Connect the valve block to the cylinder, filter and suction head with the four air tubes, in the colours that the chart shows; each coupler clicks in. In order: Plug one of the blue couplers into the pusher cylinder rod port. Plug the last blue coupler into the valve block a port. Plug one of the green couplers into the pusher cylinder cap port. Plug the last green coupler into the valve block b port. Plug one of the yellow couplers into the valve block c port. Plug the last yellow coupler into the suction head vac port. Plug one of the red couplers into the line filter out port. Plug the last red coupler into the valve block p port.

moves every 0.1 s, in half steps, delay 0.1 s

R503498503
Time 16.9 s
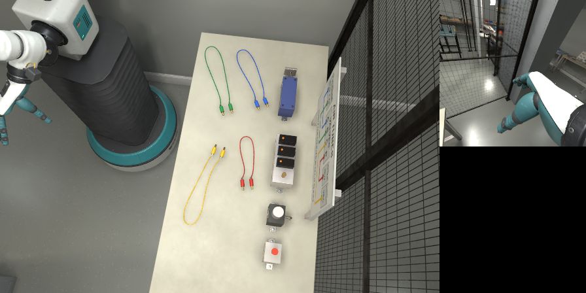C570 R359717349513588455419483443096t515488623i521606624m504606625r487607622l472604602e297691399

Rm500498500
Ri498500500m500481499r500489501l500498501
R501496503i496500500m500456485r500458494l502476507
Ri495500500m502444462r502436467l506446496
Rm502458456r503449447l507439468
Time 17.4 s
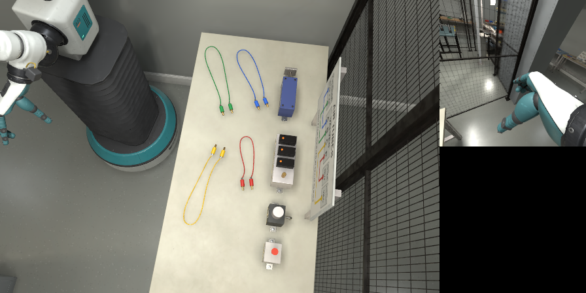C570 R359717349513588455419483443081t515488623i517606624m504562610r488563614l474578609e297691399

Ri498500500m502482468r502476456l504462454
Rl502488463
Rm500499494l500500483
Rm500500496r500501495l501500494
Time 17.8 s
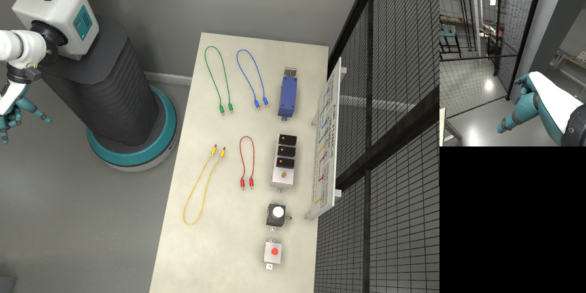C570 R359717349513588455419483443072t515488623i516605624m506544578r490539570l479539562e297691400

Rr500500498 B501499503
Rr500500498 B502497512
Rr500500499 B504493525
B506490538
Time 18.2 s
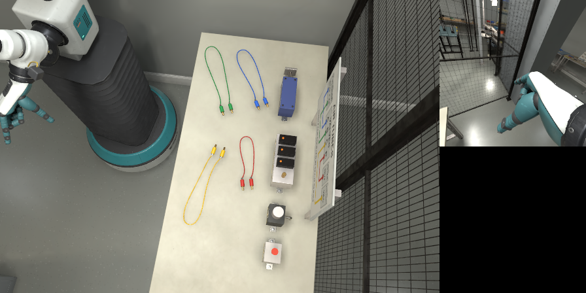C570 R364717349515588455422483440072t515488623i516605624m506544575r490540568l479539559e300691396

B509487548
Rr500500499 B511485558
B511483565
B512481571
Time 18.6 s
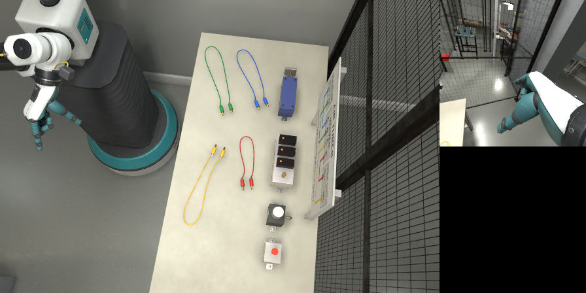C570 R389717346522588459433483428072t515488623i516605624m506544575r490540567l479539559e318691383

B514480574
B514480576
B514481575
B513481573
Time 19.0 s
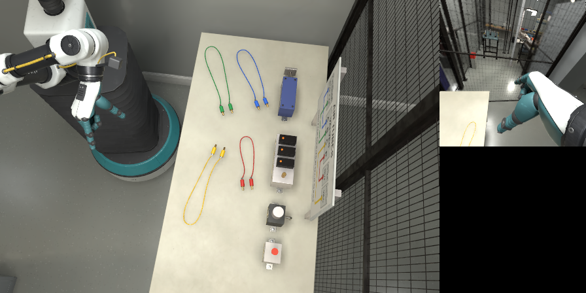C570 R422717350531588465451483414072t515488623i516605624m506544575r490540566l479539559e344691370

B512482568
B511485561
B510487552
B507489542
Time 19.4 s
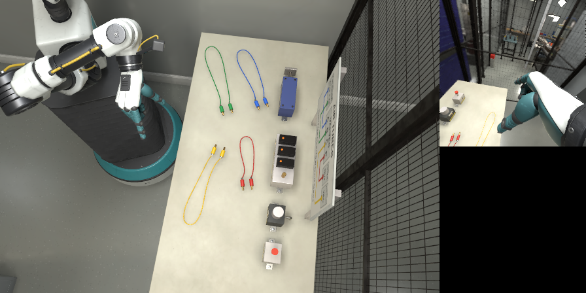C570 R448717360537588471468483407072t515488623i516605624m506544575r490540566l479539559e368690365

B505492530
B503495518
hold
hold
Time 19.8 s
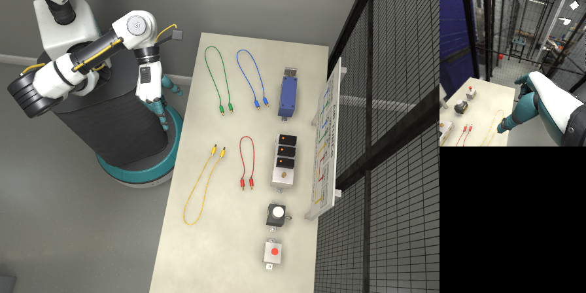C570 R456717364539588473474483405072t515488623i516605624m506544575r490540566l479539559e376690364

B500500500
R501498503
R508502503500498500500
R514504503503496499500
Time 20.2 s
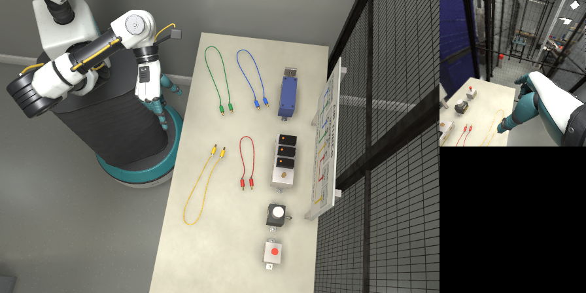C570 R456717364539588474474483405072t515488623i516605624m506544575r490540566l479539559e376691363

R518506504505494498500
R523510506508490496500
R531514508508488494500
R539518511511486493500
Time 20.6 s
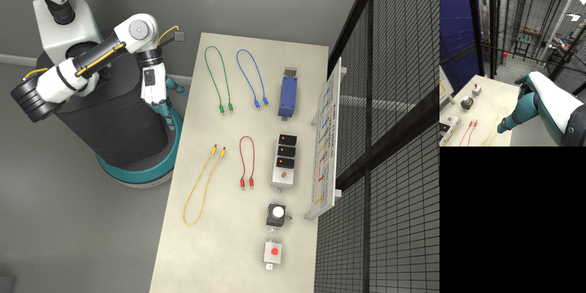C570 R461720365543588481480488403072t515488623i516605624m506544575r490540566l479539559e378693360

R546520514513484494500
R549524517515480493500
R554526521517478489500
R559528524519478487500
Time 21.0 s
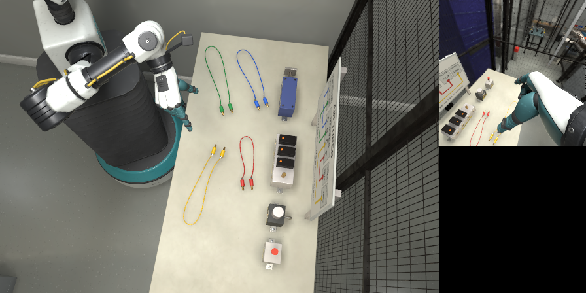C570 R471725368550587496493500400072t515488623i516605624m506544575r490540566l479539559e383698356

R562530528522476486500
R567532533524474485500
R569532538527474484500
R570530543527474482500
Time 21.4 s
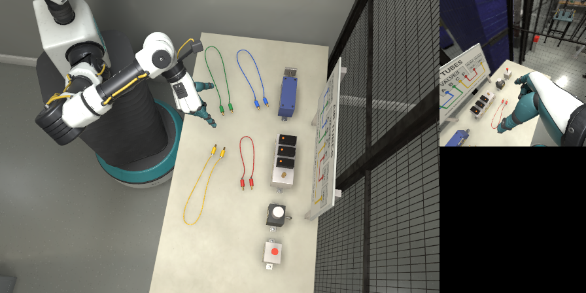C570 R485732375556580520511516402072t515488623i516605624m506544575r490540566l479539559e390706350

R570528549531472479500
R570526554533472477500
R567522557537474477500
R566520561540474476500
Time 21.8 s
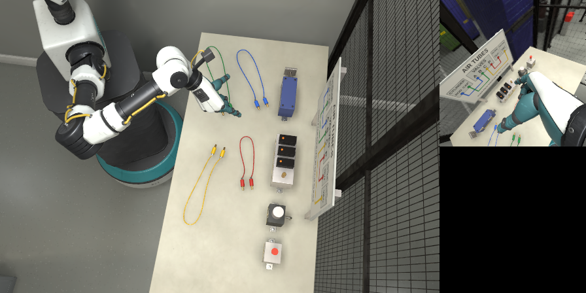C570 R500738386561563549533535413072t515488623i516605624m506544575r490540566l479539559e399718344

R563516564541476474500
R559510562543478472500
R555504563546478471500
R553500560548480472500
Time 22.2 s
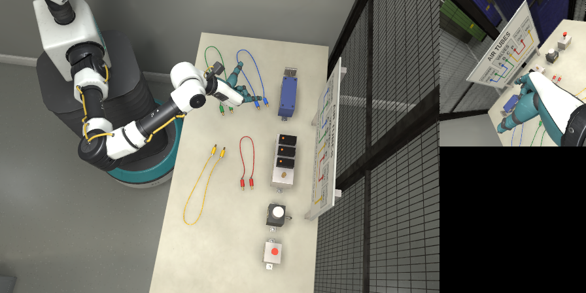C570 R512740400559532574555551434072t515488623i516605624m506544575r490540566l479539559e408736340

R548496557548482470500
R543492553551486469500e544612507
R539490547555488470500
R536488538555492470500
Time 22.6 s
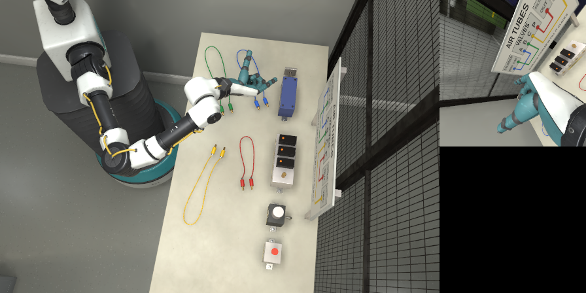C570 R521738410553491585572557461072t515488623i516605624m506544575r490540566l479539559e416756341

R530488529556496471500
R524490523556498471500
R517494512556500473500
R512498502557504475500
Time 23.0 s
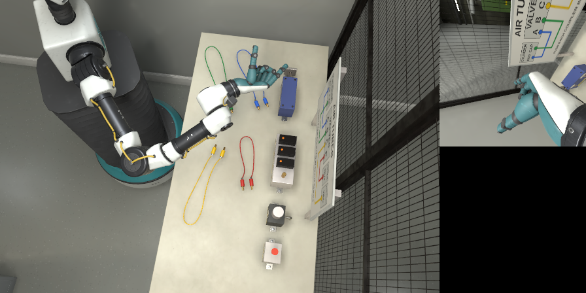C570 R527734414544449574584552485072t515488623i516605624m506544575r490540566l479539559e422778348

R509504492559508476500
R504512489558510478500
R502506475564512480500
R503490453578512482500
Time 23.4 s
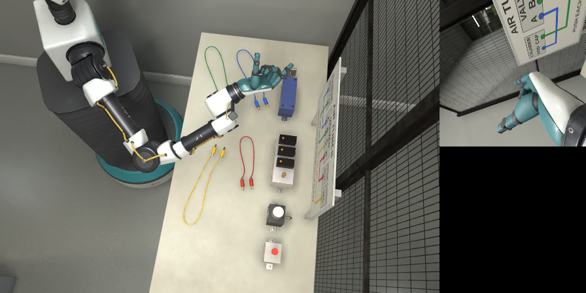C570 R529735409537417541591541500072t515488623i516605624m506544575r490540566l479539559e425797360

R506484434587512485500
R508500427591512489500
R509522429590512491500
R511542438589514494500
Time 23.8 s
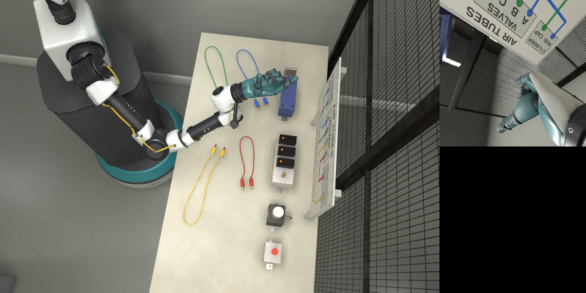C570 R531736392531407480595528514072t515488623i516605624m506544575r490540566l479539559e429810377

R512558453585514497500
R512574466582514501500
R510586482576514505500
R507592498573514508500
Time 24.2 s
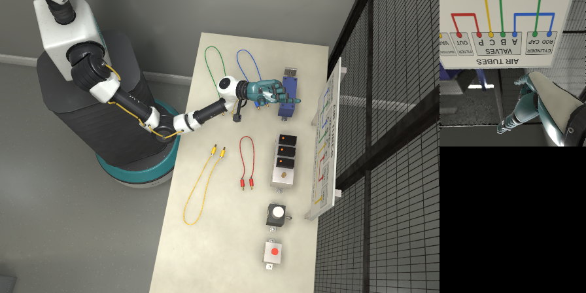C570 R534753382527434430596520518072t515488623i516605624m506544575r490540566l479539559e433816396

R503596516570514511500
R504598531568512512500
R514606545567508514500
R522612558570506518500
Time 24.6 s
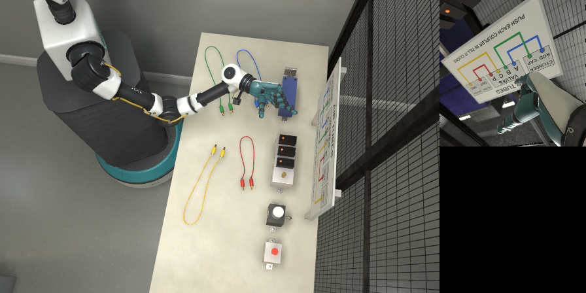C570 R536776387524478405596520520072t515488623i516605624m506544575r490540566l479539559e435817414

R522608573568506519500
R513598587561504519500
R504586594554504521500
R497576596550504521500
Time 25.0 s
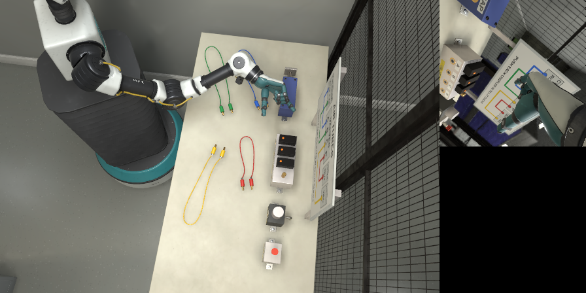C570 R539800404520524405594523526072t515488623i516605624m506544575r490540566l479539559e438813430

R491562594544504519500
R488552591538502519500
R486540584532502517500
R484534577526502515500
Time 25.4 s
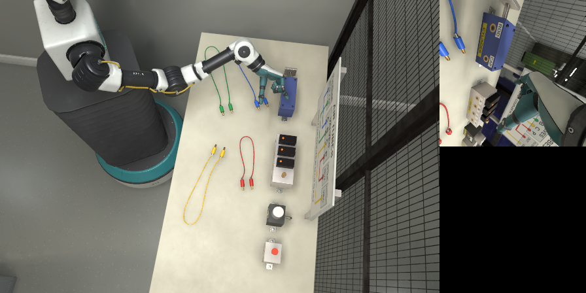C570 R537813423513551415591528531072t515488623i516605624m506544575r490540566l479539559e439808440

R486526567523502514500
R488518555517500512500
R490510543514500509500
R490508530511500506500
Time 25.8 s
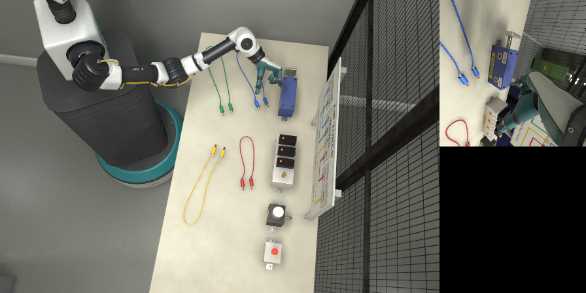C570 R534819435507563422588532534072t515488623i516605624m506544575r490540566l479539559e439805446

R492502516
hold
hold
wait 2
R497494501
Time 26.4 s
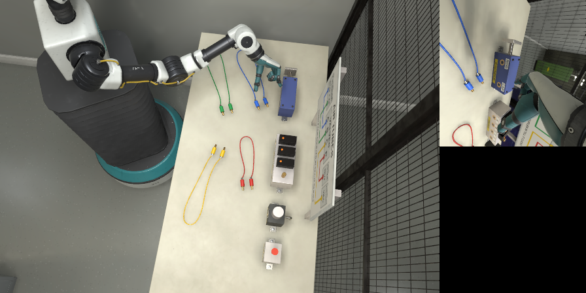C570 R534820437506565424588532535072t515488623i516605624m506544575r490540566l479539559e439804446

R496492501
hold
hold
hold
R497506503500502500500t500511501i500489501
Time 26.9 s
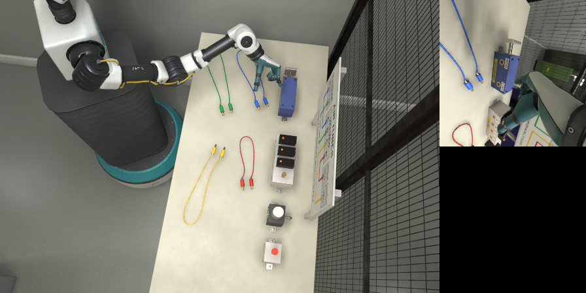C570 R534819437507565424588532535072t515488623i516605624m506544575r490540566l479539559e439804447

R497516503
R497520501501500498500t500513501i500487500
R497520501501500496500t500510497i499487489
R497520501t500511491i500486484
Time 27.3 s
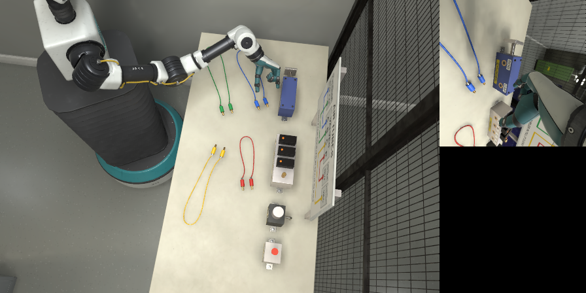C570 R534823437506565424588532534052t515501624i515591625m506544575r490540566l479539559e438806446

R499520502501502498500t501513483i501489484
R499520502t501509485i502490492
R497520501501502498500t501511490i502489497
R497520501t501511497i501495500
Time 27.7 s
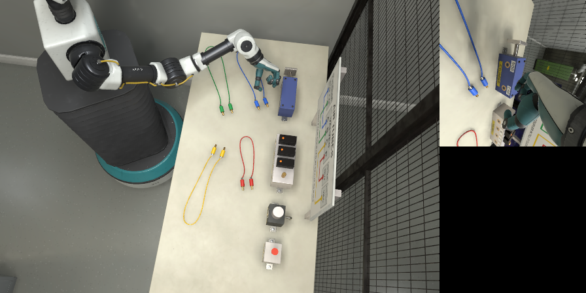C570 R534828437506565424589531534029t516515608i517575608m506544575r490540566l479539559e437807446

R497520501501500496500t501511499i500495500
R497520501t500502500i500497500
R497520501
R497520501501502498500t500499500i500498500
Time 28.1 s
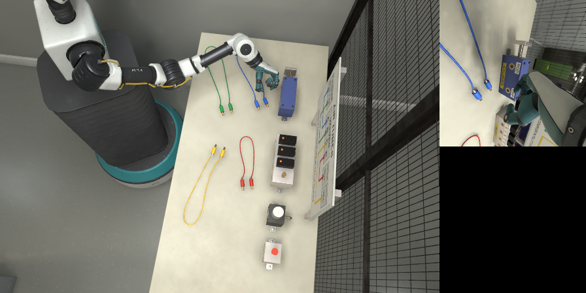C570 R534833438507566425590529534016t517525607i517568608m506544575r490540566l479539559e436809445

R499522504t500503500
R499520504501502496500t500500499
R497520501t500503499i501496499m500500499r500501499l500500499
R497520501t500502500i500499500l500500501
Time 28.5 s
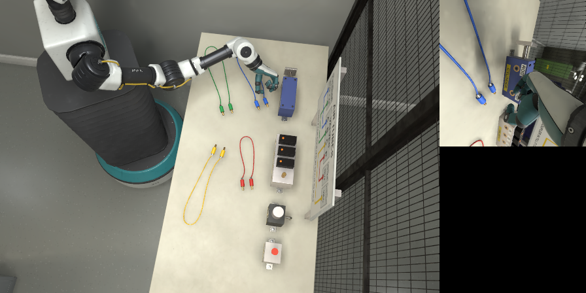C570 R534838438507566425591527532015t517525606i517567608m506544575r490540566l479539559e435810445

R497516501499500497500t500503500i500498499r500500499l500501500
R497508501t500501500i499502500m500500501r500500501l500500501
Ri500501500
hold
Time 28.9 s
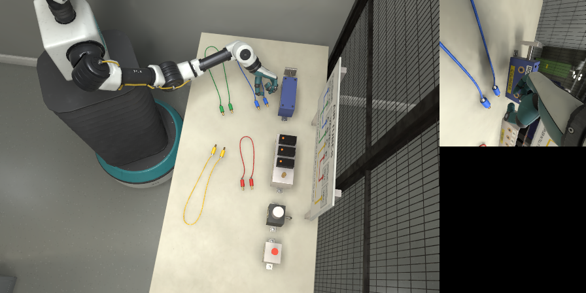C570 R534841438508566425591526532012t517528606i517566607m506544574r490540566l479539560e434811445

hold
R497516501
R497534501
R497544501
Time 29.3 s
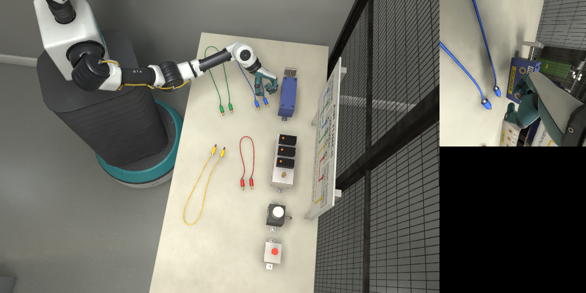C570 R534845438508566425591526532012t517528606i518566607m506544575r490540567l478539560e434811444

R497540501
R497536501
R499528502503502497500
R505516504507500486500
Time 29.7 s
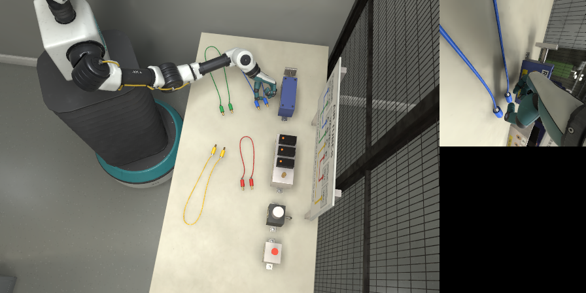C570 R534853438508566425591526532012t517528606i518566607m506544575r490540567l478539560e434812444

R513506506509500473500
R514502507512500466500
R516500508512500466500
R509502505507500479500
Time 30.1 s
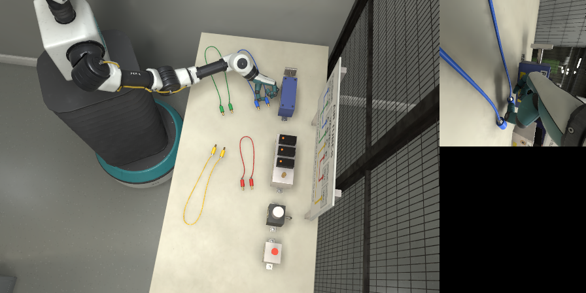C570 R538855439522569431594504533012t517527606i518566607m506544575r490540567l478539560e430816441

hold
hold
Rt500505500i500495500
hold
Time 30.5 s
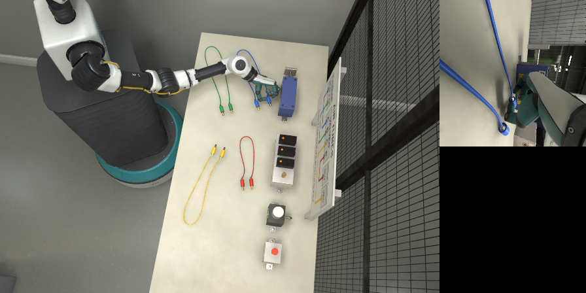C570 R539856440524569431594500533011t517528606i518566608m506544575r490540567l478539560e429817441

hold
Ri501495500
Ri501495500
Ri500498500
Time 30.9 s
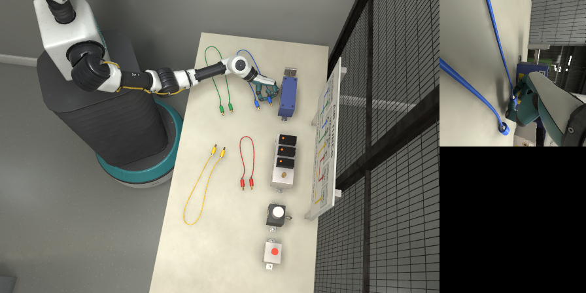C570 R539855440524569431594500533005t517532606i518560608m506544575r490540567l478539560e429817441

Rt501504498i501496497m500500498r500500498l500500499
Rt502511495i502490494m500500497r500500497l501500497
Rt502515492i503486491m500500497
Rm500500497r500500497l501501497
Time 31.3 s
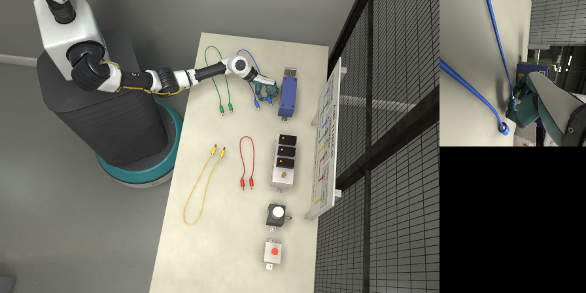C570 R539855440524569431594500533004t518533606i519559607m506544572r490540564l479539558e429817441

Rt502517491i503484491m500500497r500500497l501501497
Rm500500497
Rm500500497r500500497l500500498
Rm500500497l500500498
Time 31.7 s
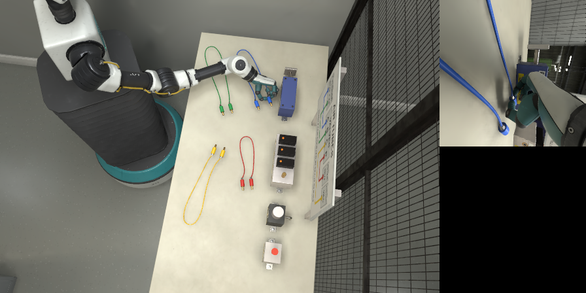C570 R539855440524569431594500533003t518533607i518559608m506544568r490540561l479540555e429817441

R489488501
R475472504m500500497r500501497l500501498
R463456510501492498500
R454448516502480494500
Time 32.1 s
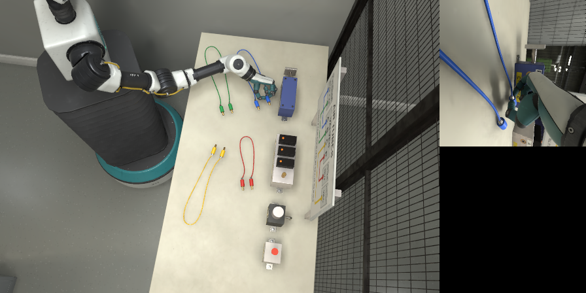C570 R535851441525569432594500535004t518533607i518559608m506544565r490541558l479541552e425820442

R460454518503466492500m500501498r500501499l500501499
R478472522503452491500
R494486523505442491500
R499492521508440490500r499501499
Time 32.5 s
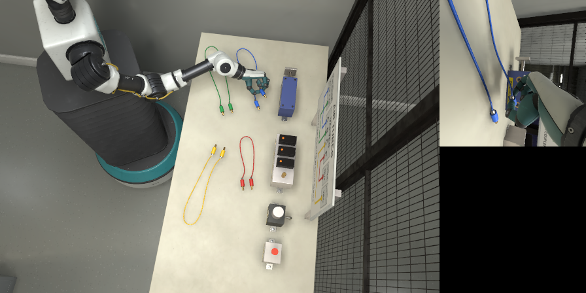C570 R530845445549568446578493562004t518533607i518559608m506545563r490542557l478542551e414827439

R501488522510440491500
R501488522511438491500
R501488522511438493500
R502492520512440496500
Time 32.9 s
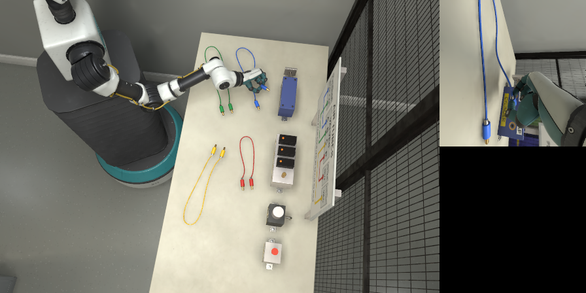C570 R532844451570567477544484588004t518533607i518559608m506545563r490542556l478542551e413830427

R513494517511448498500
R535502510509460499500
R548510502506474500500
R547510497
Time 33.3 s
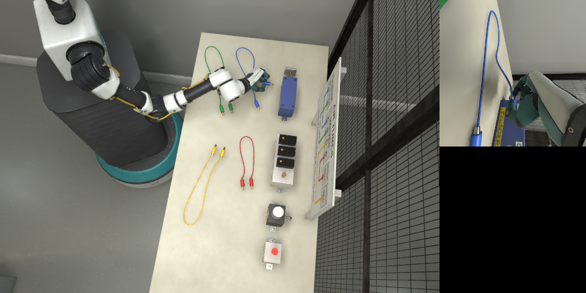C570 R538844454575566502516478596004t518533607i518559608m506545563r490542556l478542551e422826417

R531506496502496501500
R514500496
hold
hold
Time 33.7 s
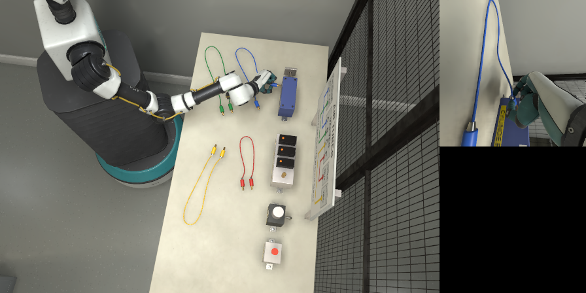C570 R543846454575567504515477596004t518533607i518559608m506545563r490542556l478542551e427824416

hold
R497498501
hold
hold
R497498503
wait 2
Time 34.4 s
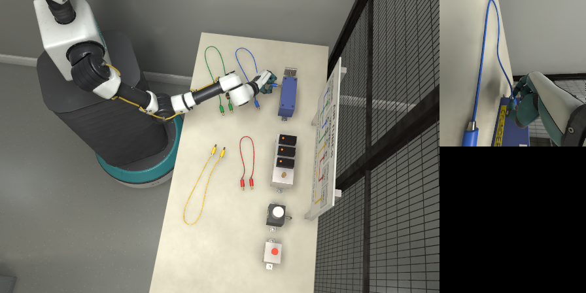C570 R542846454574567504515477596004t518533607i518559608m506545563r490542556l478542551e427824416

hold
R501496498500498500500
R503494497
R505494498500498500500
R507496498
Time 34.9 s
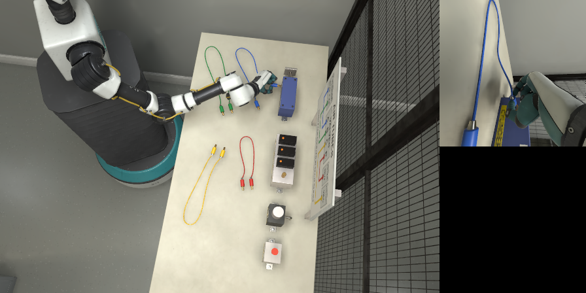C570 R543846453574567505514477596004t518533607i518559608m506545563r490542556l478542551e428823416

R507496498
R506494500
R506496500t500517490
R506496500
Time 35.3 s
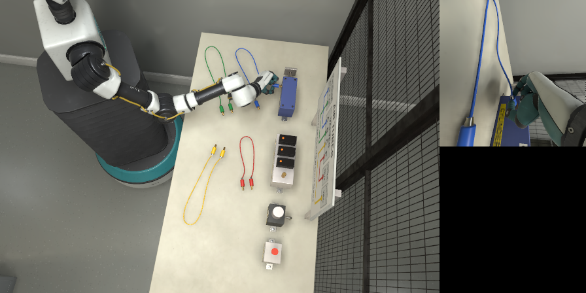C570 R545846453574567505513477596004t519533607i518559608m506545563r490542556l478542551e429822416

hold
hold
R497496501
R491496501
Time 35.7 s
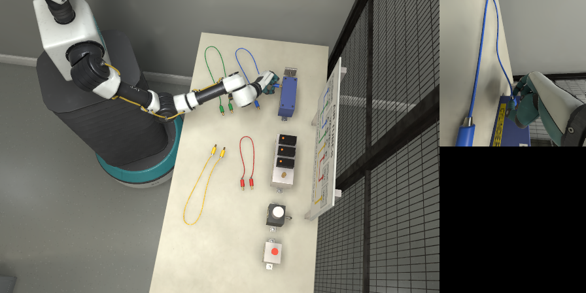C570 R545846453574567505514477596004t518533607i518559608m506545563r490542556l478542551e429822416

R486496504
R486496504
R490494503
hold
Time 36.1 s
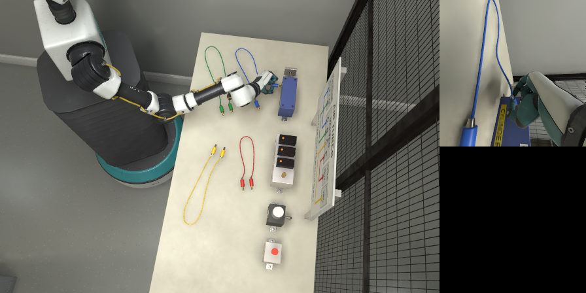C570 R543846453574567505514477596004t517533607i518559608m506545563r490542556l478542551e428823415

R496496501
hold
hold
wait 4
R498496499499500502500
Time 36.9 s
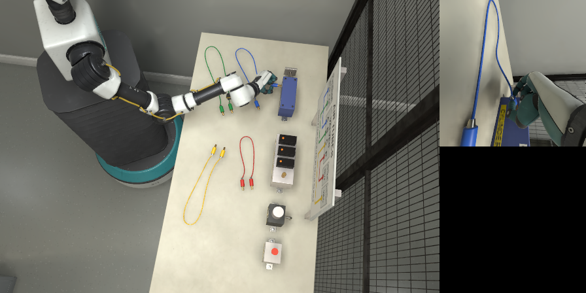C570 R543846453574567505513477596004t517533607i518559608m506545563r490542556l478542551e427823415

R499496497501502503500
R499496497501502503500
R501498498499502502500
R502496501
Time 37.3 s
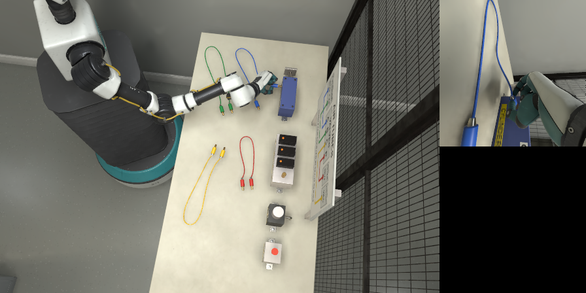C570 R543846452573568505515477596004t517533607i518559608m506545563r490542556l478542551e428823415

R502496501
R504494501
R506494500
R507496498
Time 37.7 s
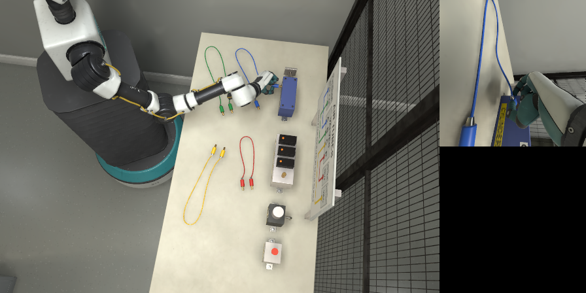C570 R544846453573568504515478596004t517533607i518559608m506545563r490542556l478542551e429822416

R507496498
hold
hold
hold
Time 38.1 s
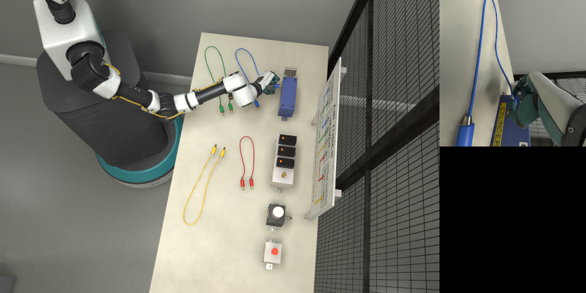C570 R545846452573568504515478596004t517533607i518559608m506545563r490542556l478542551e430821416

hold
hold
R505496498t503521486i504480487
R510494497t503522485i504479486
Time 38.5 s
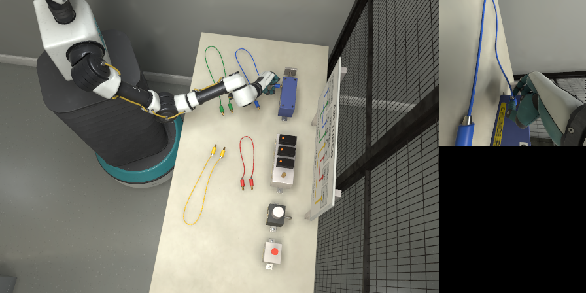C570 R546846452573568504515478596004t517533606i518559608m506545563r490542556l478542551e430821416

R512494496t503523485i504478486
R515494494
R516494495
R518494496
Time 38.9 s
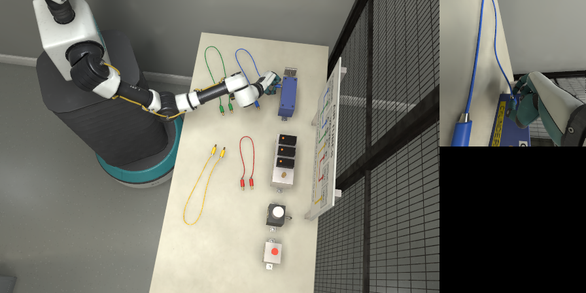C570 R547846452573569505515478596003t518534606i519560609m506545563r490542556l478542551e432820416

R521494494i504477484
R521494494
hold
Rt502522487
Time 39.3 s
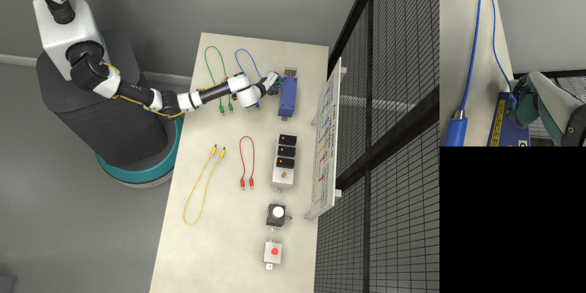C570 R549846452573569505515478596003t518534606i519560609m506545563r490542556l478542551e434818416

hold
hold
R504496499
R497496501
R493498502
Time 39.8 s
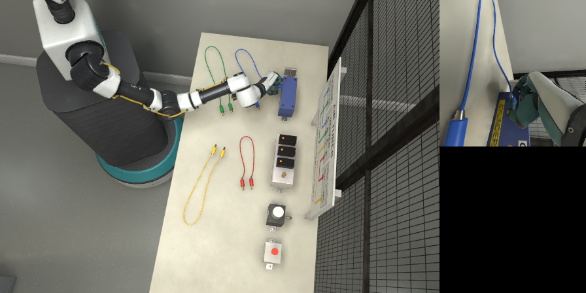C570 R549846452573568504515478596003t518534606i518560609m506545563r490542556l478542551e433819416

R490498503
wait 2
Rt503517490i504482488
Rt501506497i501493497
Rt500499500i500501500
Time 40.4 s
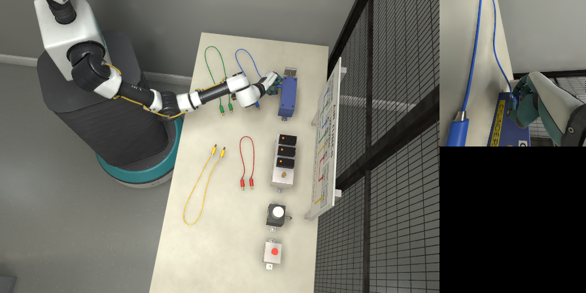C570 R548846452573568504515478596003t517534607i518560610m506545563r490542556l478542551e432820416

Rt500497500i500503500
Rt500494500i499506499
Rt500492500i499508498m500499505r500499502l500499501
R497496501t500496500i499505499m500498507r500498506l501498505
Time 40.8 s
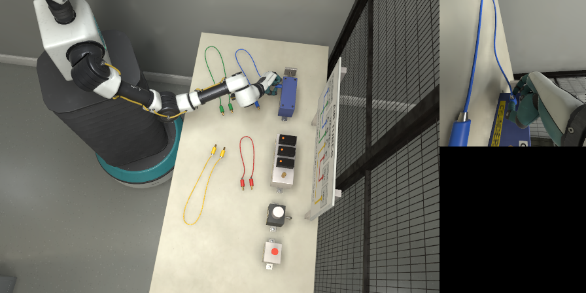C570 R547846452573568504515478596012t517528606i517565609m506544564r490542557l478541551e432820416

Ri500502499m500498508r500500505l500499504
R496492501i500499500m500500506r500499503l500499503
R489474502m500501504r500500502l500500502
R475454504497500501500i500499500r500500502
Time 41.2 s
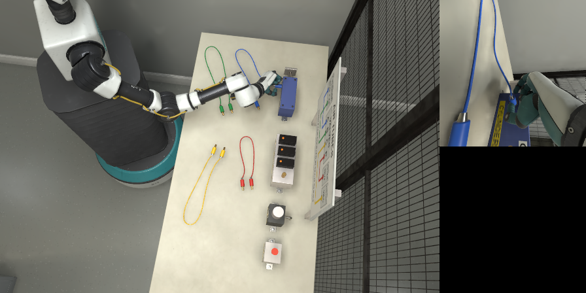C570 R547844452573568504515478596013t517527606i517567608m506543573r490541562l478540556e431820416

R448452510489502502500r500500502l501500502
R425464510482510504500m500500501r500500502
R429482497482530504500r500500502l500500502
R450498481484550503500r500500502
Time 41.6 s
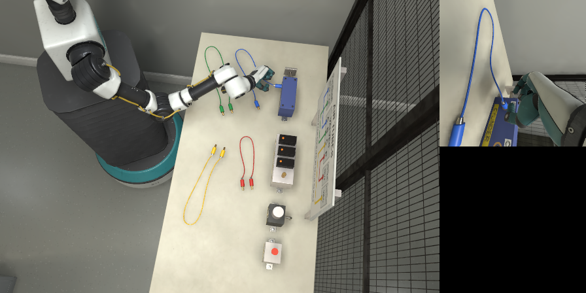C570 R535837452571570491525488596013t517527606i517567608m506543574r490541564l478540558e422827420

R470508471489562502500l500500501
R479512468490566503500r500499501
R484512467491566501500
R484512467491566501500
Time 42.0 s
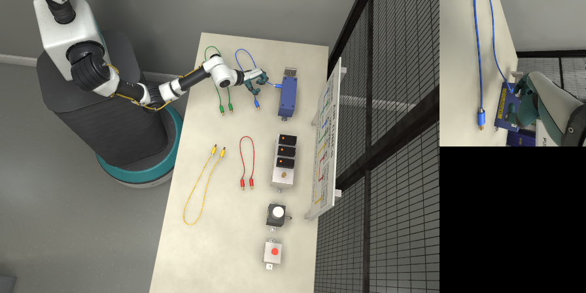C570 R529840444557570457564494577013t517527606i517567608m506543574r490540566l478540559e414829432

R484510467492566504500
R486508468492562504500
R488506473493550502500
R492502480496536501500
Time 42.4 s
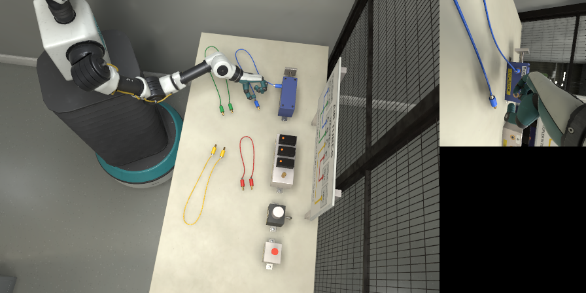C570 R526843436533569435590499544013t517527606i517567608m506543574r490540566l478540559e415827438

R495500490497520501500
hold
hold
hold
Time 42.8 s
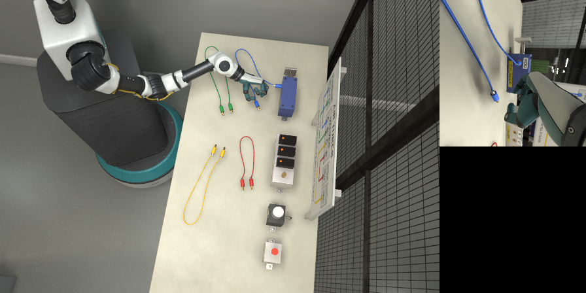C570 R525843435526568432593500536013t517527606i517567608m506543574r490540566l478540559e416826439

hold
R497498501
hold
R497498501
R497498501
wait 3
R497514501500502500500
R497532501500504500500
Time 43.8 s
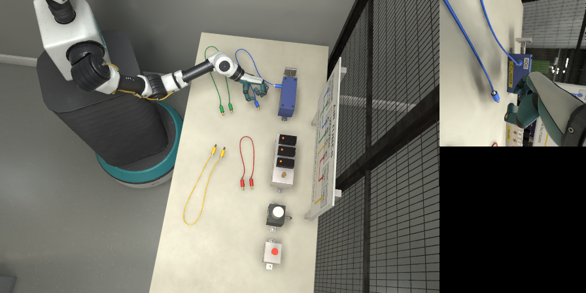C570 R525844435526568432593500536013t517527606i517567608m506543574r490540566l478540559e416826439

R498542499500504500500
R500540500
R499536502
R497526501
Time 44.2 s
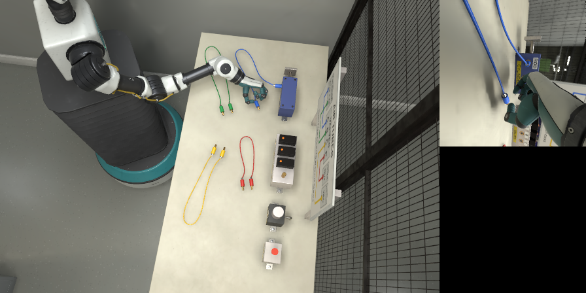C570 R525853435524568431594500534013t517527606i517567608m506543574r490540566l478540559e416827438

R497514501
hold
hold
Rt501505500i501495500
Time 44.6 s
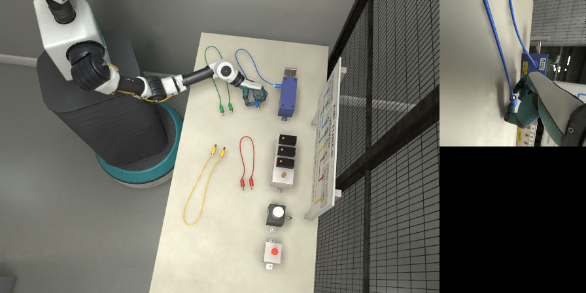C570 R525856435525568431594500534013t517527606i517567608m506543574r490540566l478540559e415827438

hold
Ri501495500
Ri500495500
Rt500501500i500495500
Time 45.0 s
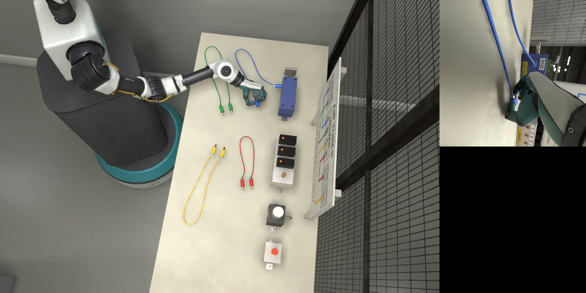C570 R525856435525568431594500534006t518532606i518561608m506543574r490540566l478540559e415827438

Rt500502500i500495500
Rt500503498i501495497m500500499r500500499
Rt501510494i502490493m500500497r500500497l501500498
Rt501511494i502489493
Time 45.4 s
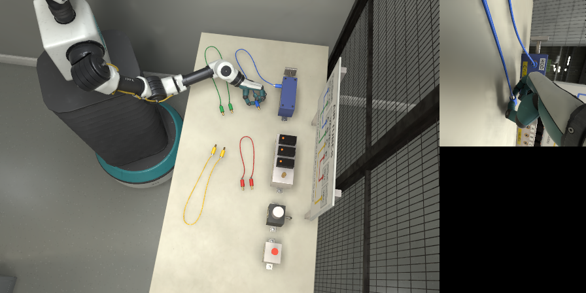C570 R525856435525568431594500534004t517532606i518559608m506543573r490540565l478540559e415827438

Rt501506497i501493496m500500497r500500497l501501497
Rt500505497i501494496m500500497r500500497
Rm500500497l501500498
Rm500500497r500500497l500500498
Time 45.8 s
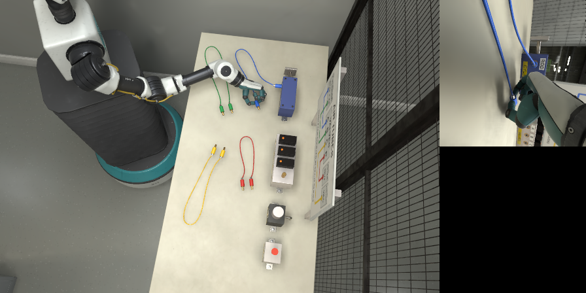C570 R525856435525568431594500534003t518533606i518560608m506543568r490540561l479540555e415827438

hold
R497486501m500500497r500501497l500500498
R497470501
R497450501m500500497r500501498l500501498
R498438499
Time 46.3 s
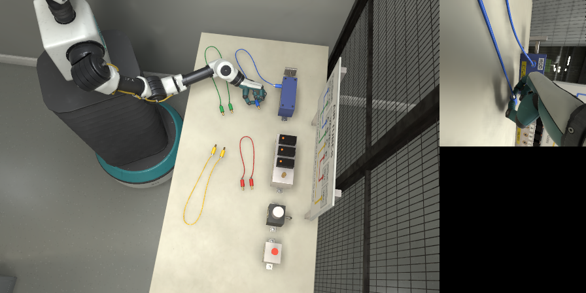C570 R525852435525568431594500534003t518533606i518560608m506544565r490541558l479540553e415827438

R498438499
R499446502m500501499r500501499l500501499
R499462502
R497480501
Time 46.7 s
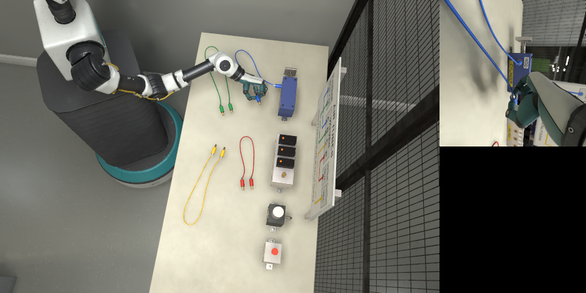C570 R525841435525568431594500534004t518533606i518560608m506544563r490541557l478542552e417825440

R497492501500502500500m500501499r500501499
hold
hold
hold
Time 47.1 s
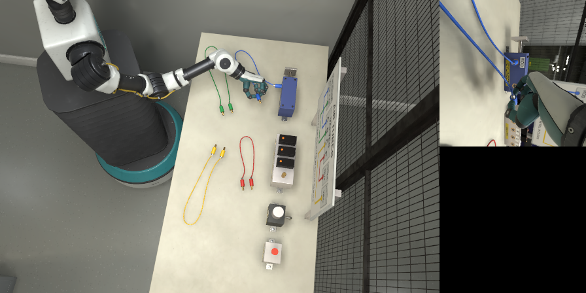C570 R525840435524568431594500533004t518533606i518560608m506545562r490542556l478542551e418825440

B499499501
B495496504
B489492510
B482486517
B476481523
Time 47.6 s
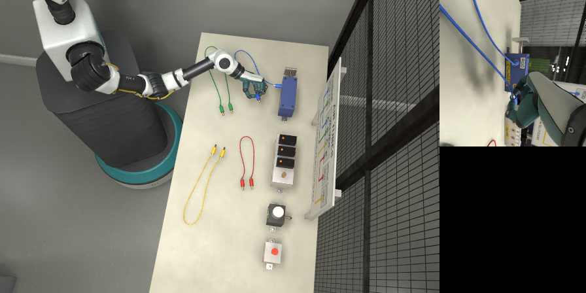C570 R524840435526568431594500535004t518533606i518560608m506545562r490542556l478542551e415825437

B471477528
B466473533
B463470536
B462468537
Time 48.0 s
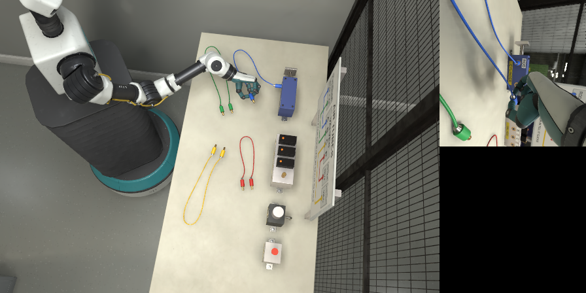C570 R516840435532568434590500543004t518533606i518560608m506545562r490542556l478542551e407825427

B460467539
B461468538
B462469537
B464471535
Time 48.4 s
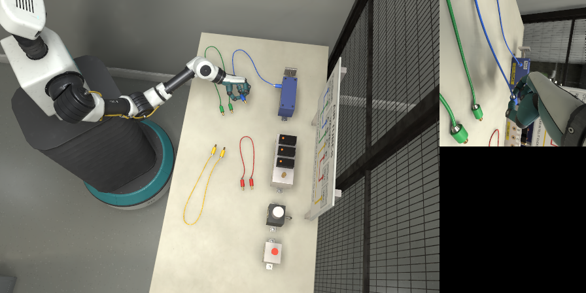C570 R507840434539568438585500553004t518533606i518560608m506545562r490542556l478542551e400825414

B468475531
B473479526
B479483520
B486488514
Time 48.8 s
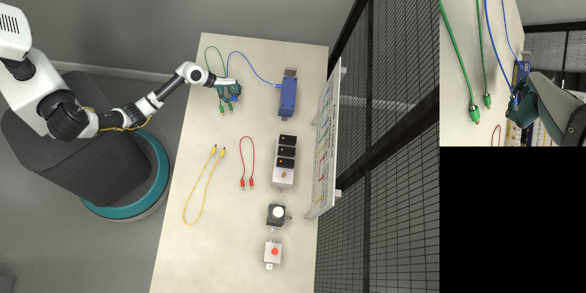C570 R499840432545568442579500561004t518533606i518560608m506545562r490542556l478542551e395825404

B492494508
hold
hold
hold
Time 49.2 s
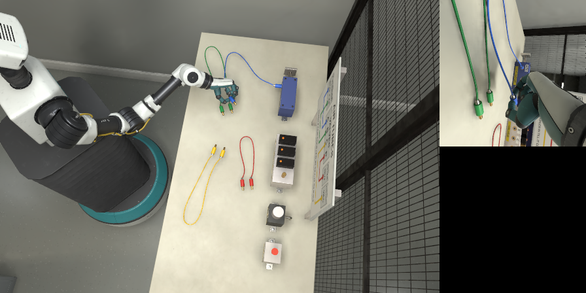C570 R498840432546568443578500562004t518533606i518560608m506545562r490542556l478542551e394825402

hold
hold
hold
hold
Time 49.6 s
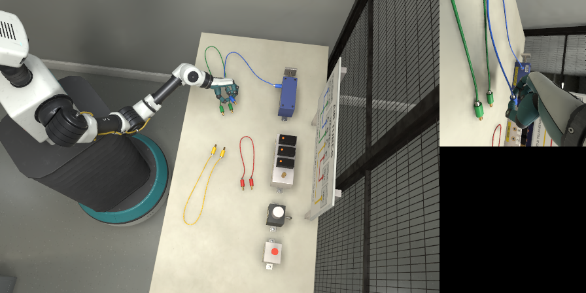C570 R498840432546568443578500562004t518533606i518560608m506545562r490542556l478542551e394825402

hold
R510496476503488497500
R523496446504474493500
R537496417507462492500t501505497i502492496
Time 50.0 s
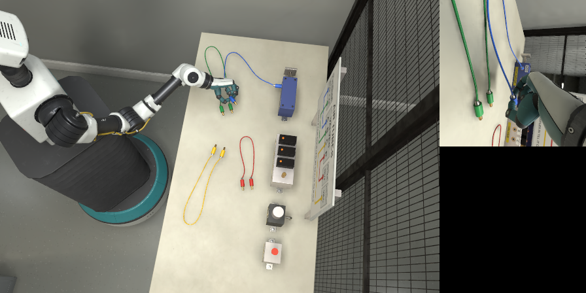C570 R500840430549568446575498566004t518533606i518560608m506545562r490542556l478542551e395828396

R543496405510454491500t500504498i501493497r499501500
R548494398511450491500t501506497i502491496
R546494402513452492500t501508496i502490495
R544494409513454494500t500509495i502489493
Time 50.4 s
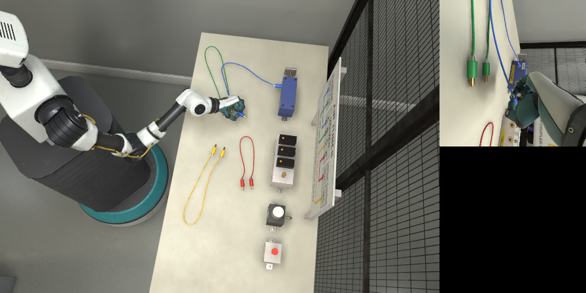C570 R510840411567567470549489586004t518533606i519560608m506545562r489543556l478542551e402830362

R539496418512458496500t501511494i502487492
R539498429511464498500t501514492i503485490
R544502439509472499500i503485491
R547508448507478498500t501516491i504483490
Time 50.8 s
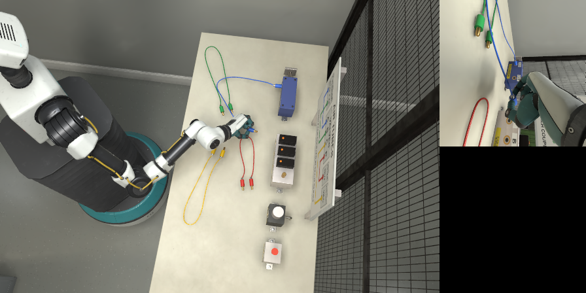C570 R519840396574567495523481595004t519533606i518559608m506545562r489543556l478542551e411818335

R549514462507484498500t500513494i503486493r500500499l500500499
R548518476504492499500
R542518489t500512494i503487493
R534516495t500513493i503486492
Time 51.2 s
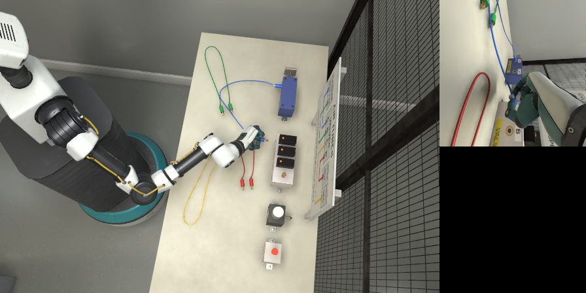C570 R530844389575566505514477596004t518533607i518559608m506545562r490543555l478542551e418813335

R518508498
R504500499t501507497i498491495
Ri501491495
hold
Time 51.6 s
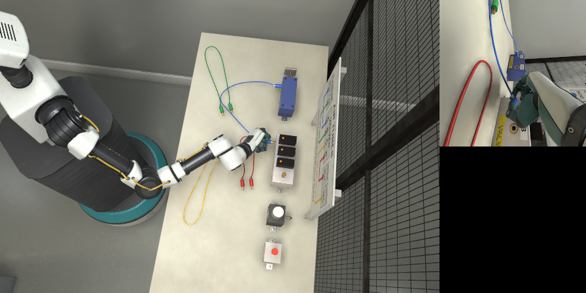C570 R534846388575566505514477596004t517533607i518559609m506545562r490543555l477542550e420812338

hold
hold
hold
R497494501
hold
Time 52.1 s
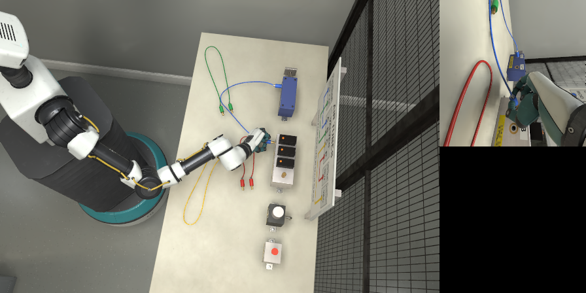C570 R534846388575566505514478596004t517533607i519559609m506545562r490543555l477542550e420812338

R496494501
hold
hold
hold
R497496501502498507500
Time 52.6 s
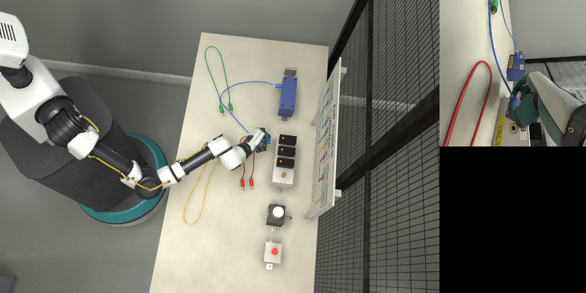C570 R533846388575566505514478596004t517533607i519559609m506545562r490543555l477542550e420812337

R497496501502496513500
R502496501502498513500
R503498499501498511500
R504496501
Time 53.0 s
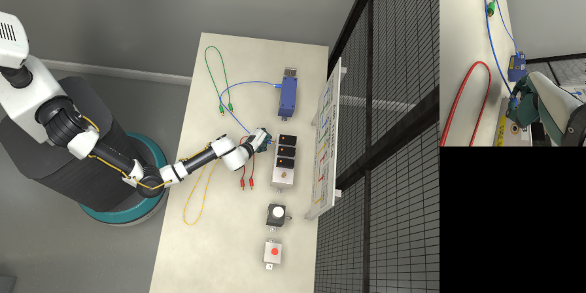C570 R534847388569572507514478596004t517533607i519559609m506545562r490543555l477542550e422810339

R504496499501500503500
R504496499
R504496499500500500500
R506494500
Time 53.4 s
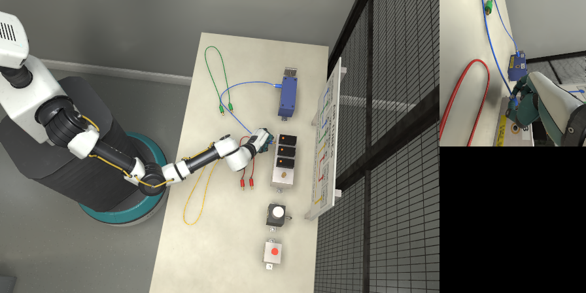C570 R535847388568573507514477596004t518533607i519559609m506545562r490543555l477542550e424810341

R506494500
Rt501509496i501490494
Rt501511495i502488493
Rt501512494i503487492
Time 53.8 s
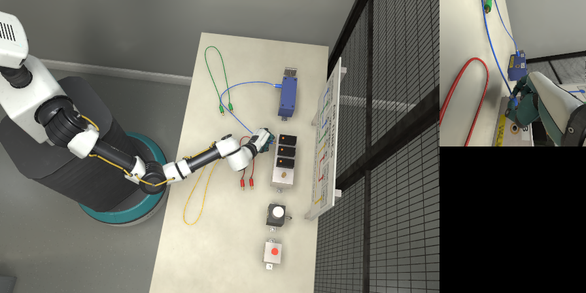C570 R536847388568573507514477596004t519533606i518558608m506545562r490543555l477542550e425809341

Rt501514493i503486491
Rt500516492i499485490
Rt500517491i496485489
Ri502484490
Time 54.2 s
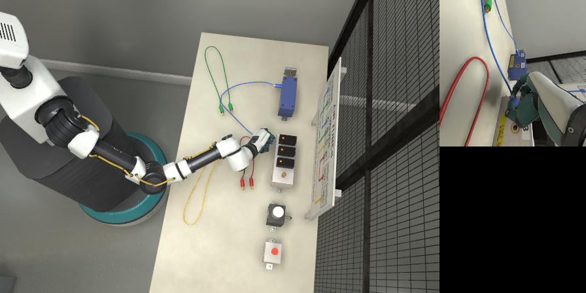C570 R536847388568573507514477596003t519533606i520558608m506545562r490543555l477542550e425809342

Rt502519489i503482488
R505492498t502521487i503480486
R510492495
R513490494
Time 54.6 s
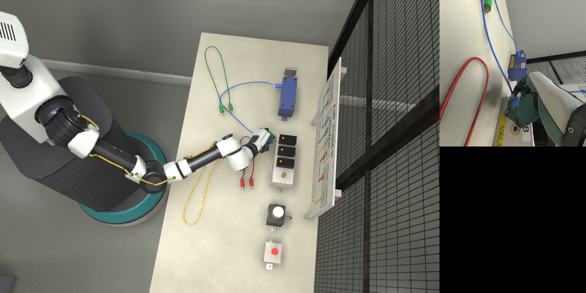C570 R537847388568573507514477596003t520534606i519558608m506545562r490543555l477542550e425809342

R513492494
R515490493
R518490491
R522490493
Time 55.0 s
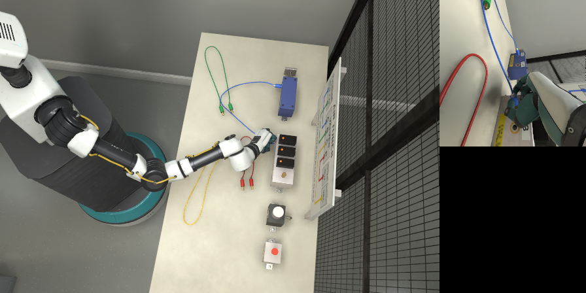C570 R538847388567574508514477596002t521535604i519558608m506545562r490543555l477542550e427808344

R522490493
R521488494
R516486495
hold
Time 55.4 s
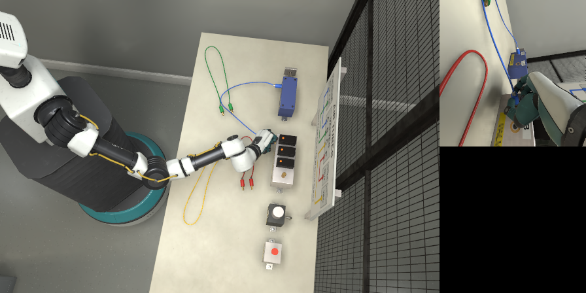C570 R540848388567574508514478596000t522536603i519556606m506545562r490543555l477542550e428807345

hold
hold
R513478494t498518490i503482489
R513476492t498517489i503484490r500501501
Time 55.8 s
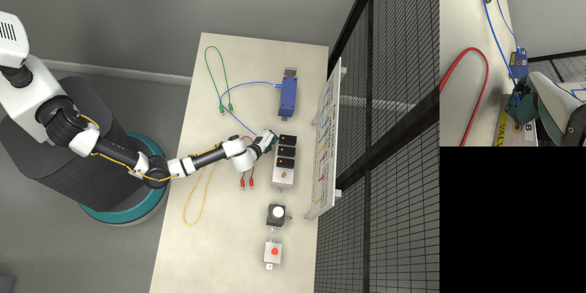C570 R540849388568573508513477597000t523540604i520551604m506545562r489543555l477542550e428808346

hold
Rt499518488i504483489
hold
Rt499519486i504482487
Rt499520486i504482486
R509466492499502502500t500517488i504484488m500500501r500500501l501499501
R504446493497502501500t497506495i501496496m500500504r500499503l501498503
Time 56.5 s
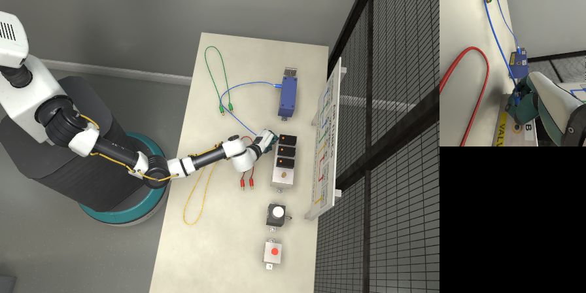C570 R540849388568573507513478597000t522541605i520550606m506545562r489543555l477542550e428808346

R489438496491502501500t495491500i498511500m500499506r501498508l502497506
R464438500485502501500t495487501i498516501m500499506l501498508
R440444507481500500500t493486500i498515499m500499504r500499506
R424478512479500506500
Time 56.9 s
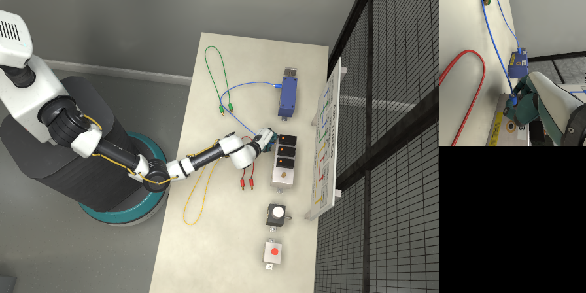C570 R537841387568573501515485598008t519530607i518563607m506544568r490541562l479539557e423809339

R437498512481500506500t499498499i500502500m500500505r500500502
R449502512484500505500m500500505r500500502l500500501
R463502509489500502500r500500502
R482496504494500500500t500501500
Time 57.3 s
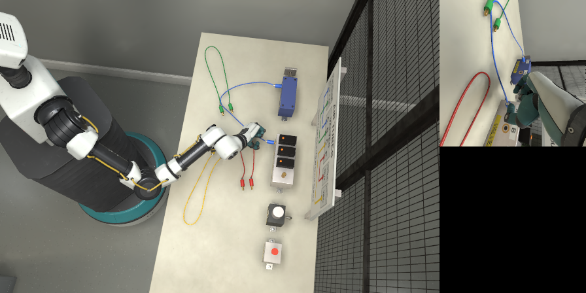C570 R524841389566575492515498599014t517526606i517567607m506544574r490540565l478539559e418813336

Rt500501500
hold
hold
R475492504
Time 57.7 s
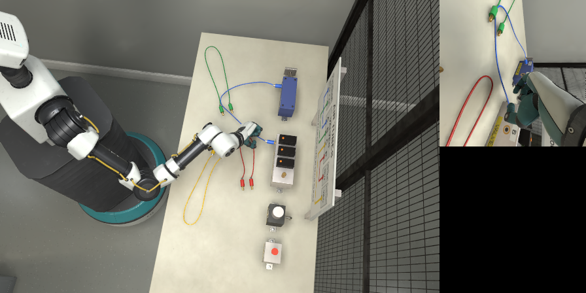C570 R523841390566575490515500599013t517527606i518567608m506544574r490540566l478539560e418813336

R453488507
R434484509
R429482510
R438484508
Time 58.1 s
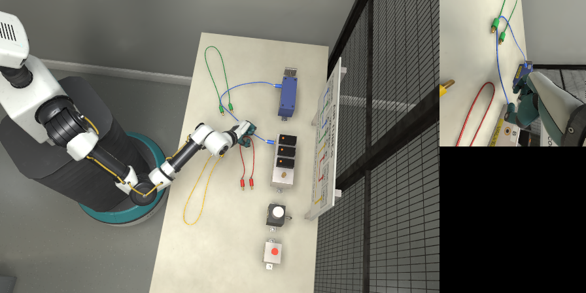C570 R513839391566575490515500599013t517527606i518567608m506544574r490540566l478539560e412813328

R455488508499500502500
R475492506
R490496503
hold
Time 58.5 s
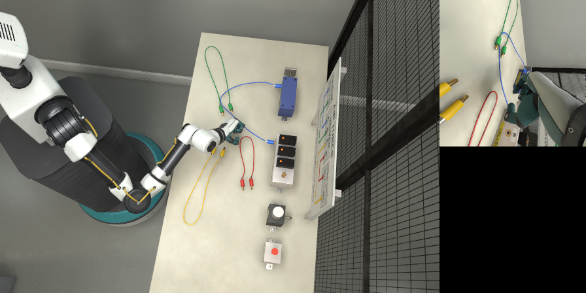C570 R505838392566575490515500599013t517527606i518567608m506544574r490540566l478539560e410812324

hold
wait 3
R500496500
hold
hold
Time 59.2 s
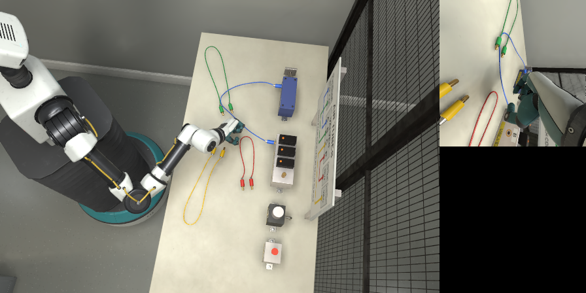C570 R505838392565575490515500599013t517527606i518567608m506544574r490540566l478539560e410812324

hold
B503501497
B511503490
R499498504 B522507481
B532510472
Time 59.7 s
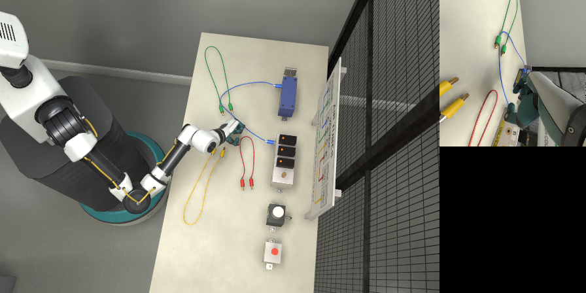C570 R506837390565575489517500599013t517527606i518567608m506544574r490540566l478539560e411812326

B539511466
B541512464
B538511466
B533509470
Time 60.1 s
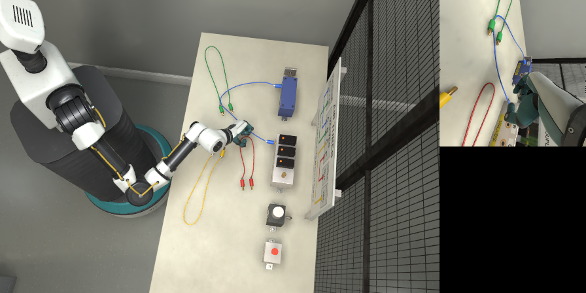C570 R516838388564575482527500596013t517527606i518567608m506544574r490540566l478539560e413812333

B524507478
B513504488
hold
hold
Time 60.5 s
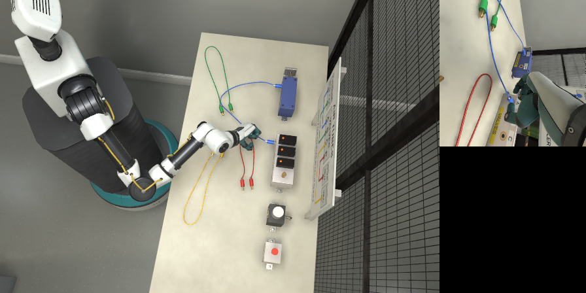C570 R520838386562575479532500595013t517527606i518567608m506544574r490540566l478539560e414811334

hold
hold
hold
hold
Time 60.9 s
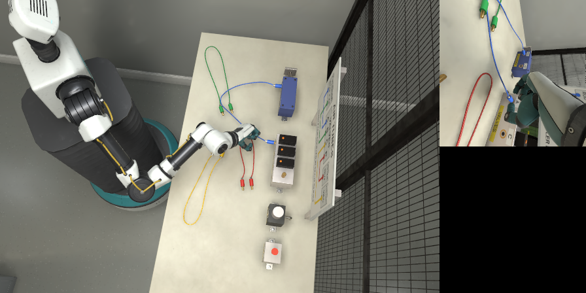C570 R520838385563575479532500595013t517527606i518567608m506544574r490540566l478539560e414812335

hold
hold
R499494502502514505500
R502494505505530510500
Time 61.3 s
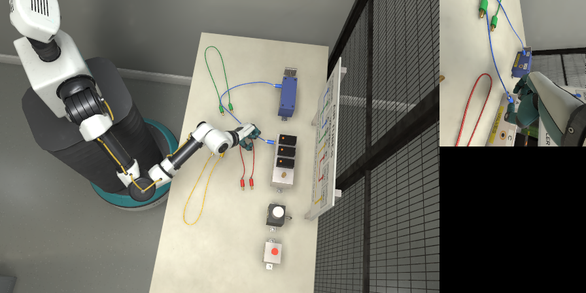C570 R520838385562575478533500595013t517527606i518567608m506544574r490540566l478539560e414813337

R508494509507546515500
R510494508509554516500
R510492508511560517500
R509492505514560515500
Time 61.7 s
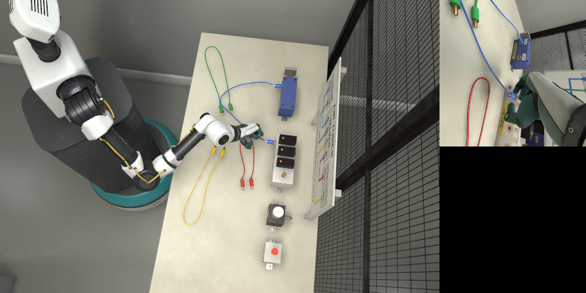C570 R521837386544583466561500579013t517527606i518567608m506544574r490540566l478539560e418821353

R509492505516560514500
R509494503517560512500
R508494503520560511500
R508492501520560509500
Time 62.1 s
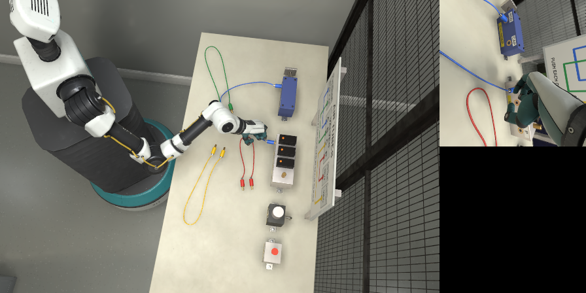C570 R522837386520591463589500546013t517527606i518567608m506544574r490540566l478539560e424823368

R508492501521560507500
R506494500520560505500
R504494499521560501500
R504492499522558499500
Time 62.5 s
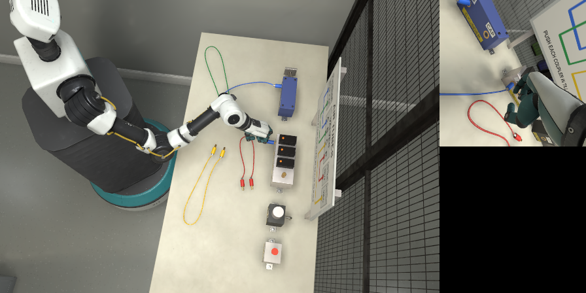C570 R523837387501596474600500504013t517527606i518567608m506544574r490540566l478539560e429821377

R504492499520558496500
R504494501521560494500
R504496501520560492500
R504494501518558489500
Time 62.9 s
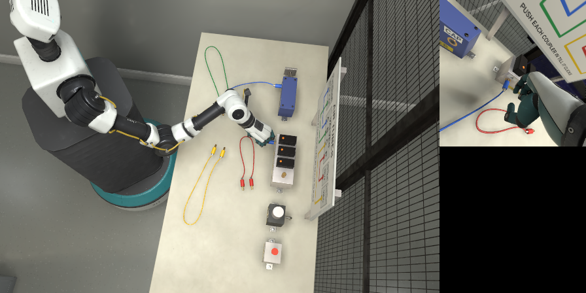C570 R525836387496599490593500462013t517527606i518567608m506544574r490540566l478539560e432819382

R502494501517560487500
R500494500518560485500
R500494500516558484500
R499494502514560484500
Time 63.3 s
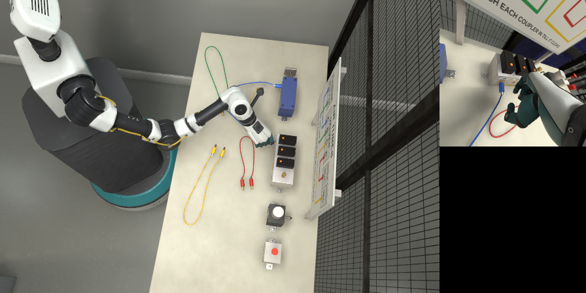C570 R526836388504600504569500427013t517527606i518567608m506544574r490540566l478539560e434818386

R501494504511560480500
R499496504509558480500
R499496504507558479500
R499496504505560479500
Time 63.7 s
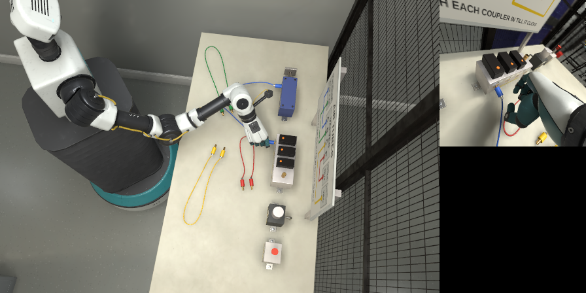C570 R527836388520598507532500405013t517527606i518567608m506544574r490540566l478539560e435816392

R500496506503560478500
R500494506501556479500
R501496504499544483500
R499496502498532487500
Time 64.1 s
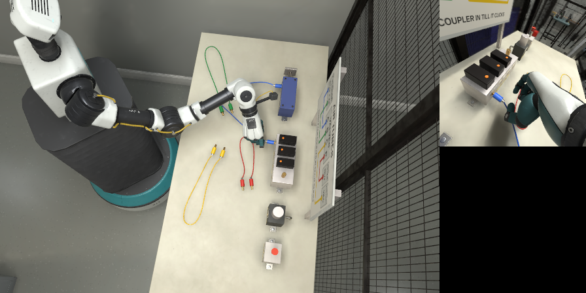C570 R528835389535594497492500400013t517527606i518567608m506544574r490540566l478539560e438812399

R497496501498518493500
hold
hold
hold
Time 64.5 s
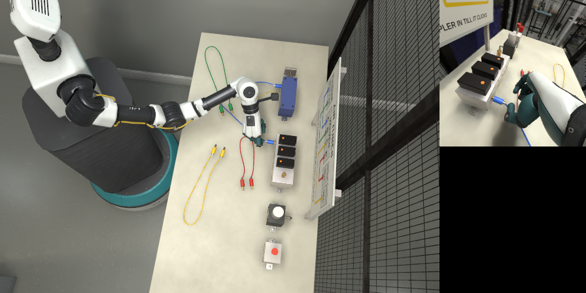C570 R528835389539592492481500402013t517527606i518567608m506544574r490540566l478539560e438811401

R509510499501500503500
R520524496502500507500
R523532495502502507500
R520532496501502504500
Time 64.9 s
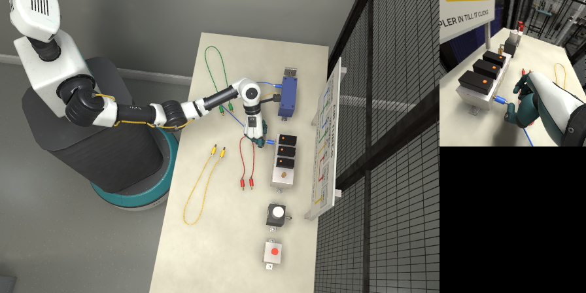C570 R531839388536593493480500402013t517527606i518567608m506544574r490540566l478539560e441807401

R513528498501500503500
R509524499
R506520500
R504518499
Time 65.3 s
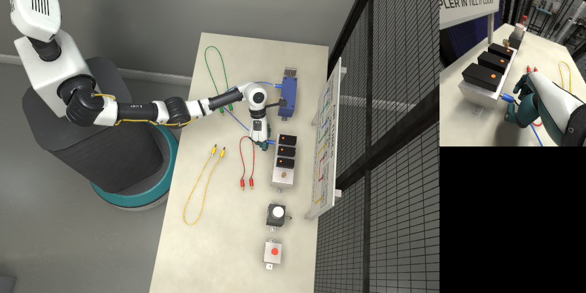C570 R534846388534594493480500402013t517527606i518567608m506544574r490540566l478539560e444804402

R502510501
hold
hold
Rt500504500i500495500
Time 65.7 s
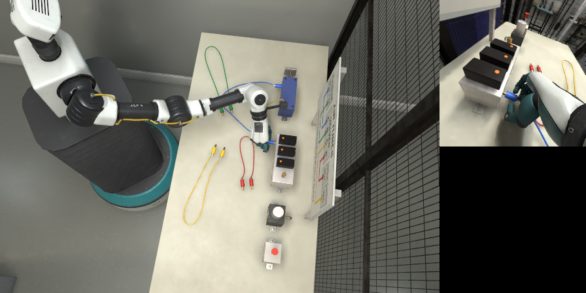C570 R535848388534594493480500402013t517527606i518567608m506544574r490540566l478539560e444803403

hold
Ri500495500
Rt501502500i501495500
Ri501495500
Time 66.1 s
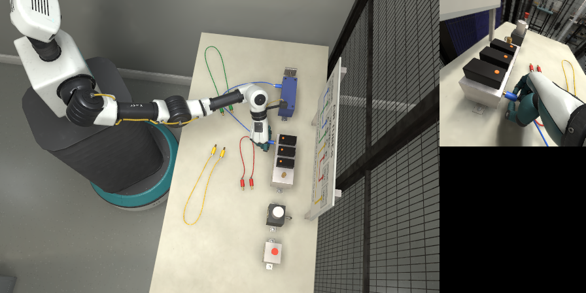C570 R535848388534594493480500402006t517531606i518562608m506544574r490540566l478539560e444803403

Rt500502500i500501500
Rt500503500
Rt500502499i500496498
Rt501508496i502488495m500500497r500500498l501500498
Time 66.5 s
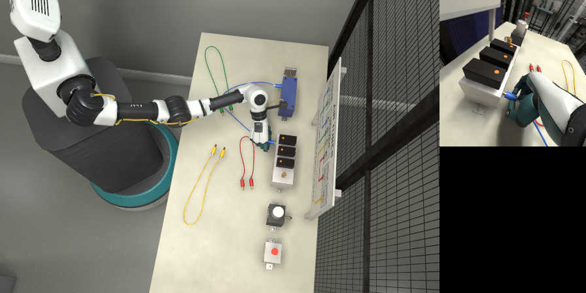C570 R535848388534594493480500402004t518534606i518562608m506544574r490540566l478539560e444803403

Rt501513492i503483491r500500497
Rt501515492i503484491m500500497l501500497
Ri502484491m500500497r500500497
Rt501515493m500500497r500500497l501500497
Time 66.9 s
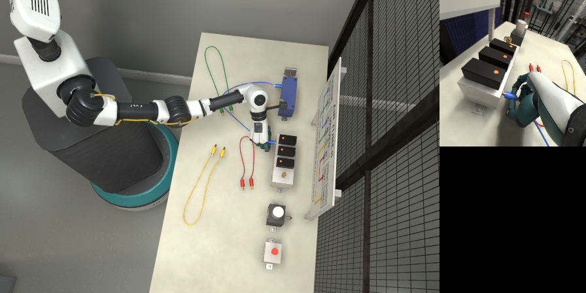C570 R535848387534594493480500402002t518535605i520559607m507544571r490540563l479539557e444804403

Rt502514492m500500497
Rm500500497r500500497l500500498
Rm500500497l500500498
R501494503500498500500t502518489i503480487m500500497r500501497l500500498
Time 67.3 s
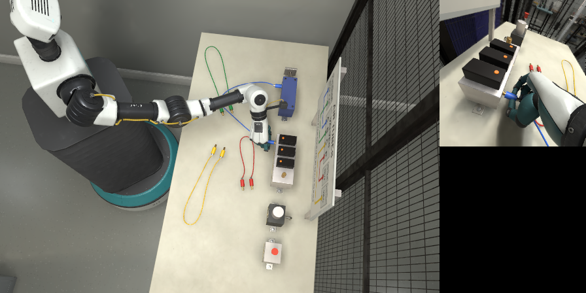C570 R535848388534594493480500402001t518535605i519559608m507544567r490540559l479539554e444803403

R505494504500494500500t502519488i503479486m500500497l500501498
R511492504500494500500t503520488i504478486r500501498
R514492503500496500500m500501498l500501499
R518492504
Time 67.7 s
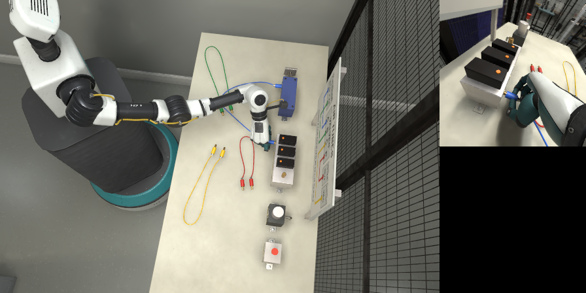C570 R536848388533594494482500402001t517536605i518560608m507544564r490541557l479540552e445802403

R520494503t504519489r499501499l500501499
R520492503
R514494503
Rt503518489i505477484r500502499l500501499
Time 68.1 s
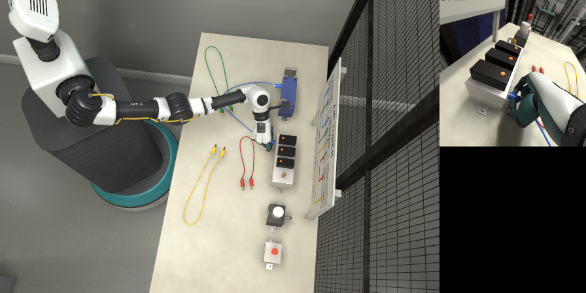C570 R538848387533594494482500402001t517537604i518560609m507545563r490542556l478541551e447799404

hold
hold
R511492504
R516492503
hold
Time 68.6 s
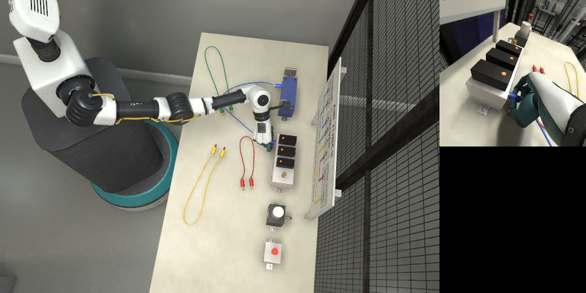C570 R538848387533594494482500402001t516537604i518560609m507545563r490543556l478542550e448797404

hold
hold
R503492503
R497492501
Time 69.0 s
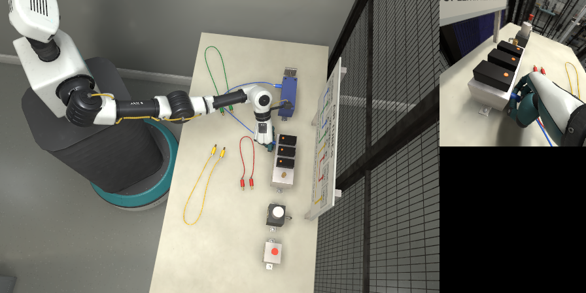C570 R539848387533594494482500402001t516537604i518560609m507545563r490543556l478542550e448797404

R495492502
R493492502
R493492502
hold
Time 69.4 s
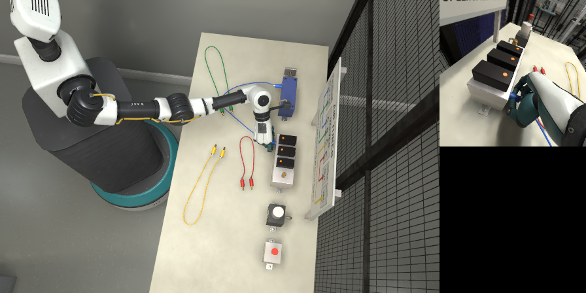C570 R539848387534594494483500401001t517537604i518560609m507545563r490543556l478542550e447800403

hold
hold
R496494501
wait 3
Rt502515492i504482489
Rt500505498i501493497
Rt500499500i500501500
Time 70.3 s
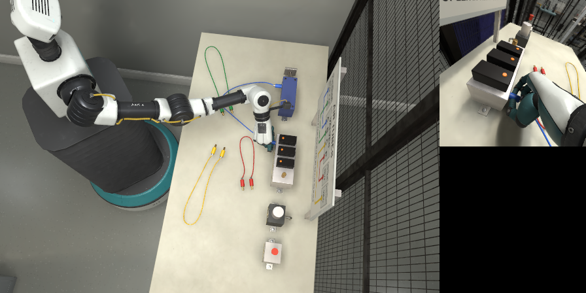C570 R538848387534594494483500401001t518536605i518560609m507545563r490543556l478542550e446800403

Rt500496501i500503499
Rt500495501i500504499
Rt500492502i500506499m500499505r500498504l501498504
Rt500494501i500505499m500500506l500499503
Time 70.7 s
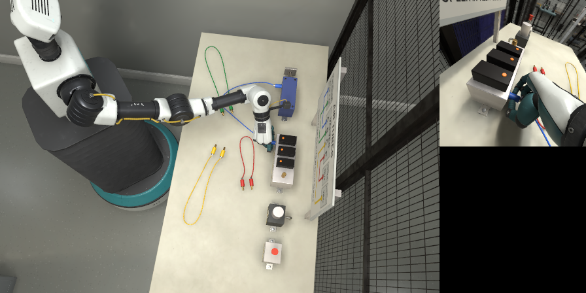C570 R538848387534594494483500401008t517532606i518564609m507545563r490543556l478542551e446800403

Rt500497500i500502499m500500506r500498507l501498506
R496492501m500500506l500499502
R487472502m500499505l500500502
R473452506i500499500r500500502l500500502
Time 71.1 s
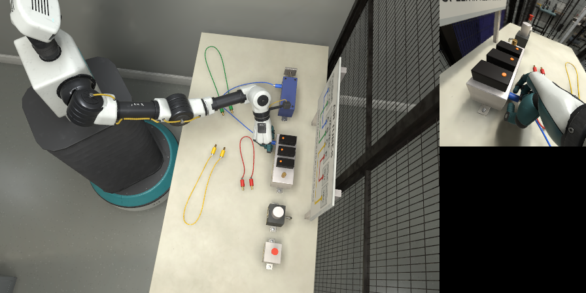C570 R538847387534594494483500401014t517527606i518568608m507544571r490541563l478540556e446801403

R449448508m500500502r500500502
R427456511r500500502
R422468511l501500502
R434478509r500499501
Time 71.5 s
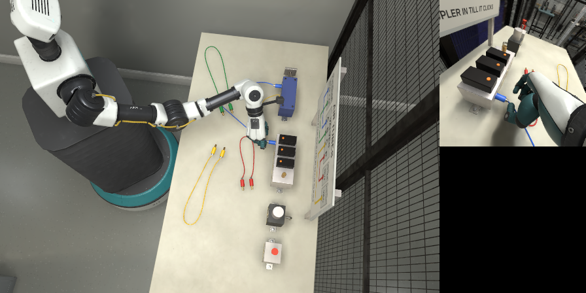C570 R527838389534594494483500401013t517527606i518567608m507544574r490541565l478540558e437813400

R459488507
R482494502l500499501
hold
hold
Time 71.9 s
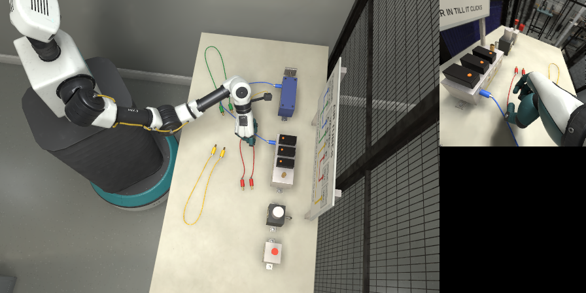C570 R520836390534594494483500401013t517527606i518567608m507544574r490540566l479539560e434816399

R497496501
B498499502
B489497510
B476492524
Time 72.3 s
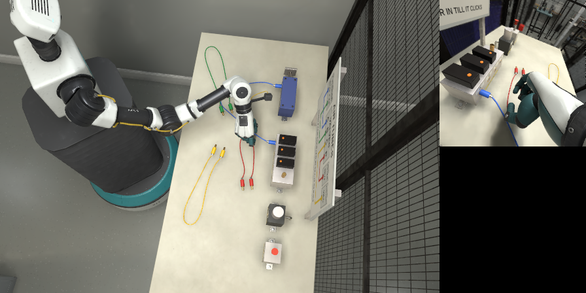C570 R520837390534594494483500401013t517527606i518567608m507544574r490540566l478539560e433816399

B463488536
B455485542
B453484543
B460487538
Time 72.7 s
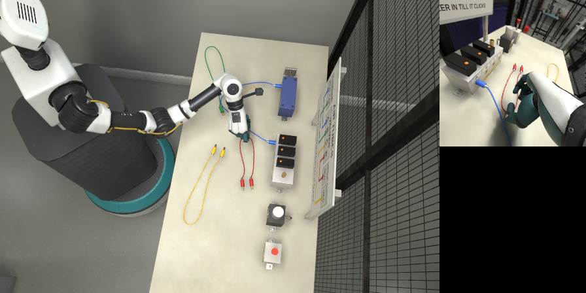C570 R510836395534594498494500400013t517527606i518567608m507544574r490540566l478539560e422816394

B471491528
B486495514
hold
hold
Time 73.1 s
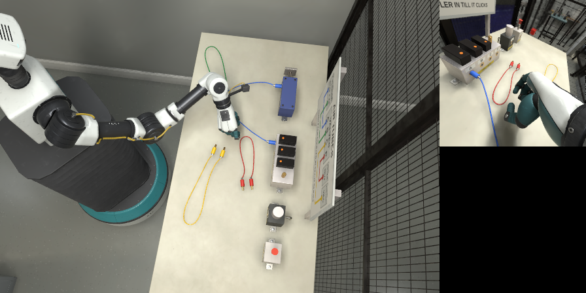C570 R504836398534594501501500400013t517527606i518567608m507544574r490540566l478539560e418815392

hold
hold
hold
R495494502502486507500
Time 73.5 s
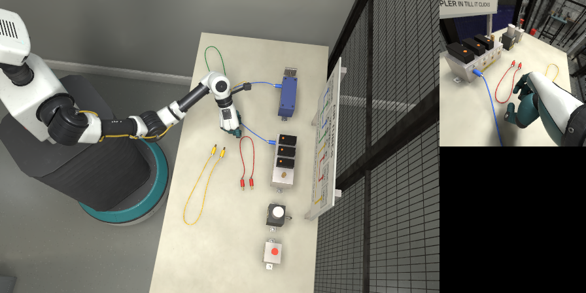C570 R505837399534594501501500400013t517527606i518567608m507544574r490540566l478539560e418816392

R498496512502472518500
R499496516501458528500
R498496518500452532500
R497496522497446533500
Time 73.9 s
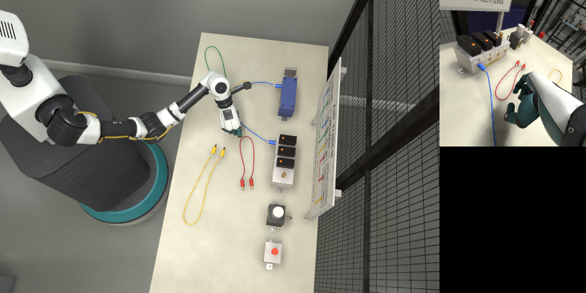C570 R504837401519598507523503403013t517527606i518567608m507544574r490540566l478539560e420815391

R496496524495444534500
R496496524491446533500
R496496524489446532500
R495496526486444529500
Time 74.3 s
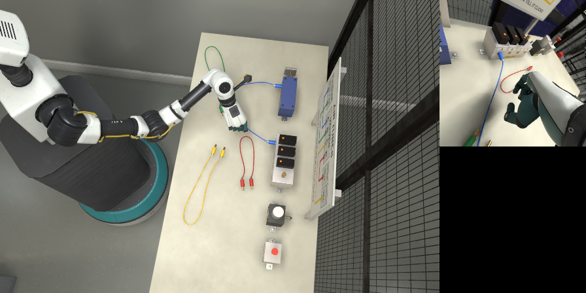C570 R503837406492600505557508418013t517527606i518567608m507544574r490540566l478539560e422811394

R495498526482444528500
R493498527480444527500
R493498527479444525500
R493498527476444521500
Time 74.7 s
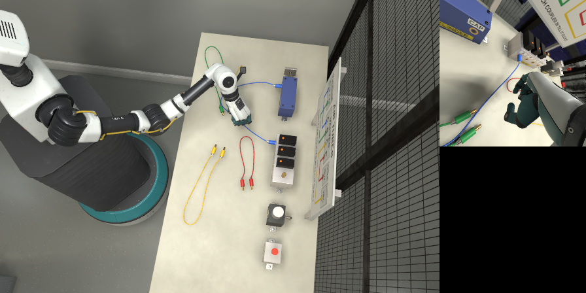C570 R502837410474595485582514445013t517527606i518567608m507544574r490540566l478539560e423808399

R493498527475444519500
R490500528473444516500
R488500528472444514500
R487500527469444511500
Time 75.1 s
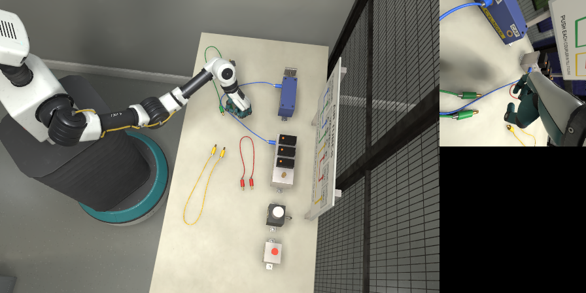C570 R501837415473586457596519478013t517527606i518567608m507544574r490540566l478539560e421807405

R485502531470444509500
R480510546471446505500
R476518559472448503500
R476520559478460501500
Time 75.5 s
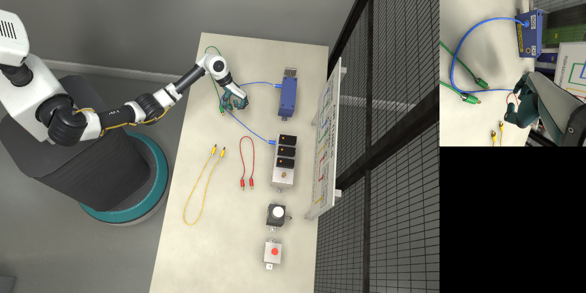C570 R498838422491573432596523513013t517527606i518567608m507544574r490540566l478539560e413810410

R479516548485474499500
R488508528494486500500
hold
R497496501
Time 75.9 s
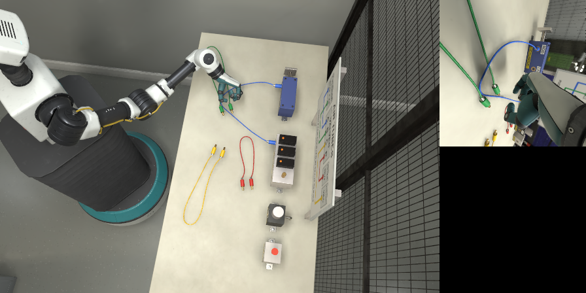C570 R496842430503566425593526527013t517527606i518567608m507544574r490540566l478539560e409810414

hold
hold
hold
R499516502500502500500
R499534502
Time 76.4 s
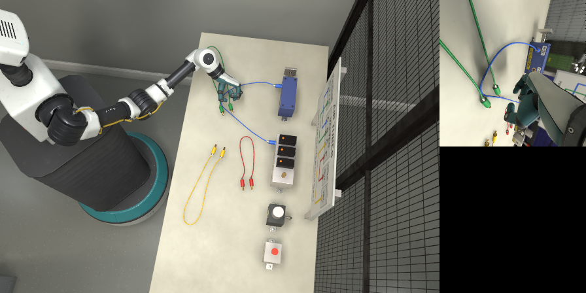C570 R496842431503566425593526527013t517527606i518567608m507544574r490540566l478539560e409810414

R500544500498502499500
R499542502
R499536502
R499528502501500496500
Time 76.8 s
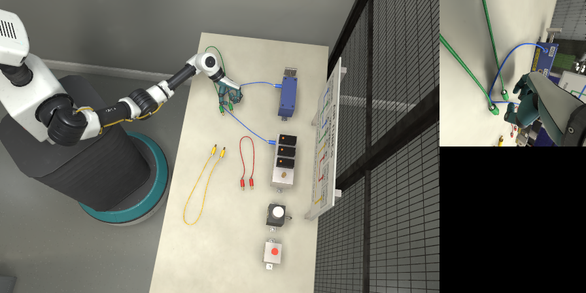C570 R496851431502566424593526525013t517527606i518567608m507544574r490540566l478539560e410810414

R504516501505500485500
R508508503509500473500
R511502504510500465500
R511502504509500467500
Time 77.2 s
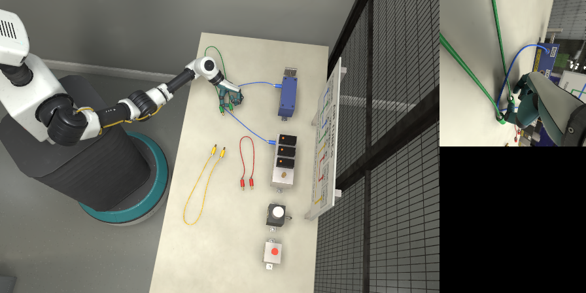C570 R498855431510568427596513526013t517527606i518567608m507544574r490540566l478539560e407813411

R508500503505498479500
hold
hold
Rt500505500i500495500
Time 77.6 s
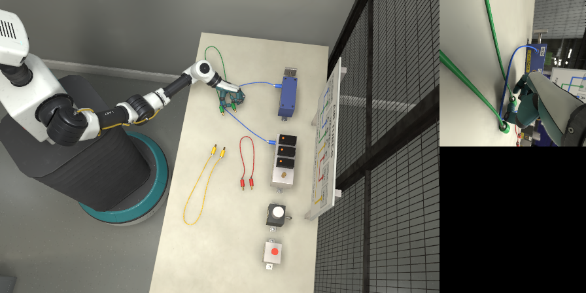C570 R500856432520568430596500527013t517527606i518567608m507544574r490540566l478539560e405815410

hold
Ri500495500
Ri500495500
Rt500501500i500495500
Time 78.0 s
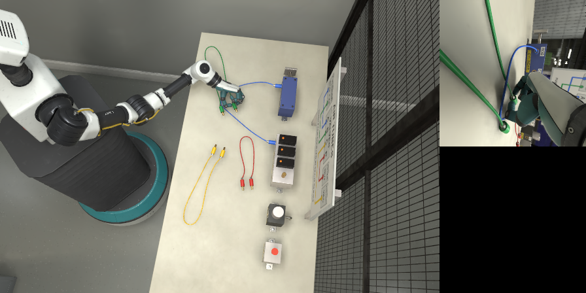C570 R500856432520568430596500527006t517532606i518562608m507544574r490540566l478539560e405815410

Rt500497500i500499500
Rt501504498i501495497m500500499r500501499l501501498
Rt501511494i502490493m500500497r500500497l501500497
Rt502516492i503486491
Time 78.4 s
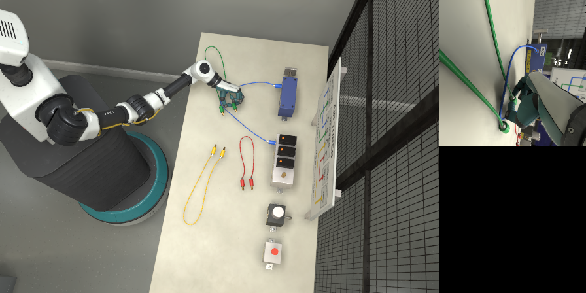C570 R500856432520568430596500527005t518532606i518559607m507544574r490540565l479539559e405815410

Rm500500497r500500497l501500497
Rt501516492i503484491m500500497r500500497
Rm500500497l501500498
R497498501m500500497r500500497l500500498
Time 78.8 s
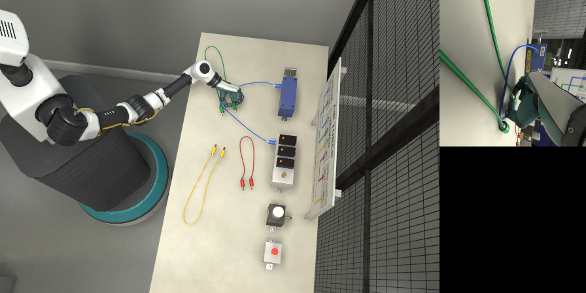C570 R500856432520568429596500527003t518533606i519560608m507544569r490540561l479539556e405815410

Ri502483489m500500497l500500498
hold
R498486499t502515492m500500497r500501498l500501498
R501464498501498498500
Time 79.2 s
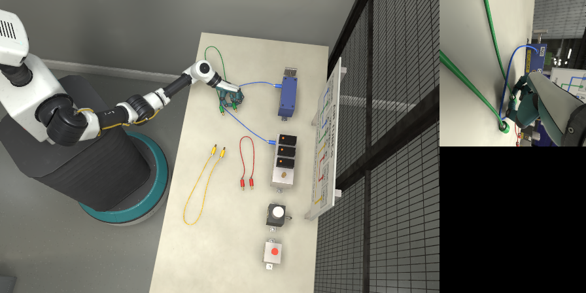C570 R500856432520568430596500527003t517533606i519560608m507544566r490540559l479539553e405815410

R511450499501484496500
R526456498503464492500m500501498r500501499l500501499
R539468496505450491500
R544480494506444489500
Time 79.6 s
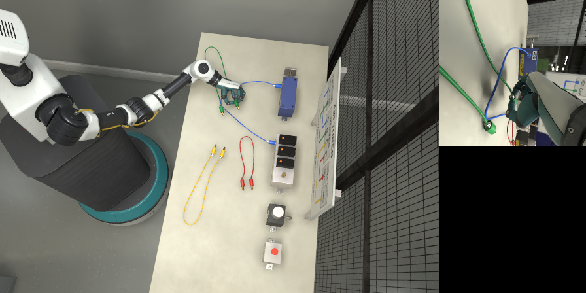C570 R505848432533568435591496542004t518533606i519560608m507545563r490541557l479541552e403820405

R549484493508440490500r499501499l500501499
R547486493508440490500
R546484495510442491500
R544488494511444493500
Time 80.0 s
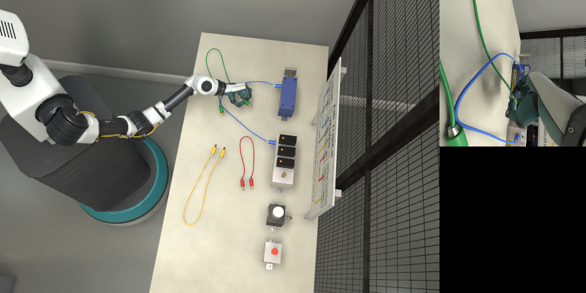C570 R516845432560568458565488575004t518533606i519559608m507545563r490542556l478542551e405825392

R544488494510448495500
R545490492510452495500
R542490493510456497500
R547494493507464498500
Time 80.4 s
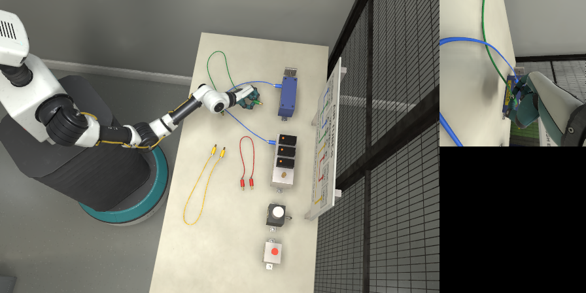C570 R526844432573567487534481592004t518533606i519559608m507545563r490542556l478542551e414823381

R553502493506476500500
R551508492504486499500
R543508491
R527506494
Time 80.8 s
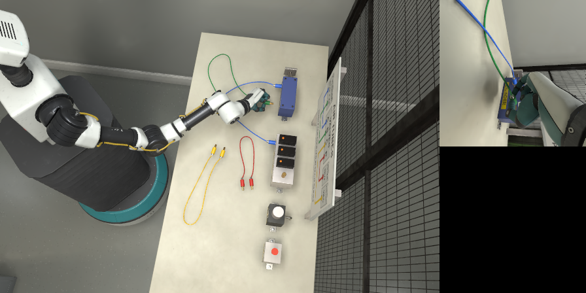C570 R537845431575567501519478596004t518533606i519559608m507545563r490542556l478542551e424815380

hold
hold
hold
hold
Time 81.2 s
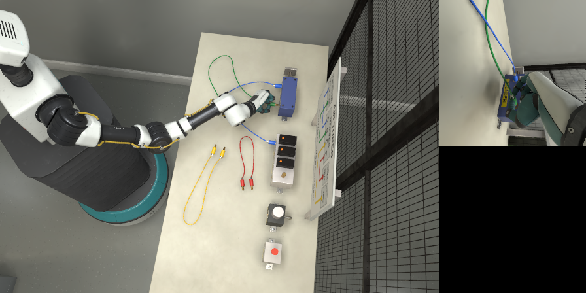C570 R540846430575567501519477596004t518533606i519559608m507545563r490542556l478542551e425813380

R497496501501498503500
R499496502501496504500
R502496501501496504500
R502496501
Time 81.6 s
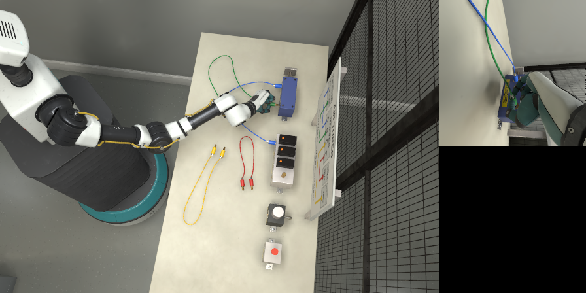C570 R540846430573568503518477596004t518533606i519559608m507545563r490542556l478542551e426812380

R502494501499498502500
R504496501
R504494499
R504496499
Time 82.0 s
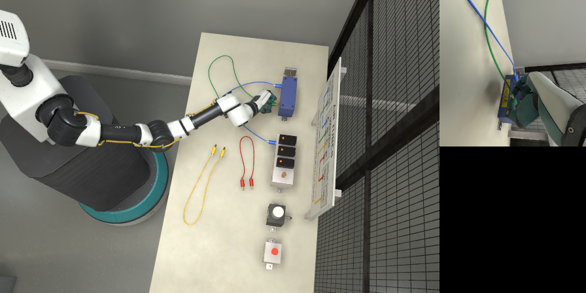C570 R541846431572569503517478596004t518533606i519559608m507545563r490542556l478542551e428810381

R505494498
R505494498
R504496499
R503496499
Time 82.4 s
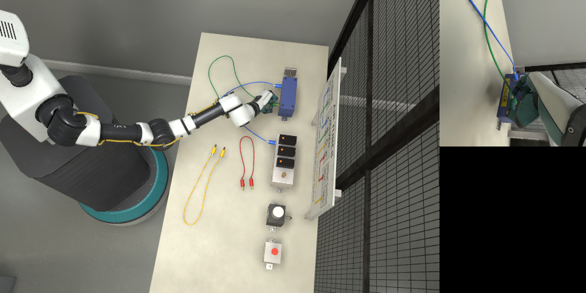C570 R542846430572569503517478596004t518533606i519559608m507545563r490542556l478542551e429808382

hold
hold
R505494498t502520489i504480485r500501499
R510494495t502521488i504479484
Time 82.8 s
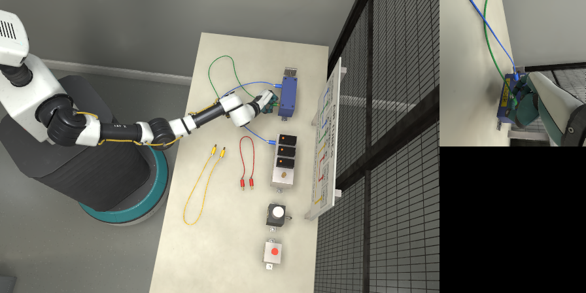C570 R542846430572569503517478596004t519533606i519559608m507545563r490542556l478542551e430808382

R513492494501500498500t502522487i505478484
R513494494i505478485
R515492493
R518492489
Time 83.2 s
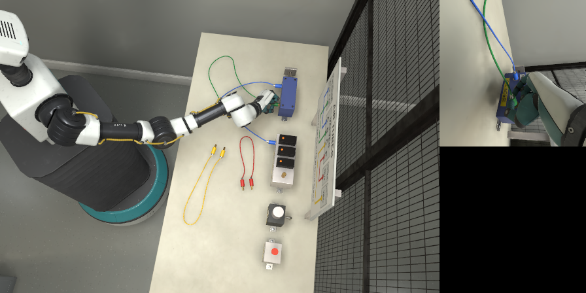C570 R544846431572569504516477596004t521533606i518559607m507545563r490543556l478542551e431805383

R520492490
R520492490
R518492489
hold
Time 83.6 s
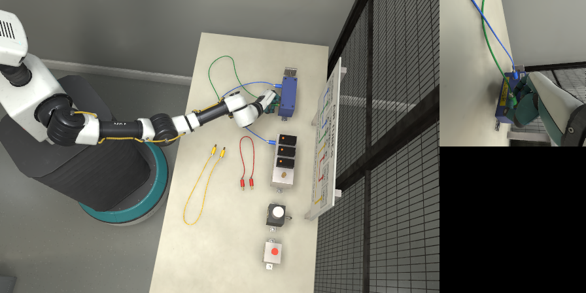C570 R545846431572569504516477596003t523533605i518558607m507545563r490543556l478542551e433802384

hold
hold
R504492493
R496494494
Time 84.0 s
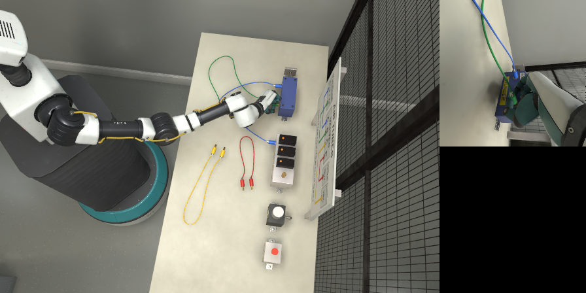C570 R546846430572569504516477596003t524534605i518558607m507545563r490543556l478542551e433803384

R491494497
R488496498
R488496498
hold
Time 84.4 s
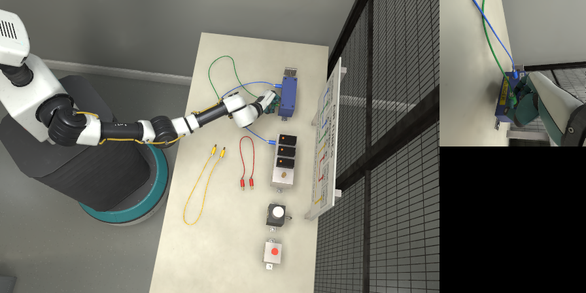C570 R545846430573569504516477596003t522534606i518559609m507545563r490543556l478542551e431806382

hold
hold
hold
hold
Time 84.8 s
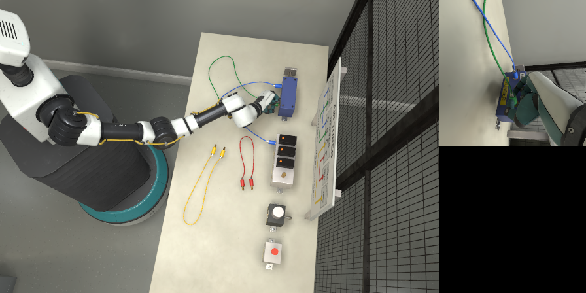C570 R544846430572569504516477596003t521535606i518559609m507545563r490543556l478542551e431807382

Rt500517490i504481487
Rt500507497i502492496
Rt500499500i500501500
Rt500497501i499503500
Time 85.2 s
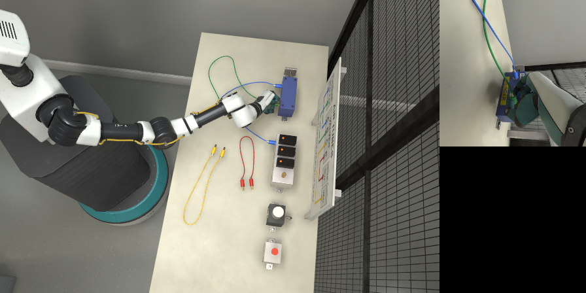C570 R544846430572569504517477596003t521534606i519560609m507545563r490543556l478542551e431807382

Rt500495501i499505500
Rt498492501i499508499m500499505r500499502l500499501
Rt497494500i499506498m500498507r500498506l501498505
Rt497498499i500502499m500498507r500499504l500498504
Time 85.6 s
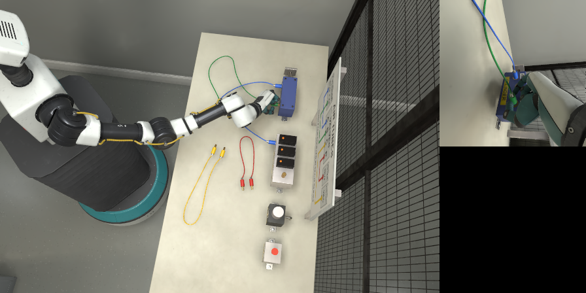C570 R544846430572569504517477596014t519526607i517568609m507544567r490541558l478541552e430807382

Rm500500506r500499507l501498506
Rm500500505
Rr500499505l501500504
Rr500500502l500500502
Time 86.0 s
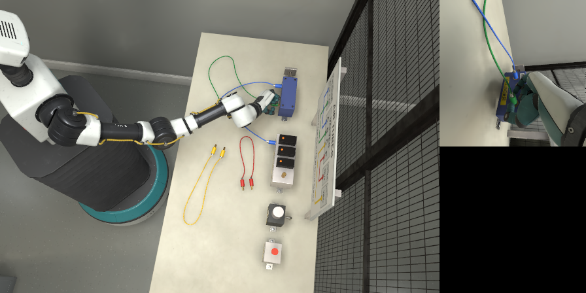C570 R544846430572569504517477596013t518527606i517567608m507543574r490540565l479539559e431807382

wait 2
R494496504501502498500
R492496506499504497500t500505500i501494500
R490496505
Ri501494500
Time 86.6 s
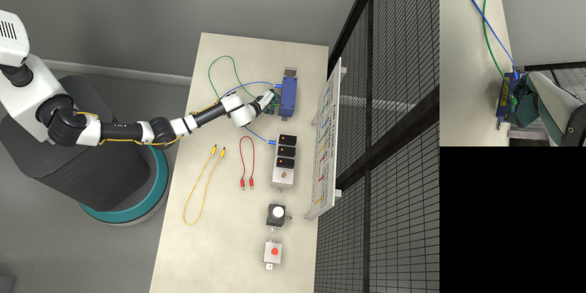C570 R544846431573568502518478596009t518529606i518564608m507543574r490540566l478539559e429808383

Rt499498500i500494500
Ri500495500
Rt500497500
Rt501506497i501495496m500500499r500500499l501500499
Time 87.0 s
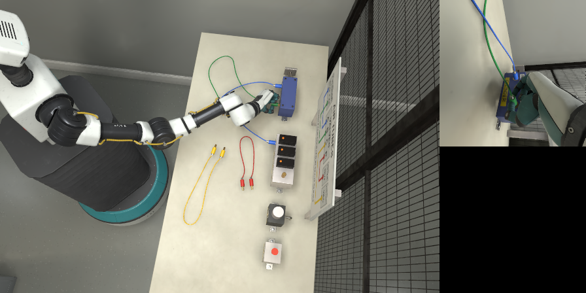C570 R543846431573568502518478596007t517529607i518558609m507543574r490540566l478539559e429808383

Rt501513495i502490493m500500497r500500497l501501498
Rt502517492i503486490l501500497
Rm500500497r500500497l501500497
Rt502516491i504482489m500500497r500500497l500500498
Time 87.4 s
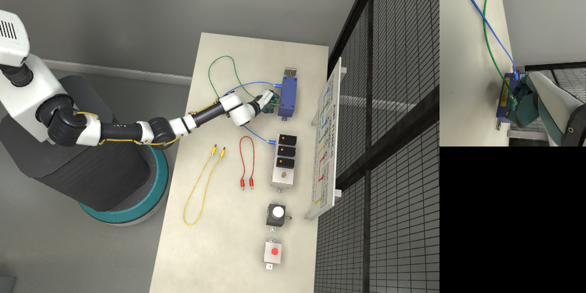C570 R543846431573568502518478596004t518532606i519558608m507543571r490540563l479539557e429808383

R497496501m500500497l500500498
Rt501516491m500500497r500500497l500500498
hold
R503496499501498503500t501520487i505479484m500500497r500501497l501501498
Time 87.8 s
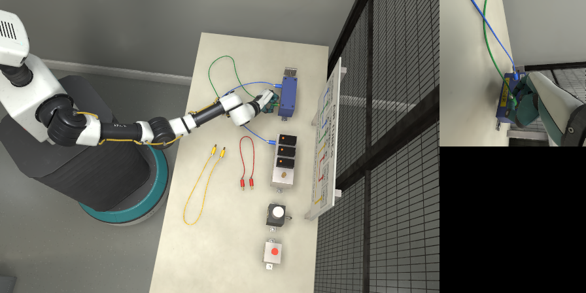C570 R543846431573568502518478596004t519532607i518558609m507543568r490540560l479539554e429808383

R510496495502494507500t501521486i505478483m500500497l500501498
R516494495500492506500t501522486m500500497r500501498
R517492493i505478484m500501498l500501499
R520492492500498500500
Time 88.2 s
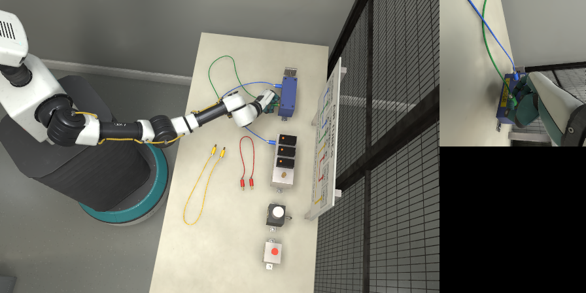C570 R544846431570571505515478596003t521532607i519558607m507543564r490541557l479540552e433803384

R522492491t500522486i504479486m500501499r499501499l500501499
R524492491
R524492491
R522492491m500501499r500501499
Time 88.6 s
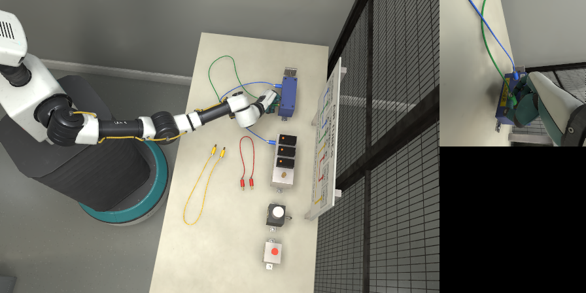C570 R546847431570571506514478596003t524533605i519558607m507544563r490542556l478541551e436798385

hold
hold
hold
R513486494t497519491r500501500
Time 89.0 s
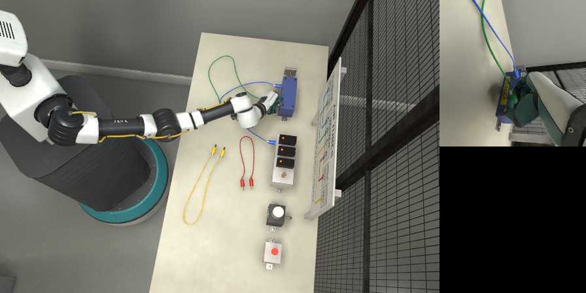C570 R547847430570571507514478597002t524535603i519558608m507545562r490542556l478541551e437796386

hold
hold
R503488497
R496488499
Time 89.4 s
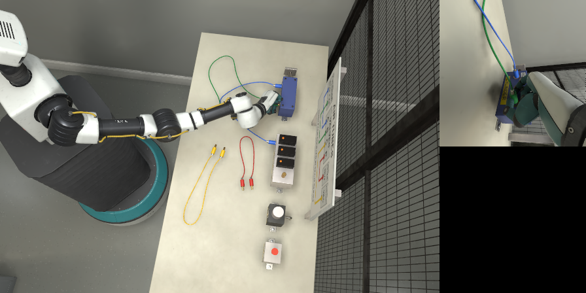C570 R547847430570571507514478597001t524535604i519557607m507545562r490543556l478541551e436798385

R489488501
R485488501
hold
Rt499517490i504480485
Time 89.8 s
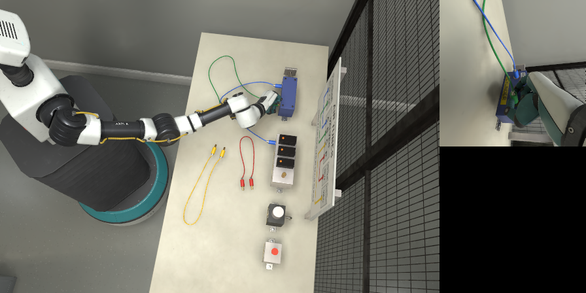C570 R546847430570571506515478596001t521535605i519558609m507545562r490543556l478541551e433803383

Rt500519489i505478483
hold
hold
R494492500
hold
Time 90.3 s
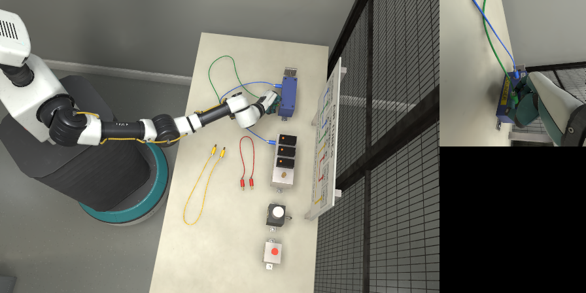C570 R546847430570571506515478596001t520535605i518558609m507545562r490543556l478541551e433803383

hold
hold
Rt501512494i503486491
Rt500502499i500497499
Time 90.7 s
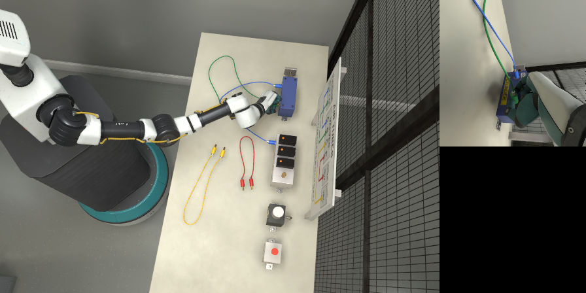C570 R546847430570571506515478596001t520535605i518558609m507545562r490543556l478541551e434803383

Rt500498500i500501500
Rt500496501i500503500
Rt499493500i499508499m500499502r500499501l500499501
Rt497491501i499509498m500498506r500500503l501498503
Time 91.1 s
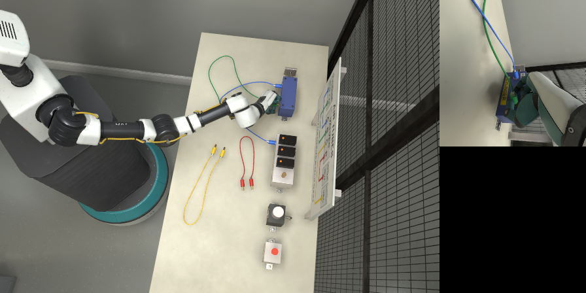C570 R545847430570571506515478596008t521530606i518562609m507545563r490543556l478541551e433803383

Rt497494500i499506498m500498507r500498506l501498505
Rt498500500i500501499m500499507r500499503
R496490501m499500506r500497504
R490472503r500498504l500500502
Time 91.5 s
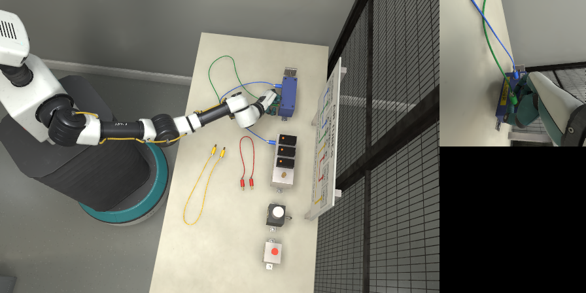C570 R545846430570571506515478596014t518526606i517567608m507543571r490541561l479539556e433803383

R481462506494500500500
R463470510487500502500m500500501l500500502
R447486512480500504500r500501502l500500502
R441494512478500503500
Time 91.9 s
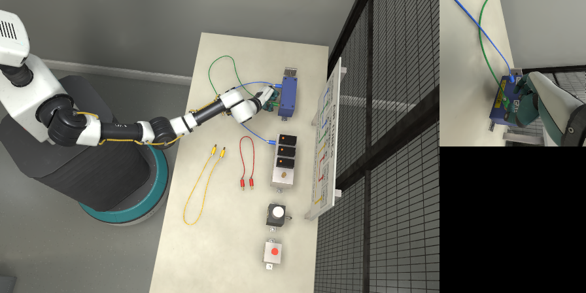C570 R539842432569572500515486598013t518527606i517567608m506543573r490540565l478539558e428809383

R444494510478500503500
R453496507482500502500l501500501
R465496505487500502500
R480496502
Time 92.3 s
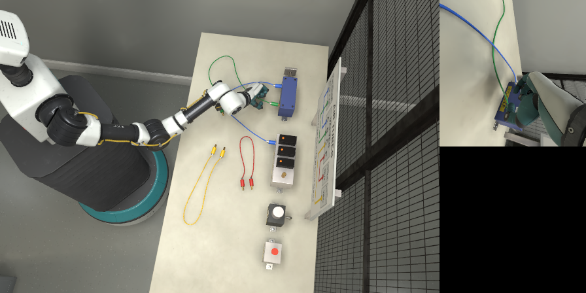C570 R530841433568573491515499599013t518527606i517567608m506543574r490540566l479539559e422815384

hold
hold
R477494505
R453490507
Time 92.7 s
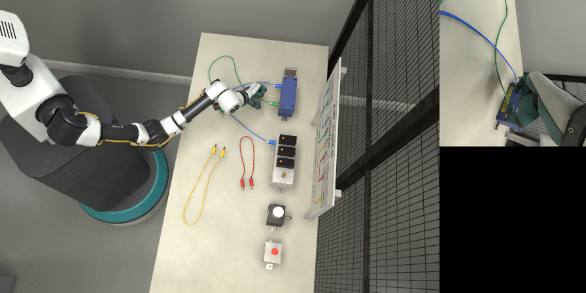C570 R528841433568573490515500599013t518527606i517567608m506543574r490540566l479539560e421816384

R433488511
R427484511
R421486513
R424486512
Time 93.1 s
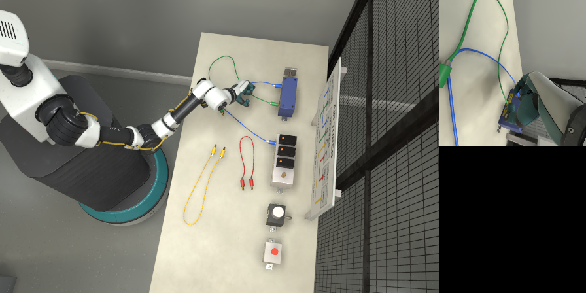C570 R513839436568572490515499599013t518527606i517567608m506543574r490540566l479539560e411824382

R437490510
R456490506
R474494502
hold
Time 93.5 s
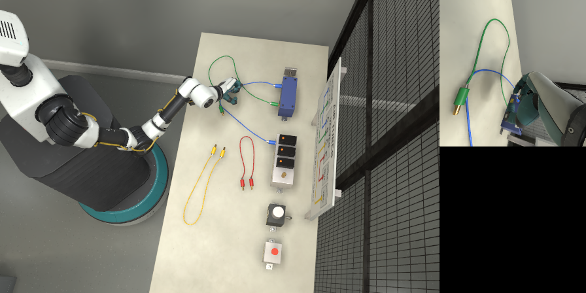C570 R503837437568572490515499599013t518527606i517567608m506543574r490540566l479539560e404828382

R497498501
hold
hold
B502501499
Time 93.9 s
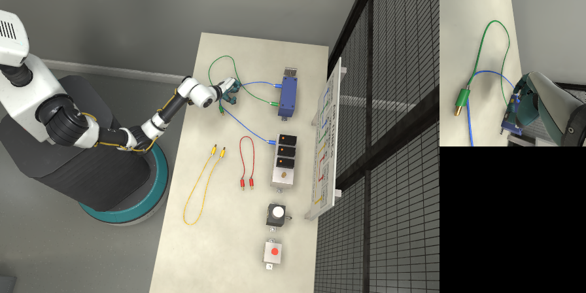C570 R503838437568573490515500599013t518527606i517567608m506543574r490540566l479539560e404828383

B508505496
B516510493
B523515490
B530519487
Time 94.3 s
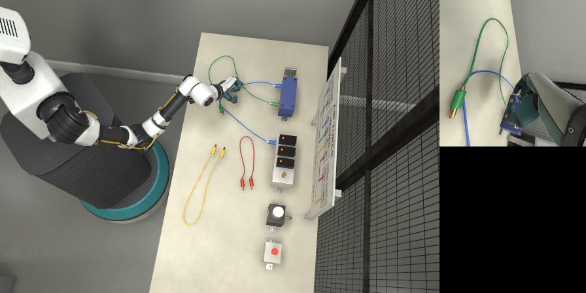C570 R506837440568573489517499599013t518527606i517567608m506543574r490540566l479539560e406828389

B537523484
B542526482
B544528481
B546529480
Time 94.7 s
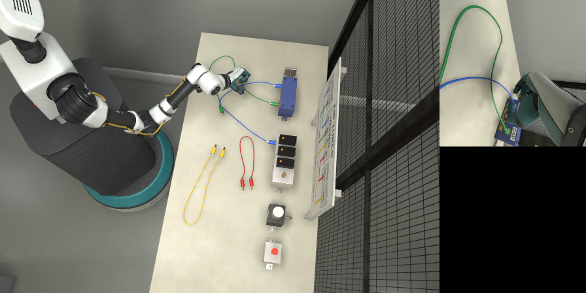C570 R515838451567573485522500598013t518527606i517567608m506543574r490540566l479539560e412828404

B546529479
B545528480
B542526482
B537523484
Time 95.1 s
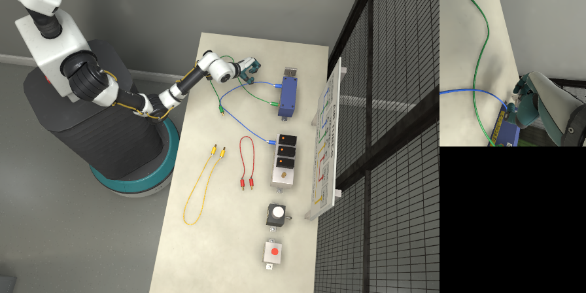C570 R526838462566573481528500596013t518527606i517567608m506543574r490540566l479539560e420828421

B531520486
B524516489
B516510493
B508505496
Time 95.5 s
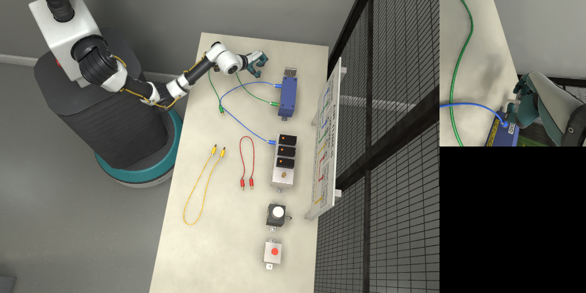C570 R532838468565573479531500595013t518527606i517567608m506543574r490540566l479539560e424828430

hold
hold
hold
hold
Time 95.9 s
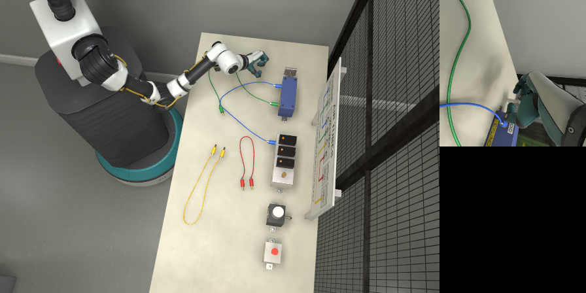C570 R531838467565573479531499595013t518527606i517567608m506543574r490540566l479539560e425828431

hold
hold
hold
hold
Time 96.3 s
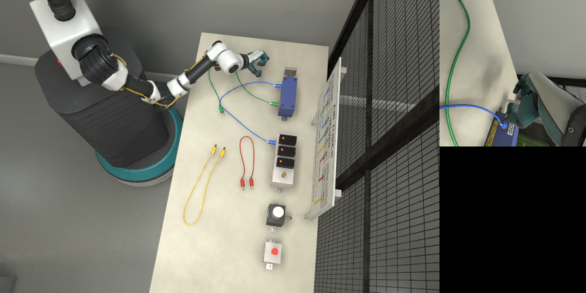C570 R532838468565573479531500595013t518527606i517567608m506543574r490540566l479539560e425828431

R499494497502514505500
R502494494505530510500
R503494492507546515500
R504494489509556518500
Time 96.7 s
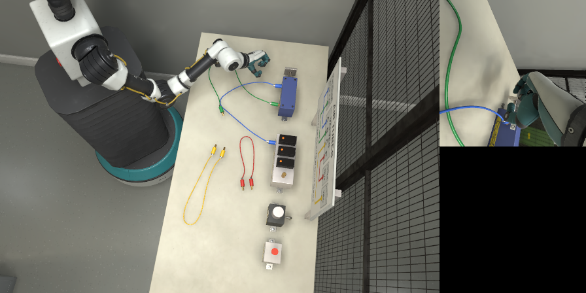C570 R532838466555578470548499588013t518527606i517567608m506543574r490540566l479539560e426827436

R505492487511560517500
R503492484514560515500
R504492482516560514500
R504492482519560513500
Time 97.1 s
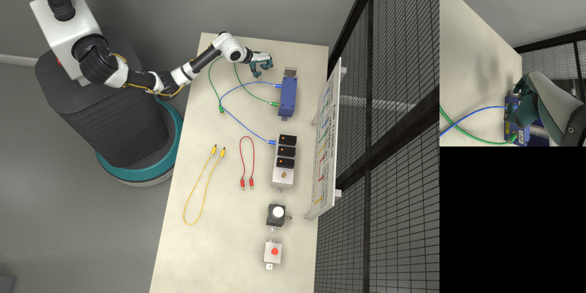C570 R532837462530587460581500559013t518527606i517567608m506543574r490540566l479539560e430822442

R504492482520560511500
R504492482520560509500
R505492480520560505500
R503494480520560503500
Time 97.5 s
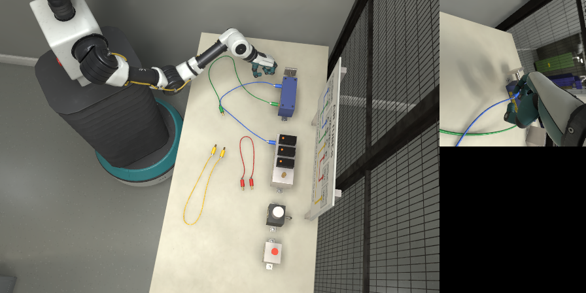C570 R533837459508594465598500520013t518527606i517567608m506543574r490540566l479539560e435818445

R501494479523560501500
R501494479523560500500
R501494479522560497500
R499494478521560494500
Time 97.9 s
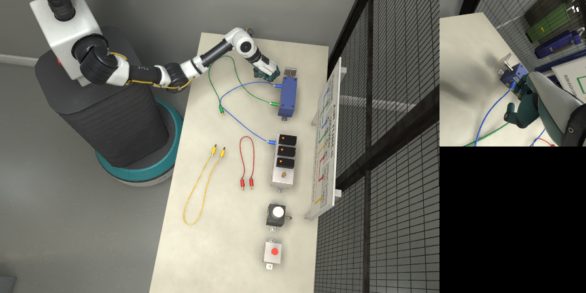C570 R533837455496598481597500477013t518527606i517567608m506543574r490540566l479539560e439814445

R499494478520558492500
R499494478518560489500
R497494478519560487500
R496494480518560485500
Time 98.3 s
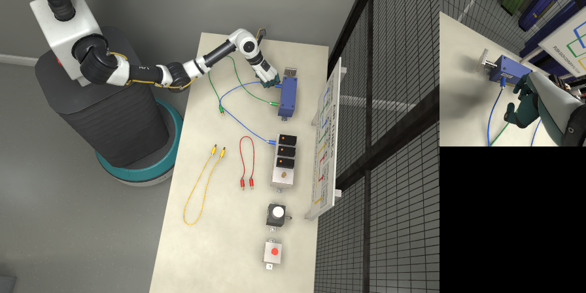C570 R533837451498600497579500439013t518527606i517567608m506543574r490540566l479539560e441813444

R496494480514560484500
R496496482512560483500
R496496482513560481500
R496494482511560480500
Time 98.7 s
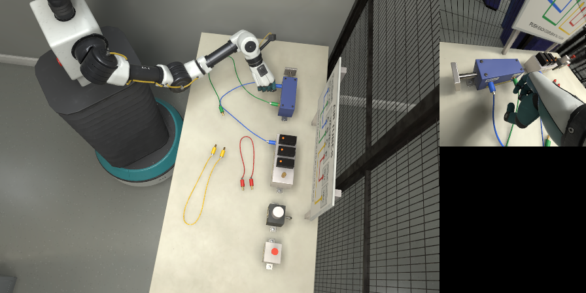C570 R534836447511599506546500411013t518527606i517567608m506543574r490540566l479539560e442812444

R496496482507560479500
R494496479503558478500
R495496465501558477500
R498494449501556477500
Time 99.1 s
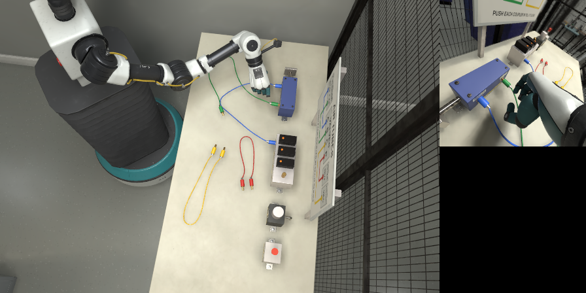C570 R534836441528596501505500400013t518527606i517567608m506543574r490540566l479539560e444810445

R500492445499546483500
R499494453499532489500
R499494472498518493500
hold
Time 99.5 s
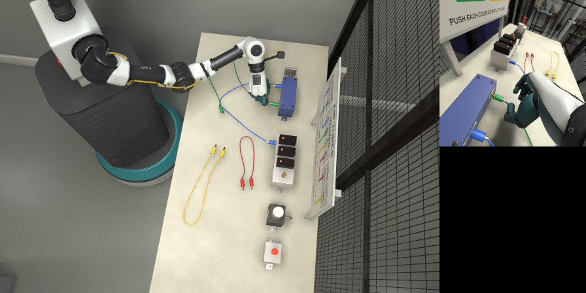C570 R535836431536593493480500402013t518527606i517567608m506543574r490540566l479539560e446809442

hold
hold
hold
R507510498501500503500
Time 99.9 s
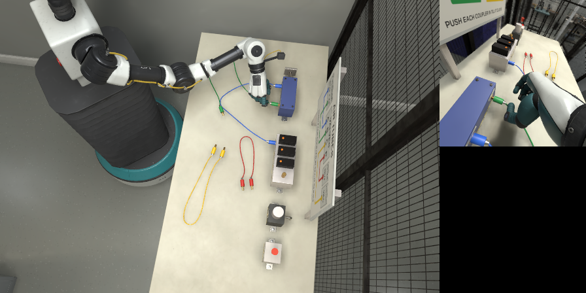C570 R535836432537593492480500402013t518527606i517567608m506543574r490540566l479539560e446809442

R518526498501498503500
R520532496501498503500
R518530498501498503500
R514526496
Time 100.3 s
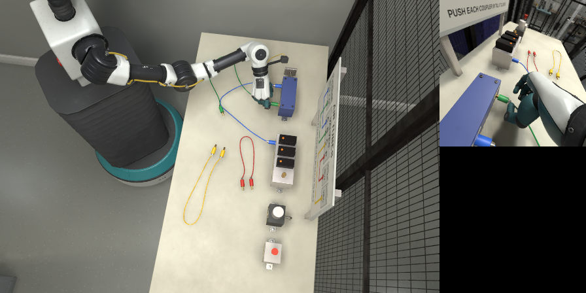C570 R539842431534594493481500402013t518527606i517567608m506543574r490540566l479539560e449806442

R510524497
R507522498
R504520499
R502510501
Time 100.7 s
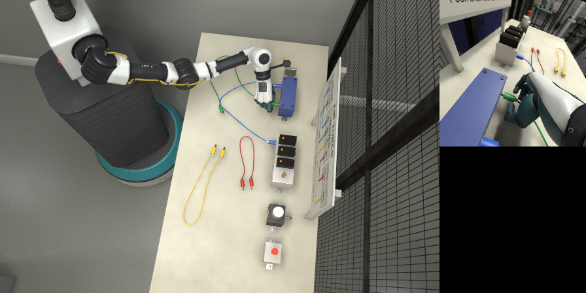C570 R541848430534594493481500402013t518527606i517567608m506543574r490540566l479539560e450803443

hold
hold
Rt500505500i501495500
hold
Ri501495500
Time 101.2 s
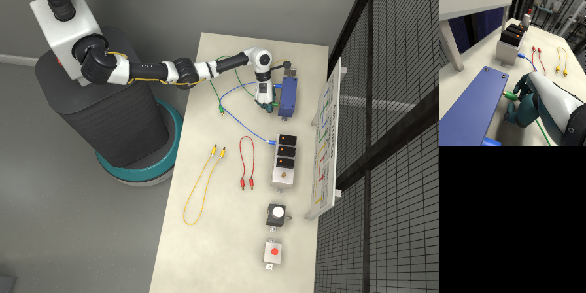C570 R541848431534594494481500402009t518529606i518565608m506543574r490540566l479539560e450803443

Ri500495500
Ri500495500
Rt500501501i499500500
Rt500498500i500499499
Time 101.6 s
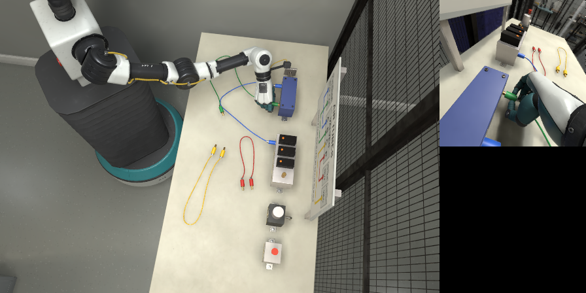C570 R541848430534594494481500402005t518532606i518561609m506543574r490540566l479539560e450803443

Rt500505497i501493496m500500499r500500498l500500499
Rt501511494i503486493m500500497r500500497l500500497
Rt502516492i504484491
Rt502514493i503485491m500500497r500500497l501500497
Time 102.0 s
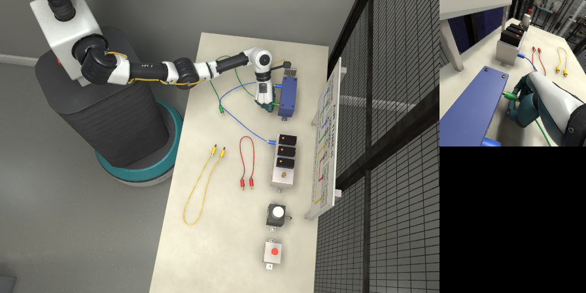C570 R541849430534594494481500402002t518534605i519559607m506543572r490540564l479539558e450803443

Rt501515493i503484492m500500497r500500497l501501498
Rm500500497l501501498
Ri503484491m500500497r500500497l500500498
Rt502514492m500500497l500500498
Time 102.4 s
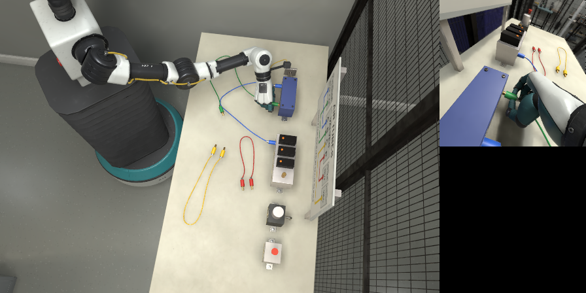C570 R541848430534594493481500402001t518535606i519559608m506543568r490540561l479540555e450803443

hold
R500494500500498500500t502518489i504480486m500500497r500501497l500501498
R504494499499494502500t502519488i504479485m500501498
R508494501499492502500t503520488i505478485
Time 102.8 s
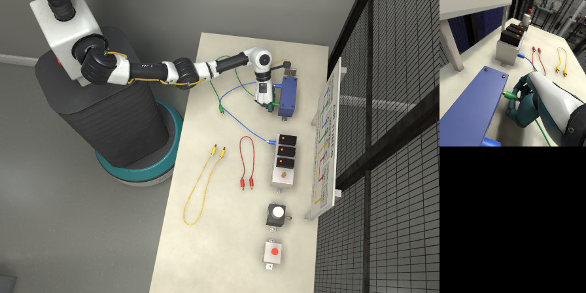C570 R541848430534594494482500402001t518535605i518559608m506543565r490541558l479540552e451803443

R510492501t503520489m500501499r499501499l500501499
R512492502
R516492501
R518492502m500501499r500502499
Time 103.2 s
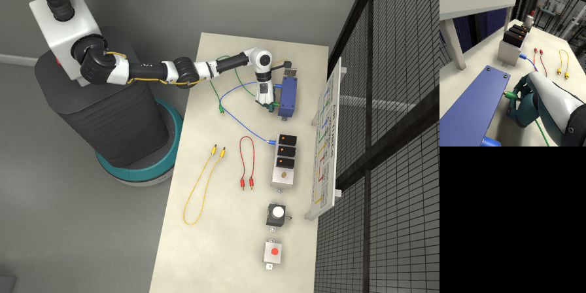C570 R542849430533594494484500401001t517536605i518559608m506544563r490542557l478542551e452801444

R519492500
R518492502
hold
hold
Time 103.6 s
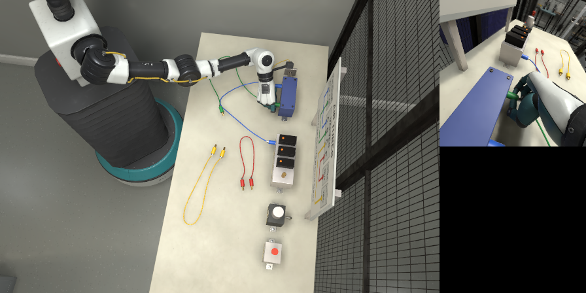C570 R544849430533594494484500401001t516536604i518560608m506545562r490543556l478542551e453799444

hold
R503492503
R497492501
R493492502
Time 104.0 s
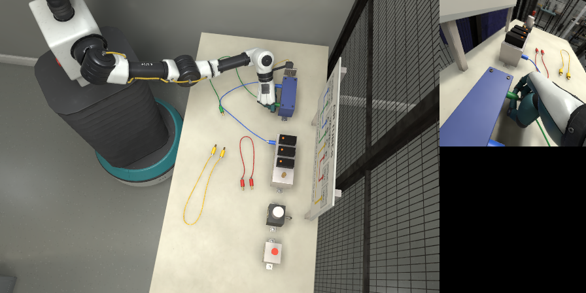C570 R543849430534594495484500401001t517536604i518559608m506545562r490543556l478542551e452801443

R491492501
R491492501500500500500
hold
hold
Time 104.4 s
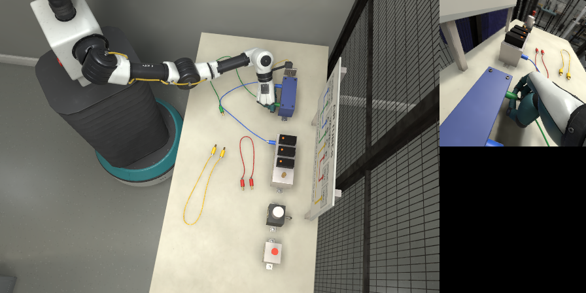C570 R543848430534594495484500401001t518536605i518559608m506545562r490543556l478542551e451803443

R496494501t502520488
hold
hold
hold
Rt502517490i504480487
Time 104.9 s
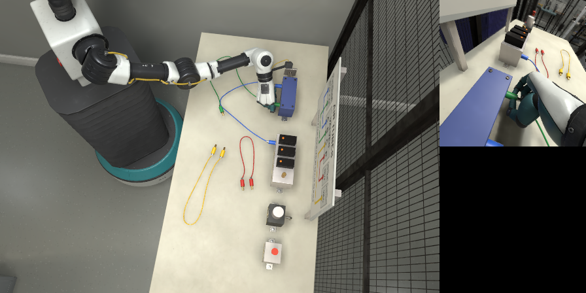C570 R543848430534594495484500401002t517536605i519559609m506545562r490543556l478542551e451802443

Rt501507497i502491496
Rt500499500i500501500
Rt500497500i499502500
Rt500496500i499504499
Rt500492500i499507498m500499504r500498503l500499501
Rt500493501m500498507r500497504l500498505
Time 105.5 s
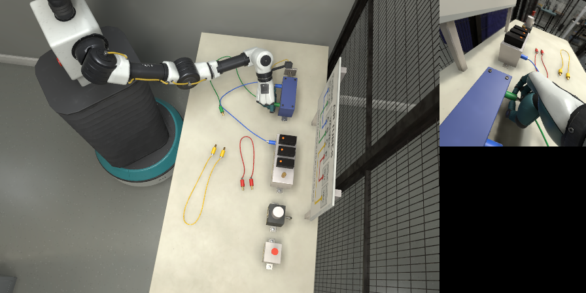C570 R543848430534594495484500401009t517530605i518564608m506545563r490543556l478541551e451802443

Rt500497501i500503499m500499508r500498507l500499504
R496494501m500499507l500499503
R489478502i500499500m500500505r500499503l500500502
R478456503r500500502
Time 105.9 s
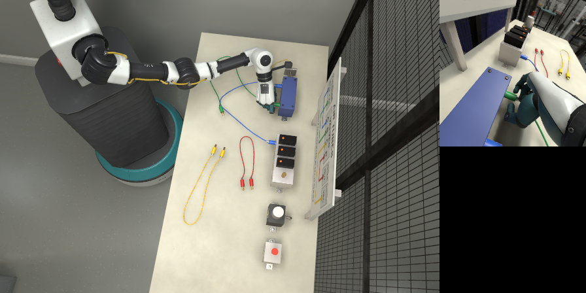C570 R542847430534594495484500401013t517527606i517567607m506543573r490540563l478540556e451803442

R456448506r500500502l501500502
R434452509r500500502
R428464512r500500502l501500502
R440474509
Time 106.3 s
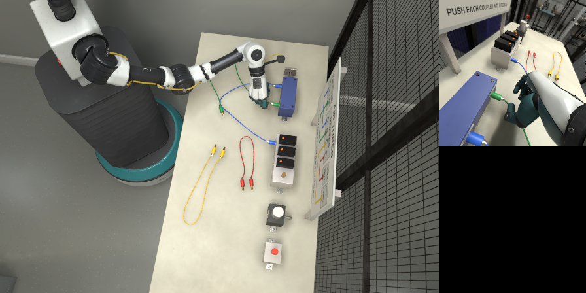C570 R531838432534594495484500401013t517527606i517567607m506543574r490540565l479540558e443813440

R462484506m500500501
Rl500499501
R496496501
hold
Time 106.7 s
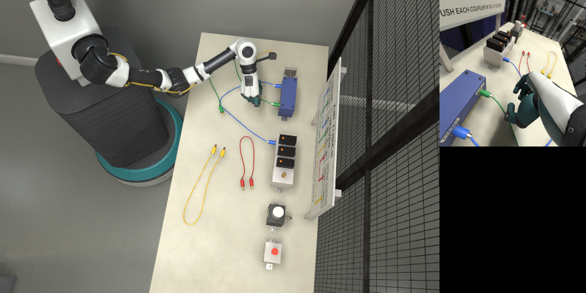C570 R527837432534594495484500401013t517527606i517567607m506543574r490540566l479539559e440815440

hold
B500502500
B498511500
B495525499
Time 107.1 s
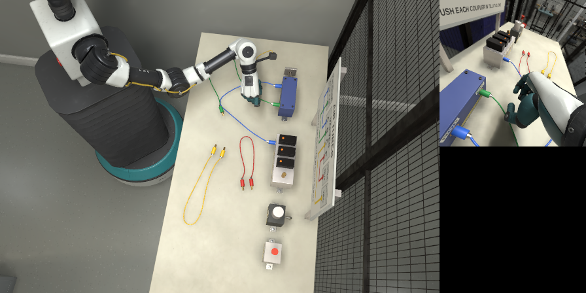C570 R526837433533594495484500401013t517527606i517567607m506543574r490540566l479539560e439815441

B492535498
B492538497
B493531498
B496517499
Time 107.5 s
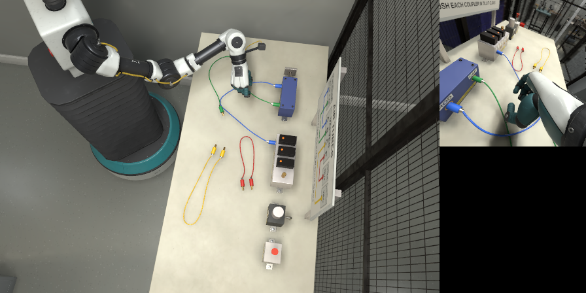C570 R514836445534594494484500401013t517527606i517567607m506543574r490540566l479539560e429815452

hold
hold
hold
hold
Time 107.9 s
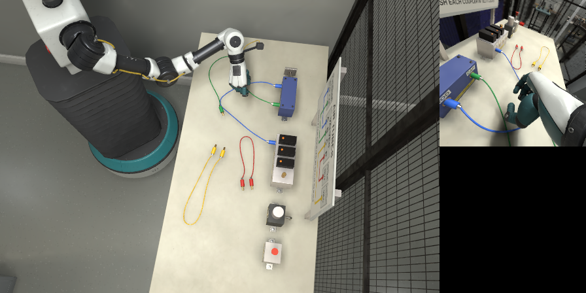C570 R515837443533594495483500401013t517527606i517567607m506543574r490540566l479539560e428815452

hold
hold
hold
hold
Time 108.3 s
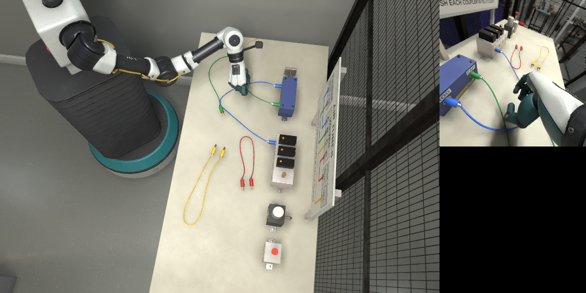C570 R514836445534594494484500401013t517527606i517567607m506543574r490540566l479539560e428815453

hold
hold
R492496497501486509500
R489496494501470517500
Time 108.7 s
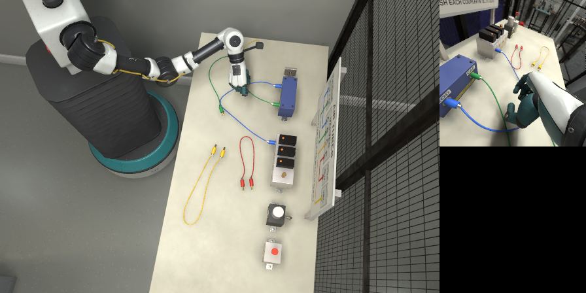C570 R514837444532595496487500401013t517527606i517567607m506543574r490540566l479539560e428816452

R487496489500456523500
R485496489499448529500
R483496488495442532500
R482496490491442533500
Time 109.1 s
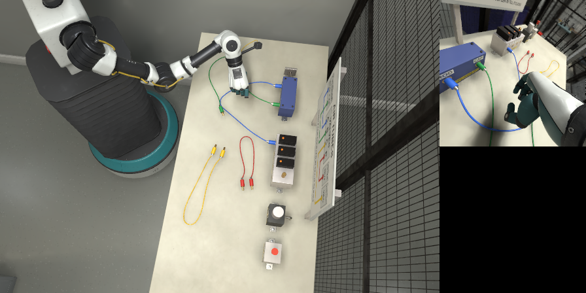C570 R511837442512599503522500403013t517527606i517567607m506543574r490540566l479539560e426818446

R484496490490442530500
R484498492486442529500
R481498494482442528500
R481498494478442526500
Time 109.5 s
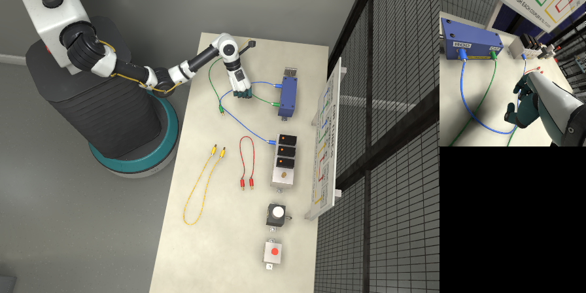C570 R507837440492599493560500420013t517527606i517567607m506543574r490540566l479539560e425820442

R481498494477442524500
R480498495476442521500
R479500495473442518500
R479500495471442516500
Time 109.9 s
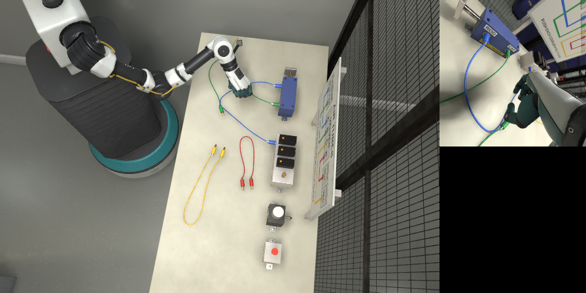C570 R503837438484594470587500452013t517527606i517567607m506543574r490540566l479539560e420824441

R476500496469444511500
R474500495468442508500
R475502494466442505500
R472502490467444504500
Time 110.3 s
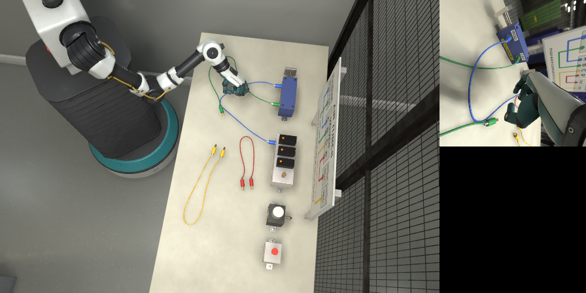C570 R499837435496583445600499491013t517527606i517567607m506543574r490540566l479539560e410830438

R455514483468444500500
R439524473472448497500
R440526471479460495500
R451520475487474495500
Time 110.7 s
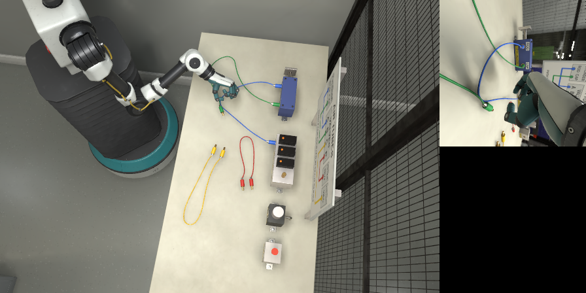C570 R490841430519570432596500527013t517527606i517567607m506543574r490540566l479539560e391836426

R471512486
hold
R499498502500500500500
hold
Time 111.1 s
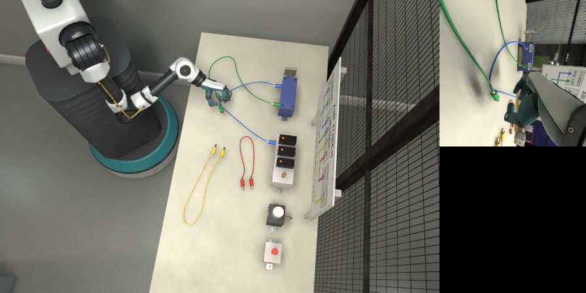C570 R486843428524568431595499532013t517527606i517567607m506543574r490540566l479539560e386836421

hold
hold
R499516502
R499534502498498499500
R497544501
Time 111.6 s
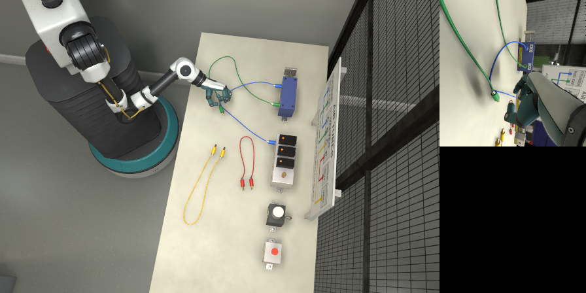C570 R486846428524568431595500532013t517527606i517567607m506543574r490540566l479539560e385836421

R497542501500498500500
R497536501
R497528501
R499516502
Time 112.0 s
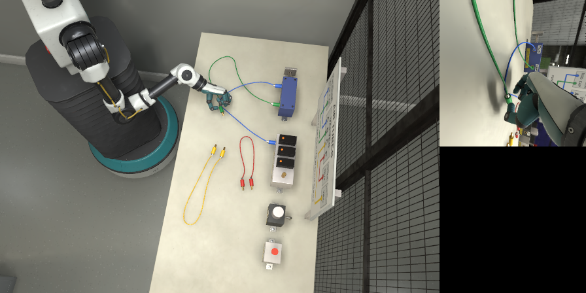C570 R486854428525568431594500533013t517527606i517567607m506543574r490540566l479539560e382836421

hold
hold
Rt500505500i500495500
hold
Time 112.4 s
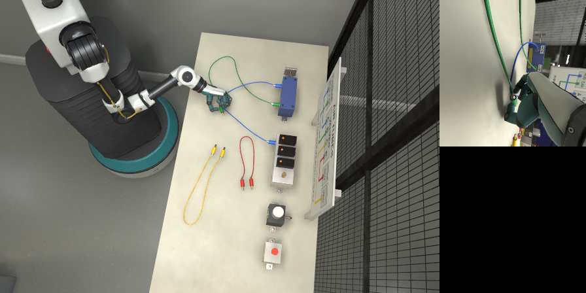C570 R486856428525568431594500533011t517528606i517566607m506543574r490540566l479539560e382836421

hold
Ri500495500
hold
Rt501499500i501495500
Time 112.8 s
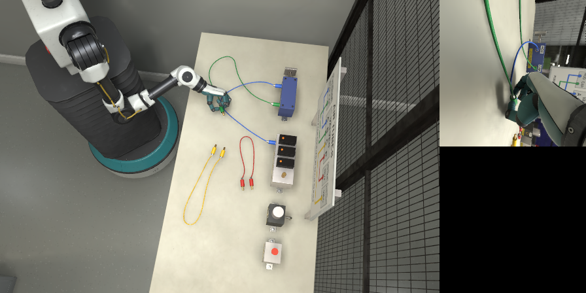C570 R486856428525568431594500534005t517532606i518561608m506543574r490540566l479539560e382836421

Ri500499500
Rt501505498i501494497m500500498r500500498l500501499
Rt501512495i502489494m500500497r500500497l501500497
Rt501513494i502488493m500500497
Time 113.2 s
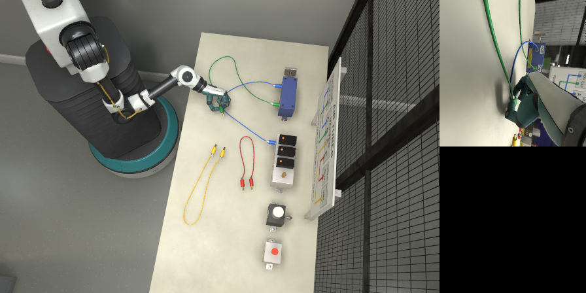C570 R487856428525568431594500534004t518532606i518559608m506543573r490540565l479539558e382836421

Rt501508497i502492496m500500497r500500497l501501497
Rm500500497r500500497l501500497
Rm500500497
Rt501508496i501490495m500500497r500500497l500500498
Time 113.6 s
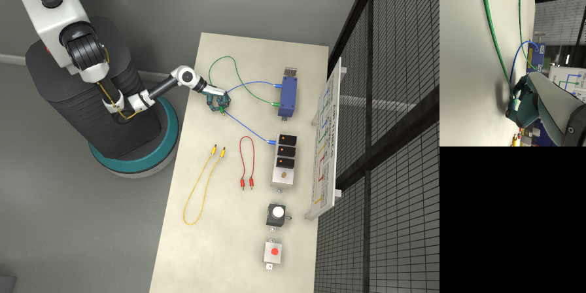C570 R486856428525568431594500534003t517533606i519560608m506543569r490540561l479539555e382836421

Rt501510495i501489494m500500497l500500498
Rt501512494i502487493m500500497r500501497
Rt501508497i502491496m500500497l500501498
R497494501m500500497r500501498
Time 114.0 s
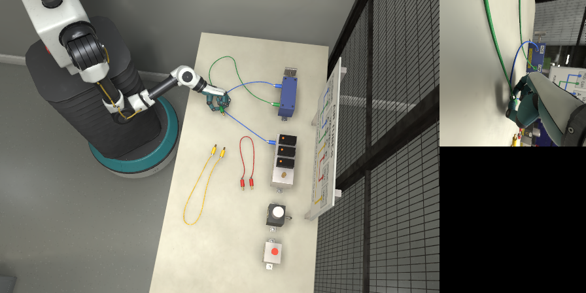C570 R486856428525568431594500534003t517533606i518559608m506543565r490541558l479540553e382836421

R498480499m500501498
R500462500r499501499l500501499
R499444502
R499438504
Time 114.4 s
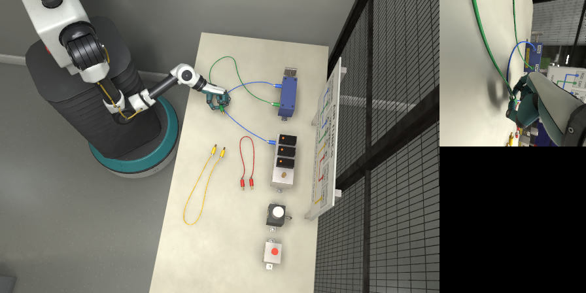C570 R486849428525568431594500534004t517533606i519559609m506544563r490541557l478541551e383836421

R499442502i501491495m500501499r500501499l500501500
R499452502
R497472501
hold
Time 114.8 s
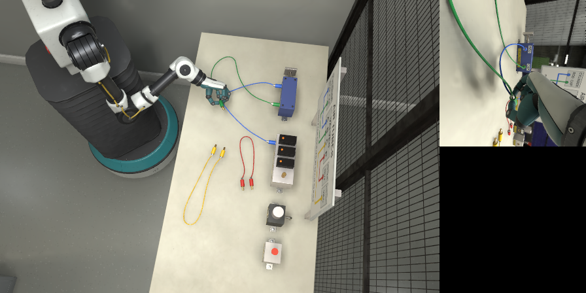C570 R486840428525568431594500534004t517533607i518559609m506545562r490542556l478542551e387836421

hold
hold
B499499499
B498494498
B495488495
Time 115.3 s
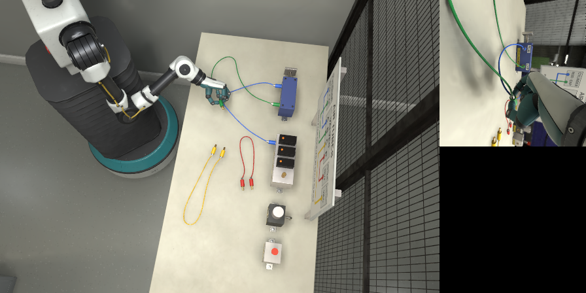C570 R486840427524568431594500533004t517533607i518559609m506545562r490542556l478542551e387836420

B493481492
B490475490
R499496497 B488470488
B486466486
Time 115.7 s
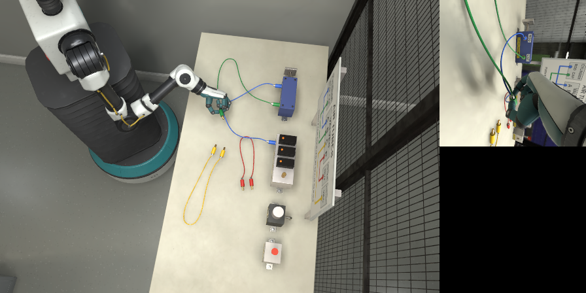C570 R487840412522568430595500530004t517533607i518559609m506545562r490542556l478542551e387836407

B485463485
B484460483
B483459483
B483458482
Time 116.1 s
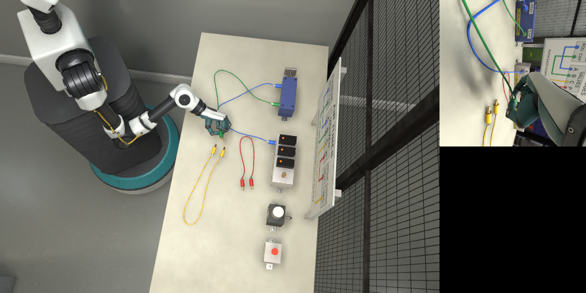C570 R486840387519568429597500526004t517533607i518559609m506545562r490542556l478542551e386836387

B483458482
B483459483
B485462485
B486466486
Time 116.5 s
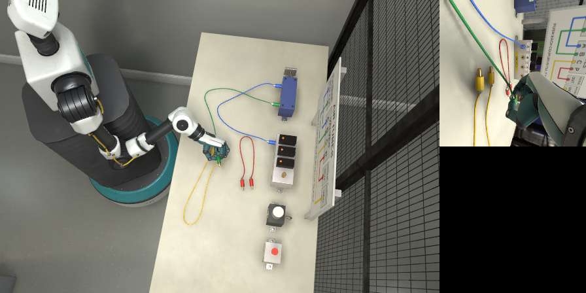C570 R483840360515568429598500521004t517533607i518559609m506545562r490542556l478542551e384836367

B488470488
B490475490
B492481492
B495487494
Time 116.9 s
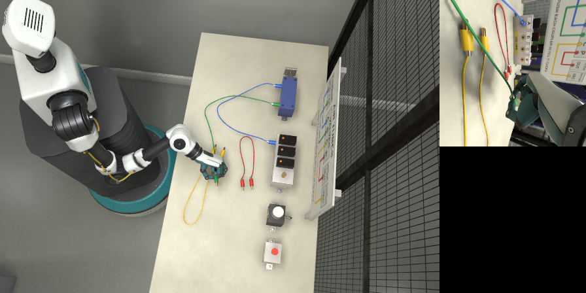C570 R481840344513568428598500518004t517533607i518559609m506545562r490542556l478542551e382836354

B498493497
hold
hold
hold
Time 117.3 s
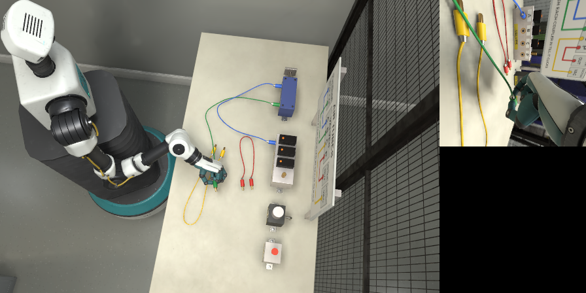C570 R481840342513568428599500517004t517533607i518559609m506545562r490542556l478542551e382836352

hold
hold
hold
hold
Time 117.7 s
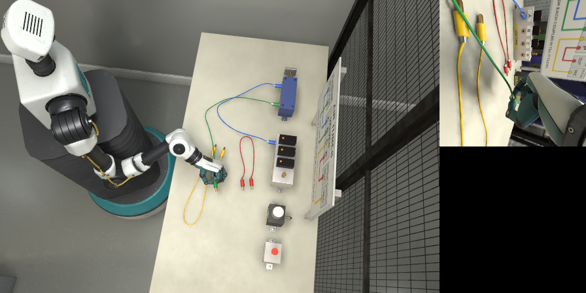C570 R481840342513568428599500517004t517533607i518559609m506545562r490542556l478542551e382836352

R501496504500498500500
R513496517501484496500
R531496534502468494500
R545496549503452492500
R555496557505440491500t501510495i502489494r500501500
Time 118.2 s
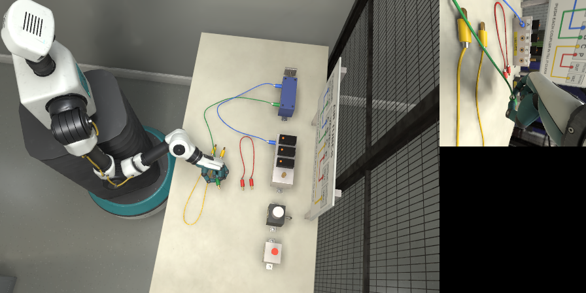C570 R486840346525568431595497532004t517533607i518559609m506545562r490542556l478542551e381836351

R560496560508436490500t502512494i503487493
R563496562510434491500t502514493i503486492
R563498562510434491500t502515492i503485491
R563498562511432491500t502517491i500484489
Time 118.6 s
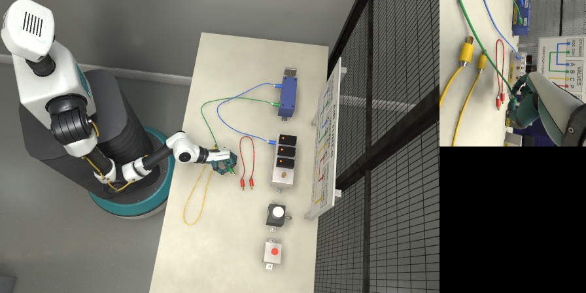C570 R500840359556568453571490569003t517533606i522559609m506545562r490543556l478542551e386833343

R562496559511436493500i502483488
R560494552510440495500t503518490
R562500547511446498500
R569506540511450498500
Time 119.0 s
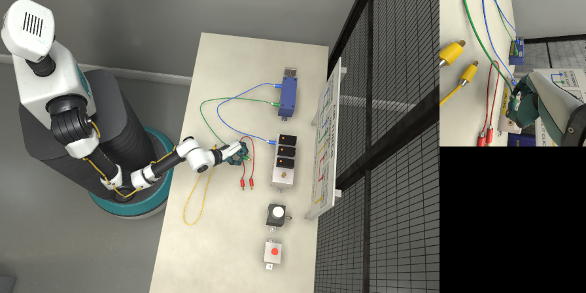C570 R513840372572568486535483592004t518533607i518559609m506545562r490543556l478542551e399827337

R567512527509464499500
R560516510504480499500
R548518502
R537516498
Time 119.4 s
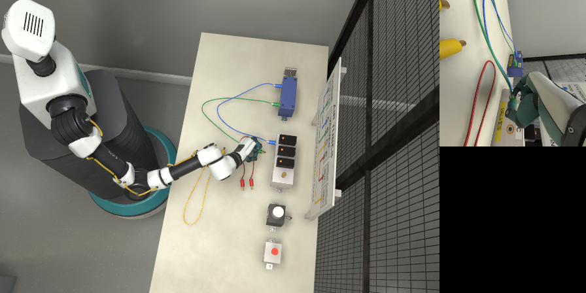C570 R527844377574568504515478596004t519533607i518559609m506545562r490543556l478542551e412822341

R522510499t501518490i504483489
R509502499t500513493i503487492r500500499l500500499
Rt500509496i502491495
hold
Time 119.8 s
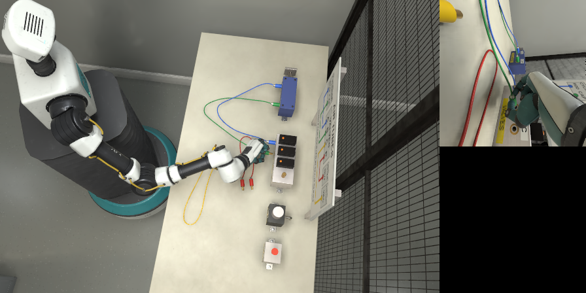C570 R531847376573568505514478596004t518533607i520559609m506545562r490543556l478542551e415820342

hold
hold
hold
R499494502501498498500
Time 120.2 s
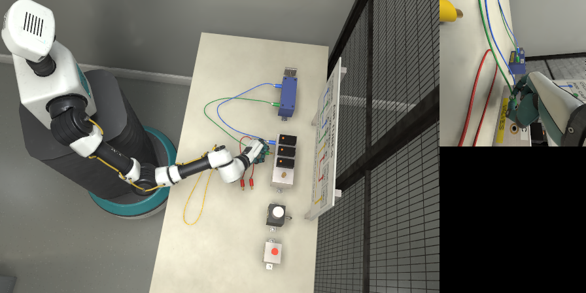C570 R531847376573568505514478596004t518533607i519559609m506545562r490543555l478542550e415820342

R502492501
R504492499501498498500
R506496500
R506496500
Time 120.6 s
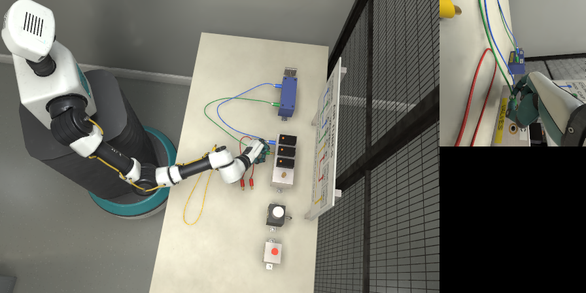C570 R532846376574567506513477597004t518533607i519559609m506545562r490543555l478542550e416820342

R504496499
R504496499
R506496500
Rt500510495l501500501
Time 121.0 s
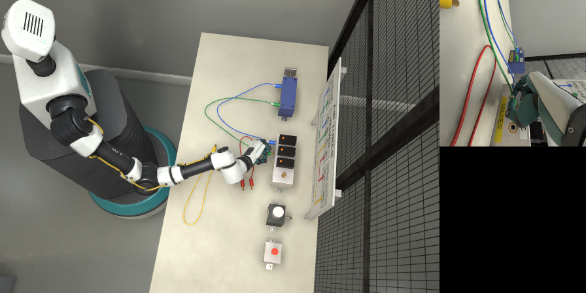C570 R534846376574567506513477596004t518533607i519559609m506545562r490543555l478542550e418819343

Rt500512494i502489493
Rt500513493i502487492
Rt501515492i503486491
Rt501517491i503484490
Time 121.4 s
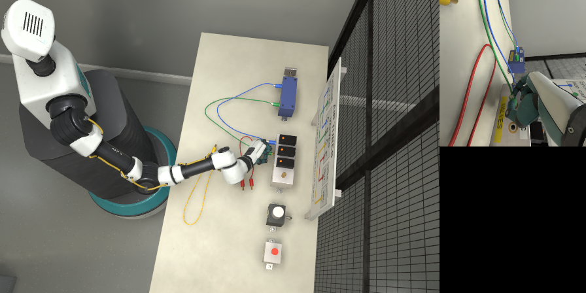C570 R534846376574567506513477597004t518533607i518559609m506545562r490543556l478542551e418819343

Rt501519489i504482488
R504494499t502523486i505479485
R509494499t502523485i505478484
R511494498
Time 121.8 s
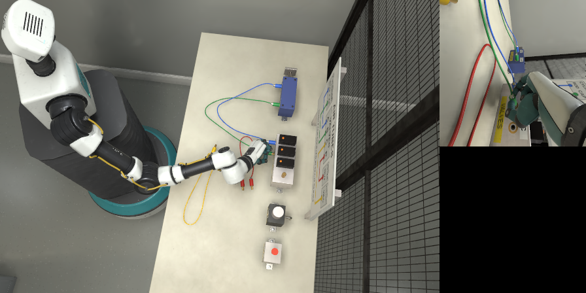C570 R535846376574567506513477597004t519533607i518559609m506545562r490543556l478542551e419818344

R511494498
R514492496
R519492494
R521494494
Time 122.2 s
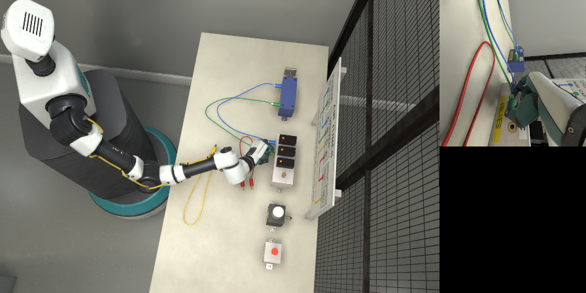C570 R536846376574567506512477597004t521533607i518559608m506545562r490543556l478542551e420817344

R521496494
R520496496
hold
hold
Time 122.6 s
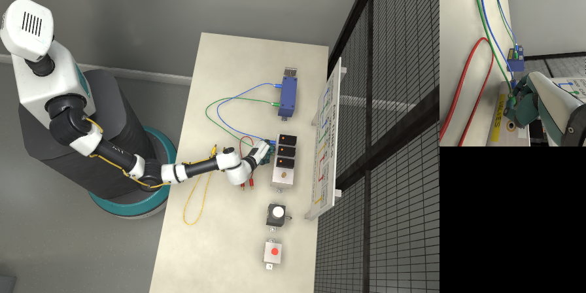C570 R538846375574567507512477597004t522533607i518558607m506545562r490543556l478542551e422816345

R510496497
hold
R507496498
R511496498
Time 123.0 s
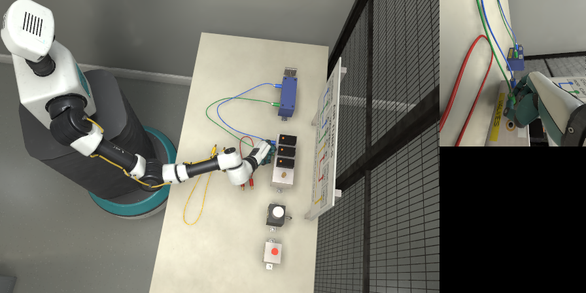C570 R538846375574567506513477597004t522533607i518558608m506545562r490543556l478542551e422816345

R516496497
hold
hold
R507496498
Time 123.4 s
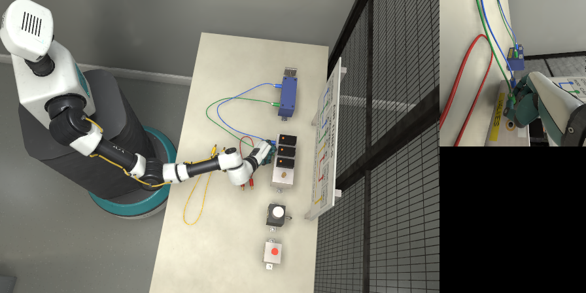C570 R539846375574567507512477597004t522533607i518558607m506545562r490543556l478542551e423816346

R499498502
R495498502
R490500503
hold
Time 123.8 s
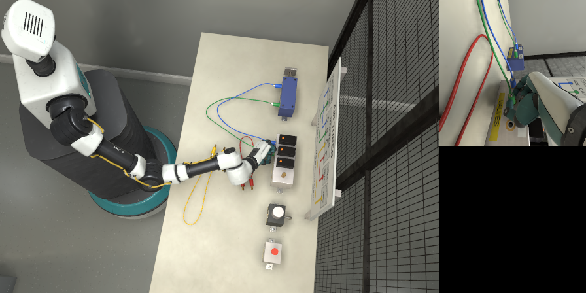C570 R538846375574567506513477596004t522533607i518558608m506545562r490543556l478542551e422817345

hold
hold
R497494501
hold
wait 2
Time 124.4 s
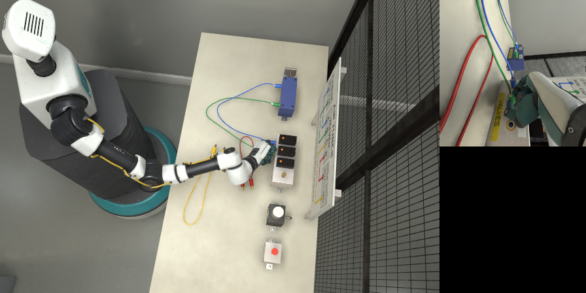C570 R538846375574567506513477597004t521533607i518558609m506545562r490543556l478542551e422817345

Rt500515492i503486492
Rt500503499i501497499
Rt500498500i500502500
Rt500496500i499504499
Rt499493499i499509499m500499502r500499501l500499501
Rt497493499m500499506r500499502l500500503
Rt497498500i499504500r500499505l500499504
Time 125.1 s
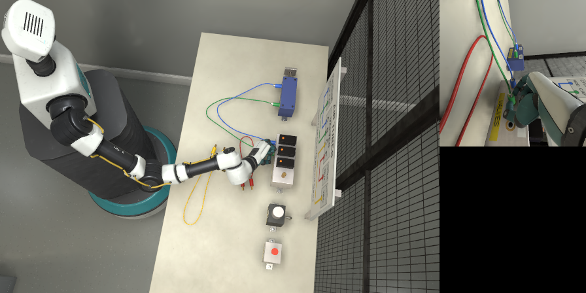C570 R538845375574567506513477597012t521527607i518565608m506545563r490542556l478542551e422817345

Rt498501500i500501500m500500506r500499504l501497504
R493490502t499502500m500500506r500499507l501498505
R486478504r500499505l500500503
R475466506498500499500t499501500m500499504r500499504l500500503
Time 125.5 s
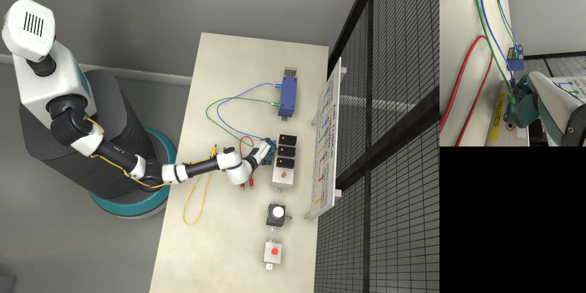C570 R538845375574567506513477597014t518527607i517567608m506544572r490541563l479539557e421817344

R457460509494500500500
R439464511491500501500m500500501r500500501
R428474513487500502500
R428484513487500502500
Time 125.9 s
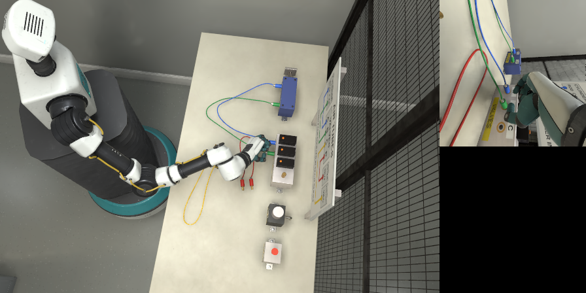C570 R528838377574567503513482597013t517527607i517567608m506543574r490540566l478539559e412821339

R443490512489500501500
R464494507
R484496505497500501500
hold
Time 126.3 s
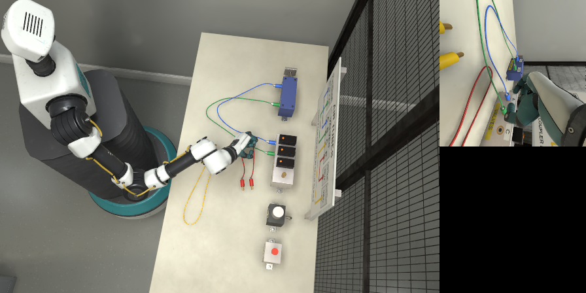C570 R518837378574568498513488598013t517527607i517567608m506544574r490540566l478539559e406824337

R499496502
hold
hold
B503506500
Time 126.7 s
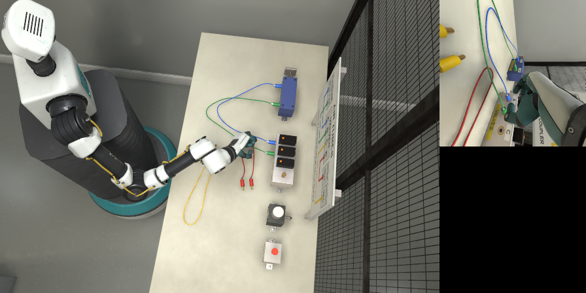C570 R518837378573568498513488598013t517527607i517567608m506544574r490540566l478539559e407824338

B508518501
B512527501
B511526501
B507515501
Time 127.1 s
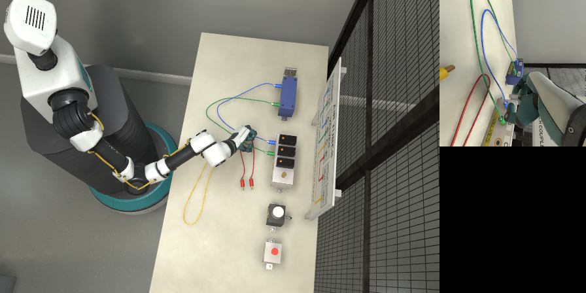C570 R519836390573568498513489599013t517527607i517567608m506544574r490540566l478539559e407824348

hold
hold
hold
hold
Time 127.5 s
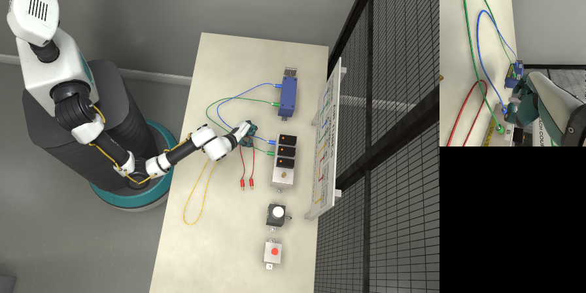C570 R519837389573568499513488598013t517527607i517567608m506544574r490540566l478539559e407823348

hold
hold
hold
hold
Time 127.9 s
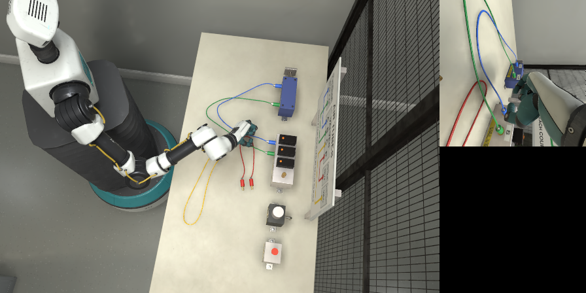C570 R519837391573568498513489598013t517527607i517567608m506544574r490540566l478539559e408824349

R489496496504512508500
R480494495507526517500
R472492497511538525500
R468494493513546530500
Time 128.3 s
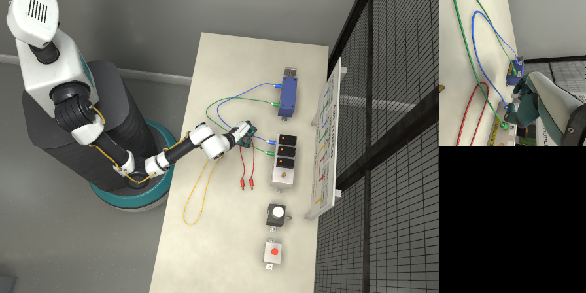C570 R516837389564576491530486594013t517527607i517567608m506544574r490540566l478539559e406825351

R465496490518550529500
R464496488522552529500
R463496485524552527500
R465494484528550524500
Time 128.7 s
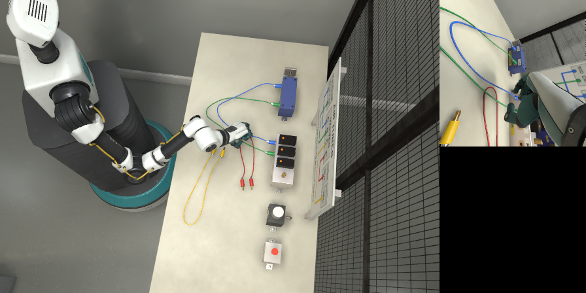C570 R508837386542589484564483575013t517527607i517567608m506544574r490540566l478539559e403828355

R463494483531550521500
R463496483531550519500
R462498483533550515500
R461498485534552512500
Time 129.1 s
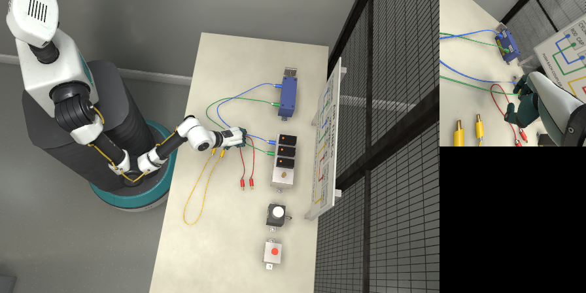C570 R500837382525597494588480543013t517527607i517567608m506544574r490540566l478539559e399828351

R459498484536550506500
R460498482537550502500
R456500481538550500500
R451504481537550496500
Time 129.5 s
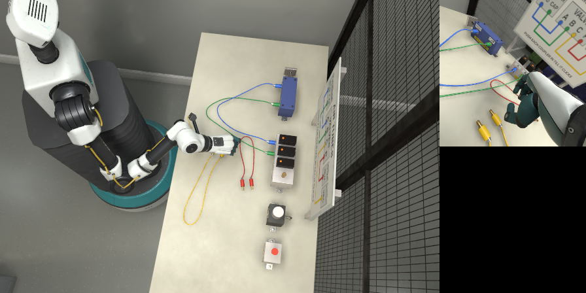C570 R491837379523597511597476503013t517527607i517567608m506544574r490540566l478539559e388828344

R440516477534546493500
R431526474529540491500
R436528476519528494500
R453524484512516496500
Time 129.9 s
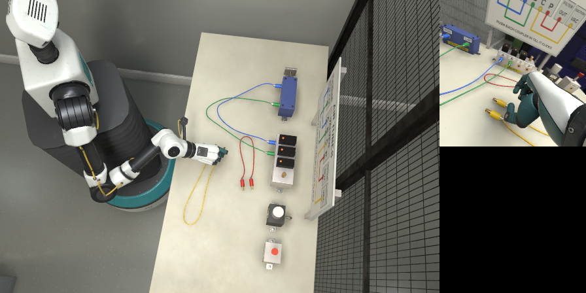C570 R479842374533592523592474471013t517527607i517567608m506544574r490540566l478539559e370826336

R477514494
R492504499503502499500
hold
hold
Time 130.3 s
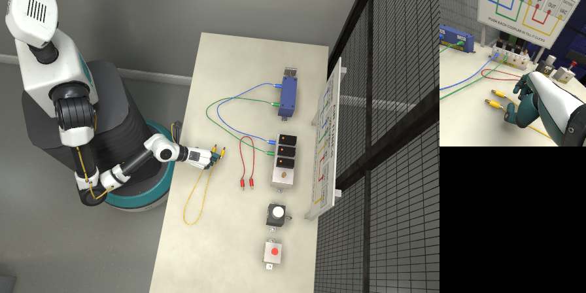C570 R476844373535591524591474467013t517527607i517567608m506544574r490540566l478539559e366824334

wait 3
R501500504
hold
R501498503
hold
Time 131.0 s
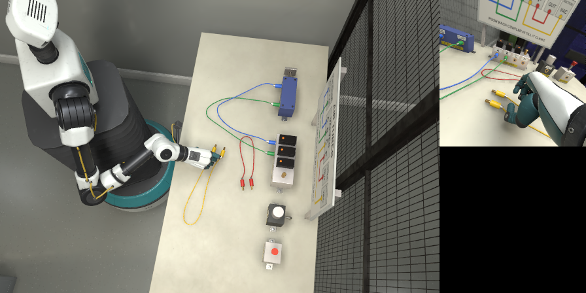C570 R476844373535591524591474467013t517527607i517567608m506544574r490540566l478539559e366825335

hold
hold
R504516514
R507534523
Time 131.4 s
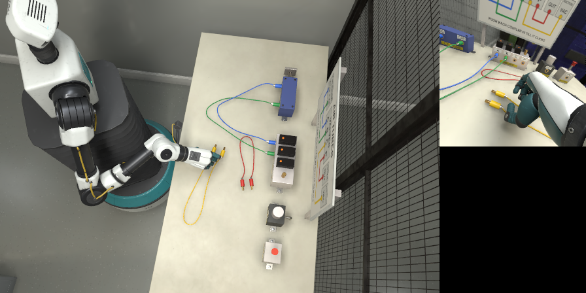C570 R476844373535591524591474467013t517527607i517567608m506544574r490540566l478539559e366826337

R509544529500498500500
R507542528
R507536523
R504528518499500502500
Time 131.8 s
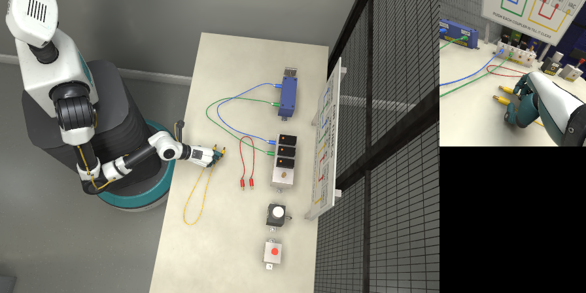C570 R478853378534591525591474468013t517527607i517567608m506544574r490540566l478539559e364832350

R498518512504500514500
R489510509510500527500
R485510507512500534500
R483506507510500533500t500498500
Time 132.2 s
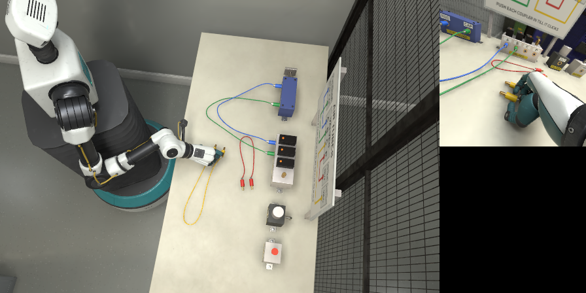C570 R477857381523593529594486467011t517529606i517567608m506544574r490540566l478539559e368833350

R487504506507500522500t500497501
hold
Rt500497501
Rt499503501i500495500
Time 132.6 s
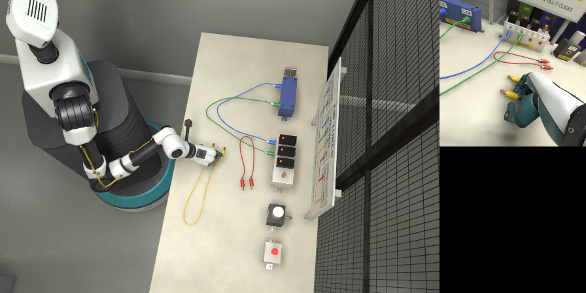C570 R474857381512594533594500467012t518528606i518567607m506544574r490540566l478539559e371832348

hold
Rt500504500
Rt500503500i501495500
Ri501495500
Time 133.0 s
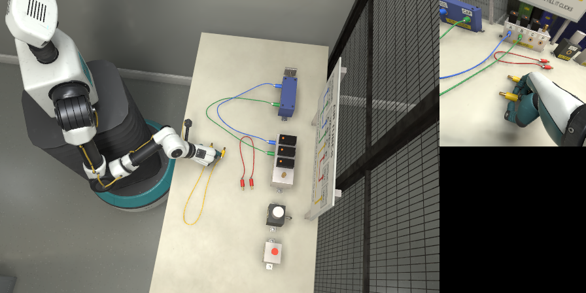C570 R474857382511594533594500467007t518531606i518563608m506544574r490540566l478539559e371832348

Rt500502500
Rt500501499i500498499
Rt500507497i501493496m500500498r500500498l500500498
Rt501513493i502488492m500500497r500500497l501500497
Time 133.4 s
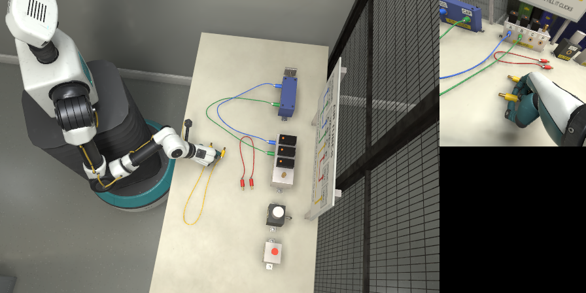C570 R474858382512594533594500467005t518532606i518559607m506544574r490540566l478539559e371832349

Rt501515493i503486492m500500497
Rt501516492i503485492m500500497r500500497l501501497
Rt501511496i502489496m500500497r500500497
Rt501512495i502488495m500500497l500500498
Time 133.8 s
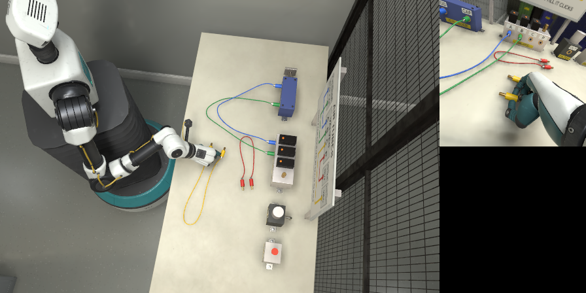C570 R474858382512594533594500467002t518534605i518558607m506544570r490540562l479540555e371832349

Rt501513493i503487493m500500497r500500497l500500498
Rt501515492i503485492m500500497l500500498
Rm500500497r500501497l500501498
R500486500499500502500m500500497l500501498
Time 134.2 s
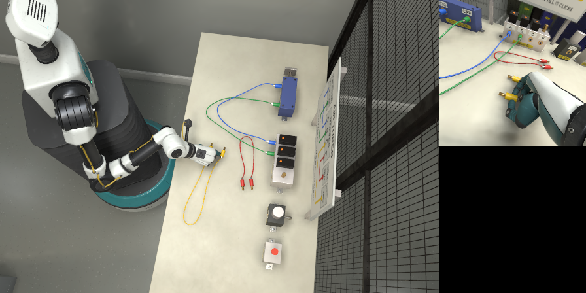C570 R474858382512594533594500467002t518534606i518558607m507544566r491540559l479540553e371832349

R502460501499502502500
R516444497499514502500t502513493i503487492m500501498r499501499l500501499
R535446491502534505500t501509496i502491495m500501498r499501499l500501499
R551462486504550508500t501507497i502493496
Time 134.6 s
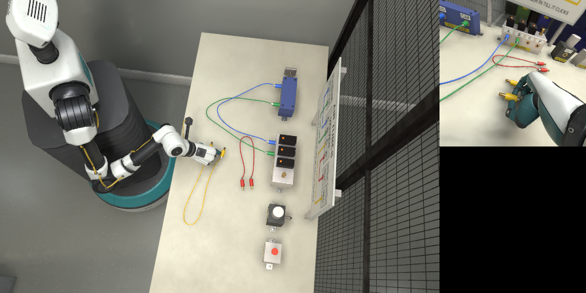C570 R476850380512594532592501461002t518534606i518558607m507544563r490541557l478541551e377833350

R561478481505560510500r500501499
R564490480507566511500t500509496i501490495r500502499
R564494480507566511500t501510495i501489494
R565494478508566509500t501512494i502487493
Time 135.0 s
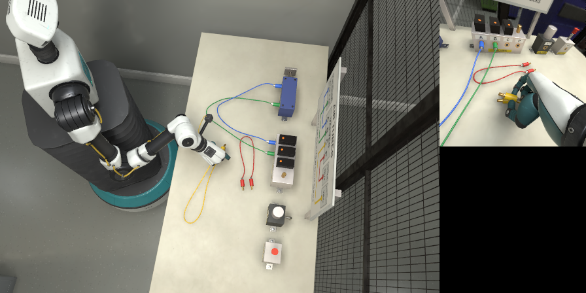C570 R489847376519594530567510426003t518534606i518559608m507545562r490543556l478542551e394834365

R565492478508566507500t502514493i503486492
R565492478511566506500t502515492i503485491
R564492480511566504500
R564492480510566501500
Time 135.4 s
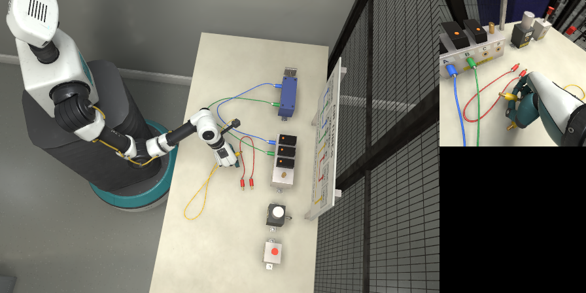C570 R503846371527593526525519405003t518534606i518558607m507545562r490543556l478542551e412827373

R564492480510566501500
R564496480510556501500
R565504482506538500500
R562510485503520499500
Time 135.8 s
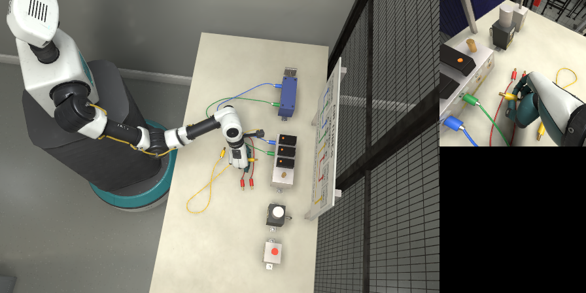C570 R518846367535591520484527405003t518534606i518558607m507545562r490543556l478542551e428816379

R552512490501508498500
R531508496
hold
R499496502t501513493i503487492
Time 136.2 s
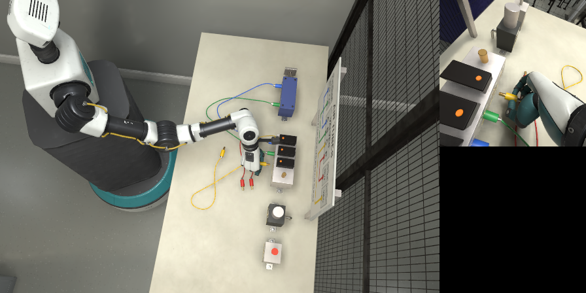C570 R527848365537591518478527406003t518534606i518558607m507545562r490543556l478542551e435810381

R497496501t501509496i502491495
Rt500506497i501493496
hold
R497494501500502500500
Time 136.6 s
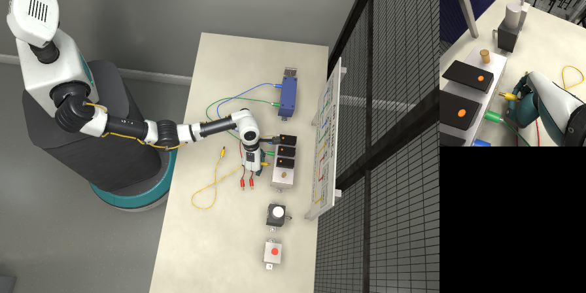C570 R527848365537591518478527406003t518534606i518559608m507545562r490543556l478542551e435810381

R497492501500504500500
R502490501499504502500
R506492500499504502500
R509492499
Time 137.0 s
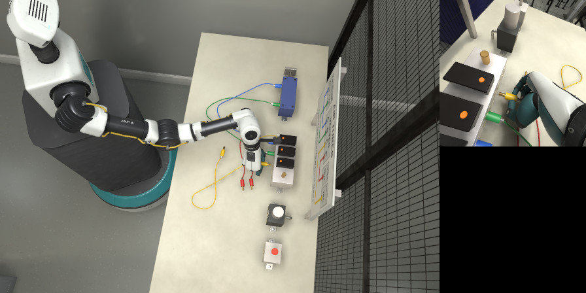C570 R528848365537591517476527407003t518534606i518559608m507545562r490543556l478542551e436808382

R507496498
R505494498
R504494499
R504496499
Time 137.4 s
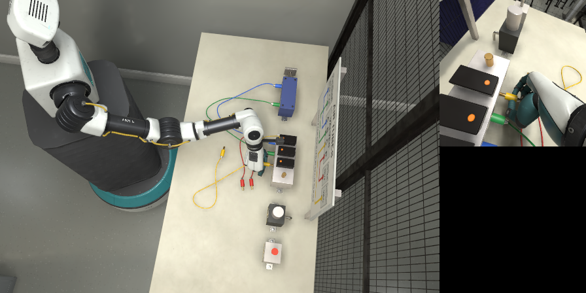C570 R530848364537592517475527407003t518534606i518559608m507545562r490543556l478542551e438806382

R504496501
R504494501
Ri502492496
Rt501508496i502490495
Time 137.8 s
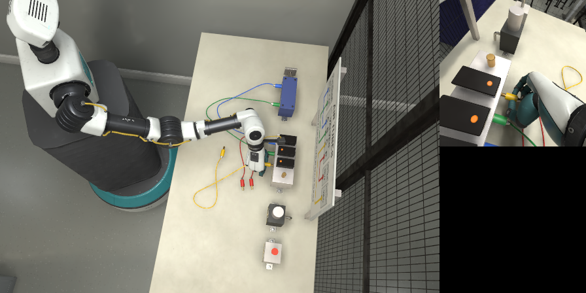C570 R531848364537592517475527407003t518534606i518559608m507545562r490543556l478542551e439804383

Rt501510495i502488494
R499496502t502512494i502487493
R502496501t502514492i503485491
R506496500t502515492
R509494499i503485491
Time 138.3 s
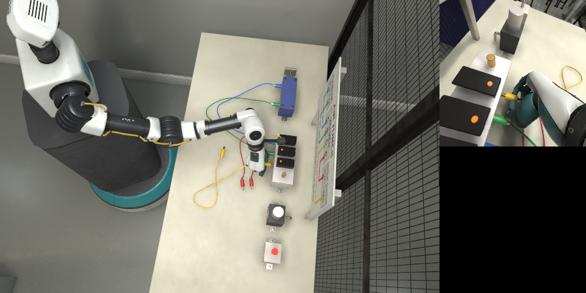C570 R531848364537592517475527407002t517534605i519559607m507545562r490543556l478542551e439804383

R511494499
hold
R501492503
R497494503
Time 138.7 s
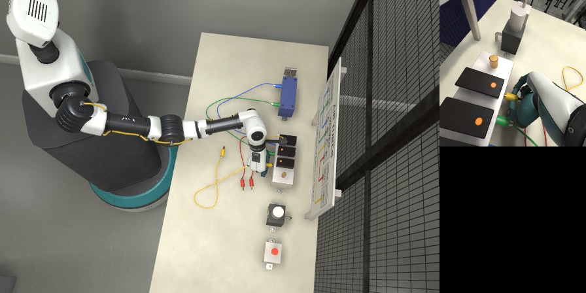C570 R532848364537592516475527407002t517534605i519559607m507545562r490543556l478542551e440802383

hold
hold
Rt502511495i501488494
Rt501504498i501495498
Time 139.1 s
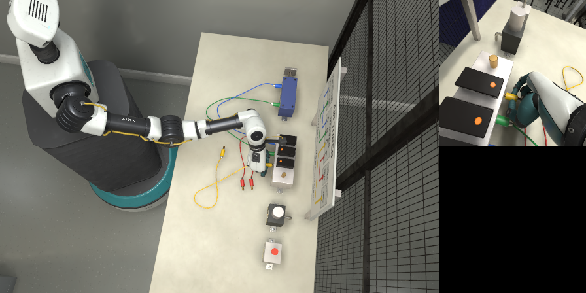C570 R532848364537592517475527407002t517534605i519559607m507545562r490543556l478542551e440803383

Rt500499500i501501500
Rt500496501i501503499
Rt500494501i500504499
Rt500493500i499506499m500499505r500498504l500498504
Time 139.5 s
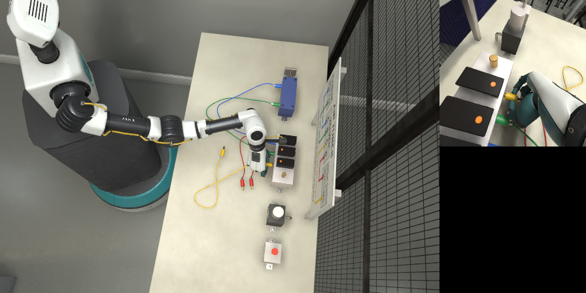C570 R532848364537591517475527407006t517532606i519562607m507545562r490543556l478542551e440803383

Rt500497500i498506500m500498507l500499503
Ri499503501m500498508r500498507l501498506
Ri499500501m500500506r500499504l500499503
Rm500501505r500500504l500500503
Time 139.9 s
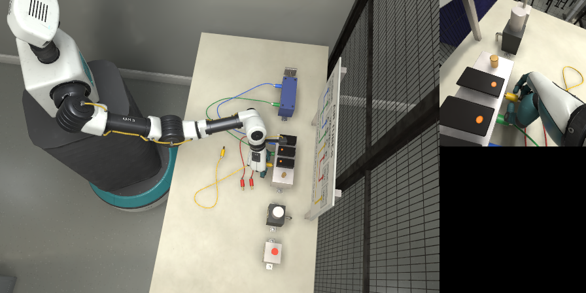C570 R532848364537591517475527407013t517527606i518567608m507543570r490541561l478540555e440803383

Rr500500502l500500502
Rr500500502
Rr500500502
Rl501500501
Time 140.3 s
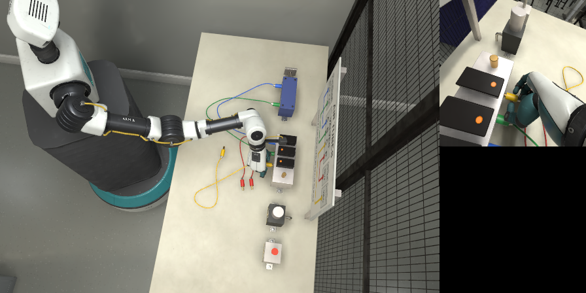C570 R532848364537591517475527407012t517528606i517566608m507544574r490541565l478540558e440803383

Rr500499501
hold
R496494501l500500501
hold
R496494501
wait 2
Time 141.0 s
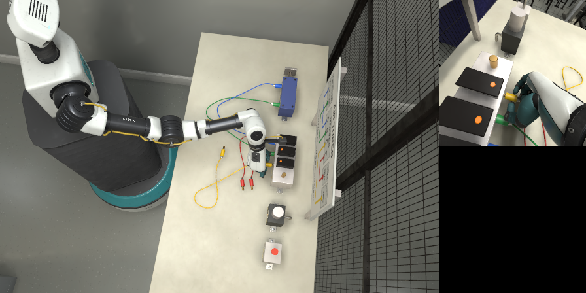C570 R532847364537591517475527407012t517528606i517566608m507544574r490540566l479540559e440803383

hold
R496496501500494494500
R495498502498490487500
R493500502497488484500
R495498502498490487500
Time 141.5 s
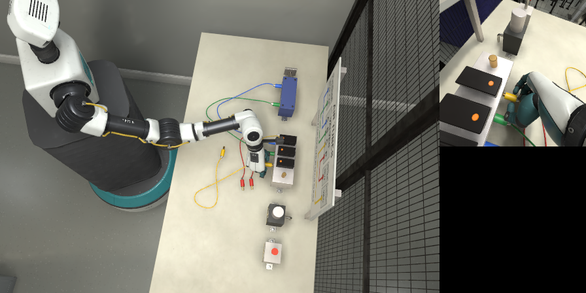C570 R532848364542589518482527405012t517528606i517566608m507544574r490540566l479540560e435809381

R497496501499494491500
hold
hold
Rt500505500i501495500
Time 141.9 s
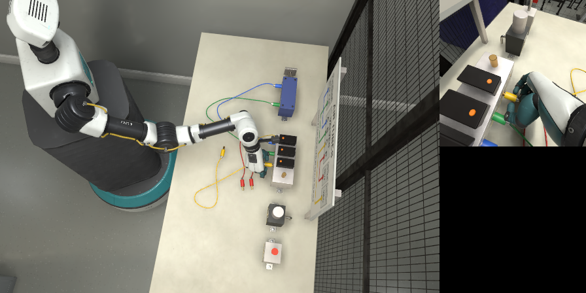C570 R532848364545587519486528405012t517528606i517566608m507544574r490540566l479540560e433811380

hold
Ri501495500
Rt500502500i500495500
Ri500500499
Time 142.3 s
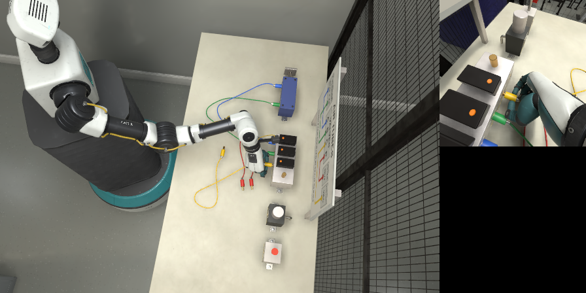C570 R532848364545587519486528405005t517532607i518561608m507544574r490540566l479540560e433811380

hold
Rt500503497i501494496m500500499r500500499l500500499
Rt501509494i502487494m500500497r500500497l500500497
Rt502514492i503483491l501500497
Ri503485492m500500497r500500497
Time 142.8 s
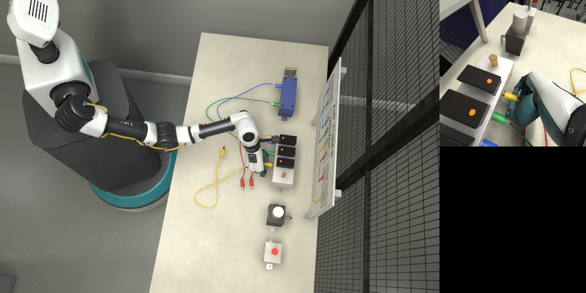C570 R532848364545587519486528405003t518534605i518559607m507544572r490540564l478540558e433811380

Rt502515493i503485492m500500497r500500497l501501498
Rm500500497l500500498
Ri503484491m500500497r500500497l500500498
Rm500500497r500500497l500500498
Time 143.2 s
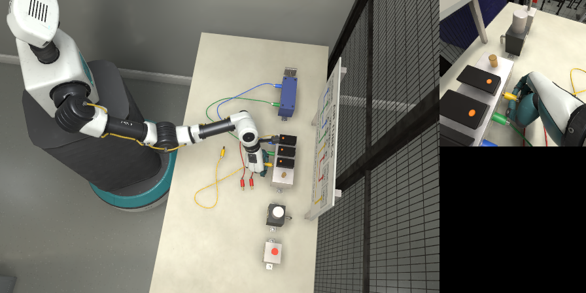C570 R532848364545587519486528405002t518534605i518559607m507544568r490540561l479540555e433811380

R499496502499498496500t502518489i504481487m500500497l500501498
R505498504499496491500t502519488i504480486m500500497r500501498l500501498
R509496503499496489500t502520488i505478486l500501498
R513494505m500501498r500501499
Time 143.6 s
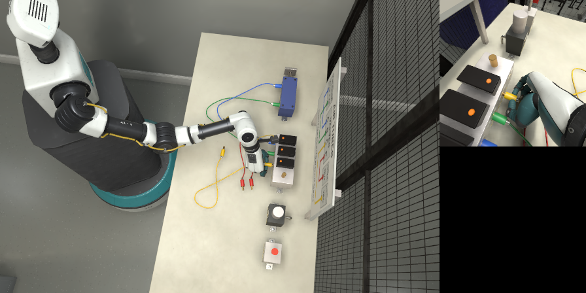C570 R532848364548586519488528405002t518535605i519559608m507544564r490540558l478541552e432812379

R518492504
R520492503i505478485r499501499l500501499
R520492503
hold
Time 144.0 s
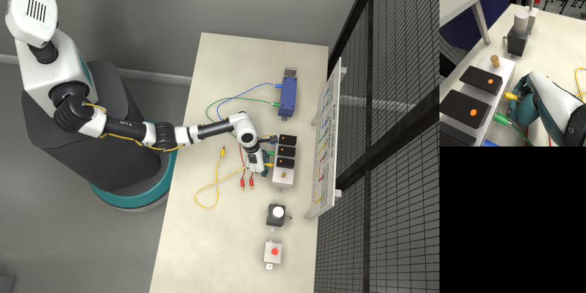C570 R534848364549585519488528405002t517535605i518559608m507545563r490541557l478542551e433811380

R511494504499498497500r500502499
hold
hold
R505494504
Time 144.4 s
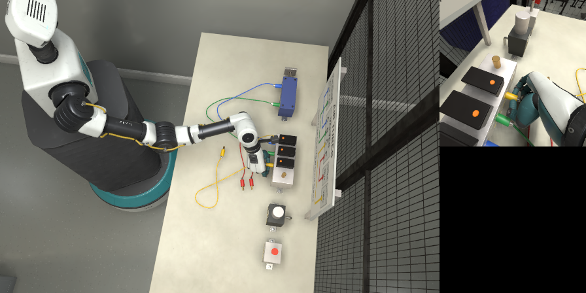C570 R534848364549585519488528405002t516535605i518559608m507545563r490543556l478542551e433811380

R499494504
R495496502
R492496504
R492496504
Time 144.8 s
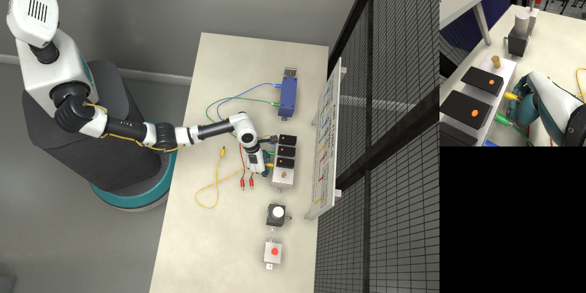C570 R534848364550585519489528405002t517535605i518559608m507545563r490543556l478542551e432812379

hold
hold
R496494501
hold
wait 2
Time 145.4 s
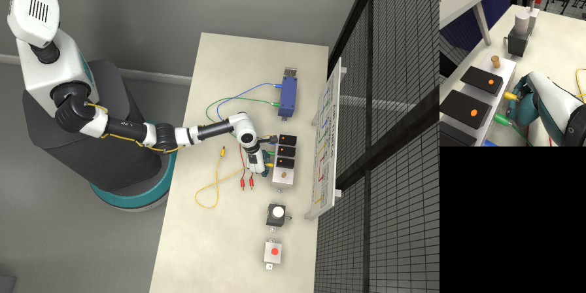C570 R534848364549585519489528404002t518535605i518559608m507545563r490543556l478542551e432813379

Rt501513493i503486492
Rt500502499i500497499
Rt500498500i500501500
Rt500496501i500503500
Rt500493501i499507499m500500502r500499501l500499501
Rt499492502i499507499m500499505r500499502
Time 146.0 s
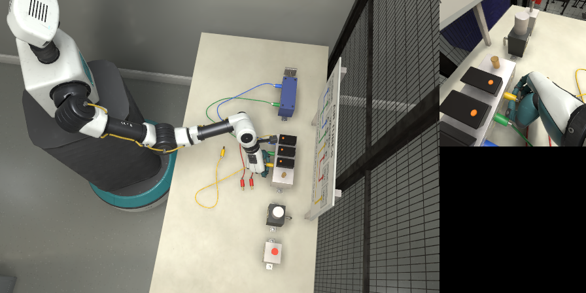C570 R533847364549585519489528404007t518532606i518562608m507545563r490543556l478542551e432813379

Rt499496500i499505500m500500506r500498506l500499504
Rt500500499i500501500m500500506r500499504l501498506
R495488502i500499500m500500506r500499507
R486470504l500500503
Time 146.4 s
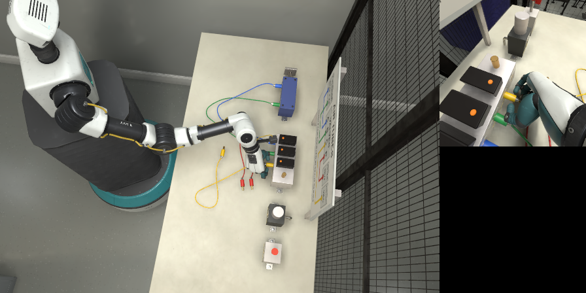C570 R533848364549585519489528404014t517527606i517568608m507544570r490541561l478540556e432813379

R470454507496500501500m500499503r500499504l500500502
R444448510485500501500
R427454515478490503500
R428470513480470504500l501500501
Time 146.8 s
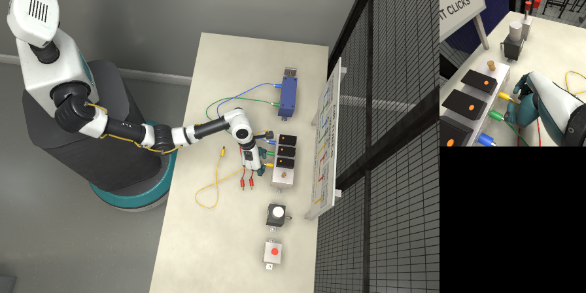C570 R525839365549586514490521403012t518528606i517567608m507543574r490540566l478540558e426818379

R440484509484454505500
R453494503488444504500
R463498502492440504500l500499501
R467498504493440502500
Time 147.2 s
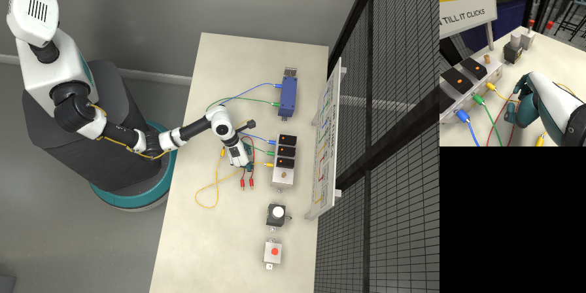C570 R514837367541589519523511403012t518528606i517567608m507543574r490540566l479540559e414826371

R466496505493440502500
R466496505493438502500
R466498505494438500500
R465498505494440500500
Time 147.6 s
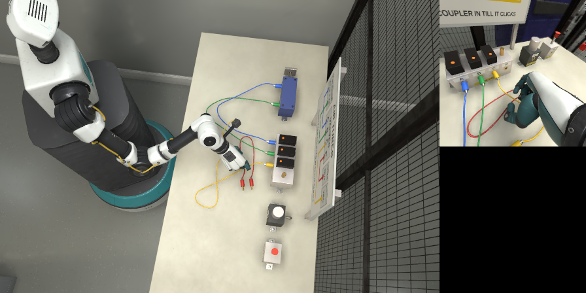C570 R507837368529591530562506422012t518528606i517567608m507543574r490540566l479539560e405827355

R465498505494440500500
R465498505492440497500
R458506507495442496500
R442522510495448496500
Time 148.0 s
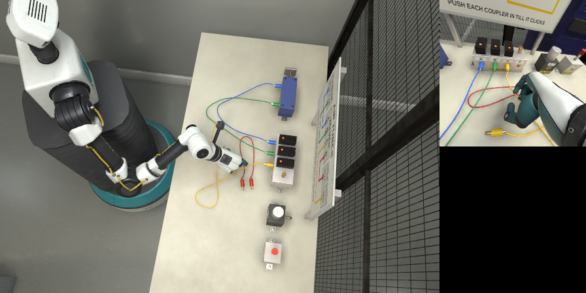C570 R499838369516593534589502454012t518528606i517567608m507543574r490540566l479539560e397820333

R435532512496460499500
R443530512498474499500
R461522510500486500500
hold
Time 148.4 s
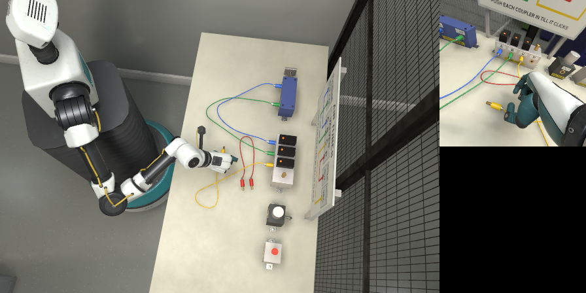C570 R487844371508593535598500479012t518528606i517567608m507543574r490540566l479539560e387812321

R495500502
hold
hold
hold
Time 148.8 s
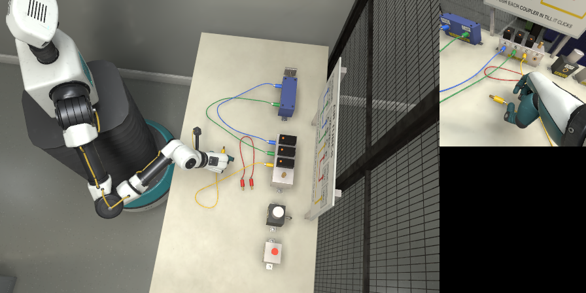C570 R485845371507593535598500480012t518528606i517567608m507543574r490540566l479539560e387812320

hold
R502500501
R504500501
hold
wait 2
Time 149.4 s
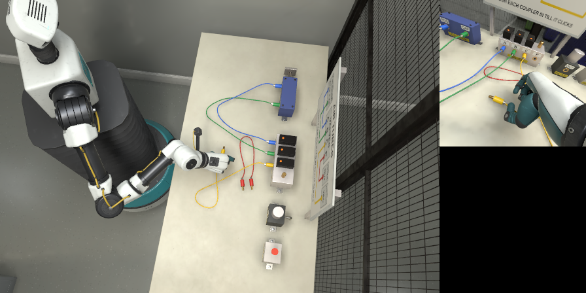C570 R486845371507593535598500480012t518528606i517567608m507543574r490540566l479539560e387812321

R502516511
R503534522
R503544528
R504540527
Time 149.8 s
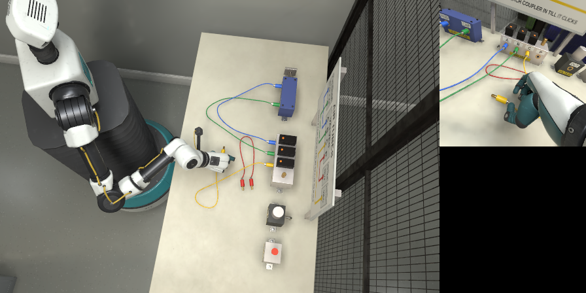C570 R487851374507593535598500480012t518528606i517567608m507543574r490540566l479539560e385821331

R503536522
R504528518
R502516511
hold
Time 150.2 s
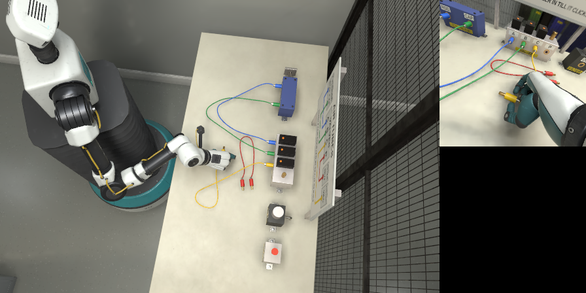C570 R488857378507593535598500480012t518528606i517566607m507543574r490540566l479539560e384827340

hold
Rt500504501i501495501
hold
Rt500504500
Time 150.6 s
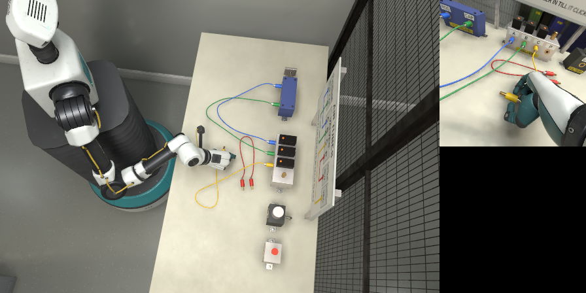C570 R488857378507593535598500480008t518530606i518563608m507543574r490540566l479539560e384827340

R497500501i500495500
Rt499502500i500495500
Rt500502500i500497500
Rt500504498i501495497m500500499r500500499l500501499
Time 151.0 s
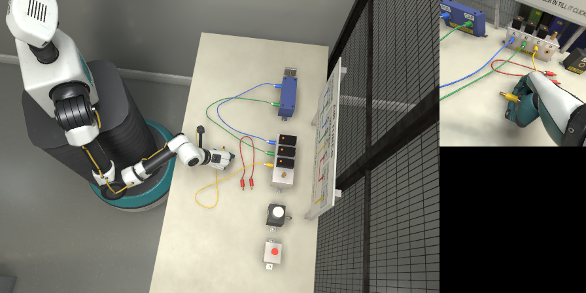C570 R488857378507593535598500480004t518532607i518560608m507543574r490540566l479539560e384827340

Rt501510494i502490493m500500497r500500497l501500497
Rt502515491i503485490
Rt501512494i502488493m500500497r500500497l501501497
Rt501508497i502490496m500500497r500500497l501501497
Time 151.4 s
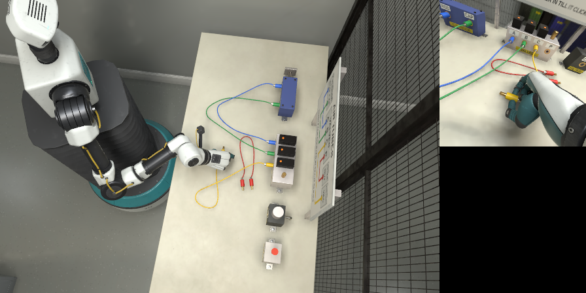C570 R487858378507593535598500480002t518534605i518558606m507543571r490540563l479539557e384827340

Rt500505499i501493498m500500497
Rm500500497r500500497l500500498
Rt501508496i502491496m500500497r500500497l500500498
R499488502t501510494i502488494m500500497l500500498
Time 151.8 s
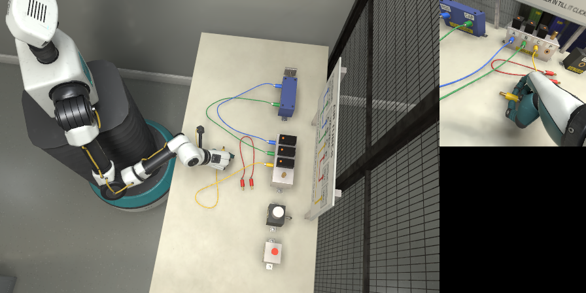C570 R487857378507593535598500480002t518534606i518559608m507543567r490540559l479540554e384827340

R499470502t501512494i502487493m500500497r500501498l500501498
R501446503t501507496i502491495m500500497r500501498l500501498
R499434502t500506498i501493497m500501498
R499432502r499501499l500501499
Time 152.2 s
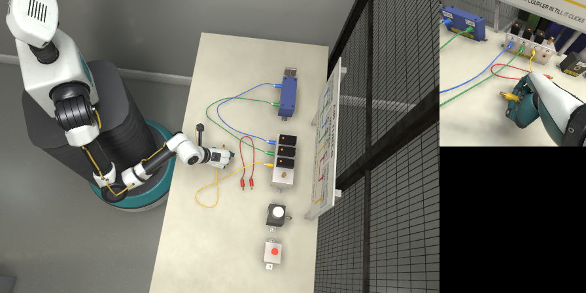C570 R487849378507593535598500479002t518534606i518559608m507544563r490541557l479541552e387824336

R499438502i501492496m500501499
R499456502t501506497r500502499
R499478502
hold
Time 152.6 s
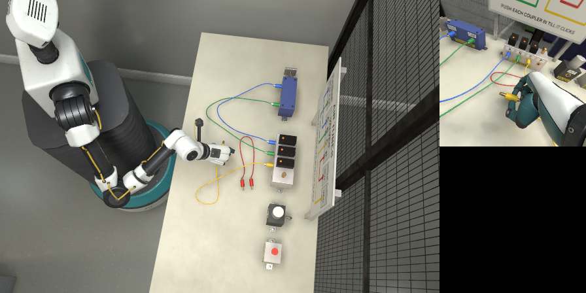C570 R487840378507593535598500479003t518534606i518559608m507545562r490542556l478542551e390820331

hold
hold
B499496500
B495490500
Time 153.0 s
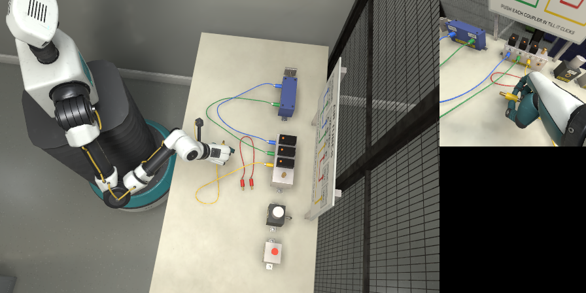C570 R487840378507593535598500480003t518534606i518559608m507545562r490542556l478542551e390820331

B491484500
B488478500
B486472499
B483468499
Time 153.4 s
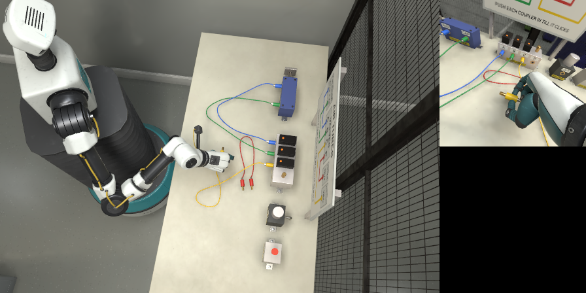C570 R486840367507593535598500479003t518534606i518559608m507545562r490542556l478542551e389820320

B481466499
R497496503 B481464499
B481463499
B481464499
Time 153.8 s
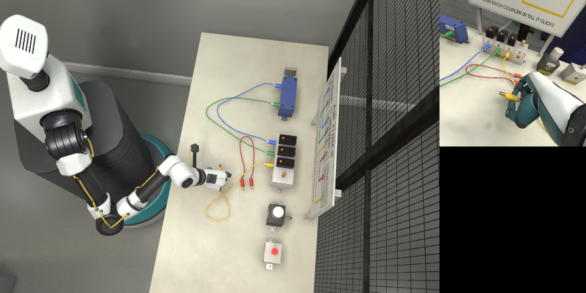C570 R483840349507593535598500479003t518534606i518559608m507545562r490542556l478542551e386820303

B482467500
B484470500
B487475499
B490481499
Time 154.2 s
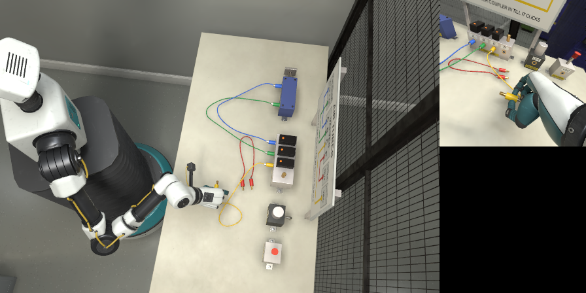C570 R481840333507593535598500479003t518534606i518559608m507545562r490542556l478542551e384820288

B493487500
hold
hold
hold
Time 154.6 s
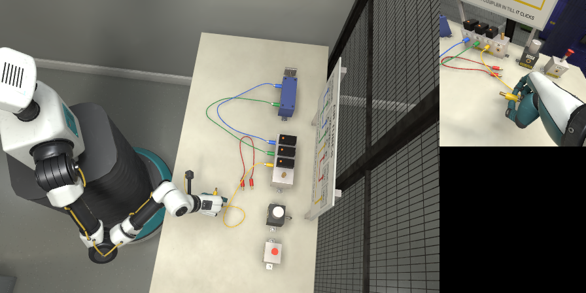C570 R480840330507593535598500479003t518534606i518559608m507545562r490542556l478542551e383821285

hold
hold
hold
hold
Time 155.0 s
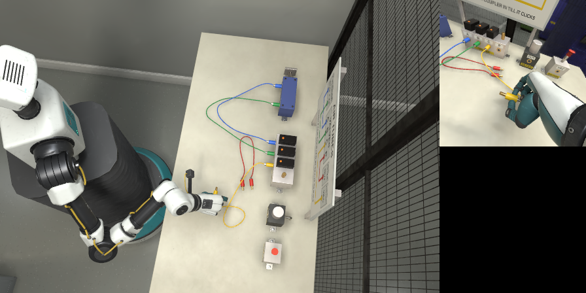C570 R481840330507593535598500479003t518534606i518559608m507545562r490542556l478542551e383820284

hold
hold
R507498486500516500500
R516498465500534500500
R522498448500550500500
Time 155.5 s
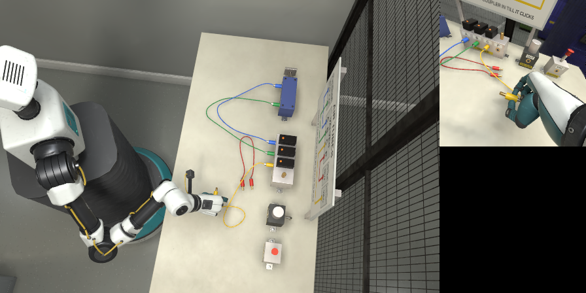C570 R482840328510593535596500472003t518534606i518559608m507545562r490542556l478542551e383821285

R525500439500560500500t500507497i502491495r499501500
R529500434498566499500t500508496i502490494
R531500433498568499500t501510495i503488493
R531500434498568499500t501512494i503487492
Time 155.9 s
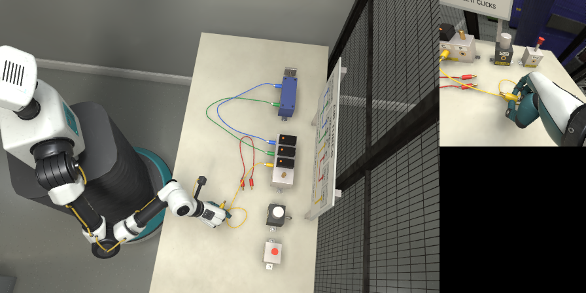C570 R488841315523593528576500435003t518534606i518559608m507545562r490543556l478542551e387824292

R529500434498568499500t501513493i502485491
R531500433498568499500t502515492i499485490
R531498433500568500500
R531498434500566500500t504515492
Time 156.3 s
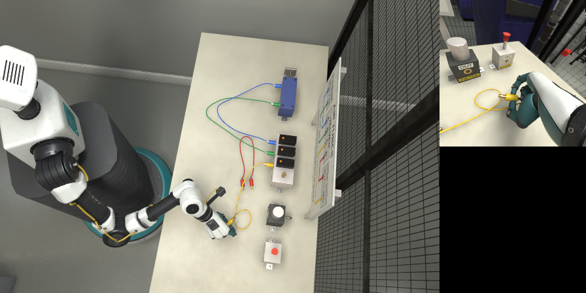C570 R495841300534593514537500407002t516534606i520558607m507545562r490543556l478542551e397825301

R533498435498566499500
R539506441497560501500
R547512448497552501500
R550516464498534499500
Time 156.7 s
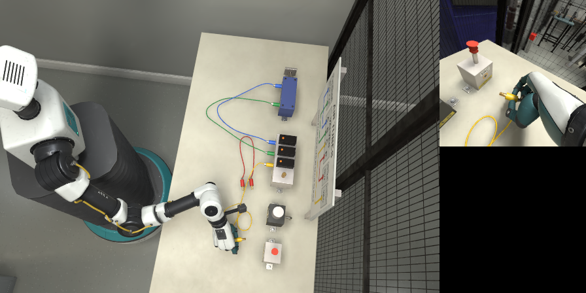C570 R503843286536593498494500400002t518534606i519558607m507545562r490543556l478542551e412820309

R549520479500516500500
R544520490
R535516495
R519508500
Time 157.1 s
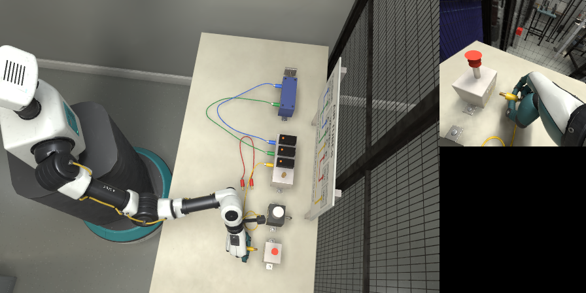C570 R513847281535593494483500402002t518534606i519558607m507545562r490543556l478542551e421814315

Rt502513493i502487492
Rt502512494i502488493
Rt502507497i500492496r500500499l500500499
Rt502506497
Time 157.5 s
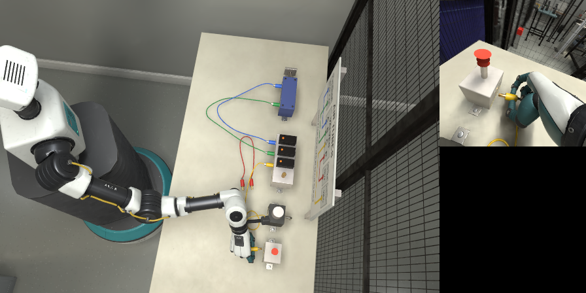C570 R515848281535593494483500401002t517534606i522558608m507545562r490543556l478542551e422813316

Ri499493496
hold
R496494499
hold
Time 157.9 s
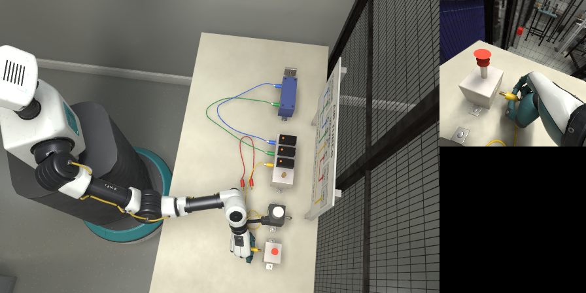C570 R515848281535593494483500401003t519534606i519559608m507545562r490543555l478542550e422813316

hold
hold
R500496500499500497500
R504496499499498497500
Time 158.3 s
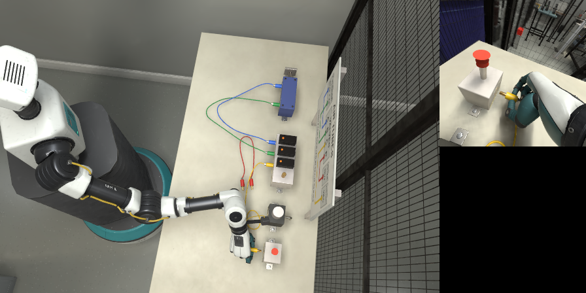C570 R515848281536593494483500401003t519534606i519559608m507545562r490543555l478542550e422813316

R507496498
R507496498
R506496500
R504496501
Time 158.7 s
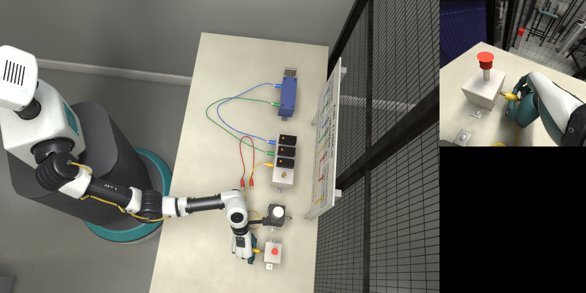C570 R517848280536593494484500401003t519534606i519559608m507545562r490543555l478542550e423812316

R504496499
R504494499
R504494501
hold
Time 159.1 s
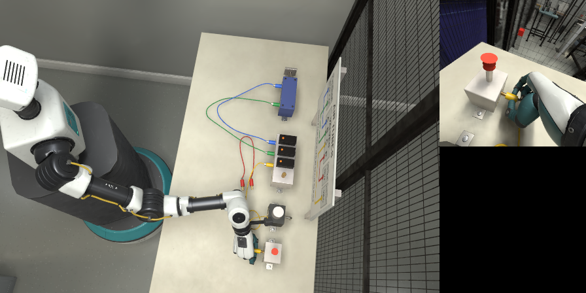C570 R518848280536593494484500401003t518534606i519559608m507545562r490543555l478542550e425811317

Rt501507497i501490495r500500501l500500501
Rt501509496i502489494
Rt502511495i503488493
R502496501t502517491i504482489l501500500
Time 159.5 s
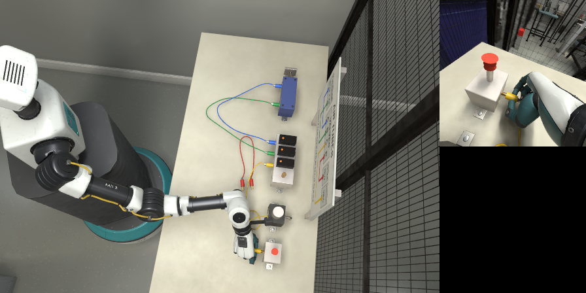C570 R518848280536593494484500401003t519534606i520559608m507545562r490543556l478542551e425811317

R506496502t502520488i503479486
R509494503t502520488
R511494504t503521488i504479486
R514494503
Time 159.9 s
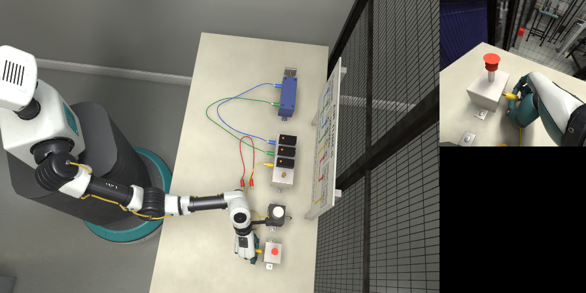C570 R520848280536593494483500401002t518535605i519558607m507545562r490543556l478542551e426809318

R514494503
R516494503
R518494504
R518494504
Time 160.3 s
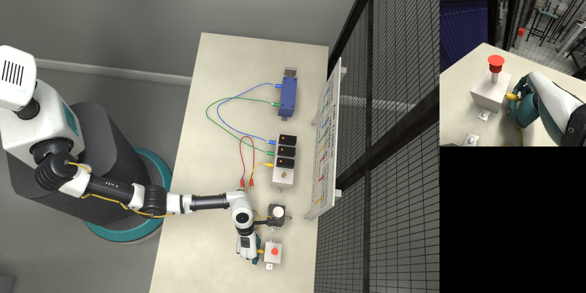C570 R521848280536593493483500401002t517535605i518559607m507545562r490543556l478542551e428807319

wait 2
R509494505
hold
R509494505
R503494503
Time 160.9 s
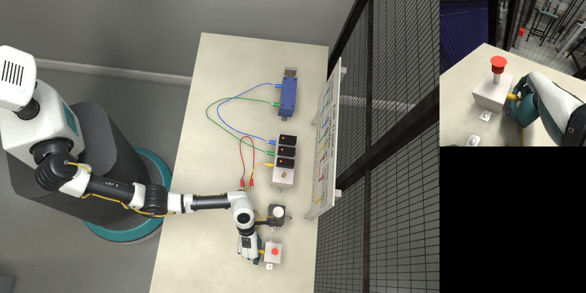C570 R522848280536593493483500401002t517535605i518559607m507545562r490543556l478542551e429807320

R499494504
R495494502
R493494502
hold
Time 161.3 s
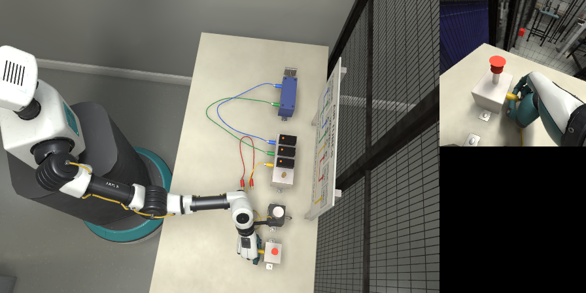C570 R521848280537593494484500401002t518535605i518558608m507545562r490543556l478542551e427808318

hold
R495494502t503516492i504483490
Rt501506497i501493497
Rt500499500i500501500
Rt500497500i500503500
Rt500495500i500504499
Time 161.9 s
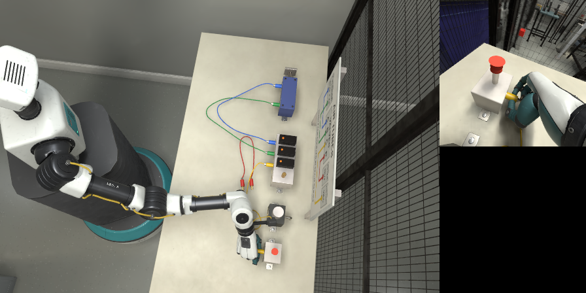C570 R521848280536593494484500401005t519533606i518561608m507545562r490543556l478542551e427809318

Rt499492500i499507499m500499505r500499502l500498504
Rt499495500m500499506r500498506l500499503
Rt499498500i499503500m499501507r500499504l501498506
R496492501m499500506l501500503
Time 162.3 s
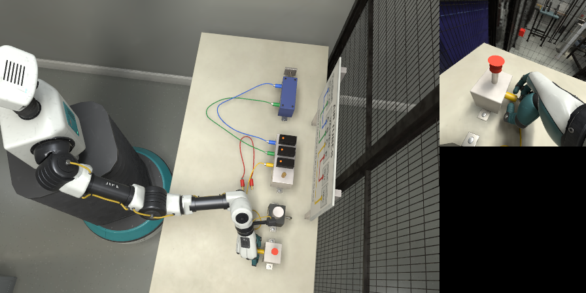C570 R521848280536593494484500401014t518526606i517567608m507544568r490541561l478540555e427809318

R489476502m500500505r500498503l500500503
R478458503m500499504r500498504l500500502
R453452507m500500502
R430458512r500500502
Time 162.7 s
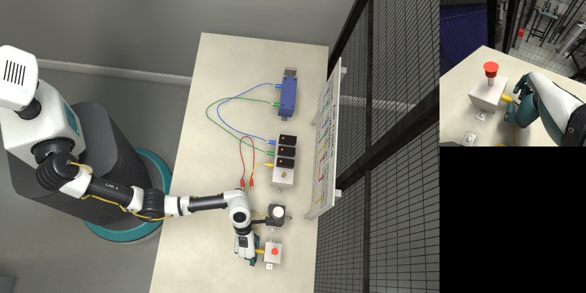C570 R517842281537593494484500401013t517527606i517567608m506544574r490539564l478540558e423812315

R413468515l501500501
R409474513r500501501
R424484512
R446488509l500499501
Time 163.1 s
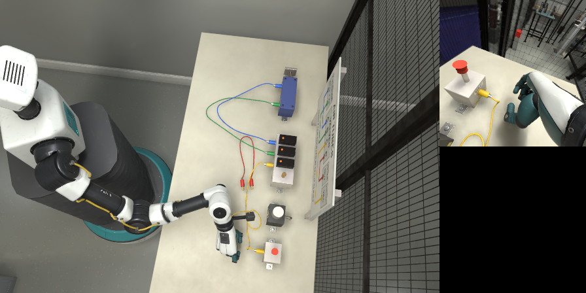C570 R499837283537593494484500401013t517527606i517567608m506544574r490540566l479540559e410820306

R473494506
hold
R497496501
hold
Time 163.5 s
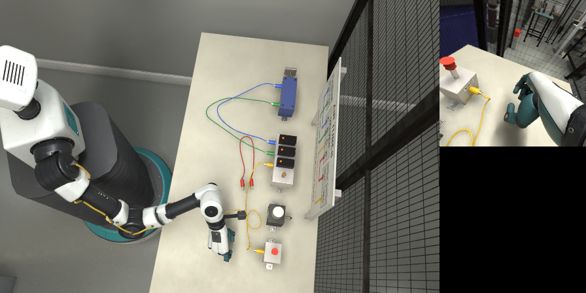C570 R496836284536593494484500401013t517527606i517567608m506544574r490540566l479539560e408821304

hold
B499498502
B495492509
B489484519
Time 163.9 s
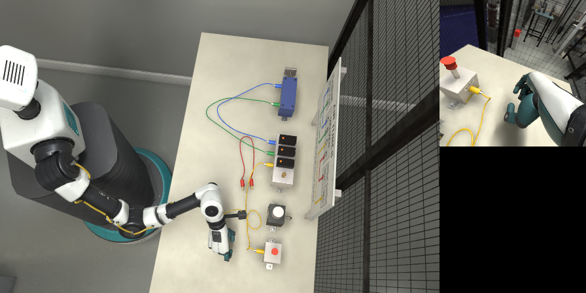C570 R497836284536593494485500401013t517527606i517567608m506544574r490540566l479539560e408820303

B484476528
B481471533
B480469535
B481471534
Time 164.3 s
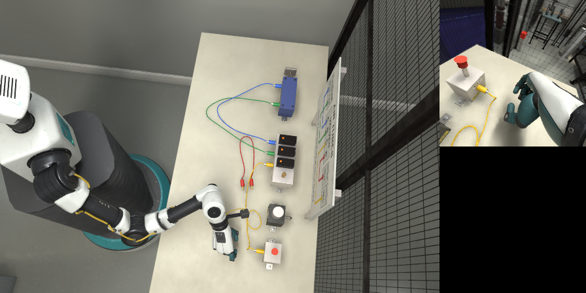C570 R501837284537593498494500400013t517527606i517567608m506544574r490540566l479539560e411820295

B483474530
B487480523
B492488515
hold
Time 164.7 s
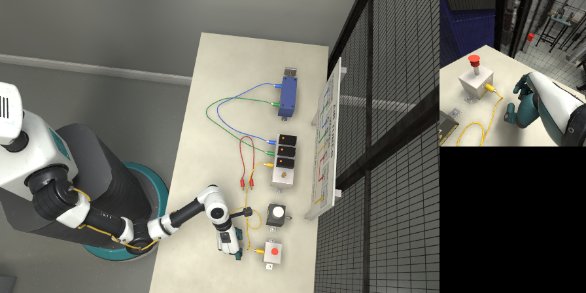C570 R505837286537593501501500400013t517527606i517567608m506544574r490540566l479539560e414821291

hold
hold
hold
hold
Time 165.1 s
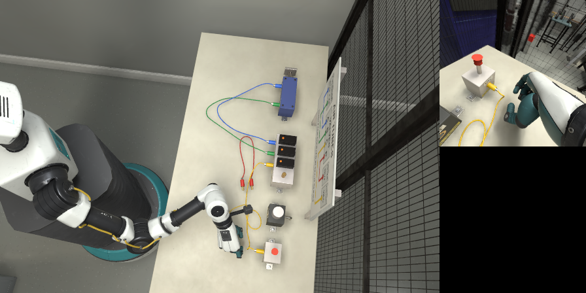C570 R505836287537593500501500400013t517527606i517567608m506544574r490540566l479539560e414821291

hold
hold
hold
hold
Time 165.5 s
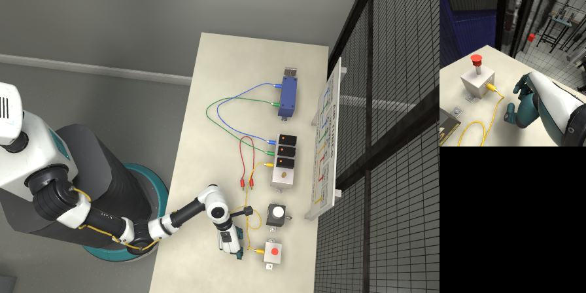C570 R505836286537593500501500400013t517527606i517567608m506544574r490540566l479539560e414821291

hold
R500496513497488508500
R501496528494476517500
R504496544491464527500
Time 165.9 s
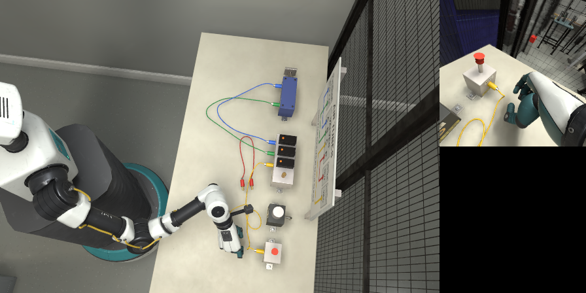C570 R505836289531595501510498400013t517527606i517567608m506544574r490540566l479539560e415821293

R503496552487456532500
R506496557483452532500
R505496559479450531500
R505498559475452530500
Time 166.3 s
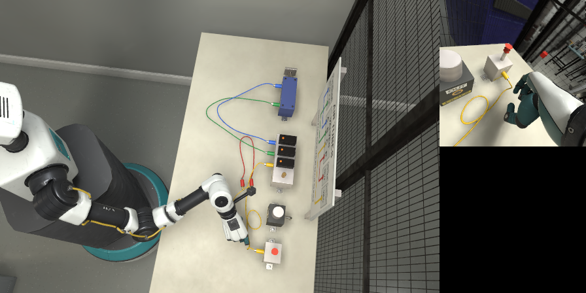C570 R506837300509600496543493410013t517527606i517567608m506544574r490540566l479539560e418820305

R503498560474452527500
R502498562471452524500
R501498564468452521500
R501500564466452518500
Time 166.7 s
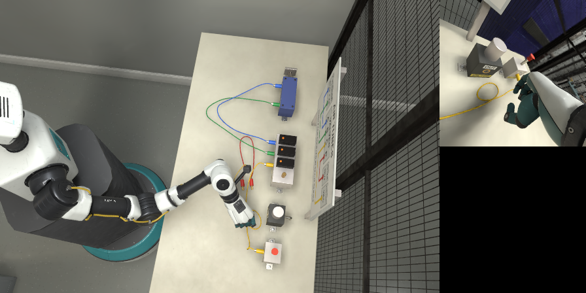C570 R507837312495597476572487432013t517527606i517567608m506544574r490540566l479539560e418820318

R501500566465452516500
R499500565462454512500
R497502564461452510500
R496502566460452505500
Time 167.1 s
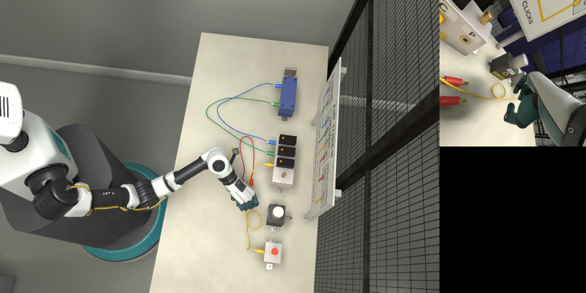C570 R507837324499586450592481465013t517527606i517567608m506544574r490540566l479539560e414821330

R496506568462454500500
R497512577465458497500
R497518583468464495500
R496520573477474494500
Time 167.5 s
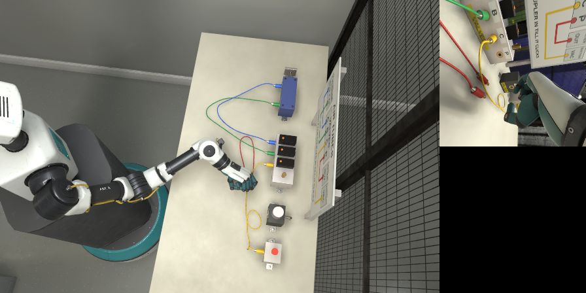C570 R508839339517570431597476499013t517527606i517567608m506544574r490540566l479539560e405824338

R497516552487484495500
R499508527
R499500510500496500500
hold
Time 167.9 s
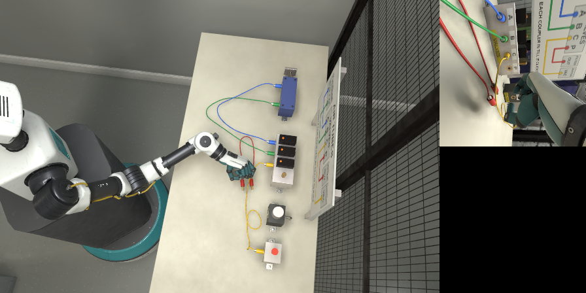C570 R508842346524566428596474508013t517527606i517567608m506544574r490540566l479539560e404823341

R496496499
hold
R498506499
R498524499501500498500
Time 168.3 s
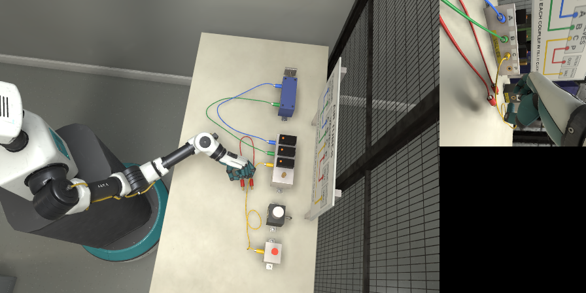C570 R508842346524566429596474508013t517527606i517567608m506544574r490540566l479539560e403824341

R498538499501498498500
R498540499
R498538499500498500500
R497532501
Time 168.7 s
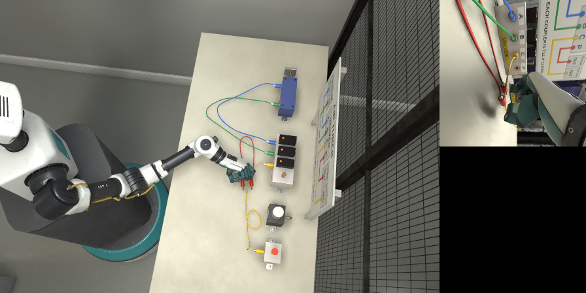C570 R508851346525566429596474509013t517527606i517567608m506544574r490540566l479539560e403825339

R494522500499500508500
R485512499497500520500
R479504499498500531500
R477502500497500535500
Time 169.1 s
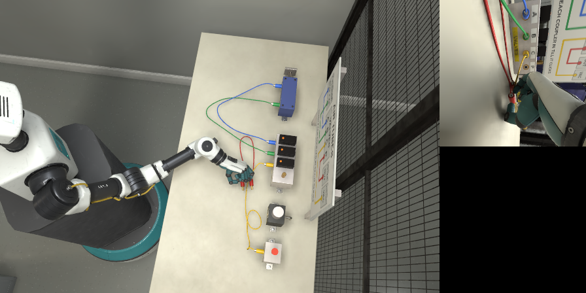C570 R505855346516568428599486510013t517527606i517567608m506544574r490540566l479539560e403824340

R483500501497500528500
R489500501499500516500
R496498501
hold
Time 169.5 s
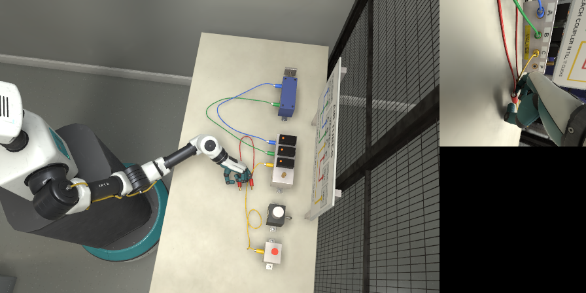C570 R503856346507568427599500510013t517527606i517567608m506544574r490540566l479539560e405822342

Rt500505500i500495500
hold
Ri501495500
Ri501495500
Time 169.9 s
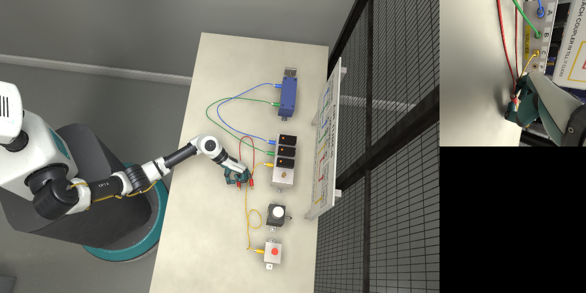C570 R503856346507568427600500510007t517531606i518563608m506544574r490540566l479539560e405822342

Ri501495500
Rt500497501i500495500
Rt500501499i500497498
Rt501508497i501493496m500500498r500500498l500501498
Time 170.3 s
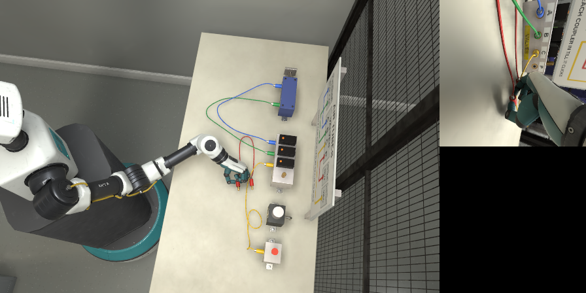C570 R503856346507568427600500510006t517530606i518559608m506544574r490540566l479539560e405822342

Rt501513494i502490493m500500497r500500497l501500497
Rt501507497i501494496m500500497l501501497
Rm500500497r500500497l501501497
Rm500500497r500500497
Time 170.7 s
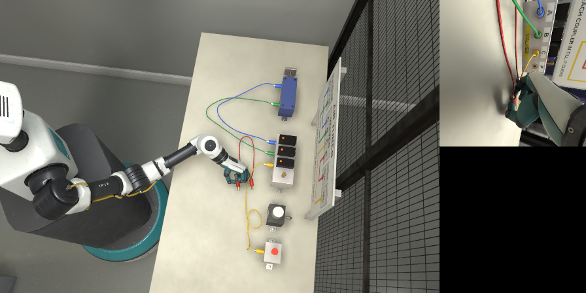C570 R503856346507568427600500510004t518533606i518559608m506544570r490540563l479540556e405822342

R497496501t500505497m500500497l500500498
Rm500500497r500500497l500500498
hold
R497496501502500501500i502492496m500500497r500501497l500501498
R497492508511500499500
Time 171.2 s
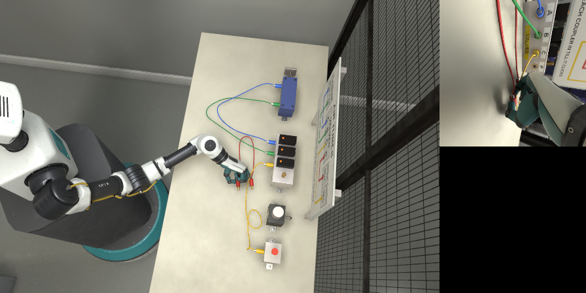C570 R503856346507568427600500510004t518533606i518560608m506544566r490540559l479540554e405822342

R497486514523500501500
R495482521535500503500i501492496m500501498r500501499l500501498
R494480525541500503500
R495484521535500503500
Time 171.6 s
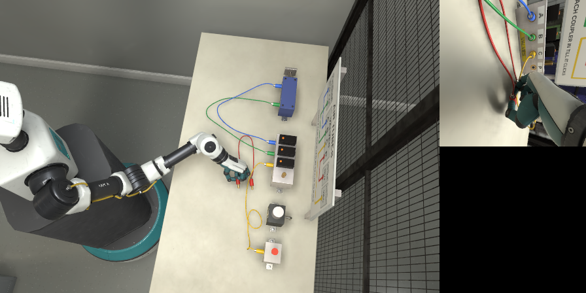C570 R503854349506581441600500510004t518533606i519560608m506544564r490541557l478541552e404823341

R497486516525500502500r499501499
R497492508514500503500
R499494504
hold
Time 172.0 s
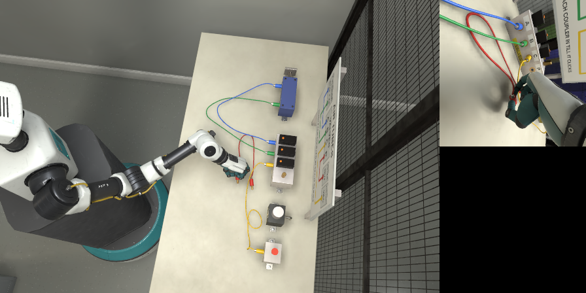C570 R502853353504589455599500510004t518533606i519560608m506545563r490542556l478542551e405823340

R497496501
hold
hold
R498472499499498497500
R498448493499492497500
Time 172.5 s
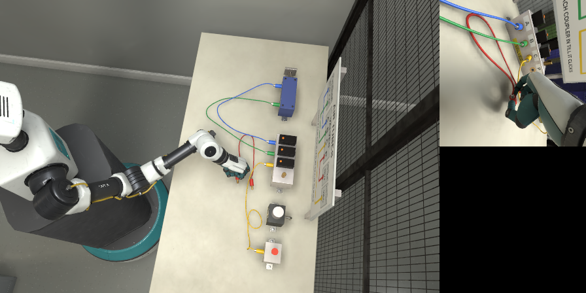C570 R502851353505589455599500510004t518533606i519560608m506545563r490542556l478542551e405823341

R501446477494474494500
R503462459491456490500
R505478447488444485500t500505497i501491495r500501500
R507484443489440483500t500507496i502490494
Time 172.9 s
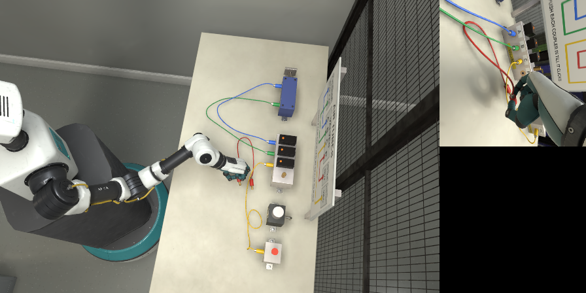C570 R504843345523585454593495537004t518533606i518560608m506545563r490542556l478542551e401828332

R505490441491438482500t500509495i502488493
R505490441494438481500t501511494i503487492
R506492439494438479500t501512493i503485491
R509492437496440480500t501514492i503484490
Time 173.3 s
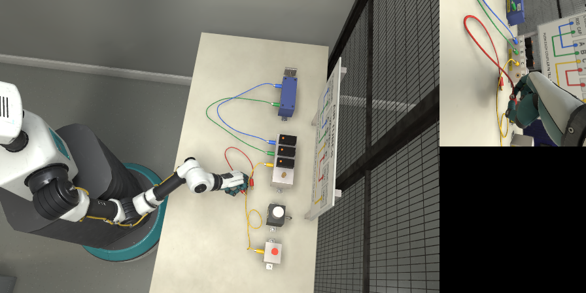C570 R507842333553578466567487574003t518533606i521559608m506545563r490543556l478542551e397832304

R509492437500440481500
R508492439502442482500
R513496449505450485500
R519500458506462489500
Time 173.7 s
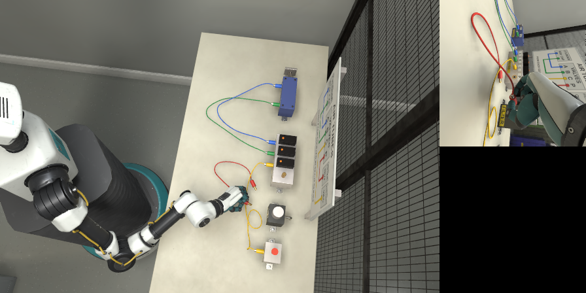C570 R510841323572569491530481593004t518533606i518559608m506545563r490543556l478542551e399820270

R525504464505470491500
R534510469502478494500t501513492i503485490
R543516479501488496500
R544518490t500511493i502486491r500500499
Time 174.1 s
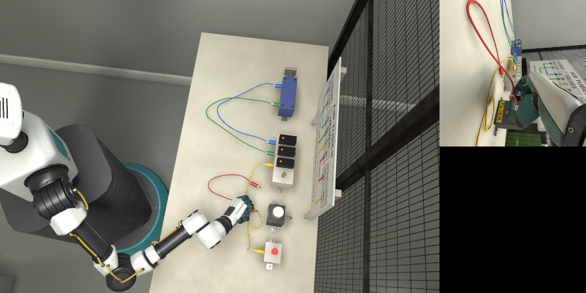C570 R518843317575566505514478597004t518533606i519559608m506545563r490543556l478542551e405811263

R537518496t500510495i501488493m500500499
R522510499t500509495
Rt502503499i496493496
Ri501492495
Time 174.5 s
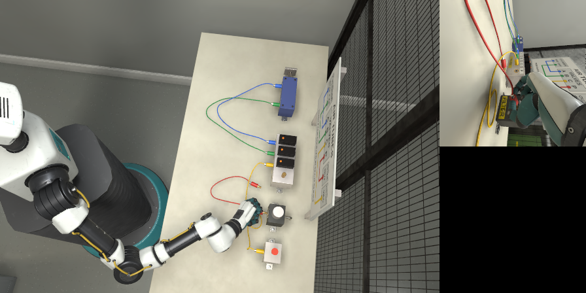C570 R523846316575566505513478597004t517533606i518559608m506545562r490543556l478542551e409813268

hold
R497496501
hold
R497498501501498503500
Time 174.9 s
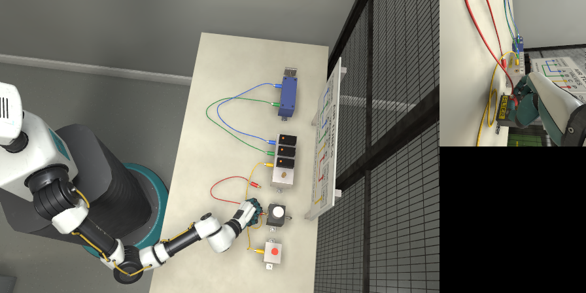C570 R523846316575566505513478597004t519533606i518559608m506545562r490543556l478542551e409813268

R497498501501494509500
R500496500502494513500
R504496501502494511500
R504496499501496509500
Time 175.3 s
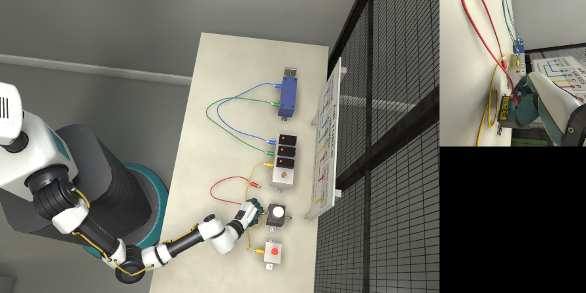C570 R523847316570571509511477597004t519533606i518559608m506545562r490543556l478542551e412811268

R506496500
R506494500
R504496499
R504496499
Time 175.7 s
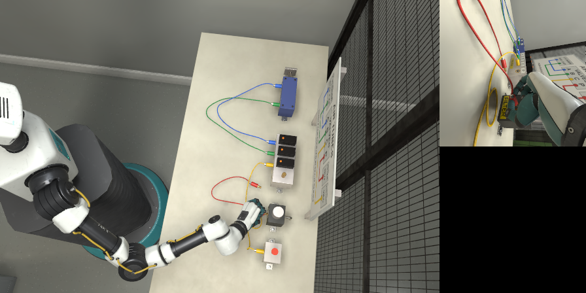C570 R525847316568573509511477597004t519533606i518559608m506545562r490543556l478542551e414810270

R506496500t499505497
R506496500t499507496i502491495
Rt498508495i502490494m500500501
Rt498510494i502488493
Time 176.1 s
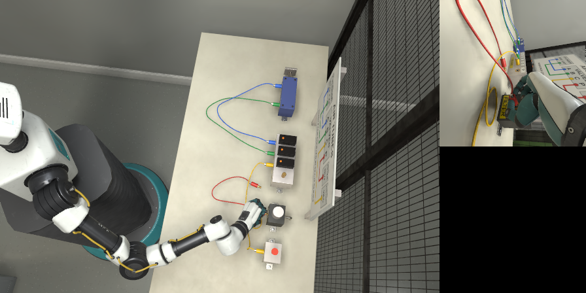C570 R526847316568572510511477597004t519533606i519559607m506545562r490543556l478542551e414811271

Rt499512494i503487493
Rt499513492i503485491
Rt499514492
R494494506i497487492
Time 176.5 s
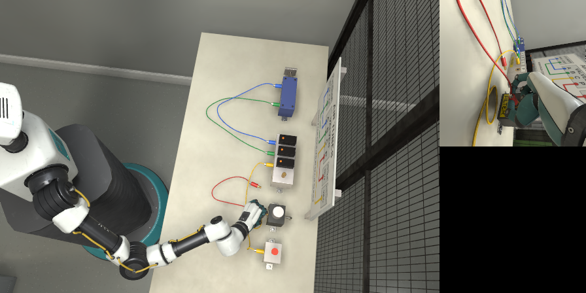C570 R526847315568573509511477597003t519533606i522558607m506545563r490543556l478542551e414810271

R487492506
R484494503
R484494503t501512493i503486491
Rt500508495i502490494m500500499
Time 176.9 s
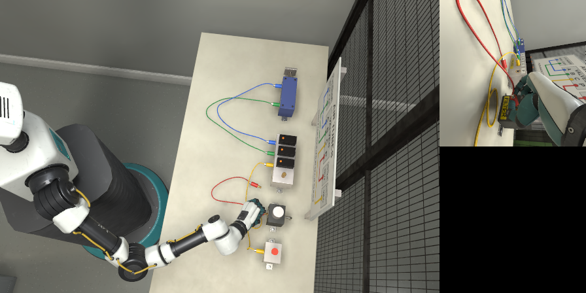C570 R524847316568572509511477597003t518533606i518558608m506545563r490543556l478542551e413811269

Rt500504497i501493496
hold
hold
R497500501501498504500
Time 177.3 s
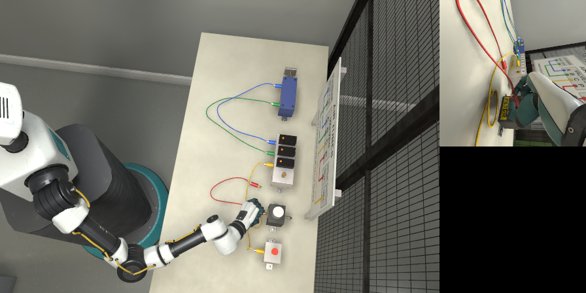C570 R524847316568572509511477597003t518533606i518559608m506545562r490543556l478542551e412811269

R497502501501496509500
R499500502501496509500
R502500501501496509500
R504496501
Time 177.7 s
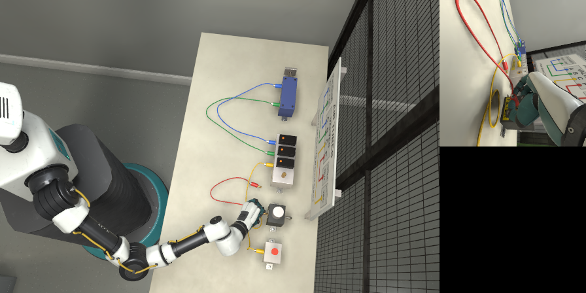C570 R524848316564576512510477597003t518533606i518559608m506545562r490543556l478542551e415810271

R504496499
R506496500t500505497
R509496499t499507497i502491495m500500501
R511496498t499508496i502489494
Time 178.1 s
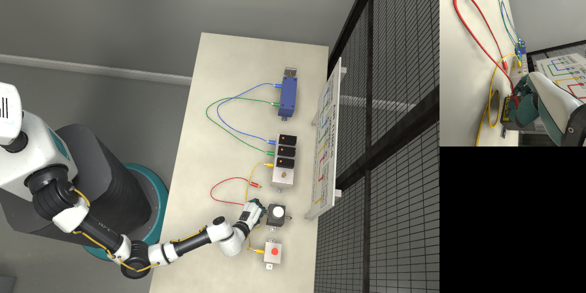C570 R524848316563577512509477597003t519534605i518559607m506545562r490543556l478542551e416810272

R511496498t499510495i502488493
Rt500511494i503487493
Rt500508496i501494497
Rt500509496i501494497
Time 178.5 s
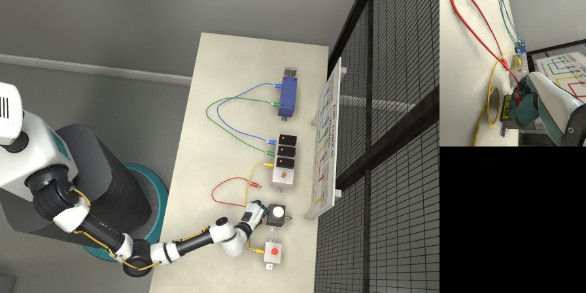C570 R526848316563577512509477597000t518537604i519553604m506545562r490543556l478542551e417809273

Rt500510495i501493496
Rt500510494
R502494501t500514493i502488495
R506494500t501514493i502488494
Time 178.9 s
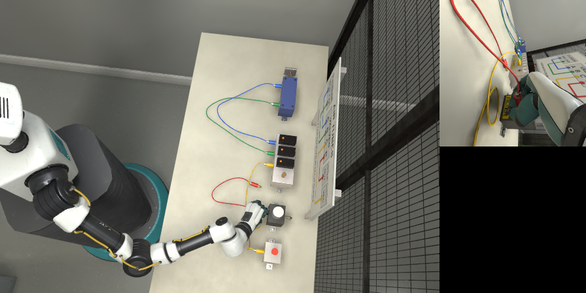C570 R526848316563577512510477597000t519538604i520551605m506545562r490543556l478542551e417809273

R508492501t501514493i502488494
R509492499t500516492i502488493
Rt500516491i502488492
R503492499i503487491
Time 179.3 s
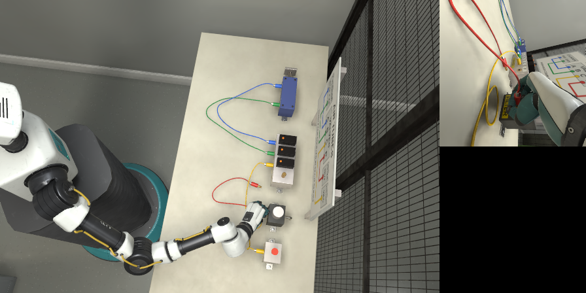C570 R528848316563577512509477597000t520540606i520549607m506545562r490543556l478542551e419809274

R497492501t501517489
Rm500500501
hold
hold
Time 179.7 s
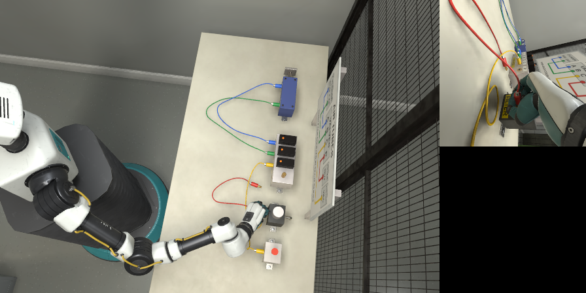C570 R528849316563577512510477597000t520540606i520549607m506545562r490543556l478542551e418809274

R497494501
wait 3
Rt501516490i503488491r500500501
Rt499507495i501497496m500499505r500499503l500500502
Rt498495500i499510500m500498508r500499504l501497505
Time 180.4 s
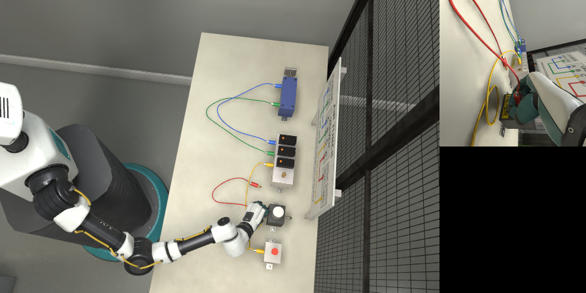C570 R527849316563577512509477597000t520540606i520549607m506545562r490543556l478542551e418809274

Rt498487501i498518501r500498508l500498506
Rt497486501i497518501m500499507r500499504l500499504
Rt497488501m500500504l500500502
Rt499496500i499502500m500500505r500500502l501500502
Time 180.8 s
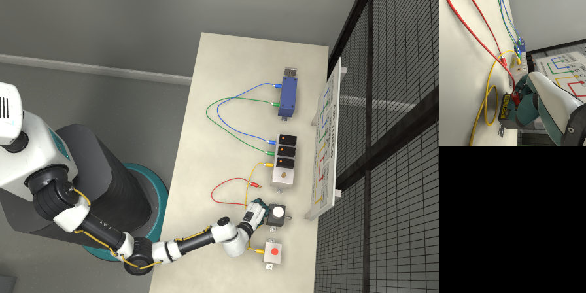C570 R528848316563577512509477597013t517528607i517567608m506543570r490541563l478540557e418809274

R496498501t500501500i500498500
hold
Rt500502499r500500502l500500501
Rt500501499
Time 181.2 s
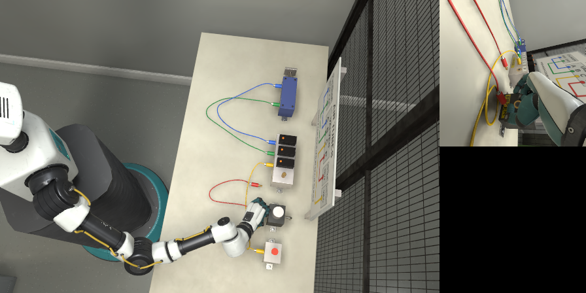C570 R528848316563577512509477597013t517527607i517567608m506543574r490541565l479540559e418809274

hold
Rl500500501
hold
hold
hold
R495496502
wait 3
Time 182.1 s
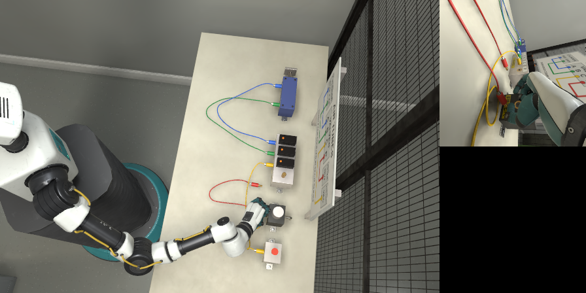C570 R527849316563577512509477597013t517527606i517567608m506543574r490541566l478539560e418810274

hold
R497492501
R496476501
R491462501496500501500
R473466504489500502500
R454480510482500502500
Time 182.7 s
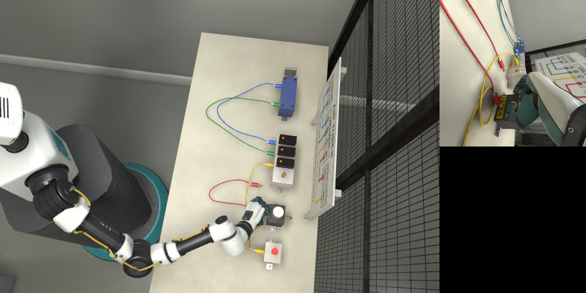C570 R525843316562578509510481598013t517527606i517567608m506543574r490541566l478539560e417809271

R446492511478500501500
R446494511477500500500
R452496511480500502500
R461496510484500503500
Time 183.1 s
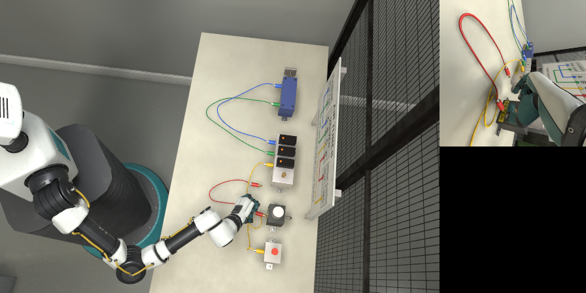C570 R515843318562579497510496599013t517527606i517567608m506543574r490541566l478539560e410811267

R477496505491500501500
hold
hold
hold
hold
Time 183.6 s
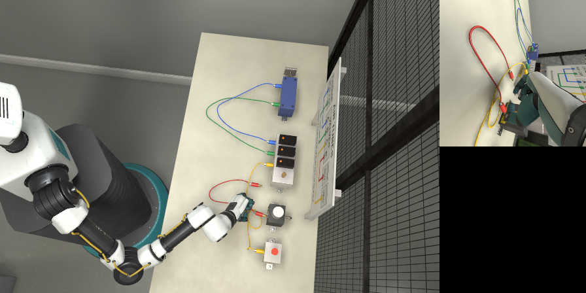C570 R512843318561579494510500600013t517527606i517567608m506543574r490541566l478539560e409812267

R492484504
R486474504
R484470503
R486474504
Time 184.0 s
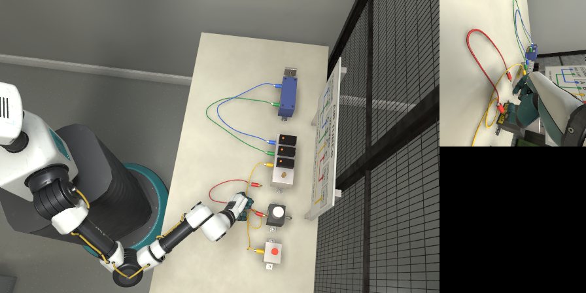C570 R510839318561579494510500600013t517527606i517567608m506543574r490541566l478539560e409810264

R491484501
R496492501
hold
hold
hold
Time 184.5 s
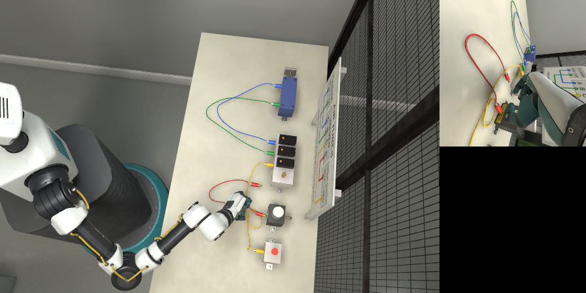C570 R509838318561579494510499600013t517527606i517567608m506543574r490541566l478539560e409808263

hold
hold
R499496502
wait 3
B502503498
B508511493
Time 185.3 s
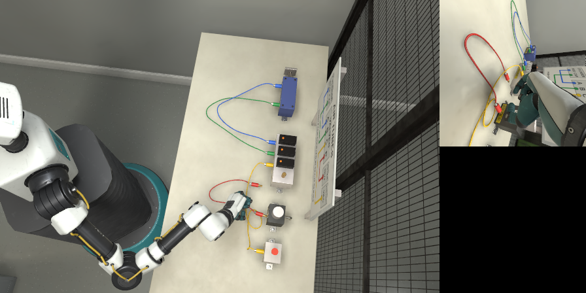C570 R510838318561579494510499600013t517527606i517567608m506543574r490541566l478539560e409809263

B516522487
B523533480
R501498511 B529542475
B533547472
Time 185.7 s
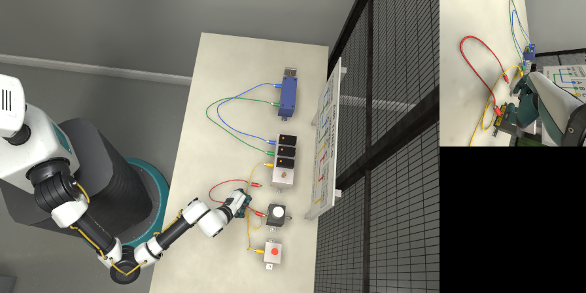C570 R509837323561579492515499599013t517527606i517567608m506543574r490541566l478539560e406809276

B534548470
B533547471
B530542474
B524534479
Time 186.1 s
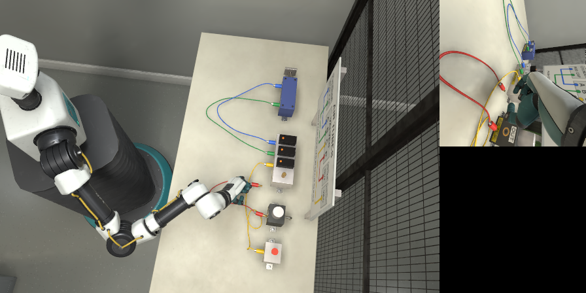C570 R509838335560579486523500597013t517527606i517567608m506543574r490541566l478539560e402808295

B517524485
R497496497500500500500 B509512492
R496496494
hold
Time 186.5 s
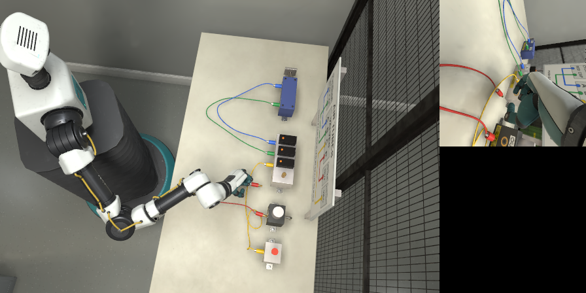C570 R510838339559579484527500596013t517527606i517567608m506543574r490541566l478539560e401808300

hold
hold
hold
hold
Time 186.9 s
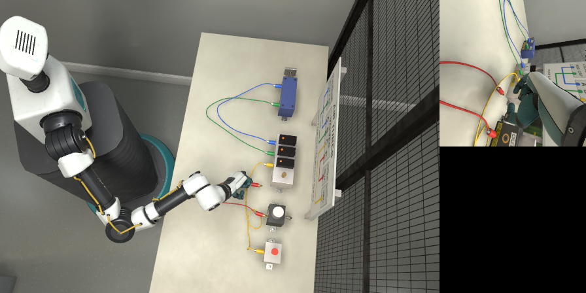C570 R510838338559579484527500596013t517527606i517567608m506543574r490541566l478539560e401809301

hold
hold
R501496498502516505500
R501498496503532510500
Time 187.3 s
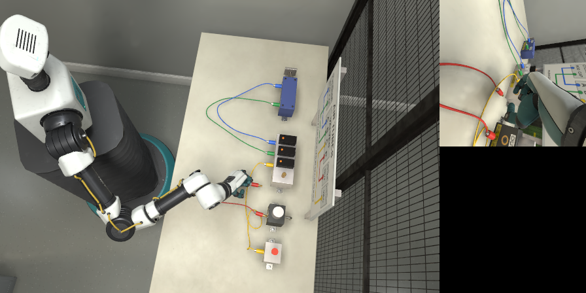C570 R510838338559579483528500596013t517527606i517567608m506543574r490541566l478539560e401809302

R503498497506548515500
R506498494509556516500
R507498492511562517500
R506500489512562515500
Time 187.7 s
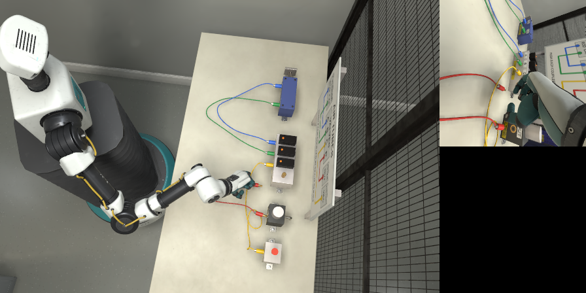C570 R511838336541586471559499581013t517527606i517567608m506543574r490541566l478539560e404817313

R506500487514562513500
R506500487517562512500
R506498487518562510500
R506498487518564508500
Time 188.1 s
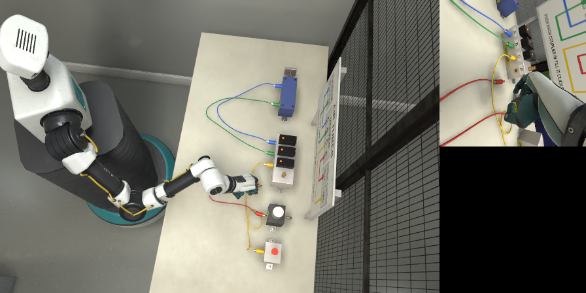C570 R512839333518593468588499547013t517527606i517567608m506543574r490541566l478539560e409820323

R505498485517562506500
R503500484518562504500
R503500484520562503500
R503500484522562499500
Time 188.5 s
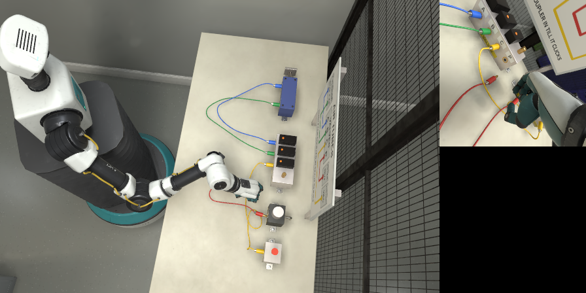C570 R512840330501597477600500504013t517527606i517567608m506543574r490541566l478539560e414820329

R503500484520562496500
R501500484519562494500
R501498484518562491500
R499500485518562491500
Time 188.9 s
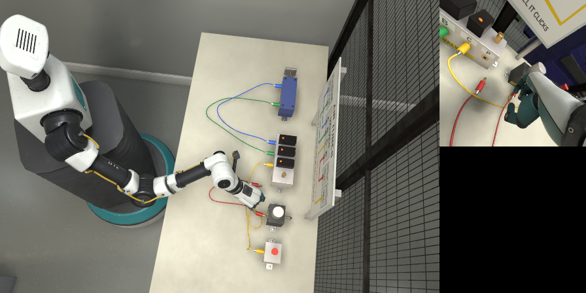C570 R513841327497600493592500460013t517527606i517567608m506543574r490541566l478539560e416819333

R499500485517562489500
R499500485515564486500
R499500485514564484500
R498502487512562483500
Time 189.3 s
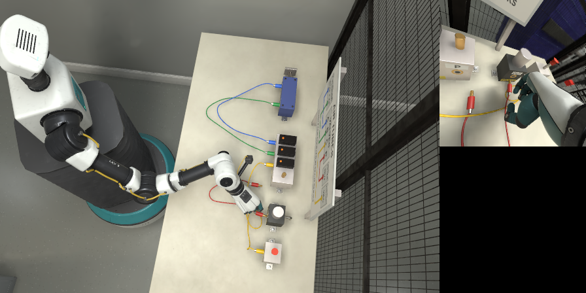C570 R514842324505600505565500424013t517527606i517567608m506543574r490541566l478539560e418819336

R498502487508562482500
R498500489506560481500
R498500489505562480500
R498502489505562480500
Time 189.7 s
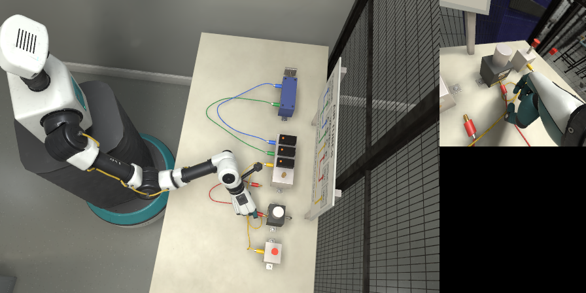C570 R514843321521598505526500403013t517527606i517567608m506543574r490541566l478539560e420819340

R498502489501562479500
R497502490499560478500
R498500495497548484500
R499498497498534489500
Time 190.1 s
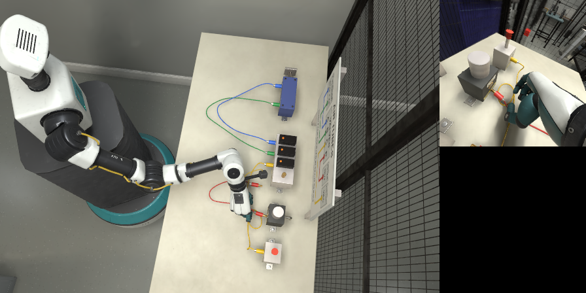C570 R515844318535593494483500401013t517527606i517567608m506543574r490541566l478539560e424817346

R498496499498518493500
hold
hold
hold
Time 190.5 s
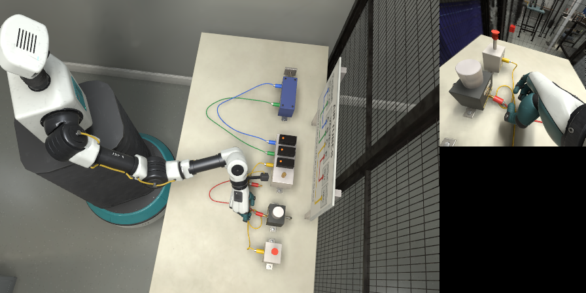C570 R515844318538592489472500404013t517527606i517567608m506543574r490541566l478539560e425816348

R510516497502502507500
R521534494504504514500
R525542496504504514500
R520540496504502508500
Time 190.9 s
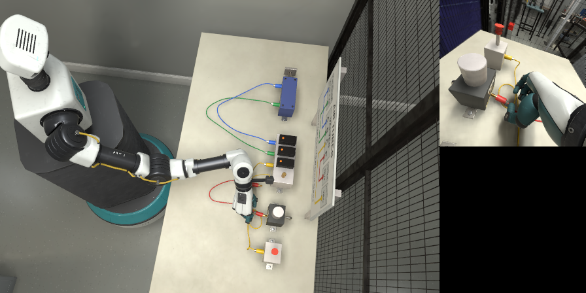C570 R519850317531595490470500405013t517527606i517567608m506543574r490541566l478539560e431810350

R516534497501502503500
R512526496
R507512498500500500500
R500502500
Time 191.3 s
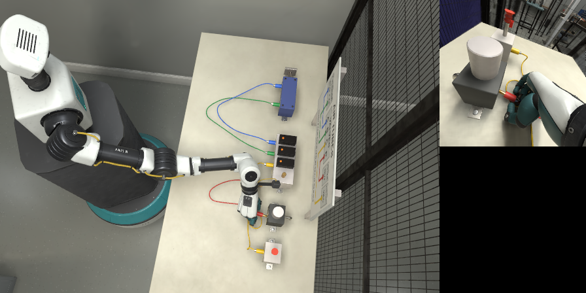C570 R522857316529595490469500405013t517527606i517567608m506543574r490541566l478539560e435805353

hold
Rt501505500i501495500
hold
Ri501495500
Rt500502500i500495500
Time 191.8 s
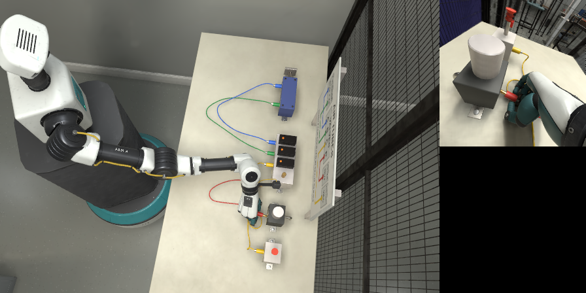C570 R522857316529595491469500405007t518531606i518563608m506543574r490541566l478539560e435805353

Ri500495500
Ri500499499
Rt500503498i501495497m500500499r500500499l501500499
Rt501510494i502489493m500500497r500500497l501500497
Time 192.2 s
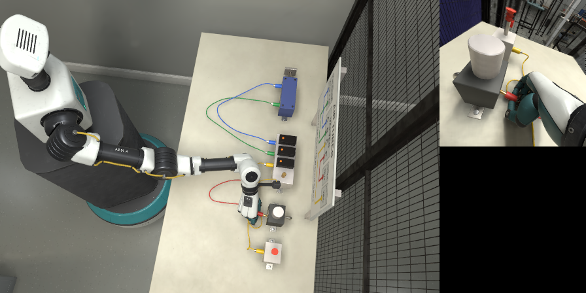C570 R522857316529595491469500405005t518532606i518560608m506543574r490541566l478539560e435805353

Rt502515492i503485491
Rm500500497r500500497
Rt502515493i503485492m500500497r500500497l501500498
Rm500500497l501500498
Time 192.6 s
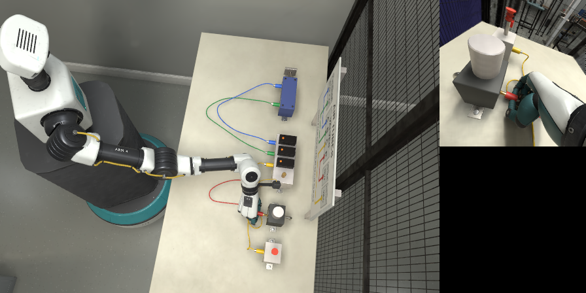C570 R522857316529595491469500405002t518534605i520558607m506543571r490541563l479540557e435805353

Rm500500497r500500497l500500498
Rm500500497r500500497l500500498
R489488502
R473474504m500500497r500501497l500501498
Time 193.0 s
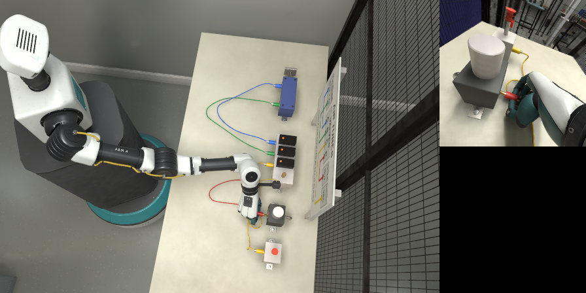C570 R522857316529595491469500405001t518534605i519558607m506543567r490540559l479540554e434806352

R456460506500498500500
R443450506501494503500
R461458502502492507500m500501498r500501499l500501498
R500476494501488511500
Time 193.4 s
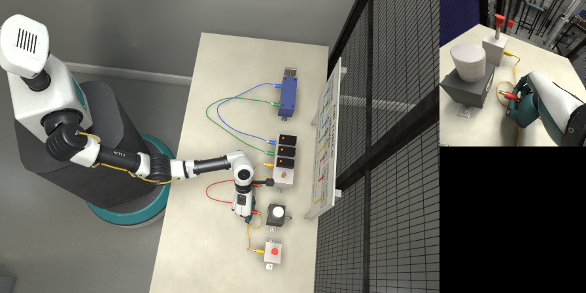C570 R513849317529595492472500404001t518534605i519558607m506543564r490541557l479541552e426815347

R530494491501490509500
R538504494501494504500m500501499r499501499
R528504497
hold
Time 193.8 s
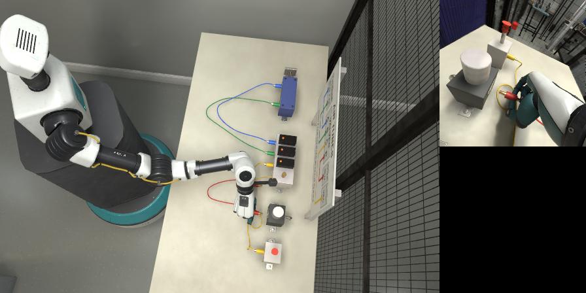C570 R519849315524597494477499403002t518534605i519558607m506545563r490542556l478541551e432808349

hold
hold
hold
R499496502501502504500
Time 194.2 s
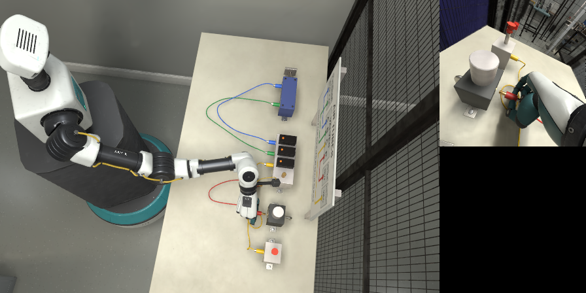C570 R519849315524597494477499403002t518534605i519558607m506545562r490543556l478541551e433808349

R499494502501504509500
R501492503501504509500
R504492501501502509500
R504494499
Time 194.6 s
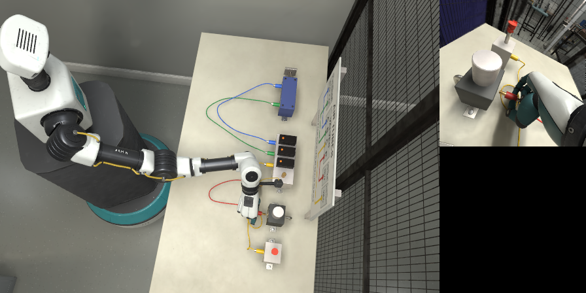C570 R520849315519598494475499403002t518534605i519558607m506545562r490543556l478541551e437802351

R504494499
R504496499
R506494500
R504494501
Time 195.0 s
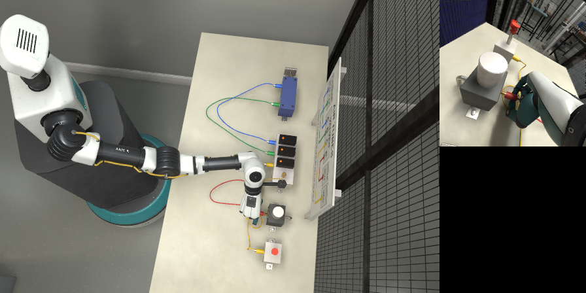C570 R521849315517598494475499403002t517534605i519558607m506545562r490543556l478541551e439799352

R506494500
hold
hold
hold
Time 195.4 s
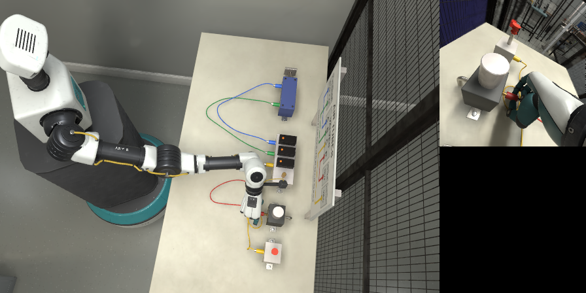C570 R522849315517598494475499403002t516535605i518558607m506545562r490543556l478541551e440798353

R499494502
R492494504
R489494502
R486496504
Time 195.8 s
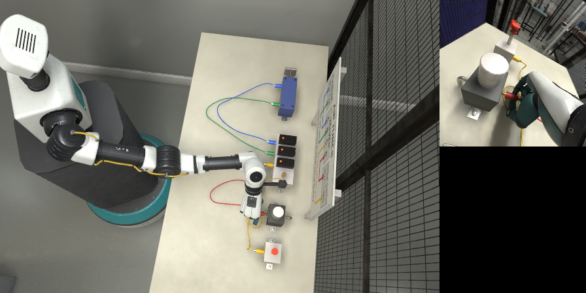C570 R521849315518598494475499403002t517534605i518558607m506545562r490543556l478541551e438800352

R487494502
hold
R496494501
hold
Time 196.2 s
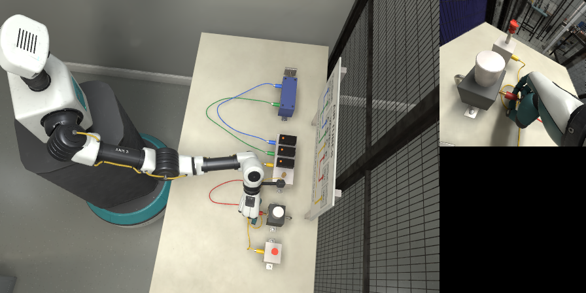C570 R520849315517598494475499403002t517534605i518558607m506545562r490543556l478541551e437802351

hold
R499494502500502500500
R501494503499502502500
R501494503
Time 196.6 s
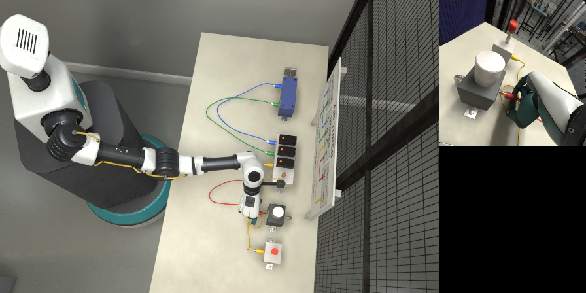C570 R520849315517598494475499403002t517534605i518558607m506545562r490543556l478541551e438801352

R502494501
R503496499
R504494499
R504496499
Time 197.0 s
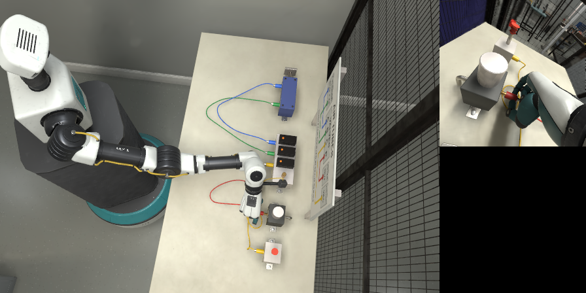C570 R521849315516599494475498403002t517534605i518558607m506545562r490543556l478541551e440798353

R506494502t503514493
R506494502
R504494501501500498500
hold
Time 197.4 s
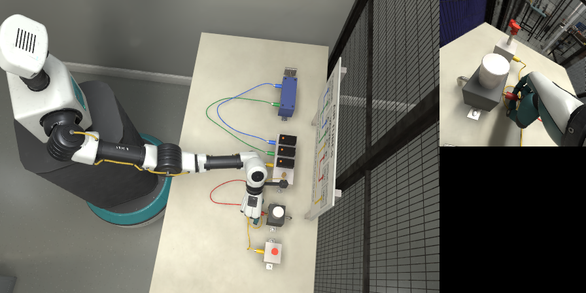C570 R522848315516599494474498403002t517535605i518558607m506545562r490543556l478541551e440796353

hold
hold
R497496501
R493496502
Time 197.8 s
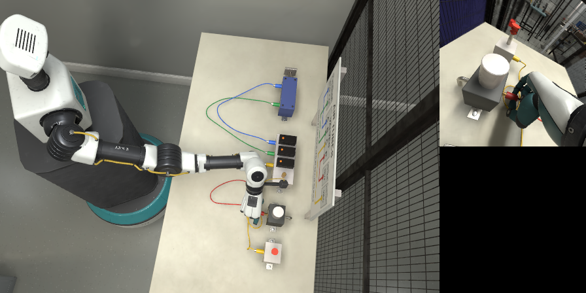C570 R522848315516598494474499403002t517535605i518558607m506545562r490543556l478541551e440797353

R489496502
R484494503
hold
hold
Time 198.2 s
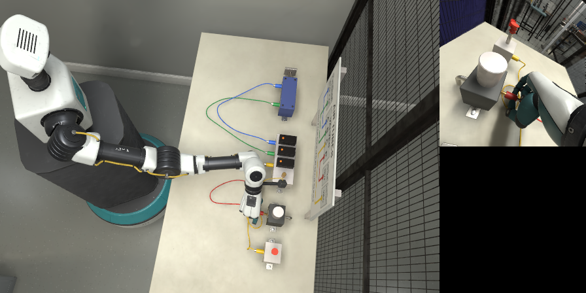C570 R520848316517598494474499403002t518534605i518558607m506545562r490543556l478541551e438801352

hold
hold
hold
R497494501500498500500
hold
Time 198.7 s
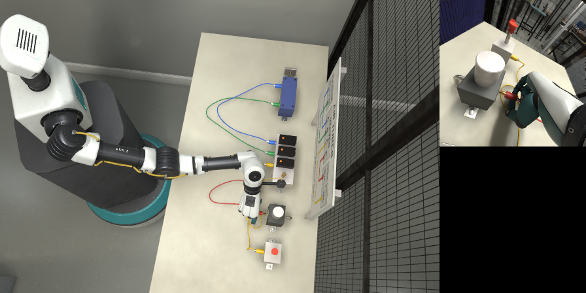C570 R520848316517598494475499403002t518534605i518558607m506545562r490543556l478541551e438801352

R498494499500496500500
R500494500
R502494501
R502494501
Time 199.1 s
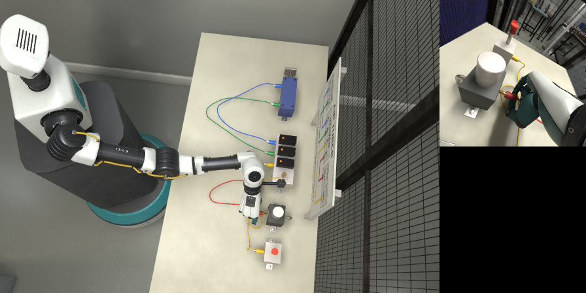C570 R521848315516598495476499403002t518534605i518558607m506545562r490543556l478541551e438801352

R504496501
R504496501
R504496501
R504494499
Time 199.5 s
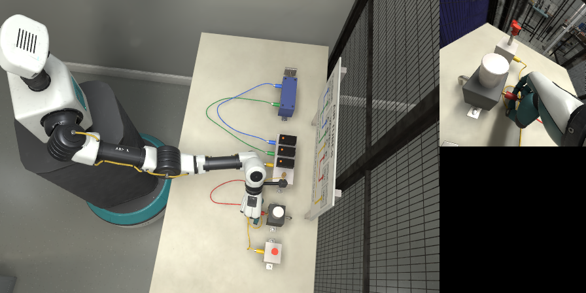C570 R522848315516598495476499403002t518534605i518558607m506545562r490543556l478541551e439799352

hold
hold
hold
R504496501t504519490i504481488
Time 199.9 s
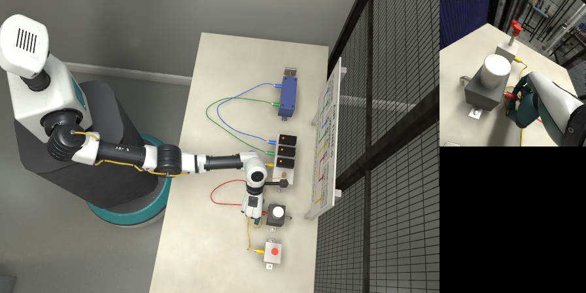C570 R522848315516599495476499403002t518534605i518558607m506545562r490543556l478541551e440798353

R508496501t504520489i504480487
R512494502t505521488i505479486
R512494502
R512494502
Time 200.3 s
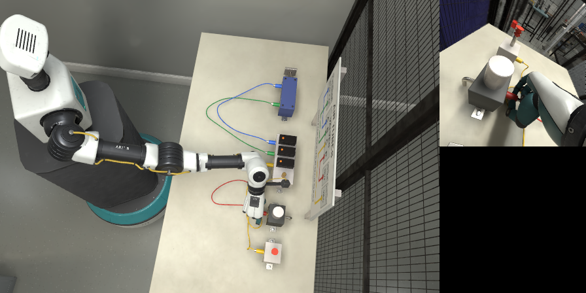C570 R524848315516599495476499403002t517535605i518558607m506545562r490543556l478541551e443793354

R516492503
R516490503
Re530424512
R509490505t503520489
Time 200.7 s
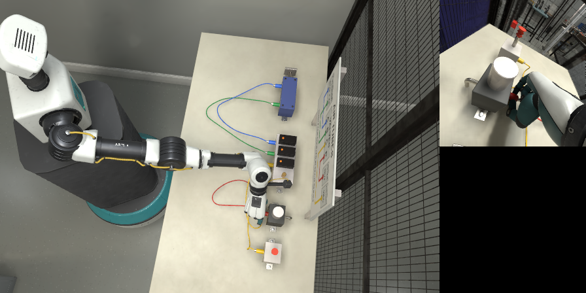C570 R526849315516599495476499403001t517535605i518559608m506545562r490543556l478541551e447782356

Re509470503
hold
hold
hold
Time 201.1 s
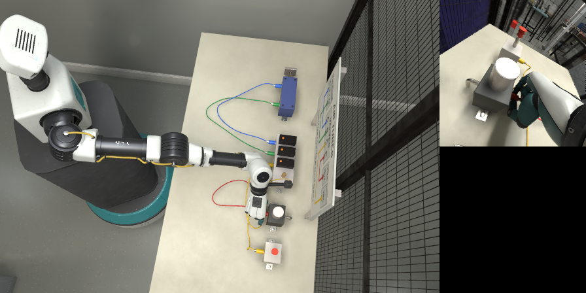C570 R526849315516599495476499403001t515536604i518559608m506545562r490543556l478541551e448778357

R501490503e486542493
R495490502
R488490504
R486490504
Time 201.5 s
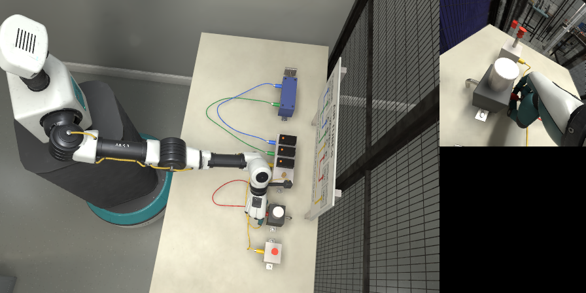C570 R526849315517598495476499403001t516536605i518559608m506545562r490543556l478541551e444791354

R488490504
R488490504
hold
hold
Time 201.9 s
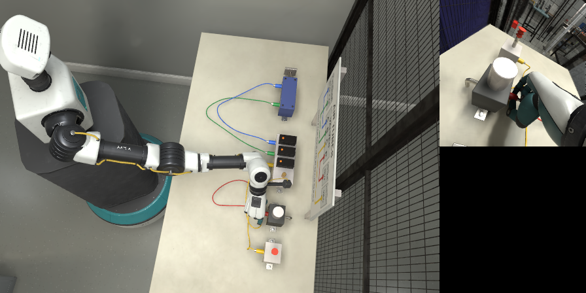C570 R525848315517598495477499403001t517535605i518559608m506545562r490543556l478541551e442794354

R493494502
hold
hold
hold
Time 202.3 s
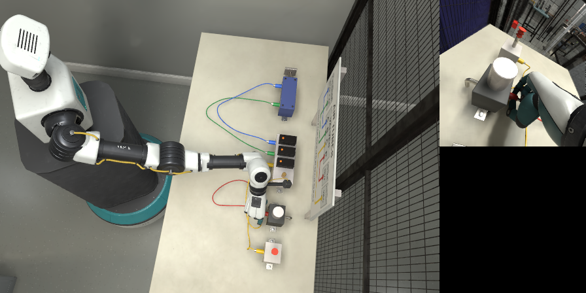C570 R525848315517598495477499403001t517535605i518559608m506545562r490543556l478541551e443793354

hold
Rt502511495i503488493
Rt501500500i500499500
Rt500498500i499502500
Rt499496501i497503499
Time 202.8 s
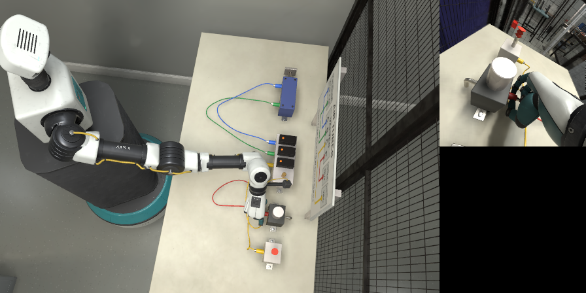C570 R525848315516598495476499403004t518534606i519561609m506545562r490543556l478541551e443793354

Rt499492500i499507499m500499503r500499502l500499501
Rt499492500i498507498m500499506r501497503l501498505
Rt500497500i499505499r500498506l500499504
Ri499501499m500500506r500499504l500499503
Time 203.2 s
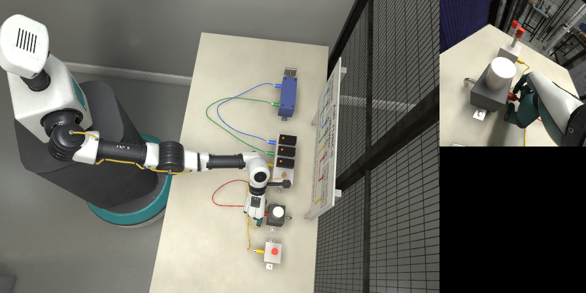C570 R525848315516598495476499403015t517526606i517568607m506544567r490540559l478540554e443793354

R491484501i500499500m500500506r500500503l500499504
R482464502r500500502l501499504
R469452504m500500503r500500502l501500504
R453454507r500500502
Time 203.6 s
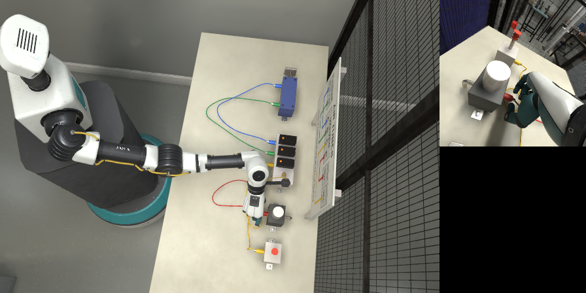C570 R522843315517598495476499403013t517527606i517567607m506544573r490540563l479539559e439799352

R442460514501498498500r500500502
R444472540499496491500m500500501r500500502
R453484571498494482500
R470500589498492476500
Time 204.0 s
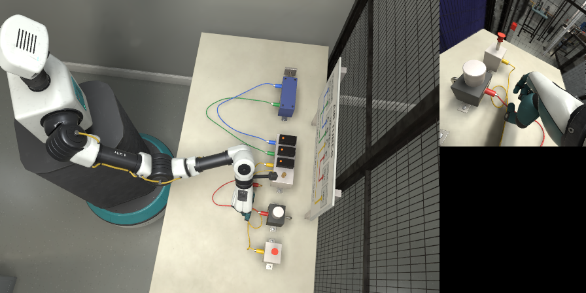C570 R512837323524597495479500402013t517528606i517567607m506544574r490540565l479539560e428813350

R487512593496492475500
R495524589496494482500
R498530580498496487500
R498528561
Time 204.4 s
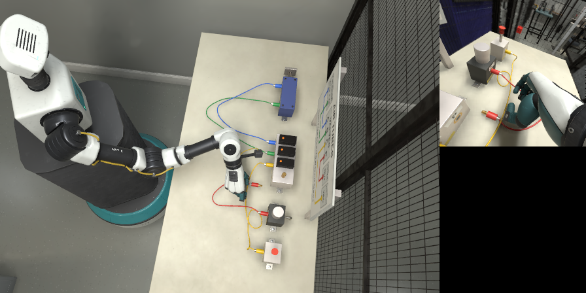C570 R511842341537593494483500401013t517528606i517567607m506544574r490540566l479539560e420820361

R498522542499498496500
R499510523
R499502510
hold
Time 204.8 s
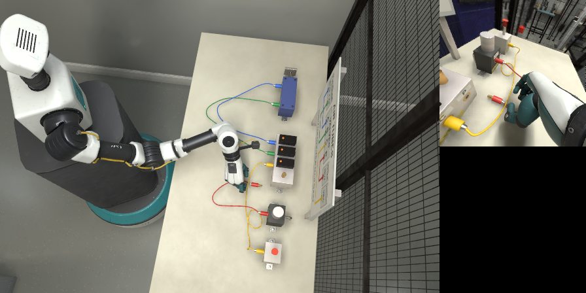C570 R511845346539592494484500401013t517528606i517567607m506544574r490540566l479539560e419820365

R497496501
hold
R503506499
R516524497
R524536498
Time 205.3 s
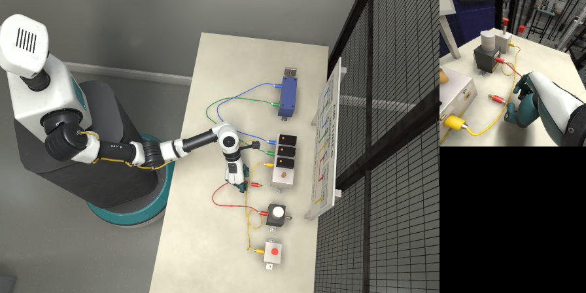C570 R512847346539592494484500401013t517528606i517567607m506544574r490540566l479539560e420820365

R527540496
R522536497
R518532498
R511522499
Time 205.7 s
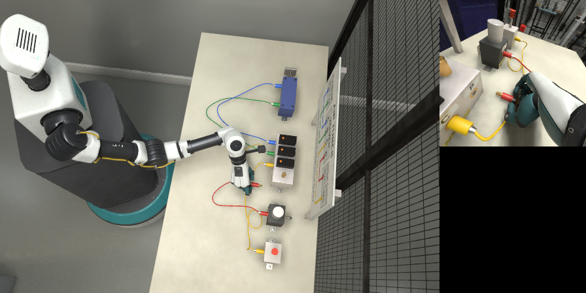C570 R518856346539592494484500401013t517527606i517567607m506544574r490540566l479539560e423817366

hold
R498500499
Rt500505500i500495500
hold
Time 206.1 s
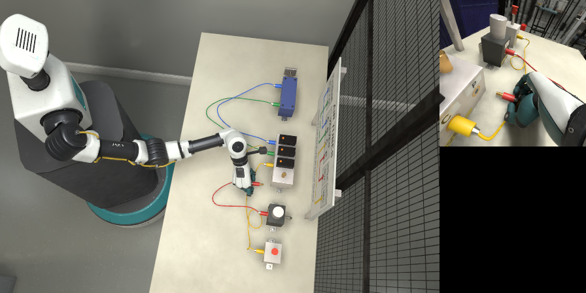C570 R519857345539592494484500401012t517528606i517566608m506544574r490540566l479539560e424816366

hold
Rt500503500i501495500
Ri501495500
Rt500503500i501495500
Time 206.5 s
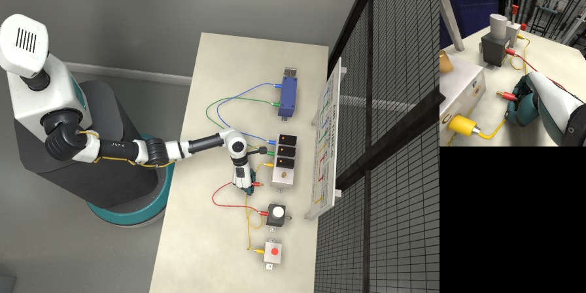C570 R519857345539592494484500401006t518530607i518560608m506544574r490540566l479539560e424816366

Rt500504500i499500500
Rt500503498i500497498
Rt501510495i502490495m500500497r500501498l500500498
Rt501515492i503484491r500500497
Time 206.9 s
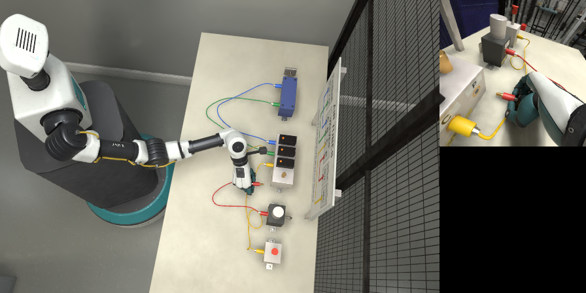C570 R519857345539592494484500401004t518532606i518558607m506544574r490540565l479539559e424816366

Rt501517492i503484491m500500497l501500497
Rm500500497r500500497
Rt501517491i502485491m500500497r500500497l501501497
Rm500500497
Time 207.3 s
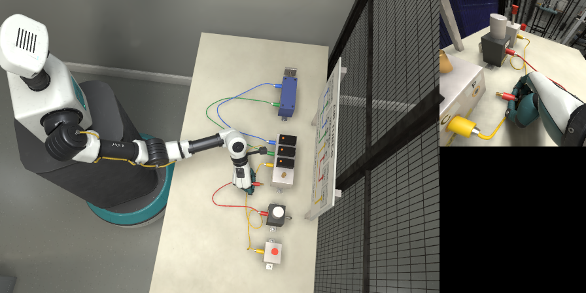C570 R519857345539592494484500401002t518533606i519557607m506544570r490540561l479539556e424816366

Rt501517491i503484491m500500497r500500497l500500498
Rm500500497l500500498
R495484502502500501500
R489462502m500500497r500501498l500501498
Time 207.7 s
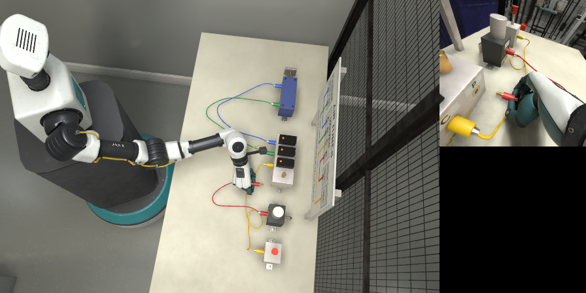C570 R518857345538592494484500401002t518533606i518557608m506544566r490540559l479540553e424816366

R485444512511502498500t501516491i503485491m500500497l500501498
R480440527527504496500t501511494i502489494r500501498
R495454534535506495500t501509496i502491496m500501498l500501498
R520480528535506495500r499501499
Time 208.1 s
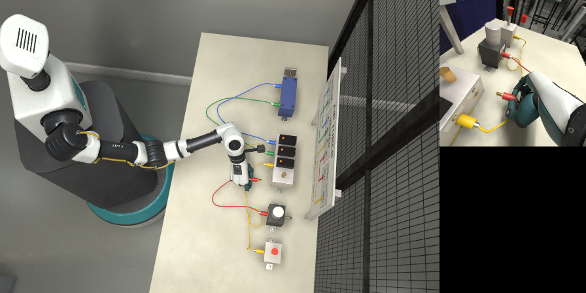C570 R516847350541591508482516403003t518533606i518558608m506544563r490541557l478541551e423817364

R540500518524504498500t501508496
R542508506513502500500t500508496r499502499
R530504500504500499500t500510495i501489494
R511500498t501512494i502487493
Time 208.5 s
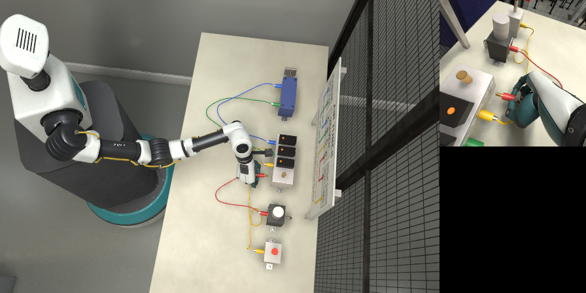C570 R524848352541589518480528406003t518533607i519558609m506545562r490543556l478542550e429811364

Rt501511494i502488493
Rt501508496i500490495
Ri495492495
Ri498491495
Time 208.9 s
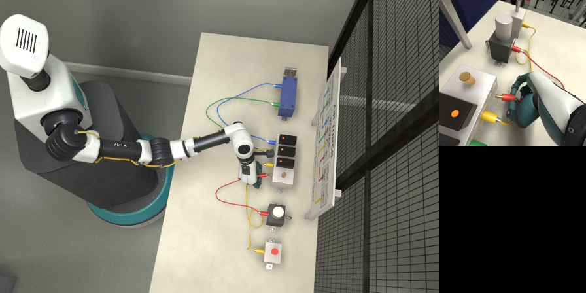C570 R524848352542589518480528406003t517533607i520558609m506545562r490543556l478542550e429811364

hold
R497494503499506502500
R497494503500516506500
R497494503501524509500
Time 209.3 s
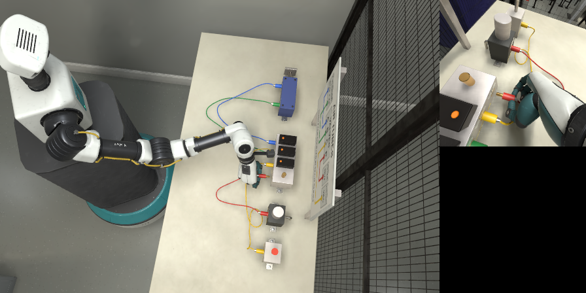C570 R524848352541590516475527407003t518533607i518558609m506545562r490543556l478542550e431809365

R499494504501524509500
R497494503500518506500
hold
R496496499500504500500
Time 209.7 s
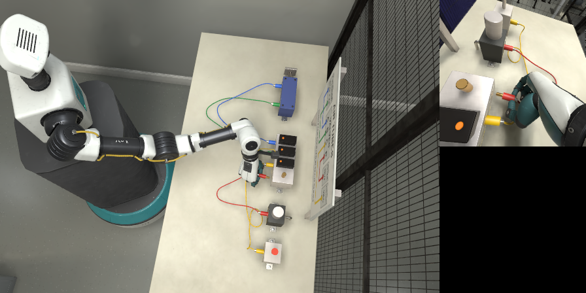C570 R524848353538592511462526411003t518533607i518558609m506545562r490543556l478542550e435804367

hold
R497496501500500500500
R497496501500498500500
R499494502501492498500
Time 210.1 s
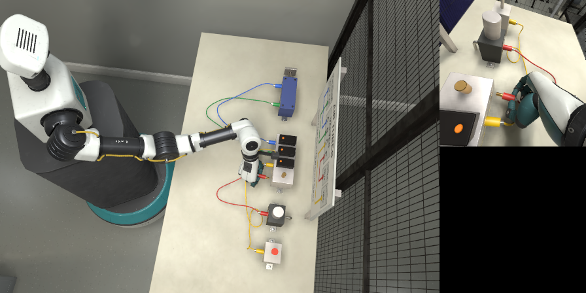C570 R524848353538592511462527411003t518533607i518558609m506545562r490543556l478542550e435804367

R499494502499486496500
R499492504499486496500
R497494503499488496500
R499492502499492496500
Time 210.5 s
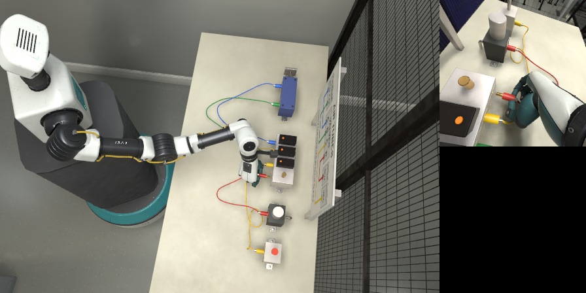C570 R525847353540591514471527408003t518533607i518558609m506545562r490543556l478542550e433807366

hold
hold
hold
R498498499500498500500
R501498498500496500500
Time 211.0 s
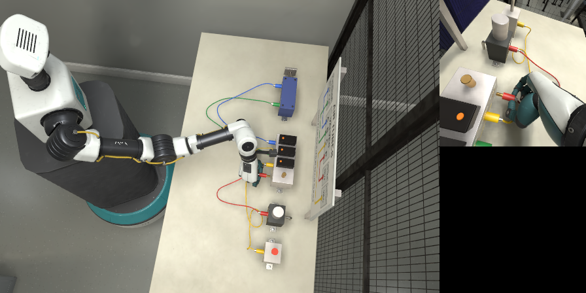C570 R525847353540590515473527408003t518533607i518558609m506545562r490543556l478542550e432808366

R503496497
R507496498
R506496500
R506496502
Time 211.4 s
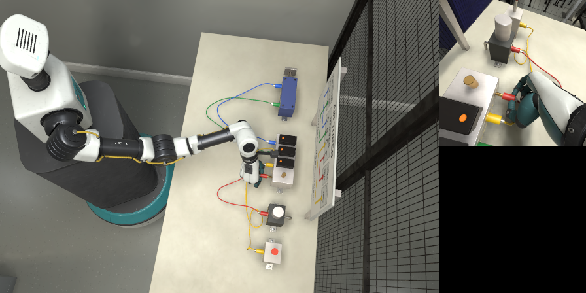C570 R526848352540590516474527407003t518533607i518558609m506545562r490543556l478542550e433806366

R504494499t500508496i502490495
R504494499
R502496501
hold
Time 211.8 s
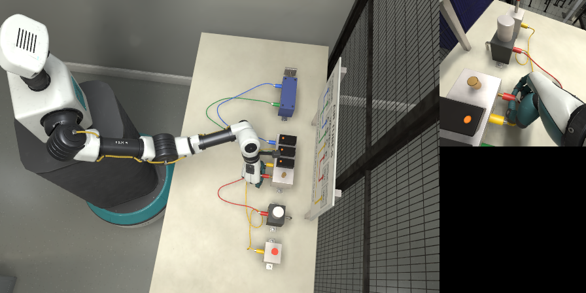C570 R527848352540590516474527407003t517533606i518558609m506545562r490543556l478542550e434805366

Rt500510495i502488493
Rt501512494i503487492
Rt501513493i503485491
R502496501t502516492i504483490
R506496500t502517490i504482488
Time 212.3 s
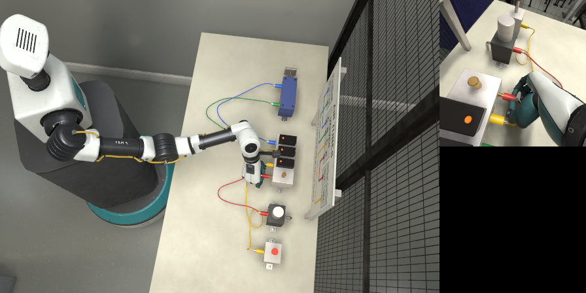C570 R528848352540590516474527407003t517534606i519558608m506545562r490543556l478542550e434805366

R508494501i504482489
R510494501
hold
R499494502
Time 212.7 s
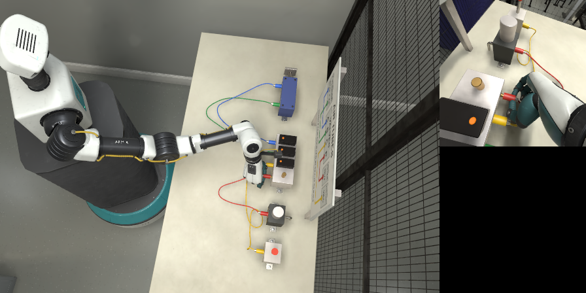C570 R529848352540590516474527407002t516534606i518558608m506545562r490543556l478542550e436802366

R496494501
hold
hold
Rt502512494i503487493
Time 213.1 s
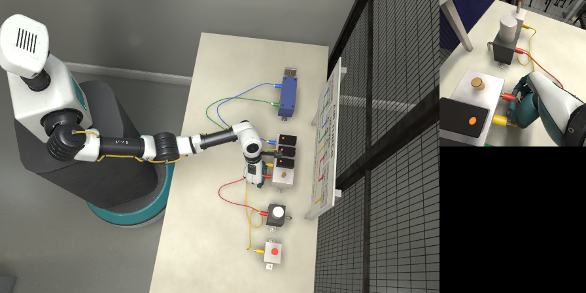C570 R529848352540590516474527407003t517534606i518558609m506545562r490543556l478542550e435803366

Rt501504498i501495498
Rt500499500i500501500
Rt500496501i500503500
Rt500495501i500504499
Rt500492501i499508499m500499505r500498504l501498502
Rt500496499i499507499m500498507r500499504l500498505
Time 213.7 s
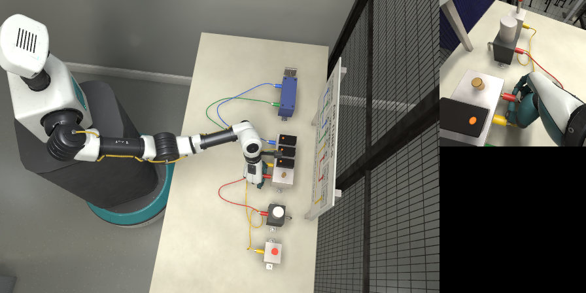C570 R529848352540590516474527407011t517528608i518563608m506545563r490543556l478541551e435803366

Rt500499499i499504500m500499508r500498507l500499504
Rm500500506r500500504l500499506
Ri500499500m500500505
Rr500500502l501499504
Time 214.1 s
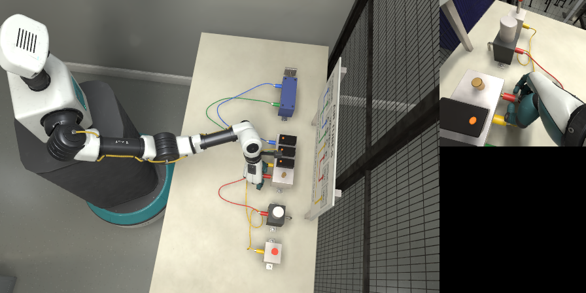C570 R529848352540590516474527407014t517527607i517567608m506543572r490541563l478539557e435803366

Rr500500502l501500502
Rr500500502
Rr500500502
R497496501499496497500t501500500
R499498502498488493500r500499501
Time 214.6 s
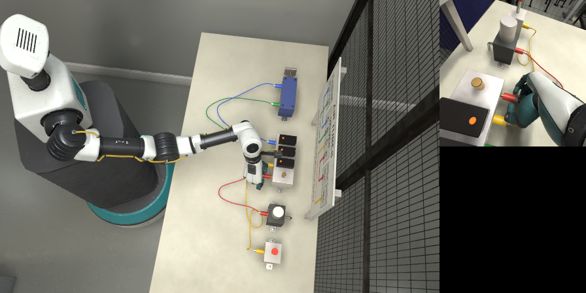C570 R529848352540590516475527407013t517527607i517567608m506543574r490541565l479539559e435804366

R501498503499484491500
R503498503499484491500
R501496503498488493500
hold
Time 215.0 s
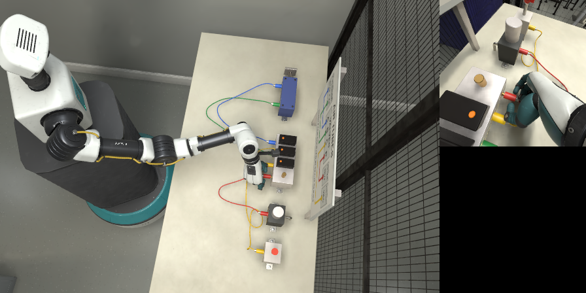C570 R530848352543588519486528405013t518527607i517567608m506543574r490540566l479539559e432808365

hold
hold
Rt500505500i501495500
hold
Ri501495500
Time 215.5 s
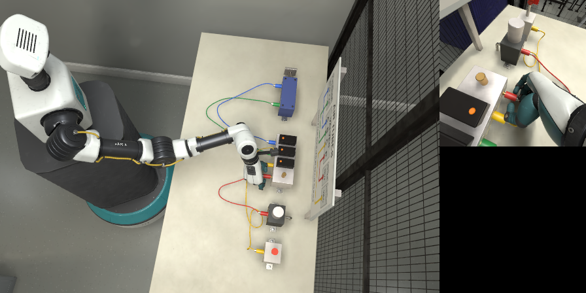C570 R530848352544588519487527405010t518529607i518565608m506543574r490540566l479539559e432808364

Rt500502500i500495500
Ri500499500
Rt500502500i500501500
Rt500500498i501497498
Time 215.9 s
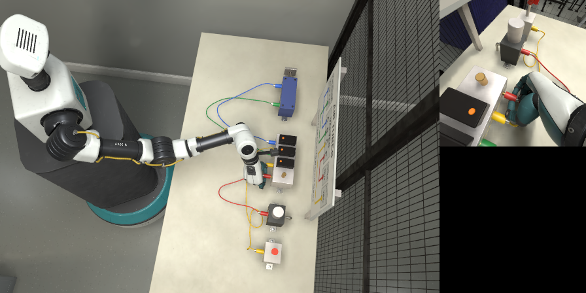C570 R530848352544588519487527405005t518532607i518561608m506543574r490540566l479539559e432808364

Rt501507496i502490495m500500498r500500498l500500498
Rt502512493i503484492m500500497r500500497
Rt502515493i503485492m500500497l501500497
Ri502485492m500500497r500500497
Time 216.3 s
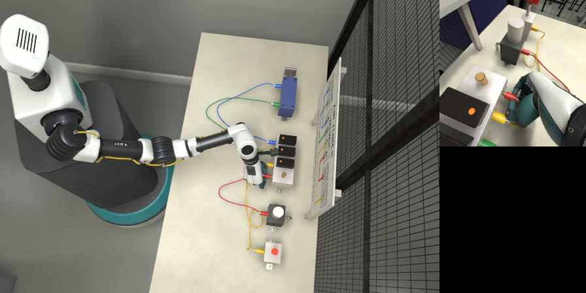C570 R530848352544588519487527405002t518534605i521559607m506543572r490540564l478539558e431809364

Rt501515493m500500497r500500497l501501497
Rm500500497
Ri503484491m500500497r500500497l500500498
Rm500500497l500500498
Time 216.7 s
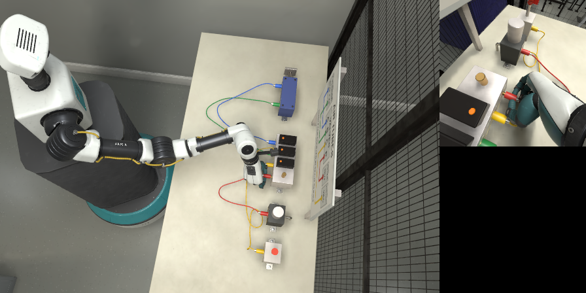C570 R530848352544588519487527405001t518535606i518559608m507543568r490540561l479540555e432808364

Rt502517490i504482489m500500497r500501497l500501498
R504496501501498498500t502519488i503480486m500500497l500501498
R509496503501496498500t503520488i504478486m500501498r500501498
R511494504t503520488r500501498l500501499
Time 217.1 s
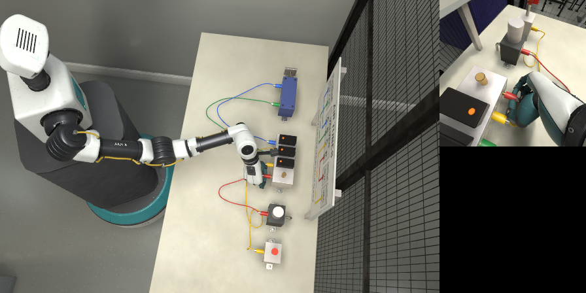C570 R530848352544588520488527405001t517535605i519559607m507543564r490541558l478541552e432808364

R516492503m500501499l500501499
R518494502
R521494501t503519489m500501499r500502499
R516494501
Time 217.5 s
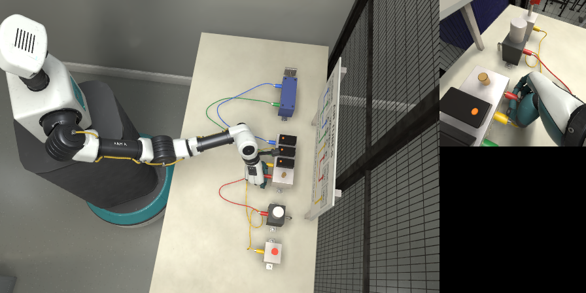C570 R532848352544588520488528405001t517536605i518559608m507545563r490542556l478542551e434806365

hold
hold
R506494502
R497494501
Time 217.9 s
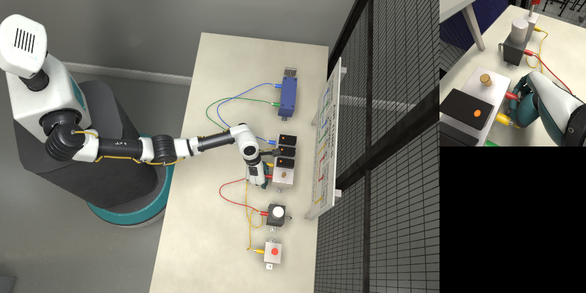C570 R532848352544587520488528405001t517536605i518559608m507545563r490543556l478542551e433806365

R495496502
R493496502
R493496502
hold
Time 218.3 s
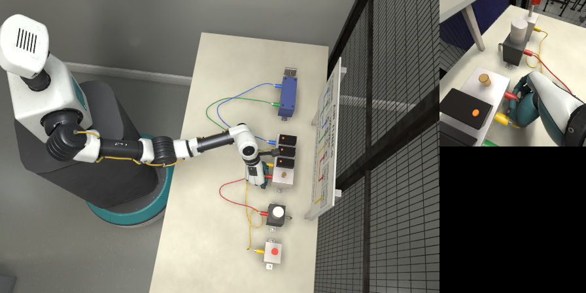C570 R532848352544587520489528405002t518536605i518559608m507545563r490543556l478542551e432808364

hold
Rt501511495i503488494
Rt499500500i500499500
Rt500498501i499502500
Rt499496500i498503499
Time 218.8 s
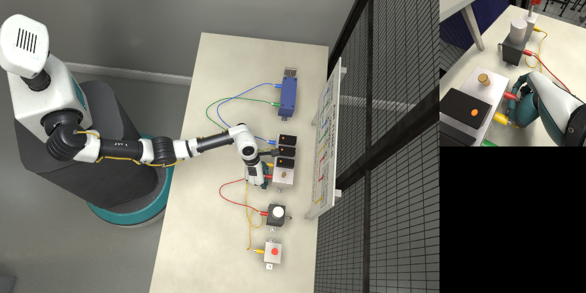C570 R531848352544587520489528405004t518534606i519561609m507545563r490543556l478542551e432808364

Rt499493501i498507499m500499503r500499502l500499501
Rt499492501i499506498m500499506r500496504l501497503
Rt500496500i499504499r500499505l501498505
Rm500500506r500499503
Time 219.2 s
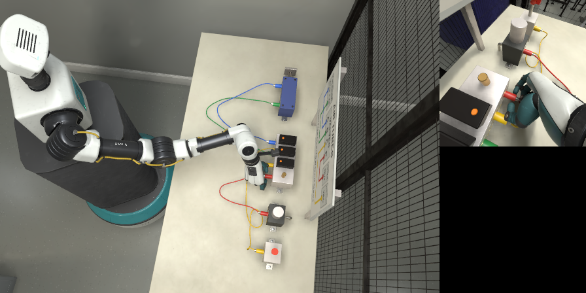C570 R531848352544587520489528405014t517526607i517567607m507544568r490541559l479539554e432808364

R493484502i500499501m500500506r500500506l500500502
R484462503498500499500t500501500m500499505l500500502
R464446507492498499500i500499500r500499504
R437444512482498502500l500500502
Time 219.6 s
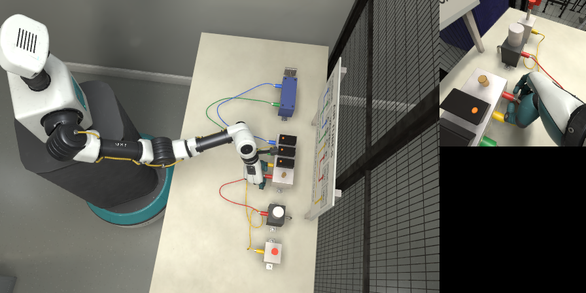C570 R528842353544588519490526404013t517527606i517567608m507543574r490540565l478539557e430810364

R418442517476488502500r500500501
R415436515475470504500l500500502
R418432512477454505500
R425428510480444504500
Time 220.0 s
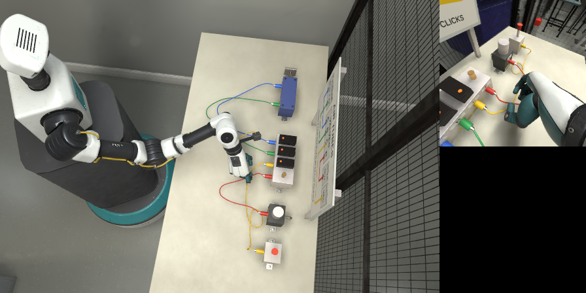C570 R511830355540591512508509401012t517528606i517566608m507543574r490540566l478539559e419820366

R435434510482446502500
R449446508487458500500
R468466506492474499500
R484484503
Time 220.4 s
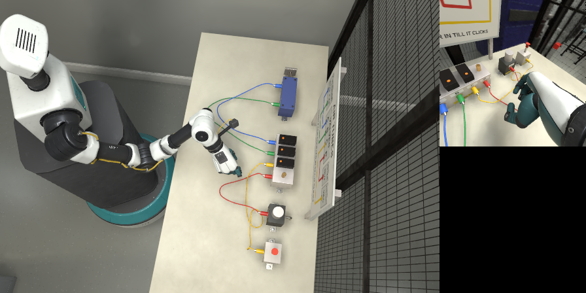C570 R500819357535592514537500407012t517528606i517566608m507543574r490540566l478539559e412825364

hold
hold
hold
R497496501500500500500
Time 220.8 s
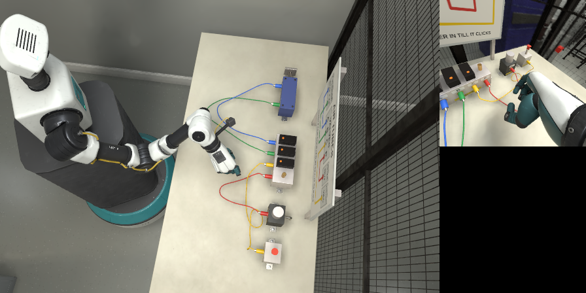C570 R500819357535593514538500408012t517528606i517566608m507543574r490540566l478539559e412825364

hold
hold
hold
hold
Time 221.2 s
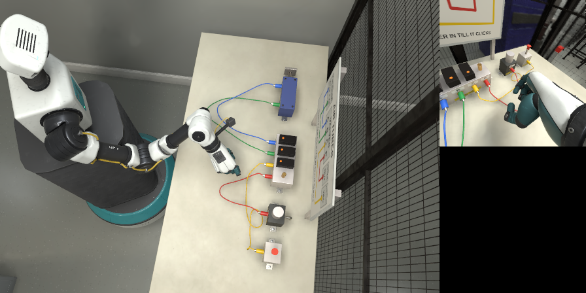C570 R500819357535593514538500408012t517528606i517566608m507543574r490540566l478539559e412825364

hold
hold
hold
hold
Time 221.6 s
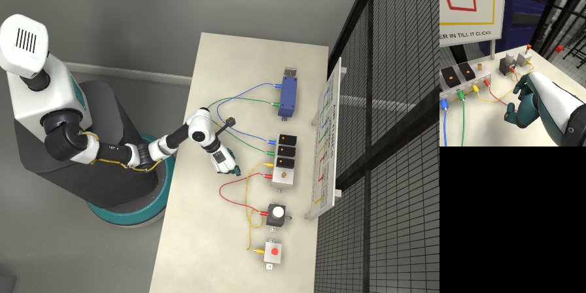C570 R500819357535593514538500408012t517528606i517566608m507543574r490540566l478539559e412825364

done
